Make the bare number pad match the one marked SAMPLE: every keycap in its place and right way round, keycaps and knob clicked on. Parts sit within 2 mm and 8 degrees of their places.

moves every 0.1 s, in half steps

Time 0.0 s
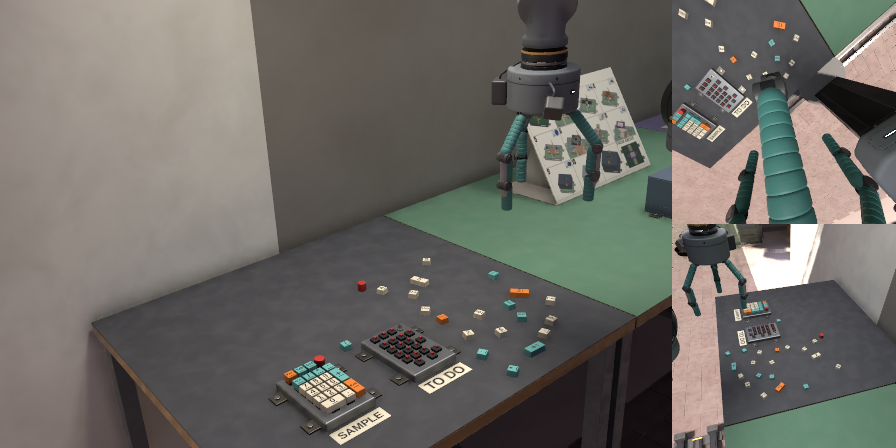C522 R572595499501600500581499559128e624494504

hold
B500504498
B500513492
B500525483
B499538476
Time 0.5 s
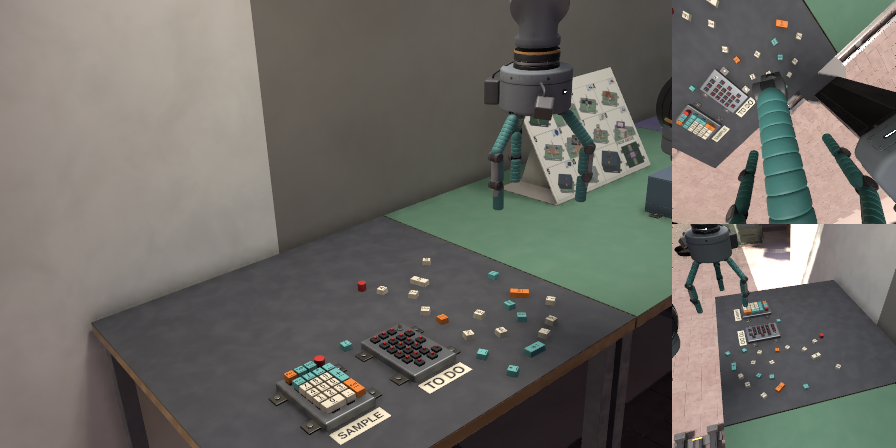C522 R567595498501600500583500556128e620494502

B498548470
B498556465
B496561461
B493562460
B492562459
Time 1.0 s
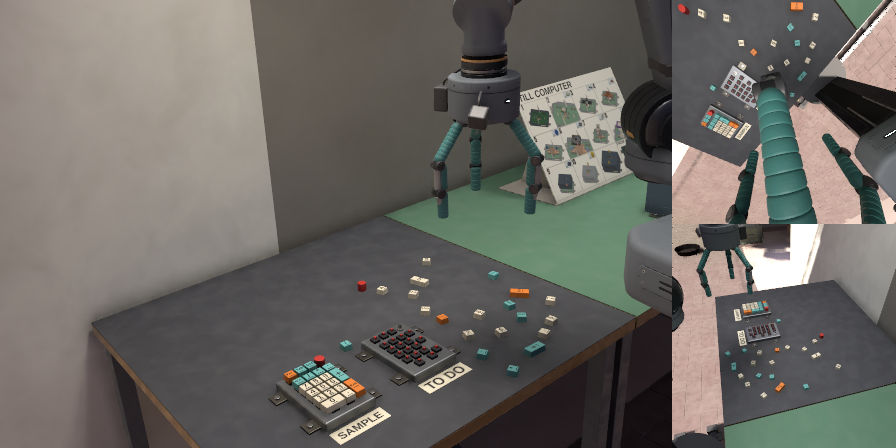C522 R547595493501600500590499544128e602494490

B491558462
B489552466
B490543471
B492533477
B494522485
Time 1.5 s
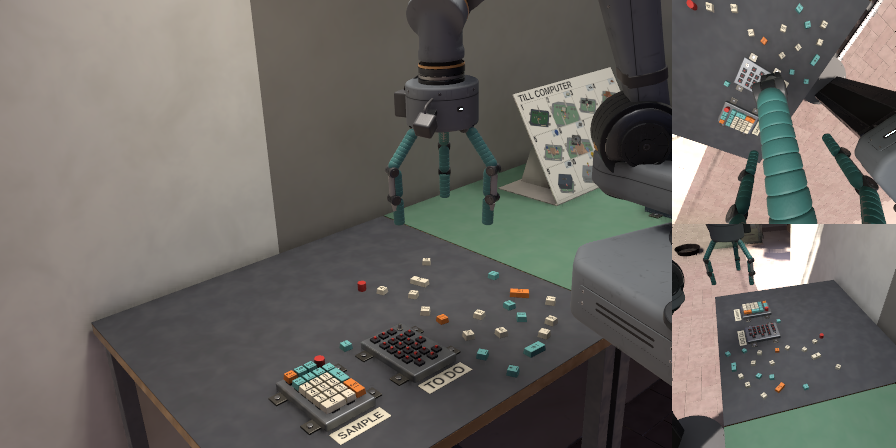C522 R533595488501600500594499534128e586494479

B497510493
hold
hold
hold
hold
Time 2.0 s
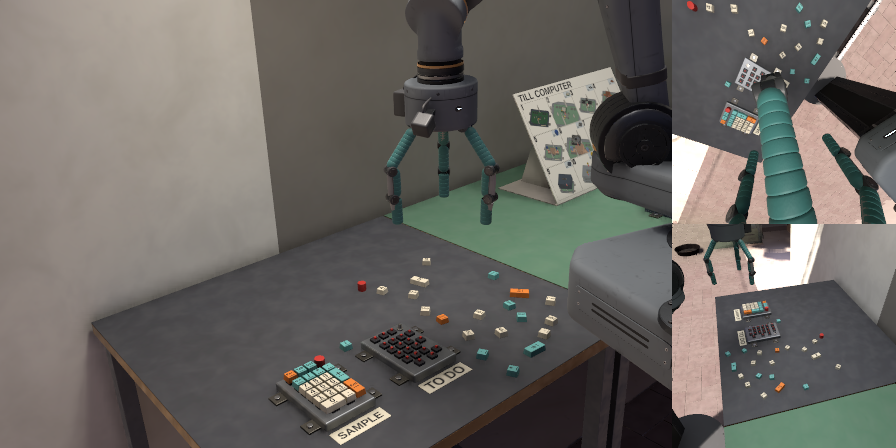C522 R533595488501600500594499533128e584494478

hold
hold
hold
hold
hold
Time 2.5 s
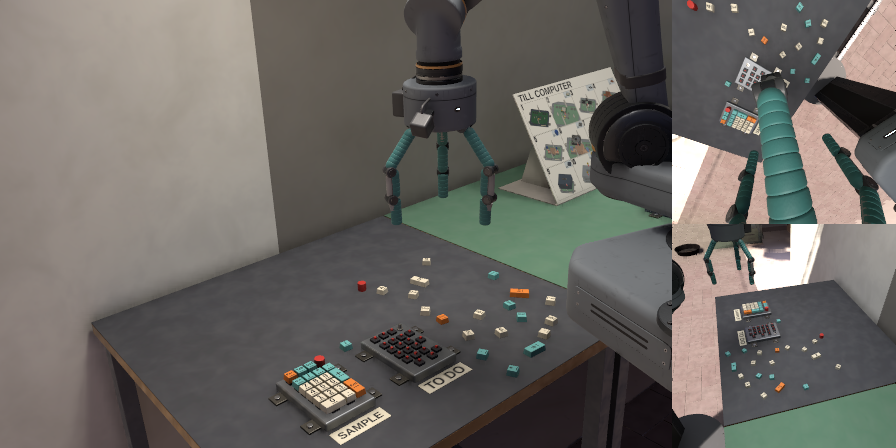C522 R533595488501600500594499533128e584494478

R500502500
R500510500e500510500
R500522500e500524500
R500536500e500536500
R500546500e498540501
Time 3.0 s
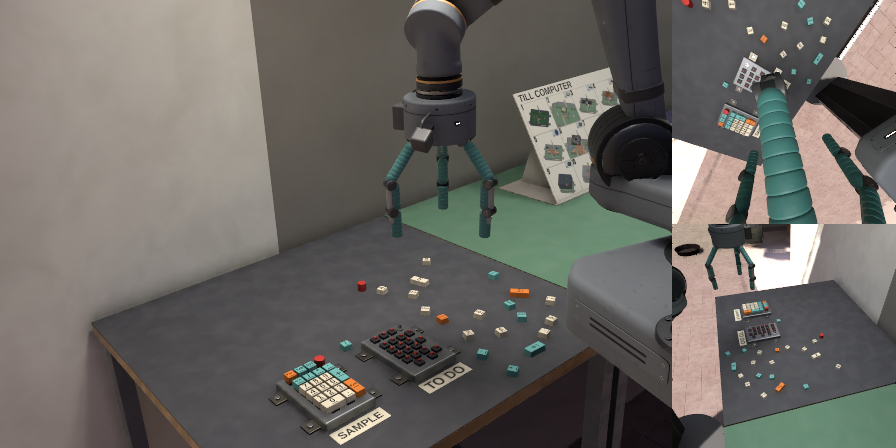C522 R533600488501600500594499533128e584499478

R500552500e496542501
R500546500e497542500
R500542500e500540500
R500538500e502540499
R500536500e502540499
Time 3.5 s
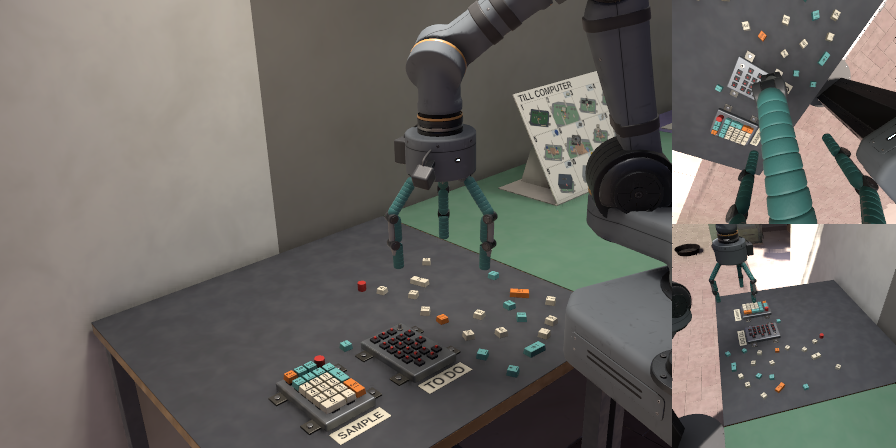C522 R533613488501600500594499533128e583510478

R500538500e501540502
R500540500e500540500
R500542500e500540500
R500540500e500540500
R500538500e500540500
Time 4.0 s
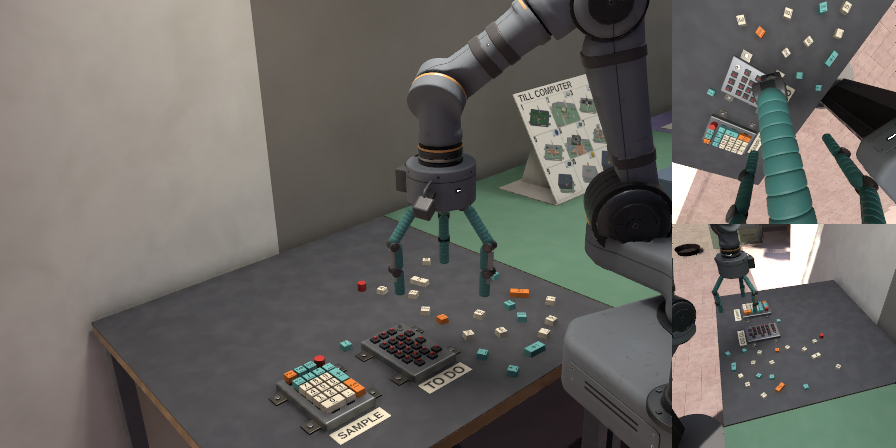C522 R533625488501600500594499533128e583521478

R500538500e500540500
R500536500e503540500
R500526500e507540499
R500512500e504524499
R500504500
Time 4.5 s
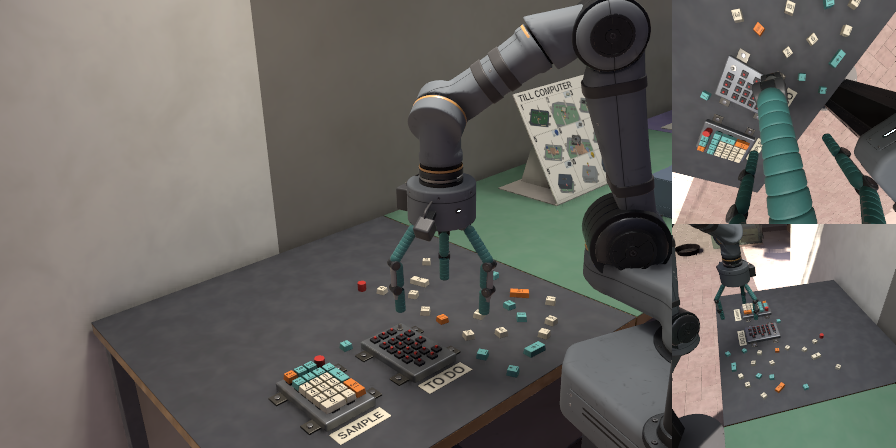C522 R533631488501600500594499533128e584531477

hold
hold
hold
R501504504500500500460
R502508514500498503460
R503516531500498503460
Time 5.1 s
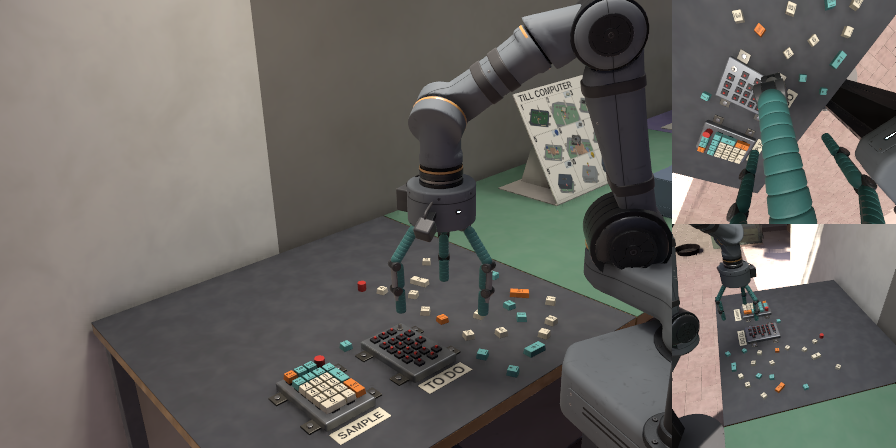C522 R533632488501600500594499533126e584531478

R506524547500496500460
R508530559500494500460
R509532563500494500460
R509534566501494502460
R507534564503494500460
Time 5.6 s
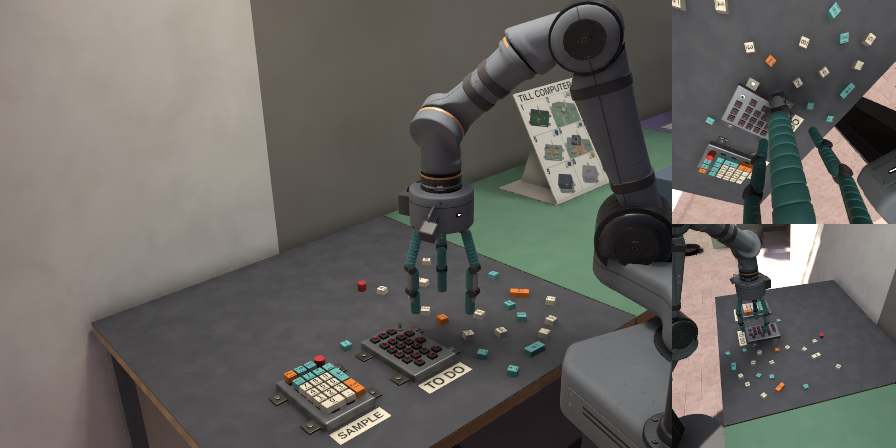C522 R535640504500600499592500539080e580533486

R509534566503494500460
R509532566501494502460
R507530564501494502468
R508528562
R506522550503496500500
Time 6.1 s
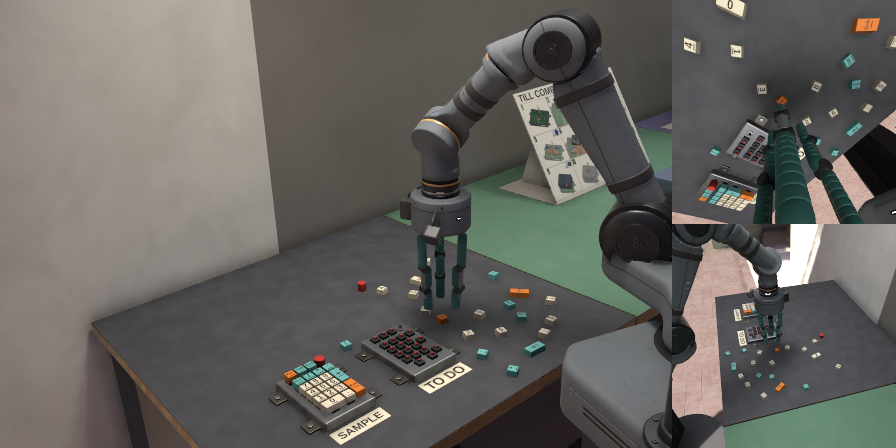C522 R537649522500600499590500543034e576538497

R504518533
R501512517
R501506507
R501502502500500500500
hold
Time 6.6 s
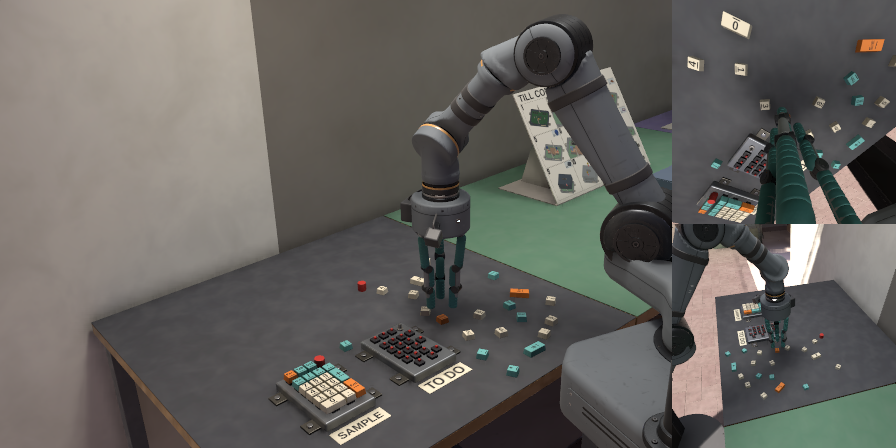C522 R538652527500600500589500545030e575540500

hold
hold
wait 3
R502518496
R503536495500498500496
R503534497
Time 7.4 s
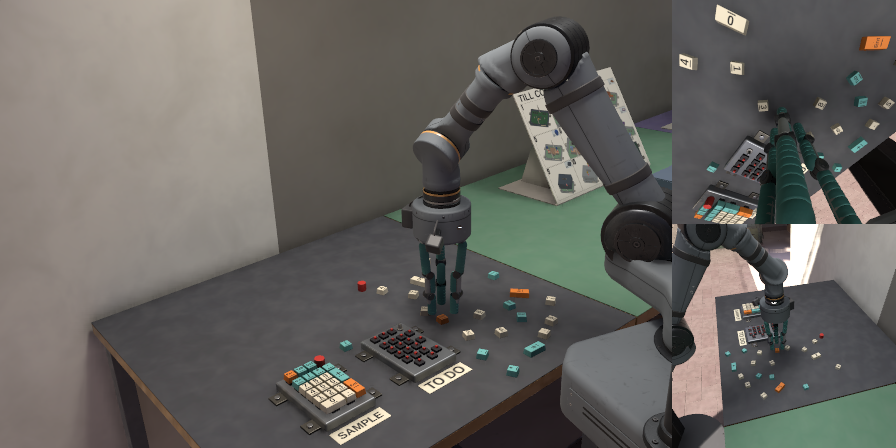C522 R538656526500600500589500545029e573541501

R502522499
R502512499
R500504500
hold
R500500500500500500488
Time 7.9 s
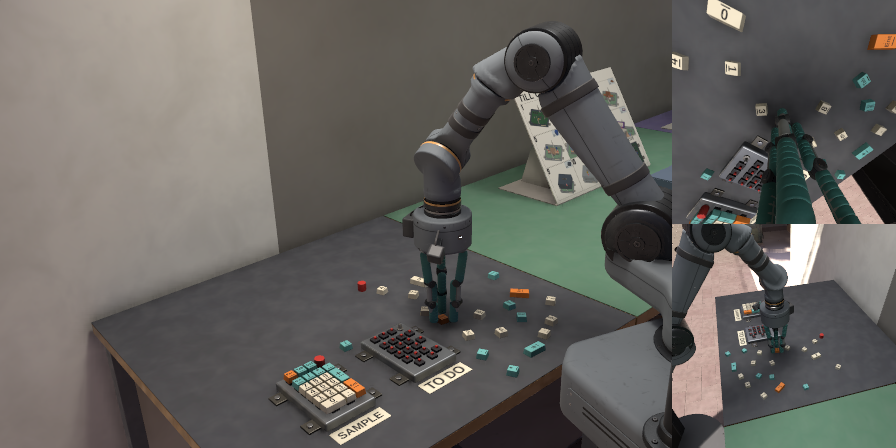C522 R539659526500600500589500545026e572542502

hold
hold
hold
hold
hold
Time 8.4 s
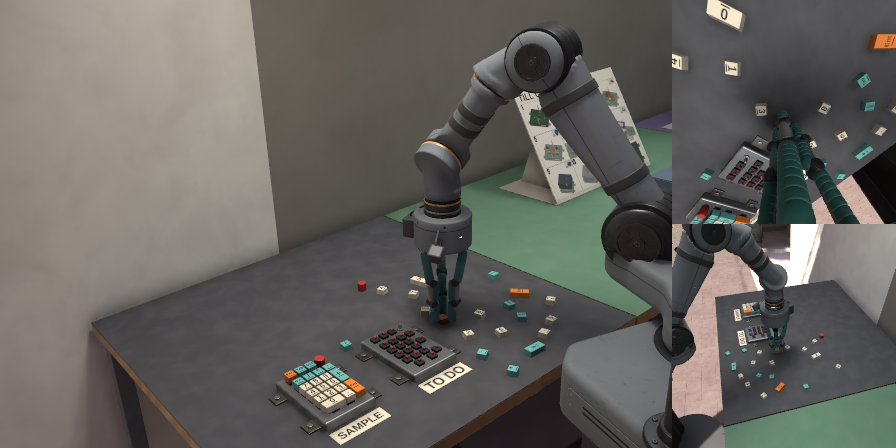C522 R539659526500600500589500545019e572542502

R500500500500502500492
hold
R500500500500500500500
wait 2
R495488497
R484472490500498500500
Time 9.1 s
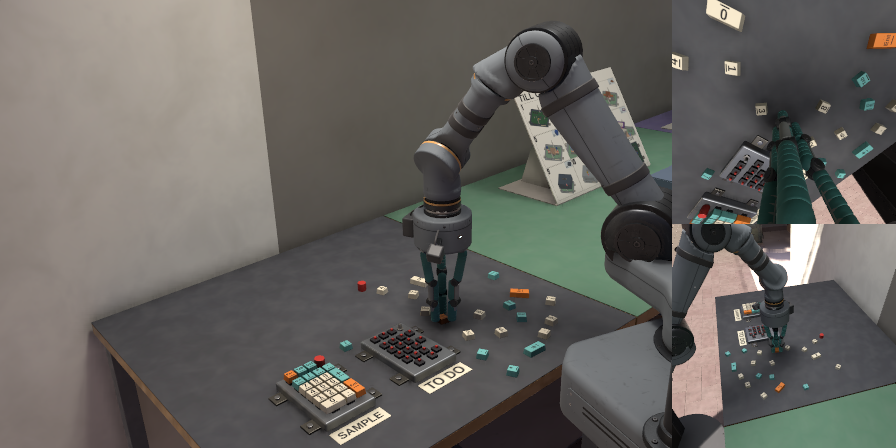C522 R538658526500600500589500545019e572542502

R461462475500494500500
R438460464500490500500
R423466455500488500500
R419476451500488500500
R419490451500488500500
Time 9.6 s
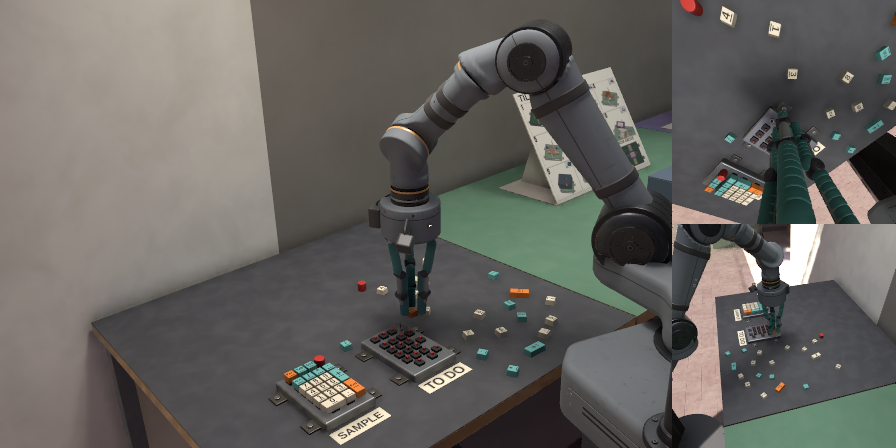C522 R522649516500600500585500553019e565541494

R420498452500490500500
R436506462498492501500
R455508475498494501500
R477506488500496503500
R492506496
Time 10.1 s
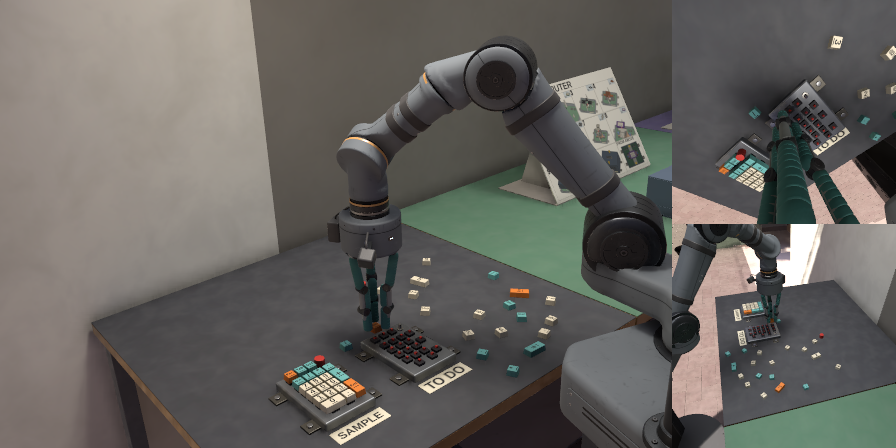C522 R507650507501600500581500558019e554544490

hold
hold
hold
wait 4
R500506500
R501512502500498500500
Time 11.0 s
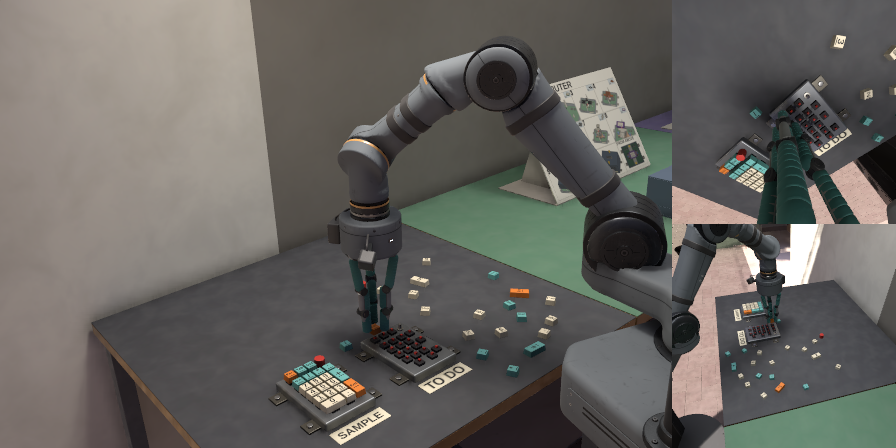C522 R507650507500600500581500559019e554545490

R501512502
R500510500
R500510500
R500510500
R500508500
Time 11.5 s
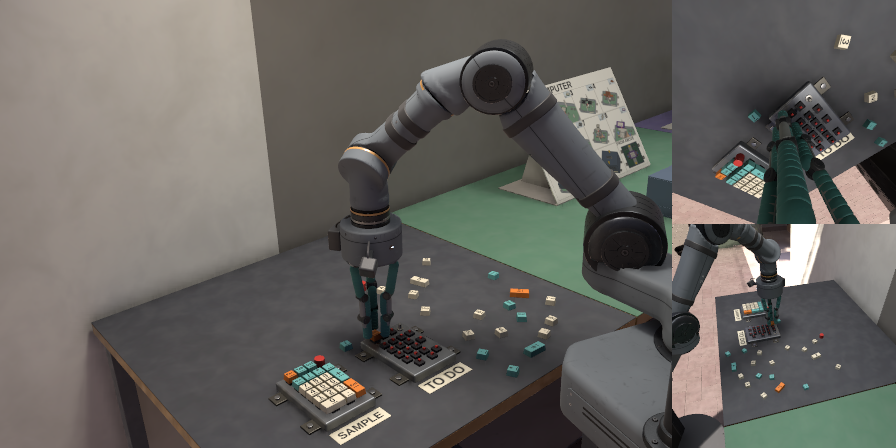C522 R507653507500600500581500559019e553546491

hold
hold
R500504500499500498510
R500504500500500500507
hold
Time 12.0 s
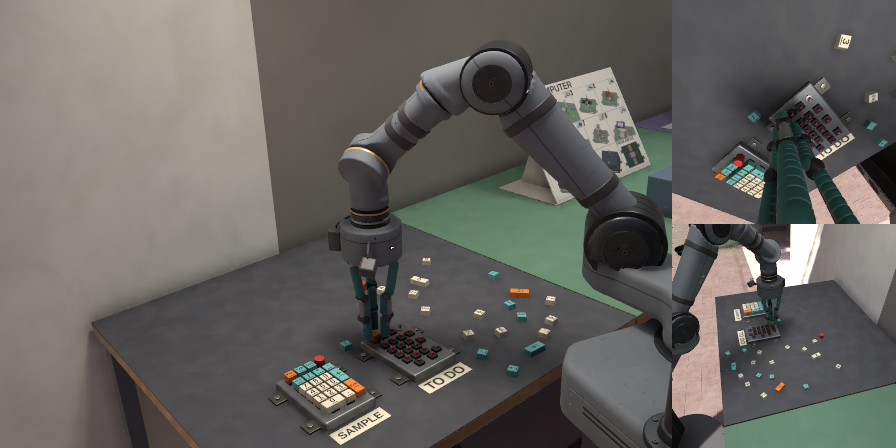C522 R507653507500600500581500559019e553546491

hold
hold
hold
hold
hold
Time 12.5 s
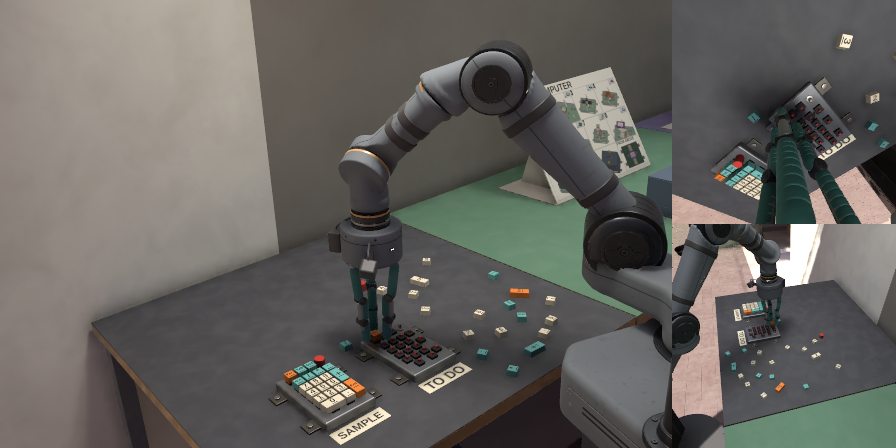C522 R507654507500600500580500559026e552546491

R500492500
R497480500
R497480500
R499490498
hold
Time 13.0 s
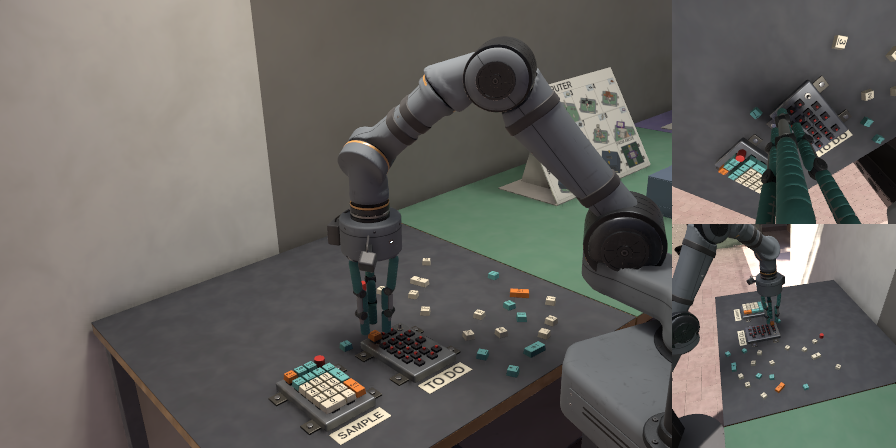C522 R507651507500600500581500559026e554545490

hold
hold
R500502500500500500482
R500504500
R500506500
R500506500
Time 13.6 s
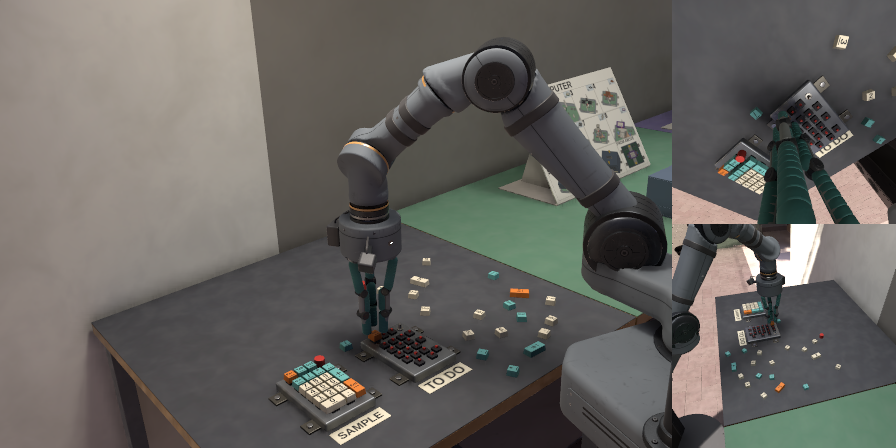C522 R506651507500600500581500559013e553545490

R500510500
R500514500
R500518500
R500520500
R500522500499500498497
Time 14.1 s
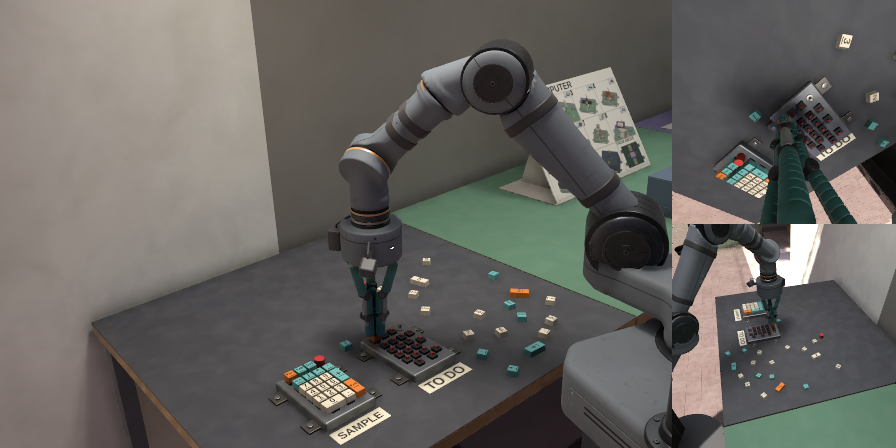C522 R506653507499600500581500559005e552546491

hold
hold
hold
hold
R500500500499500498524
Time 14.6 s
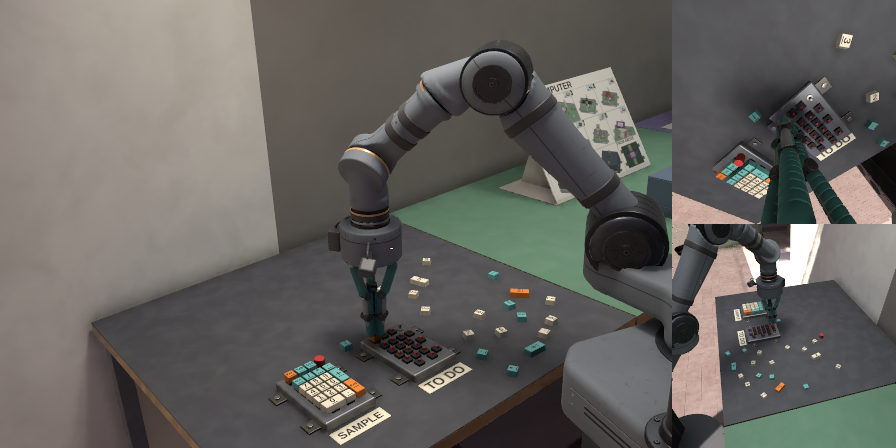C522 R506653507499600500581500559002e552546491

R507482502
R527478511500502500500
R555484522501504502500
R584494537500506500500
R605498547500508500500
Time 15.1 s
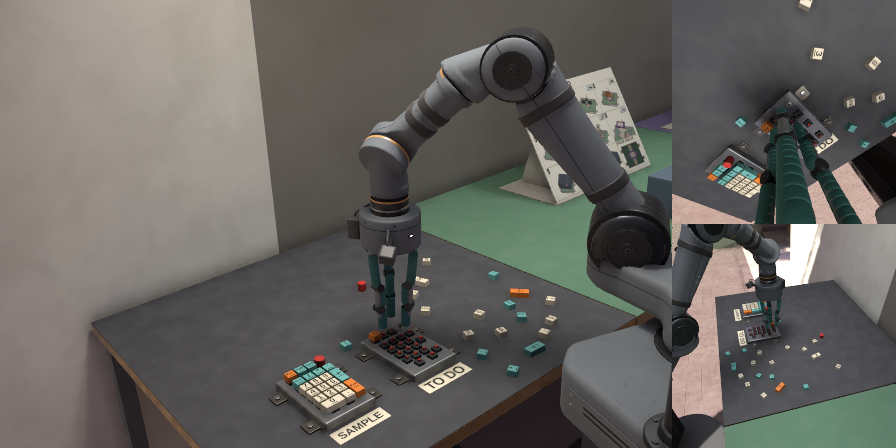C522 R518650512500600500582500557030e562542492

R616500551500510500500
R621500550499508498500
R621500550499508498500
R619502551500510497500
R618512550500510497500
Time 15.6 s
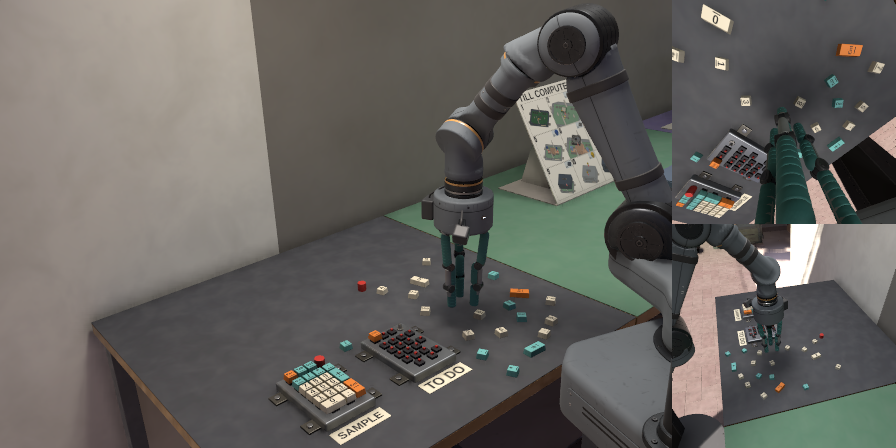C522 R550650525499600500587501550030e584536498

R613522546500508497500
R590524539502506499500
R563520528502504499500
R533512514
R511506504499502498500
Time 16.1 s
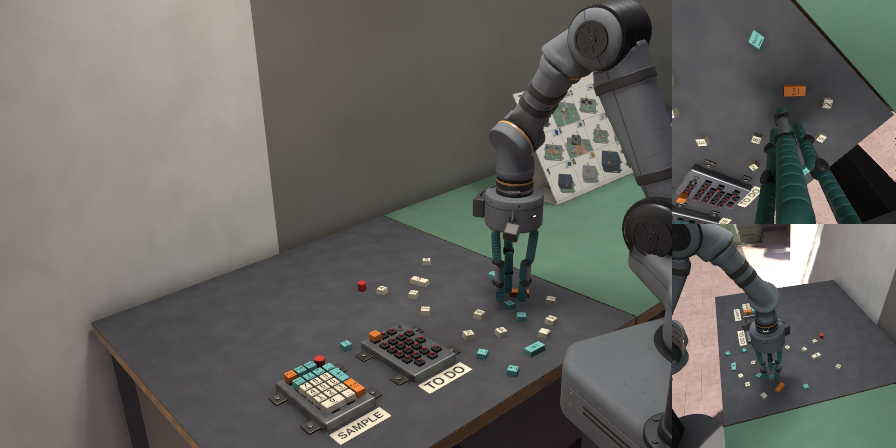C522 R571655534499600500589500546030e595537504

hold
hold
hold
hold
hold
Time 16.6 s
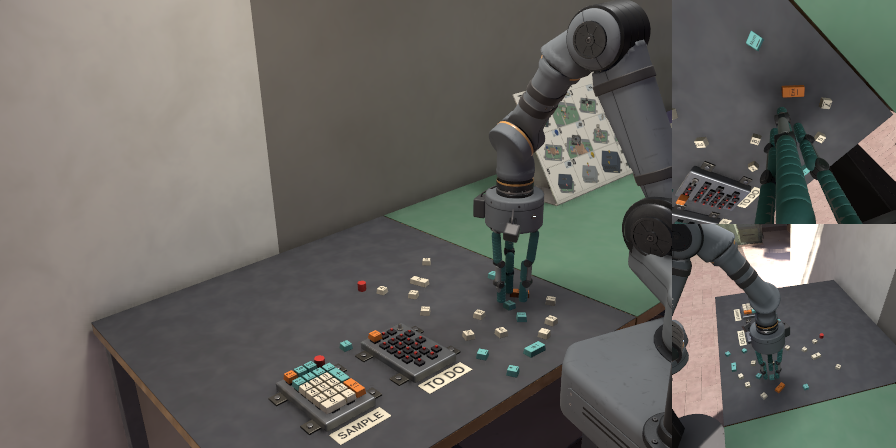C522 R571656534500600500589500545030e595537505

R498512501500498500496
R498522501
R498518501
R500508500
hold
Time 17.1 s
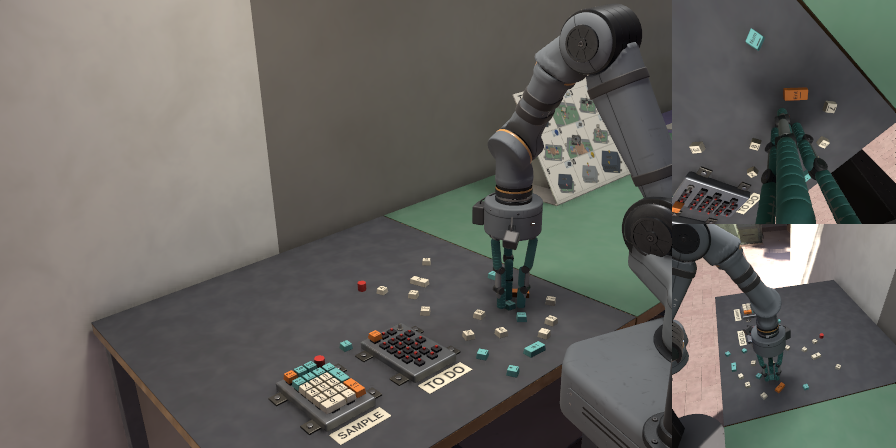C522 R571659534500600499589500546026e593538507

hold
hold
R500500500500500500487
hold
hold
hold
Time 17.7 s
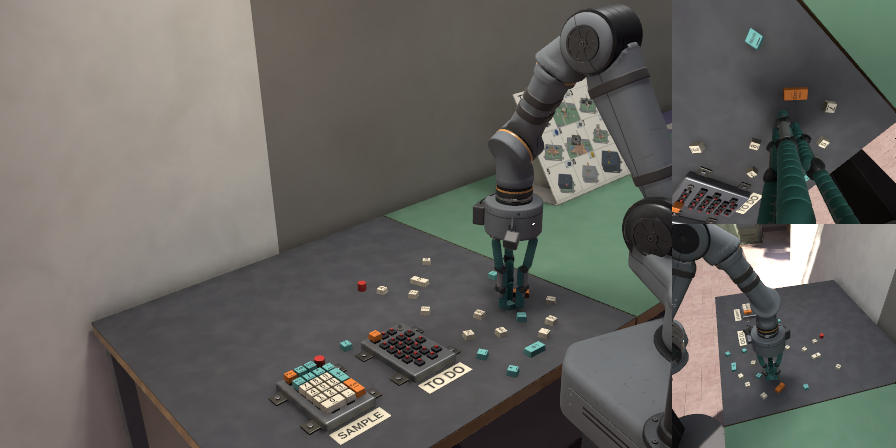C522 R571659534500600499589500546019e593538507

hold
hold
R500500500500500500492
hold
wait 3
R492486496500504500500
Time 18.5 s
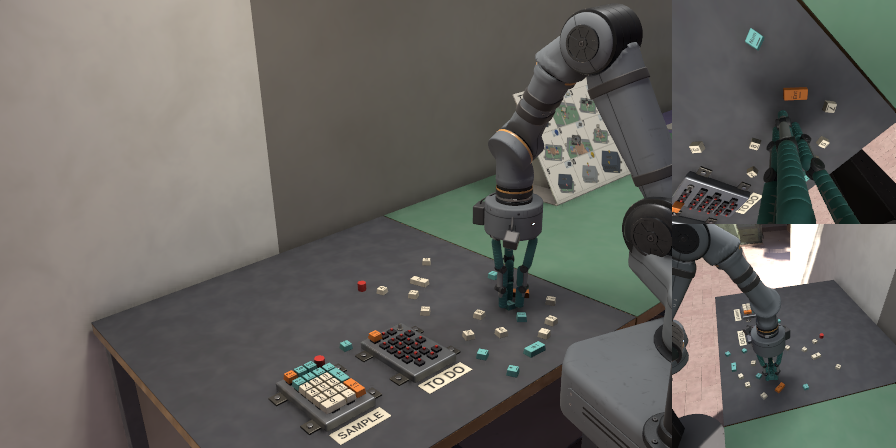C522 R571659534500600500589500546019e593538507

R479472491500512500500
R455462481500530500500
R427460470500548500500
R408466463500558500500
R400478459500564500500
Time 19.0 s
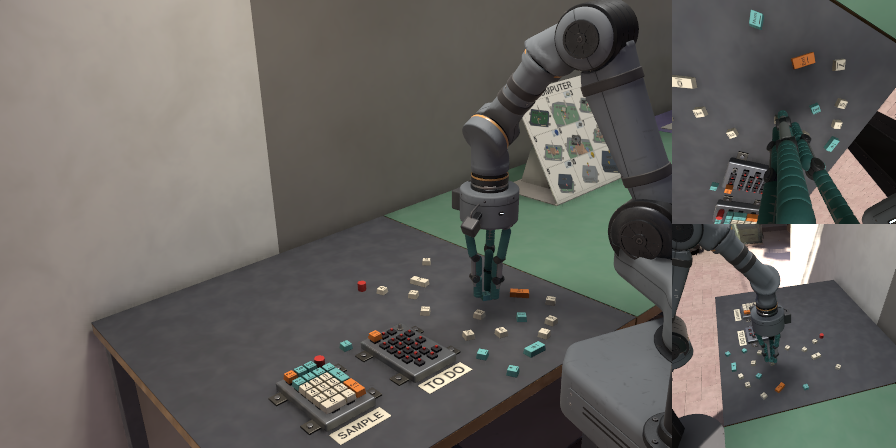C522 R556650528500600500599500513019e587535498

R397490459498566501500
R397498459498566501500e436512486
R399500458498566501500
R400500456500566503500
R400500459500566503500
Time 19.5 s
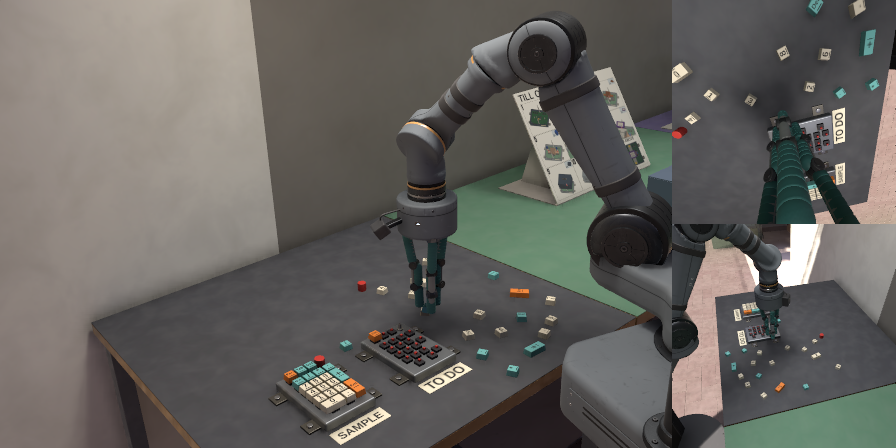C522 R528648517500600500588500452019e569538493

R404500461500562500500
R423506468500550500500
R448510479501536502500
R473508489500518503500
R492504496500506503500
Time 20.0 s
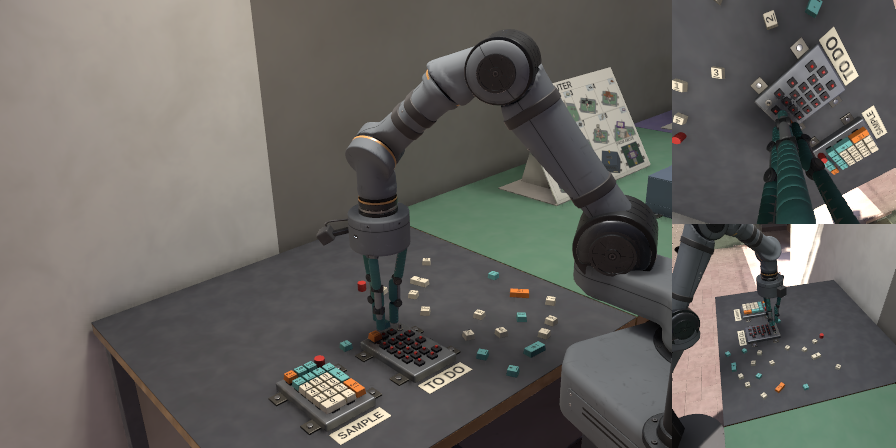C522 R510650509501600500562499422019e554542489

hold
hold
R500500500
hold
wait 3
R500506500
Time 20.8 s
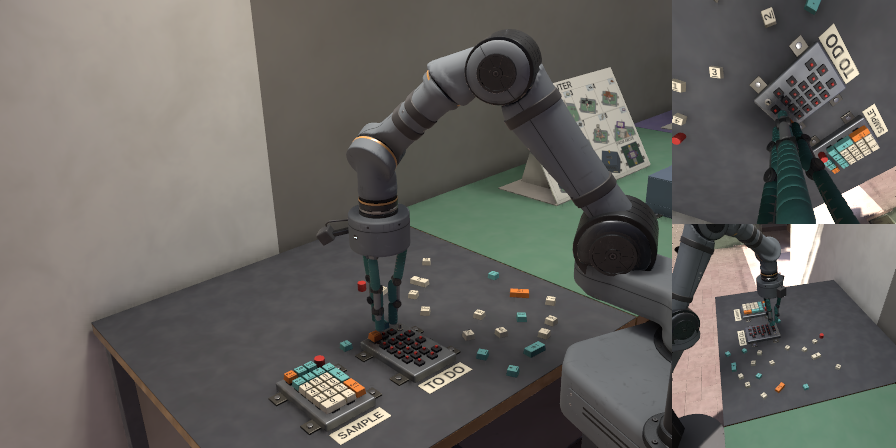C522 R510650509500600500561500421019e555542489

R500512500
R501512502
R501510502
R500508500
R500506500
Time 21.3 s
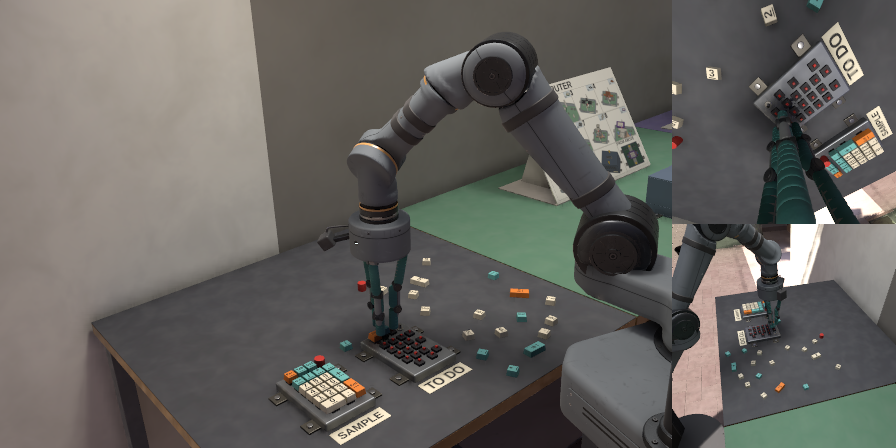C522 R510653509500600500561500421019e553543490

R500504500
hold
hold
R500504500500498500510
R500504500500498500507
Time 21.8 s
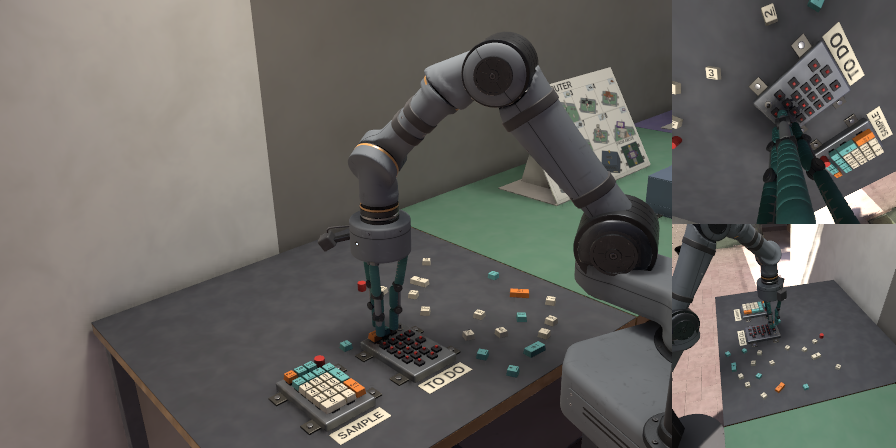C522 R510653509499600500562500421023e554543490

hold
R499504498
R500498500
R498488501
R498484501
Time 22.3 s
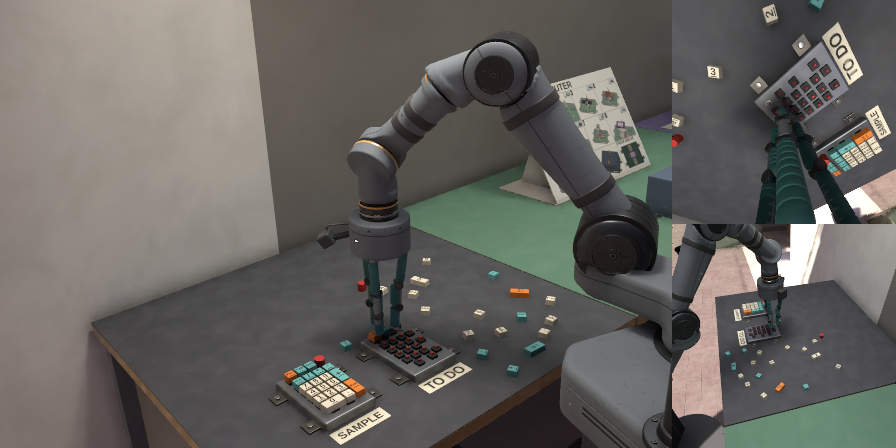C522 R510652510499600500562500422026e554543490

R500490500
hold
hold
hold
hold
R500502500500500500482
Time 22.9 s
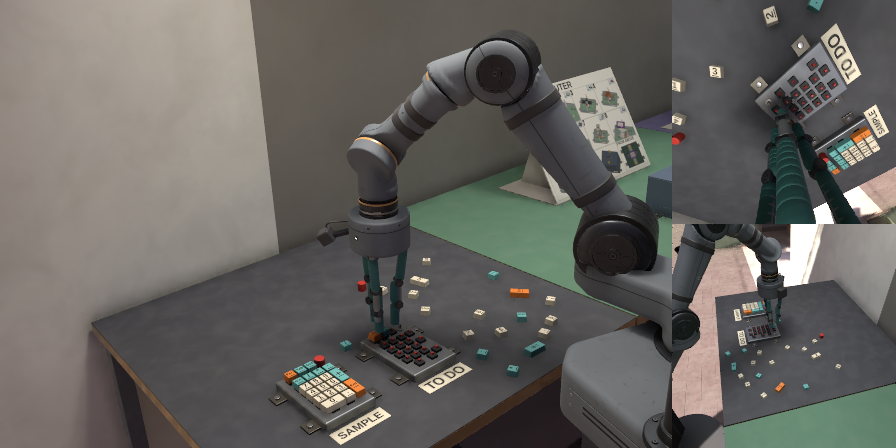C522 R510651510500600500562500422026e554542490

R500504500
R500506500
R500506500
R500510500
R500514500
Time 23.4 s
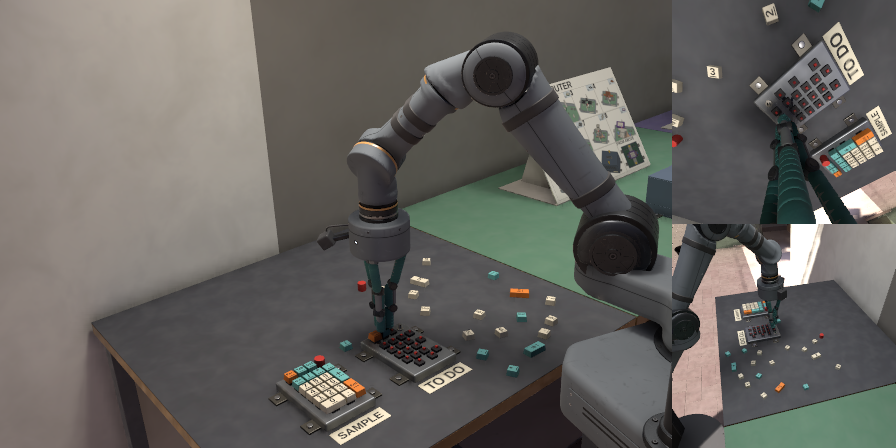C522 R510653510500600500562500422006e554543490

R500518500
R500520500500500500497
R500522500
hold
hold
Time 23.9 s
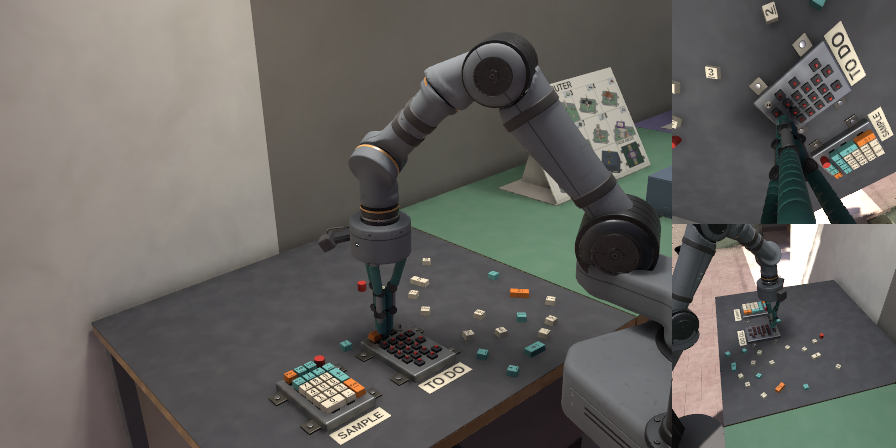C522 R510653510499600500562501422002e553544491

hold
hold
hold
R501500502500500497524
R505482503
R526478506500498500500
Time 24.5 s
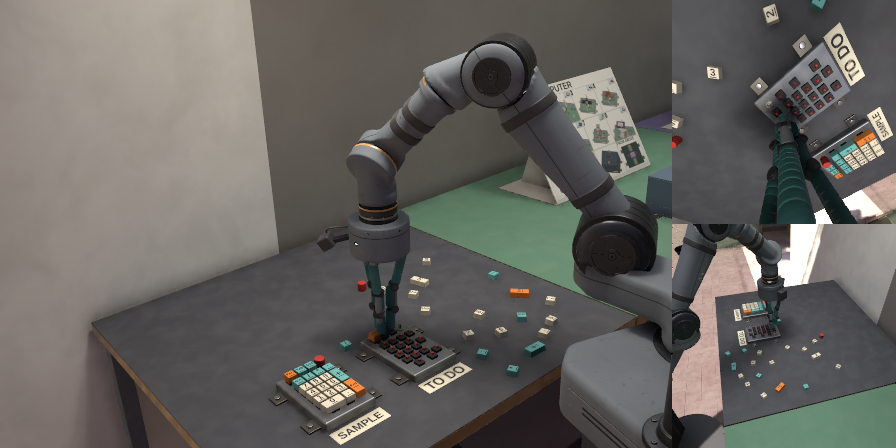C522 R511652510500600500562500422013e554543490

R553484510501496502500
R581494518500492500500
R604498524499488498500
R613500525500488500500
R617500524500488500500
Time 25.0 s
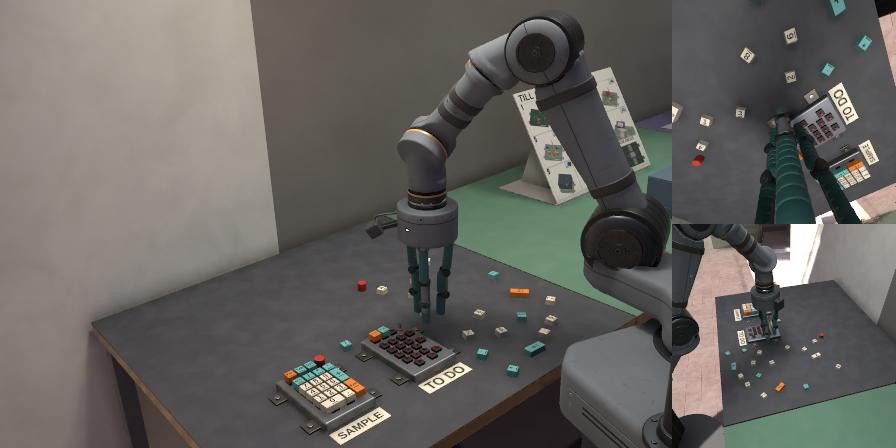C522 R534650515499600500568501427030e571536492

R617500524499488498500
R616502525500488497500
R616512525500488497500
R610522525500490497500
R588524520500492497500
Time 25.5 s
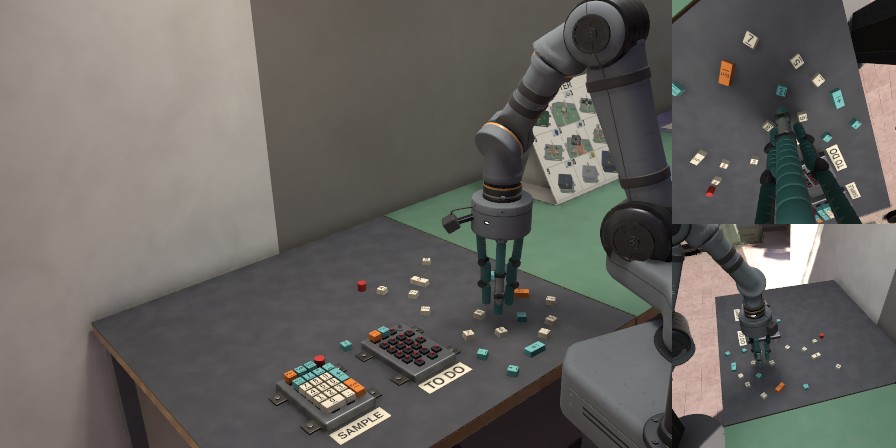C522 R565652522499600500576501435030e592533494

R561520514499494498500
R532512507
R511506501
R501502502502500499500
hold
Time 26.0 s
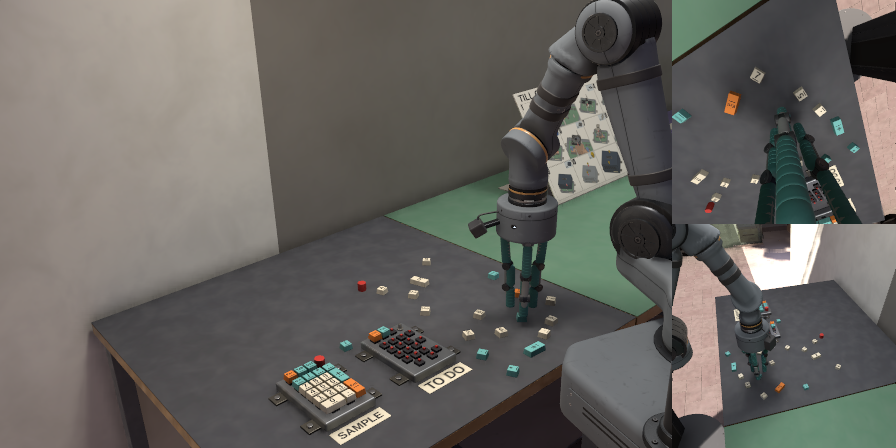C522 R574655523500600500578500438030e595533497

R500500500
hold
hold
R500512500500498500496
R500522500e494510521
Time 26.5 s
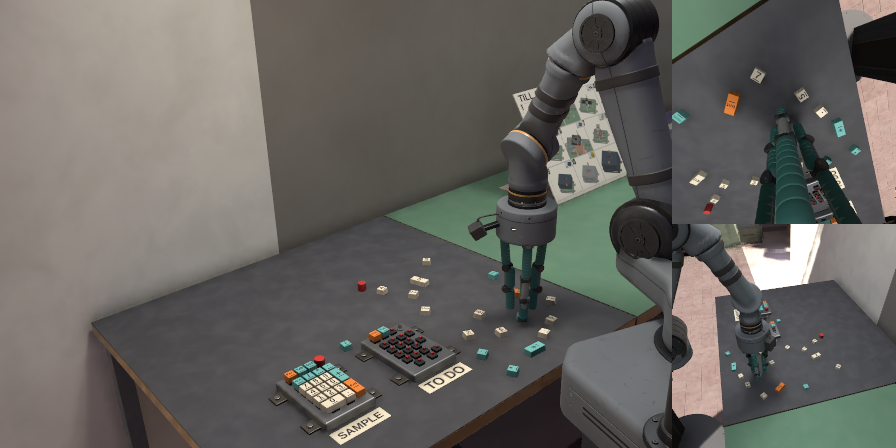C522 R574657523500600500579500438027e595534498

R500518500e499508517
R500508500e501504507
hold
hold
hold
R502500499500498500487
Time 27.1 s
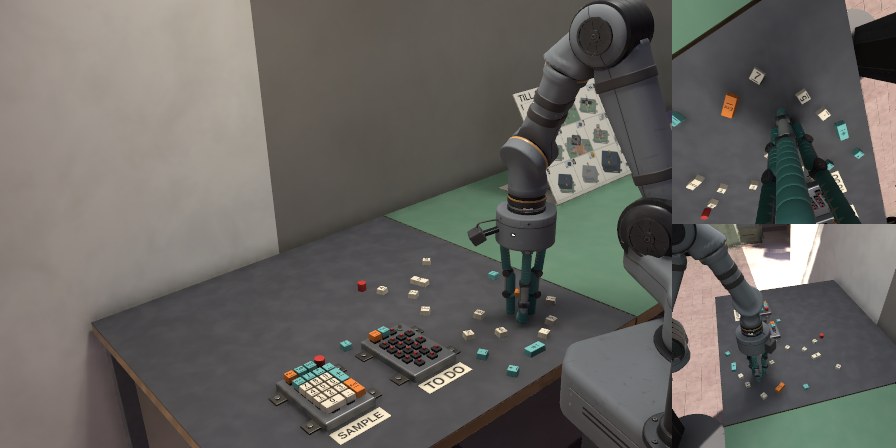C522 R574659523500600500579500438026e595535500

hold
R500500500500500500500
hold
hold
hold
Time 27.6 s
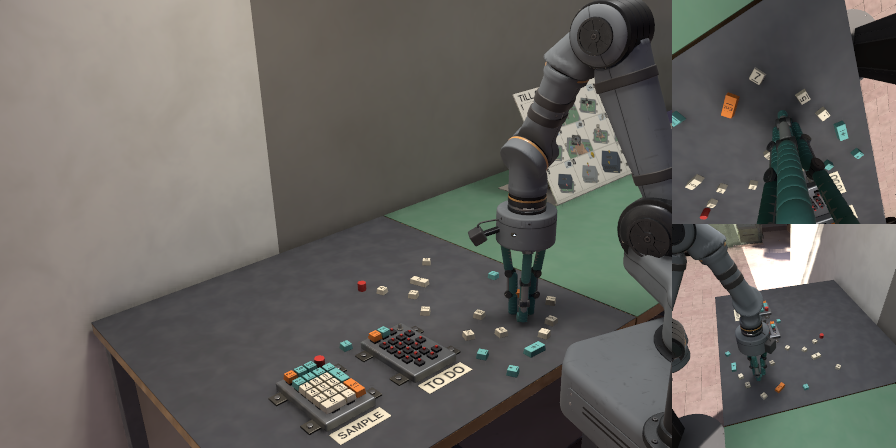C522 R574659523500600500579500439019e595535500

R500500500500500500492
hold
hold
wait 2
R492486499500496500500
R481472496500492500500
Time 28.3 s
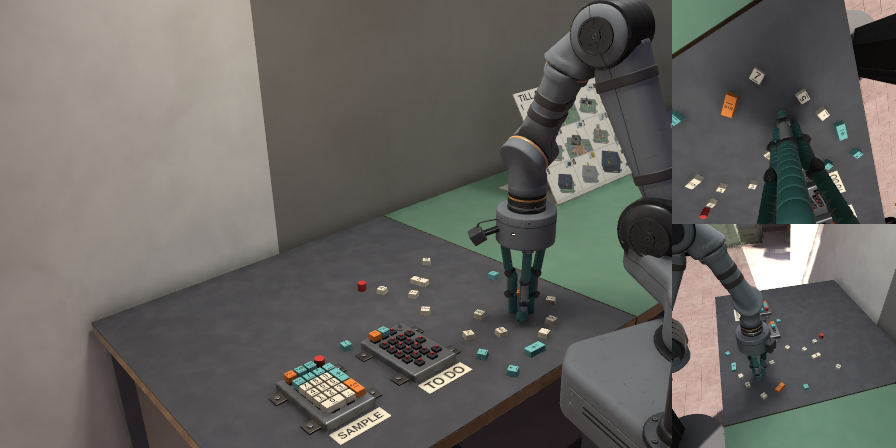C522 R573658523500600500580500439019e595534499

R453462490500484500500
R429460487500474500500
R409466485499466498500
R402478483499464498500
R398490482500462500500
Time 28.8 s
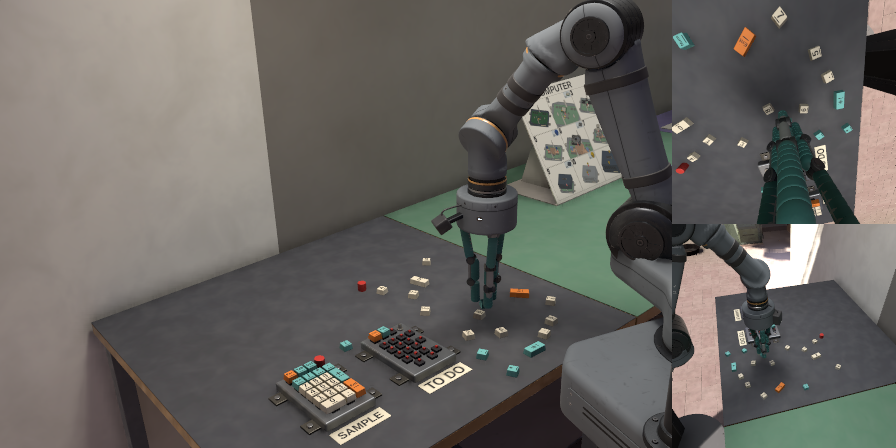C522 R556649520500600500591500458019e587534494

R398498482501462502500
R399500483500462503500
R399500483500462503500
R401500482501464502500
R406500482501466502500
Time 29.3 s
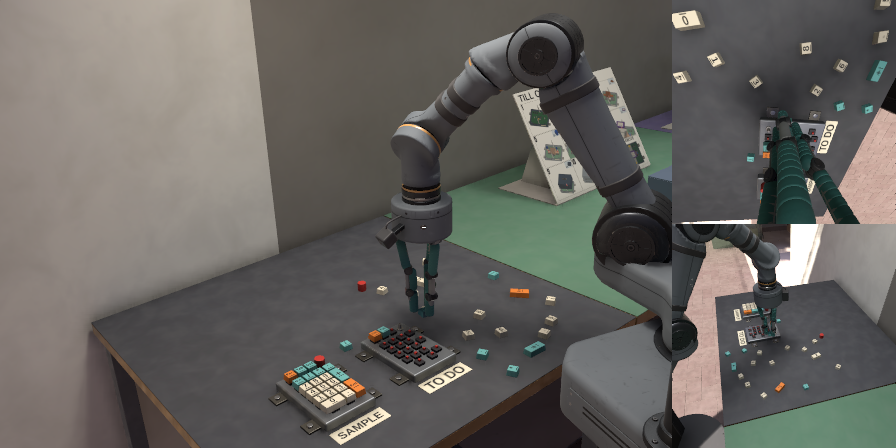C522 R526648515501600500600499496019e568539493

R426504487501472502500
R447510493500480503500
R473510496500490503500
R492504499
hold
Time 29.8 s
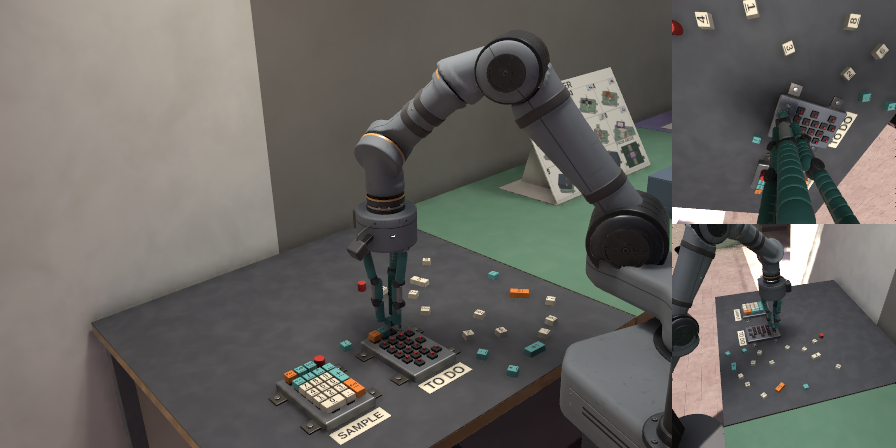C522 R514650513500600500599500512019e559543493

hold
hold
hold
hold
R500506500
R500512500
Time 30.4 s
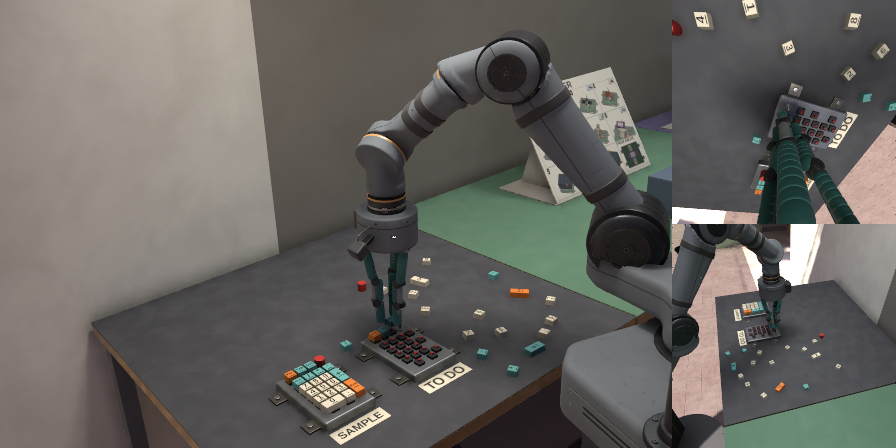C522 R514651513500600500599500512019e559543493

R500514500
R500510500
R500508500
R500508500
hold
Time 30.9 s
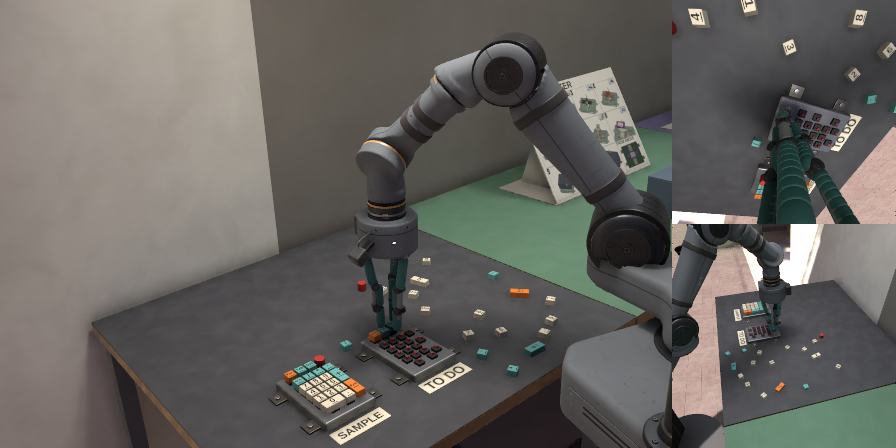C522 R514653513499600500599501512019e558544494

hold
R500504500499498498510
R500504500499498498508
R500504500502500499500
hold
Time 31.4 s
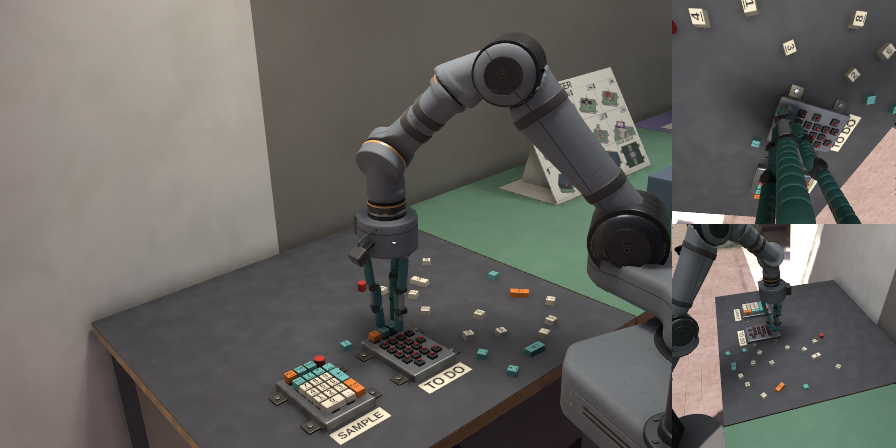C522 R514653513500600500599500512026e557544494

R502498499
R503488497
R502484499
R502490499
hold
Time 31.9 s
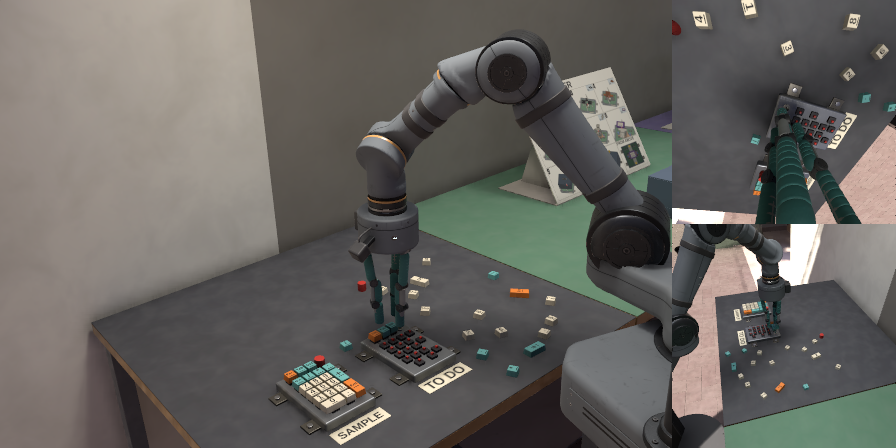C522 R514651513500600500599500513027e559543493

hold
R499502498500500500481
R499504498
R500506500
R500506500
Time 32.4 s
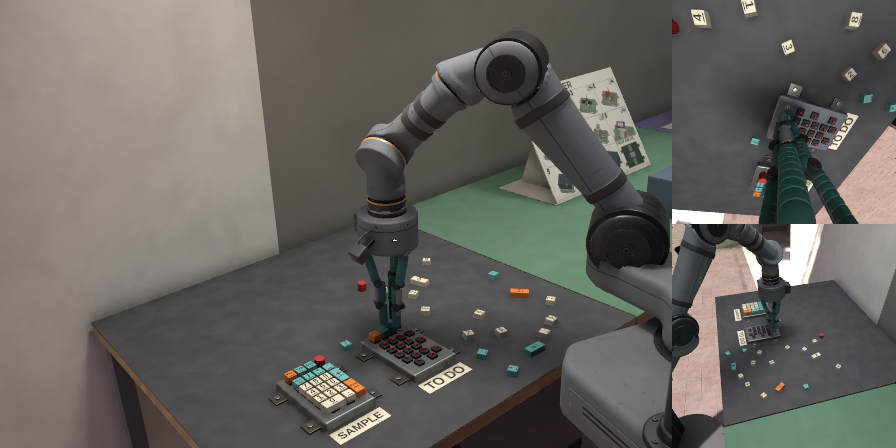C522 R514652513500600500599500513007e558543493

R500510500
R500514500
R500518500
R500520500
R500522500499500498497
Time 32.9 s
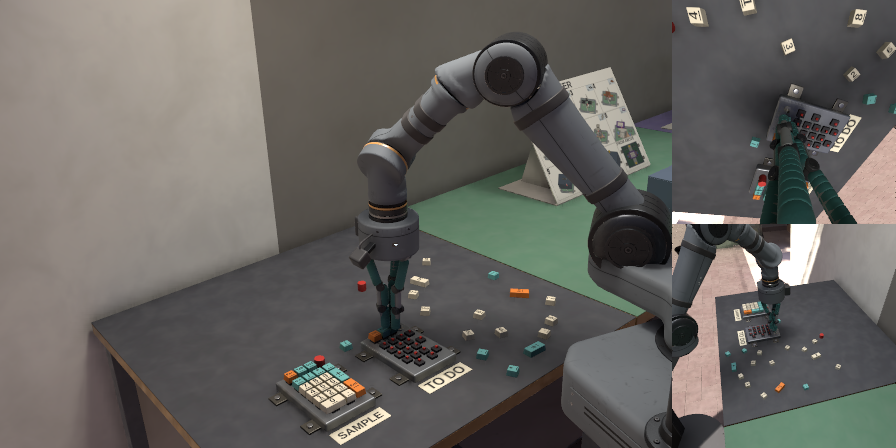C522 R514653512499600501599501512006e557544493

R501520502499500498500
hold
hold
hold
hold
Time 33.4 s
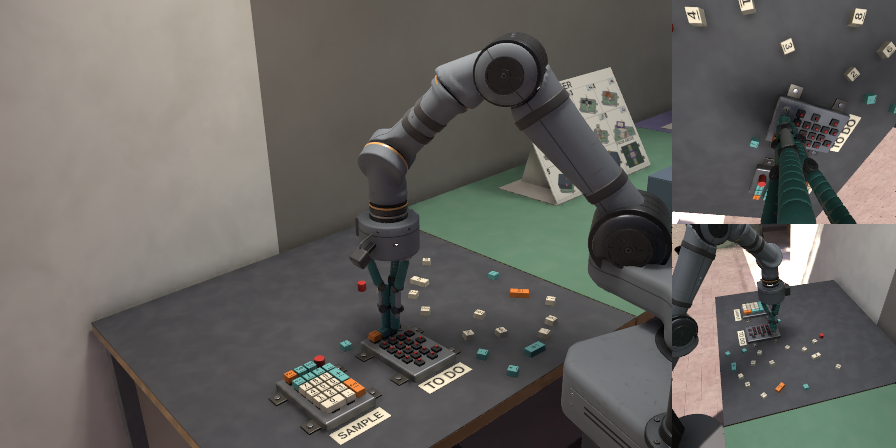C522 R514653512499600500599501512002e557544494

R500500503499500498524
R504482507
R520478520500498500500
R540484535
R561494556500496500500
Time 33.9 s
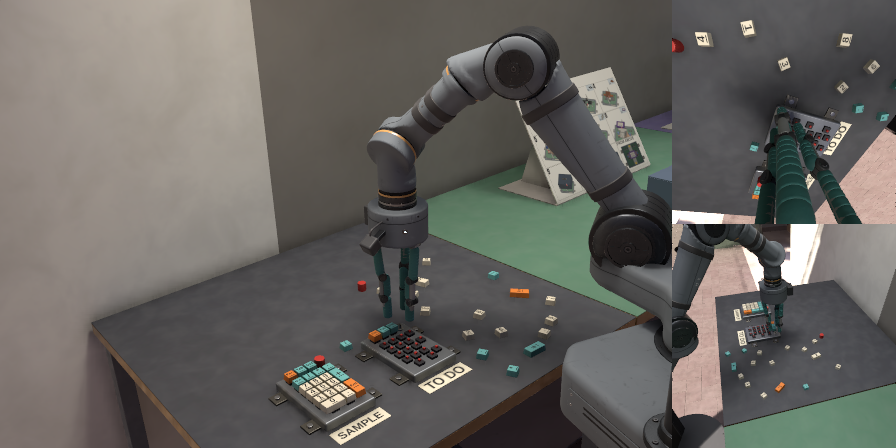C522 R518650516500600500599500513030e562542495

R575500576
R585500582502496499500
R586500579502496499500
R586500579500496500500
R584500581500496500500
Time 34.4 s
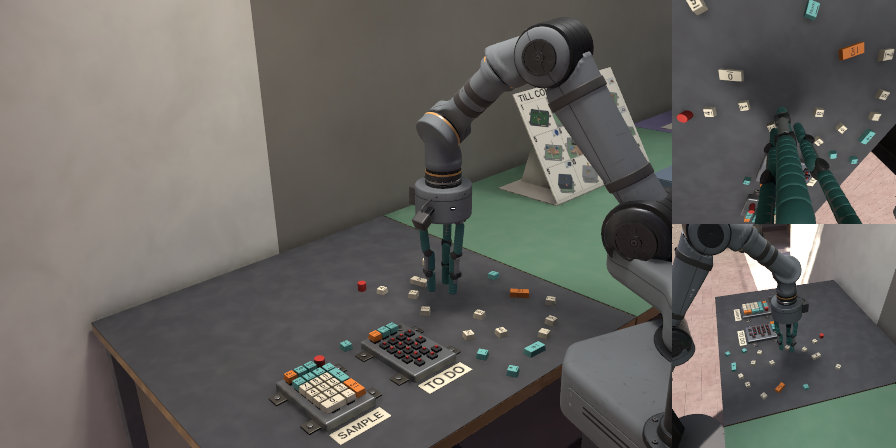C522 R540650537500600500599501517030e576542506

R587500584502496499500
R584502581502496499500
R583512579502496499500
R580524576502496499500
R564524561
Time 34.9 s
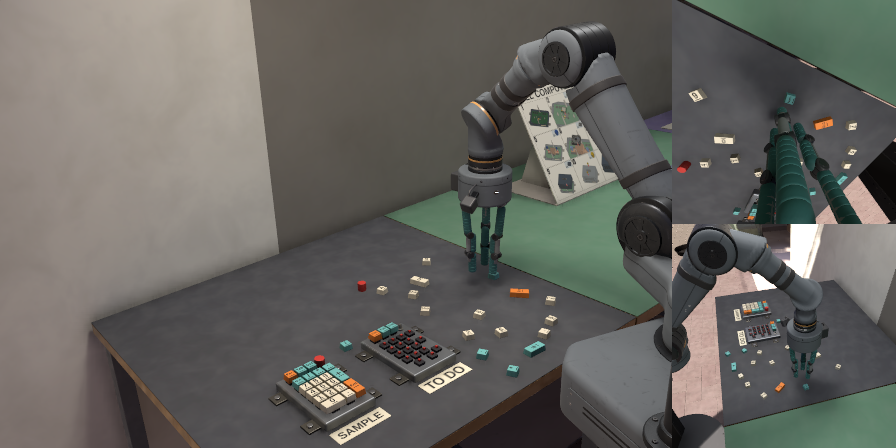C522 R565653561500600499598500521030e589545518

R545518543502498499500
R521510522
R508506506
hold
hold
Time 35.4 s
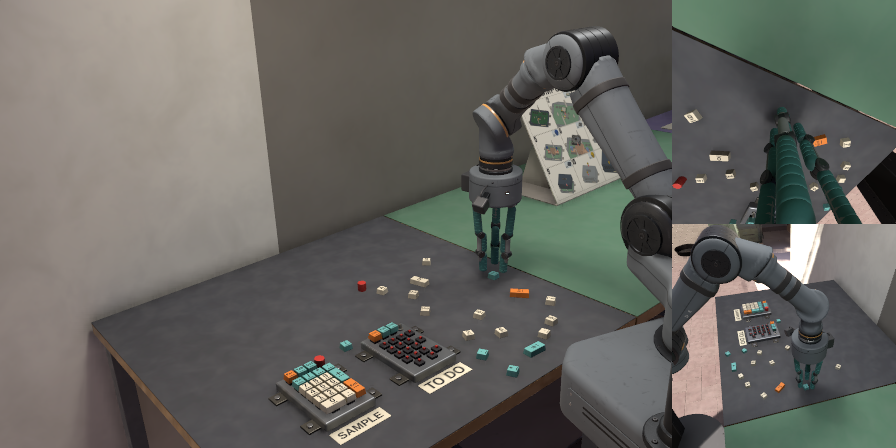C522 R570655566500600500598500522030e592548523

hold
hold
hold
R498512501500500500496
R498524501
R499520498
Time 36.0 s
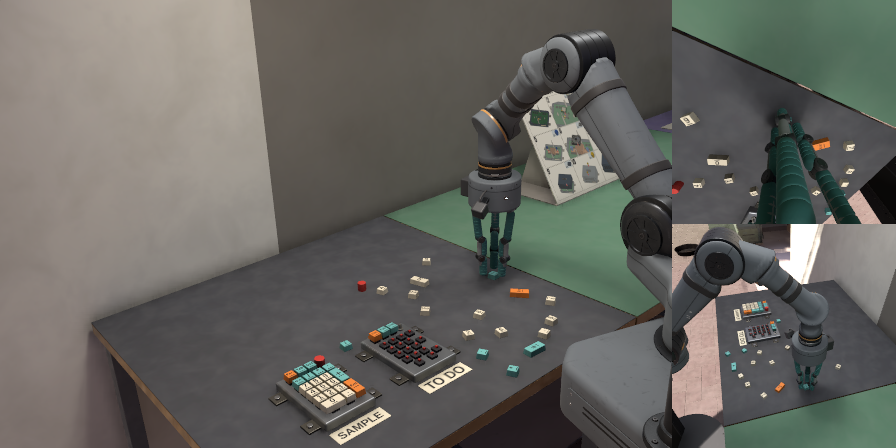C522 R569659566500600500598500522026e591549524

R500508500
hold
hold
R500500500500500500487
hold
hold
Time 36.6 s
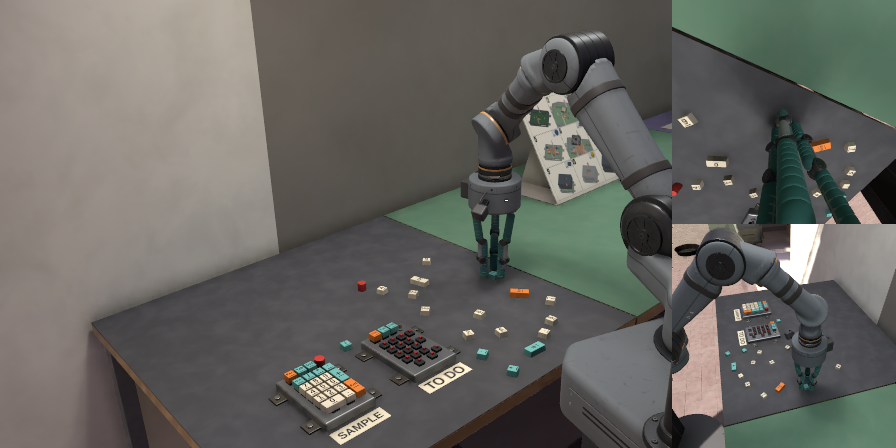C522 R569659566500600500598500522020e591549524

hold
hold
R500500500500500500492
hold
hold
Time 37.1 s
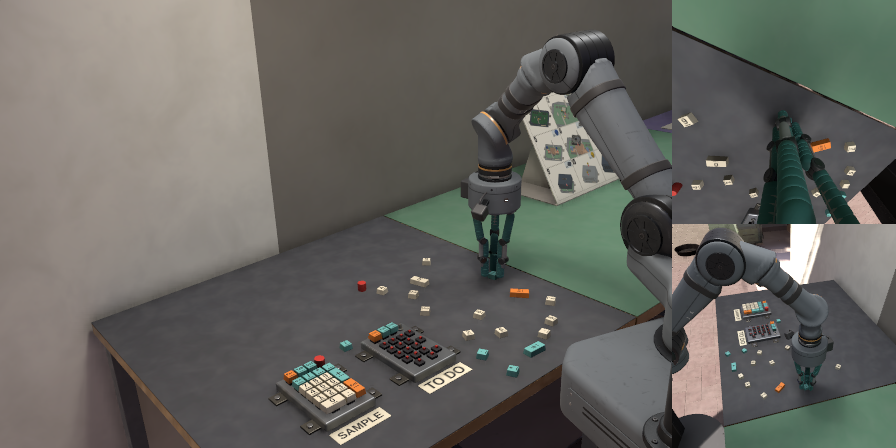C522 R569659565500600500598500522019e591549524

R495488494
R486472486
R466462463500502500500
R447460443
R433466431499504498500
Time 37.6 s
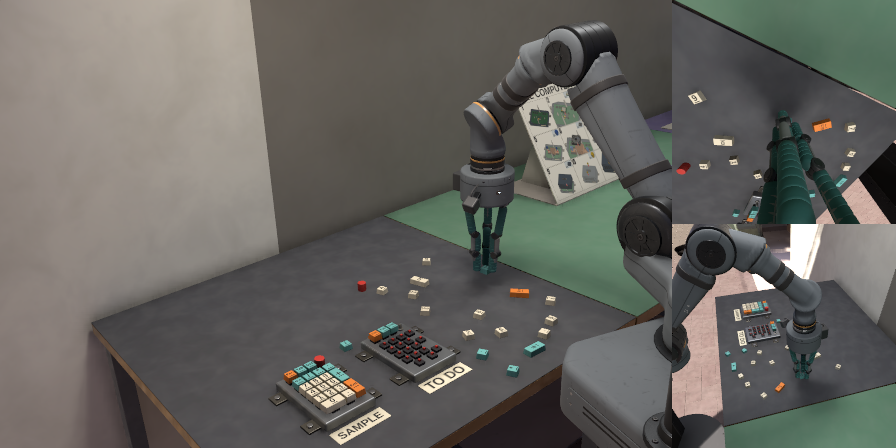C522 R562652558500600501598500521019e589544517

R428476425497504500500
R427488423498504501500
R427496423498504501500e466494463
R426500421
R426500421498504501500
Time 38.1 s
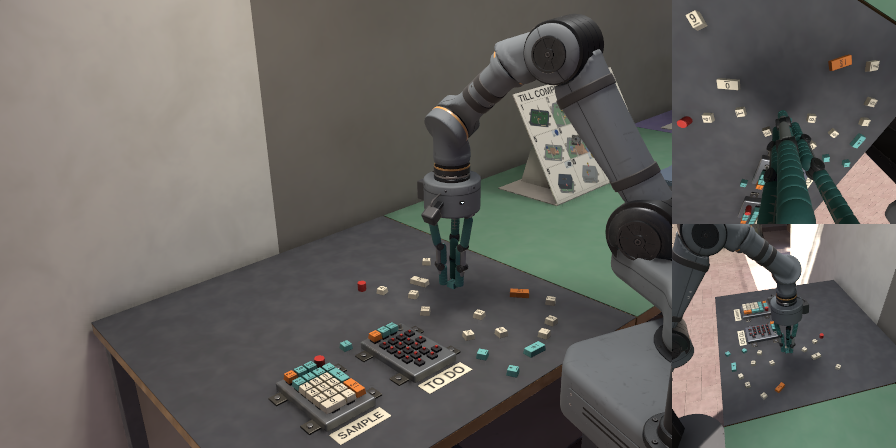C522 R543648537500600501598500518019e579540505

R427500423
R427500423498504501500
R427500423498504501500
R427500423498504501500
R428500425500504500500
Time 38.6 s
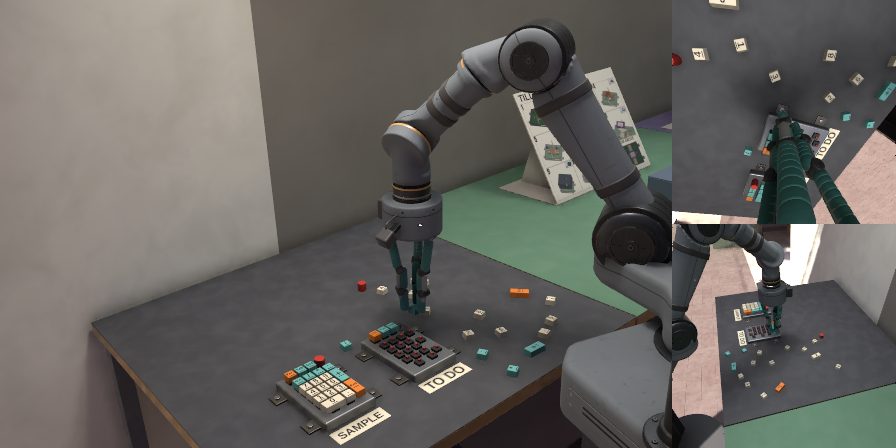C522 R523648516500600500599500514019e566540494

R431502428
R445506442498502501500
R461508460498502501500
R480508480
hold
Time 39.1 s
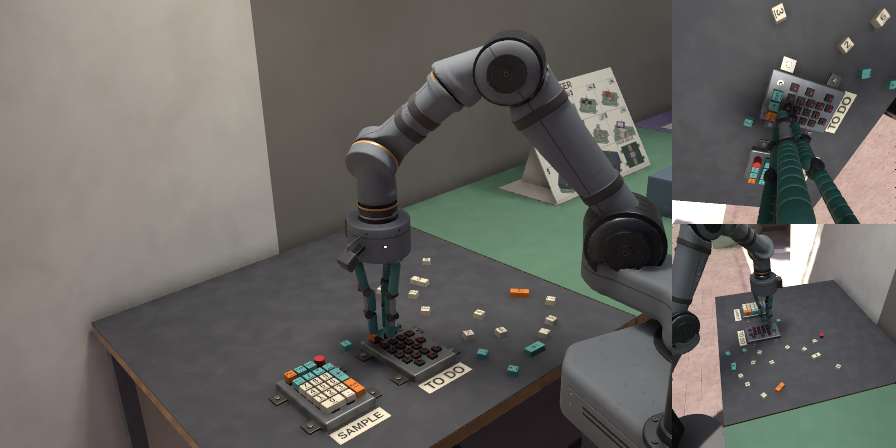C522 R510650502500600500599500511019e556542487

R500502500
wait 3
R500500500
hold
hold
R500506500
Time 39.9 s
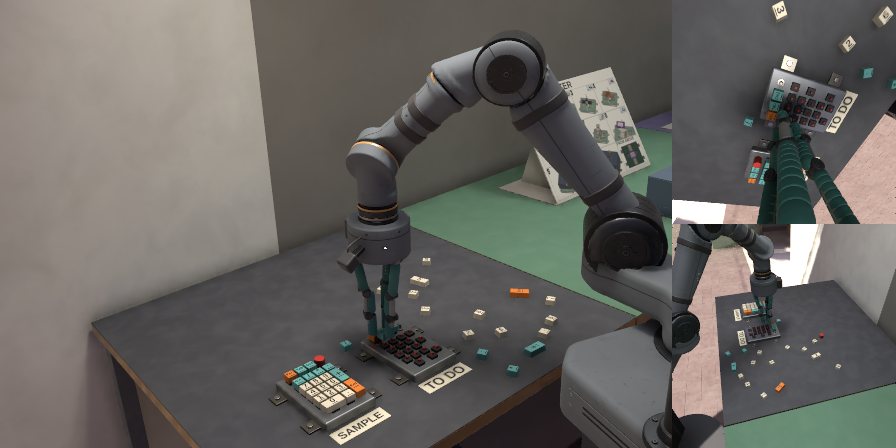C522 R510650502500600500599500512019e556542487

R500512500
R500512500
R500510500
R500508500
R500508500
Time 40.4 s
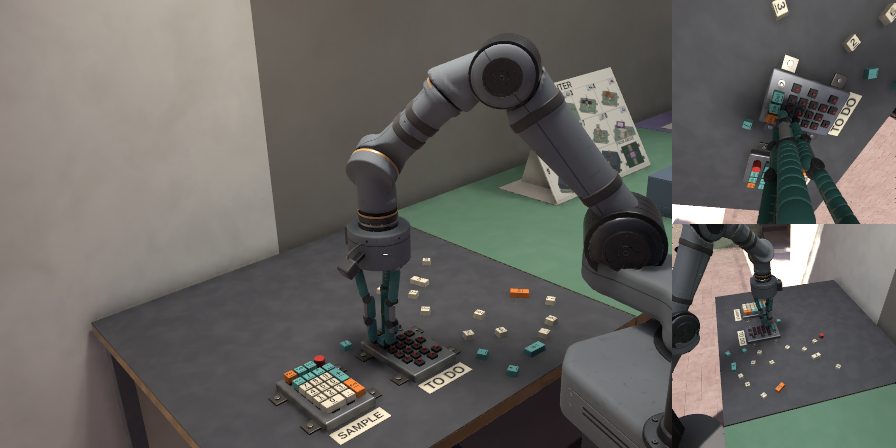C522 R510653502500600500599500512019e555543488

hold
hold
R500504500500500500510
R500504500500500500508
hold
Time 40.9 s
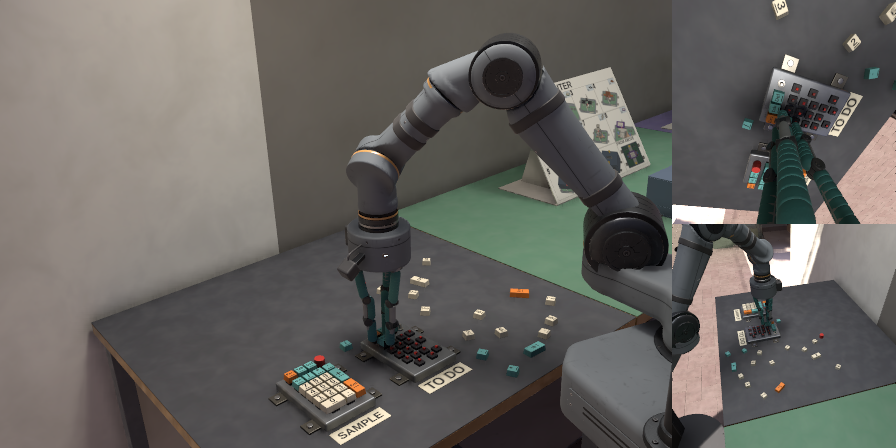C522 R510653502500600501599500512023e555543488

hold
R501498502
R503488500
R503484497
hold
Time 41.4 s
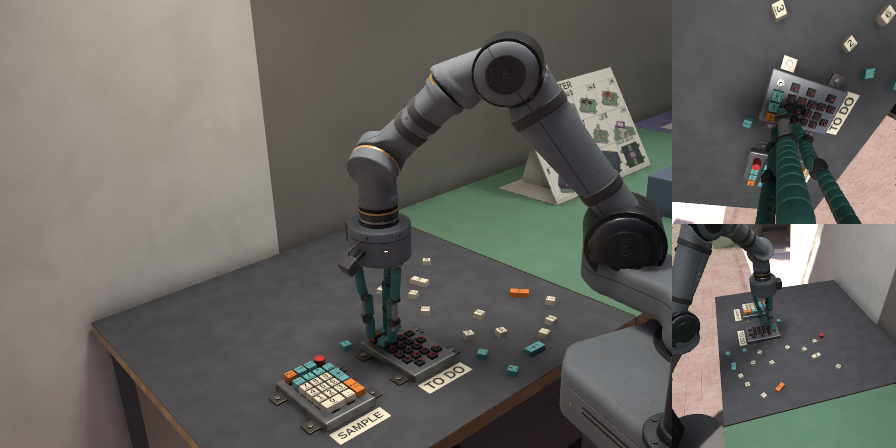C522 R510651502500600500599500512027e556542487

hold
hold
hold
hold
R500502500500500500481
R498504501
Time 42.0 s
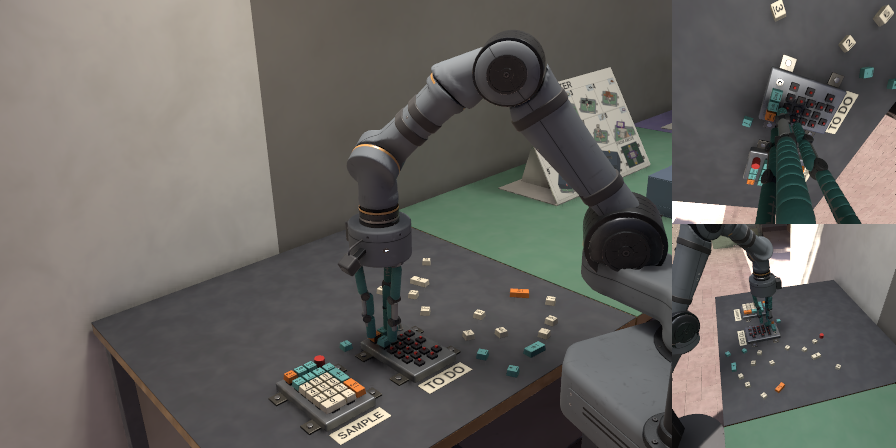C522 R510651502500600500599500512027e556542487

R500506500
R500508500
R500512500
R500512500
R500508500500506500500
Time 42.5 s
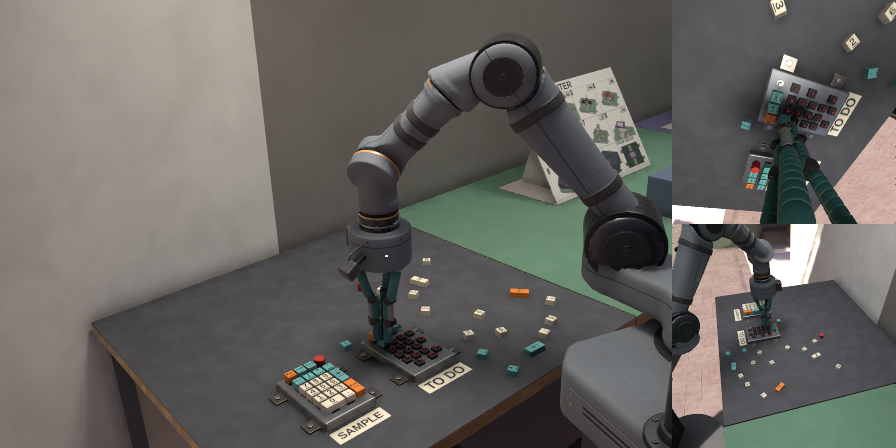C522 R510653502500600500599500511006e555543488

R500504500500510500497
R500504500499512498500
R500506500500512500500
R498512501500508500500
R500520500
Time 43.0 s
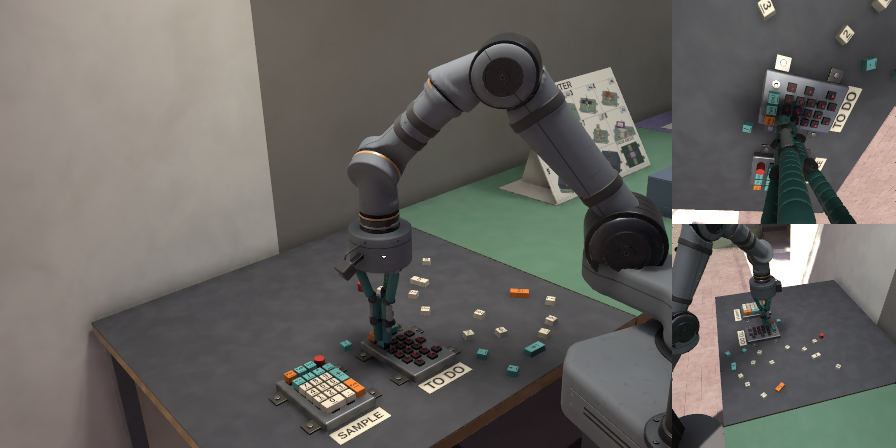C522 R510653502500600500600500502002e555543488

hold
R498518501
hold
hold
R498500501500500500524
R498482501
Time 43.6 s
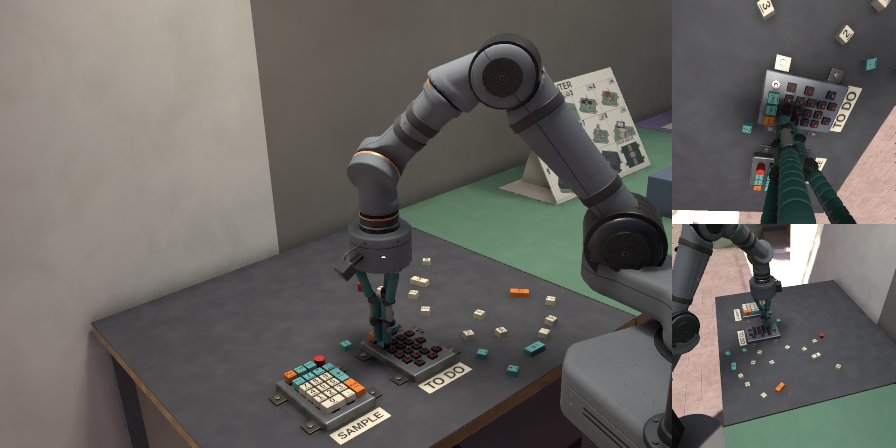C522 R510653502500600500600500502006e555543488

R497478503
R493484504
R466494516
R438502529499498498500
R428514532499496498500
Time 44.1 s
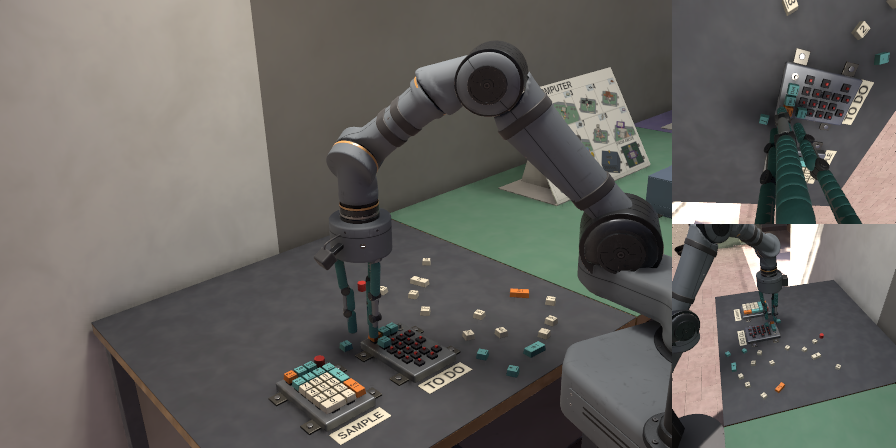C522 R503650505500600500600500502030e550546489

R434524530
R459524519
R484520509
R497512503
R500506500
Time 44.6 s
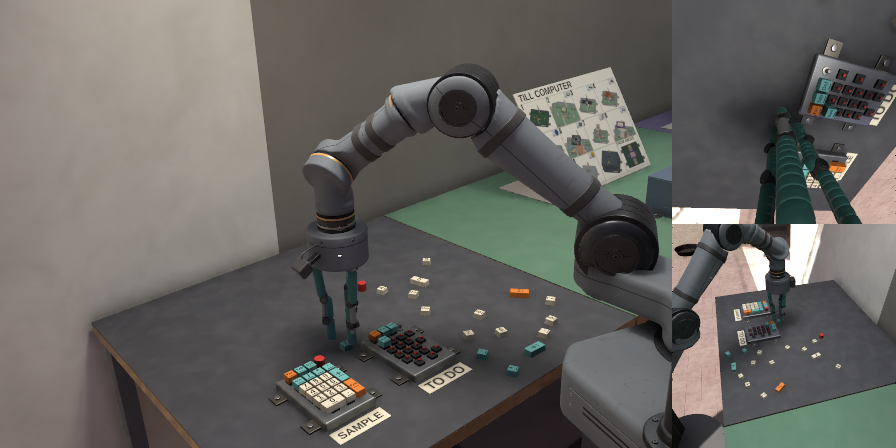C522 R493656510501600500600499503030e541553492

hold
hold
hold
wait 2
R500512500500498500496
R500522500
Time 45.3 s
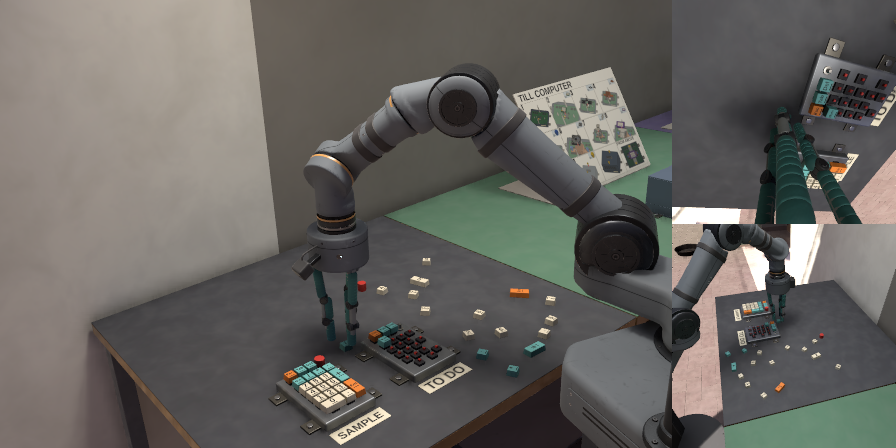C522 R493656510500600500600500504030e541554492

R500518500500498500500
R500508500
hold
hold
hold
R500500500500500500487
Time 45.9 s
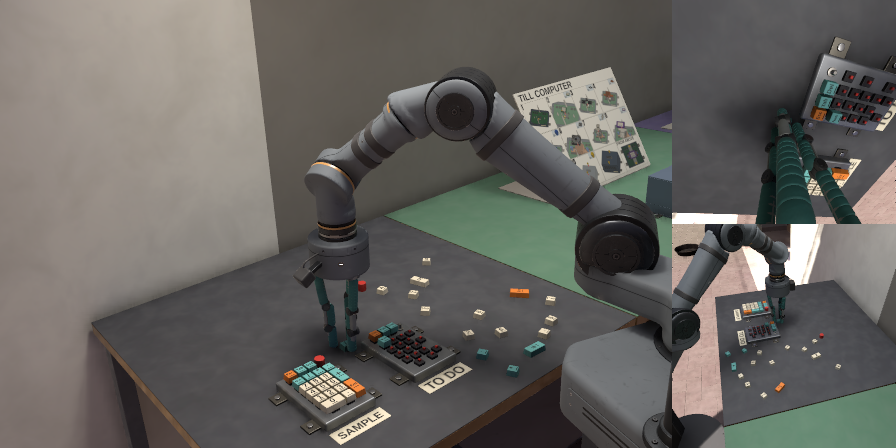C522 R493659509500600500600500505026e541555492

hold
hold
hold
hold
R500500500500500500492
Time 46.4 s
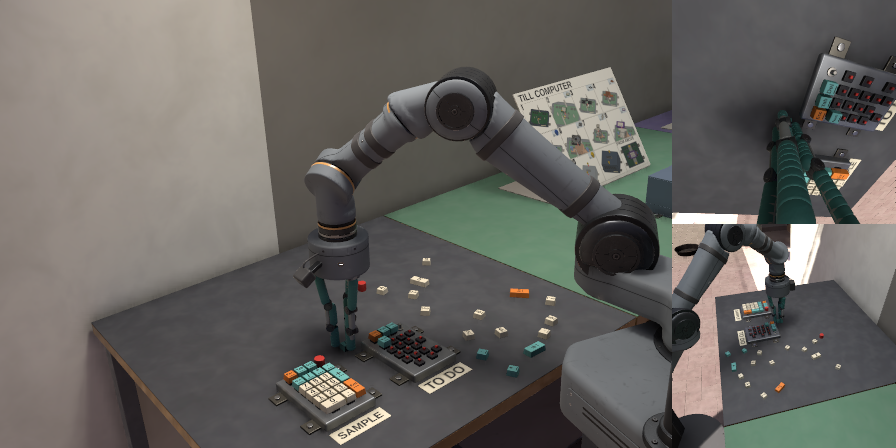C522 R493659509500600500600500505019e541555492

hold
hold
R500486500
R500472500
R512462498
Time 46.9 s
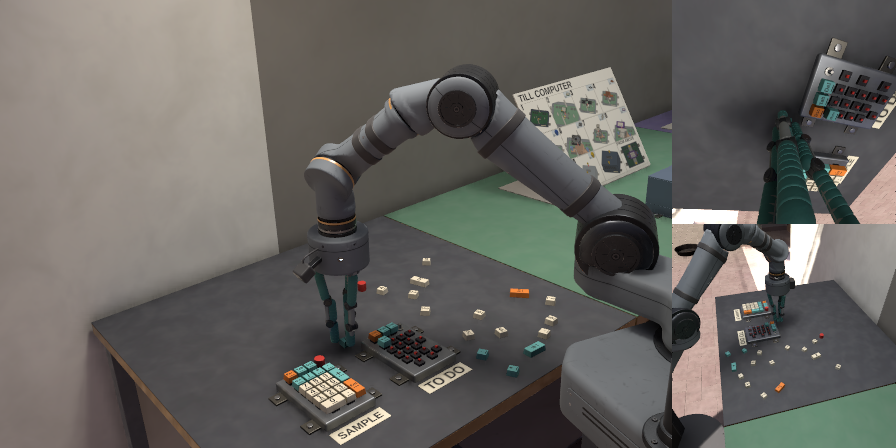C522 R493656509500600500600500505019e542553491

R526460494500498500500
R555464488500496500500
R581476481499494498500
R582492483499494498500
R565506487499494498500
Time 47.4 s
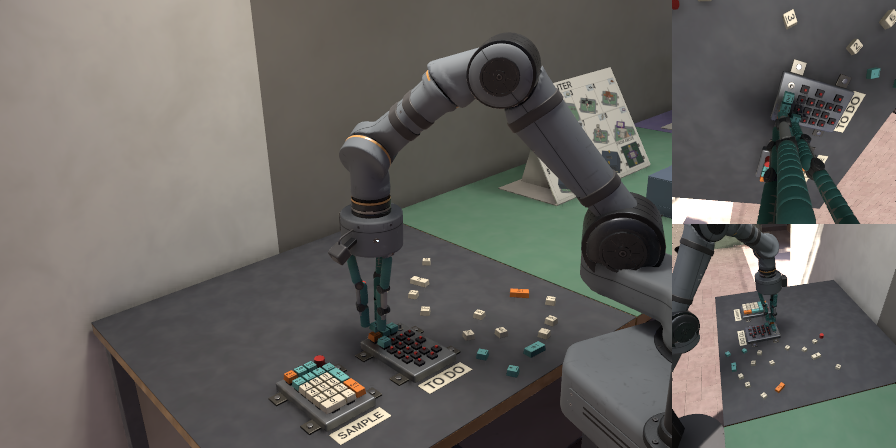C522 R509649506499600500600501509019e556543489

R535510492
R512506495
hold
hold
hold
hold
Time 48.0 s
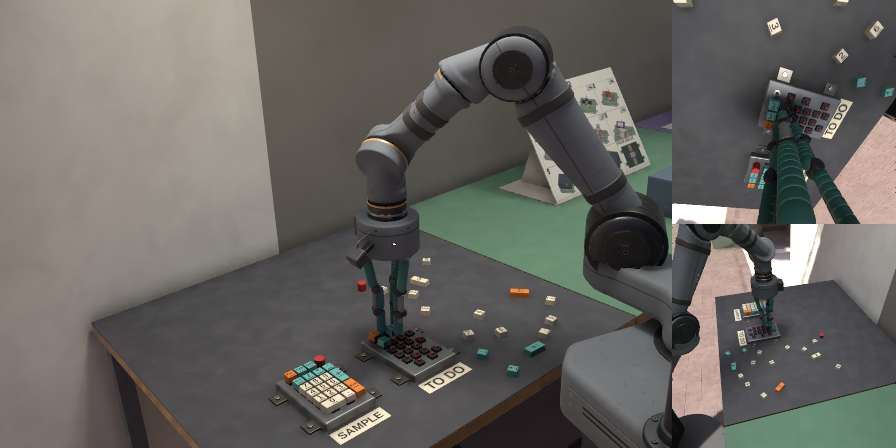C522 R514650505500600500599500510019e559541489

hold
R500506500
R500512500
R500512500
R500510500
R500508500
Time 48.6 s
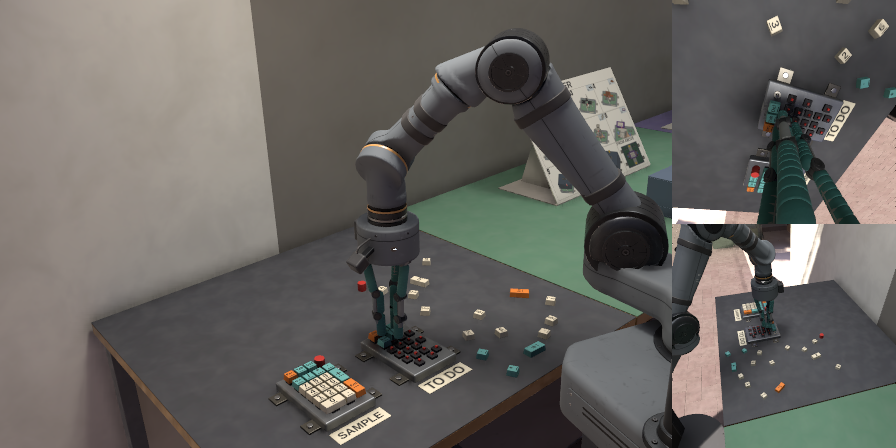C522 R514652505500600500599500510019e558542489

R500508500
hold
hold
R500504500499500498510
R500504500500500500508
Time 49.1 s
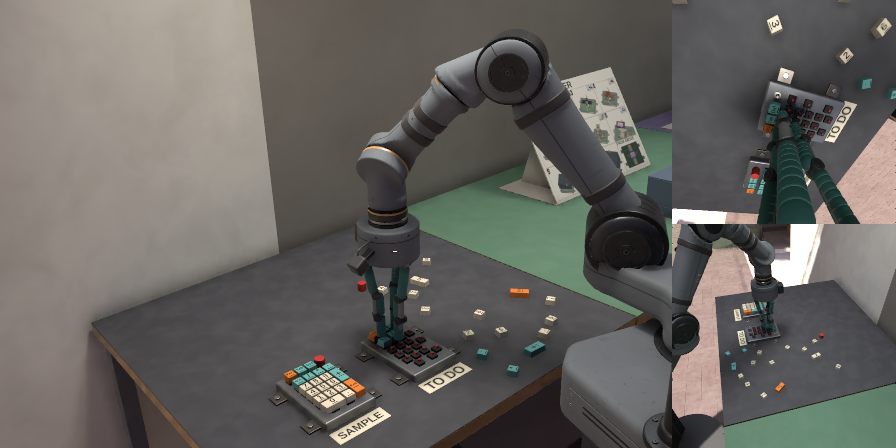C522 R514653505500600500599500510019e557542489

R500504500500500500500
hold
R500502500
R502494499
R503484497
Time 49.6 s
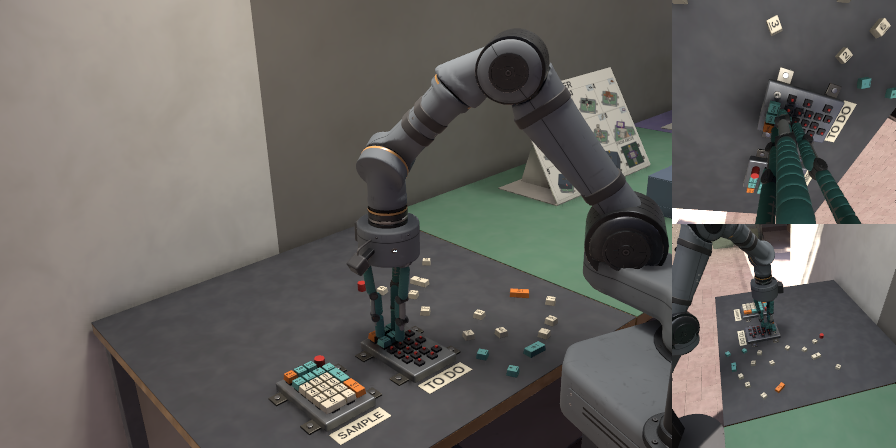C522 R514652505500600500599500510027e558542489

R502486499
hold
hold
hold
hold
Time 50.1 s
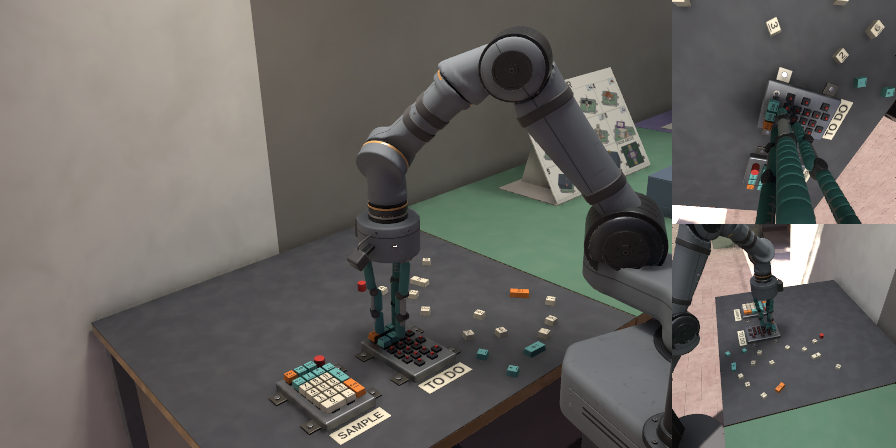C522 R514651505500600500599500510027e559541489

R500502500500500500481
R500504500
R500506500
R500506500
R500510500
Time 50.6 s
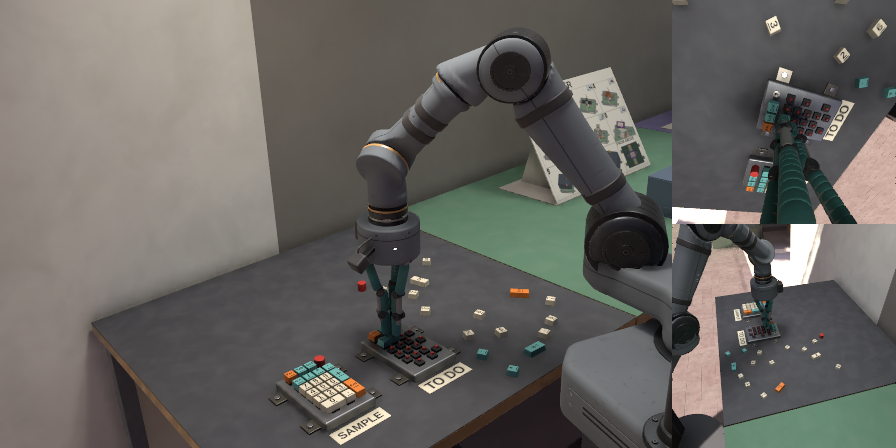C522 R514652505500600500599500510006e558542489

R500514500
R500518500
R500520500500500500497
R500522500
hold
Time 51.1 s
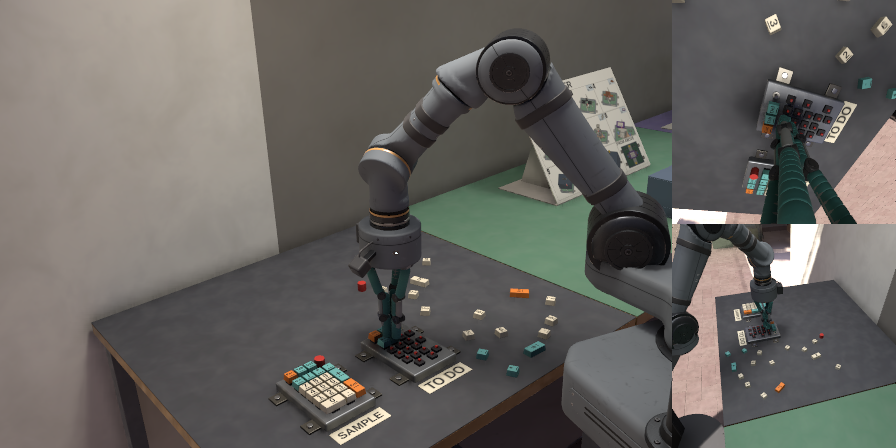C522 R514653505499600500599501510002e557542489

R500520500499500498504
R498520501499500498497
hold
hold
hold
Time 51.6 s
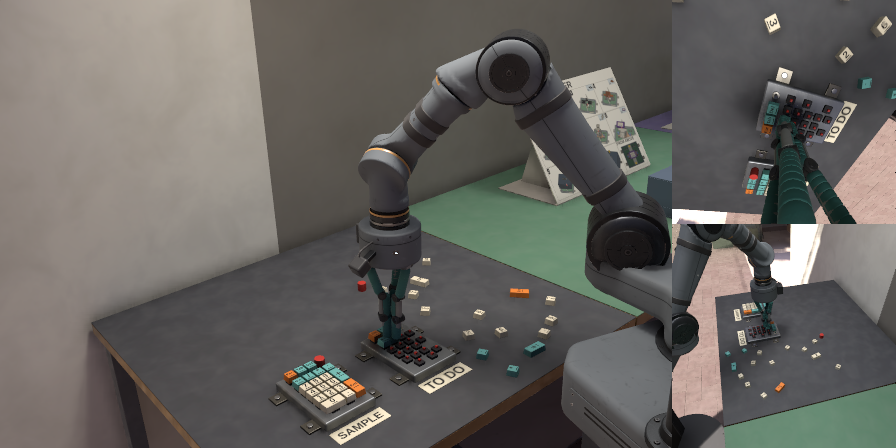C522 R514653505499600500599501510002e557543489

hold
R501500502500500497524
R504482499
R524478488500500500500
R549484477
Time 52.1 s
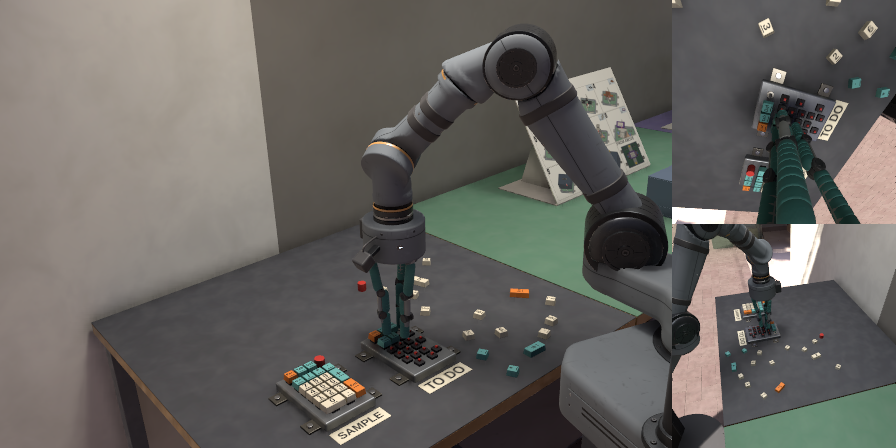C522 R516651504500600500599500510021e560541488

R574494464500504500500
R592498454
R604500449500504500500
R608502448499504498500e585476480
R605512448499504498500e580486490
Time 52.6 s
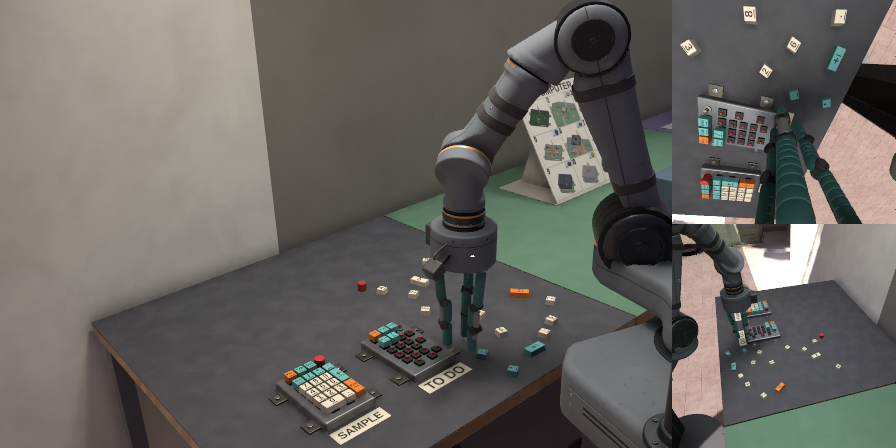C522 R544650490499600501600501507030e580533482

R598522451496504498500e568494497
R580524461496504498500e547500500
R556520471e531504500
R530514483e517506501
R510506494
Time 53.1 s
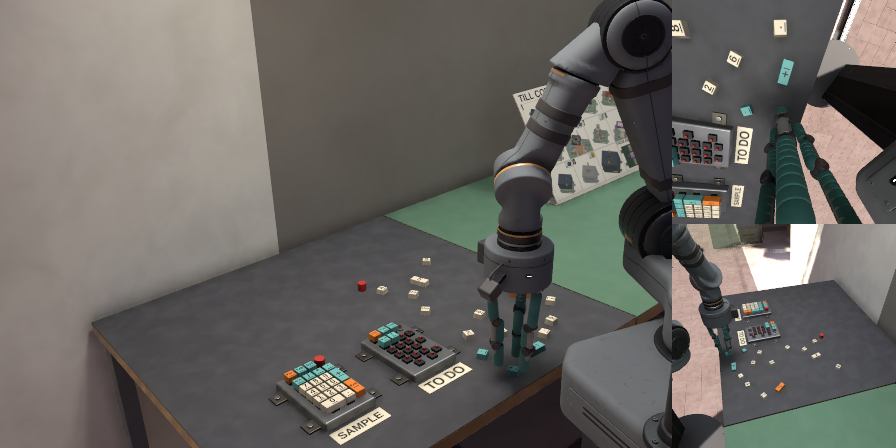C522 R560655483499600501600501505030e593532481

hold
hold
hold
hold
hold
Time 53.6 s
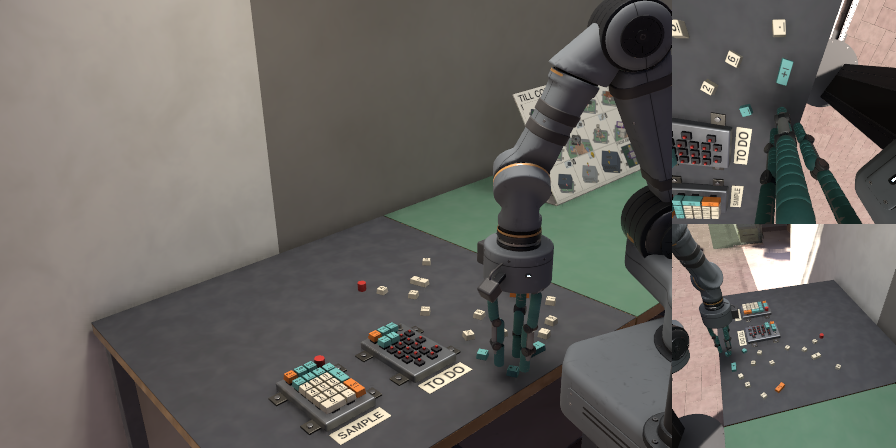C522 R560655483500600500600500505030e593532481

R498514501500500500496
R498524501500498500500
R500518500
R500506500
Re506504500
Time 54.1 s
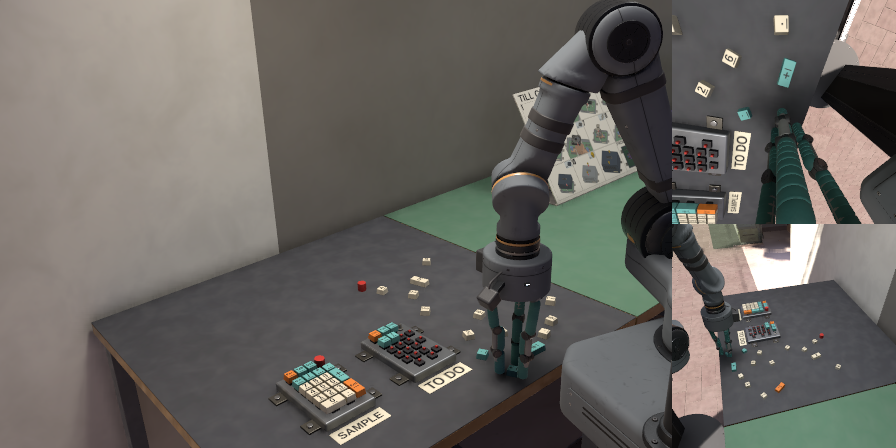C522 R560659483500600500600500505026e589534481

R500500500500500500487
hold
hold
hold
hold
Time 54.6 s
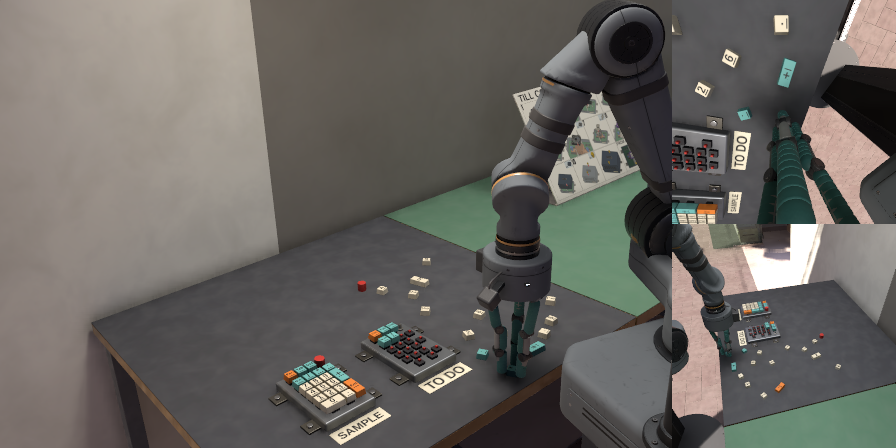C522 R560659483500600500600500505019e590534481

R500500500500500500492
hold
hold
R494488505500502500500
R482472510500506500500e522498505
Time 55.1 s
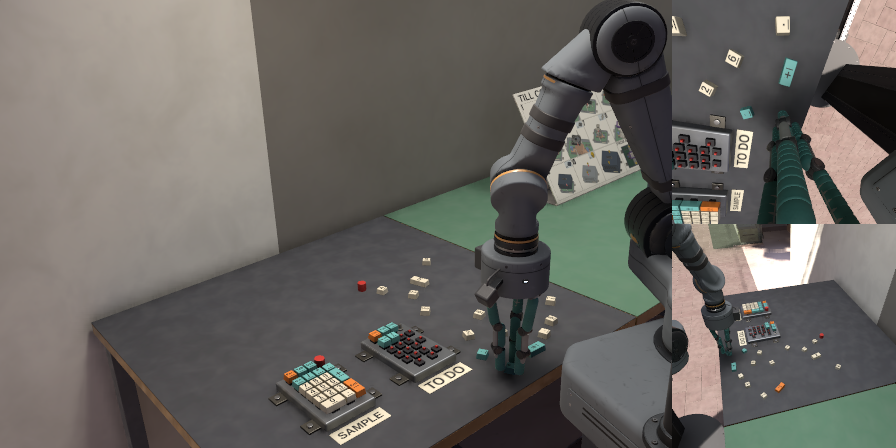C522 R559657483500600500600500504019e591534481

R461462522500512500500e514502507
R440460535500520500500
R421468546500524500500
R412478551502526499500
R413488552503528500500
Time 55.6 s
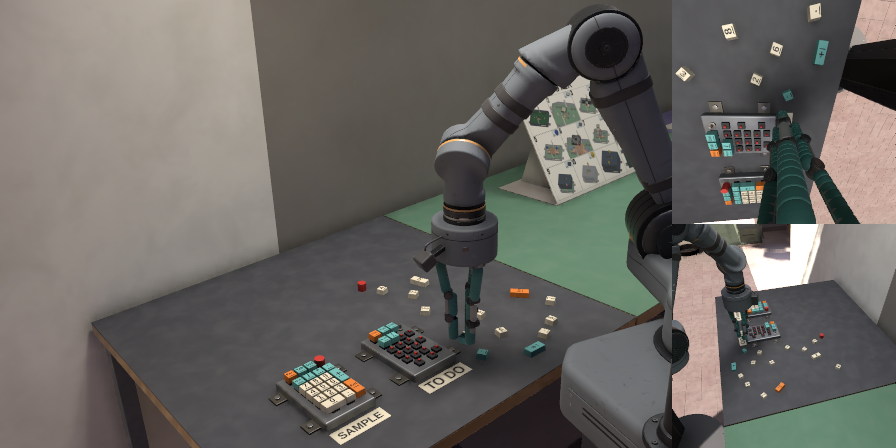C522 R540648494501600499599499484019e586536485

R413496552501528502500
R413500552501528502500
R416502550501526502500
R433506538503520503500
R454510526503514503500
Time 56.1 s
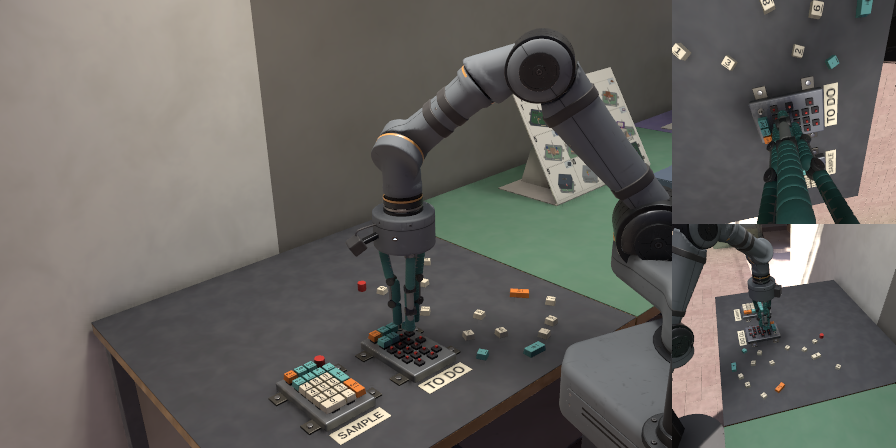C522 R519649506501600499592499462019e568543492

R476508515503508503500
R491506505
hold
hold
hold
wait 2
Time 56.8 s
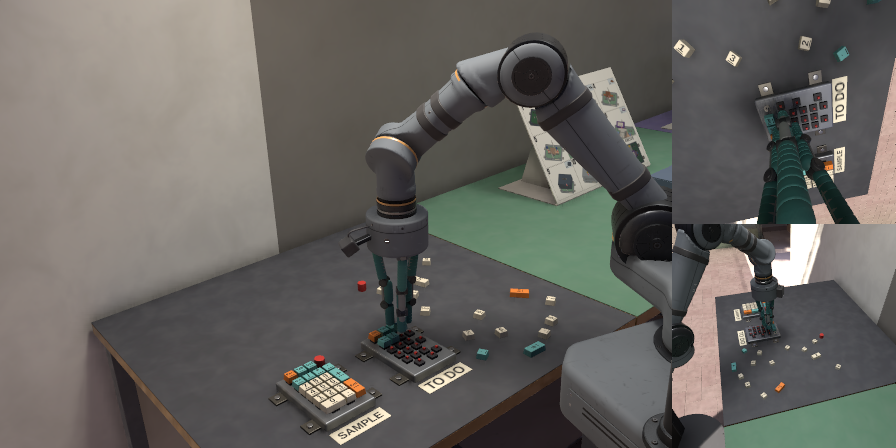C522 R517650507500600500592500460019e566545492

R500506500
R500512500
R500512500
R500510500
R500510500
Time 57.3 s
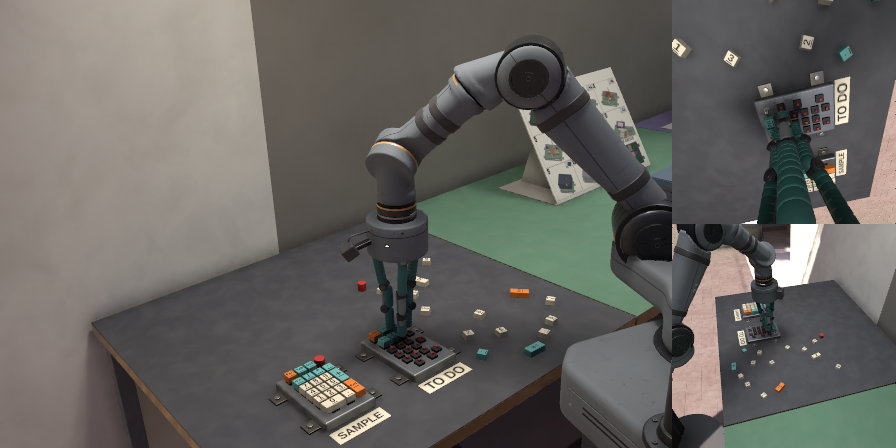C522 R517652507500600500592500460019e565545493

R500508500
R500504500
R500504500
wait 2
R500504500499500498510
R500504500499500498508
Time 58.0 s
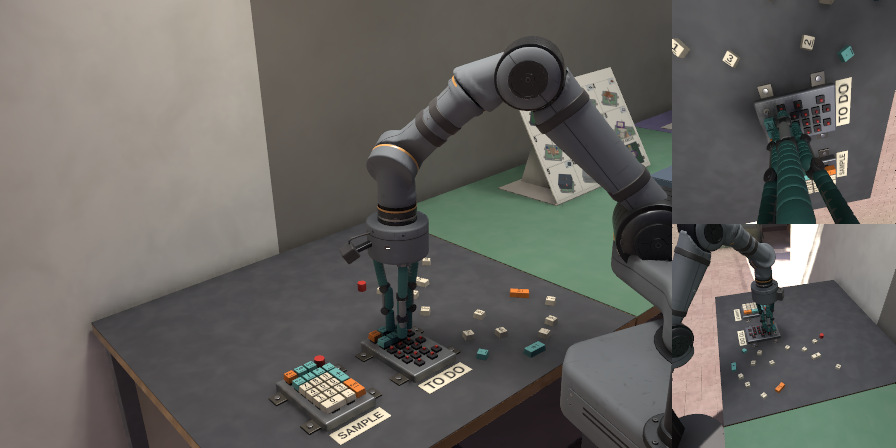C522 R517653507500600500592500460019e564546493

hold
hold
R501498502
R503488503
R503484503
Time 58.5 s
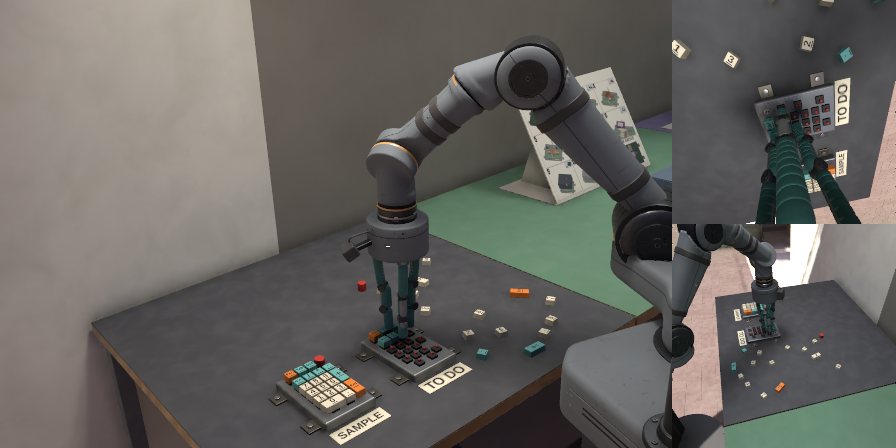C522 R518652508500600500592500460027e565545493

hold
hold
hold
R500502500500500500481
R500504500
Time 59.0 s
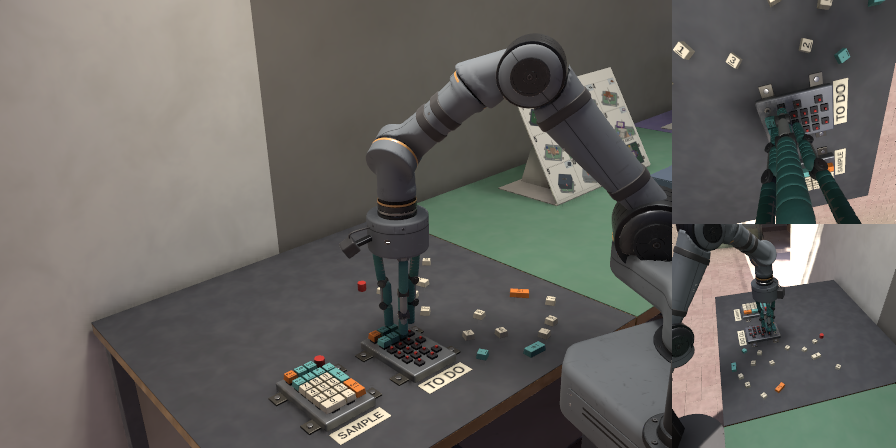C522 R518651508500600500592500460026e565545493

R500506500
R500508500
R500512500
R500512500500502500500
R500508500500506500500
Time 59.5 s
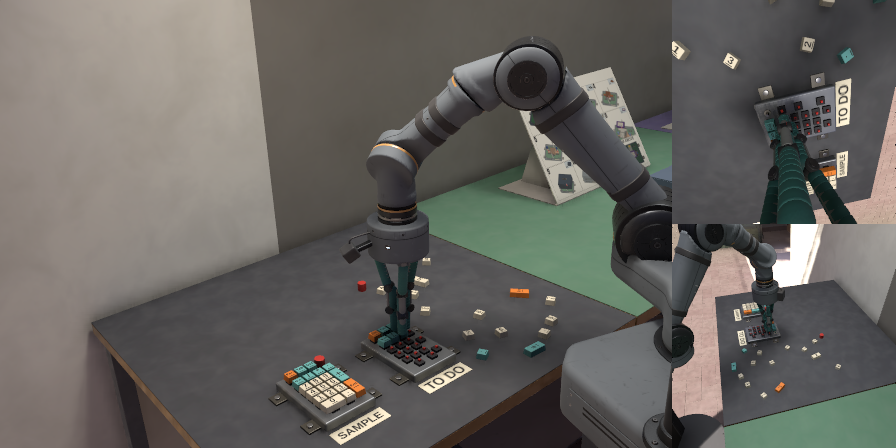C522 R518653508500600500591500459006e564546493

R500504500500508500497
R500504500500508500500
R500506500500508500500
R499512498500506500500
R499520498
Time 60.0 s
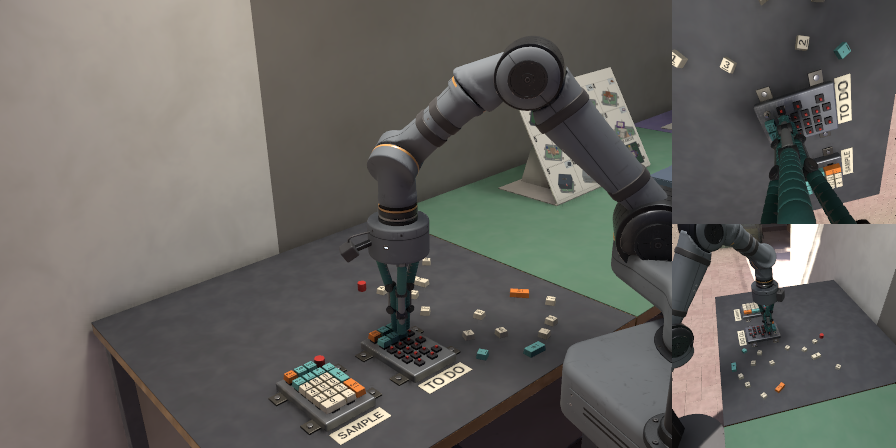C522 R518653508500600500588500453002e564546493

R499522498
hold
hold
R502500499500500497524
R506484498
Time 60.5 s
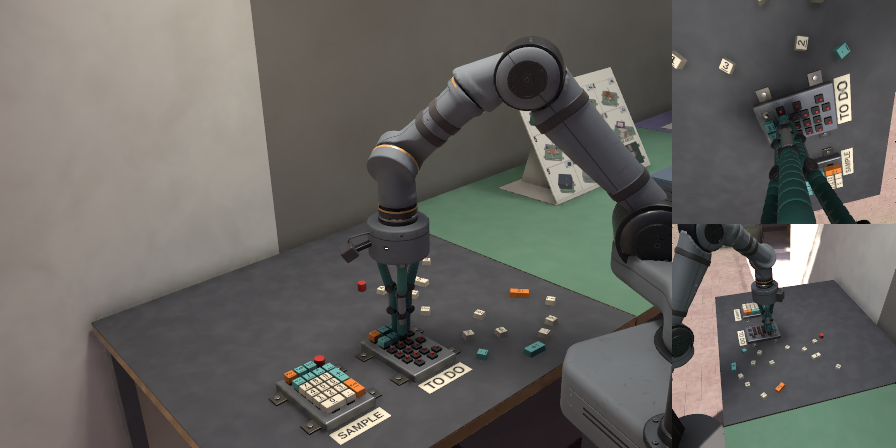C522 R518653508500600500588500453005e564546493

R528478490500500500500
R556482479
R586492469500498500500
R607500462500496500500
R610512459
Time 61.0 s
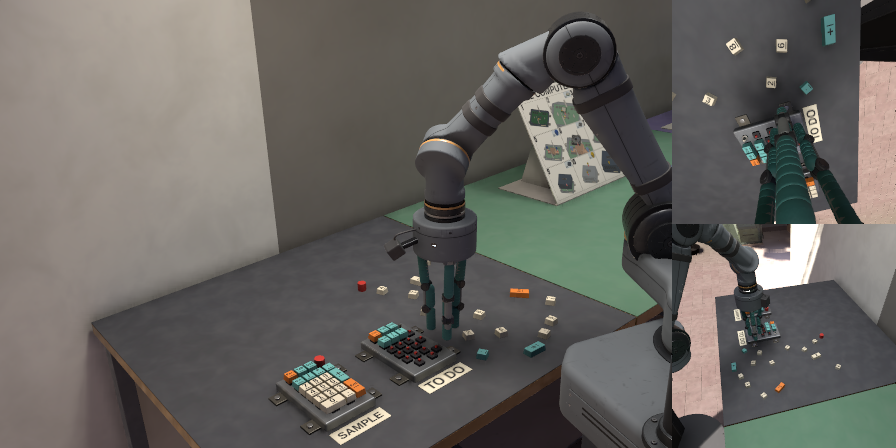C522 R539650500499600501589501454030e580538489

R598522464499498498500
R566524476
R532520488
R512514495
hold
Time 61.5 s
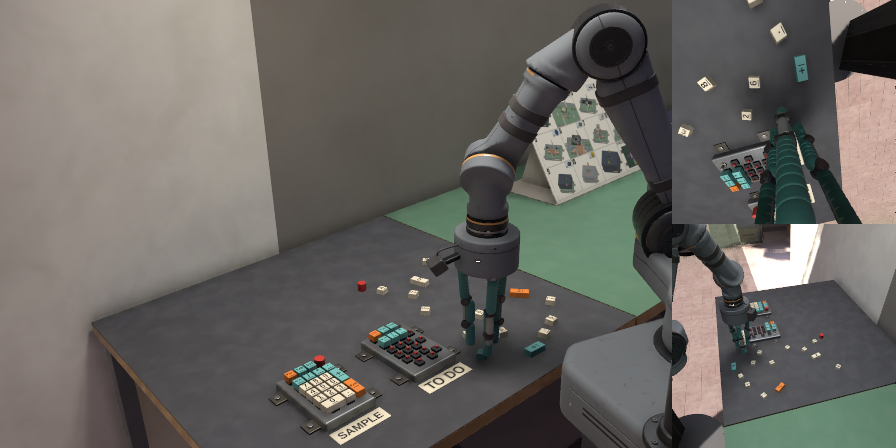C522 R551655496500600501589500455030e588536487

R500502500
hold
hold
hold
hold
R500512500500498500496
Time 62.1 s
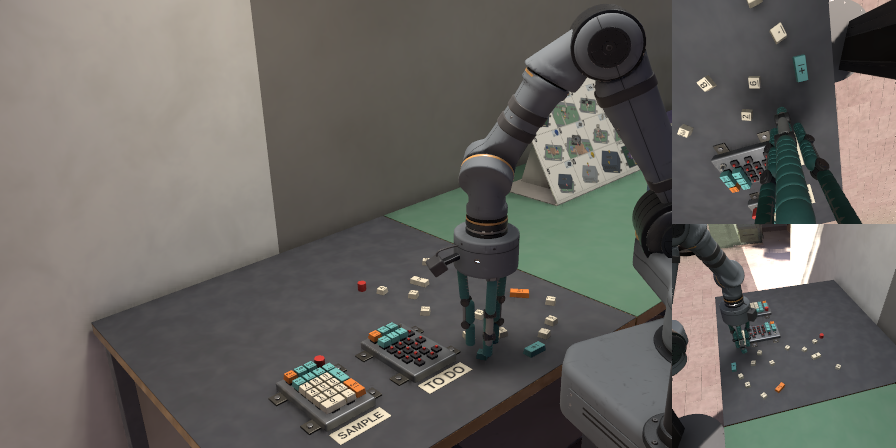C522 R551656496500600500589500455030e588536487

R500522500e488512505
R498518501e495512504
R500508500e498506501
hold
hold
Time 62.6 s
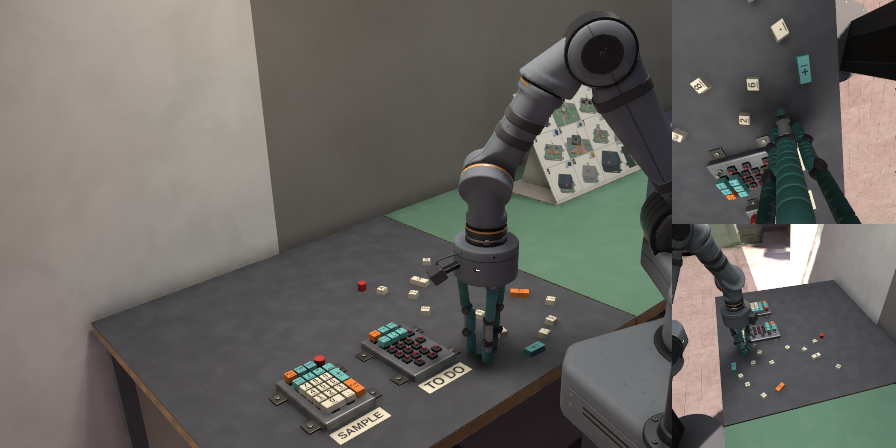C522 R551659496500600500590500456026e586538488

hold
R500500500500500500487
hold
hold
hold
hold
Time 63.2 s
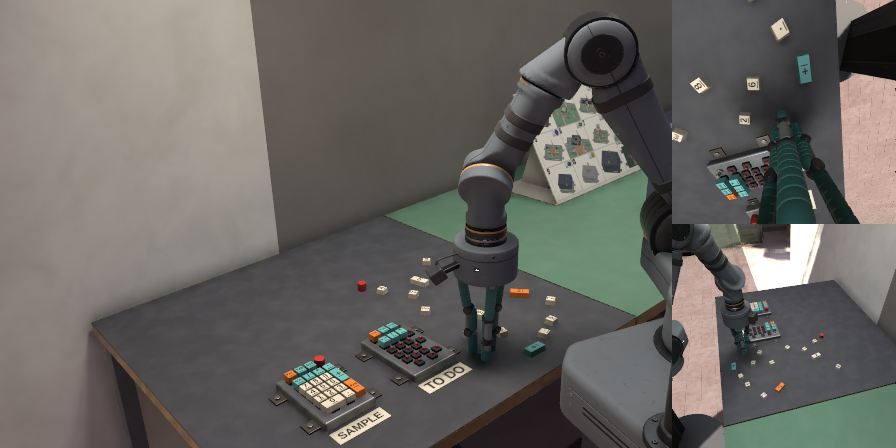C522 R551659496500600500590500456019e586538488

hold
R500500500500500500492
hold
hold
hold
hold
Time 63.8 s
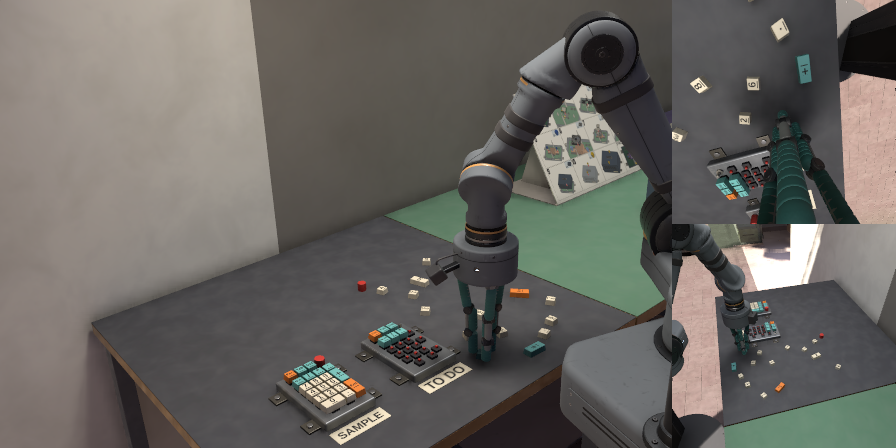C522 R551659496500600500590500456019e586538488

hold
hold
R493486504500504500500
R478472511500512500500
R451462526500526500500
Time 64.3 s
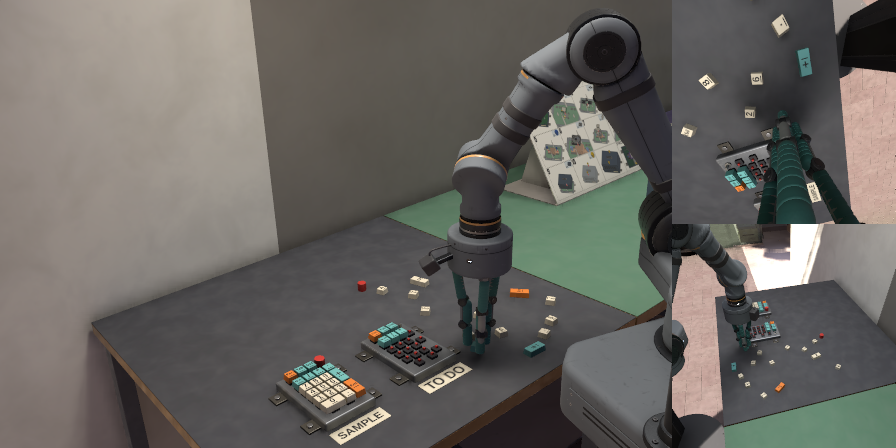C522 R549656497500600500588500452019e586537488

R423460539500540500500
R407468548500550500500
R401478550500552500500
R417494541501544502500
R442508531501532502500
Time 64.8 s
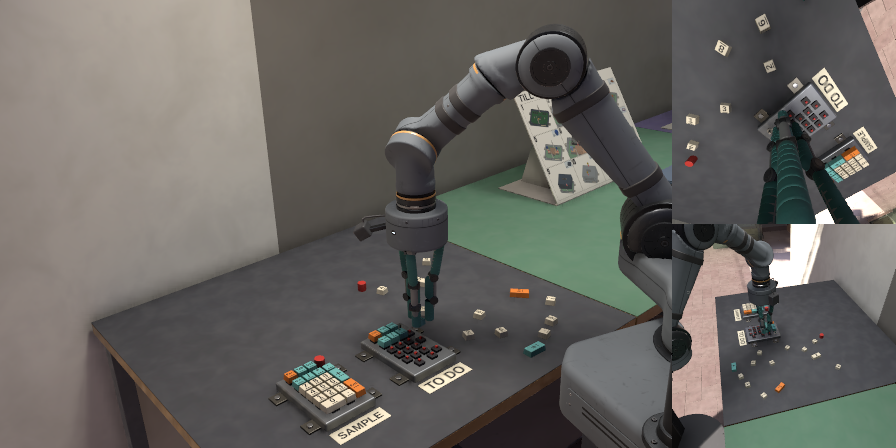C522 R526649508501600499560499420019e572542493

R469508516501518502500
R490506506
hold
hold
hold
hold
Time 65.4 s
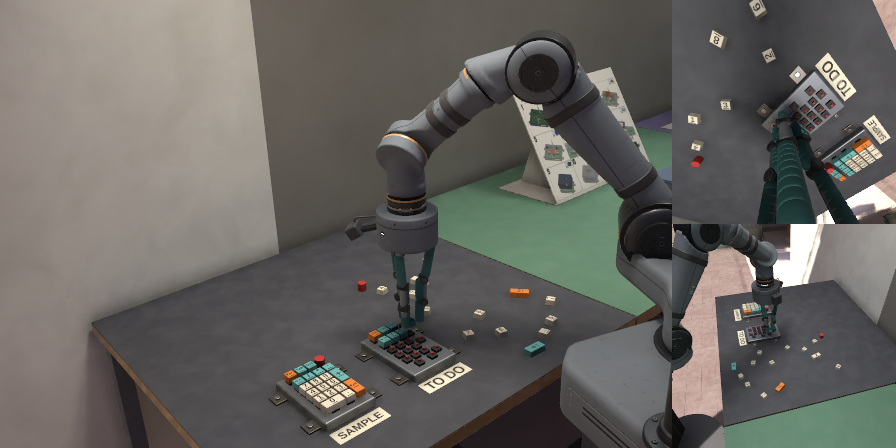C522 R522650510500600500554500416019e569544494

hold
R500506500
R500512500500502500500
R500512500
R500508500
R500508500
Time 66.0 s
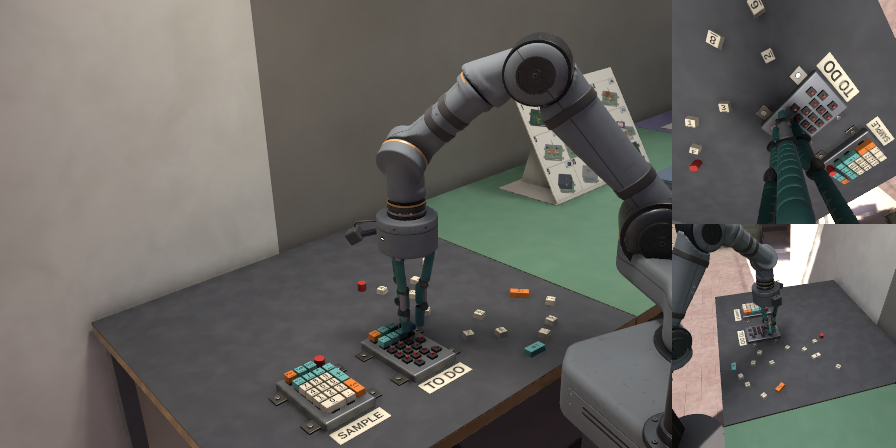C522 R522652510500600500553500415019e568545495

R500506500
R500504500
hold
hold
R500504500502500499510
R500504500502500499507
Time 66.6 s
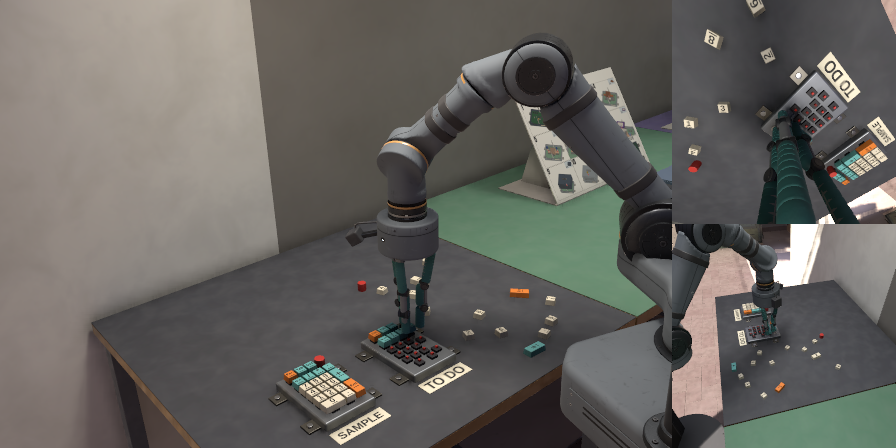C522 R522653510500600500553500415020e568545495

hold
hold
R500498500
R498488501
R498484501
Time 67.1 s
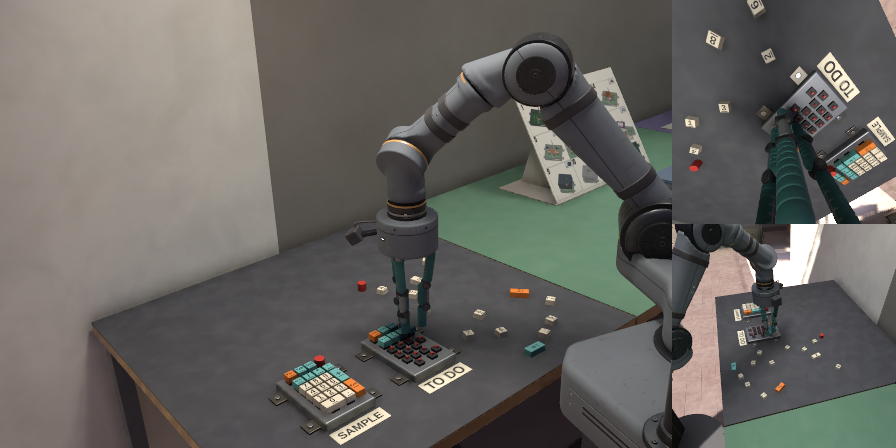C522 R522652510500600500553500415026e568545494

R498490501
hold
hold
hold
hold
R500502500500500500482
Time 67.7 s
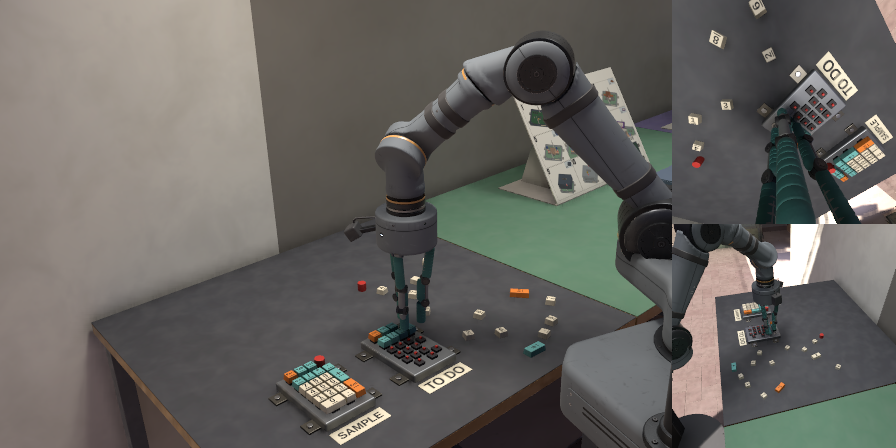C522 R522651511500600500553500415026e568544494

R500504500
R500506500
R500508500
R500512500
R500512500
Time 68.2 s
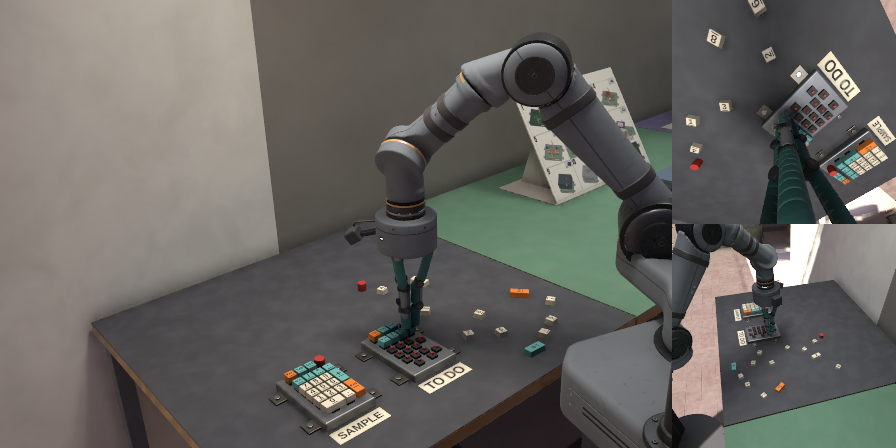C522 R522653511500600500553500415006e567545495

R500508500500504500500
R500504500500510500497
R500504500500514500500
R500506500498514501500
R500512500
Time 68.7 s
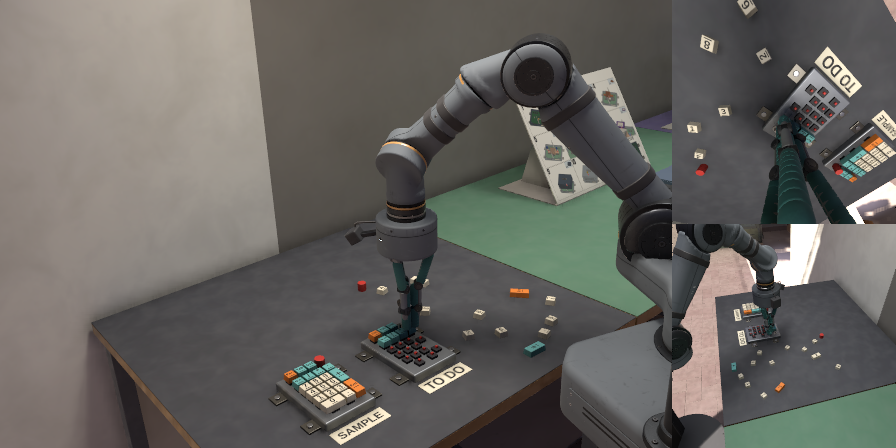C522 R522653511500600500546500411002e567545495

R500520500
hold
R500520500
R500520500500500497500
hold
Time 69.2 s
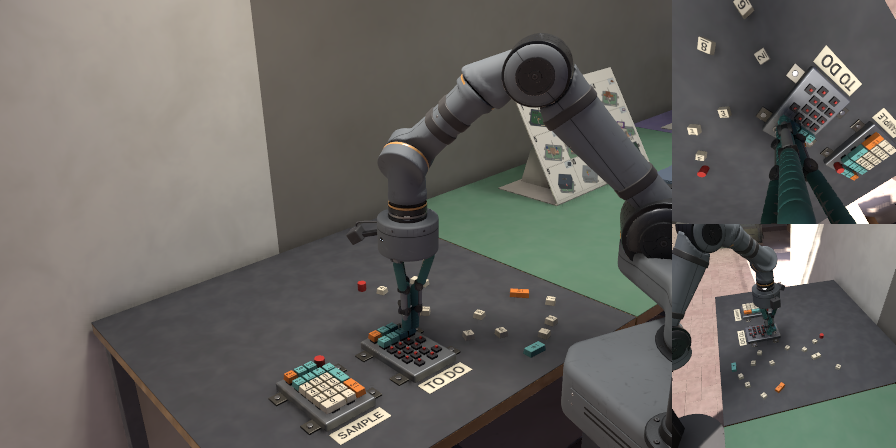C522 R522653511499600500545500411002e567545495

hold
R500500500499500498524
R506482500
R523478509500498500500
R548484517
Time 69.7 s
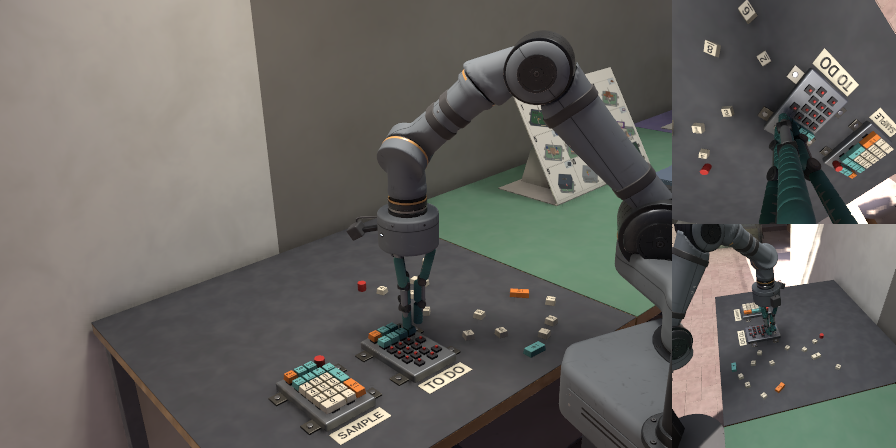C522 R524651511500600500545500411014e570544495

R576494528500496500500
R593498536500494500500
R603500538500492500500
R606500539500492500500
R606500539500494497500
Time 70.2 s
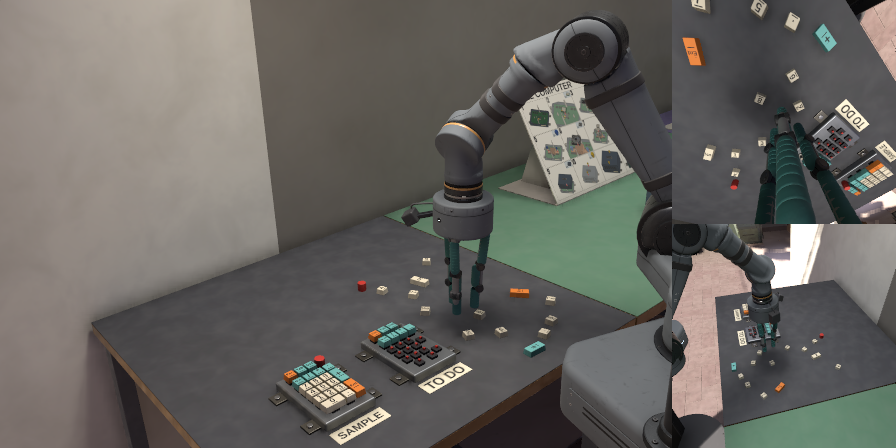C522 R549650521499600500550500414030e589538498

R605500540500494497500
R606500541502494499500
R606502539502494499500
R606512539499494498500
R599522537499494498500
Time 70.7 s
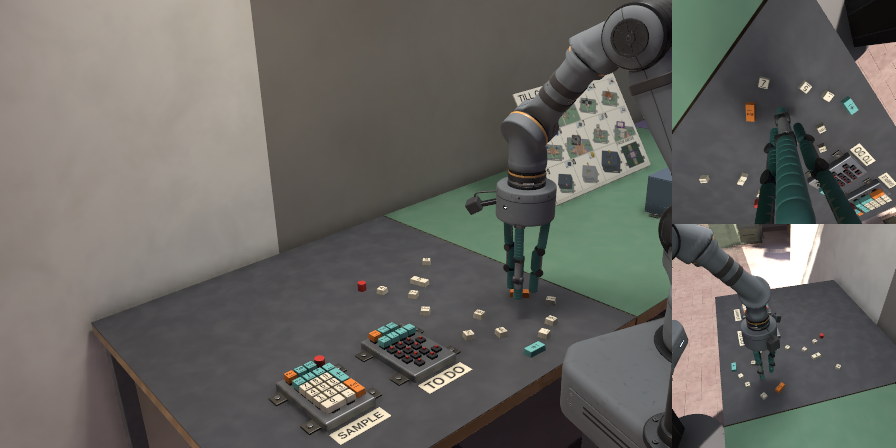C522 R578651531499600500555500417030e607536500

R580524529500494497500
R555520522
R527512511
R508506504
R501502502
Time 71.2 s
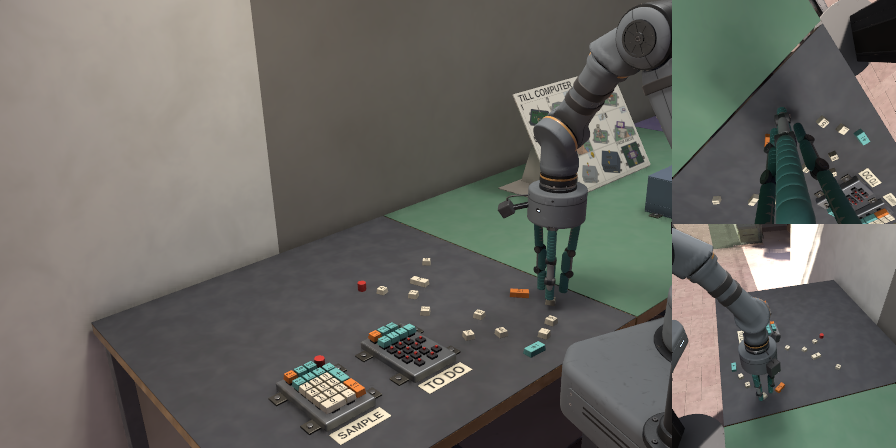C522 R591655536500600500558500418030e613538504

hold
hold
hold
hold
R500512500500498500496
R500522500500496500500
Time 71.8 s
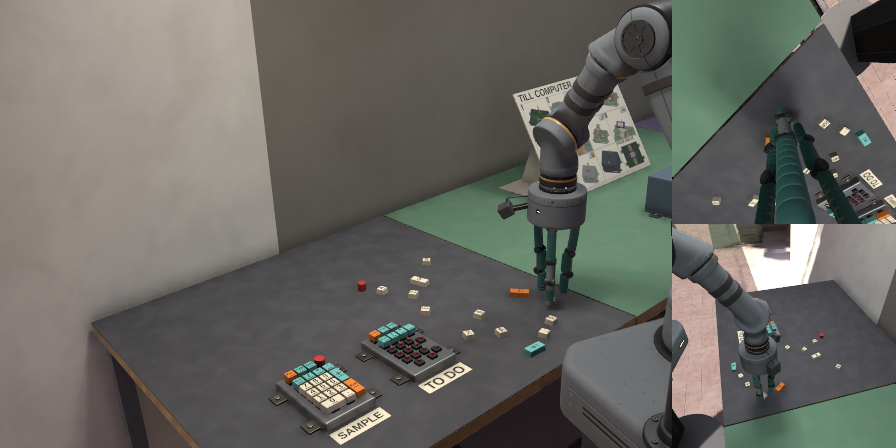C522 R591656536500600500558500419029e612538504

R500518500
R498508501
hold
R500500500
R500500500501500502487
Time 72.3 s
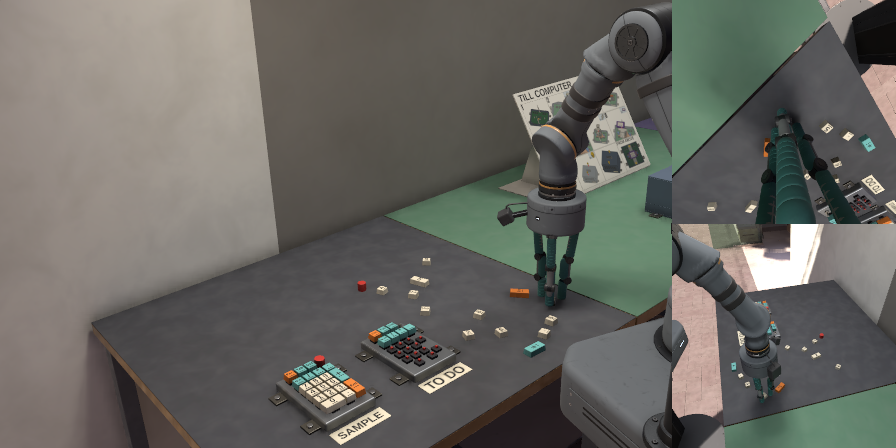C522 R590659536500600500559500419026e611539506

hold
R500500500500500500500
hold
R500500500
R500500500500500500492
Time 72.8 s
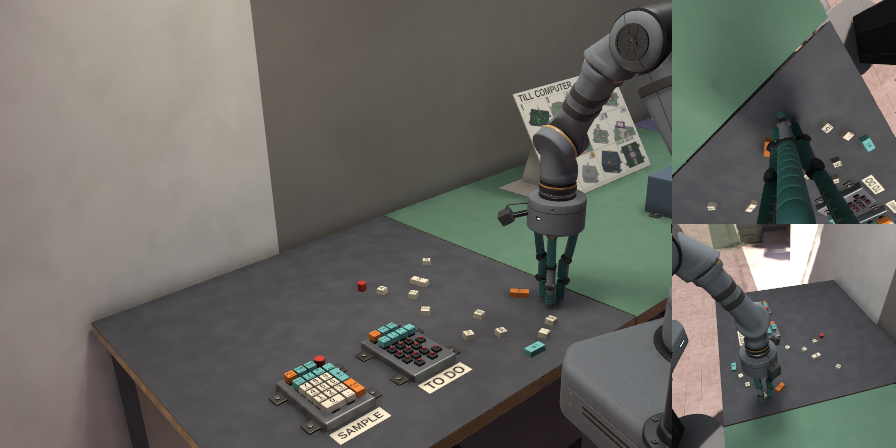C522 R590659536500600500559500419019e611539506

hold
R500500500
hold
hold
R495486497500494500500
R482472491500484500500
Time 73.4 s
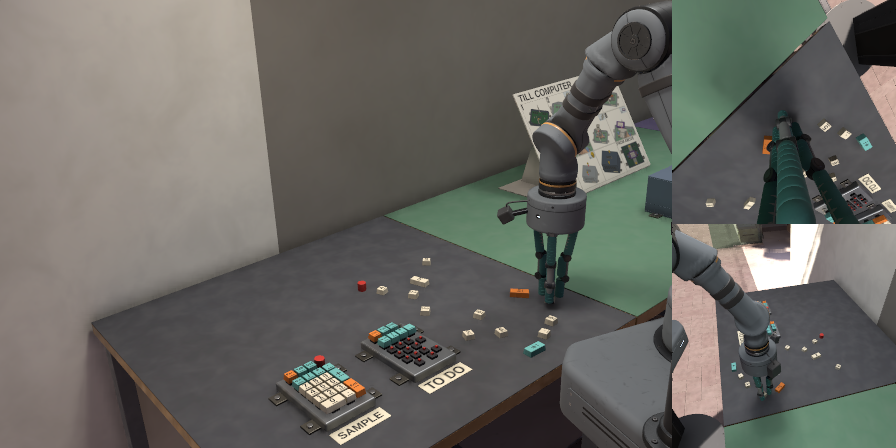C522 R590657536500600500562500421019e612538505

R460462481500462500500
R440460469499442498500
R424466462499430498500
R417476460500422500500
R415488459500418500500
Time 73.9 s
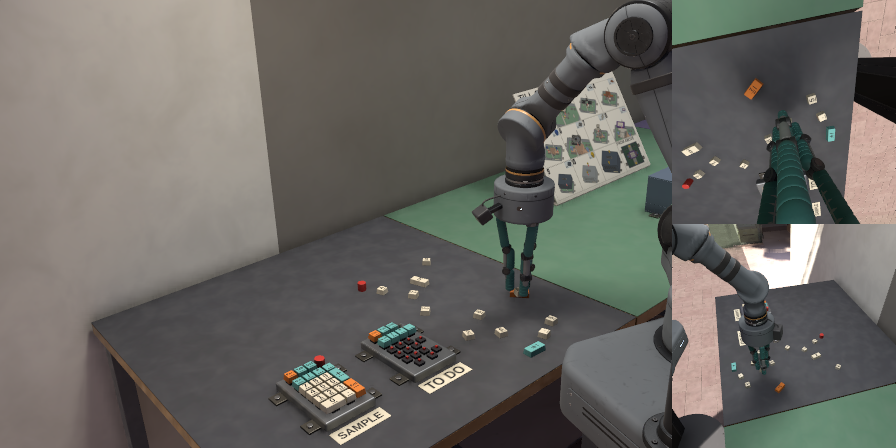C522 R571648527500600501596500471019e606535498

R417498458500420500500
R414502457500420500500e452512493
R415500459498420501500
R418500459498420501500
R415500459498420501500
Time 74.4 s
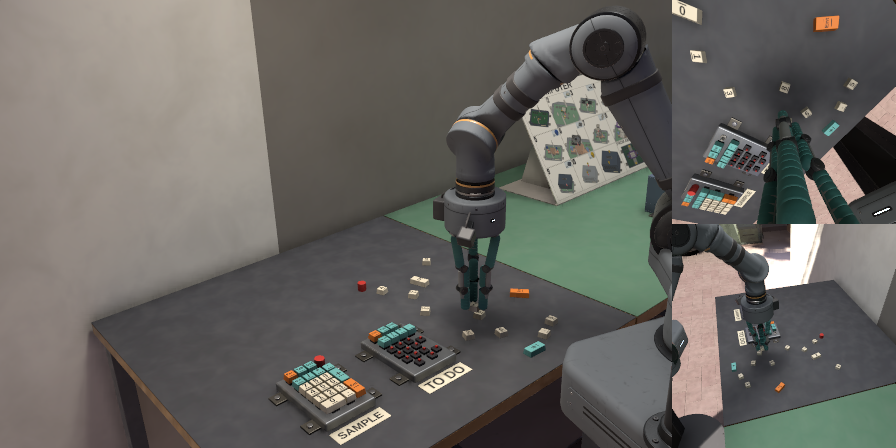C522 R548648515500600500589500546019e592538495

R415500459500420500500
R415500459501420502500
R417500458501420502500
R415500459500420500500
R417500460500420500500
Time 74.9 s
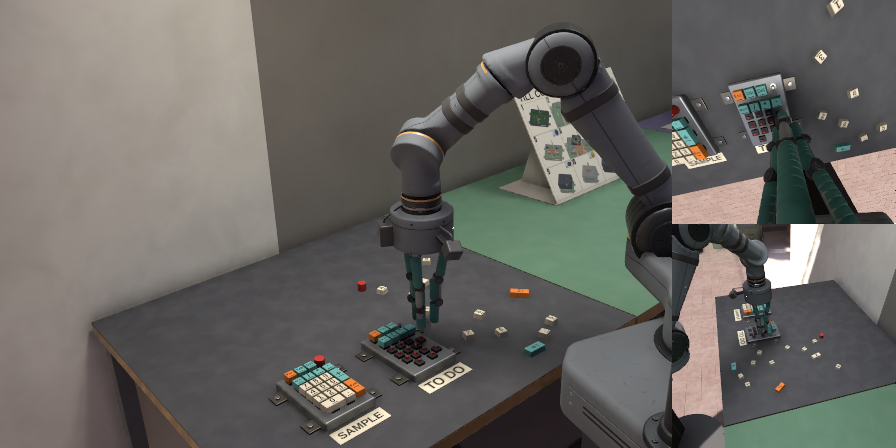C522 R525648504501600500532500595019e574542491

R421502462498424501500
R437506469500440503500
R456510479501458502500
R478508490501476502500
R493506495
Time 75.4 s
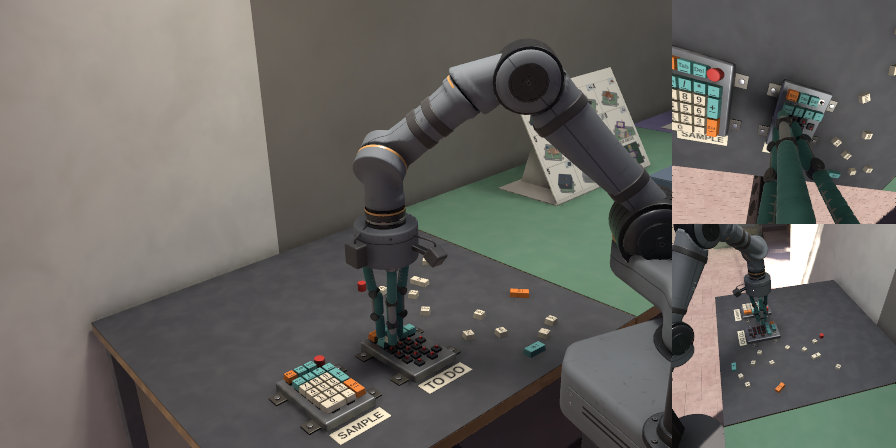C522 R513650498500600500489500599019e562546488

hold
hold
hold
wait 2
R500506500
R500512500
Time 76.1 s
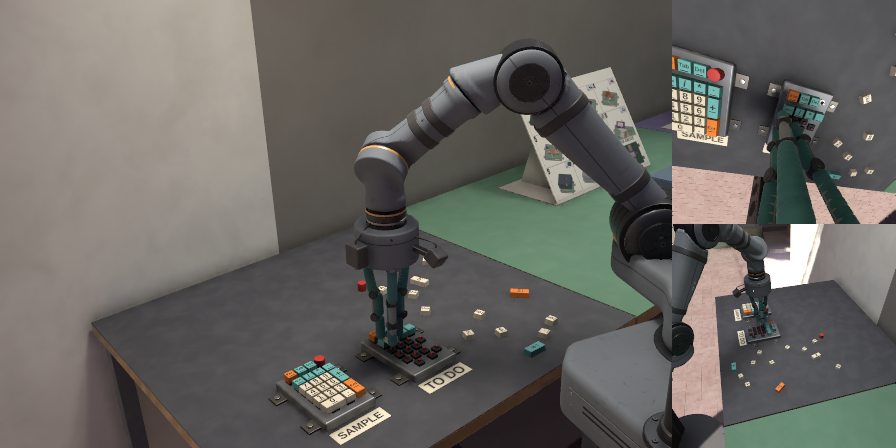C522 R513651498500600500490500599019e562546488

R500512500
R500510500
R500508500
R500508500
hold
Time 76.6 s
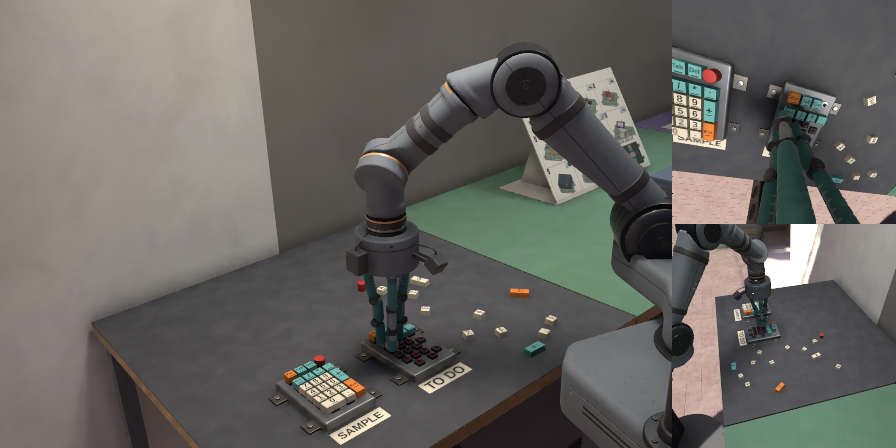C522 R513653498500600500490500599019e561547488

hold
R500504500499500498510
R500504500499500498508
hold
hold
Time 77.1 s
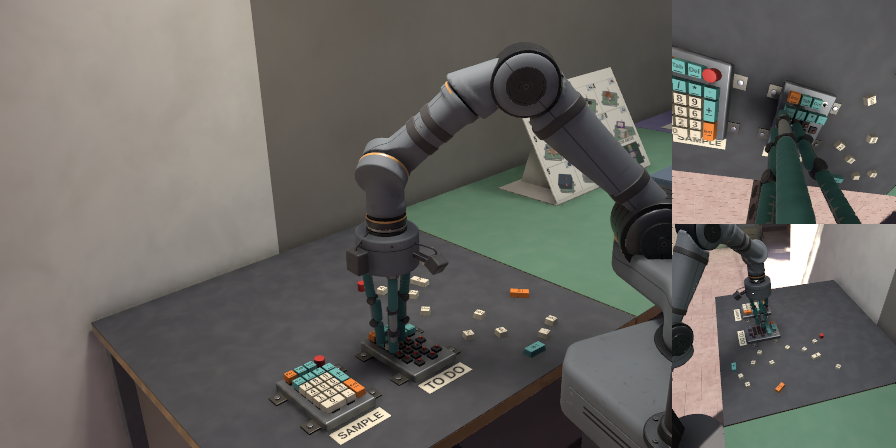C522 R513653498500600500490500599026e561547488

R500502500
R501494502
R503484503
R501486502
hold
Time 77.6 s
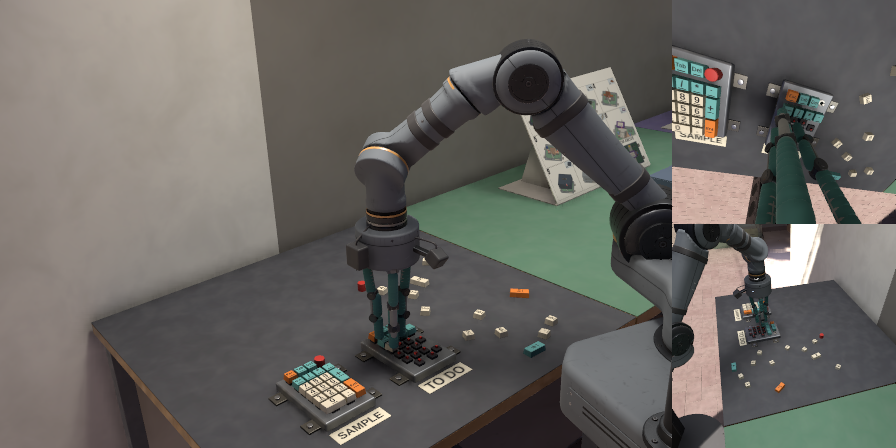C522 R513651498500600500490500599027e562546488

hold
hold
R501502502500500500481
R500504500
R500506500
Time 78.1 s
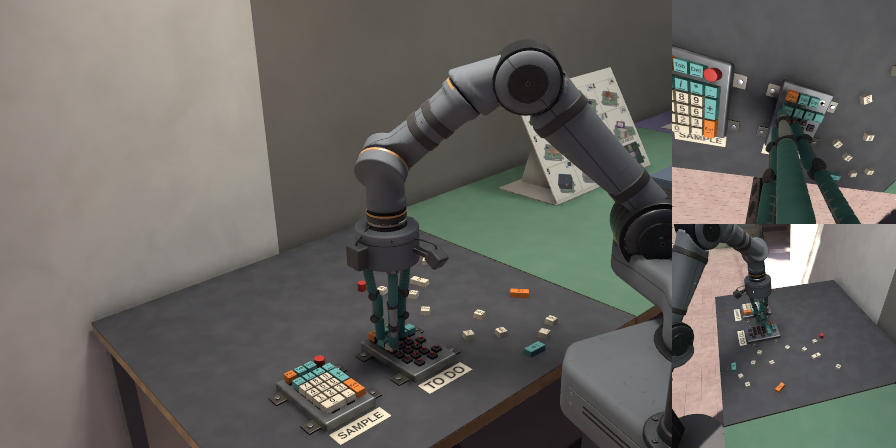C522 R513651498500600500490500599019e562546489

R500508500
R500512500
R500512500500502500500
R500508500500510500500
R500504500500516500497
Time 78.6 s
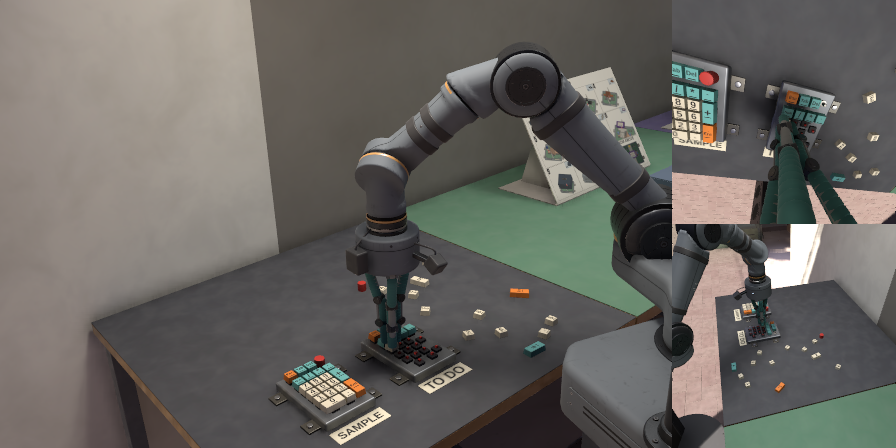C522 R513653498500600500495500600006e561547489

R500504500500520500500
R500506500500520500500
R500512500500512500500
R500520500
hold
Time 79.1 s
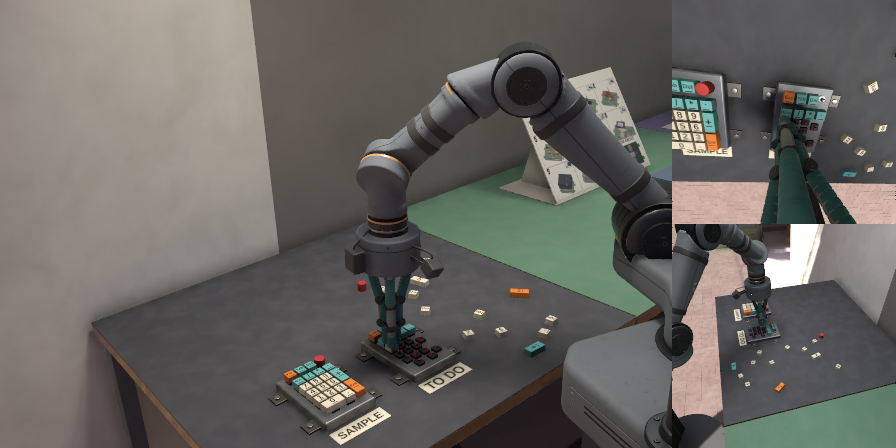C522 R513653498500600500506500600002e561547489

R500520500
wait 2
R501500502499500498524
R504484505
R521478516500502500500
R546482529500504500500
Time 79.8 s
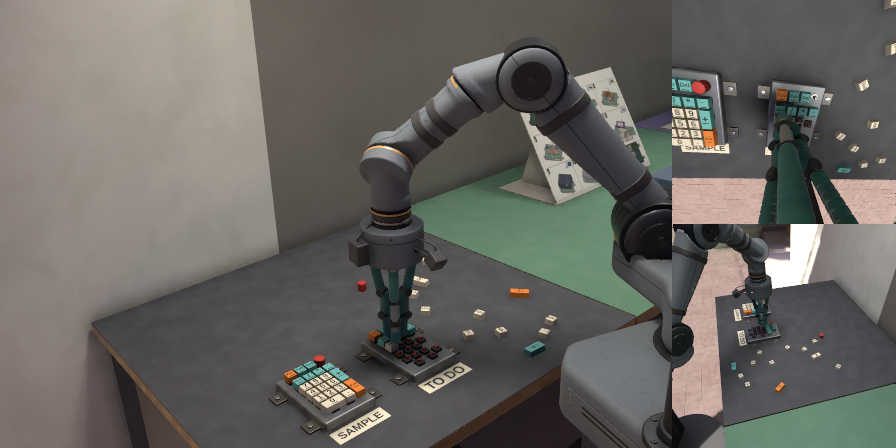C522 R515651500500600500506500600013e564545489

R570492548500506500500
R586500561500506500500
R598500566500506500500
R601500567500506500500
R597512565500506500500
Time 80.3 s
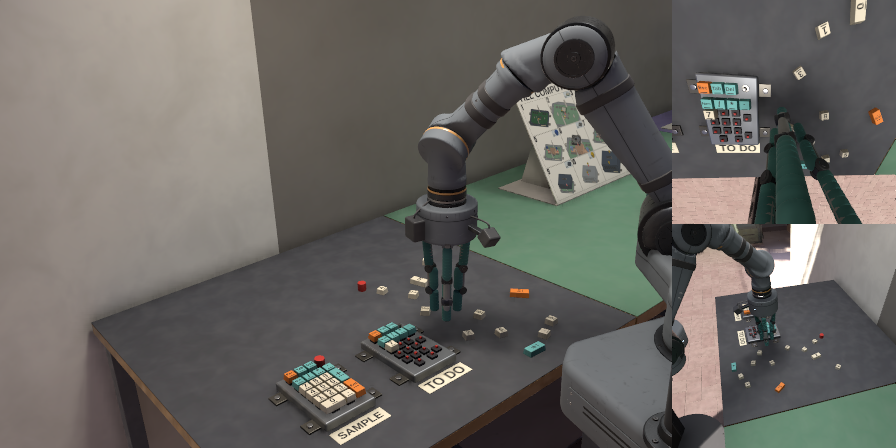C522 R541650517499600500512500599030e582541496

R590524563500506497500
R572524551500506497500e540510526
R552520537
R530512519500502500500
R509506508
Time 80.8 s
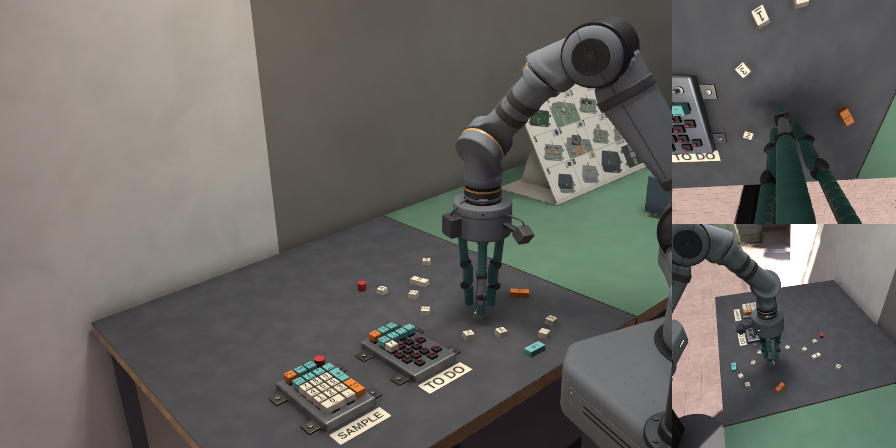C522 R556655528499600499516501599030e592542502

hold
R499500498502500499500
hold
hold
hold
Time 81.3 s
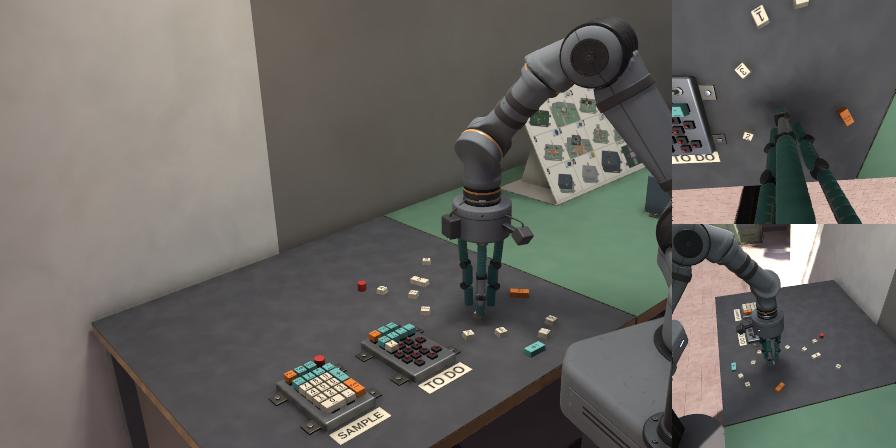C522 R556656527500600500516500599030e591542502

R500512500500500500496
R500522500
R502518499
R500508500
hold
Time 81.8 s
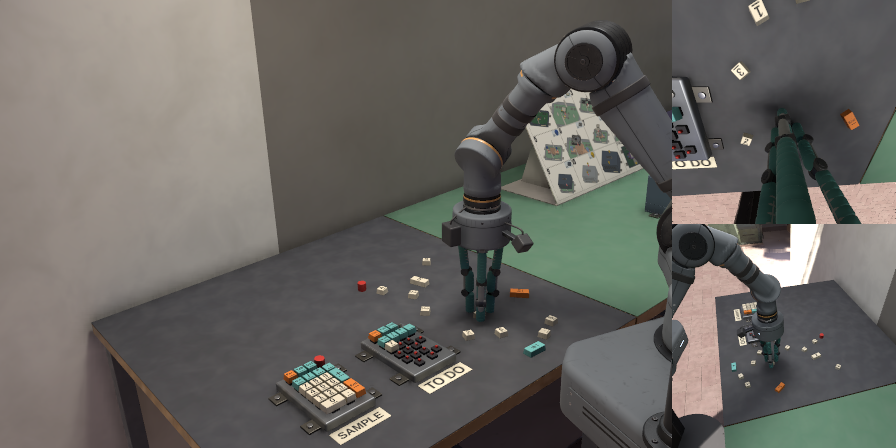C522 R556659527500600500516500599026e590543503

hold
R500500500500500500487
hold
hold
hold
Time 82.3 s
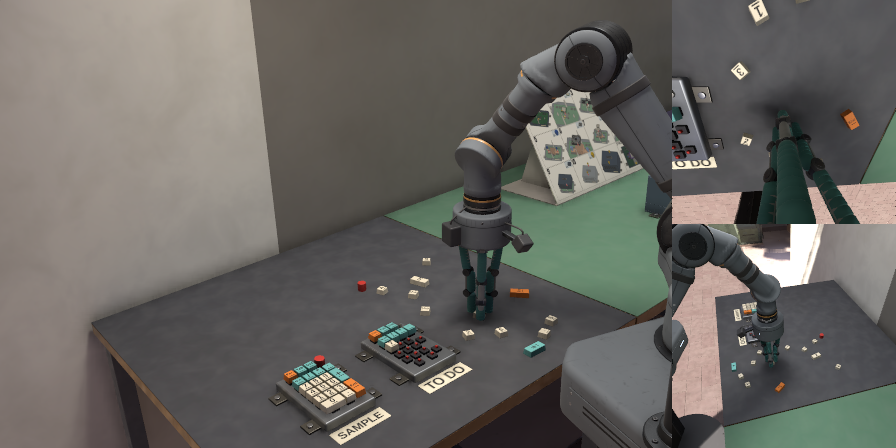C522 R556659527500600500516500599019e590543503

hold
R500500500500500500492
hold
hold
R493486495500502500500
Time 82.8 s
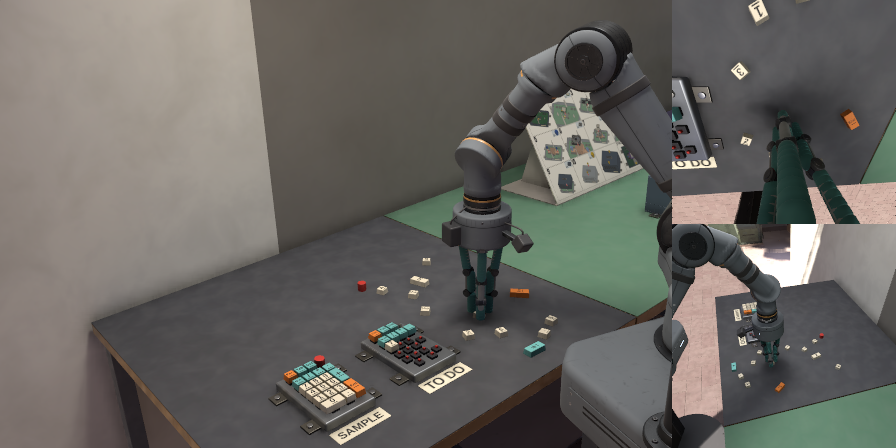C522 R556659527500600500516500599019e590543503

R482472489500504500500
R462462474500506500500
R445460460500510500500
R430466452499512498500
R424476447499514498500
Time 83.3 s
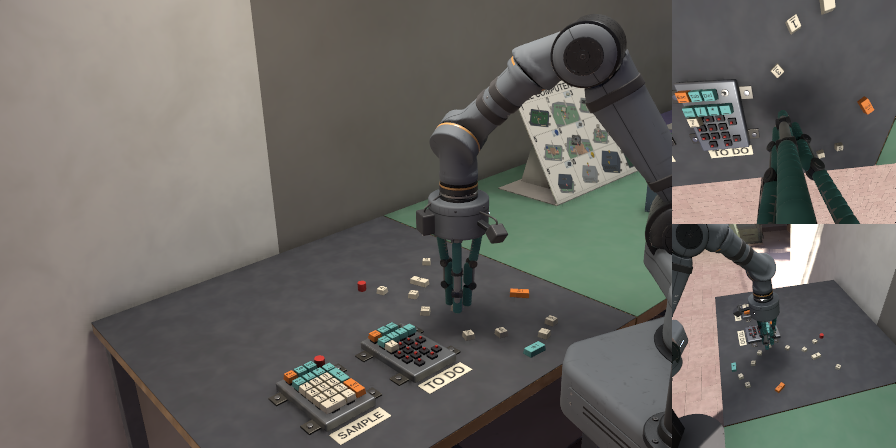C522 R542649518501600500525500597019e586540497

R419488445498514501500
R421498444498514501500
R422500445498514501500
R425502448500514500500
R440506459501510502500
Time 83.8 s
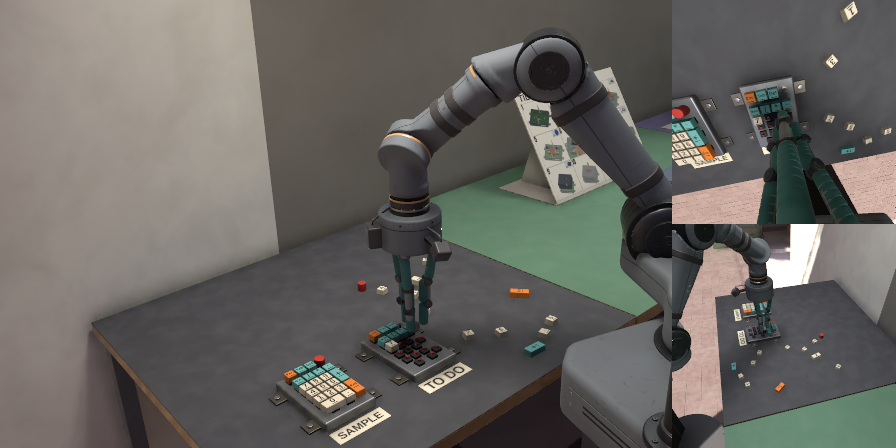C522 R521649503501600500537499593019e571543491

R458510472500506503500
R479508484
hold
R500502500
hold
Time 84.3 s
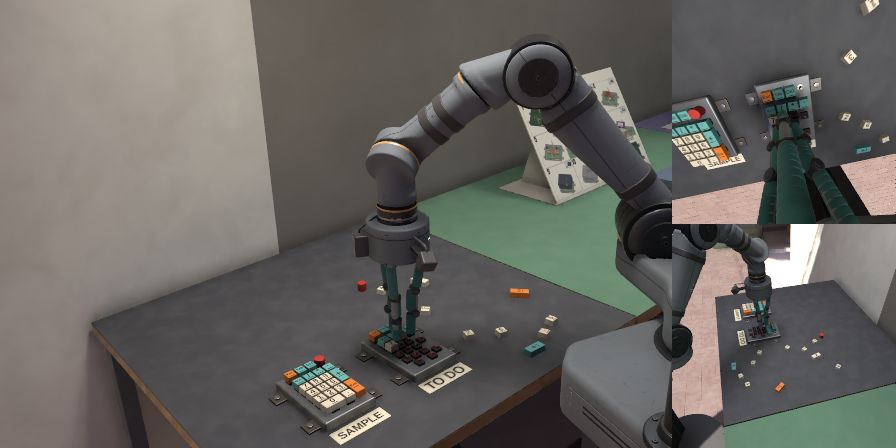C522 R517650501500600500539500592019e566545490

R500500500500502500500
hold
hold
hold
R500506500
R500512500500502500500
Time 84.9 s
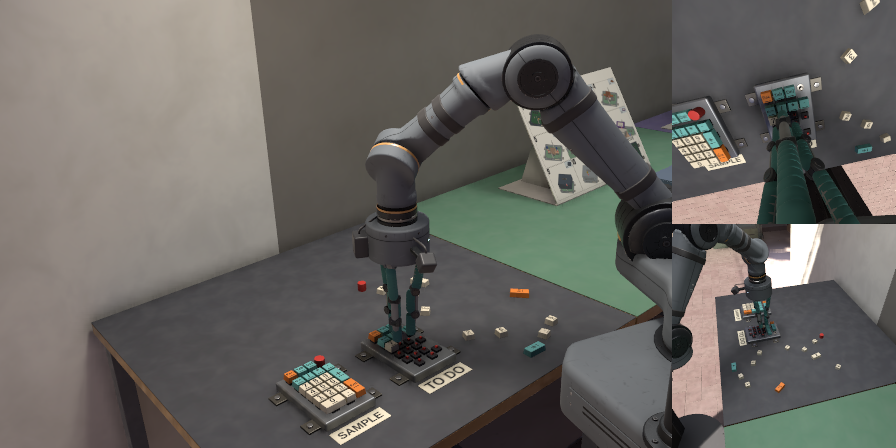C522 R517651500500600500540500592019e566545490

R500514500
R500510500
R500508500
R500506500
R500504500
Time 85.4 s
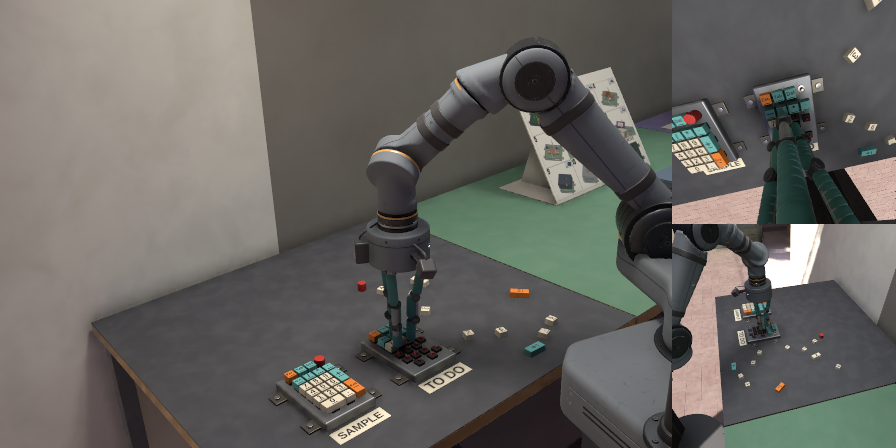C522 R517653500500600500541500591019e565546490

hold
hold
R500504500500500500510
R500504500500500500508
hold
hold
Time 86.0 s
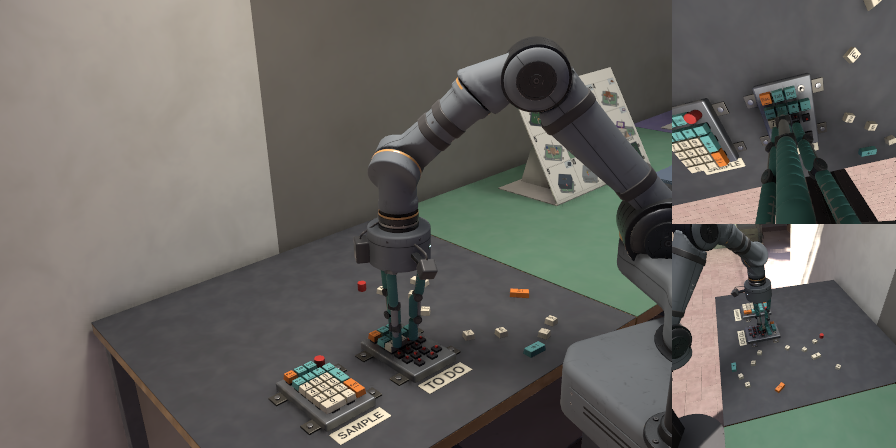C522 R517653500499600500541500591026e565546490

R498498501
R498488504
R498484504
R498490501
hold
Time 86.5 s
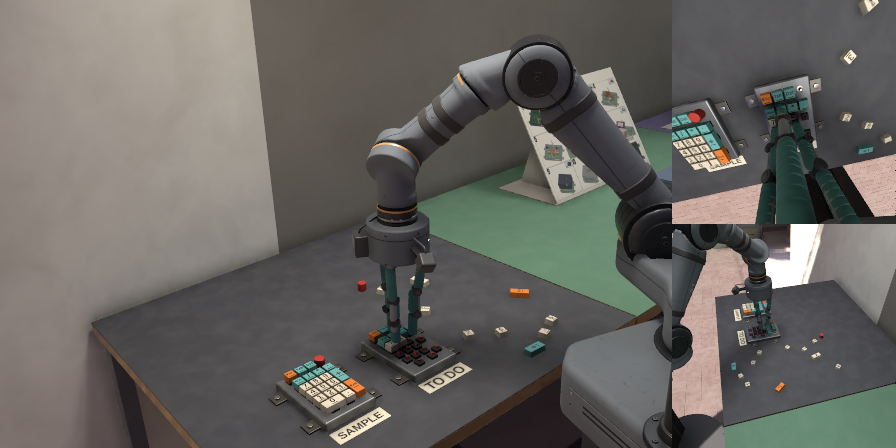C522 R517650501499600500541500591027e566545490

hold
hold
hold
R500502500500500500481
R500504500
R500506500
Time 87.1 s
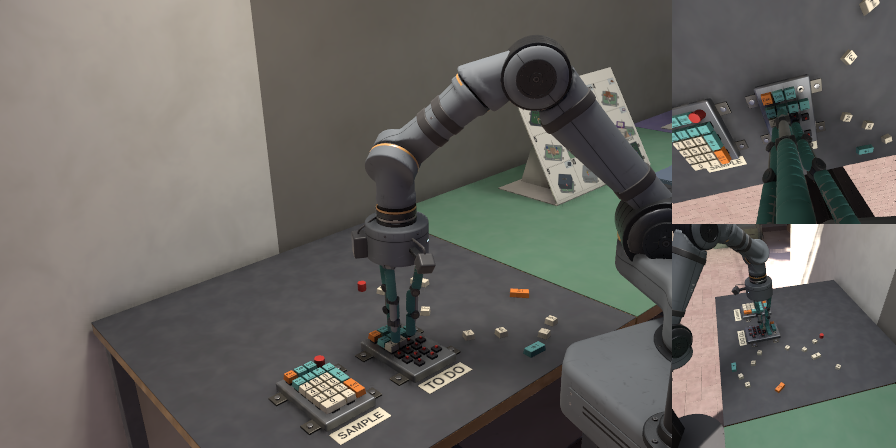C522 R517651501500600500541500591019e566545490

R500508500
R500510500
R500512500
R500516500
R500520500
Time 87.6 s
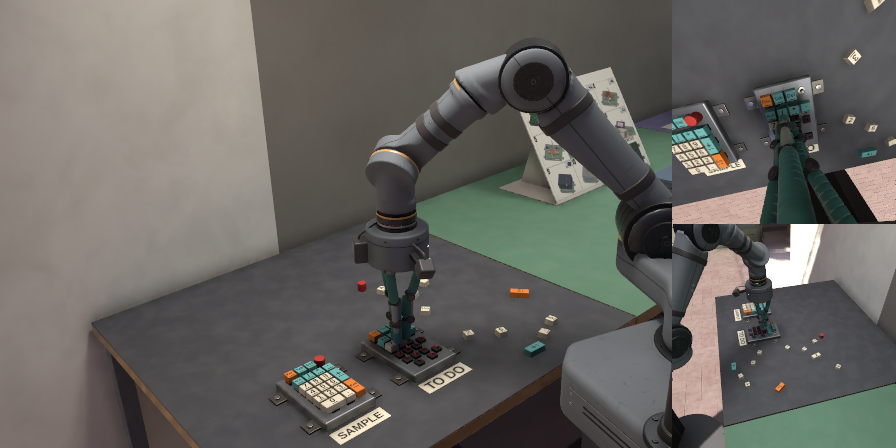C522 R517653501499600500541500591006e565546490

R500522500499500498497
hold
hold
hold
hold
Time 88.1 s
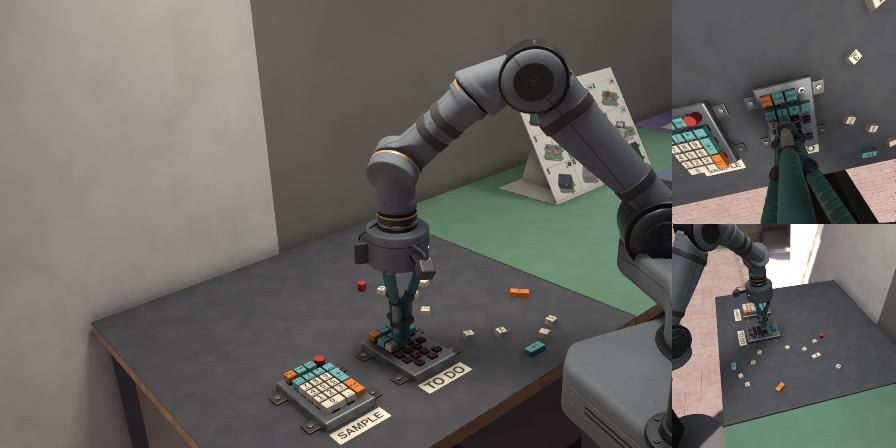C522 R517653501499600500541500591002e564546490

R501500502500500497524
R502484506
R506478526500498500500
R513484549501496502500
R520494580500494500500
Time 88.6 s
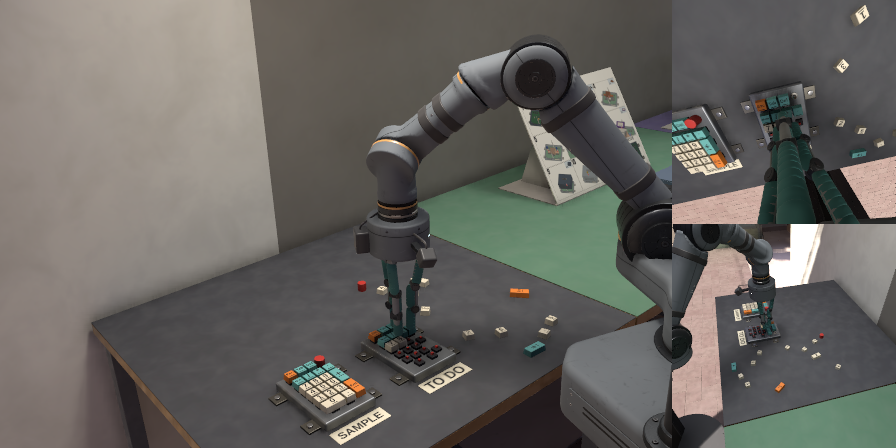C522 R518650505500600500540500592017e566545492

R524500603500492500500
R529500612500492500500
R529500612500492500500
R528500610502490499500
R528500610503490500500
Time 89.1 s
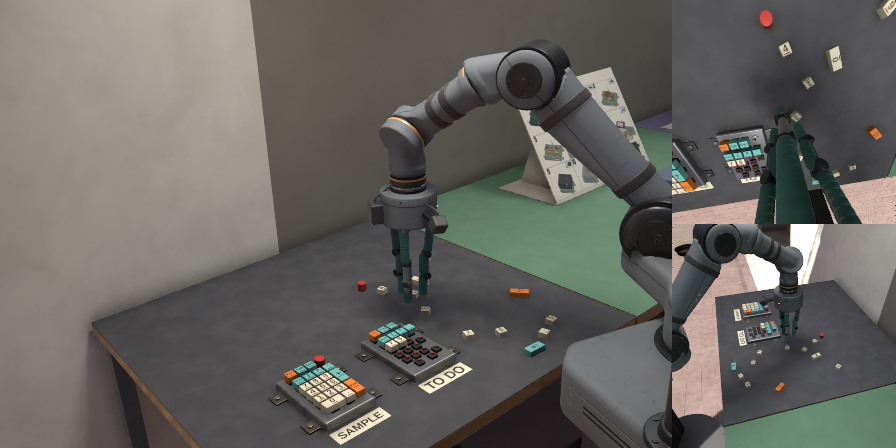C522 R525650533500600499533501594030e569550508

R529500612503492500500
R529500612503492500500
R528502613503490500500
R529504614502492499500
R529514612502492499500
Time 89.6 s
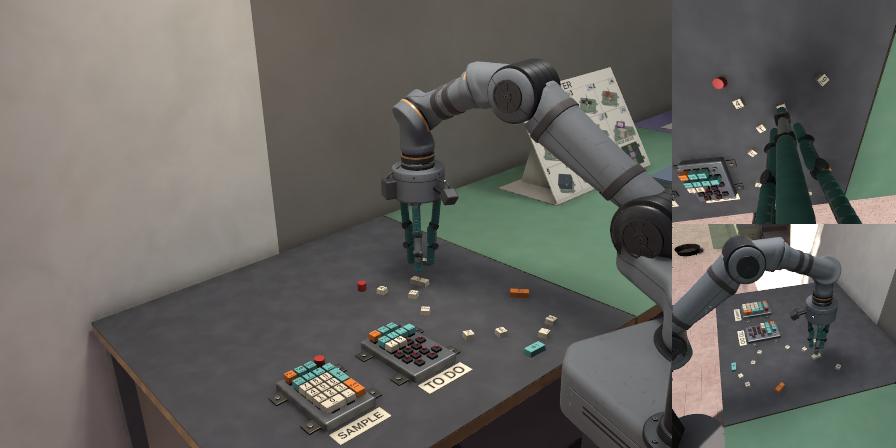C522 R533650567500600499524501597030e570560524

R527524606503492500500
R520526585503492500500
R513520562
R506512532503498500500
R502506512
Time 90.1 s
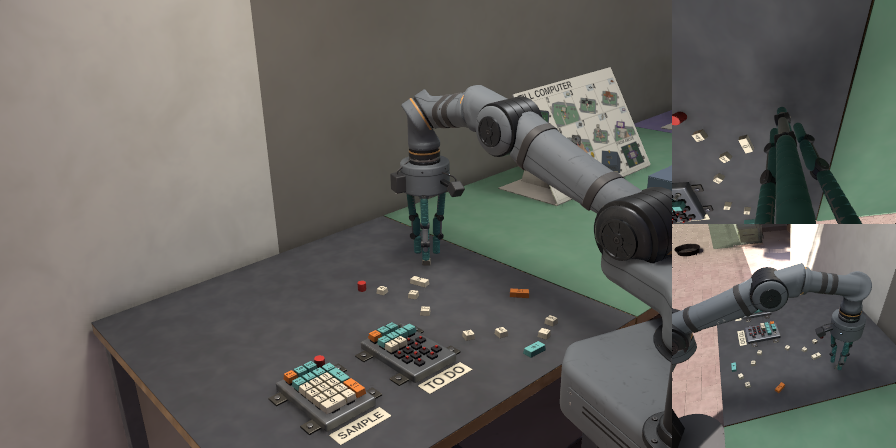C522 R538656586500600499519501598030e569577537

hold
R498500501
hold
hold
hold
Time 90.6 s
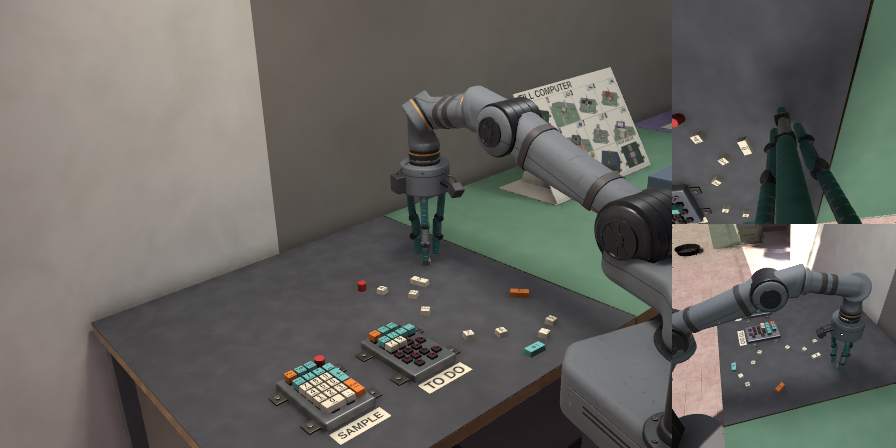C522 R538656587500600500519500598030e569577537

hold
R498512501500500500496
R498522501
R498518501
R500508500
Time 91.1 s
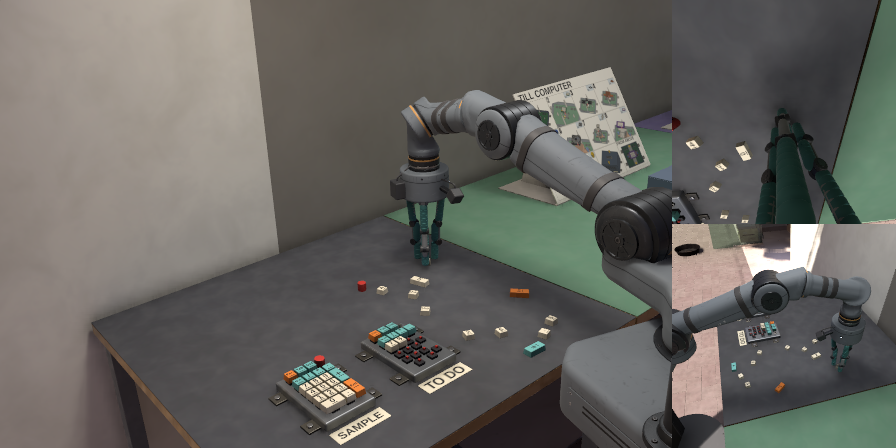C522 R538659587500600500519500598026e568578537

hold
hold
hold
R500500500500500500487
hold
hold
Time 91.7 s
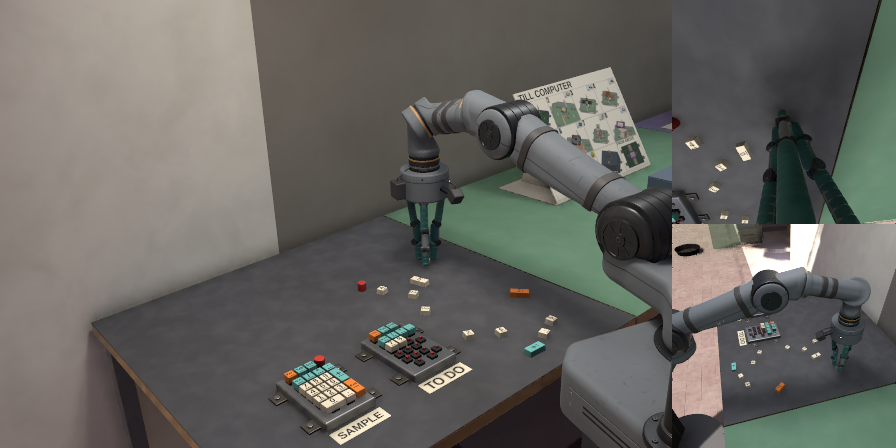C522 R538659587500600500519500598020e568578537

hold
hold
hold
R500500500500500500492
hold
hold
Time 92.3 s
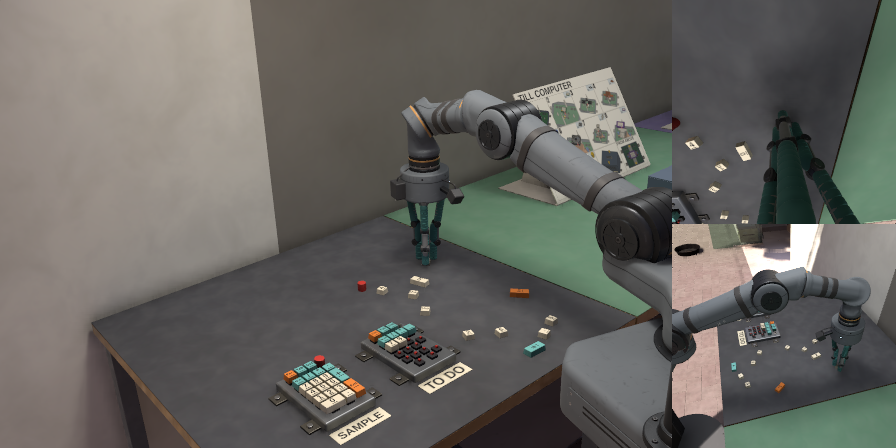C522 R538659587500600500519500598019e568578537

hold
hold
R498486491500498500500
R496472480500494500500
R490462454500486500500
R485458426500480500500e514432454
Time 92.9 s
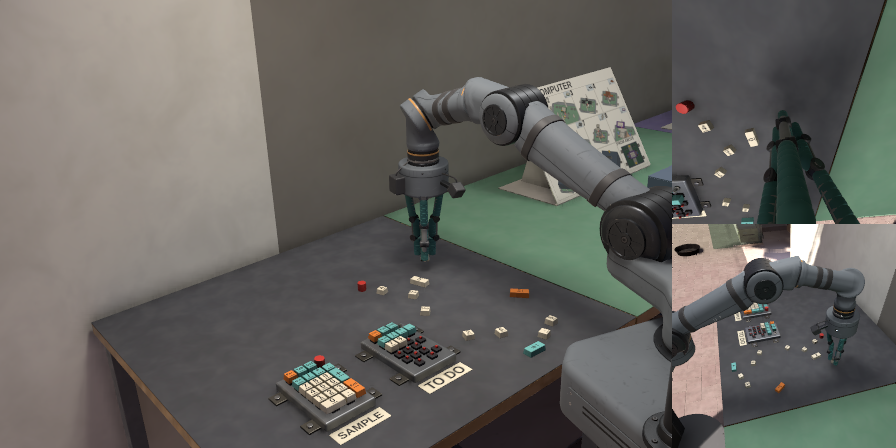C522 R537654582500600500513500599019e569571533

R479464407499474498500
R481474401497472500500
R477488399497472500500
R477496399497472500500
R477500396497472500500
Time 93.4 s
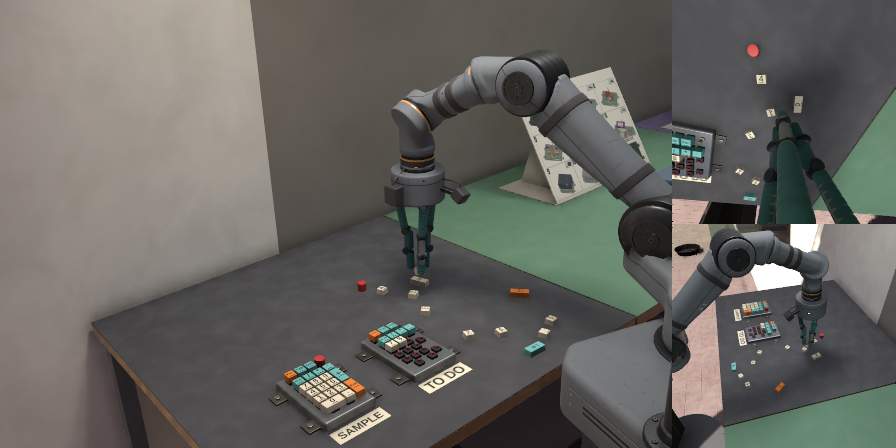C522 R530648553500600501485499599019e572555517

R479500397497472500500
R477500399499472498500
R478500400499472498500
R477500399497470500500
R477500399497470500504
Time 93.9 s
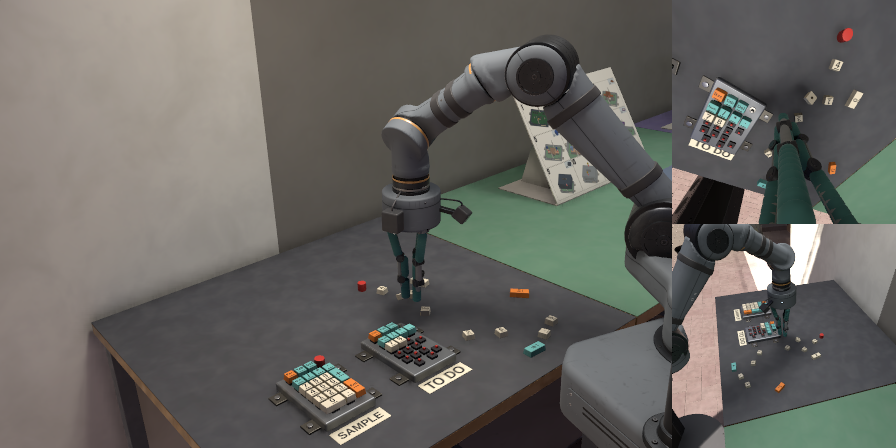C522 R525648525500600501458499591011e572547502

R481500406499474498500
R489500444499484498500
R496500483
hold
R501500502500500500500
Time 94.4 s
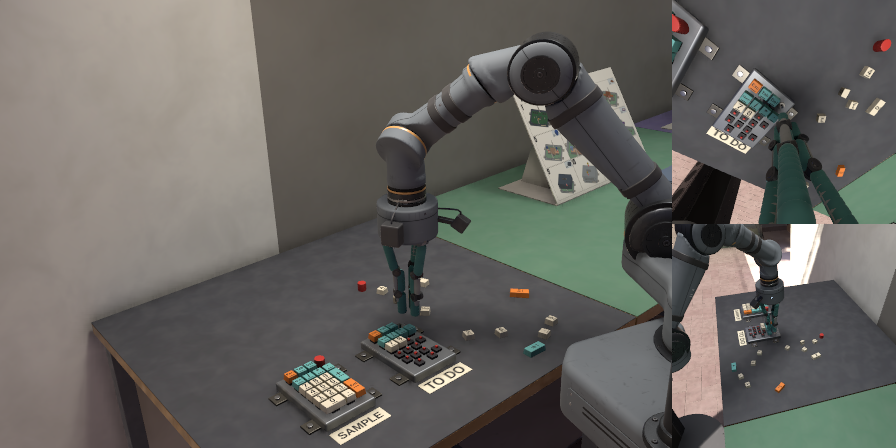C522 R523648515500600500449500586012e570545496

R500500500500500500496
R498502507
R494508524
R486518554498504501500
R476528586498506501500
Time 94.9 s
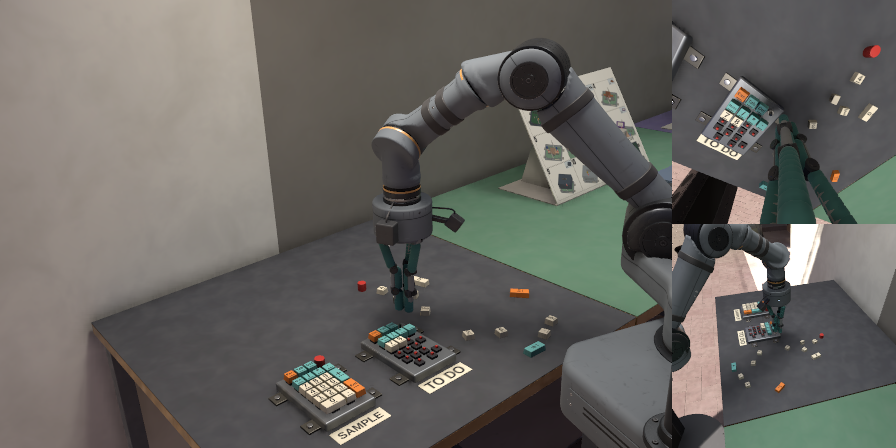C522 R521650521500600500450500587006e568548500

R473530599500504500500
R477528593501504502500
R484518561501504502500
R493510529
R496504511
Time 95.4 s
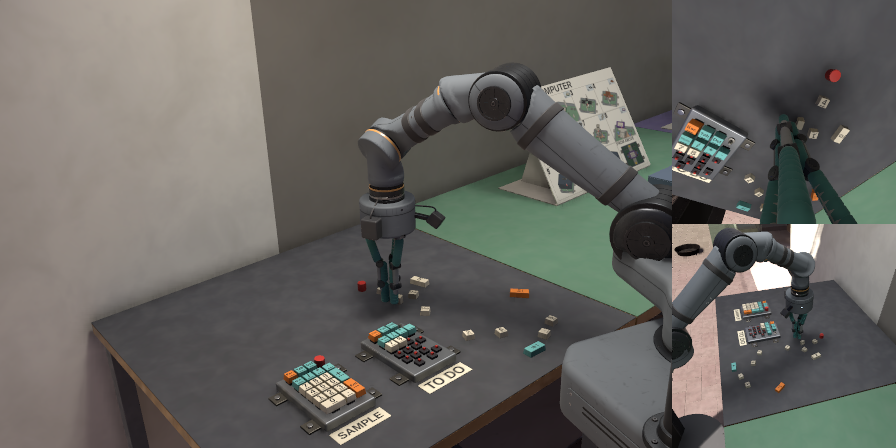C522 R516656540500600499453501588006e560558511

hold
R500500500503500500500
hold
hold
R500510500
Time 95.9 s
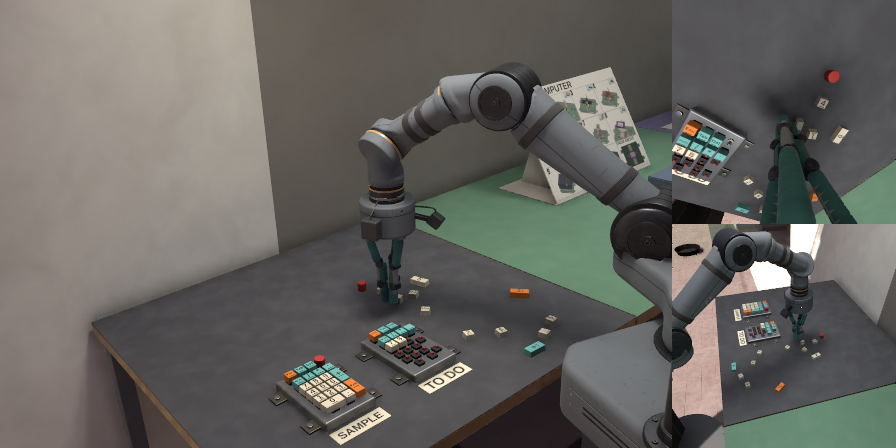C522 R516657540500600500453500588006e561558511

R500520500
R501516504
R504504507
R505496509
R504494505
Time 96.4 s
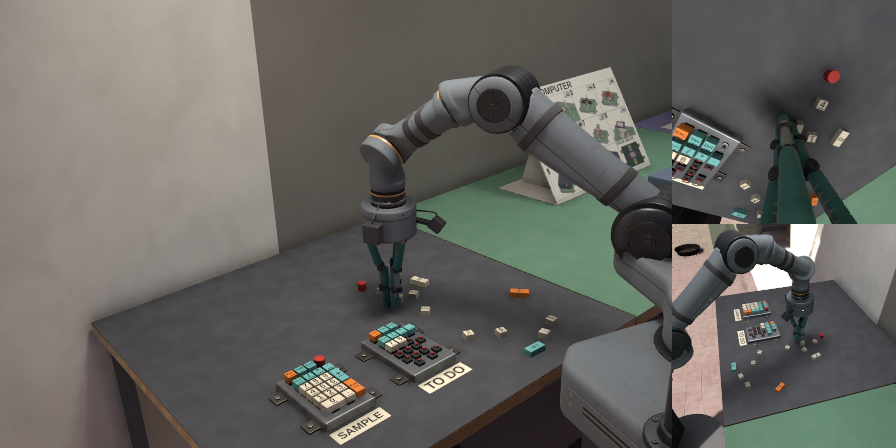C522 R516659541500600500453500588006e560559512

R503494503
R503494503
R502496506
R504496507
R505496506
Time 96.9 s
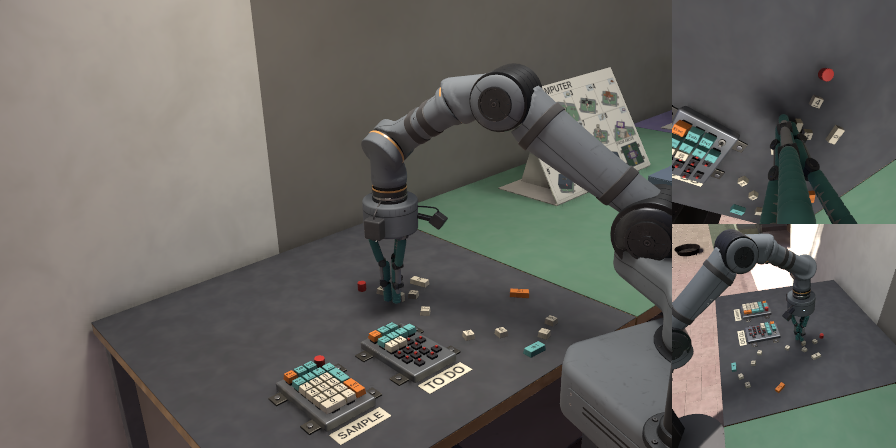C522 R517658543500600500453500588006e561558512

R505496506
R505498506
R504498507
R501492504
R500486500
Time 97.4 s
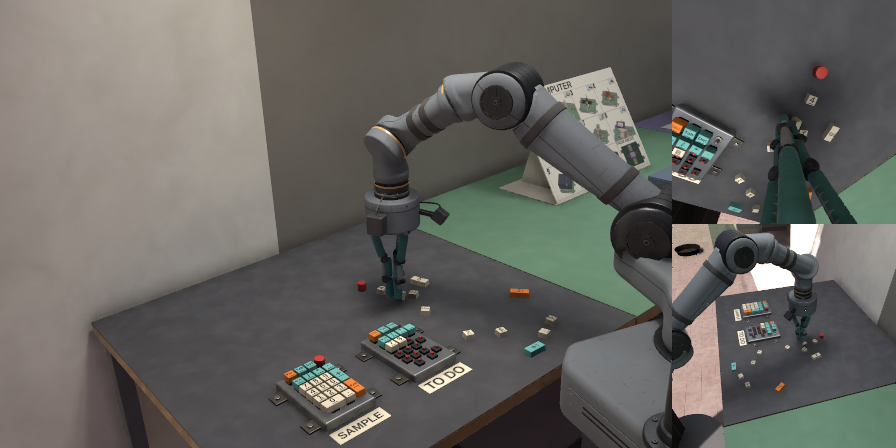C522 R518656544500600500453500588006e562558513

R496484495
R496486493
R498492494
hold
hold
hold
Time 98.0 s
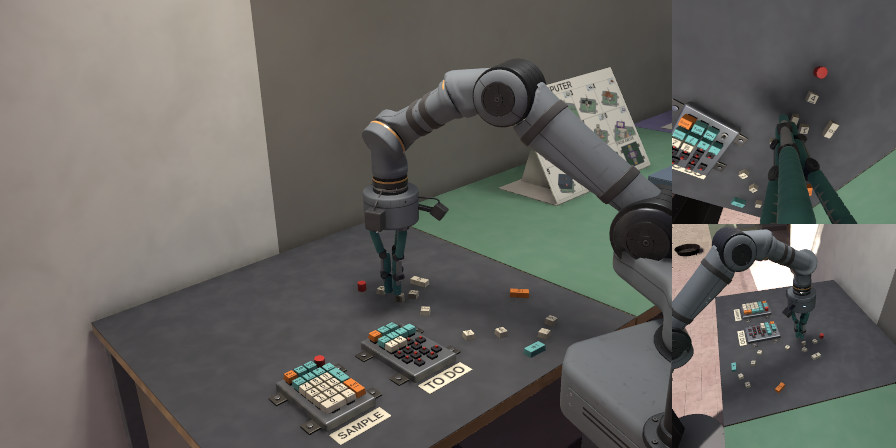C522 R518653543500600500453500588006e562556512

R500500503500508500500
R502502506500520500500
R509504514500544500500
R514506522498570501500
R516504528498588501500
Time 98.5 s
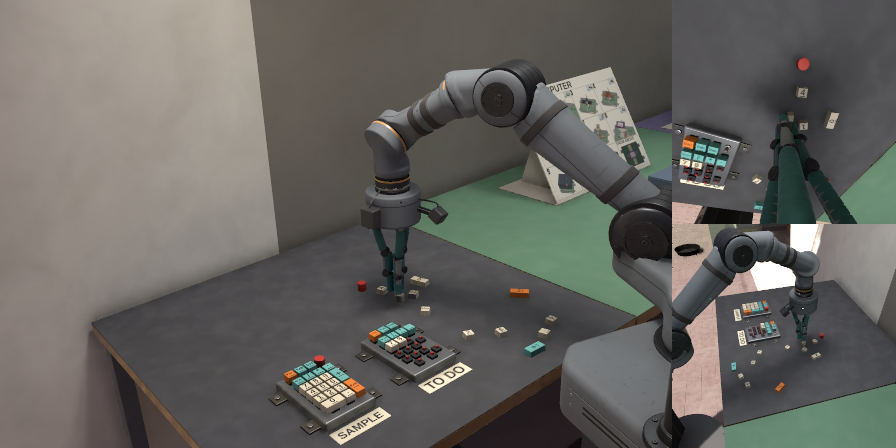C522 R519654545500600500476500597006e563557514

R517502530500592500500
R515502524500582500500
R511506519500566500500
R506508513500540500500
R502508506500516500500
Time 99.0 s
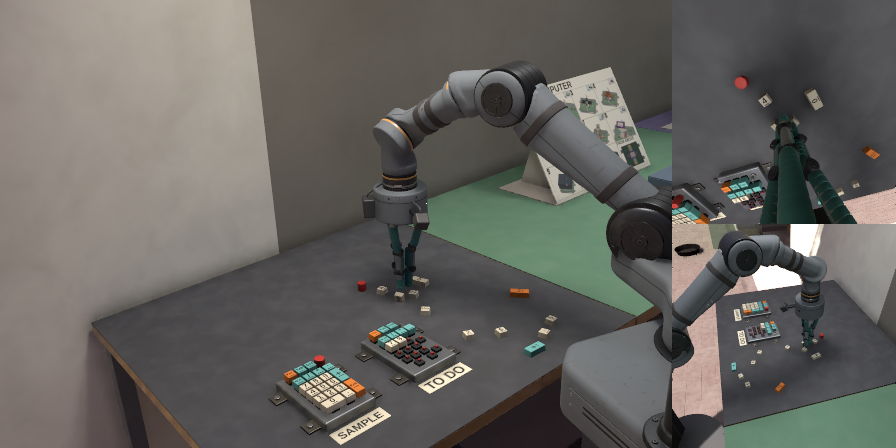C522 R523656552500600500549500587006e564558517

hold
R502500499500502500500
hold
hold
R500506500
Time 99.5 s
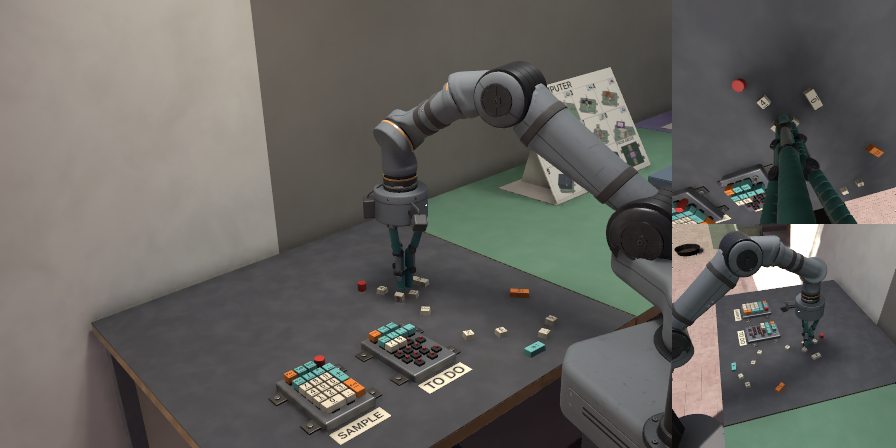C522 R523656552500600500551500586006e564558517

R500508500
R500506500
hold
R501502502
R502502506
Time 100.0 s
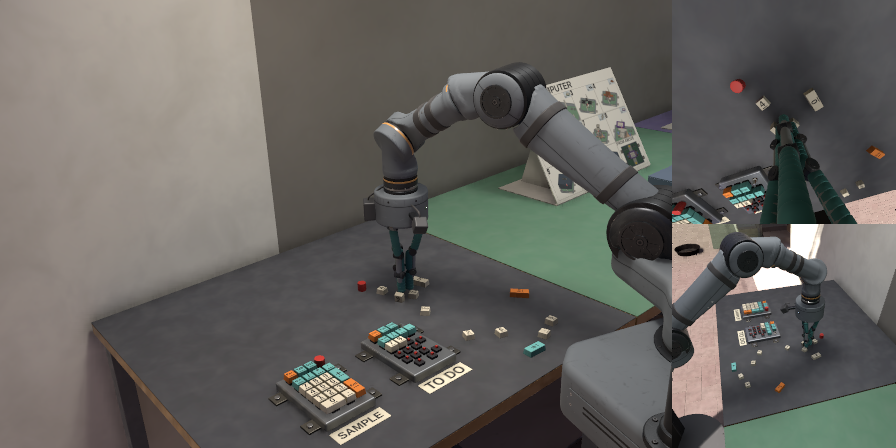C522 R523657552500600500551500586006e564559517

R504500507
R504500507
R502500506
R502502506
R502502506
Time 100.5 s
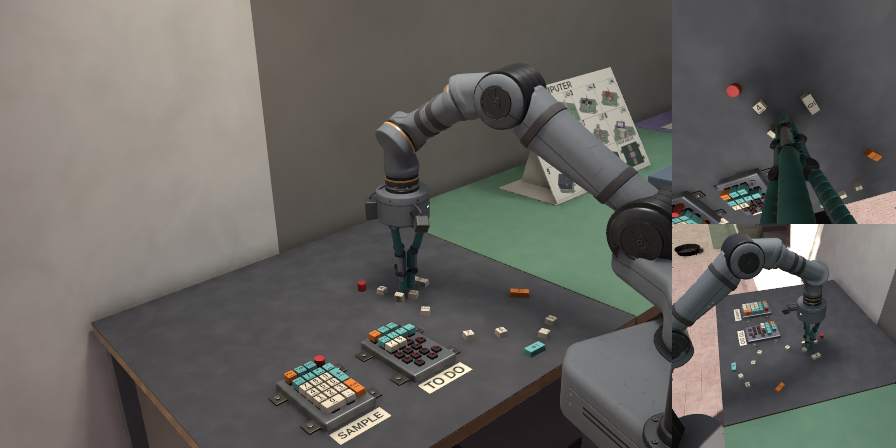C522 R524657554500600499551500586006e564559518

R504502507
R505502506
R504502505
R505500509
R508496512
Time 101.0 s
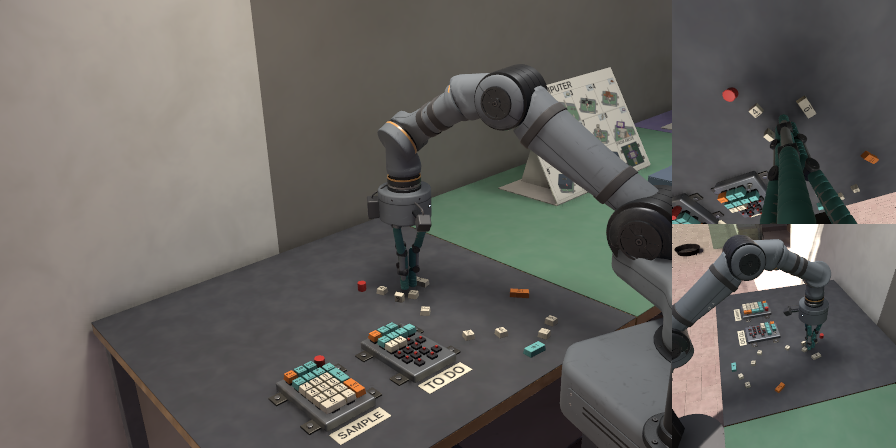C522 R525658556500600500551500586006e565560519

R508488512
R506482508
R504484505
R500490503
R498494501
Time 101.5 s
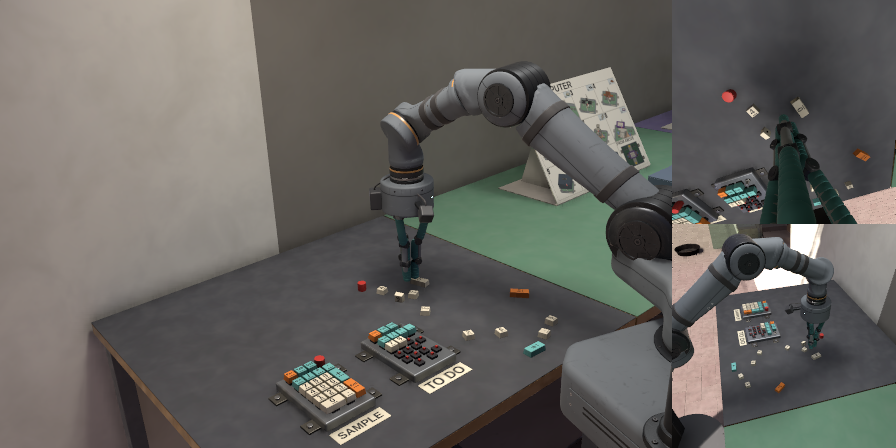C522 R526654558500600500551500586006e566559520

hold
hold
hold
R500500500500506500524
R502498499500516500500
R502498493500538500500
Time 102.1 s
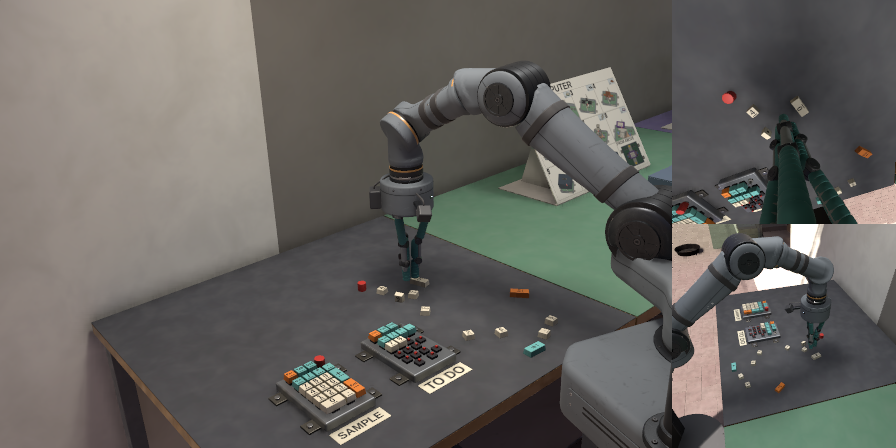C522 R526654558500600500554500584007e566559520

R502500490500562500500e508496494
R502500487500576500500
R504500486500584500500
R503500485498586501500
R503500485498586501500
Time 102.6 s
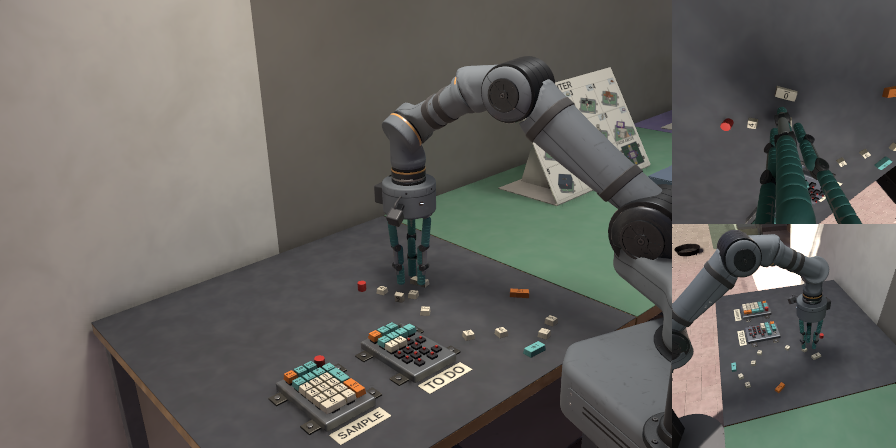C522 R527654554500600500596500526030e567556518

R504500486500586500500
R502502487500582500500
R502506490500566500500
R502510493500546500500
R502510496500524500500
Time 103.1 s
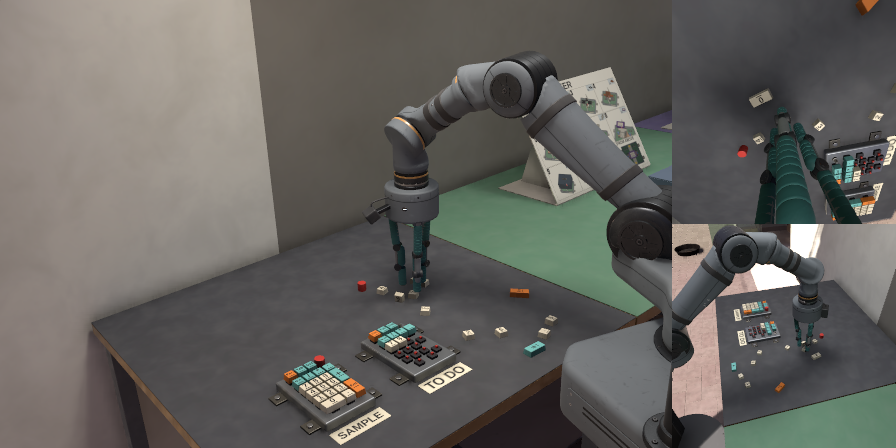C522 R528655551500600500592500461030e567555516

R500506497500508500500
hold
hold
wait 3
R500512500500500500496
R499522498
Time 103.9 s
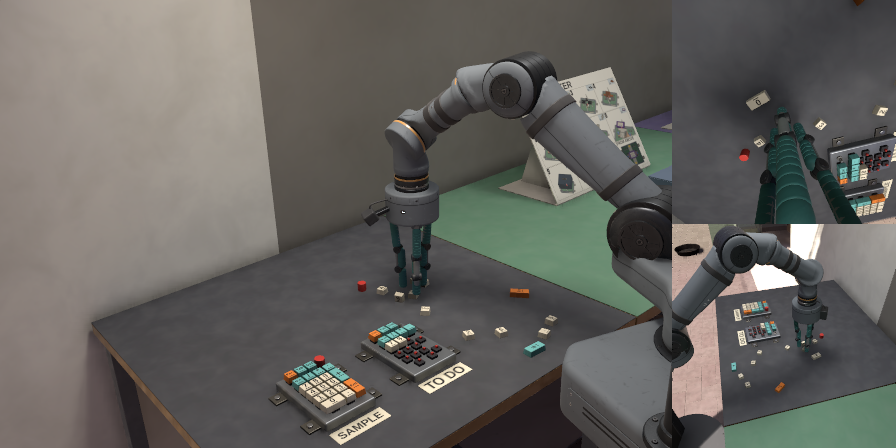C522 R528657551500600500591500458029e567555516

R499518498
R500506500
hold
R500500500
hold
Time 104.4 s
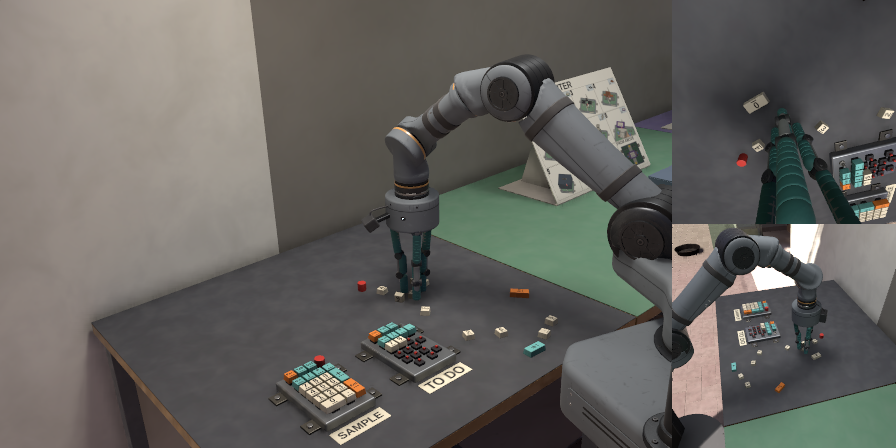C522 R528659551500600500591500458026e566556517

R500500500500500500487
R500500500
hold
hold
hold
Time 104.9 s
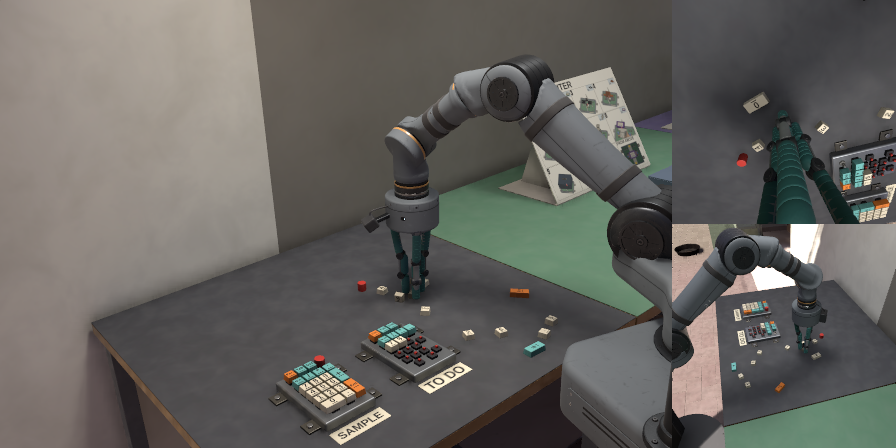C522 R528659551500600500591500458019e566556517

R500500500500500500492
hold
hold
R500486500
R500472500
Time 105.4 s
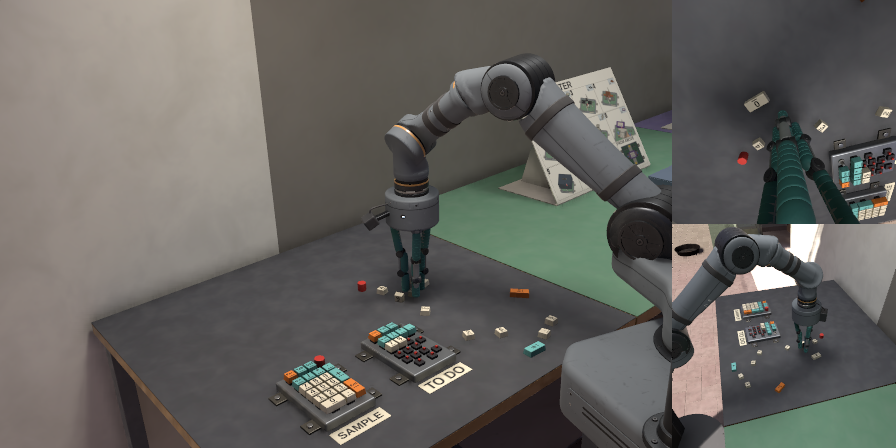C522 R528657551500600500591500457019e567555516

R500462494500494500500
R500460487500484500500
R494466471500462500500
R491476452499442498500
R491488442499428498500
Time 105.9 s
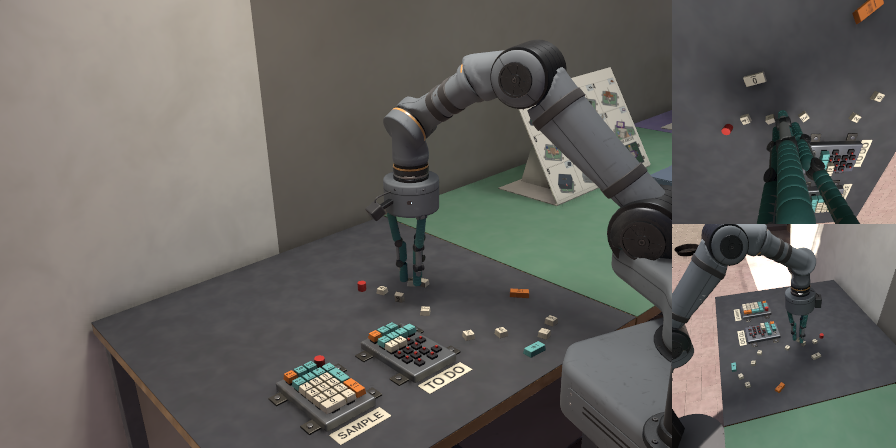C522 R527649545500600500599500483019e569550511

R490496438500420500500
R490500435500418500500
R490500435499418498500
R490500435499420498500
R490500435499420498500
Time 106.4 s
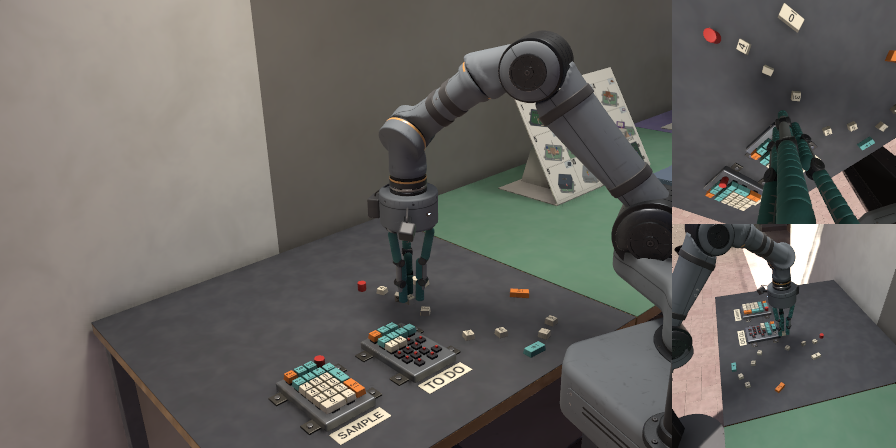C522 R524648525500600500577500563019e569545502

R490500435500418500500
R490500435500418500500e502496472
R490500435499418498500
R490500438499418498500
R488500437500418500500
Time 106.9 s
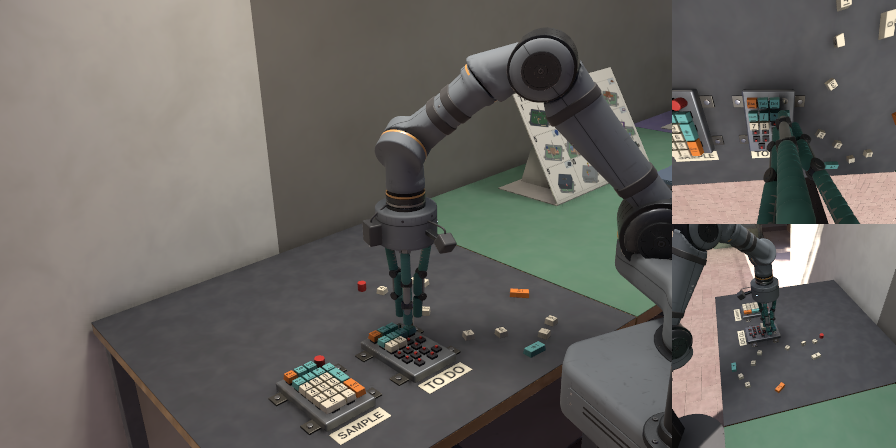C522 R521648508500600500509500600019e569543493

R490500435500418500500
R490500435500420500500
R491502440499424498500
R491506452499438498500
R494508465500456500500
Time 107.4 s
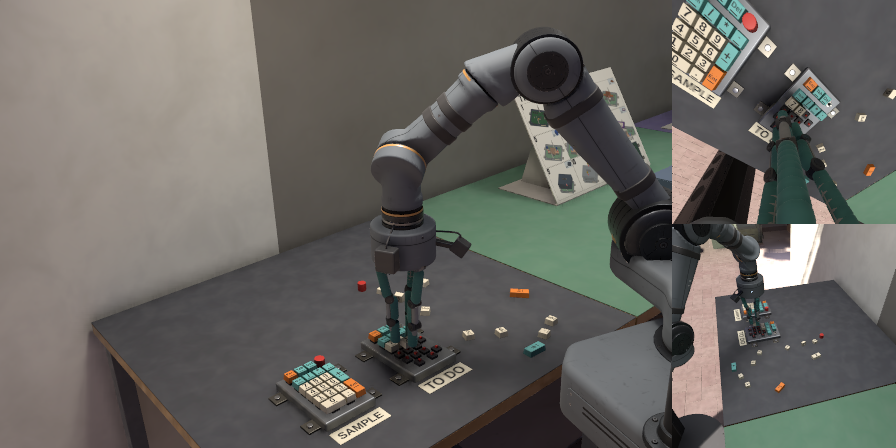C522 R519649493500600500445500583019e567542486

R499508483500476500500
R499504493
R500502500
hold
hold
R500500500
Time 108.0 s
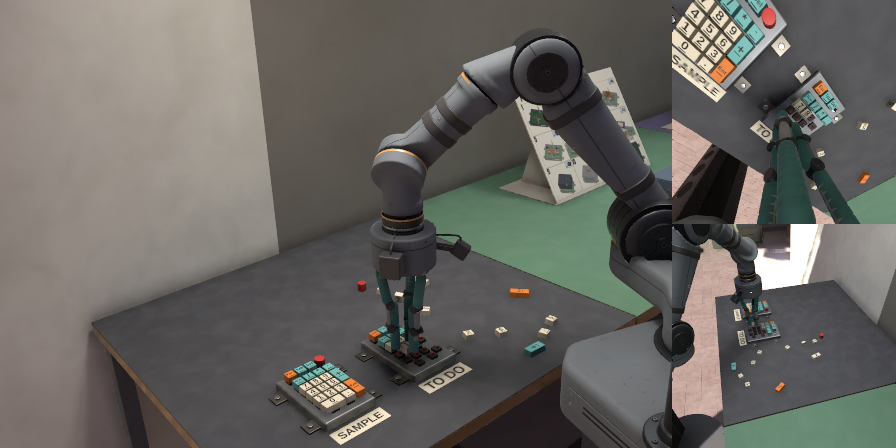C522 R519650491500600500439500580019e567542485

hold
hold
R500506500
R499512498
R500512500
R500510500
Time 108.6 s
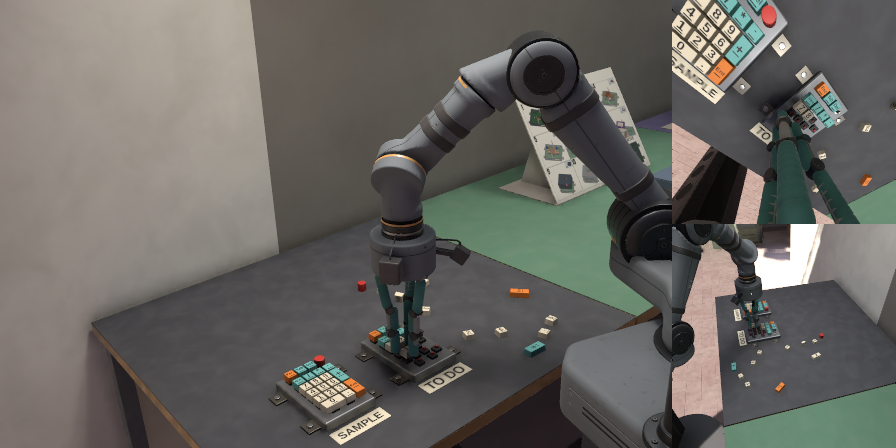C522 R518652491500600500439500580019e566543485

R500510500
R500510500
R500508500
hold
hold
R500504500500500500510
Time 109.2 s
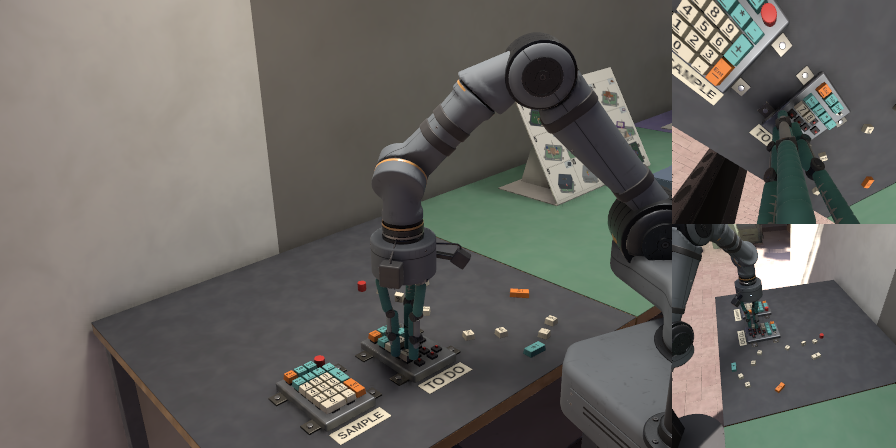C522 R518653491500600500439500580019e565543485

R500504500500500500507
hold
hold
R501492502
R503480500
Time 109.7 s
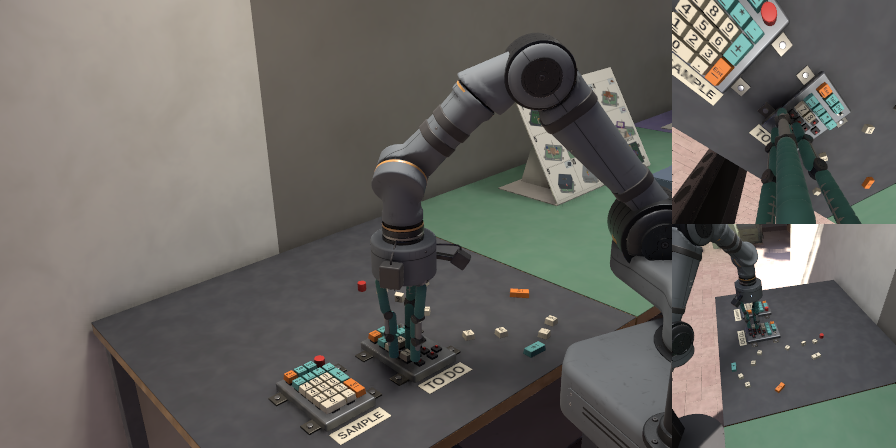C522 R519653491500600500439500580026e565543485

R502478499
hold
hold
hold
hold
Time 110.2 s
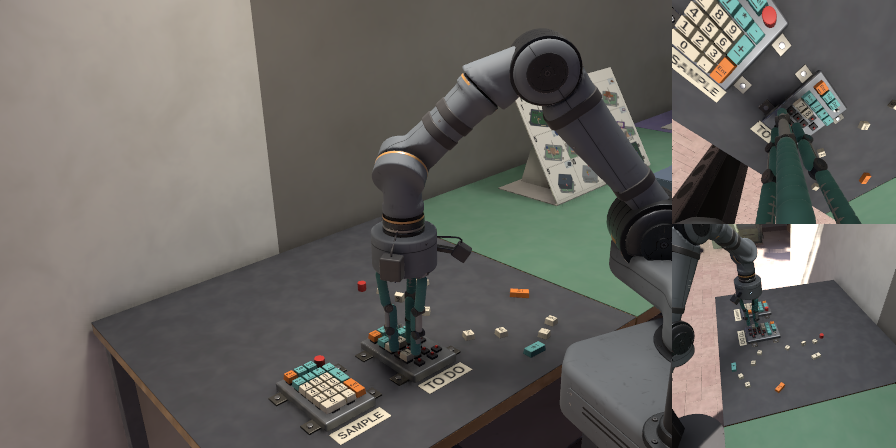C522 R519651491500600500439500580026e566542485

R502502499500500500482
R499504498
R499506498
R500506500
R500510500
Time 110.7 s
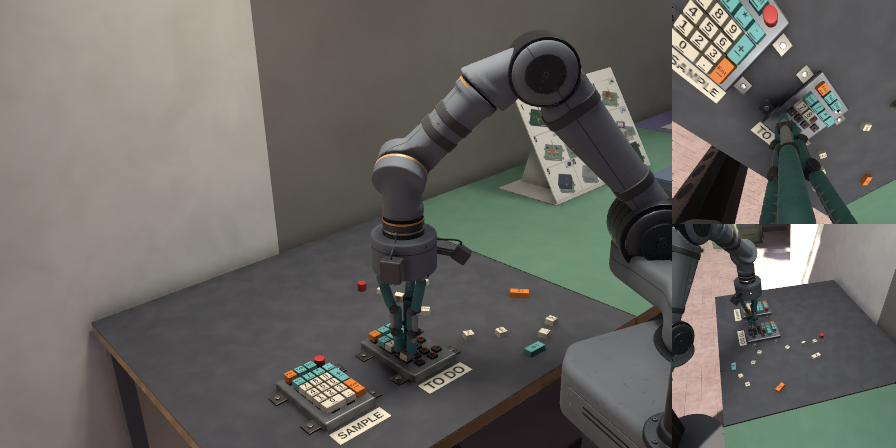C522 R519652491500600500439500580009e566543485

R500514500
R500518500
R500520500500500500497
R500522500
R500520500
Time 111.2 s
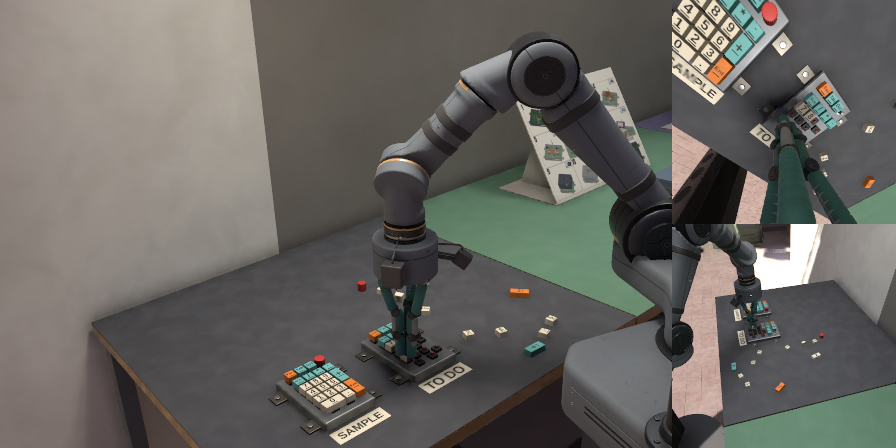C522 R519653491499600500440499580005e565543485

hold
hold
hold
hold
R498500501
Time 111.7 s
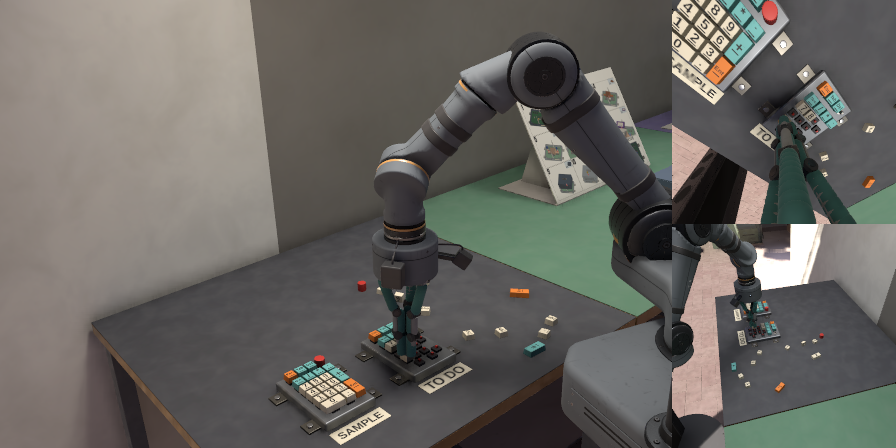C522 R519653491500600500440499580002e565543485

R500484506499502498500
R502480527500514500500
R506486550500528500505
R505496574498542501500
R501502557500532500500
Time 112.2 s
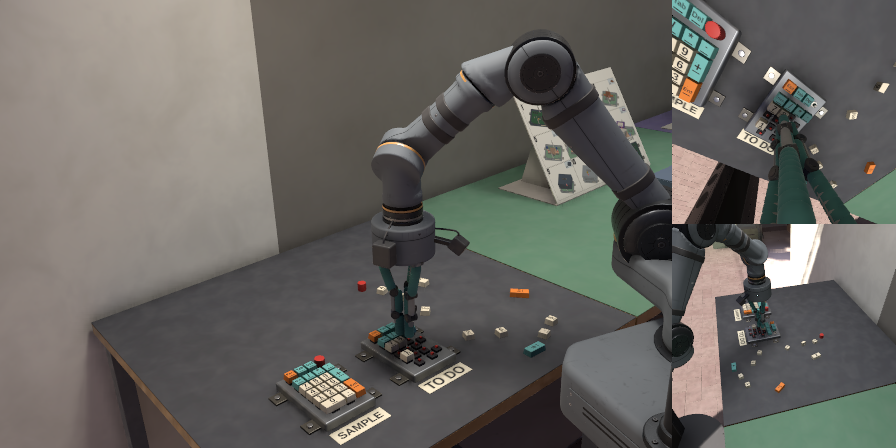C522 R520651503500600499460501592005e567543490

R500500521
R499498498
R500500497
R500502500500500500500
hold
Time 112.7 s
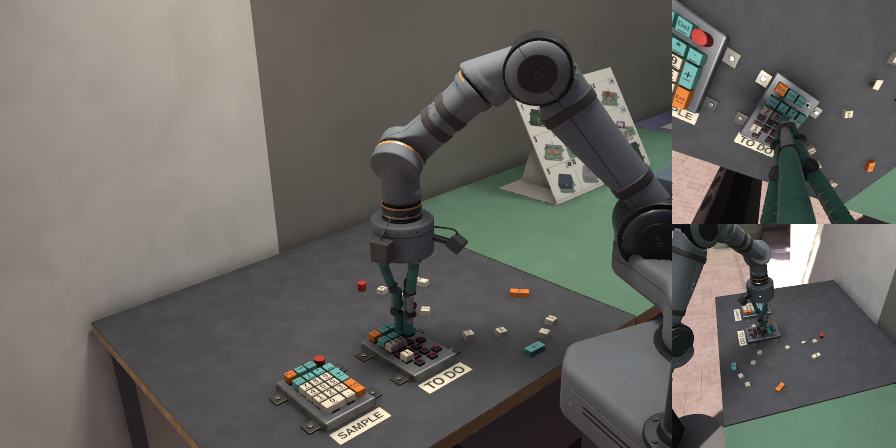C522 R519651504500600500461500592005e567544491

R500500500
R501500507500504500500
R501500517500510500500
R503500547500526500500
R506500581500546500500
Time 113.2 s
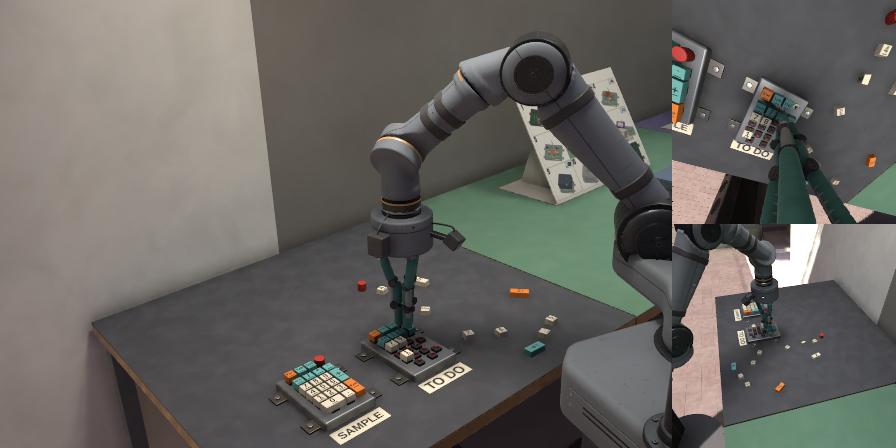C522 R520650511500600500475500597005e567544493

R508500609500560500500
R508502621501568502500
R508510624501570502500
R508520621501568502500
R506524603501558502500
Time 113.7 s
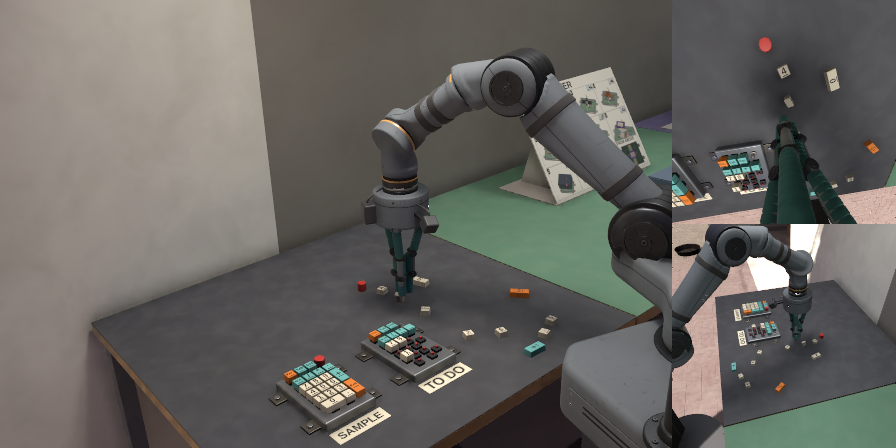C522 R522653543500600499537501593005e565552510

R504520576501542502500
R502512543503524500500
R500508516503510500500
R497504503
hold
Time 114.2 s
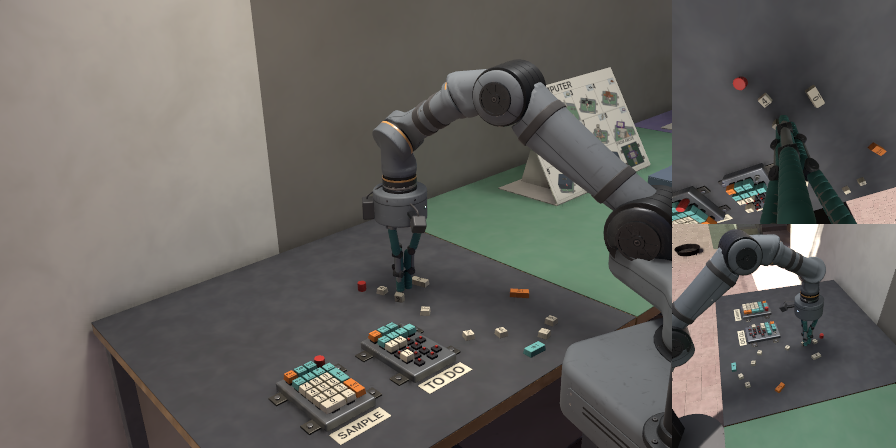C522 R522656551500600500552500585005e563558516

hold
R499504498
R499508498
R500508500
R500506500
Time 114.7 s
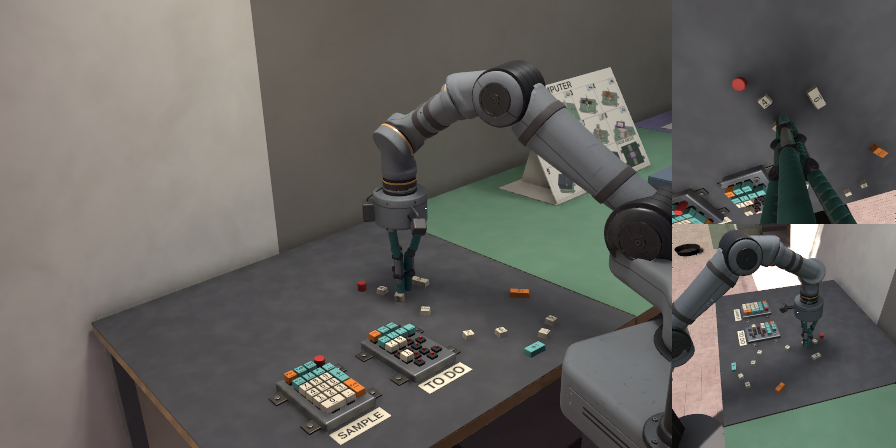C522 R522657551500600500552500586004e563558517

hold
R500506500
R501506502
R504506505
R504506507
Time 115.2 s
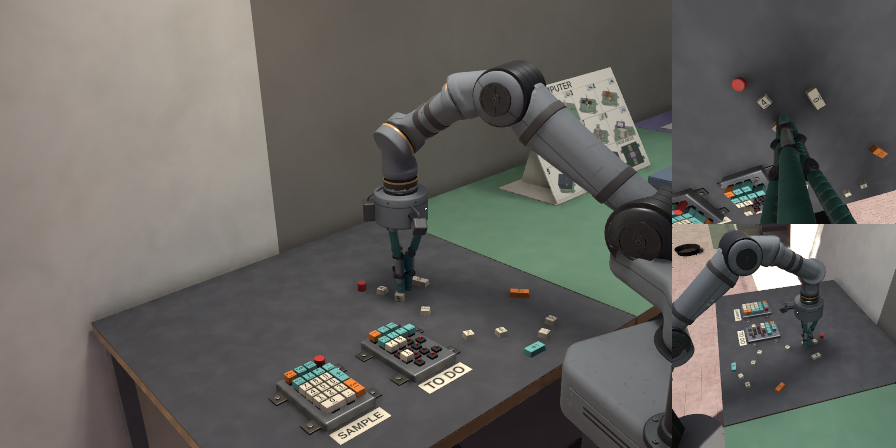C522 R522657551500600500552500586004e563558517

R504506507
R504506507
R505506509
R506506510
R506508510
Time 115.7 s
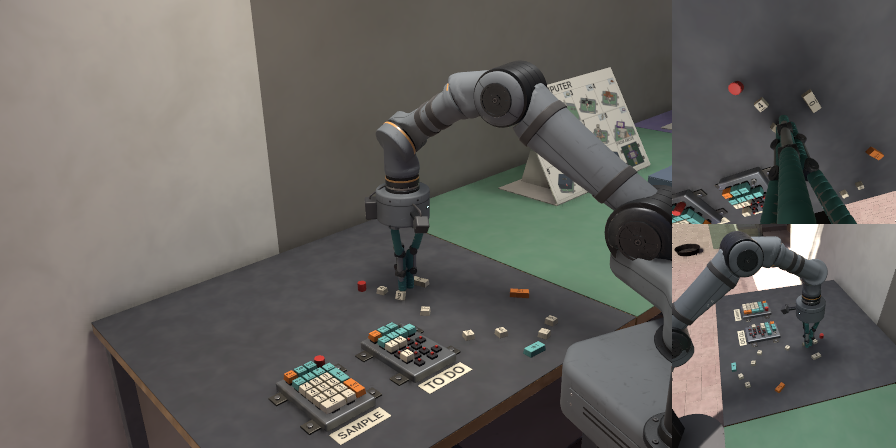C522 R524657553500600500552500586004e564558518

R504508507
R504508505
R503506503
R503506503
R504500507
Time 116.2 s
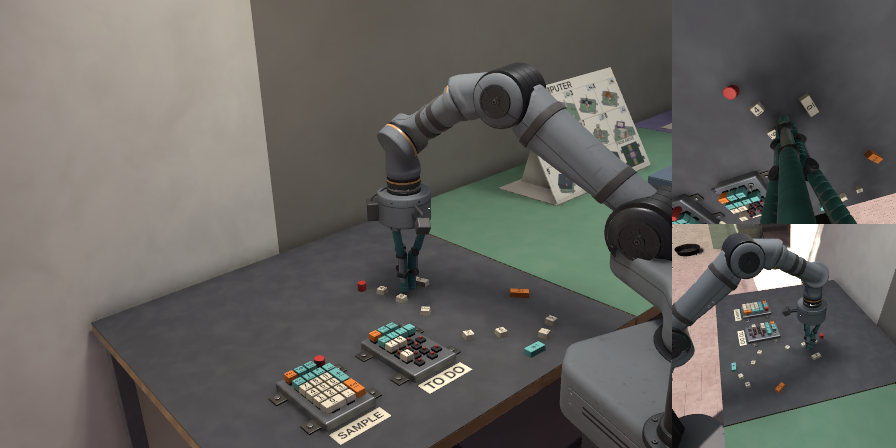C522 R525658555500600500552500586005e564559519

R508496512
R508492512
R505488509
R501484504
R500482500
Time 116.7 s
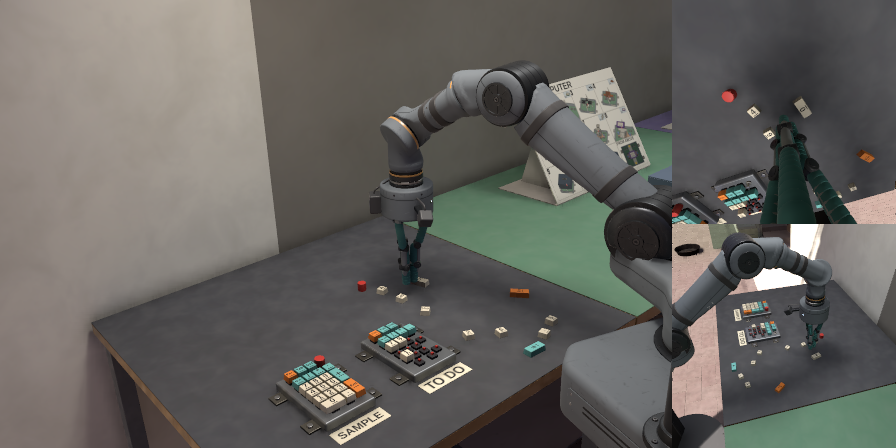C522 R526655557500600500552500586005e565559519

R500486500
hold
hold
hold
R485506470500518500525
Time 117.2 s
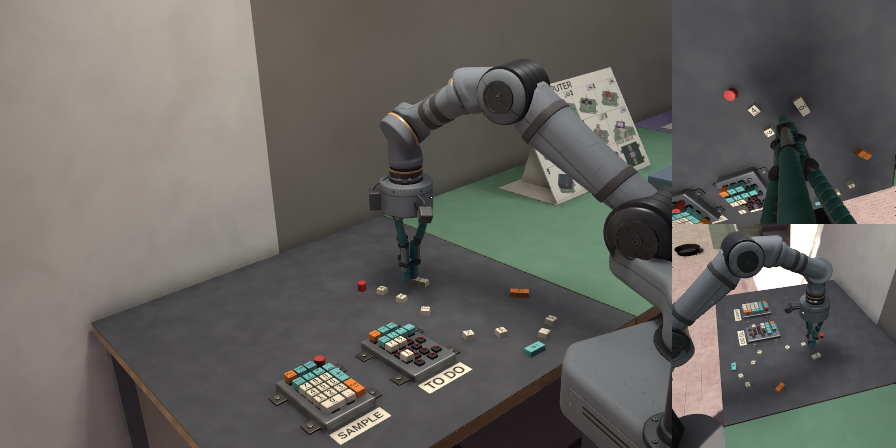C522 R526654557500600500553500585005e565558519

R473510447500534500500
R477508454500528500500
R488504476500516500500
hold
R500500497
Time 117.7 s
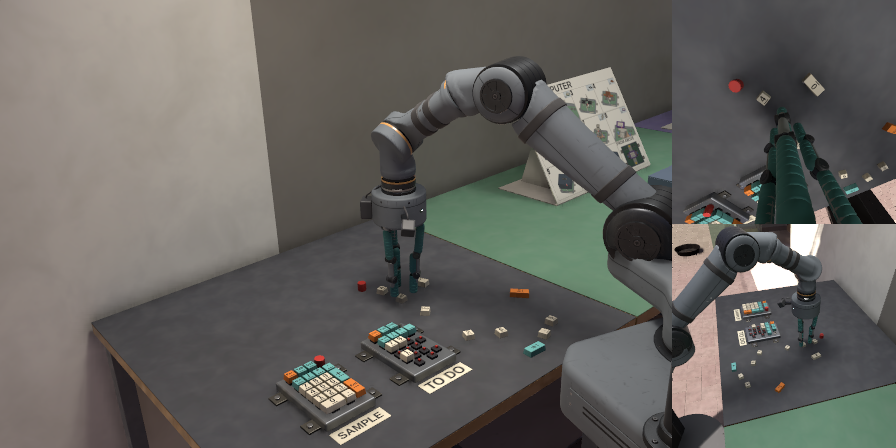C522 R522656548500600500568500574030e563556514

hold
hold
hold
R500512500500500500496
R500522500
R500520500
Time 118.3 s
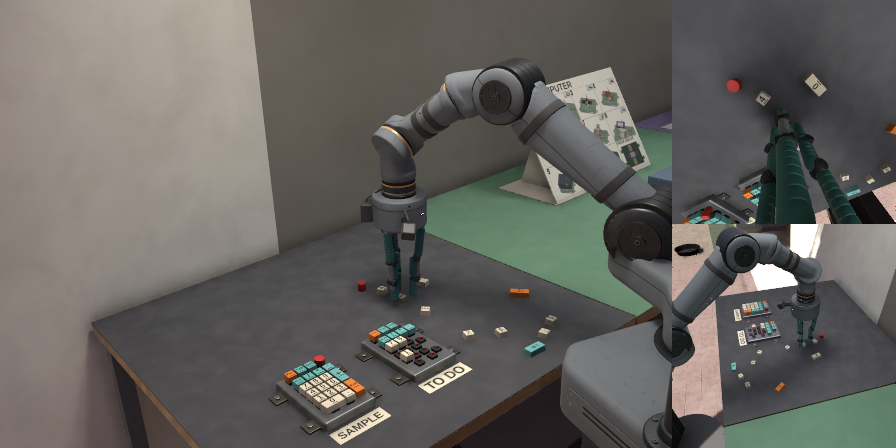C522 R522658548500600500567500574026e562557515

hold
hold
R500500500500500500488
hold
hold
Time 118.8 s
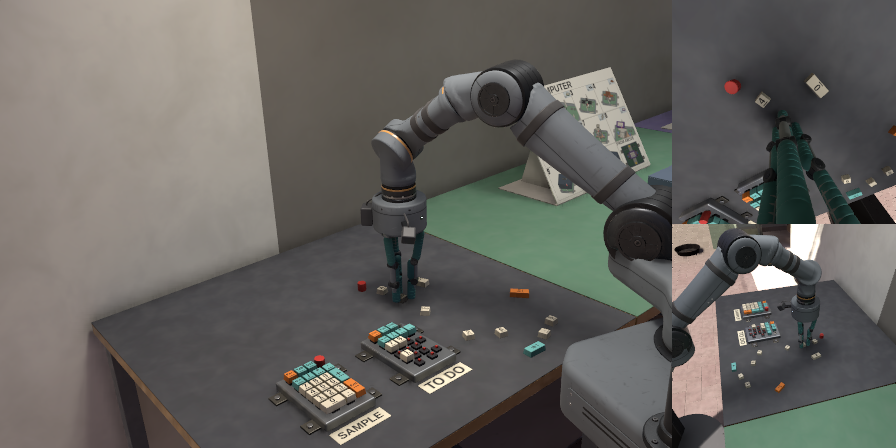C522 R522659548500600500567500574020e562557515

hold
hold
R500500500500500500492
hold
hold
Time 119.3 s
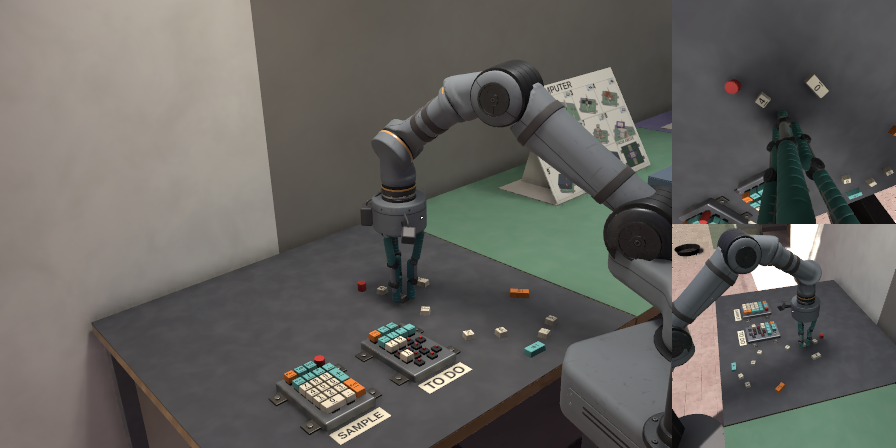C522 R522659548500600500567500574019e562557515

R499486493500494500500
R500472482500484500500
R499462459500464500500
R498458436500446500500
R497464419499432498500
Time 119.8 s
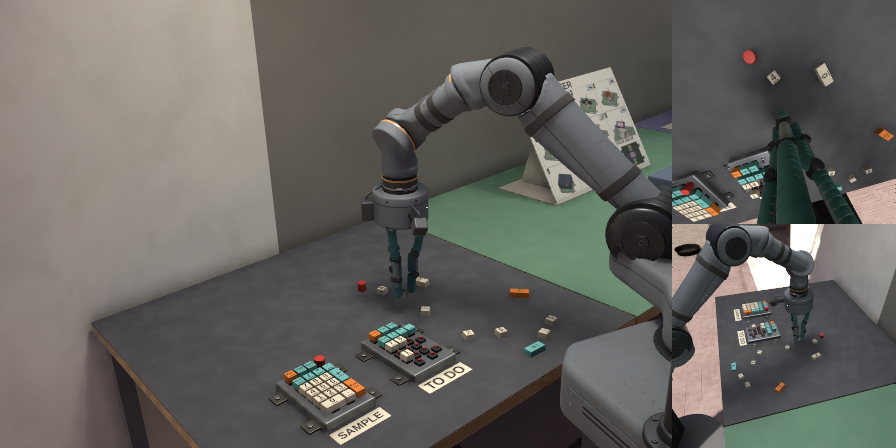C522 R521652540499600501546500589019e565551509

R498476410500424497500
R496488409499422498500
R498496410499422498500
R498500410499422498500
R497502413499426498500
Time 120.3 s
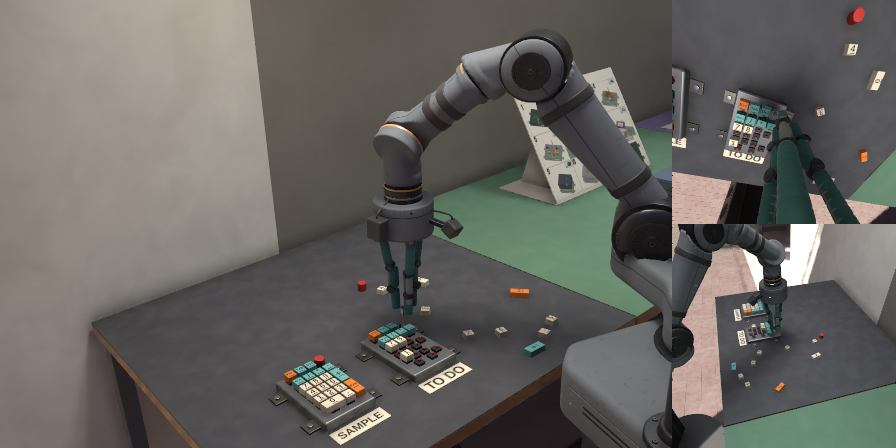C522 R521648515499600501475499597019e568543496

R497506432499442498500
R500510453499458498500
R501510476499478498500
R499506490
R499502498498498501500
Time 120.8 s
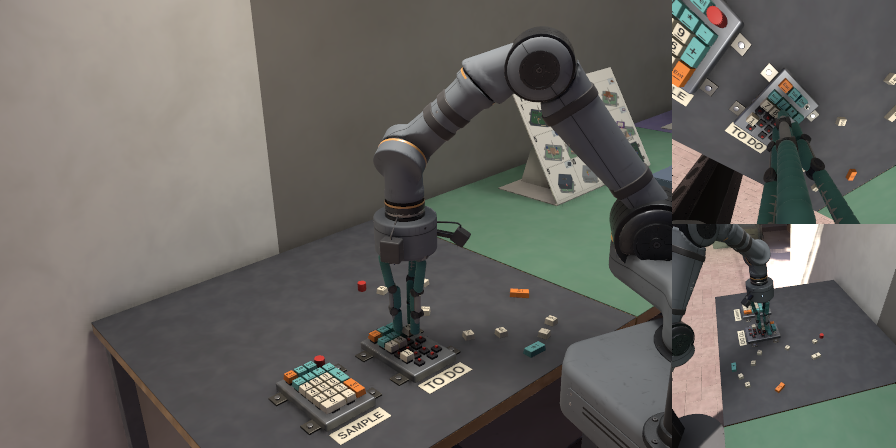C522 R521650504500600500444500583019e567542491

hold
hold
hold
hold
R500506500
R500512500
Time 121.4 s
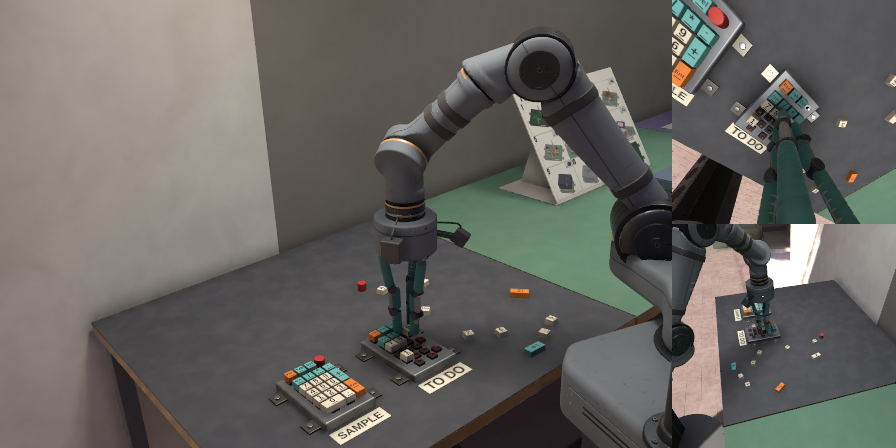C522 R520650504500600500443500582019e567543491

R500512500
R498510501
R500508503
R501506502
hold
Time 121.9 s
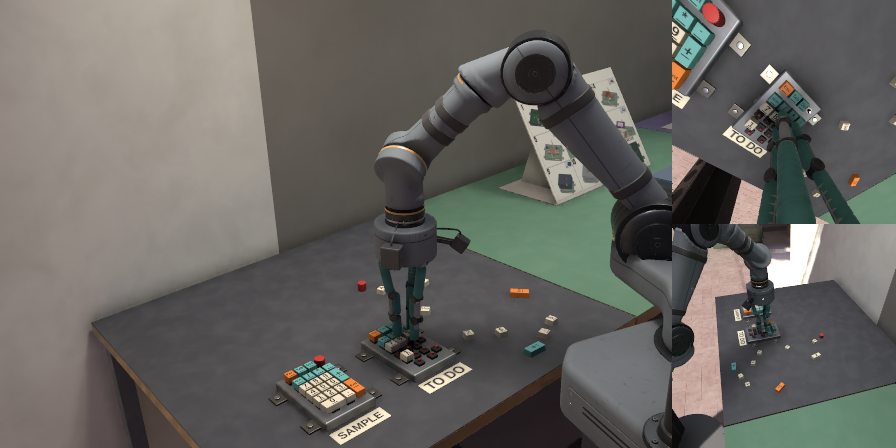C522 R520653504500600500444500583019e566543491

hold
R500504500499500498510
R500504500499500498507
R500504500500500500500
R501504502
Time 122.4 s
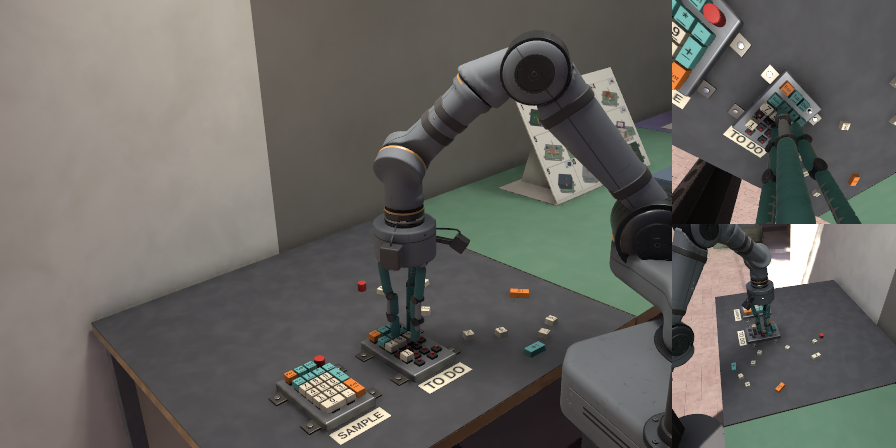C522 R520653504500600500444500583025e566544491

R503498500
R503488497
R503484497
hold
hold
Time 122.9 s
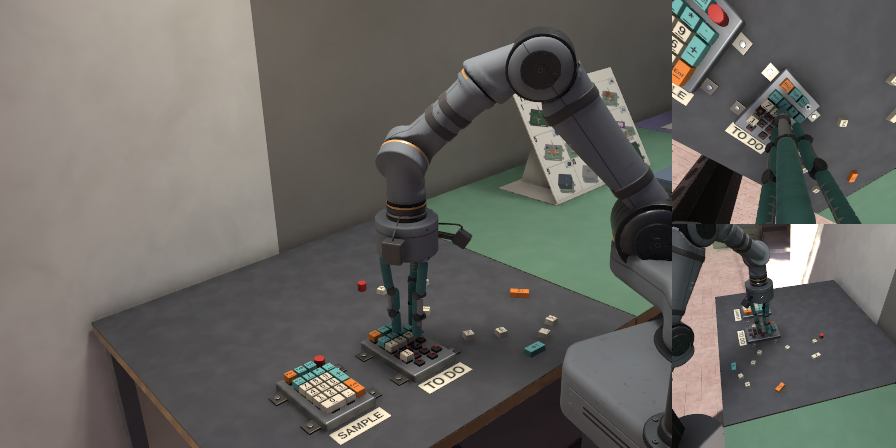C522 R521650504500600500444500583026e568542491

hold
hold
R500502500500500500482
R498504501
R498506501
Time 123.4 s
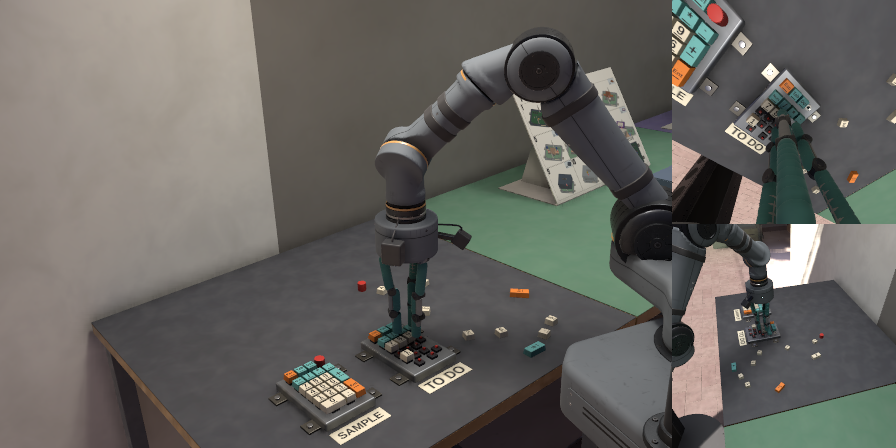C522 R521651504500600500444500583020e567543491

R500508500
R500510500
R500512500
R500508500500504500500
R500504500500510500497
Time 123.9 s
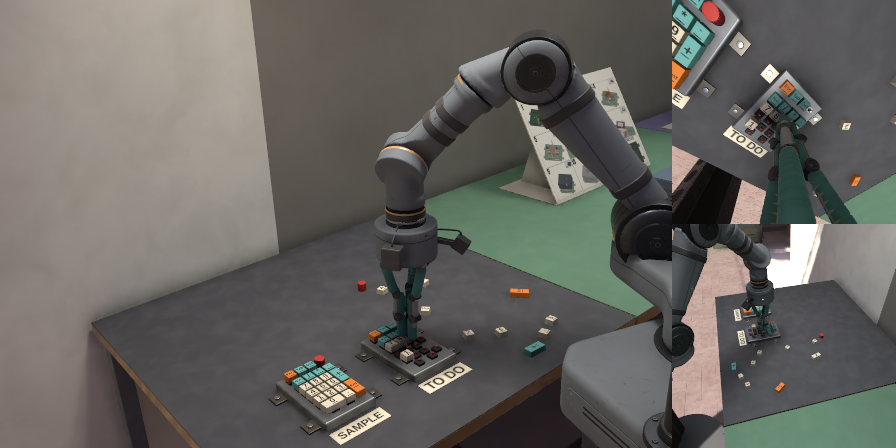C522 R521653504500600500444500583006e566543491

R500504500500512500500
R500506500500510500500e501506502
R500512500500506500500e500510503
R500520500
R500520500
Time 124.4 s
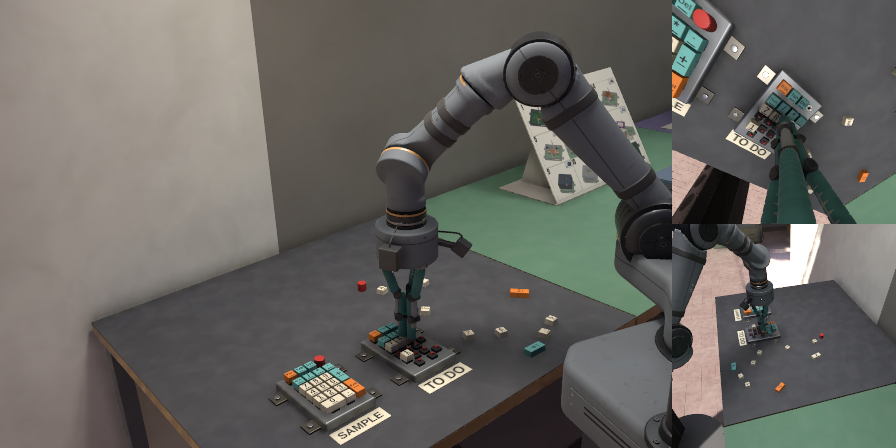C522 R521653504499600500451499587002e566544491

hold
hold
R500500500499500498530
R506482500
R527478498500498500500
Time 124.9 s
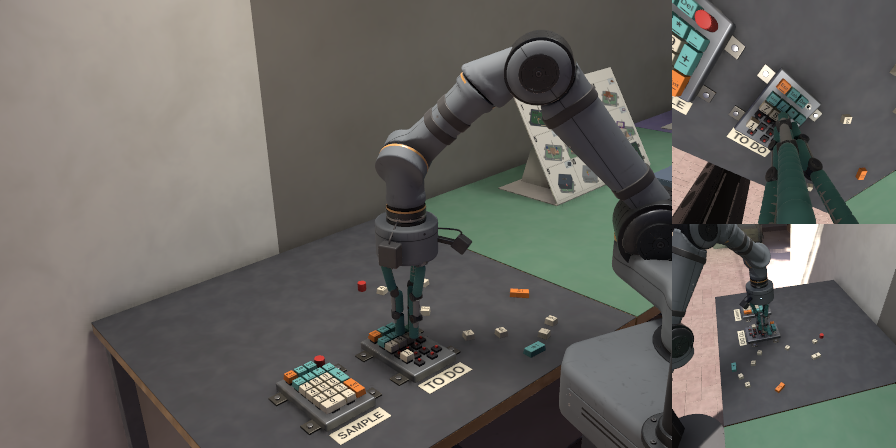C522 R522651504500600500451500587018e568543491

R554484493
R583492490500496500500
R605498487
R616500486499496498500
R617502487499494498500
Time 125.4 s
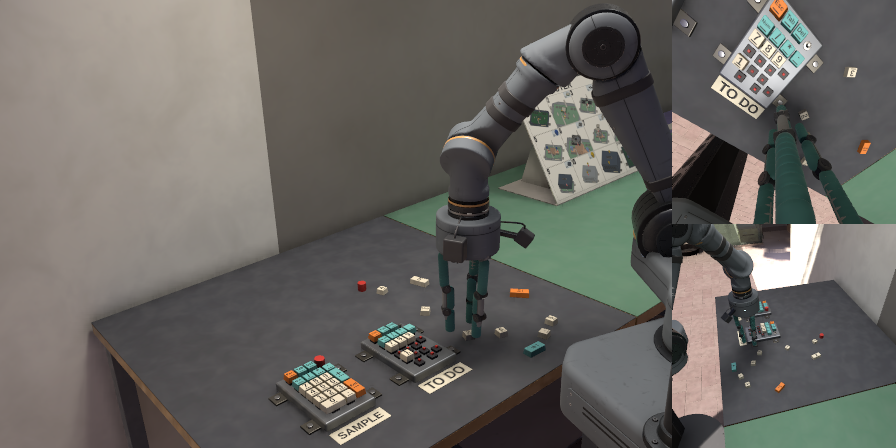C522 R548650501499600500447499585036e587536489

R616512488
R610522488499496498500
R590524489e556502495
R563520491500498497500e540506495
R533512496e517504499
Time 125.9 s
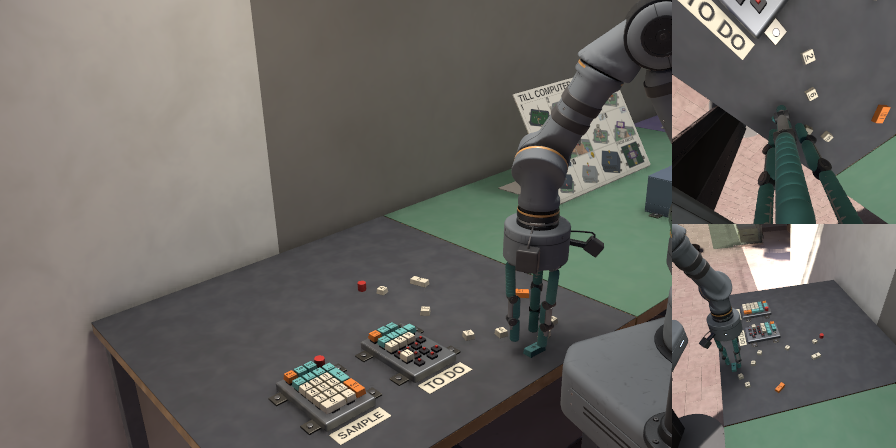C522 R572655498499600501445499583036e605534486

R509506498e503502503
Re498502504
R500500500499500498500
hold
hold
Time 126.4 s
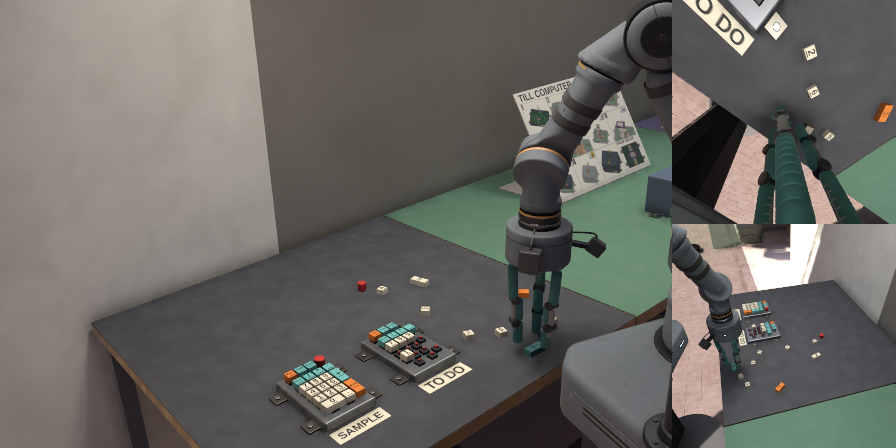C522 R572655498500600500445500583036e605534486

hold
R500512500500500500497
R501522502
R501518502
hold
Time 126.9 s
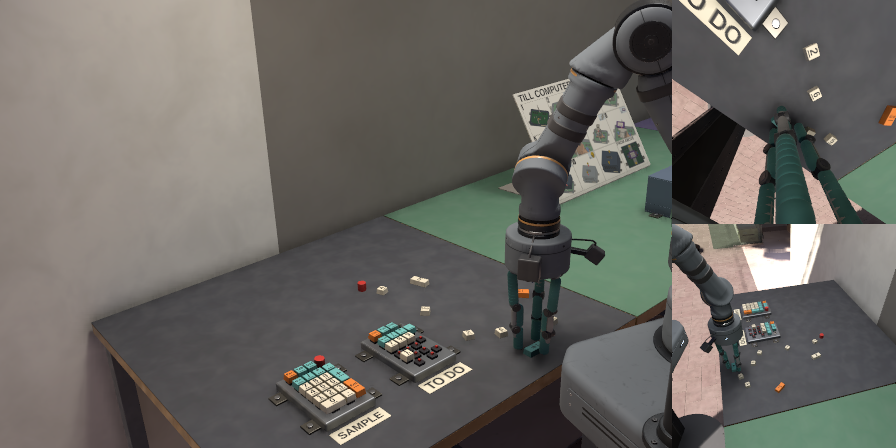C522 R572659498500600500445500583033e603535487

R499502498
R499500498500500500487
hold
hold
hold
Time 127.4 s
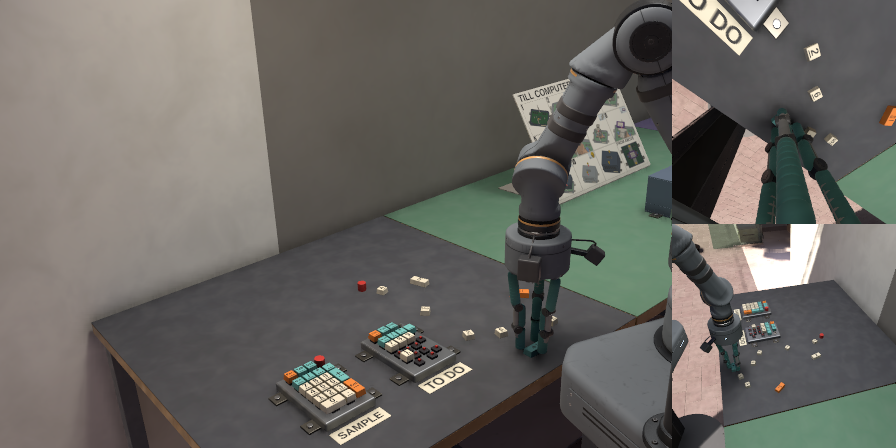C522 R572659498500600500445500583025e602535487

hold
R500500500500500500492
hold
hold
R494488502500508500504
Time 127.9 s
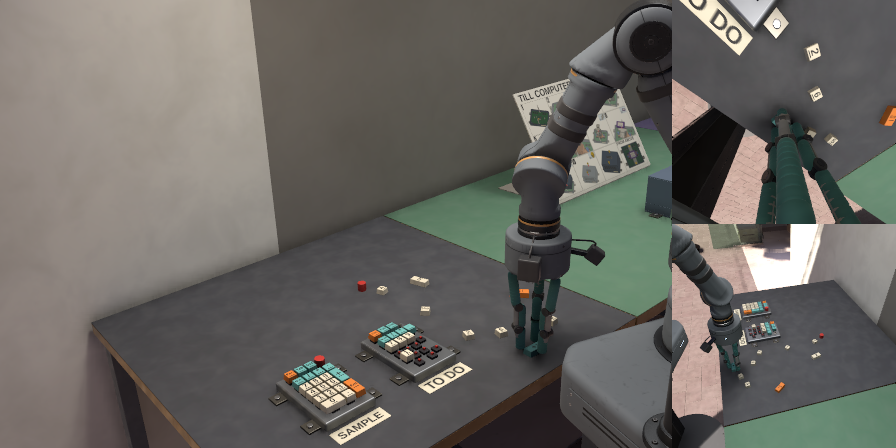C522 R572658498500600500445500584025e602535487

R483472504500518500500
R458462506500540500500
R434460512500564500500e487506500
R417466513498578501500e467514507
R411476512498586501500e451518513
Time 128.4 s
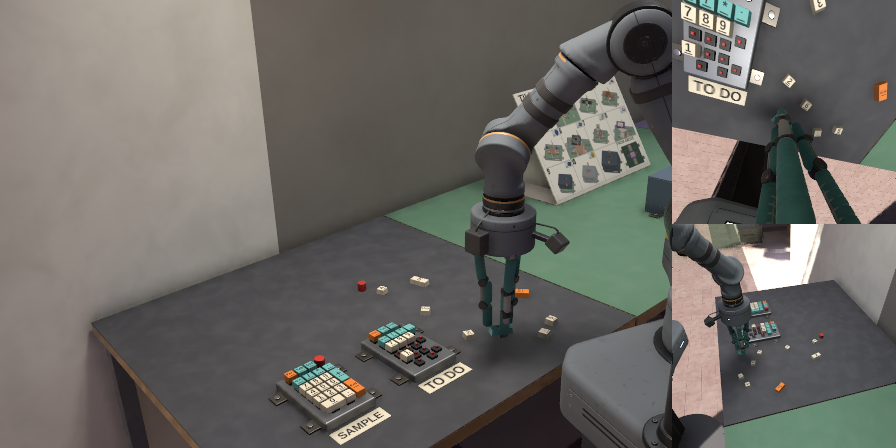C522 R556649501500600500496500600025e600536487

R408488515500590500500
R408498515501590502500
R408502515500588503500
R412502514500584503500
R431504511501568502500
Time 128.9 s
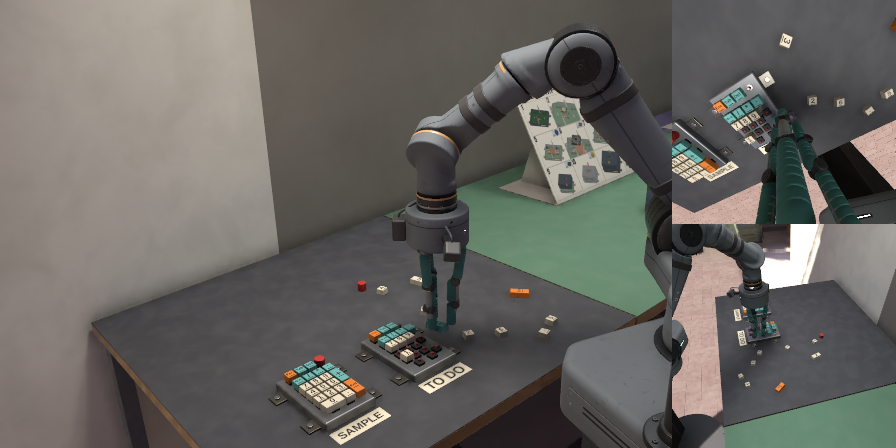C522 R534648504501600499566500575025e581542491

R452508509501548502500
R475508505503526503500
R493506501
R500502500
hold
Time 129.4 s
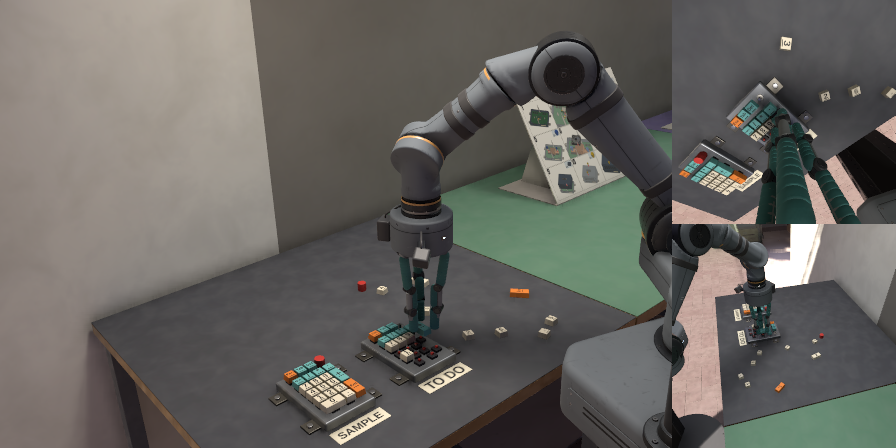C522 R527650505500600501581500559025e576545492

hold
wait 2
R500506500
R500512500500498500500
R500514500
R500510500500498500500
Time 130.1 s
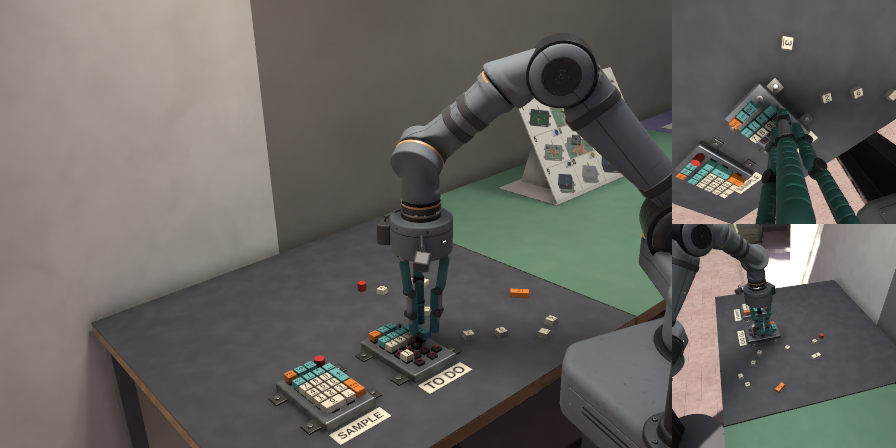C522 R527652505500600500581500559025e575545492

R500508500
R500508500
R500506500
hold
hold
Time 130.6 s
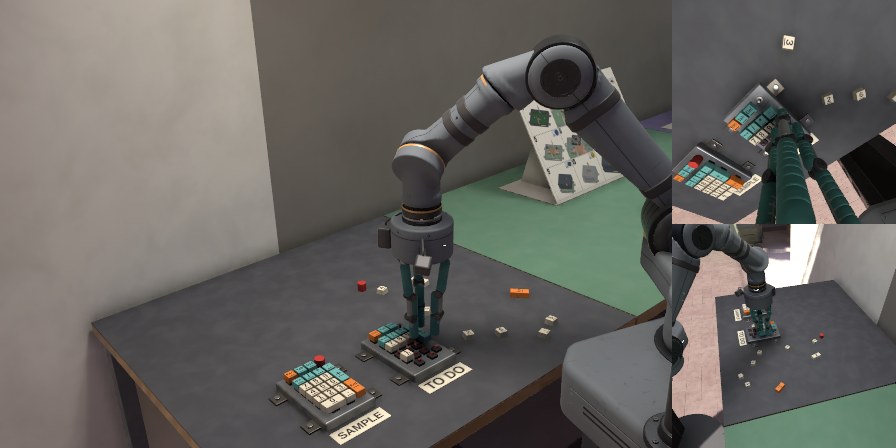C522 R527653505499600500580500560025e575546492

R500504500499500498510
R500504500499500498508
hold
hold
R496498498
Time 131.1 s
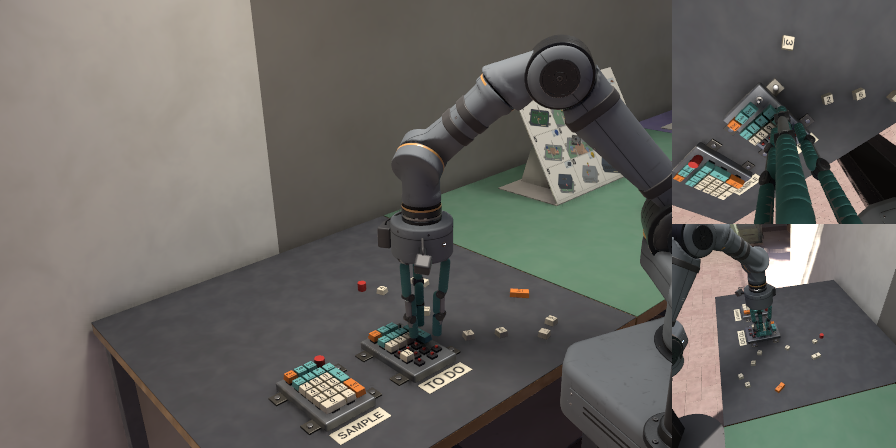C522 R527653505500600500580500560032e574546492

R493488495
R493484495
R497490497
hold
hold
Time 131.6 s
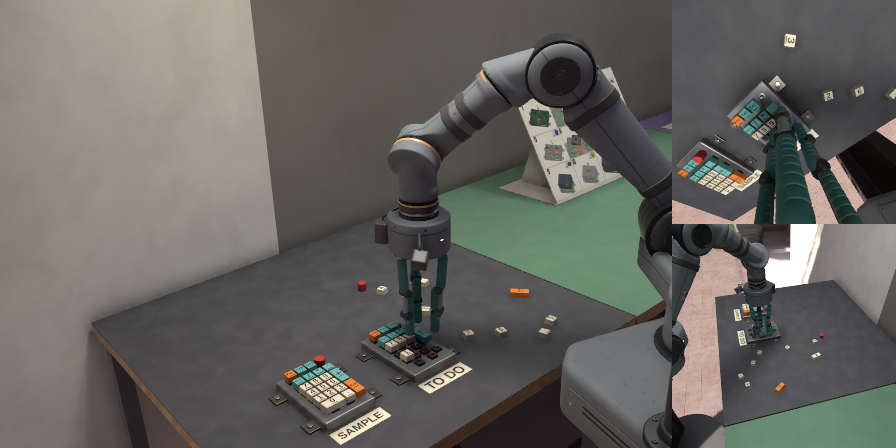C522 R526650505500600500580500560033e574545492

R500502500500500500474
R498504501
R498506501
R500508500
R500510500
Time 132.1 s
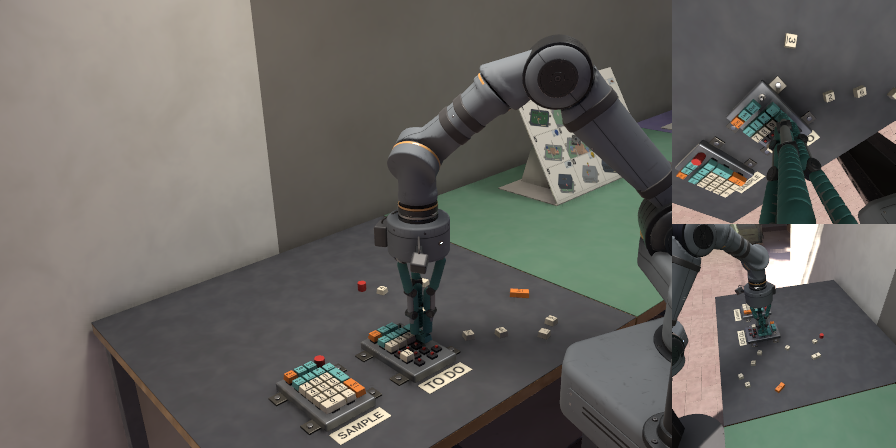C522 R526652505500600500580500560006e574546492

R500512500
R500518500
R500520500
R500522500
hold
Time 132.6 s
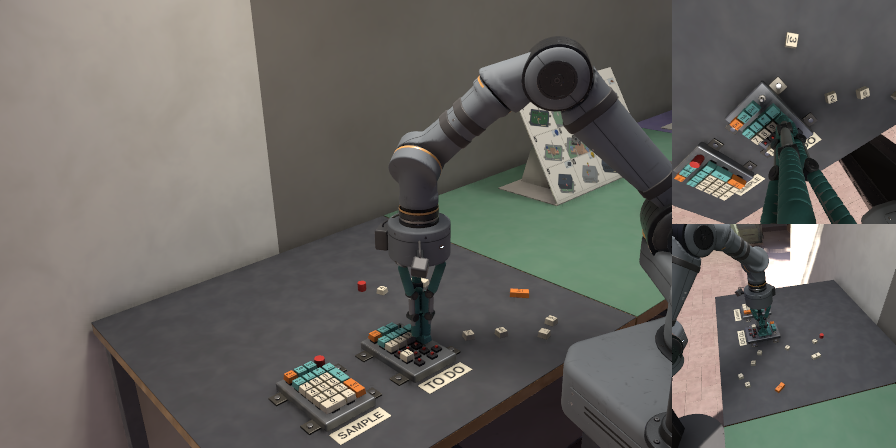C522 R526653505499600500580500560004e573546492

hold
R501500502499500498524
R500484506
R493478529500504500500
R487484556501506502500
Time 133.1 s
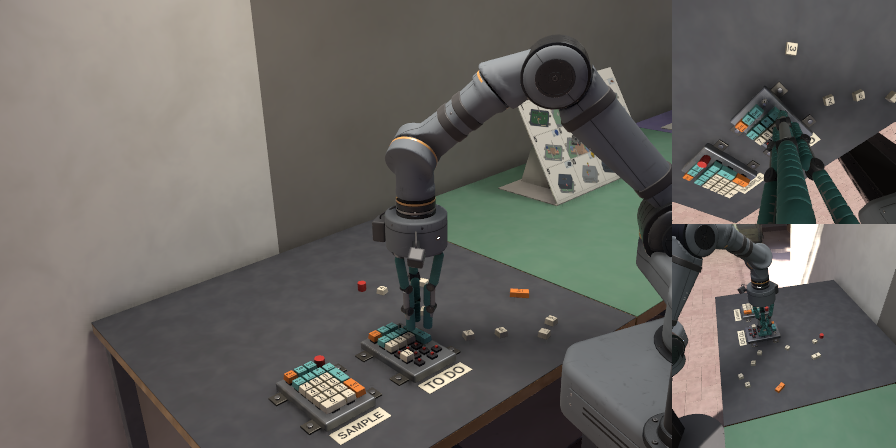C522 R525650509500600500581500558023e573546493

R479494586500510500500
R471500608500512500500
R467502619500514500500
R470502622503514500500
R469512621503514500500
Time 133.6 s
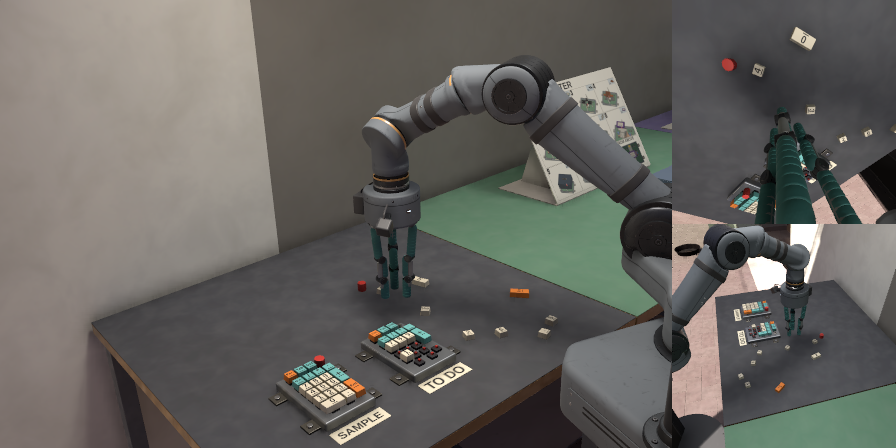C522 R517650539500600499588500548030e565555508

R471524614503514500500
R477526593503510500500
R482520565504506502500
R490510535504504502500
R495506512
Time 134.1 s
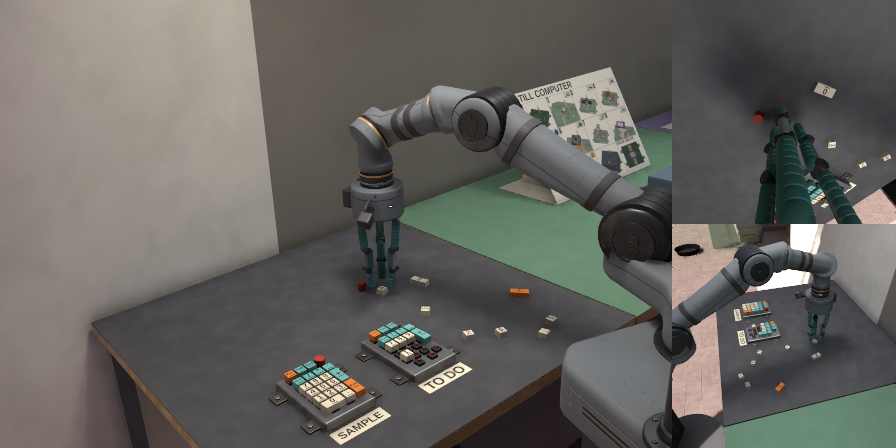C522 R512656557501600499591500541030e556568520

hold
hold
hold
hold
hold
R500512500500500500496
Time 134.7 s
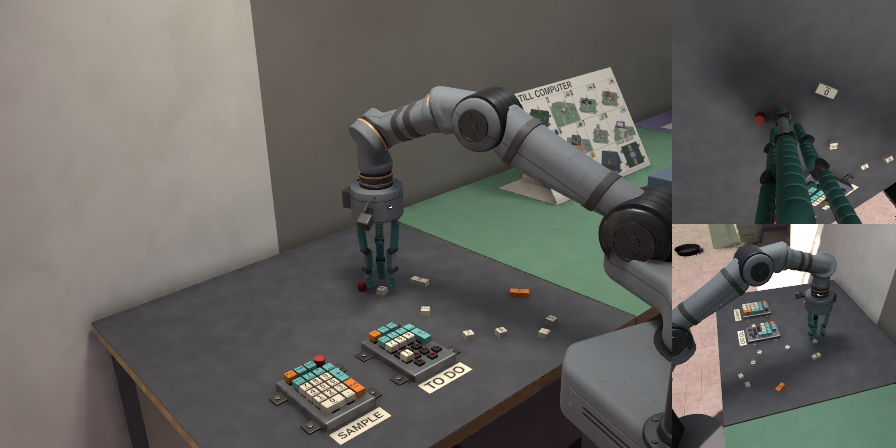C522 R512656558500600500591500541030e556568520

R500522500
R501518502
R501508502
R500502500
hold
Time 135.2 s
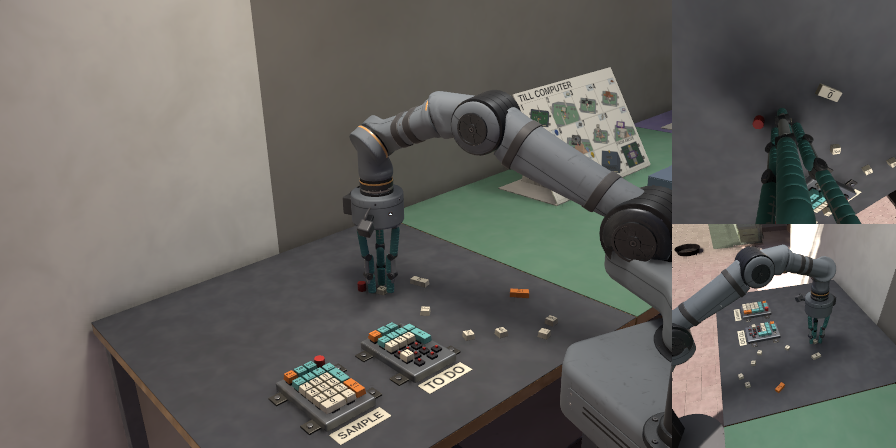C522 R512659558500600500591500541026e555570521

R498500501500502500487
hold
R500500500500500500500
hold
hold
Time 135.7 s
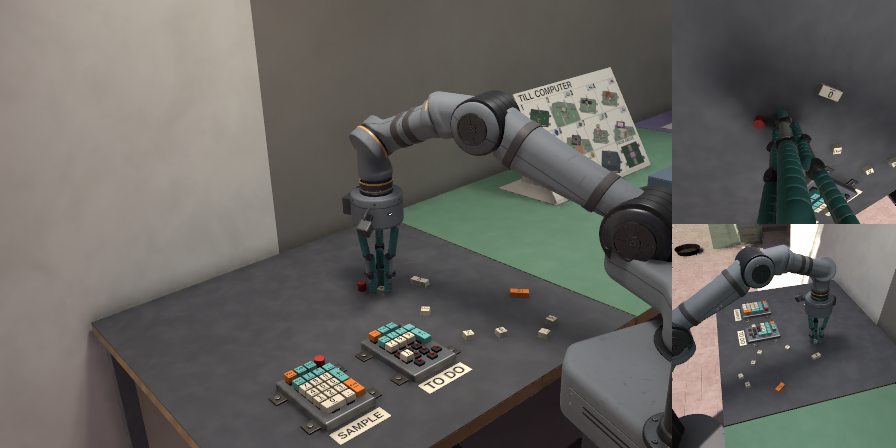C522 R512659558500600500591500541019e555570521

hold
R500500500500500500492
hold
hold
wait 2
R501486492e506494495
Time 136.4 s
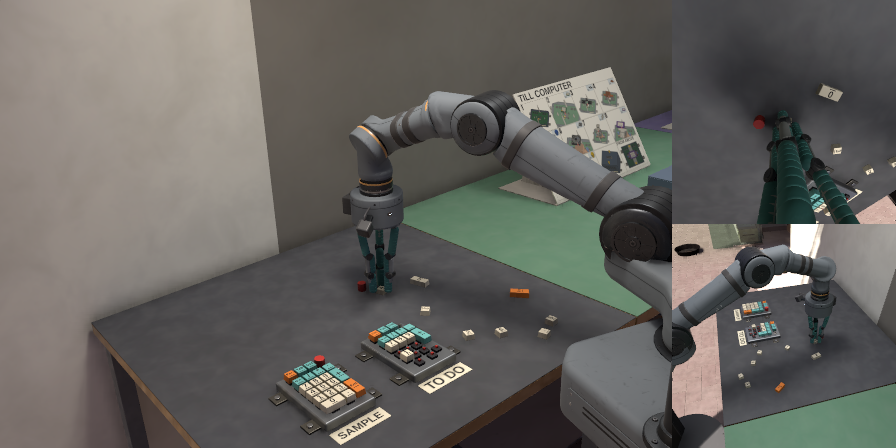C522 R512659557500600500591500541019e555570521

R503472479500504500500e512482487
R504462452500508500500
R502458425498512501500
R504464405497514500500
R507474397499516498500
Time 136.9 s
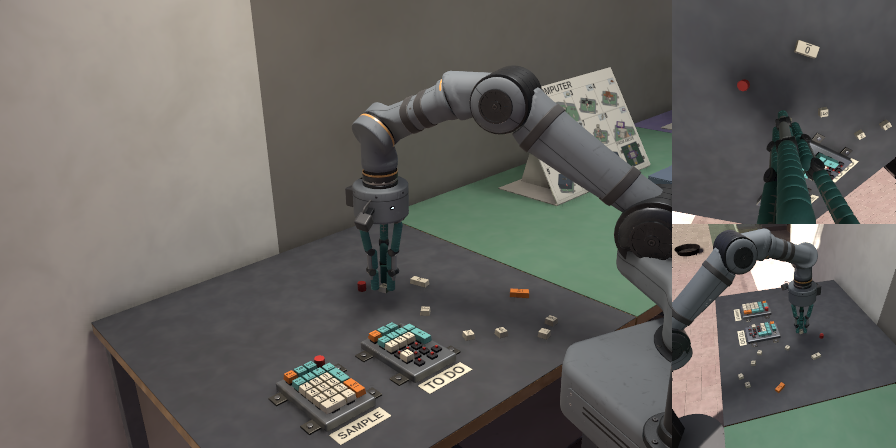C522 R513649540499600501595500532018e561559511

R506488393499516498500
R506496393497516500504
R505500394497516500500
R506500395497518500500
R506502395496516498500
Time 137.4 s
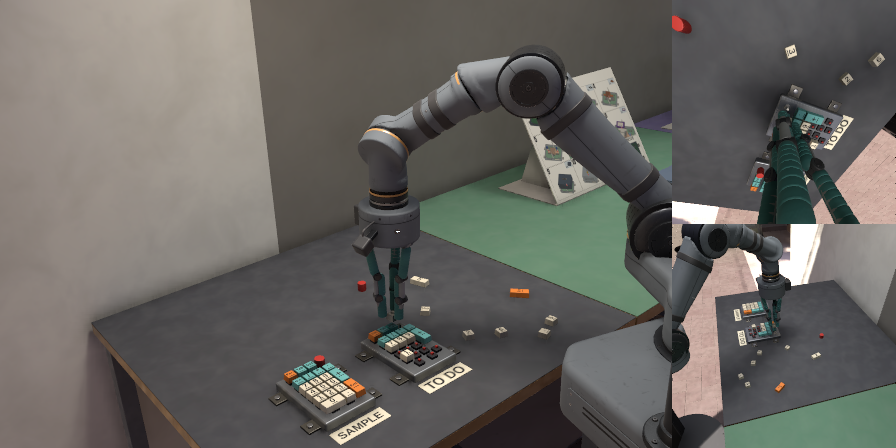C522 R514648513499600501598501518018e566549496

R505502401499516498500
R504504421499512498500
R502508443497508500500
R501508470
R501506492
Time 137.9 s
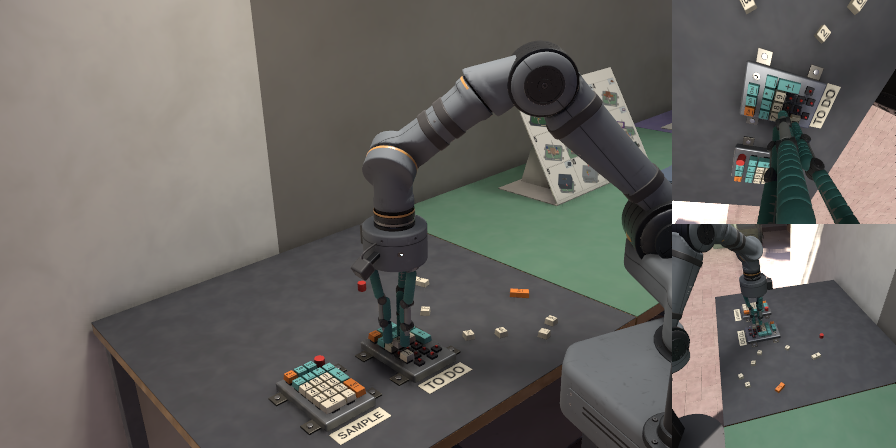C522 R516650495500600500600500508018e567547487

hold
R500502500
hold
R500500500
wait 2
R500506500500494500500
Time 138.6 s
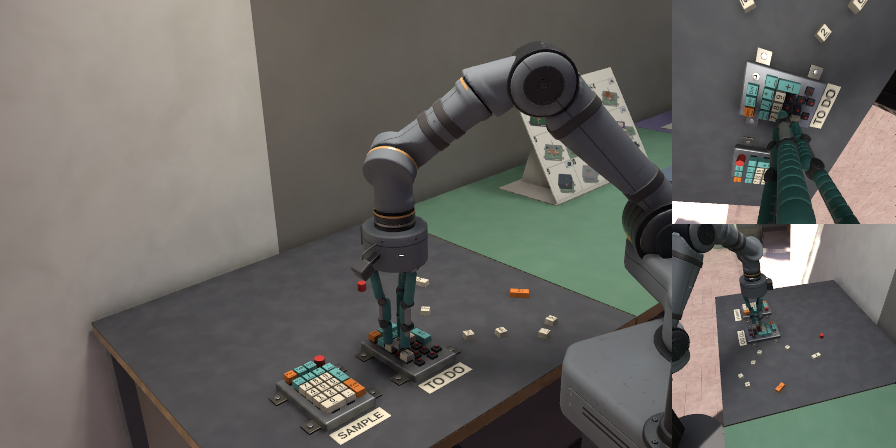C522 R516650495500600500600500509018e567547487

R499512498500488500500
R499512498
R500510500
R501508502
R500508500
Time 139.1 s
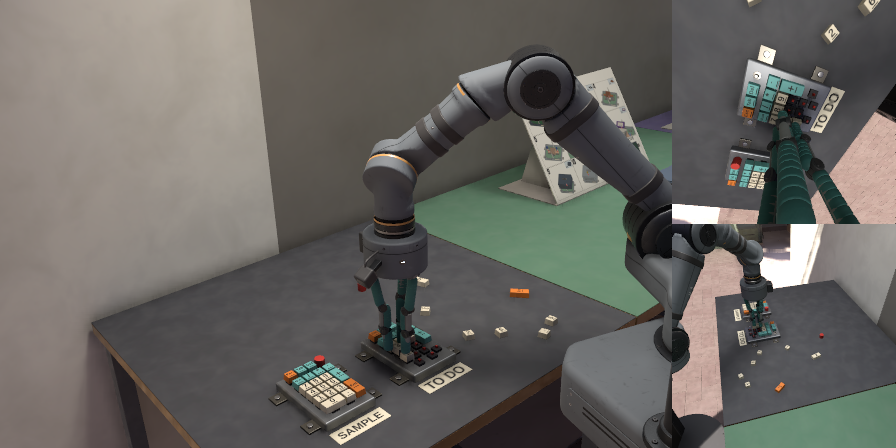C522 R516653495500600500599500513018e565548487

hold
hold
R500504500500498500510
R500504500500498500507
R500504500500500500500
hold
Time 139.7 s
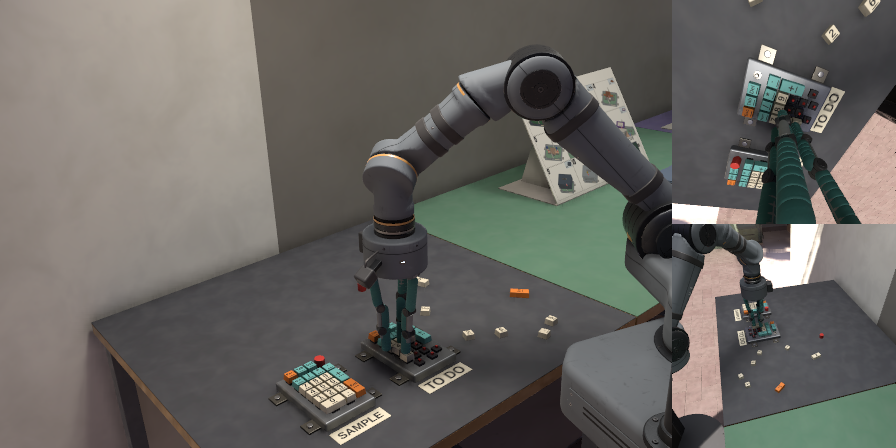C522 R515653495500600500599500514024e565548487

R502500499
R504490499
R504484499
hold
R500498500
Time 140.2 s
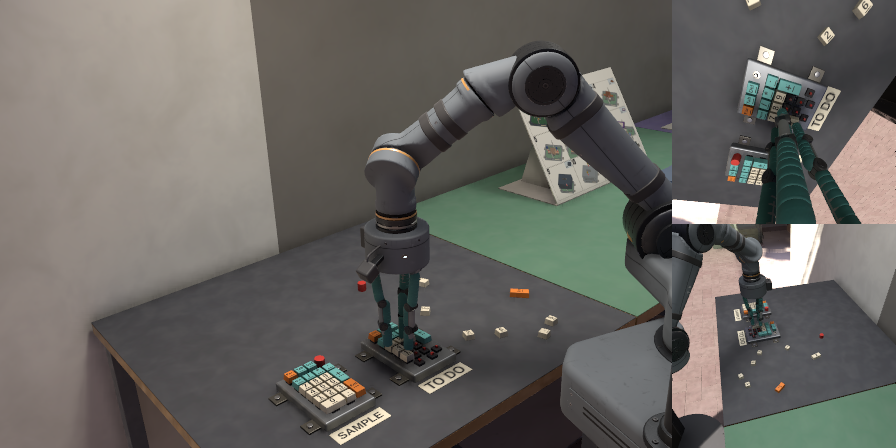C522 R516651494500600500599500514025e567547487

hold
hold
hold
R500502500500500500482
R498504501
R500506500
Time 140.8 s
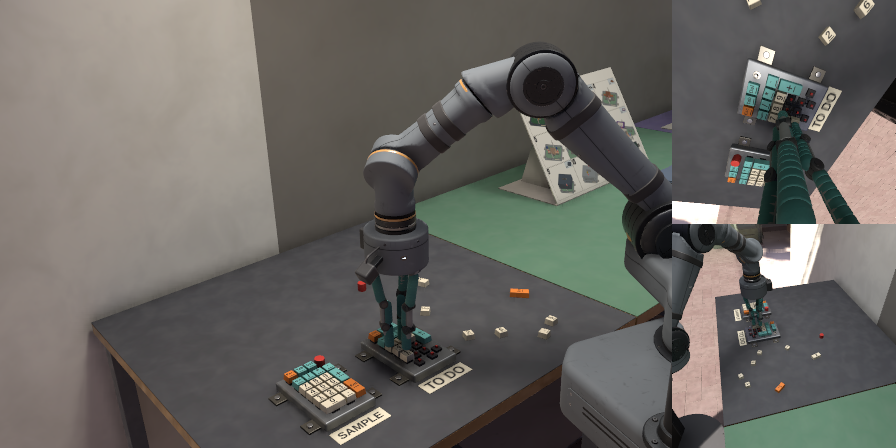C522 R516651495500600500599500514014e566547487

R500508500e498510501
R500512500e501514502
R500512500e496508501
R500508500500496500500e500502500
R499504498500492500500e497502500
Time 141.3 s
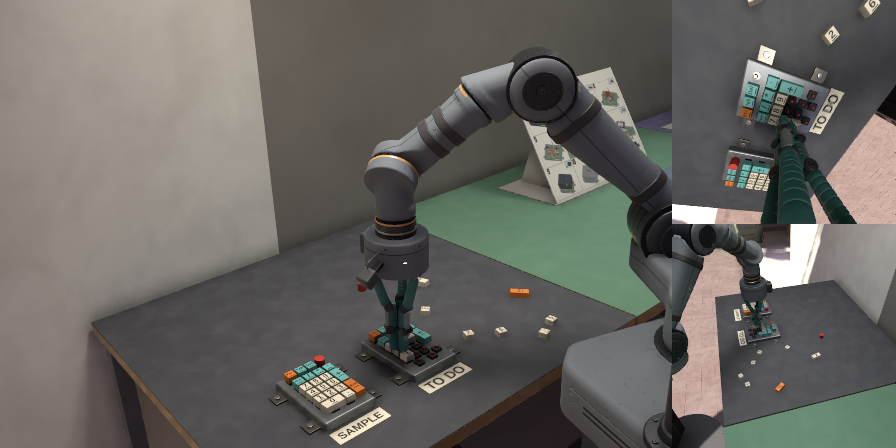C522 R516653495500600500599500516003e566549487

R500504500500492500500
R498506501500492500500
R500512500500494500500
R500520500
hold
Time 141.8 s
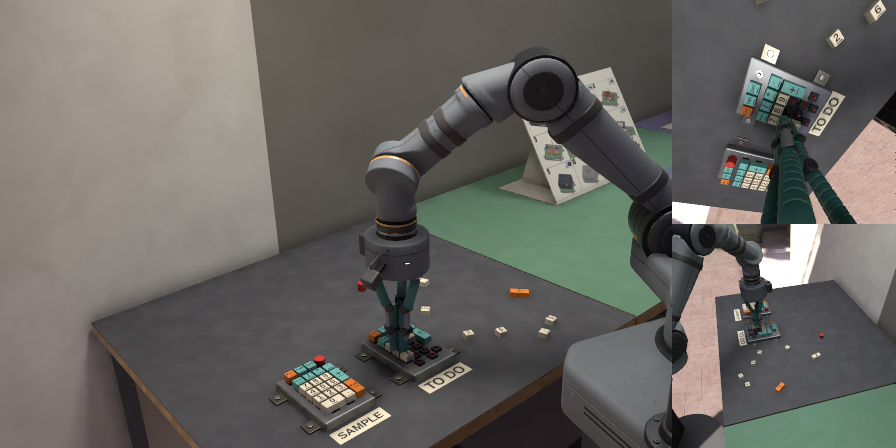C522 R516653495500600500598500520003e566549487

R500520500
hold
hold
R500500500500500500524
R504484502
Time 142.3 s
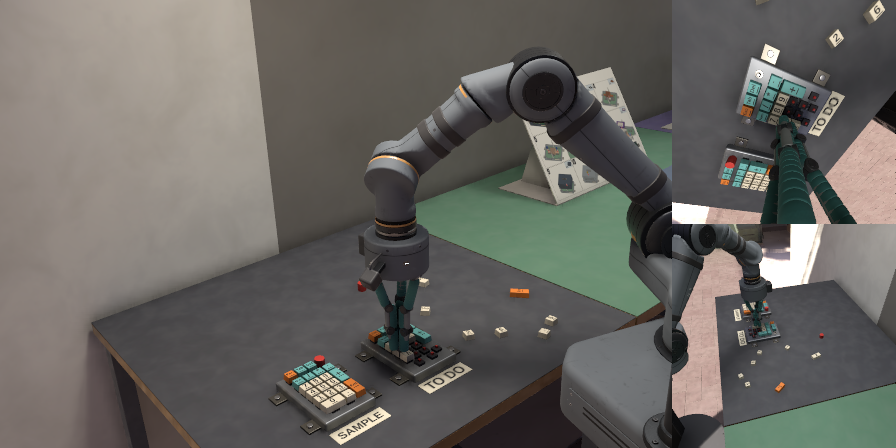C522 R516653495500600500598500520004e566549487

R523478509
R550484515500498500500
R574492526
R594498533
R603500536
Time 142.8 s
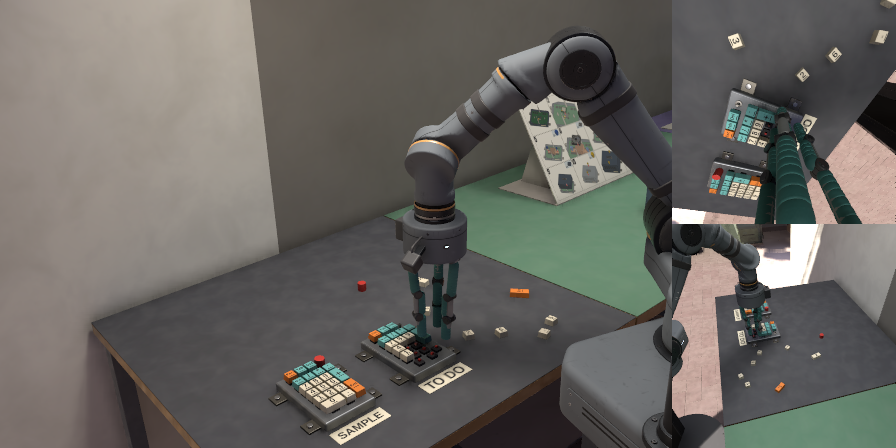C522 R531650500500600500598500521030e580543489

R606500536499498498500
R605500537
R606500539500498497500
R608500537502498499500
R608502537
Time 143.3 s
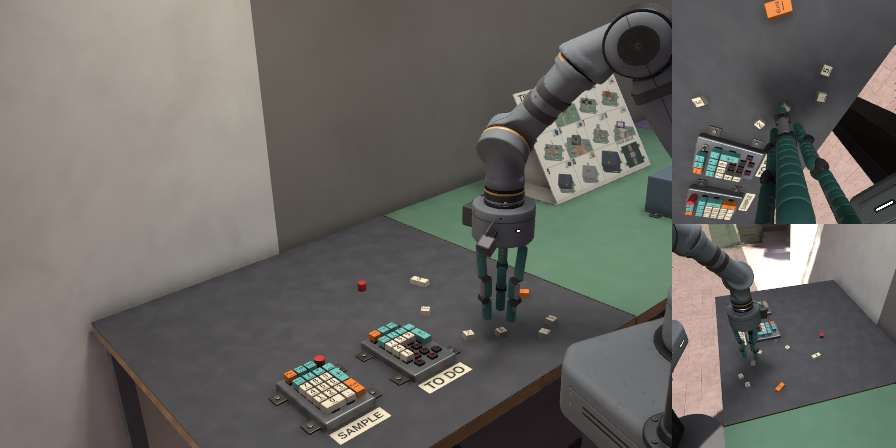C522 R564650511499600500597501523030e601537491

R608512537499498498500
R601522535
R579524528
R555520519
R530512511
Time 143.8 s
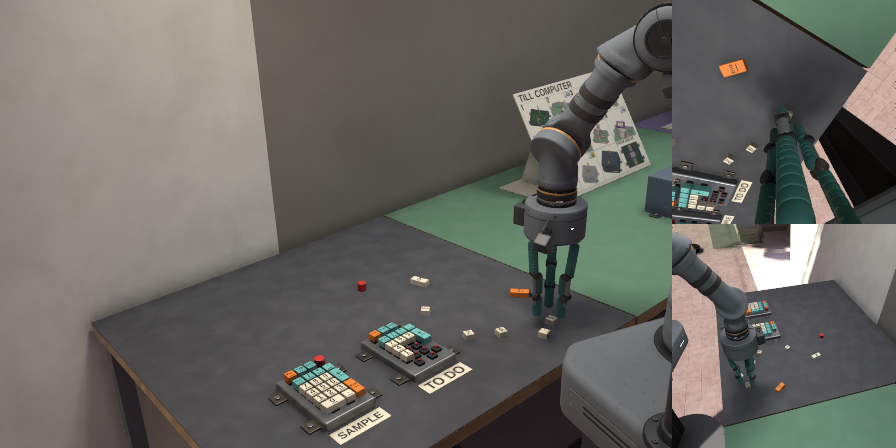C522 R585655518499600499597501524030e614536493

R510506505502500499500
hold
hold
hold
hold
R500500500
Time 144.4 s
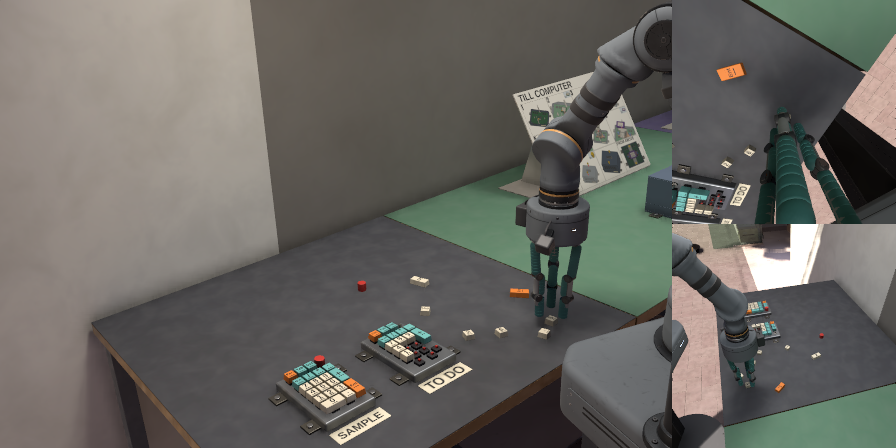C522 R585656519500600500597500524030e614536494

hold
hold
R500512500500500500496
R500522500
R500518500
R500508500
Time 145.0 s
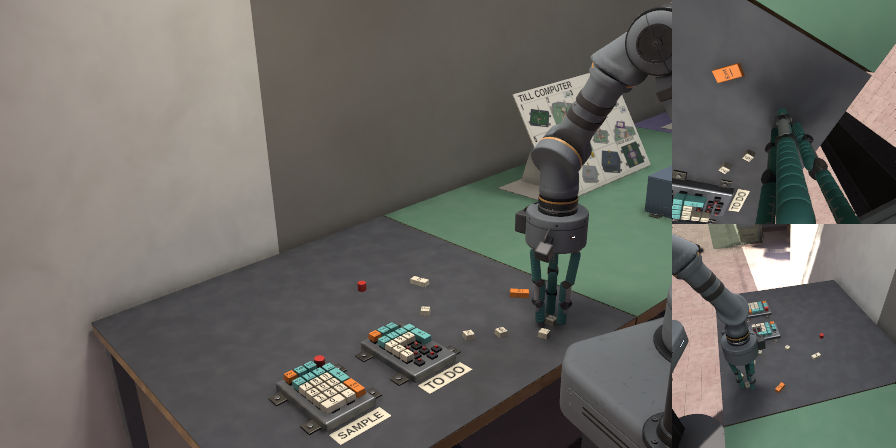C522 R585659519500600500597500524026e612538495

hold
hold
hold
R500500500500498500487
hold
hold
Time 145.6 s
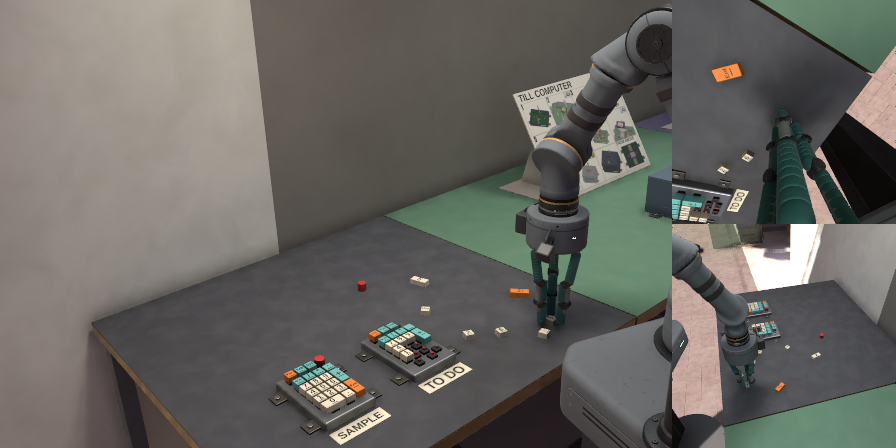C522 R585659519500600500597500525020e612538495

hold
hold
hold
R500500500500500500492
hold
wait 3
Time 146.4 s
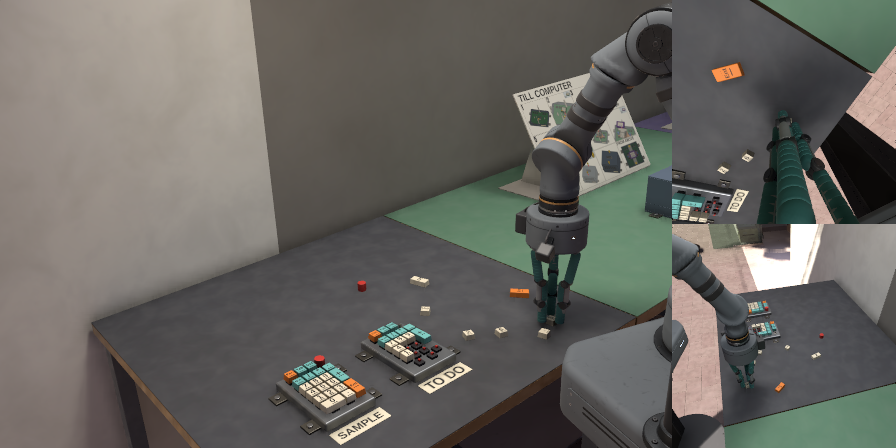C522 R585659519500600500597500525019e612538495

R493486498500502500500
R481472493
R456462485500502500500
R434460477499504498500
R416466475499504498500
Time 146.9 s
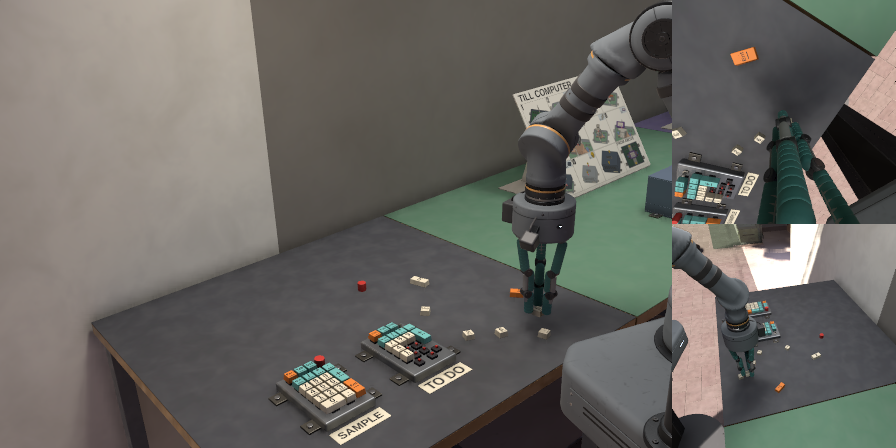C522 R577651516500600500597500523019e611536492

R409478473500504500500
R406488469500504500500e445512497
R408496468498506501500e442520499
R408500468500506503500
R406502469500504503500
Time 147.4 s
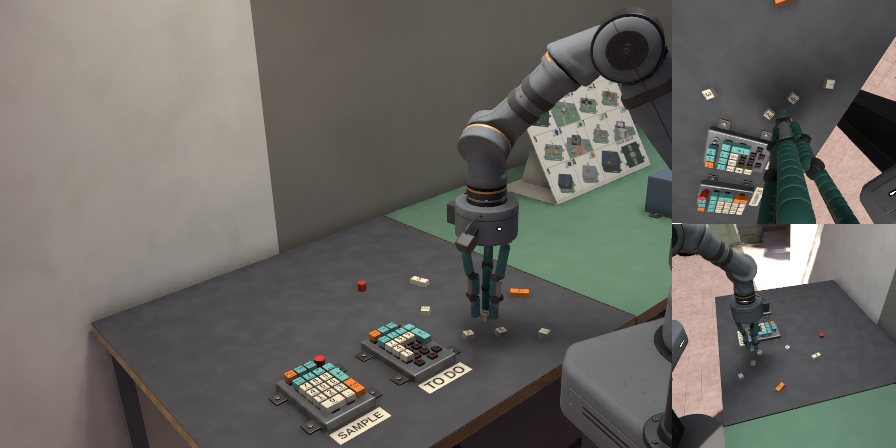C522 R551648508501600500598499518019e595539491

R405500471498504501500
R407500471498506501500
R410500471501506502500
R413502471501504502500
R429506479501504502500
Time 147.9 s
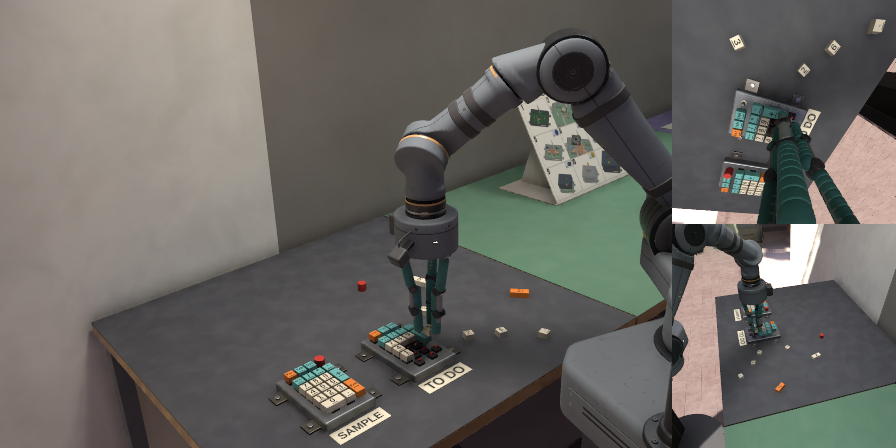C522 R526648500501600500599499513019e575544489

R450510485
R475508492
R492504499
hold
R500500500
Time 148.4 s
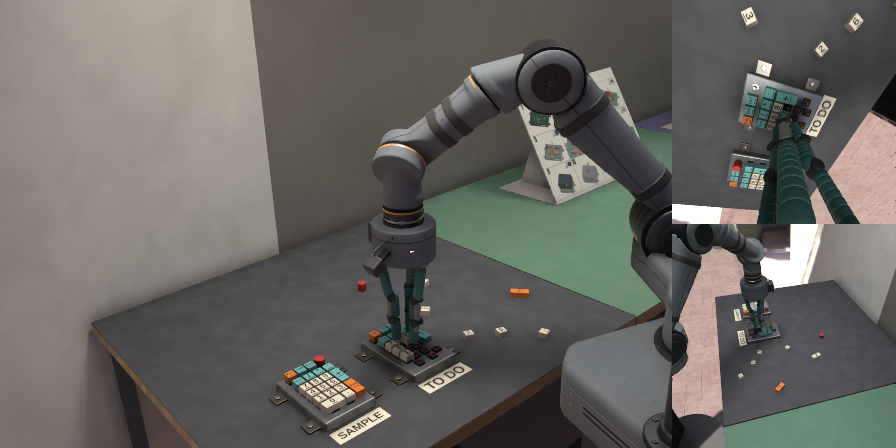C522 R519650498500600500599500512019e570546488

hold
hold
hold
R500506500
R500512500
R500514500
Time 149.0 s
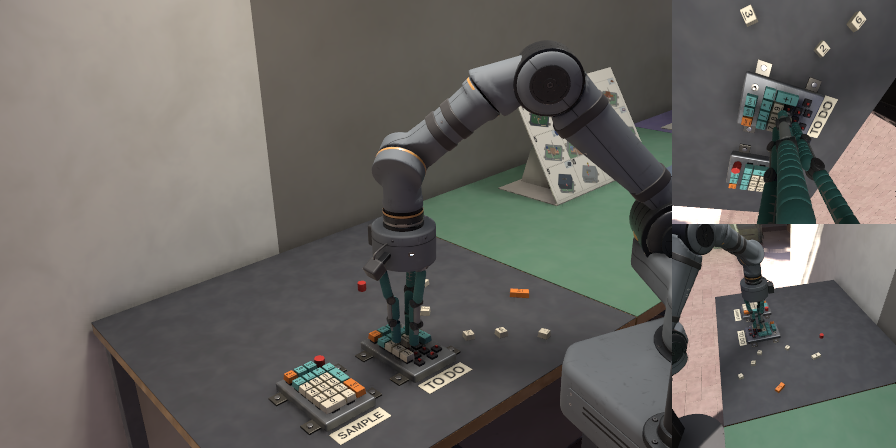C522 R519652498500600500599500512019e569547489

R500510500
R500508500
R500506500
R500504500
hold
hold
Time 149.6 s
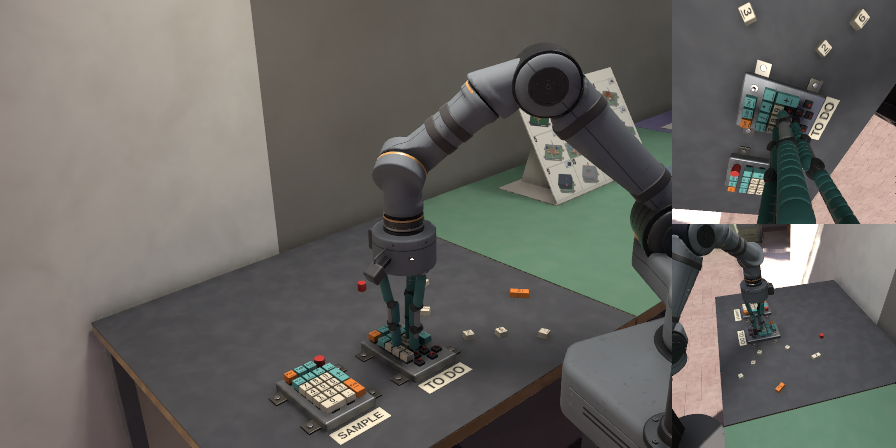C522 R519653498500600501599500512019e569548489

R500504500500500500510
R500504500500500500508
hold
hold
R500500500
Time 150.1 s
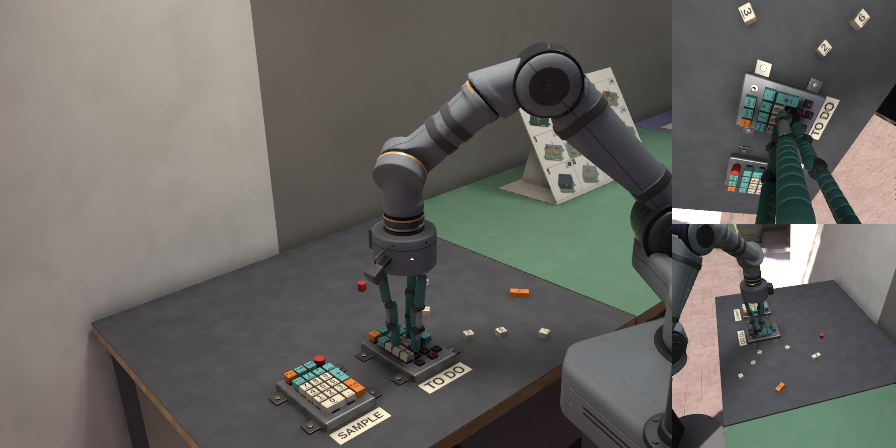C522 R519653497500600501599500512026e569547488

R502488499
R504484499
hold
R500498500
hold
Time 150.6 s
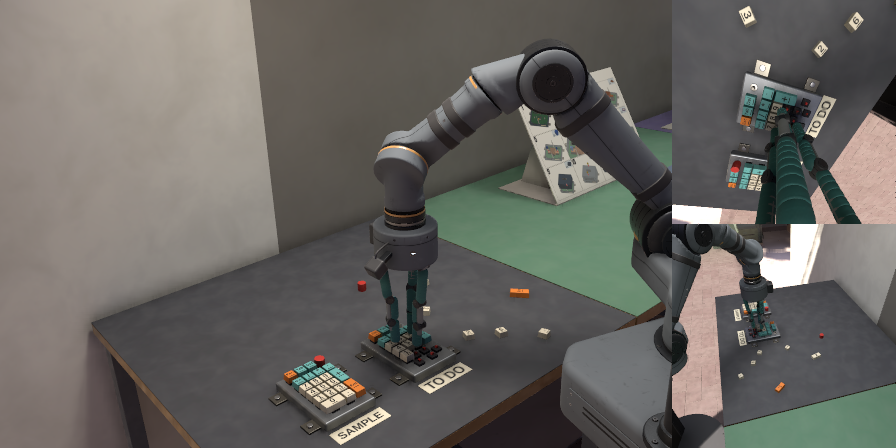C522 R520651497500600501599500512027e570546488

hold
hold
R500502500498500501481
R500504500
R500508500
R500510500
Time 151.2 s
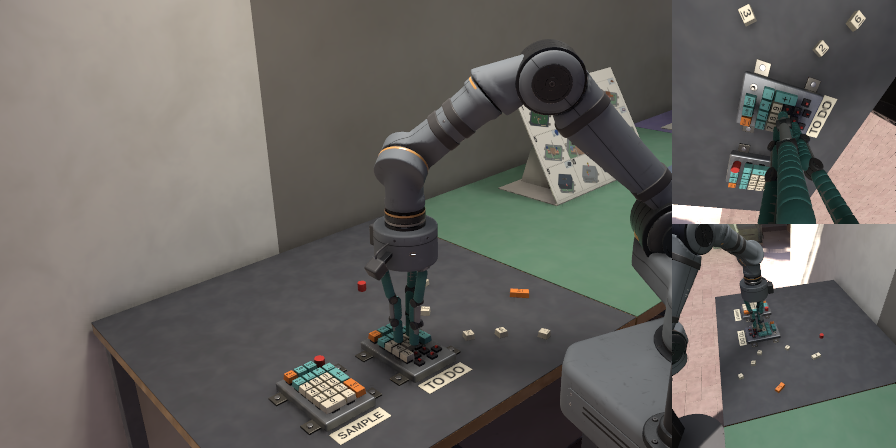C522 R520651497500600500599500512011e570547489

R500510500
R500510500
R500508500500504500500
R500504500500508500497
R500504500500510500500
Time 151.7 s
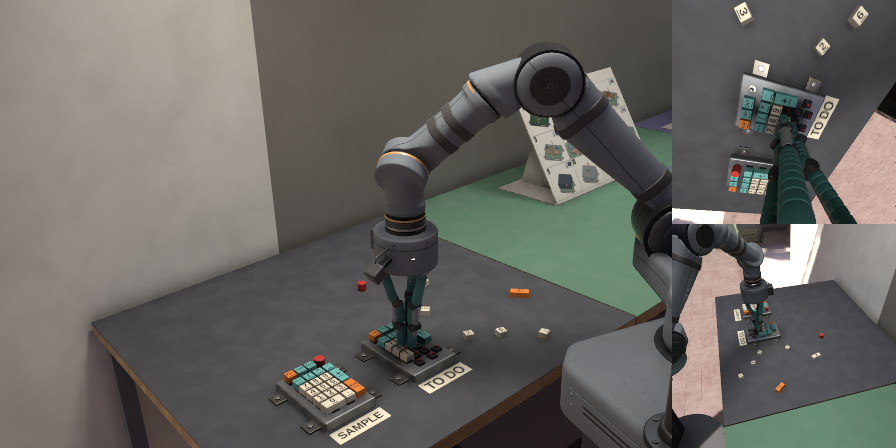C522 R520653497499600500600501509006e569547489

R500506500500510500500
R500512500
R500520500
hold
hold
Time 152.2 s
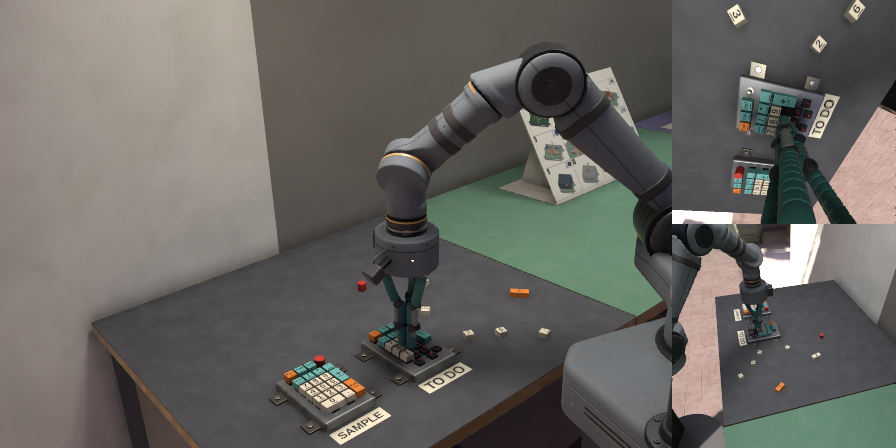C522 R520653497499600500600501505002e569548489

R501500502500500497524
R507482505500502497500
R529478512499506498500
R561484519498508501500
R592494532500512500500
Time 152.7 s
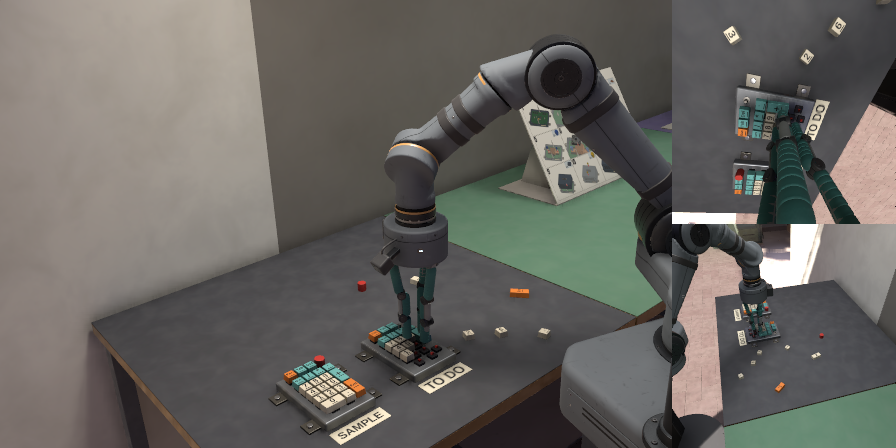C522 R526650500500600500600500501025e575544489

R616500541500518500500
R626512543500520500500
R623522543499518498500
R598522535499514498500
R568518524499510498500
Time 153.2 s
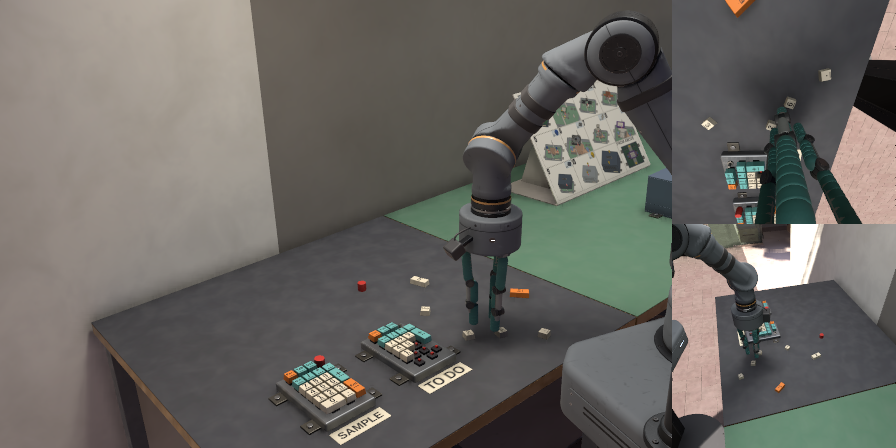C522 R557654511499600500599501485030e597539493

R536512511500506497500
R511506504
R500504500
hold
R500500500
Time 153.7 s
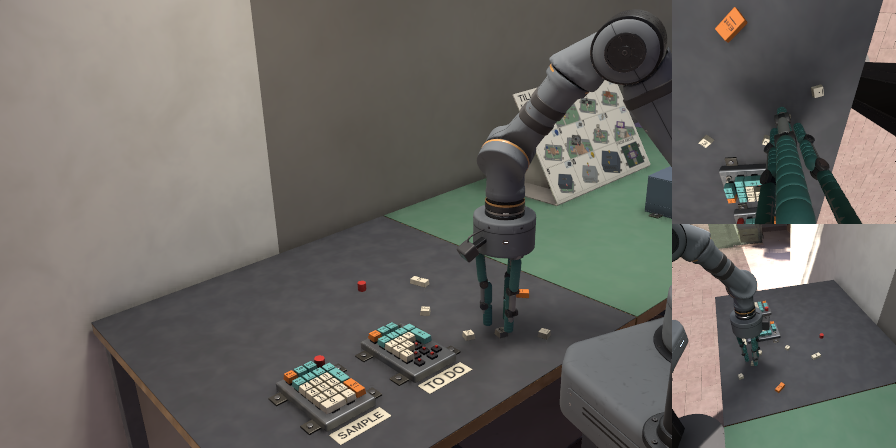C522 R562656512500600500598500483030e598539493

hold
hold
R500512500500500500496
R500522500500502500500e494514505
R500518500
R500508500
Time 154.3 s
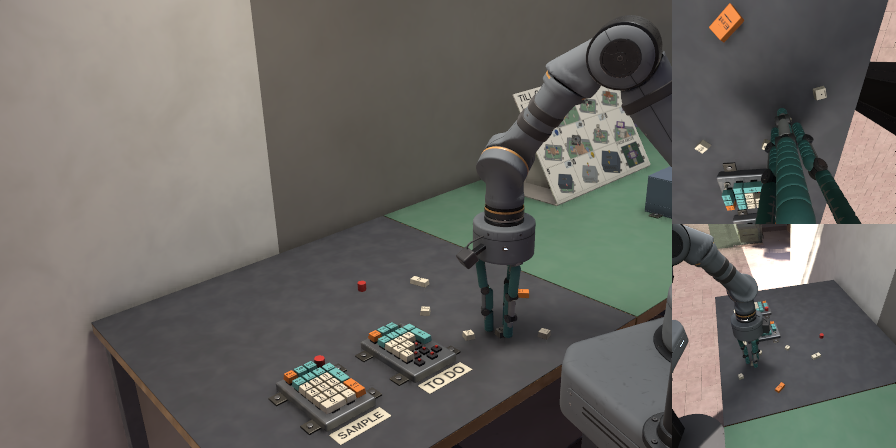C522 R562659512501600500598499482026e597541494

hold
hold
R501500502500500500487
hold
hold
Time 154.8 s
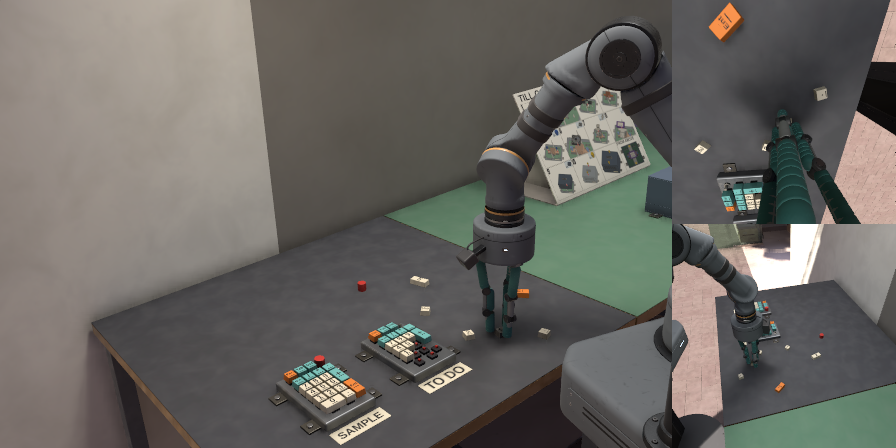C522 R562659512500600500598500482022e597541494

hold
hold
hold
R500500500500500500492
hold
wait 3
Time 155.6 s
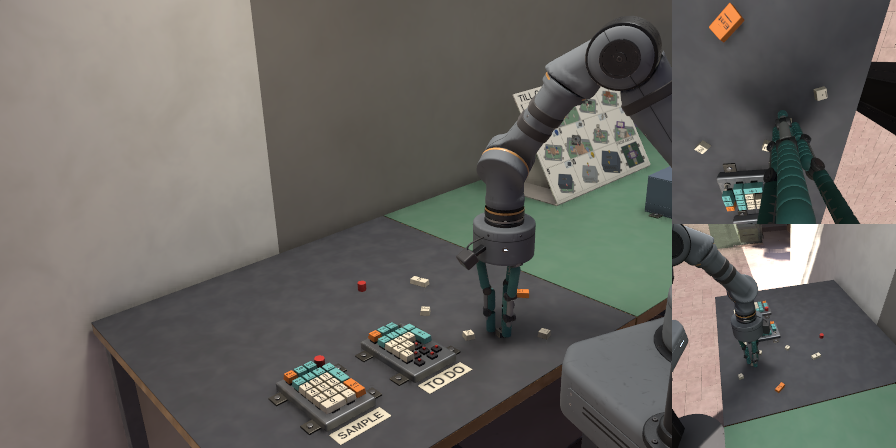C522 R562659512500600500598500482019e597541494

R492486496500498500500
R479472494500494500500
R453462485500488500500
R428460477500484500500
R409466473500480500500
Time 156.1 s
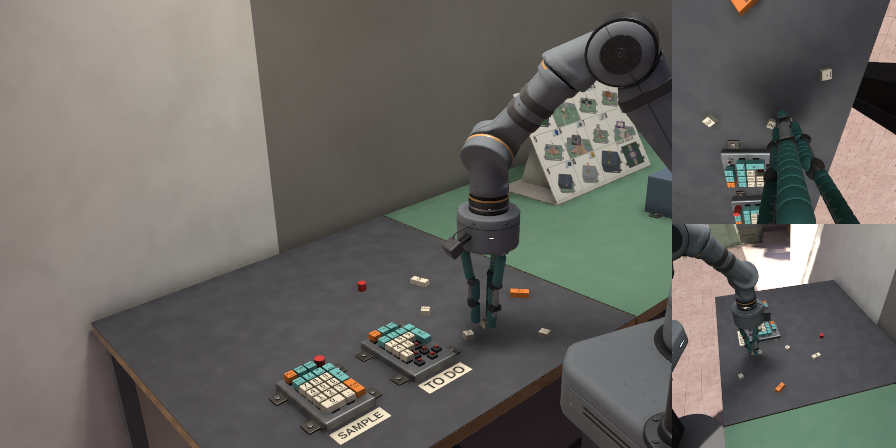C522 R552651509500600500599500490019e594540492

R399476470500478500500
R398488469500476500500
R405498471500478500500
R424506478501482502500
R446510483501486502500
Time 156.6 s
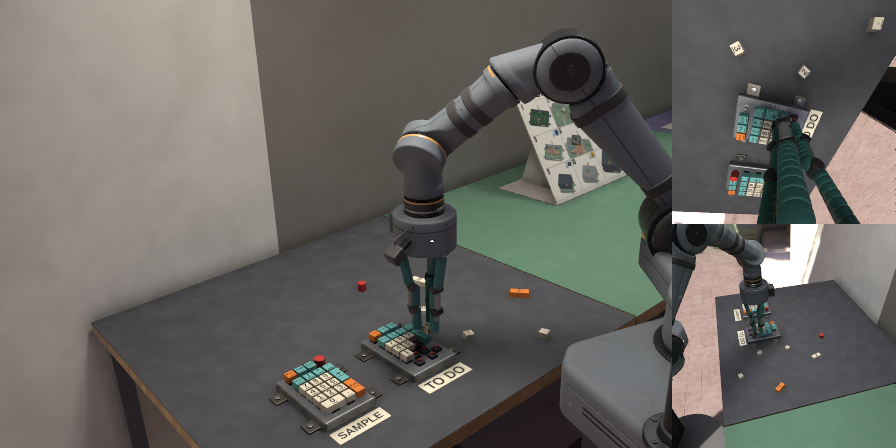C522 R527649502501600500599499510019e575544490

R471510490
R490506498500498503500
hold
hold
hold
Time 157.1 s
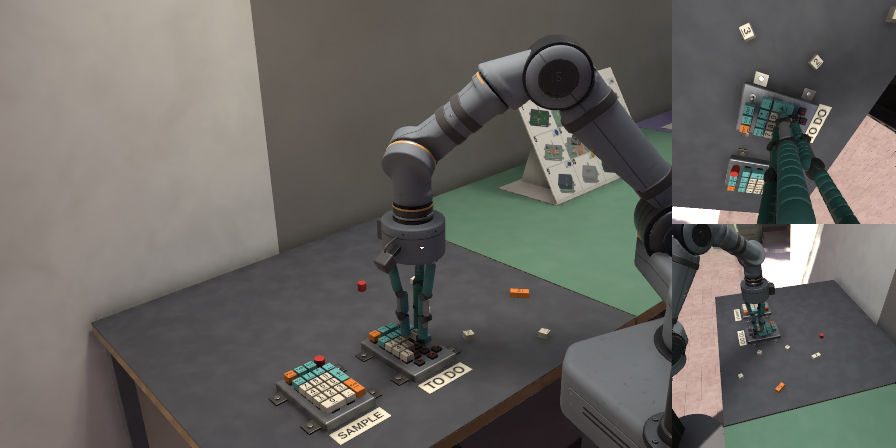C522 R523650500500600500599500513019e573545490

hold
hold
R498506501
R498512501
R500512500500502500500
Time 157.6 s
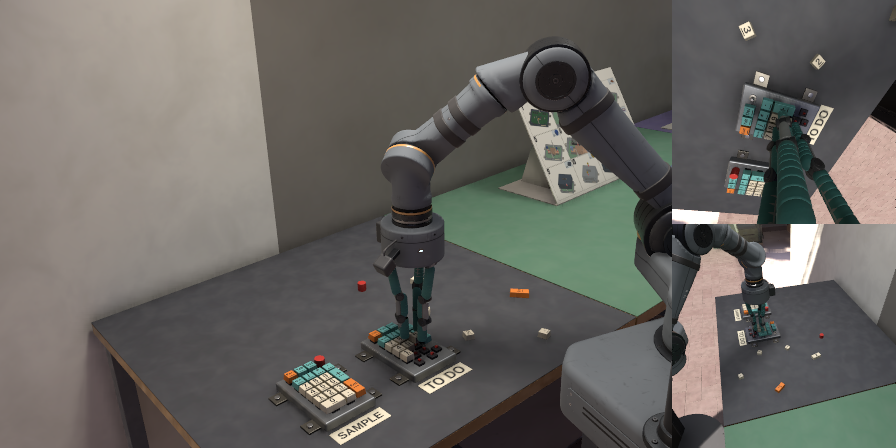C522 R523652500500600500599500513019e572546490

R500510500
R500508500
R500506500
R500504500
hold
hold
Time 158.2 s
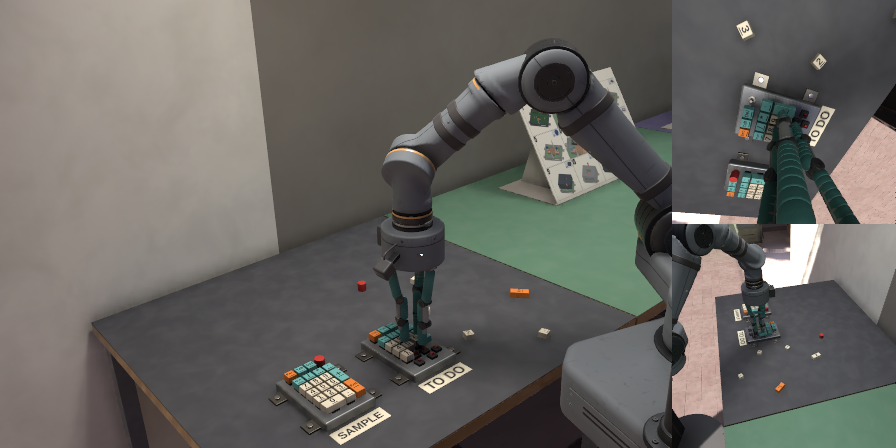C522 R523653500500600500599500512019e571547490

R500504500500500500510
R500504500500500500508
hold
hold
R503498500
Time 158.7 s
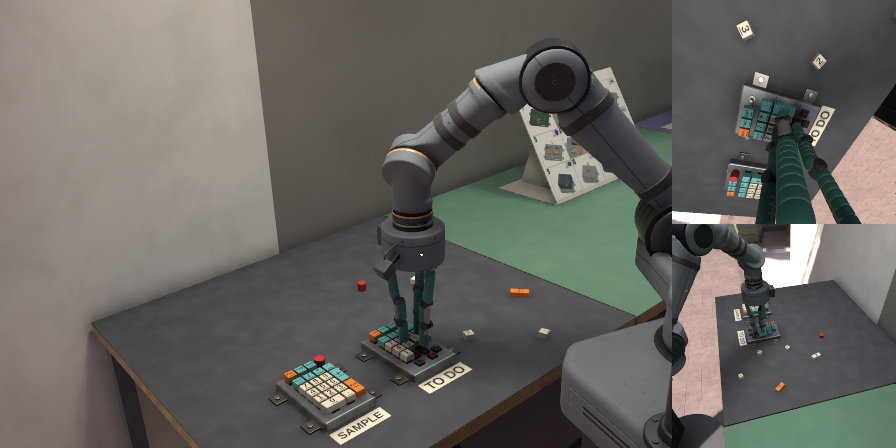C522 R523653500500600500599500512026e571546490

R504488499
R503484497
hold
R500498500
hold
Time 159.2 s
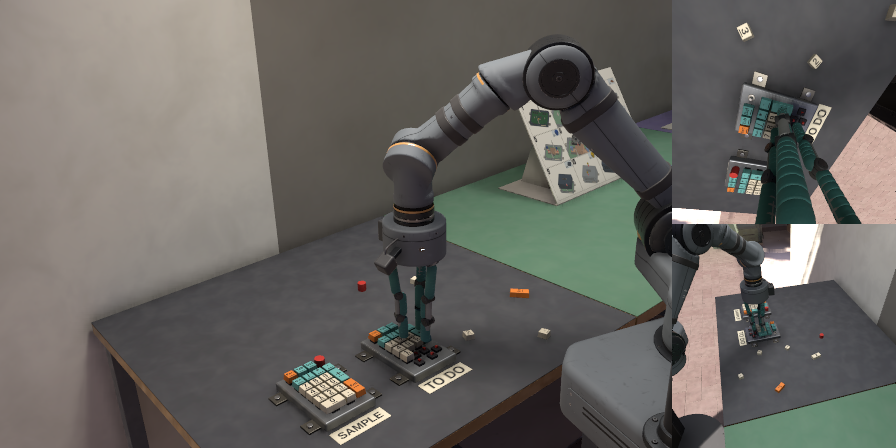C522 R524651500500600500599500512027e573545489

hold
hold
R500502500500500500481
R498504501
R500508500
R500508500
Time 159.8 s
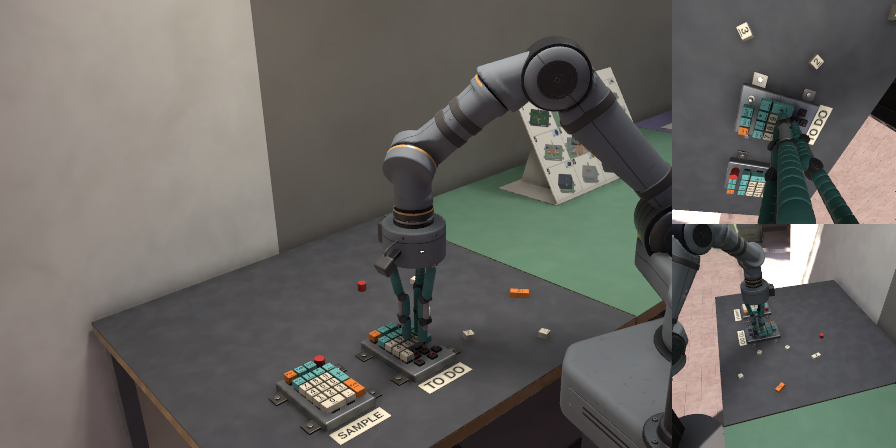C522 R524652500500600500599500512011e572546490

R500510500
R500512500
R500508500500506500500
R500504500500514500497
R500504500500518500500
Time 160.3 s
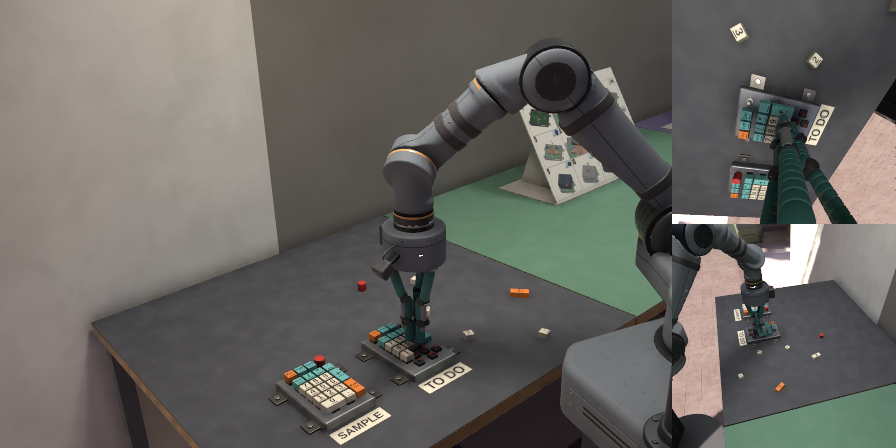C522 R523653500500600500600500506005e572546490

R500506500500516500500
R500512500500510500500
R500520500
R500520500
R500520500499500498505
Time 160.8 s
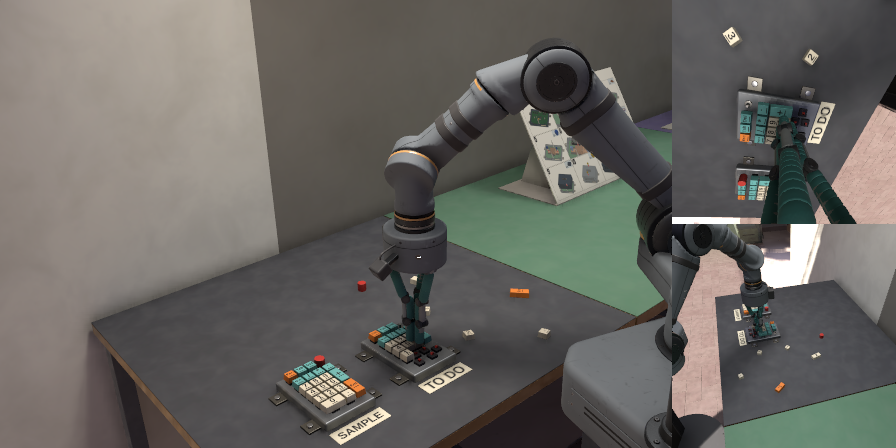C522 R524653500499600501600501499002e571547490

hold
hold
hold
hold
R501500502499502498524
R505482503
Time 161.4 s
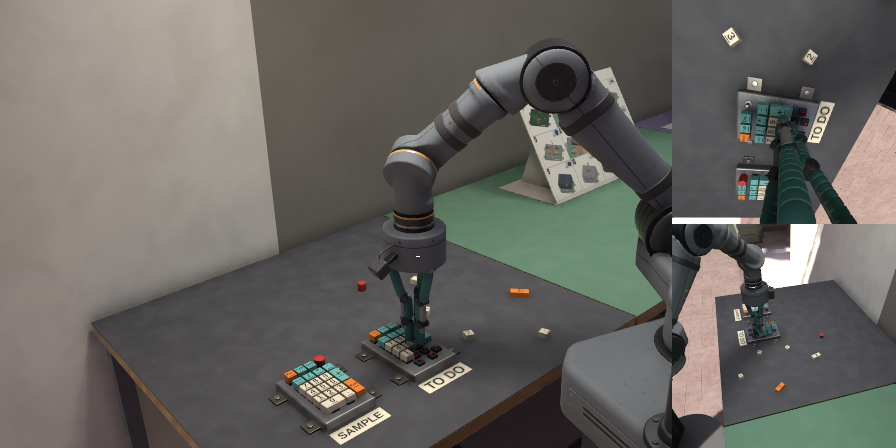C522 R524653500500600500600500499011e572546490

R527478514500508500500
R552486524500516500500
R578506536498524501500
R591522546498530501500e564494519
R580524539500528500500e553502516
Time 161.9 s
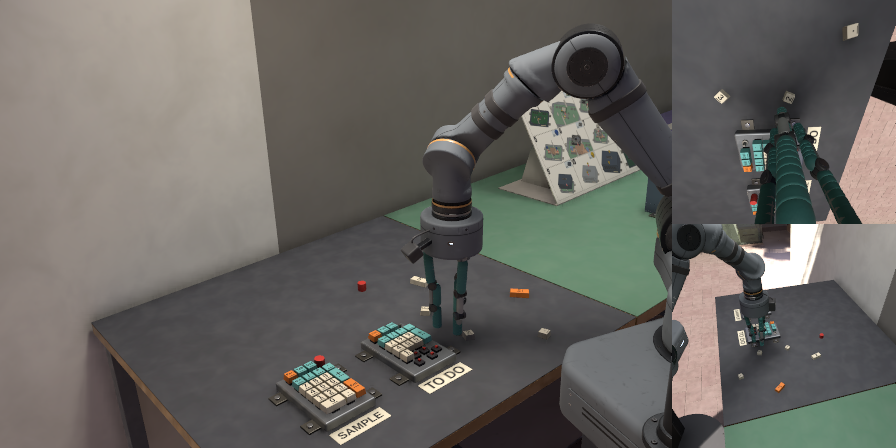C522 R542653509499600500598501479030e584543493

R560518528499520498500
R532512513499510498500
R510508505
R501502502502500499500
hold
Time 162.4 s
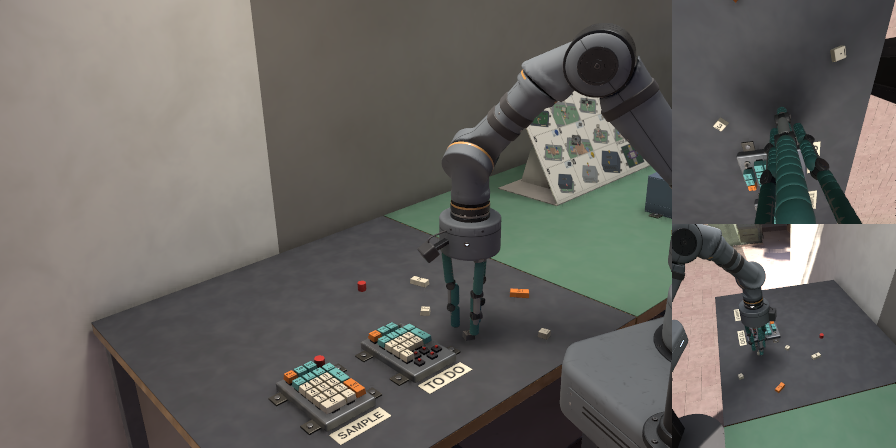C522 R548655512500600500596500472030e589543494

hold
hold
hold
R500512500500500500496
R500524500
R500520500
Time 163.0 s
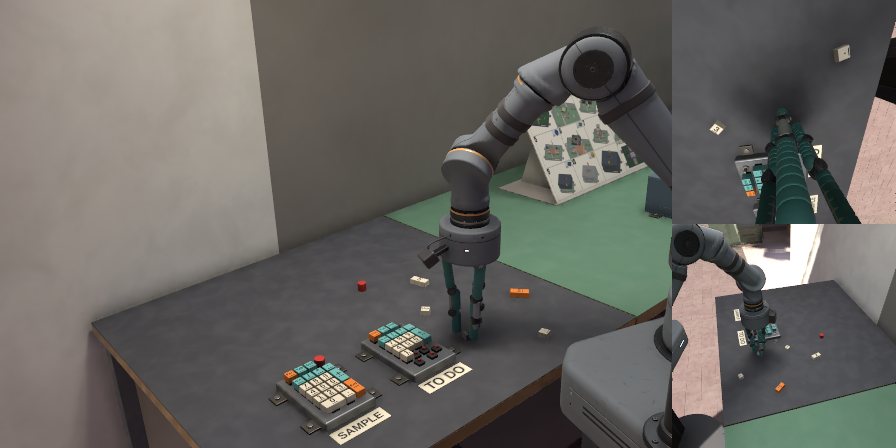C522 R548659512500600500596500472026e588544495

R500508500
hold
hold
R498500501500500500487
hold
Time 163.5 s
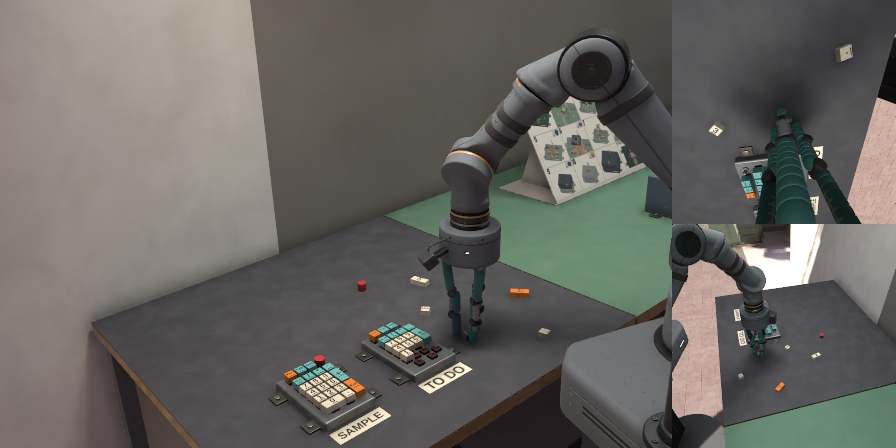C522 R548659512500600500596500472025e587545495

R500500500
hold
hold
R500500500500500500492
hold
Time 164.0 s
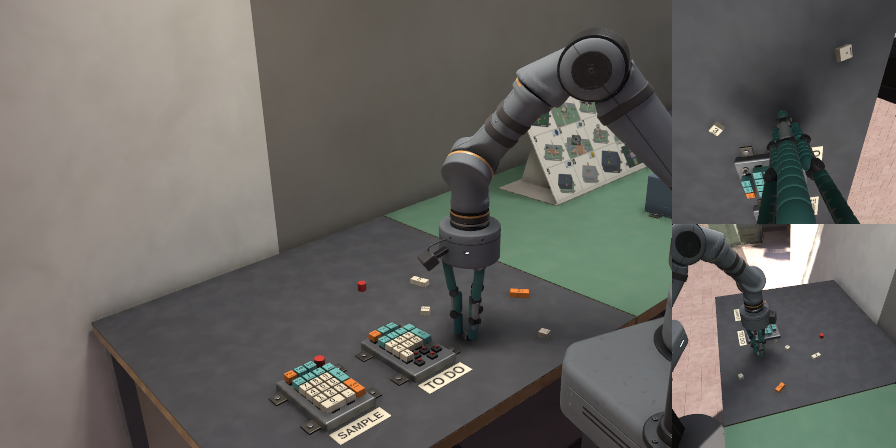C522 R548659512500600500596500472019e587545495

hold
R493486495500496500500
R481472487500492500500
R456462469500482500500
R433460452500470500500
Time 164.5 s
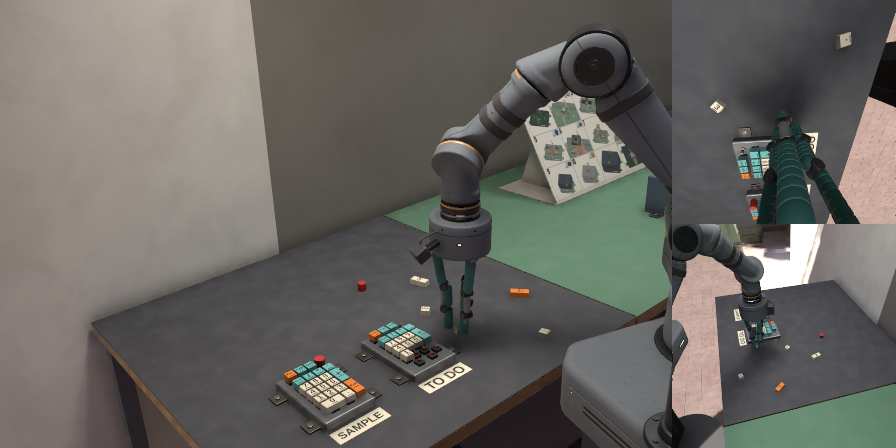C522 R541653507500600500598500483020e586543493

R416466440500464500500
R414478439500464500500
R429494450500468500500
R449506465500478500500
R473508481498488501500
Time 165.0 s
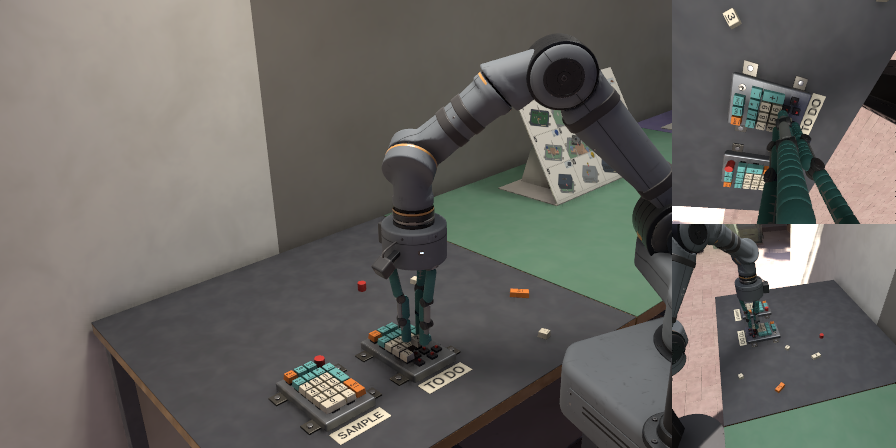C522 R523650494501600500599499510019e573545487

R492504494
R500502500
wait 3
R500500500
hold
hold
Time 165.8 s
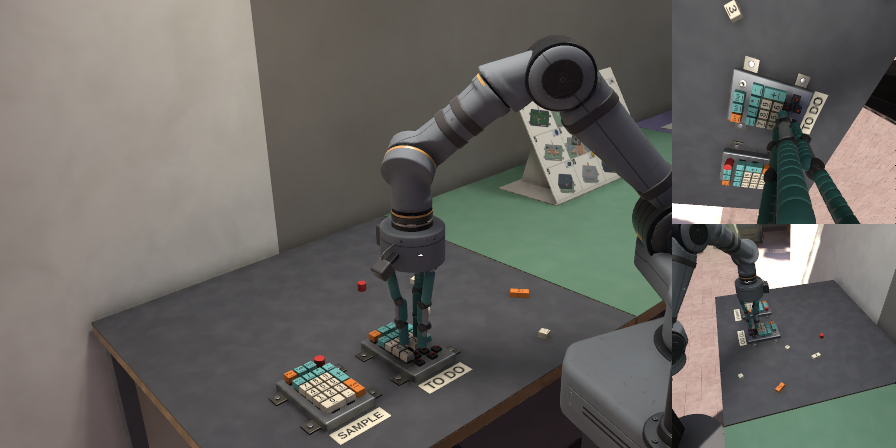C522 R522650494500600500599500511019e572545487

R500506500
R500512500
R500512500
R500510500
R500508500
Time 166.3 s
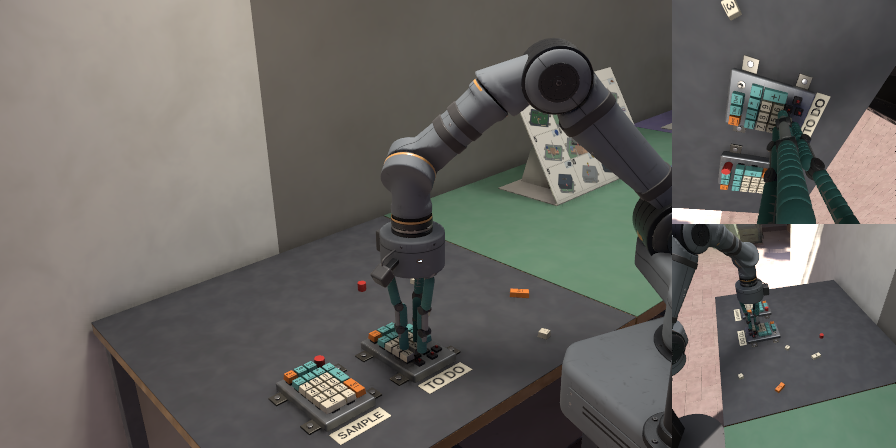C522 R522653494500600500599500511019e571546487

R500508500
hold
hold
hold
R500504500500500500510
R500504500500500500508
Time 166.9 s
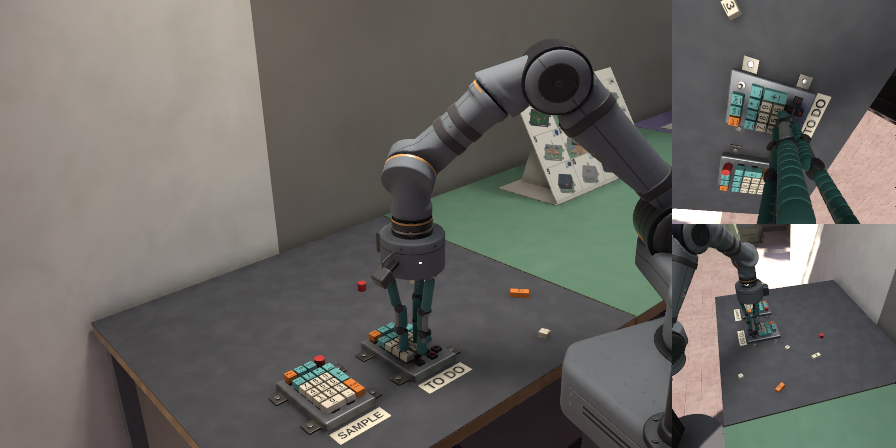C522 R522653494500600501599500511020e571546487

hold
hold
hold
hold
R501500502
R504488499
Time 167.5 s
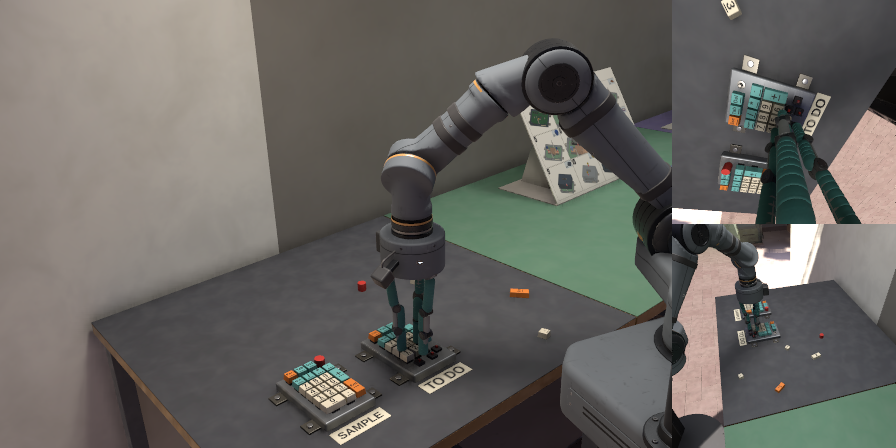C522 R522653494500600501599500511026e571546487

R504484499
R502490499
hold
hold
hold
R500502500500500500481
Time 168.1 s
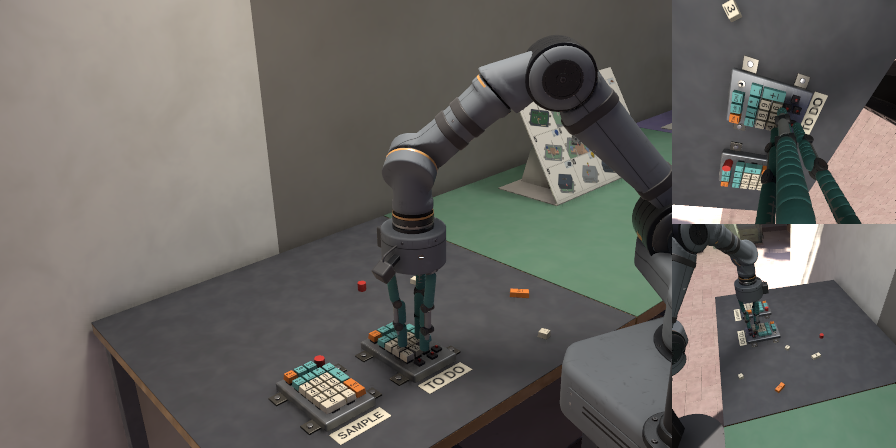C522 R523651494500600500599500511027e572545486

R500504500
R500506500
R500508500
R500512500
R500512500
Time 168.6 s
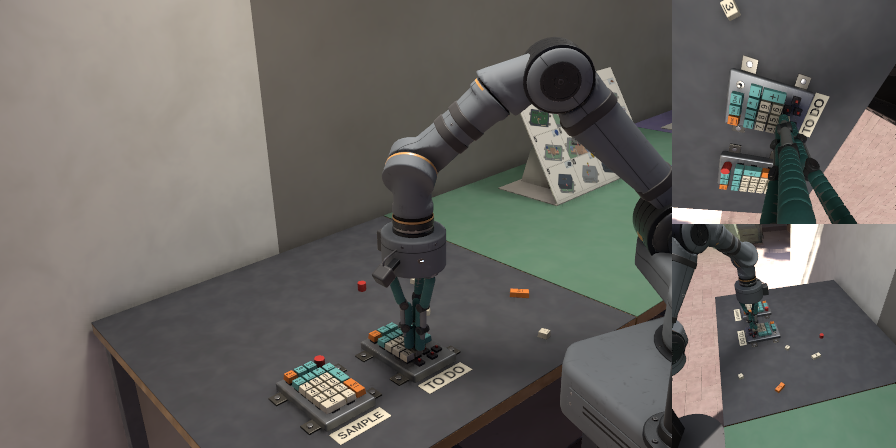C522 R523653494500600500599500511006e571546487

R500508500500504500500
R500504500500510500497
R500504500500512500500
R500506500500510500500
R500514500499506498500
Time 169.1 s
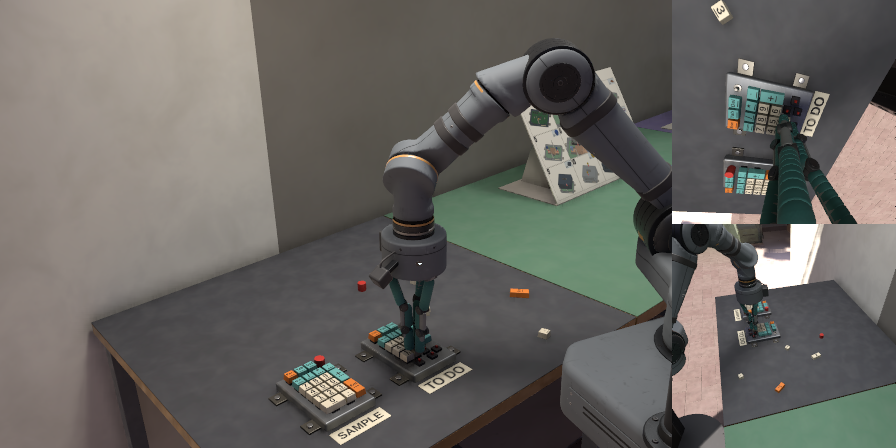C522 R523653494500600500600500504006e571546486

R500520500
R500522500
R500520500500500500503
R498520501500500500497
hold
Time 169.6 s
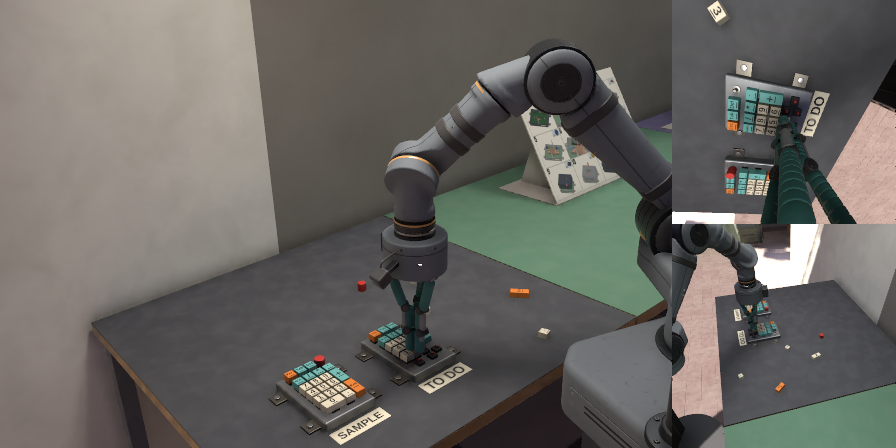C522 R523653493499600500600501502003e571546487

hold
hold
hold
R500500503499500498524
R501482507499502498500
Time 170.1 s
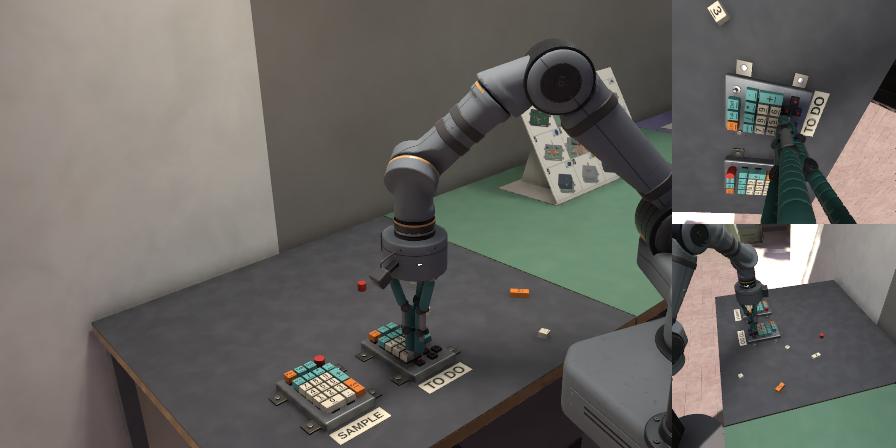C522 R523653494500600500600500502005e571546487

R506478529500506500500
R515484555500510500500
R521494590500516500500
R525502613500520500500
R528514623502522499500
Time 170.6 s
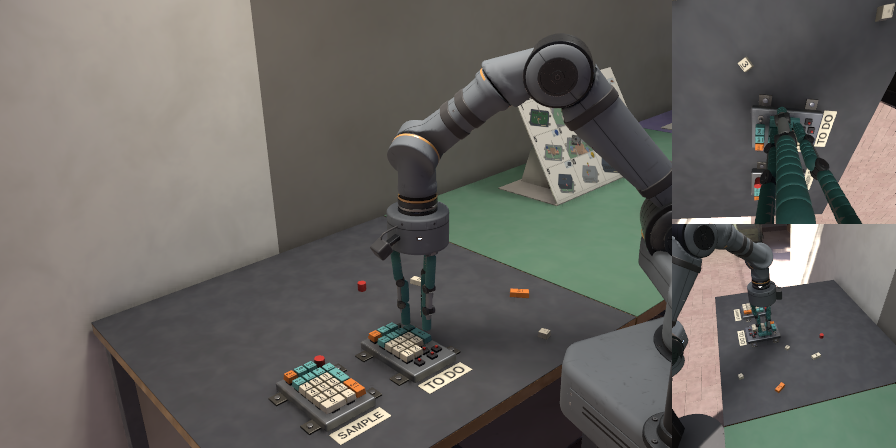C522 R527650512500600500600500491030e575546495

R528522620502522499500
R522524594500516500500
R514520566501512502500
R507512533
R502506512503502500500
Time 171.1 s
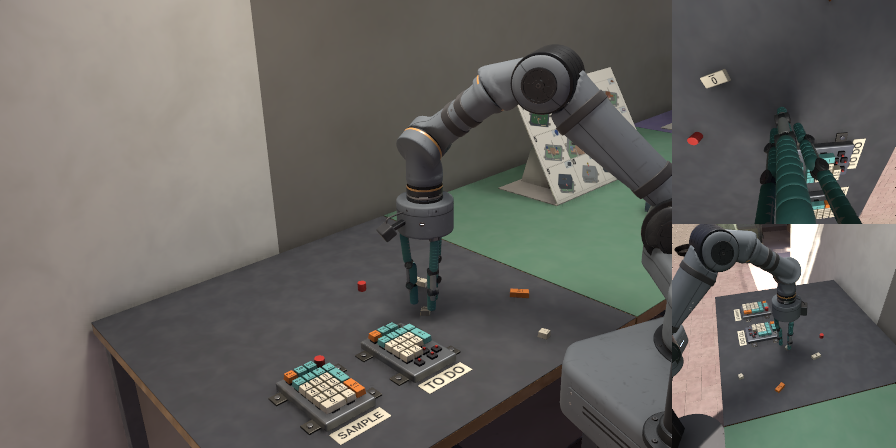C522 R532655534500600499597500477030e575552508

hold
hold
hold
hold
hold
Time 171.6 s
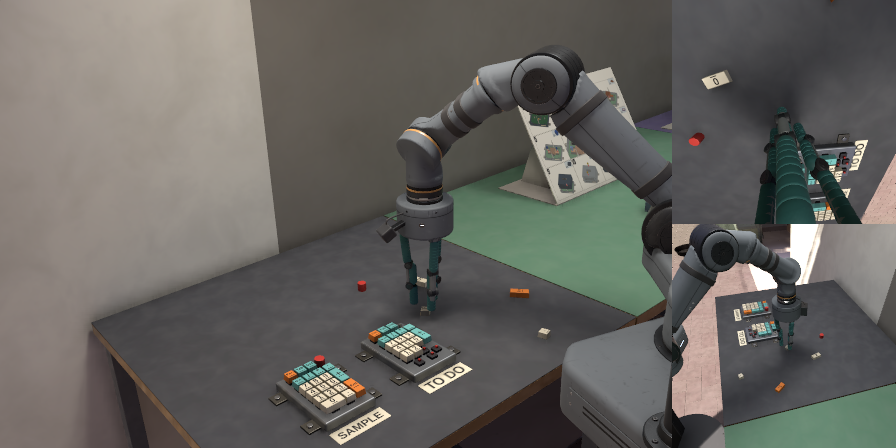C522 R532656534500600500597500477030e575552507

R500512500500500500496
R500522500e498516504
R500520500
hold
R500502500
hold
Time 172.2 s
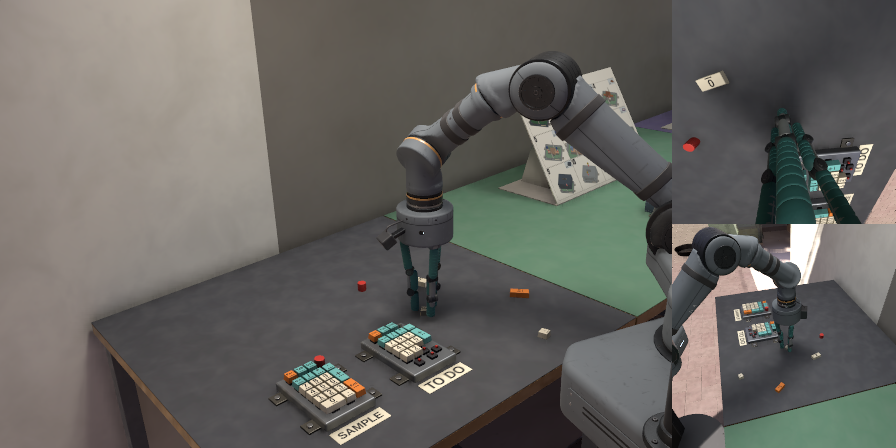C522 R532659534500600500597500477026e575554508

R500500500500500500487
hold
R500500500
hold
hold
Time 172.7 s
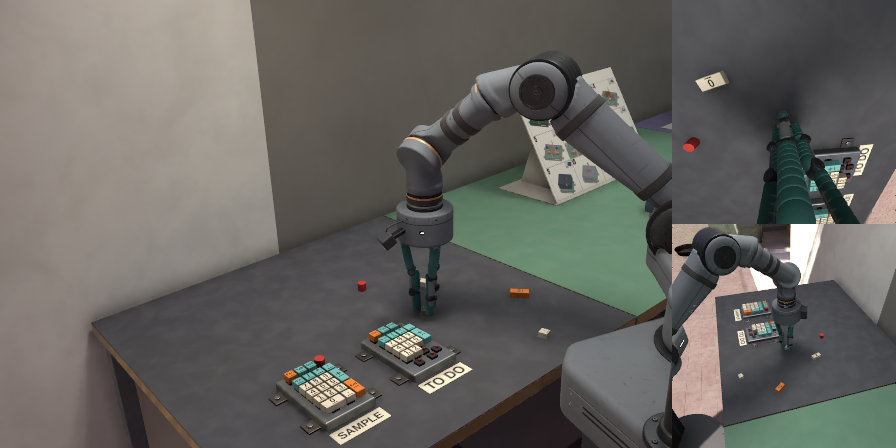C522 R532659534500600500597500477019e575554508

hold
R500500500500500500492
hold
hold
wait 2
R500486497500492500500
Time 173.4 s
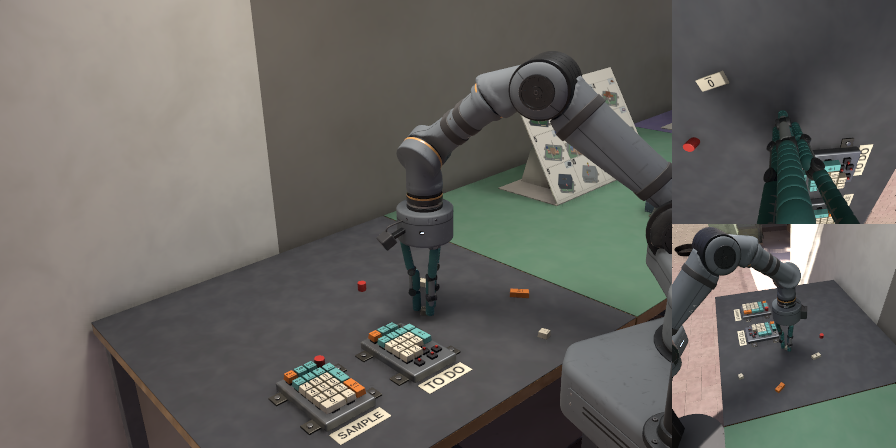C522 R532659534500600500597500477019e575554508

R498472491500482500500
R498462479500462500500
R496460467502440499500
R494464458502424499500
R494476453499418498500
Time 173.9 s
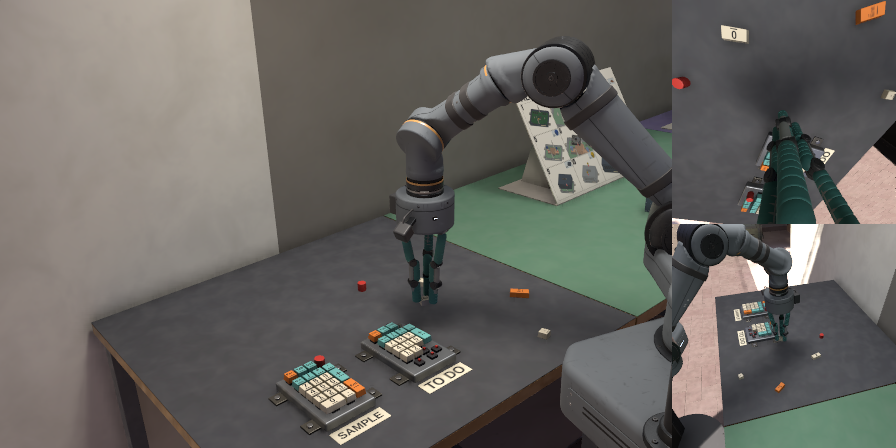C522 R531649526499600501596500528019e577548502

R492488454499416498500
R491498455499416498500
R492500454502414499500
R491500452500414500500
R492500454499416498500
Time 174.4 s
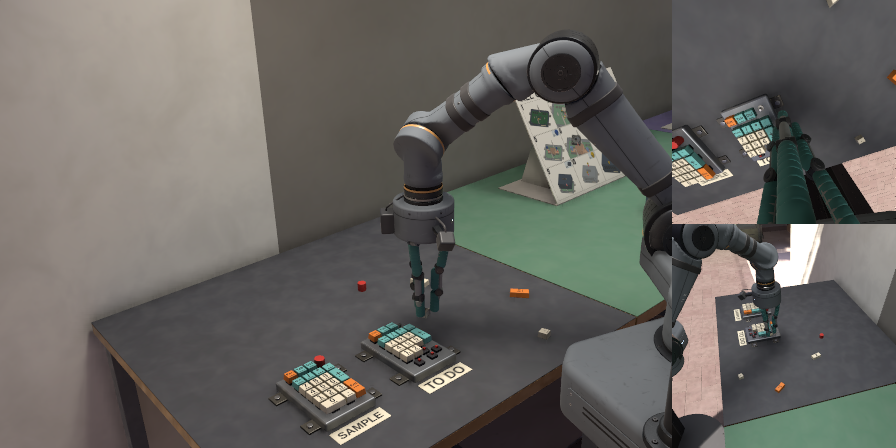C522 R529648514500600500545500589019e577545496

R492502454499414498500
R492500454500414500500
R492498454500416500500
R494500455500416500500
R494502458500420500500
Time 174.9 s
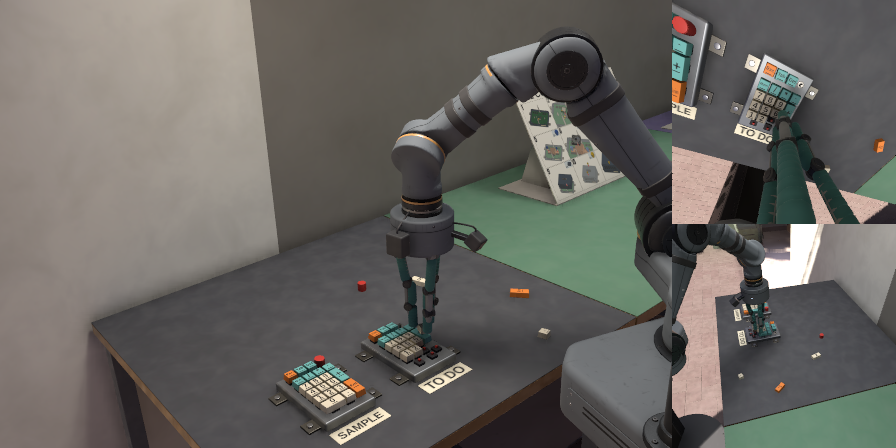C522 R527648501500600500466500594019e576543490

R494506465500436500500
R496508474500456500500
R500508487499476498500
R499506496
R500502500500500500500
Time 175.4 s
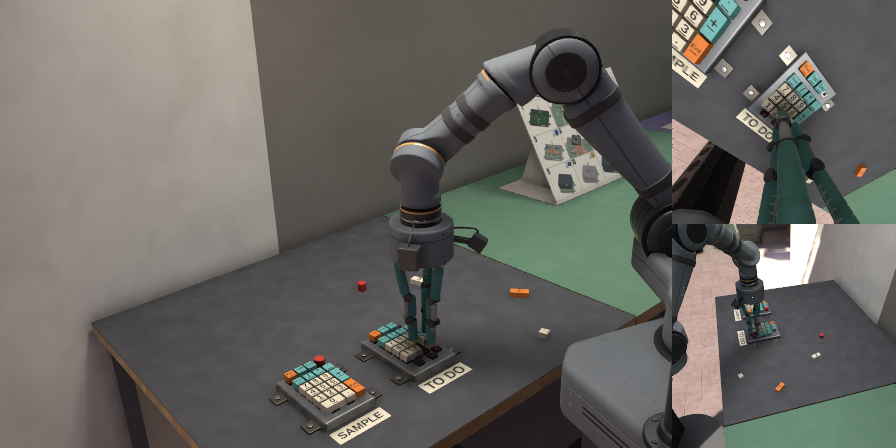C522 R526650497500600499441501581019e574543488

hold
hold
hold
hold
R500506500
R500512500
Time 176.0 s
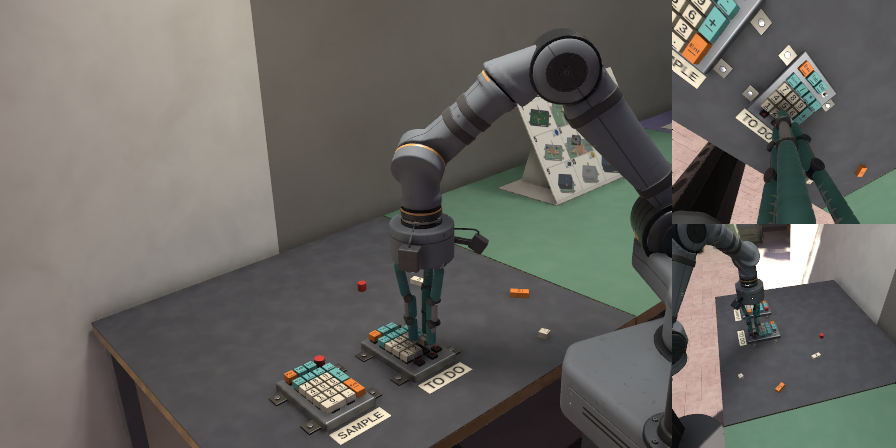C522 R526651497500600500441500581019e574543488

R498512501
R498510501e501510502
R500510500
R502508499
hold
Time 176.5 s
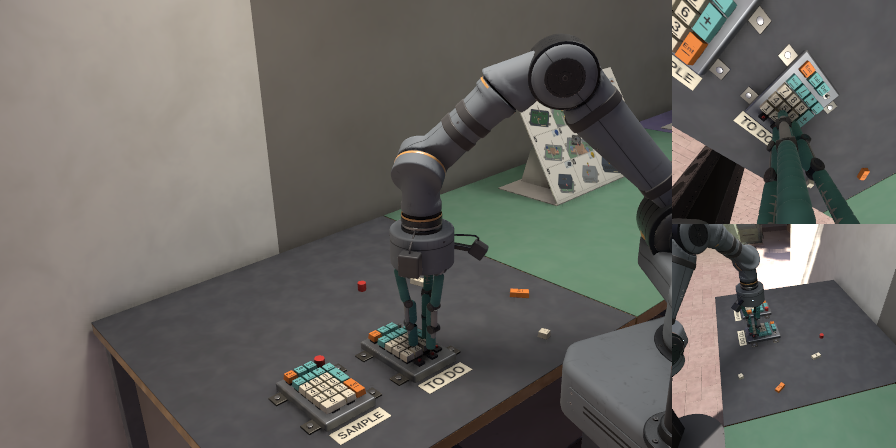C522 R526653497500600500441500581019e574545488

hold
R500504500500500500510
R500504500500500500507
hold
hold
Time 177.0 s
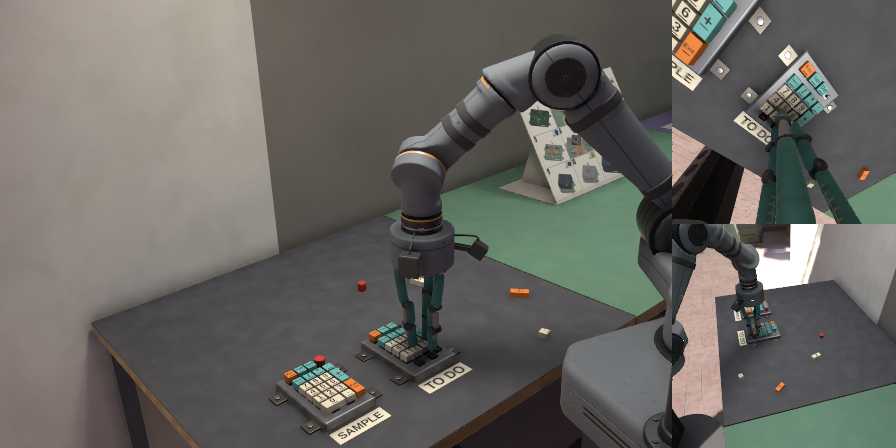C522 R526653497500600501441499581025e574545488

R500498500
R503488497
R503484497
hold
hold
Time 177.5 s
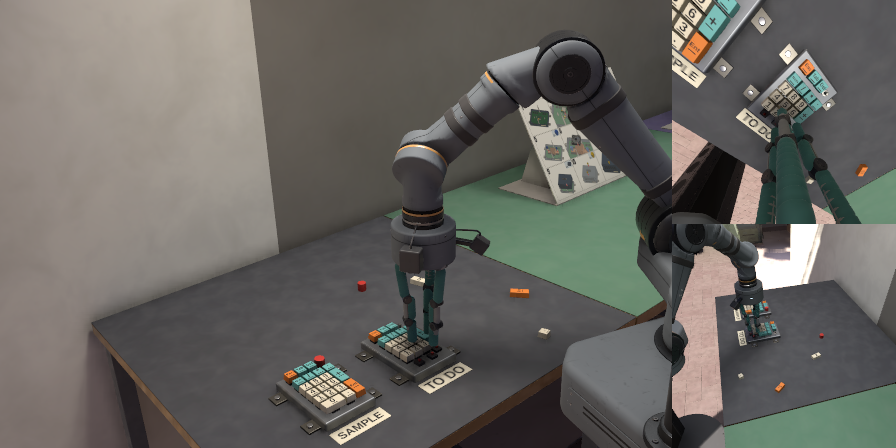C522 R527650496500600500441500581026e575544488

hold
hold
R500502500500500500482
R500504500
R500506500
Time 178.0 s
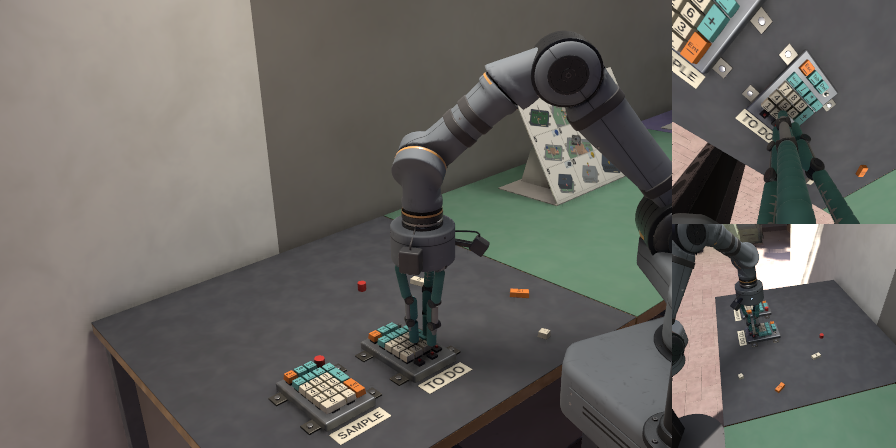C522 R527651496500600500441500581014e575544488

R500506500
R500510500
R500512500
R500518500
R500520500
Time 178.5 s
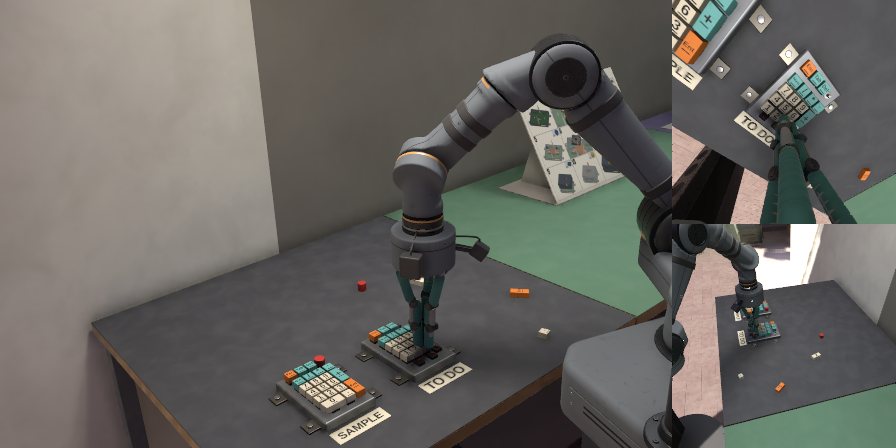C522 R527653496500600500441500581006e574545488

R500522500500500500497
hold
hold
hold
hold
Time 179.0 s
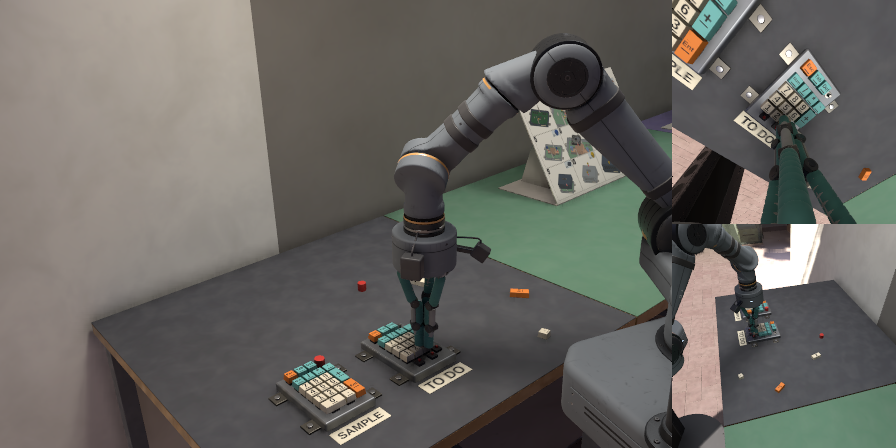C522 R527653496499600501441499581002e574545488

R498500501499498498530
R504482505
R521478522
R544484539500496500500
R567494561500494500500
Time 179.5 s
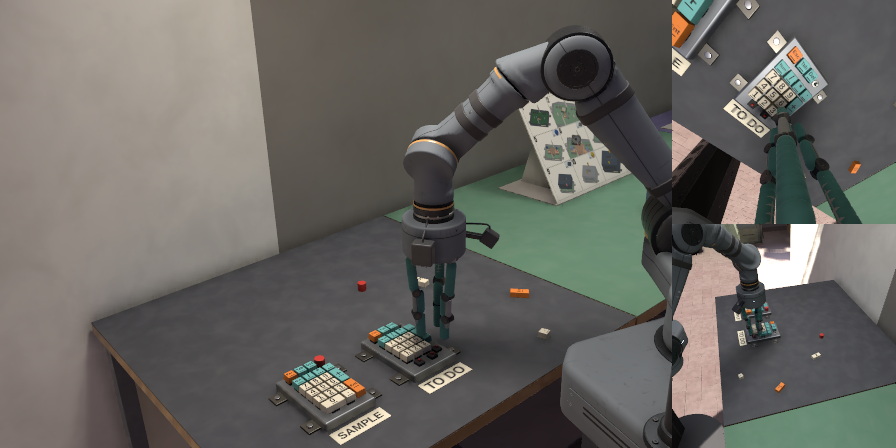C522 R533650502500600500439500579035e579543490

R583498579500492500500
R594500586500492500500
R595500587500492500500
R596500589502492499500
R595502587502492499500
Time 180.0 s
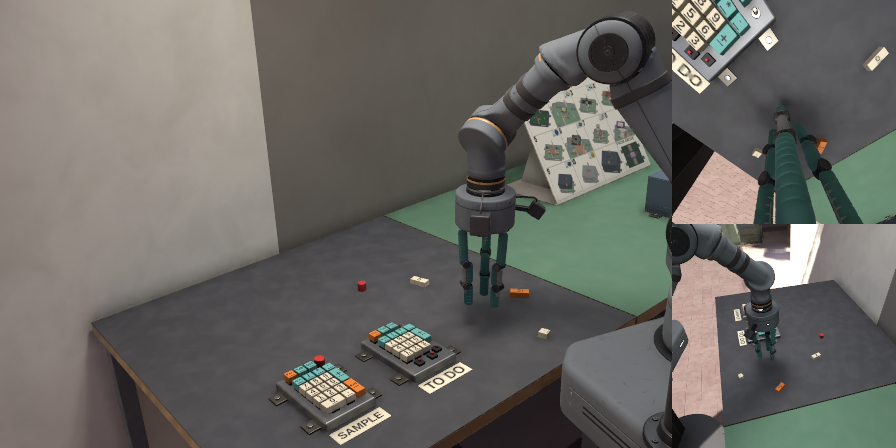C522 R558650526499600500433500574036e596540498

R594512586502492499500
R590522581500492497500
R572524567500494497500
R550520547502496499500
R525512523
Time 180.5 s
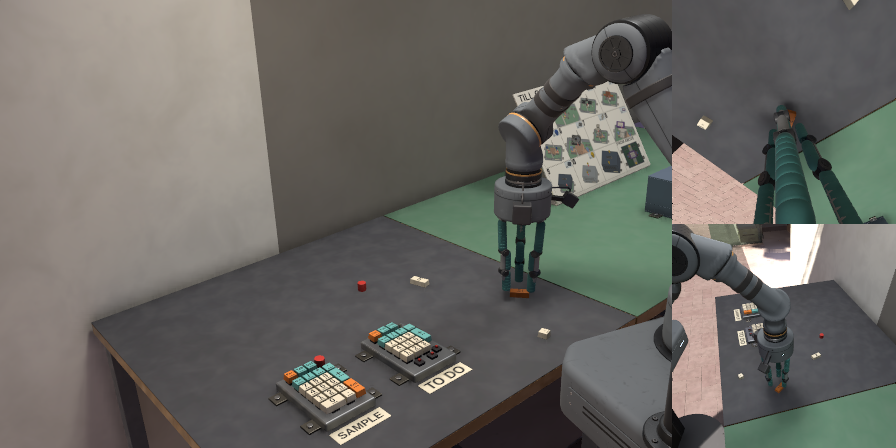C522 R578655543499600499429500570036e606543508

R508506509
hold
hold
hold
hold
hold
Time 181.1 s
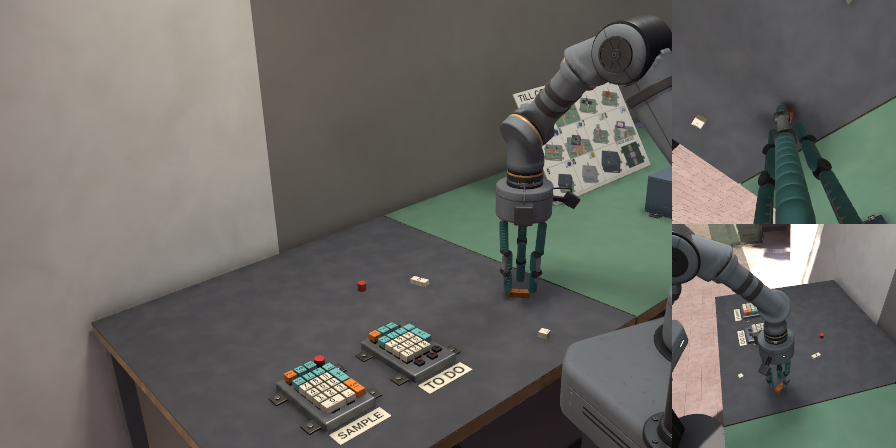C522 R578655544500600500429500571036e606543509

R500512500500500500497
R500520500
R500516500
R500508500
hold
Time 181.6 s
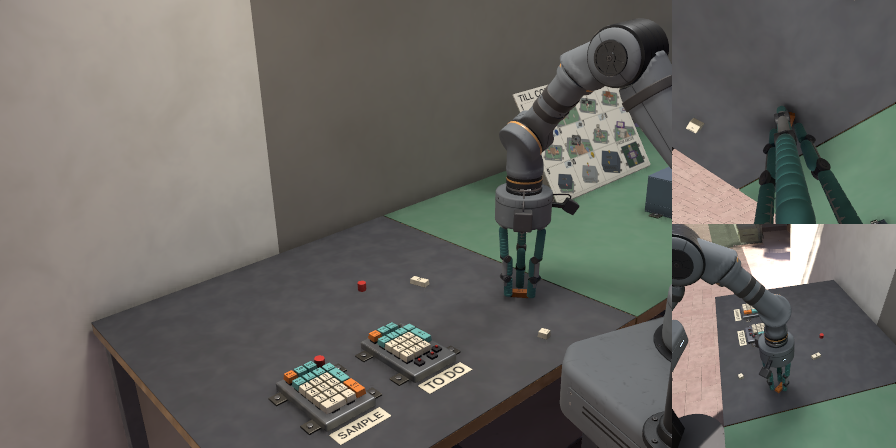C522 R578659544500600500429500570033e605545510

hold
R500500500500500500487
hold
hold
hold
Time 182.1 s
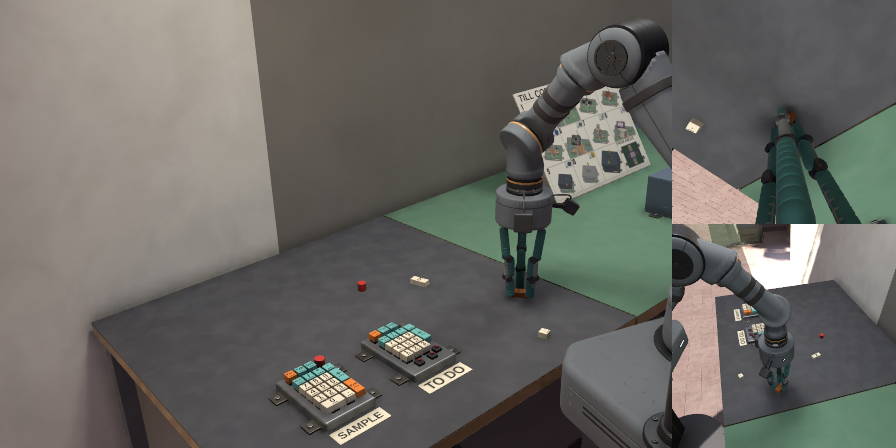C522 R578659544500600500429500570026e605545510

hold
hold
R499500498500500500493
hold
hold
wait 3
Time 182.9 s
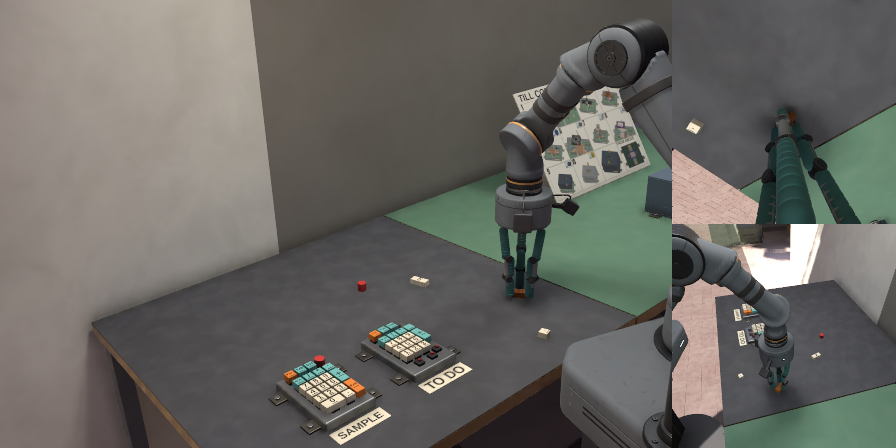C522 R578659544500600500429500570025e605545510

R493486495500502500500
R484472485500506500500
R465462464500514500500
R444458443500524500500e489484457
R429466429500528500500e477486457
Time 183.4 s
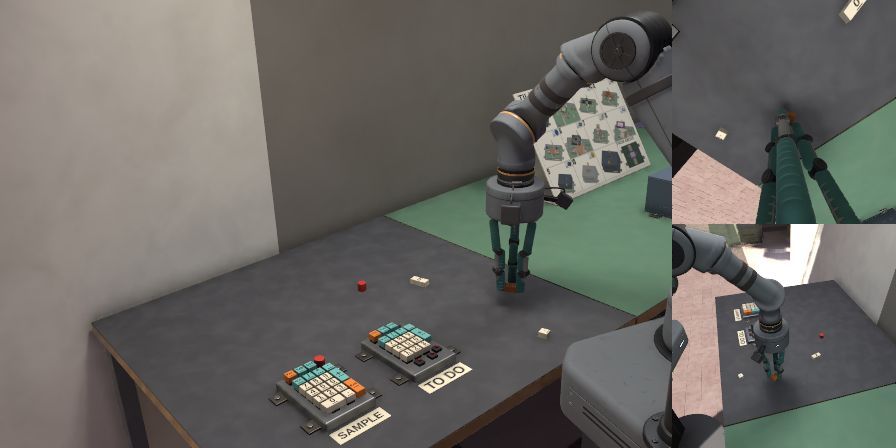C522 R570651536500600500437499578025e604541503

R424478423497530500500e465488464
R420490421497532500500e456494469
R419496419497534500500e454498471
R420500418498534501500e453502472
R422500420498532501500
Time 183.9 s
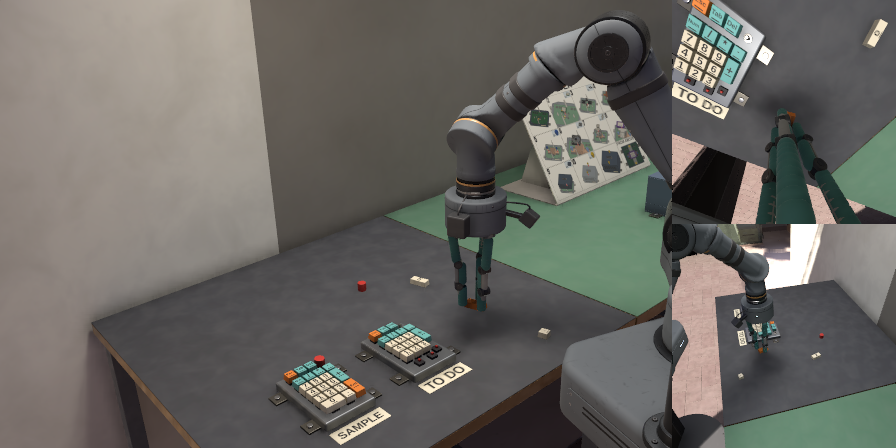C522 R551648517501600500461500592025e592539494

R421500423498532501500
R425502424498532501500
R441506440498524501500
R459508458500516503500
R479508478500510503500
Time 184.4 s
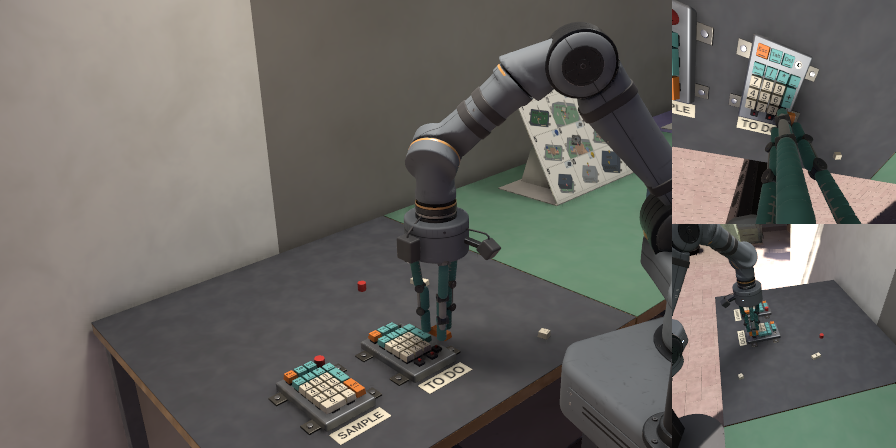C522 R532649497501600501488499599025e579542488

R492504494
R497502500498500501500
hold
hold
hold
hold
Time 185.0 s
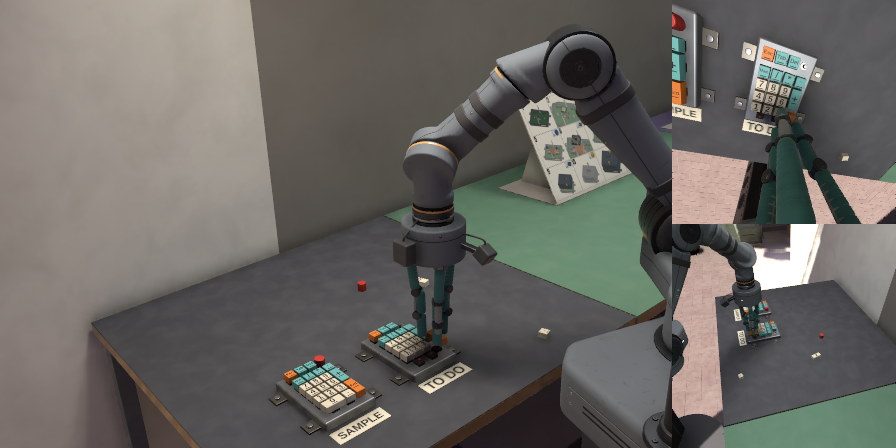C522 R531650496500600500489500599025e578542487

R501506502
R500512500
R500514500
R500510500
R500508500
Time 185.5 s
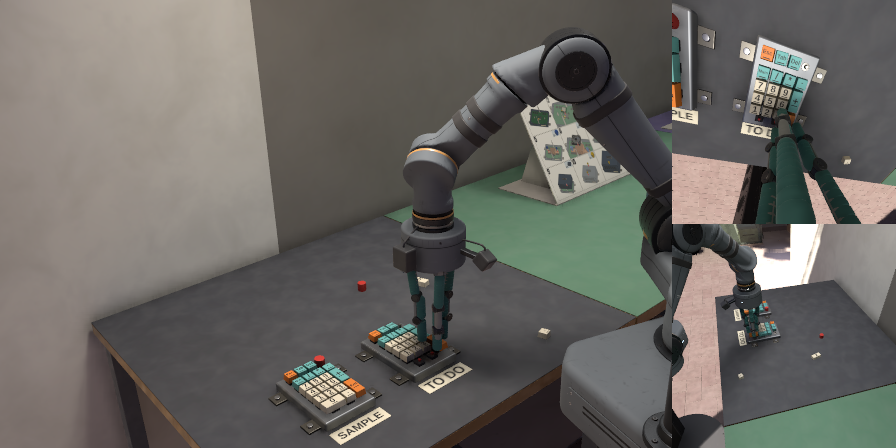C522 R531652496500600500489500599025e577543488

R500508500
hold
hold
R500504500499500498510
R500504500499500498508
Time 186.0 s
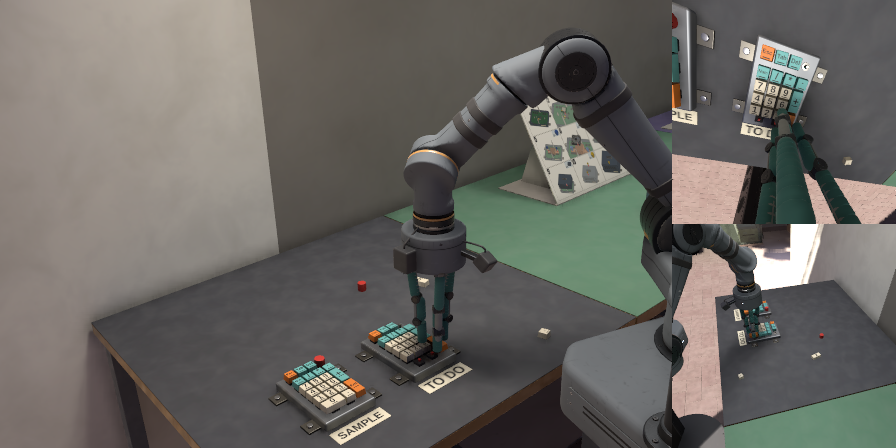C522 R531653496500600500489500599028e577543488

hold
hold
R503498503
R507488505
R508484506
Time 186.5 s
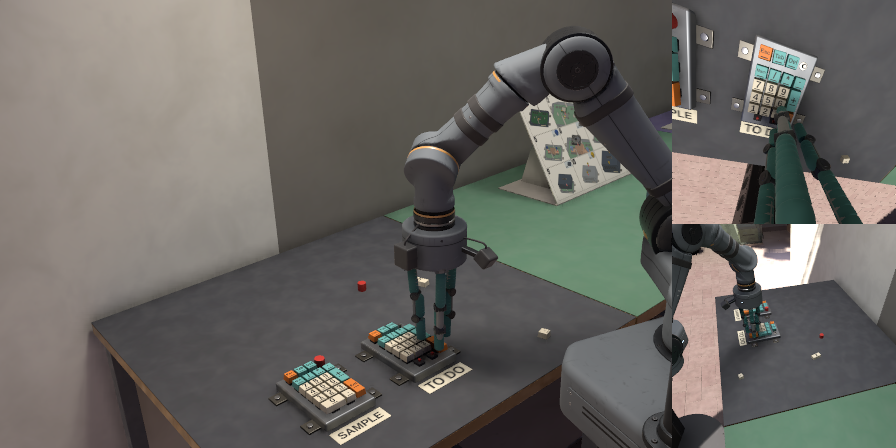C522 R531652497500600500489500599033e578543488

hold
hold
hold
hold
R500498500
hold
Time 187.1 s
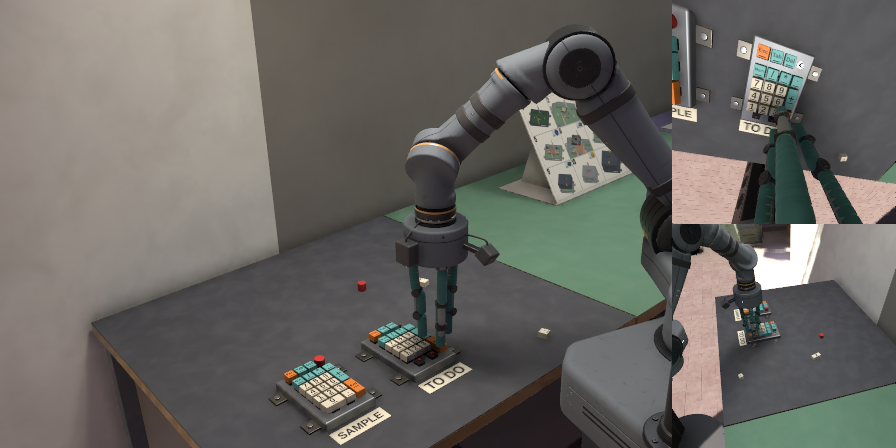C522 R532651497500600500489500599033e579542488

R500502500500500500474
R500504500
R500506500
R500506500
R500508500
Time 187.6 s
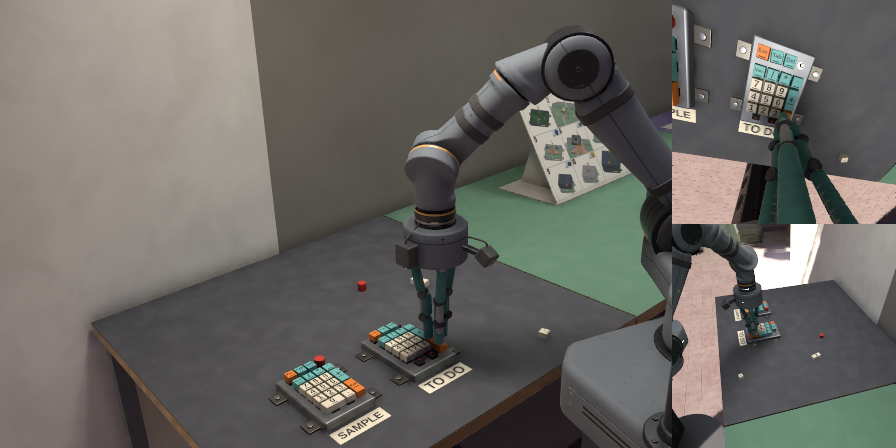C522 R532651497500600500489500599008e578543488

R500512500
R500516500
R500518500
R500522500
hold
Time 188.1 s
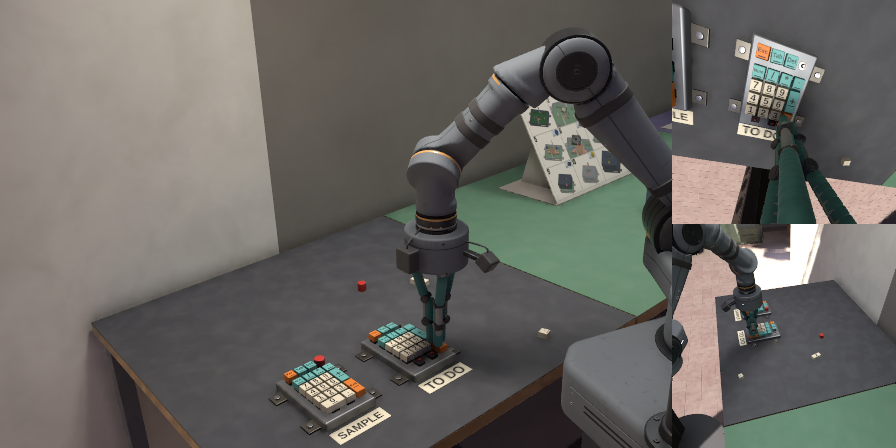C522 R532653497499600500489500599003e577543488

hold
R501500502502500499530
R501482507
R500478528500498500500
R498484554500494500500
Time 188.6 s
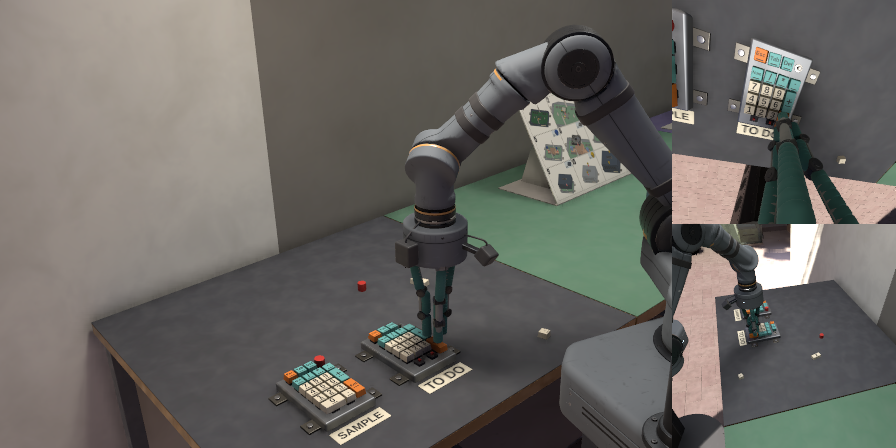C522 R532651499500600500489499599015e579542489

R499494585500490500500
R498498609500488500500
R500500621500486500500
R501500622502486499500
R501502622503486500500
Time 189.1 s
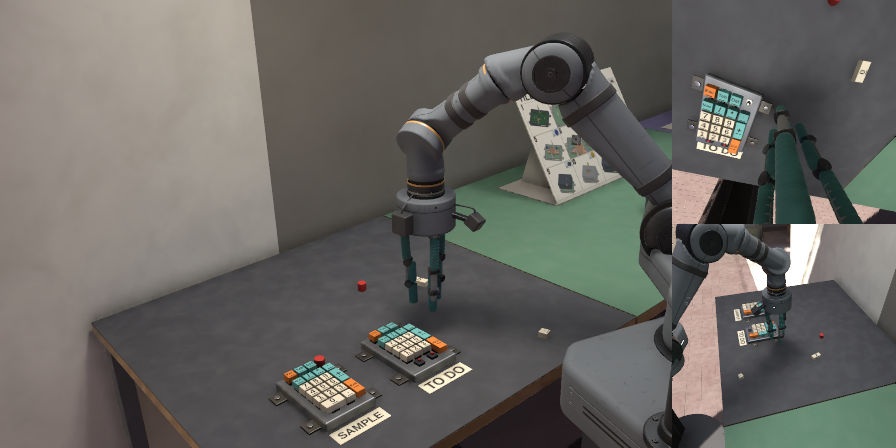C522 R531650528500600499477501597036e576547503

R500504621503486500500
R500512621503486500500
R499522616503486500500
R499526592503488500500
R499520567503492500500
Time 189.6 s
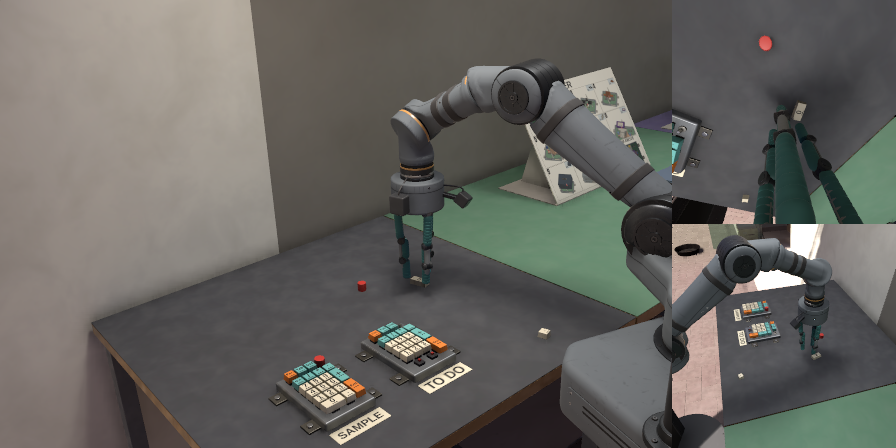C522 R531654559501600499465502594036e571560521

R497512534504496502500
R499506511
hold
hold
R497500500
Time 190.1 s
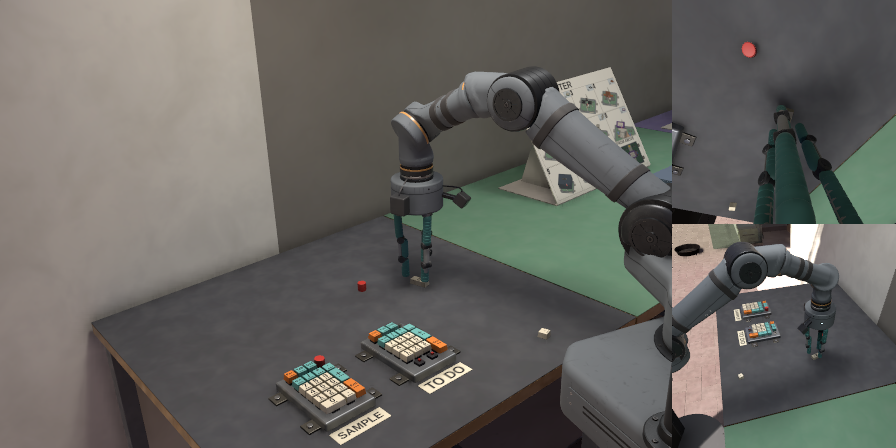C522 R531656563500600500463500593036e570562523

hold
hold
hold
R500512500500500500497e503514503
R499520498e501518504
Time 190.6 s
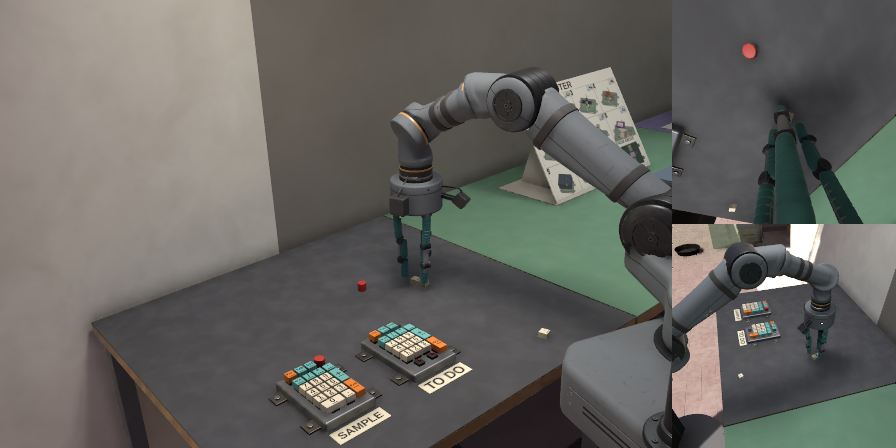C522 R531656563500600500463500593036e570563523

R500516500e498510504
R498508501
hold
hold
R500500500500500500487
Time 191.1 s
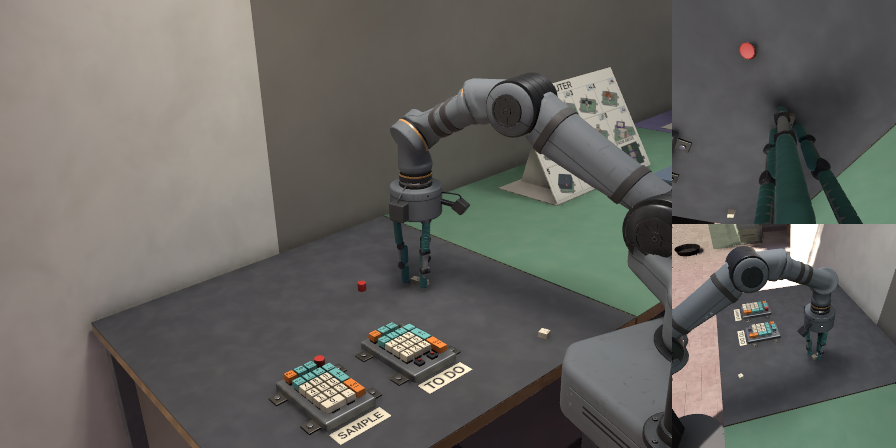C522 R531659563500600500463500593033e570564524

hold
hold
hold
hold
R500500500500500500492
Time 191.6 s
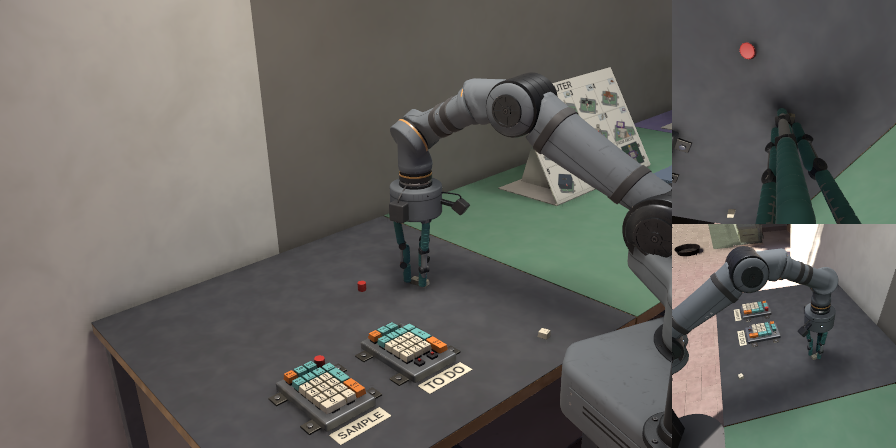C522 R531659563500600500463500593025e570564524

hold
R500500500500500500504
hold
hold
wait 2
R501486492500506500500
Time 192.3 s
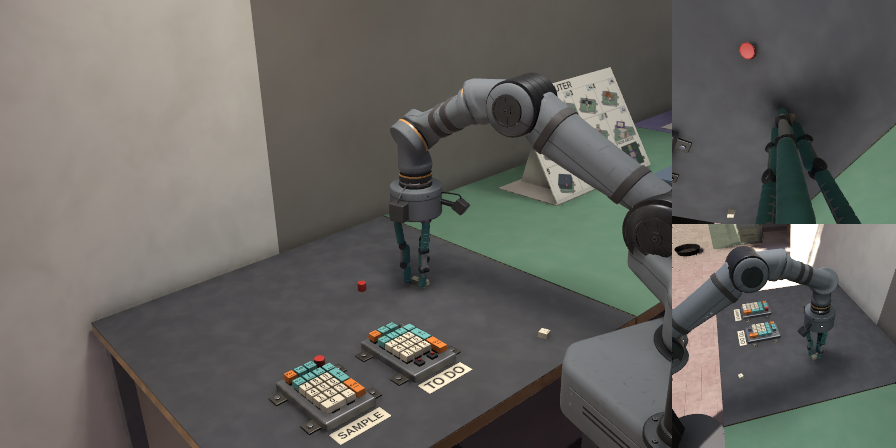C522 R531659563500600500463500593025e570564524

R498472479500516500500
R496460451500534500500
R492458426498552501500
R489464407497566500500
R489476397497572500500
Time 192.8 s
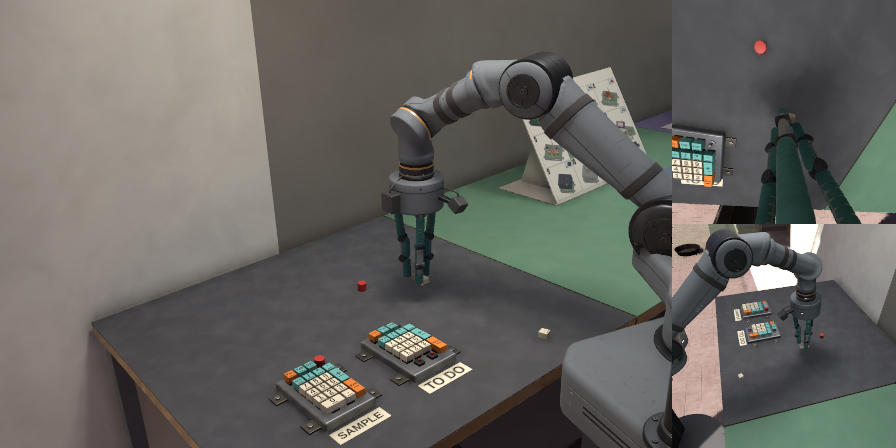C522 R529649548499600501501499600026e573554514

R487488395497576500490
R487496395497576500500
R487500395497576500500
R487502395497576500500
R489500394496576501504
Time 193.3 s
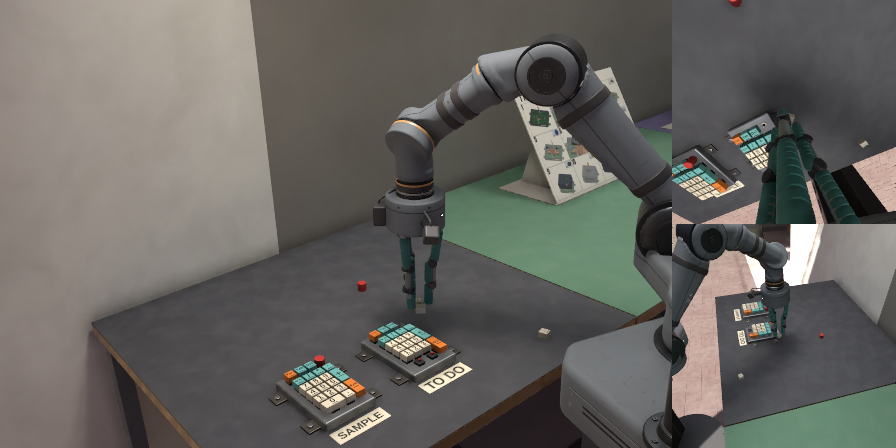C522 R526648519500600501566499575024e574546498

R489500397496576501500
R490500398497574500500
R488500403497572500500
R491504421497558500500
R495508444497540500500
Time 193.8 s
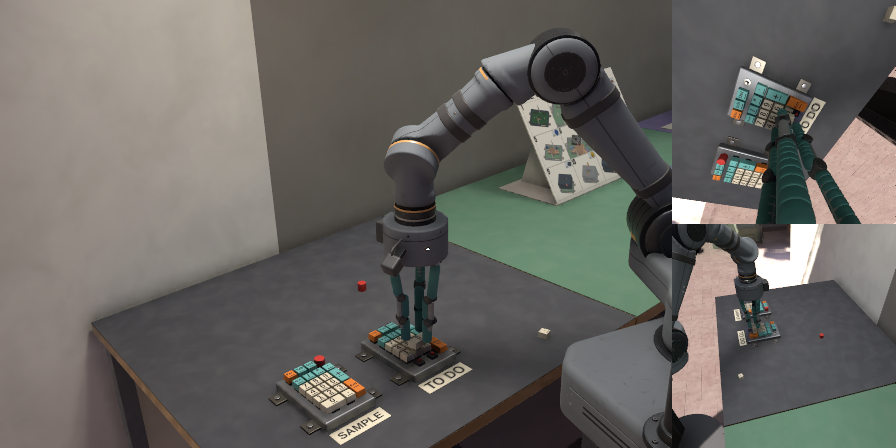C522 R523648493500600500598500519024e573543486

R497510471498522501500e498506488
R498506491500508500500e502508496
R500502500
hold
hold
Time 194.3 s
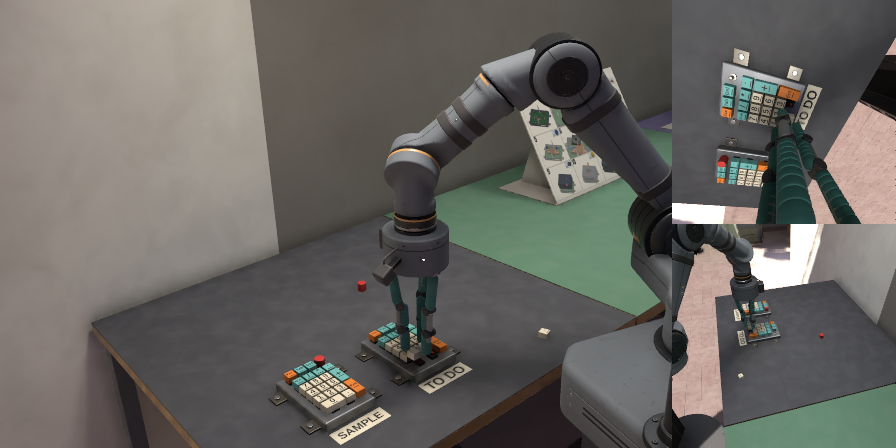C522 R523650490500600500600500509024e573544484

hold
hold
R501506502500502500500
R504512502500504500500
R501512502
R500510500
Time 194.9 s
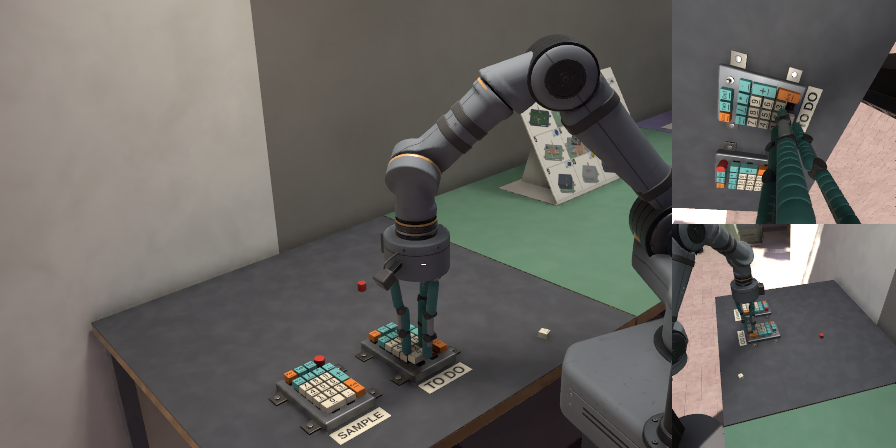C522 R523652490500600500600500507024e572545485

R500508500
R500506500
R500504500
hold
hold
R500504500500500500510
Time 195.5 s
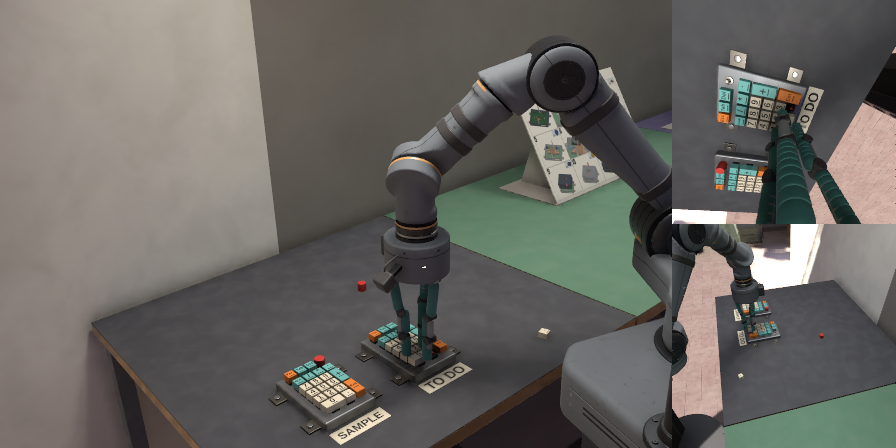C522 R523653490500600500600500507024e572545485

R500504500500500500507
hold
R501504502
R502498499
R502488493
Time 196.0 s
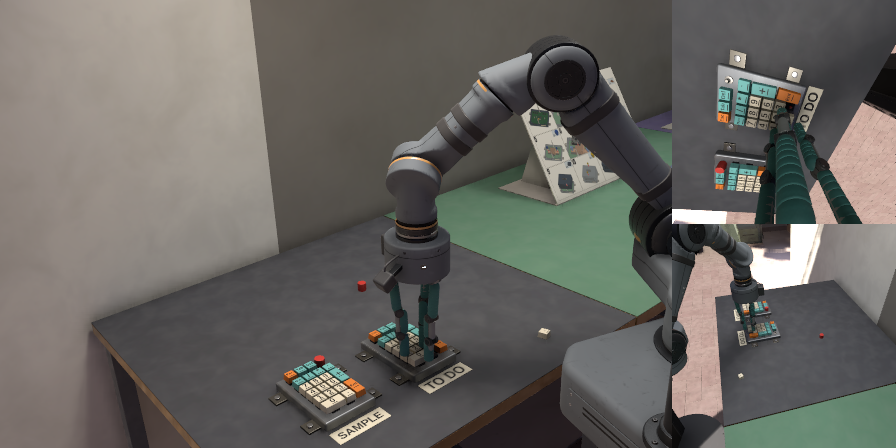C522 R524652489500600501600500507031e572545484

R501484492
R500490494
hold
hold
R500502500500500500476
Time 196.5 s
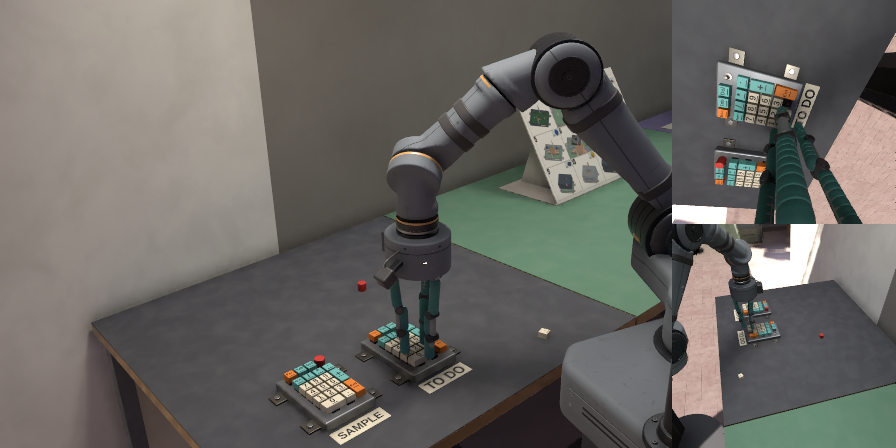C522 R524650488500600500600500507031e573544484

R500504500
R500508500
R500508500
R500510500
R500512500
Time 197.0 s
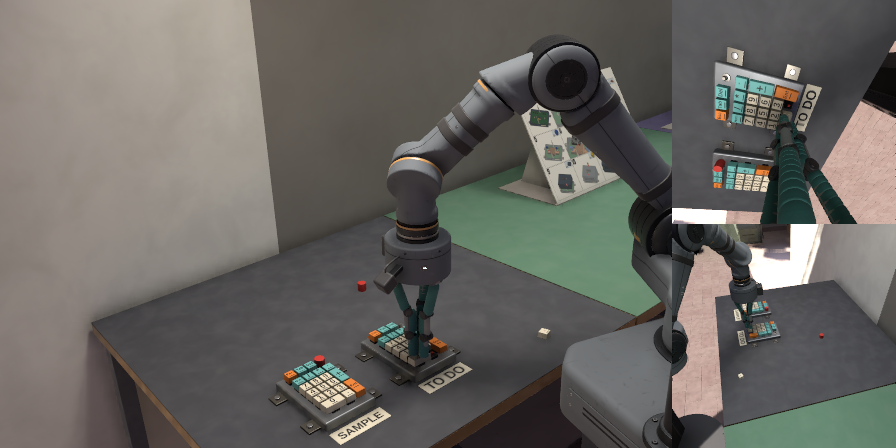C522 R524653488500600501600500507005e572545484

R500518500
R500520500
R500522500
R499520498499500498500
hold
hold
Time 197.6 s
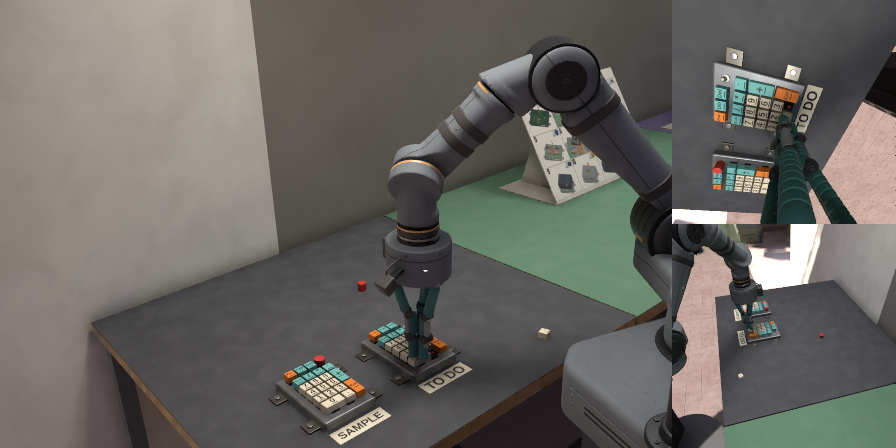C522 R524653488500600501600500507004e571545484

R500500500499500498524
R506484500
R522478508498502501500
R547482515498506501500
R573492525500508500500
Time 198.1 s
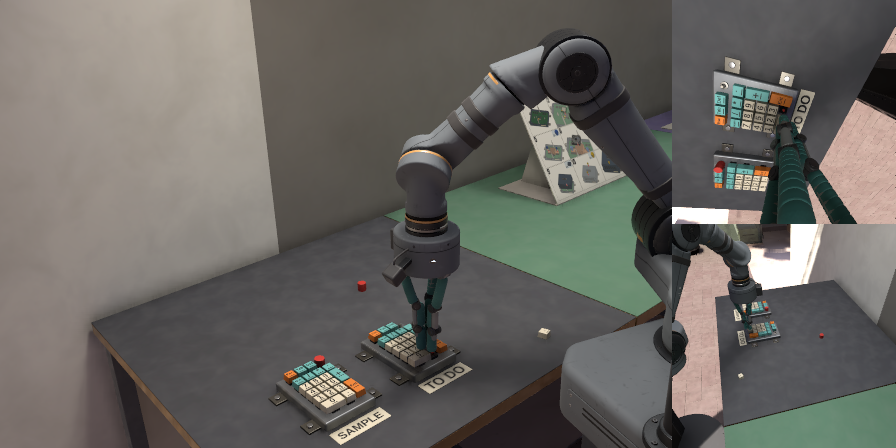C522 R529650490500600500600500505005e577542485

R591498533500510500500
R602500537500510500500
R605500537499510498500
R603500536499510498500
R602502537500510497500
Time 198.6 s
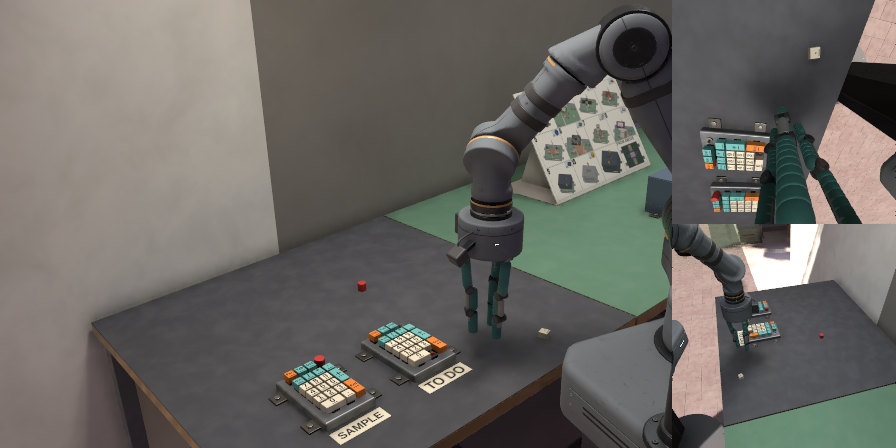C522 R553650499499600500600501496030e598536487

R602512537500510497500
R597522534500510497500
R579524528500508497500
R554520520502506499500
R527512511
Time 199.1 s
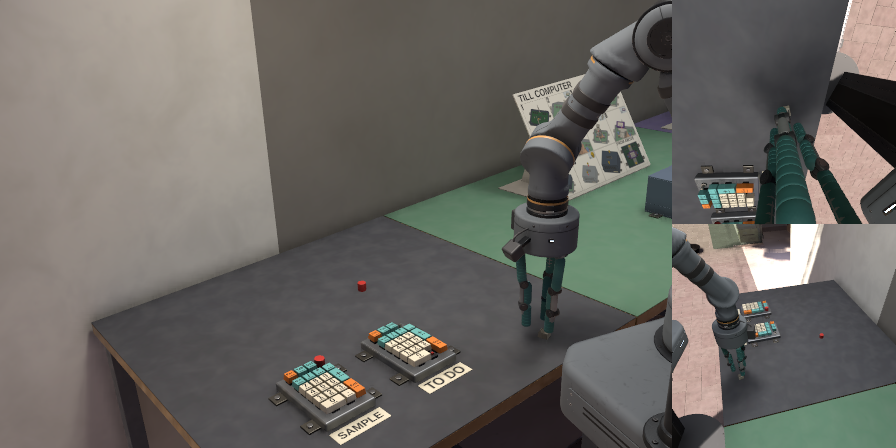C522 R578655508500600500599500488030e611535489

R510506502
hold
hold
hold
hold
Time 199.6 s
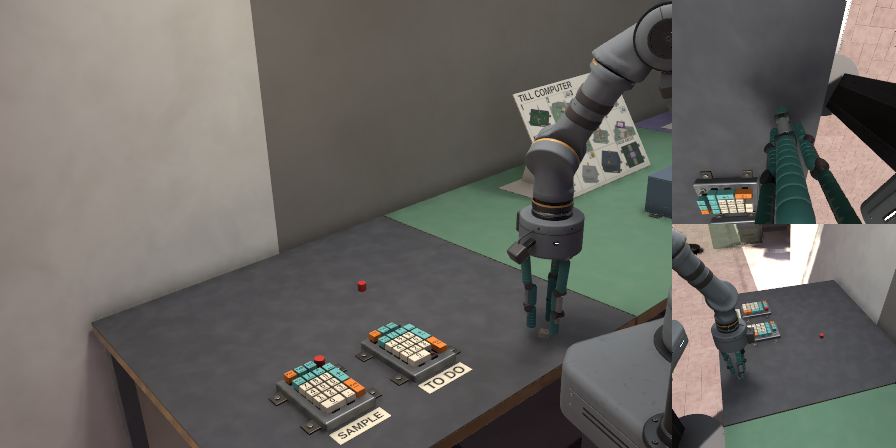C522 R580655508500600500599500487030e611535489

hold
R500512500500500500496
R500522500
R500518500
R500508500
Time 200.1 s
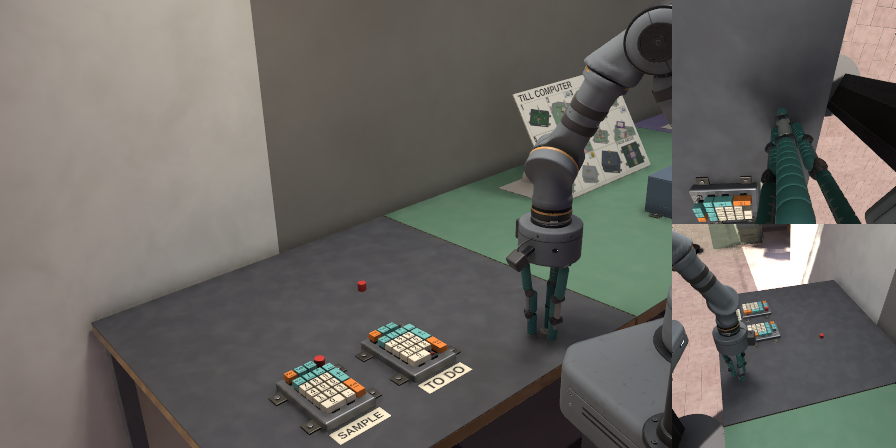C522 R580659508500600500599500487026e609536490

R500502500
hold
R500500500500502500487
hold
hold
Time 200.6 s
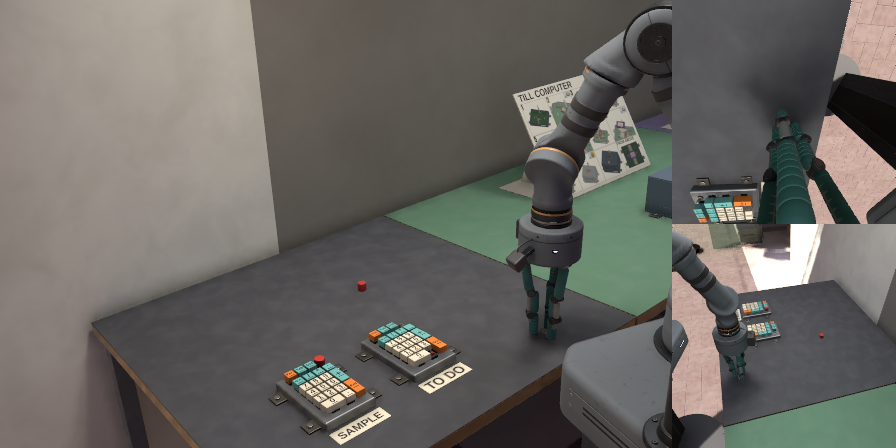C522 R580659508500600500599500486021e609537490

hold
hold
hold
R500500500500500500492
hold
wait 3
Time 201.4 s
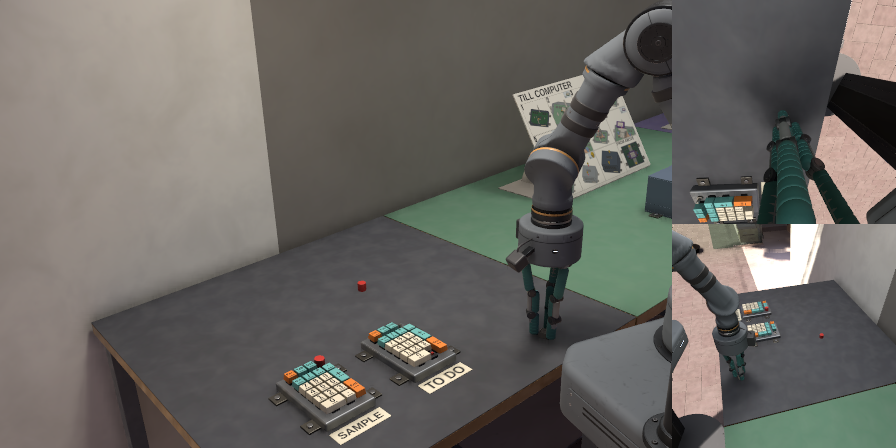C522 R580659508500600500599500486019e609537490

R493486498
R479472494500502500500
R451462486500506500500
R425460477498510501500
R406466469499514498500
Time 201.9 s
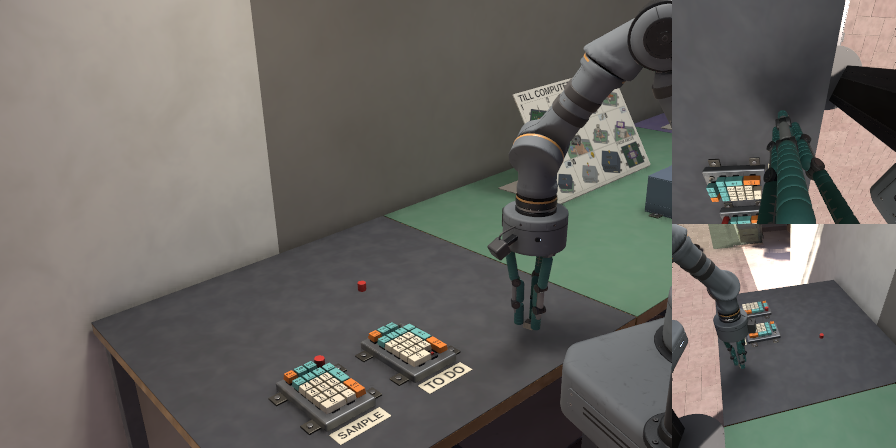C522 R570651505500600501598500482019e607535488

R396476467499516498500
R395490469498516501500
R395498469498516501500
R399500467500514503500e428524495
R403502469500514503500e434524493
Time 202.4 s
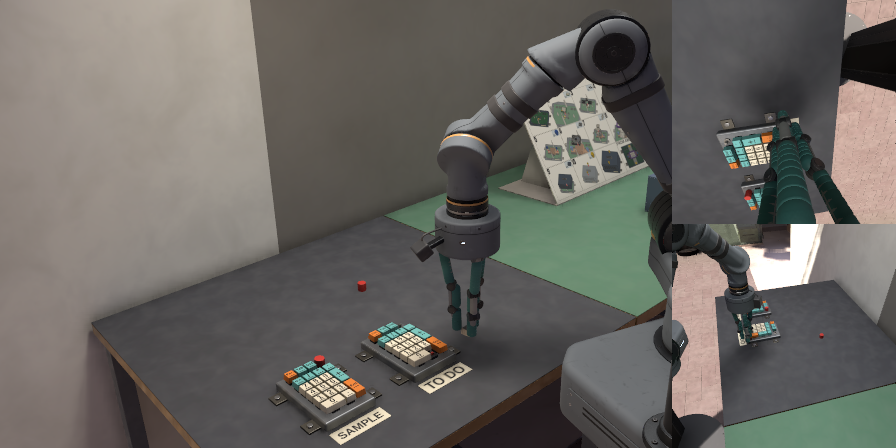C522 R542648496501600500595499467019e588539487

R421504475500512503500e444526495
R443508483501508502500e458520494
R471508490e478510495
R490506498e492504499
Re500500500
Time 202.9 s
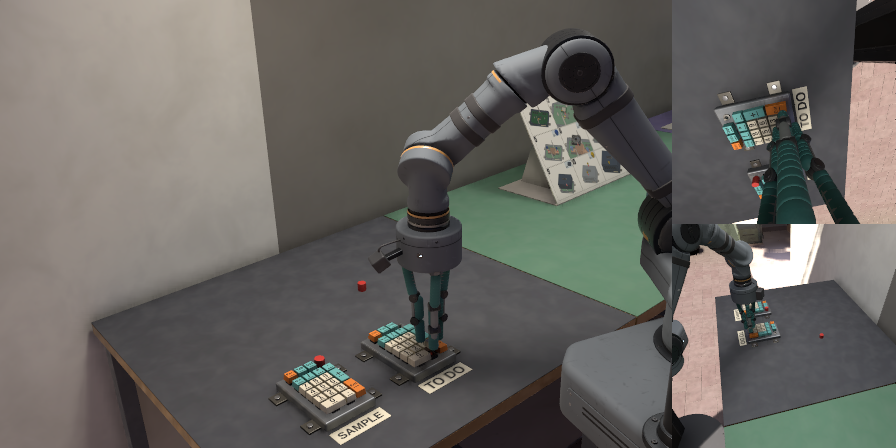C522 R529650492501600501592500461019e577543485

R501500502498500501500
hold
hold
hold
R500506500
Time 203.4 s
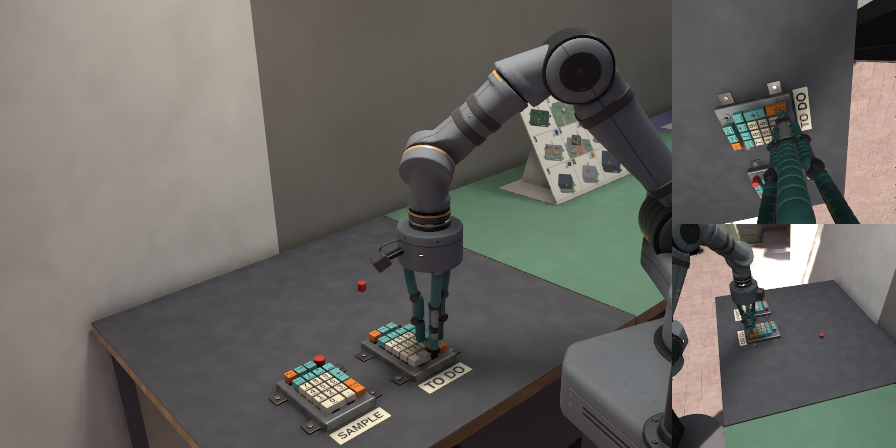C522 R529650492500600500592500461019e577543486

R500512500500502500500
R500514500
R500510500
R500508500
R500508500
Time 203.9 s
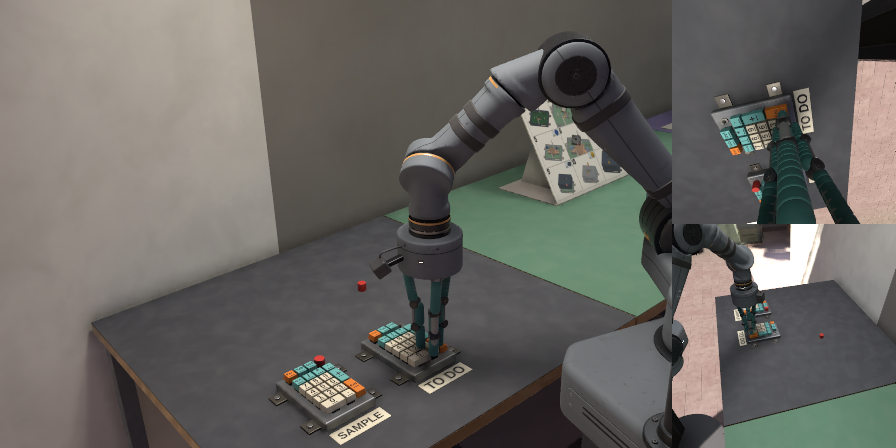C522 R529653492500600500592500461019e576544486

hold
hold
R500498500
R502492499
hold
R500496500
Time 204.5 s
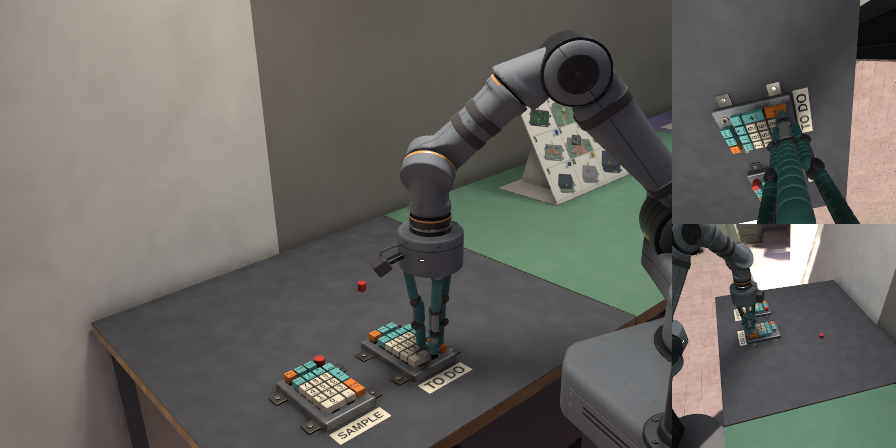C522 R529652492500600500592500461019e577544486

hold
hold
hold
R500504500
R500506500
R500508500
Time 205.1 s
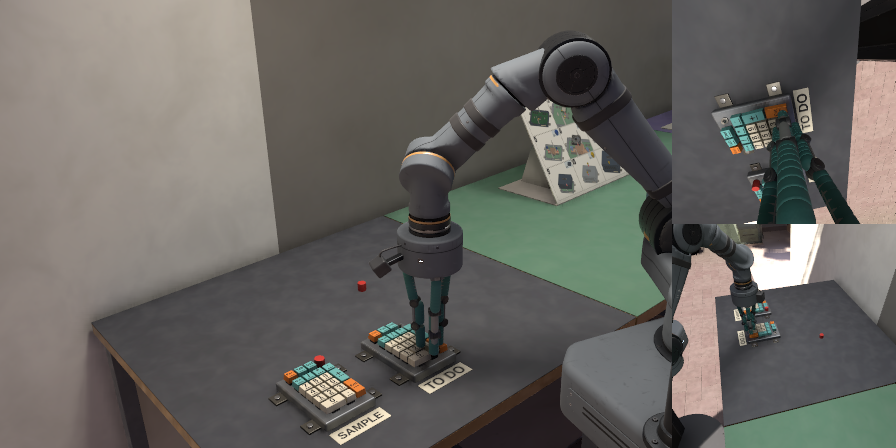C522 R529652492500600500592500461019e576544486

R500508500
hold
hold
R500504500500498500510
R500504500500498500508
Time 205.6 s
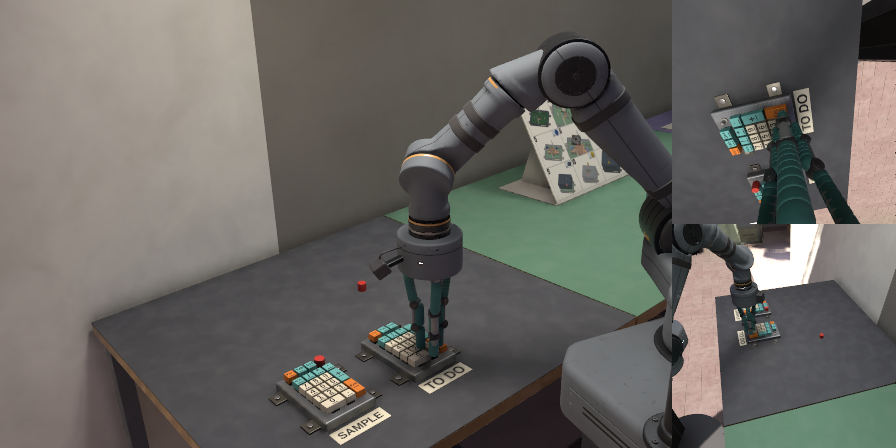C522 R529653492500600500592500461019e576544486

hold
hold
R501500502
R504488502
R504484502
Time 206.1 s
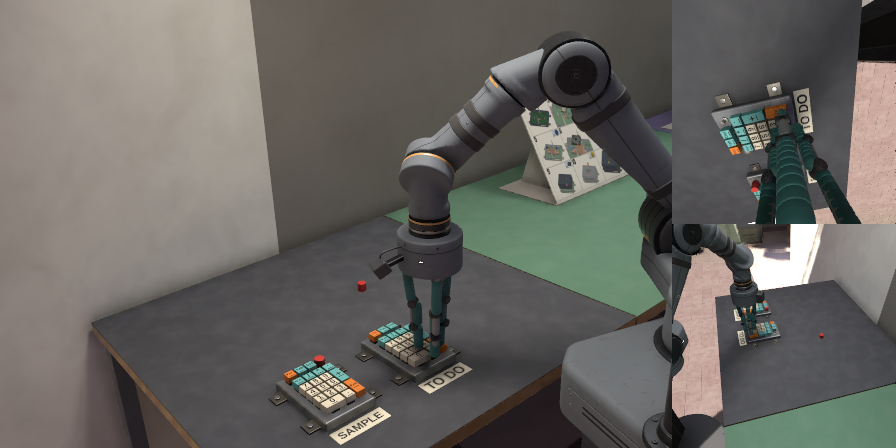C522 R529652492500600500592500461027e577544486

R503490500
hold
R500500500
hold
hold
R500502500500500500481
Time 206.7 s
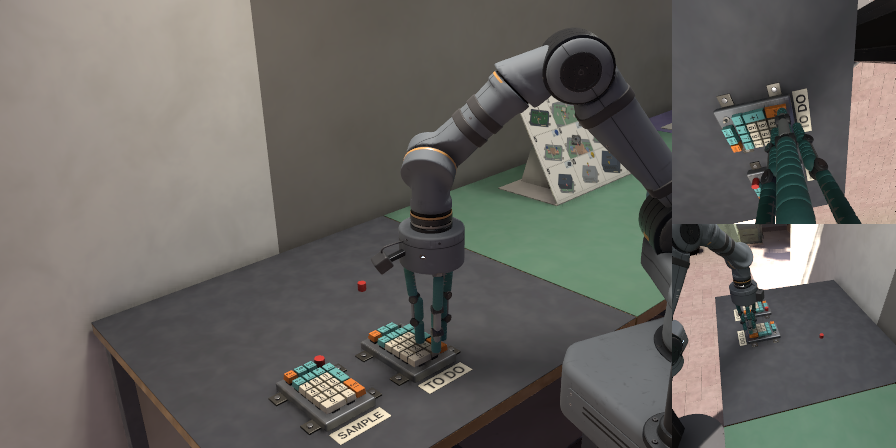C522 R529650493500600500592500461027e578543486

R498504501
R498506501
R500508500
R500510500
R500512500
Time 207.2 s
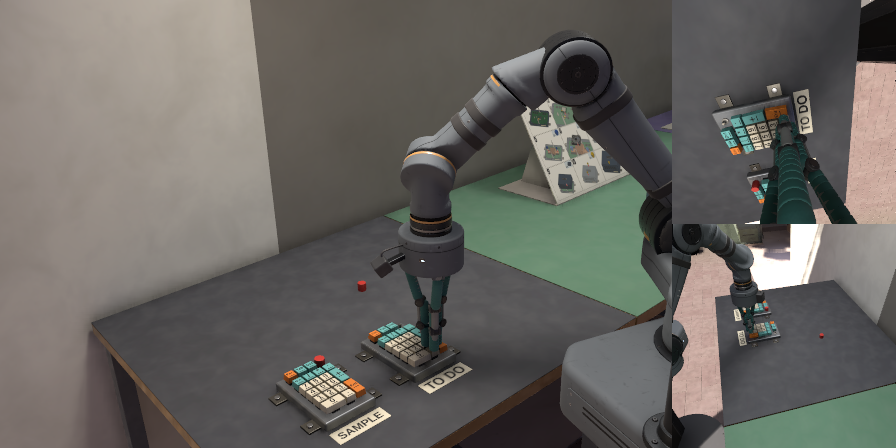C522 R529652493500600500592500461006e577544486

R500518500
R500520500
R500522500500500500497
hold
hold
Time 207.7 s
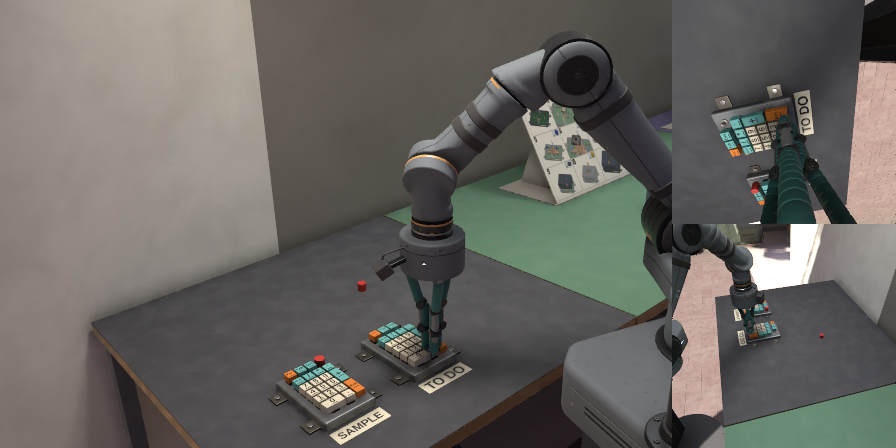C522 R529653493500600501592501461002e576544486

R499520498499500498505
hold
hold
R497500500499500498522
R497484505
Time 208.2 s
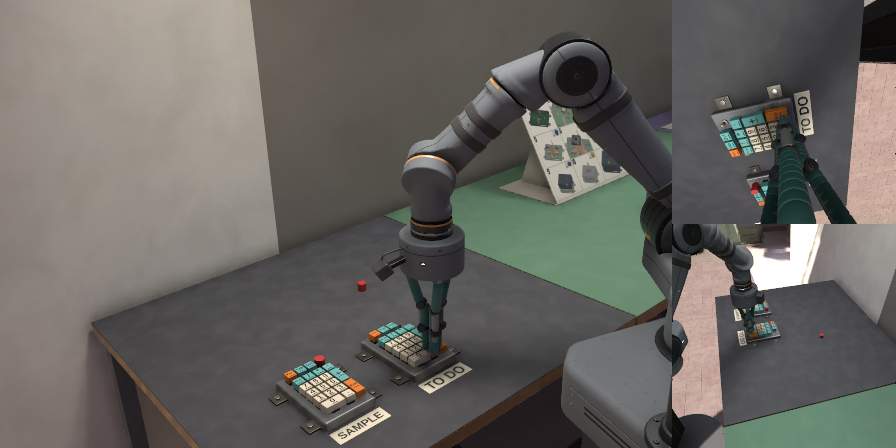C522 R529653493500600501592500462003e576544486

R489478525
R485484547
R471494574
R461500596501502502500
R460500605
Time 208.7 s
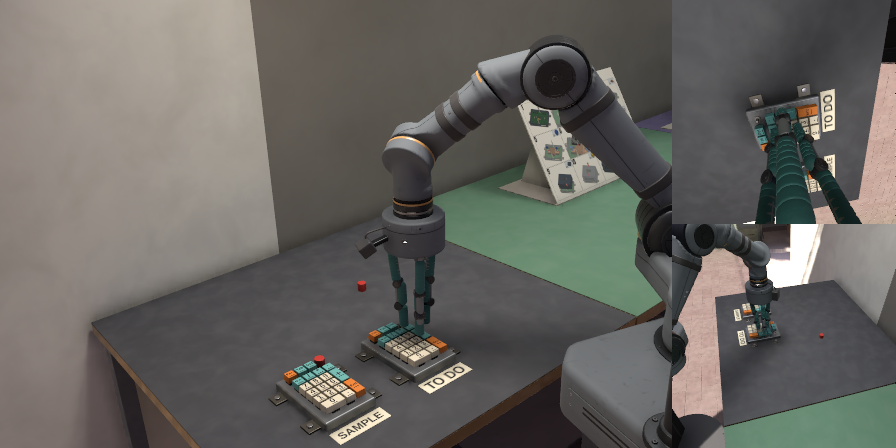C522 R523650508501600500592499461028e572547493

R460500607
R460500607
R460502607
R460502607
R460502607
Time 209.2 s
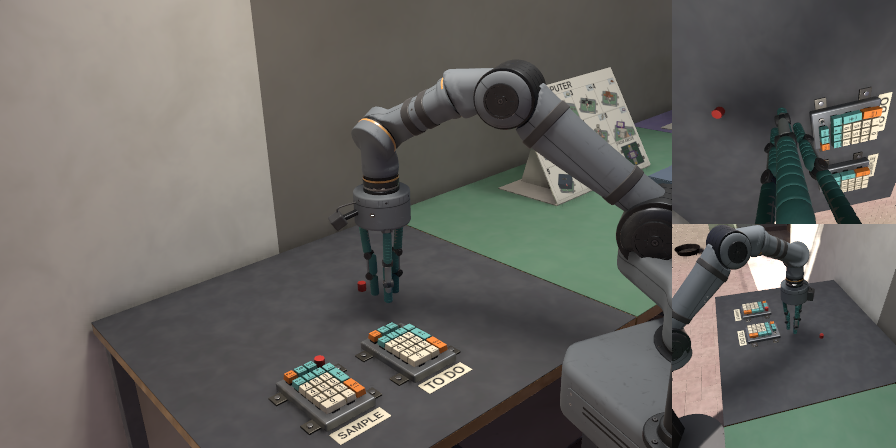C522 R512650537500600499592499461028e560558509

R459506606503502500500
R459514603
R466518581
R477518556
R487512532504500502500
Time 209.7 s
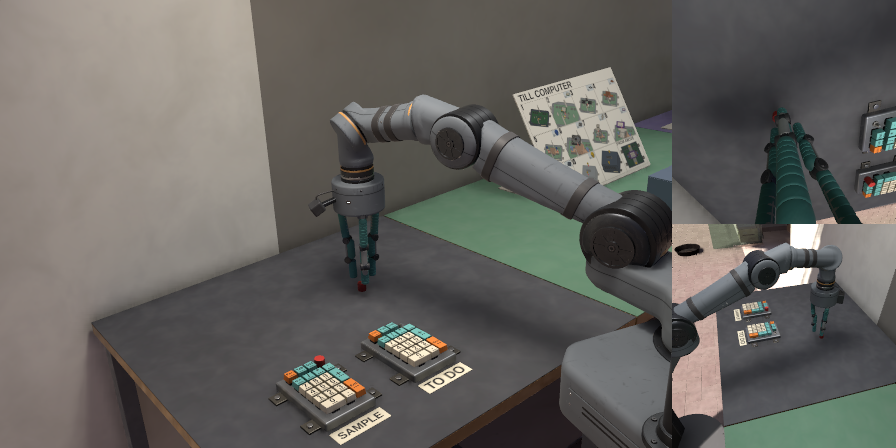C522 R503653560500600499592499460028e546577521

R495506512504500502500
hold
hold
hold
hold
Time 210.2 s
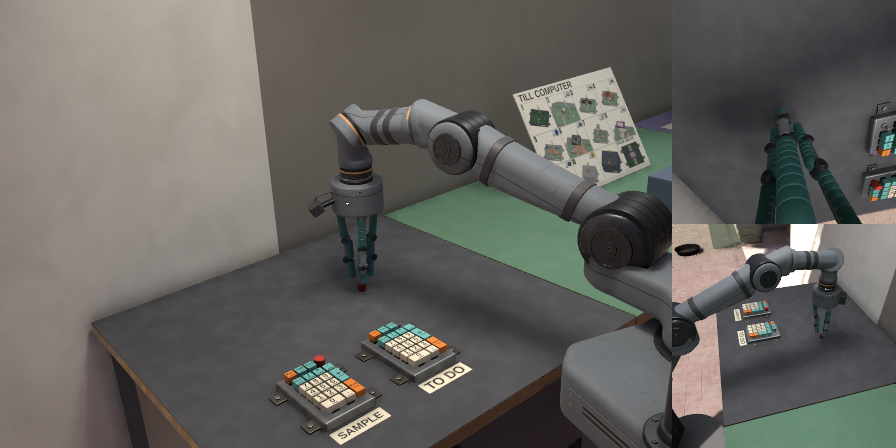C522 R502654562500600500592500460028e546578522

hold
R500516500500500500496
R497530500
R497524500
R500508500
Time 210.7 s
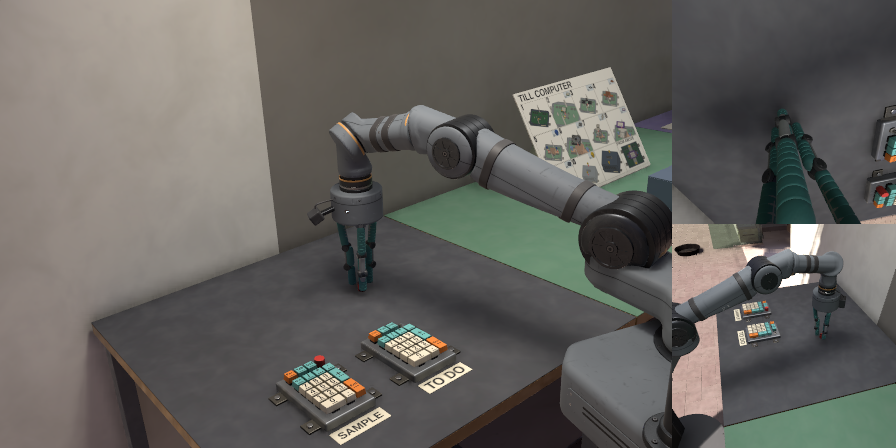C522 R502658562500600500592500460024e546579522

R500500500
R500500500
hold
R500500500500500500487
hold
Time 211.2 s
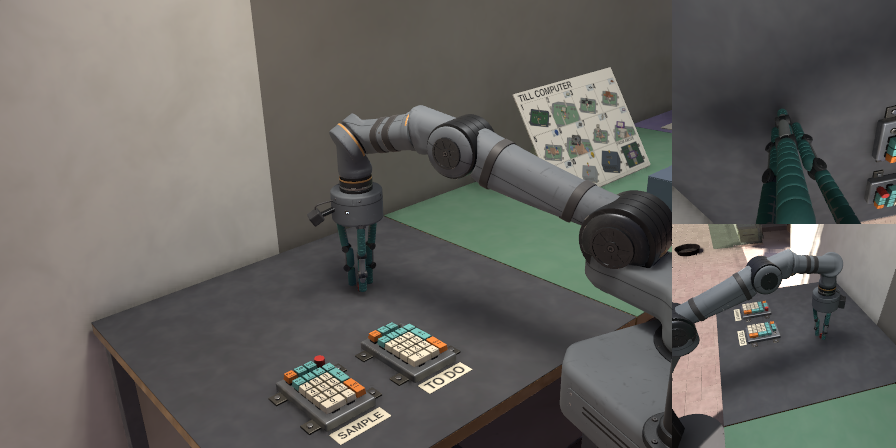C522 R502659562500600500592500460024e546579522

hold
hold
hold
hold
R500500500500500500494
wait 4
R502488493
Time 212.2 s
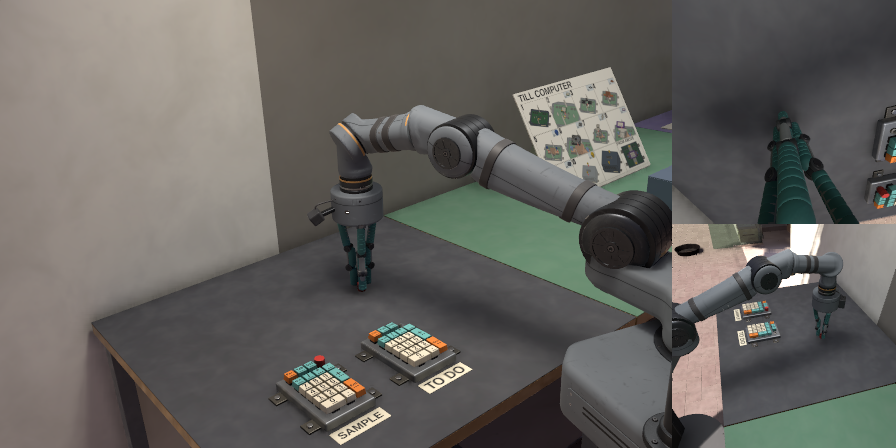C522 R502658562500600500592500460016e546579522

R506472482
R515460456
R524458430e541432465
R530464414
R533474406
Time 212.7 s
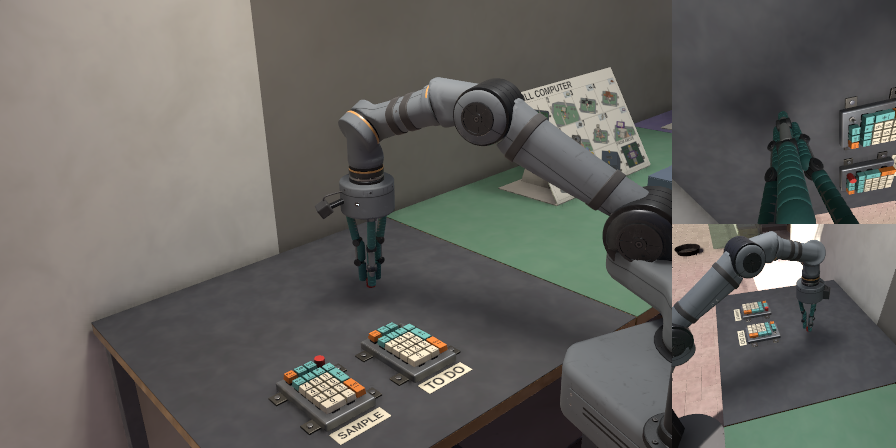C522 R508649546499600502592502460016e555564514

R531486403496500498500
R531496403
R532502405
R530502409
R525504427
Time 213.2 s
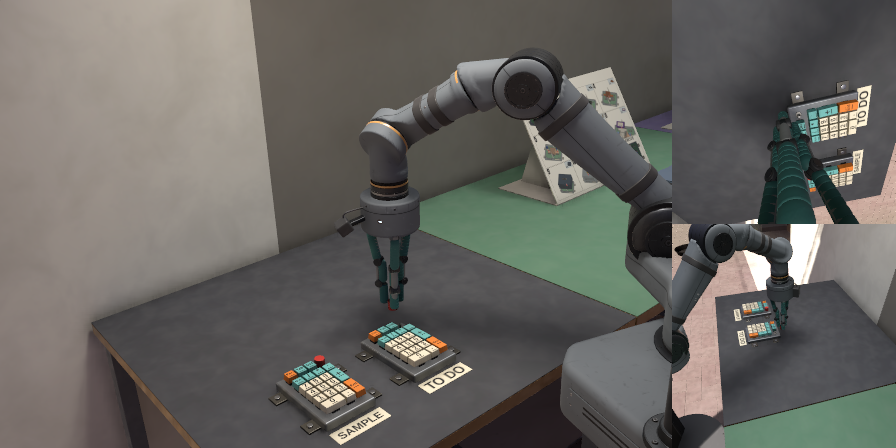C522 R516648520499600501592501460016e566551500

R517508449
R508510475
R501506492
hold
R500500500
hold
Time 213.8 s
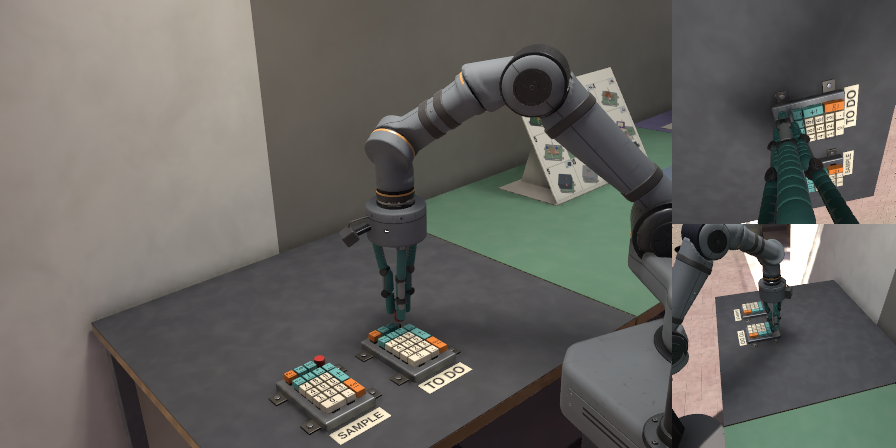C522 R518649515500600500592500460016e568549497

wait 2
R500504500
R500510500
R500510500
R500510500
R500514500
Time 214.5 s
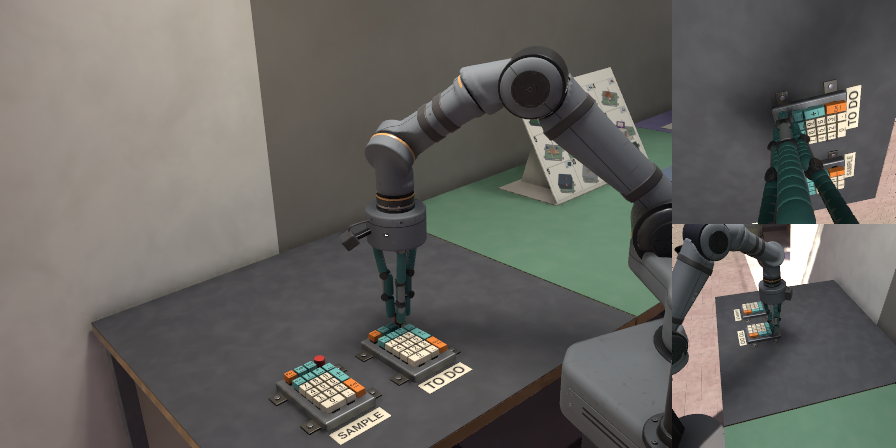C522 R518651515500600500592500460016e567550497

R500516500
R500510500
hold
hold
R500504500500500500510
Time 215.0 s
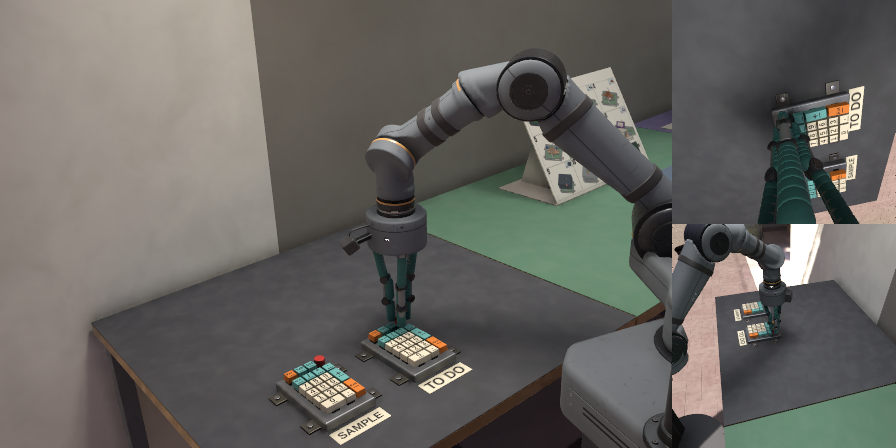C522 R518653515500600500592500460016e567551498

R500504500500500500508
hold
R500504500
hold
hold
R500498500
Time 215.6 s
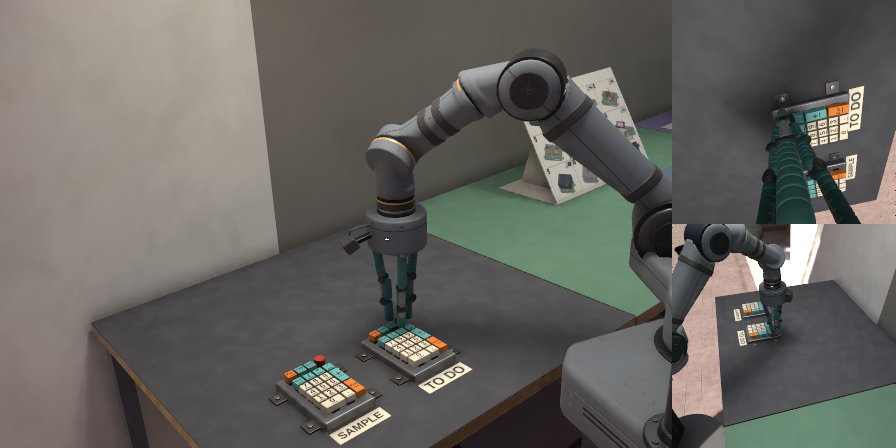C522 R518653515500600500592500460023e567551498

R500484500
R500478500500500500484
R500488500
R500502500
R500508500
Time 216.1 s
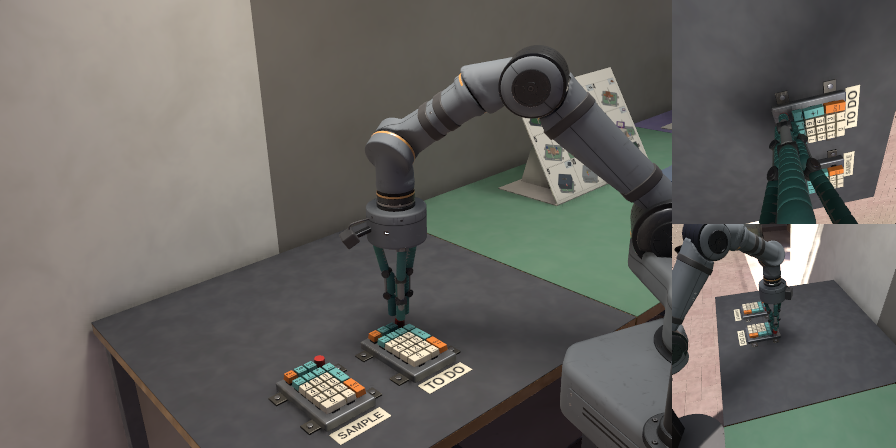C522 R518650515500600500592500460006e567550497

R500510500
R500510500
R500514500
R500520500
R500522500500500500497
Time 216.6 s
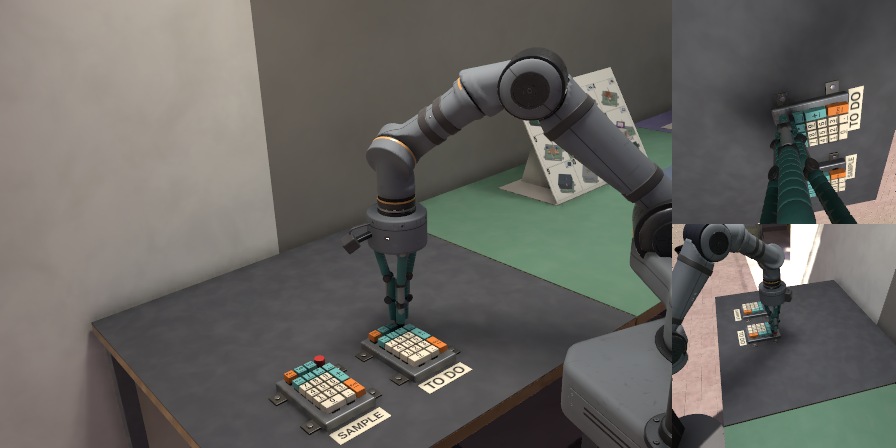C522 R518652515500600500592500460005e567551498

hold
hold
R500520500499500498505
hold
hold
hold
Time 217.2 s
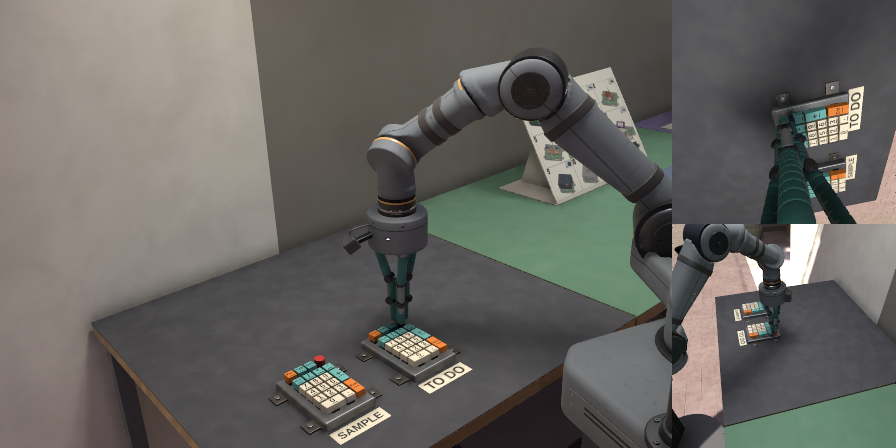C522 R518653515500600500592500460003e567551498

R500502500499500498514
R500484500499500498534
R502458496
R507436489501500502540
R516428476500500500535
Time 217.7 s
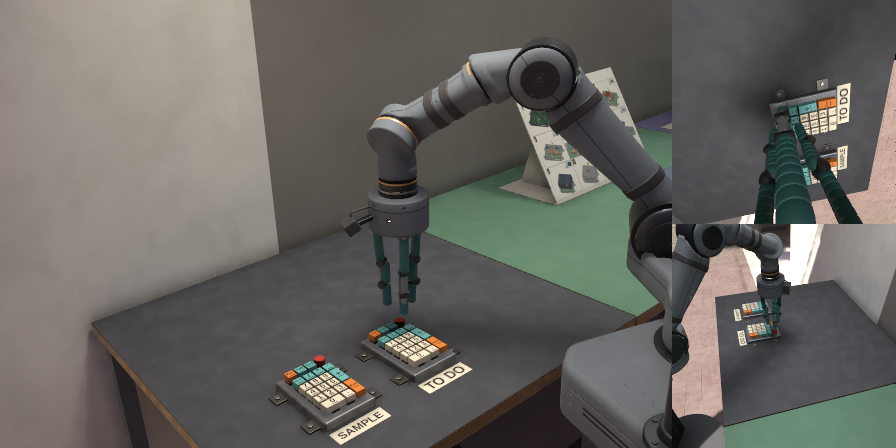C522 R519644515500600500592500460034e570547496

R523430462499500498540
R532436452500500500537
R539446444500500500538
R537458448
R528472455
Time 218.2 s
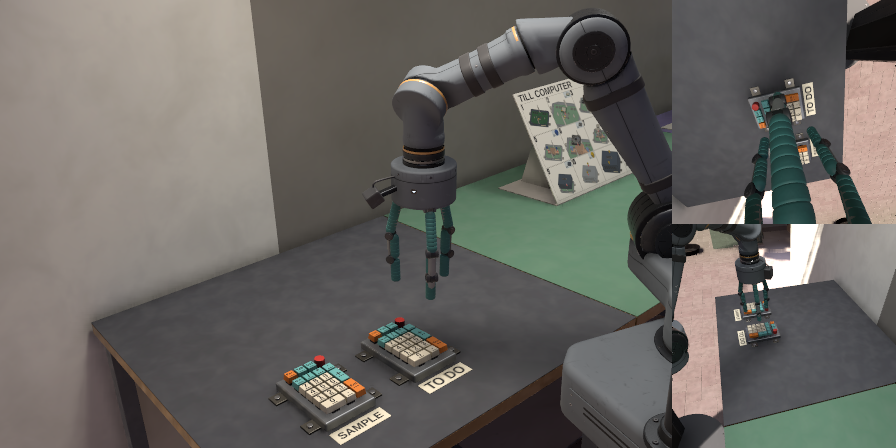C522 R528627501499600501592502460083e583537488

R520484468
R515492477
hold
R500500497
R500500500
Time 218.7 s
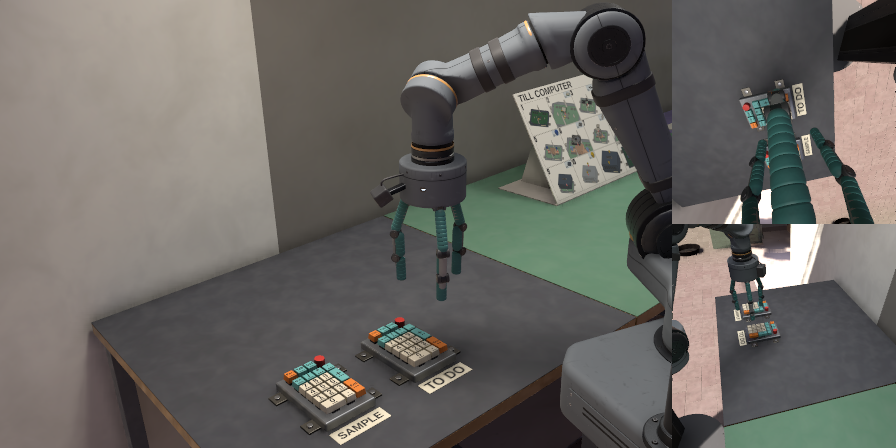C522 R530626497499600500592501460090e587535486

hold
hold
hold
hold
hold
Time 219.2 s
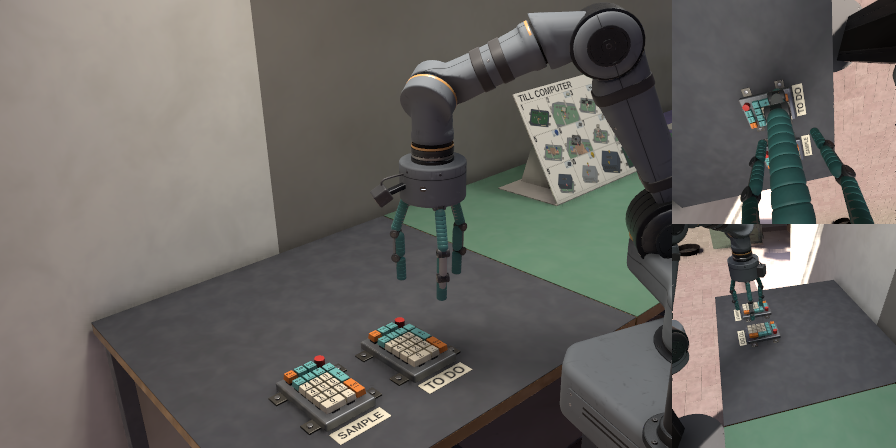C522 R531626497500600500592500460090e587535486

hold
hold
hold
hold
hold
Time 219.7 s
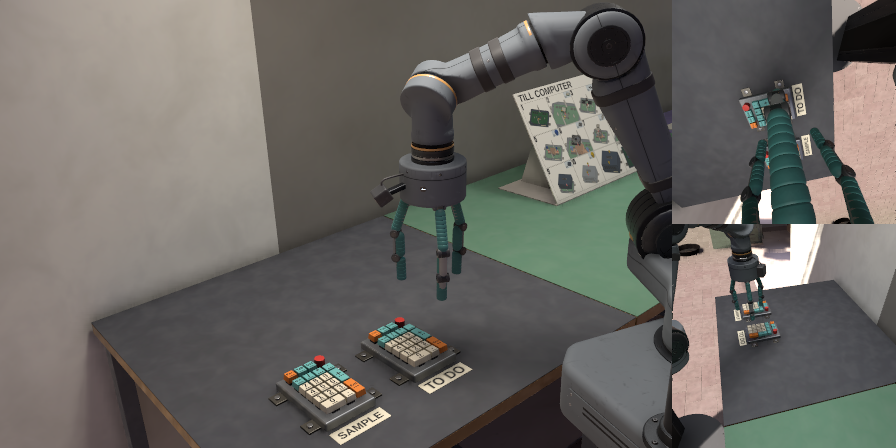C522 R531626497500600500592500460090e587535486

done
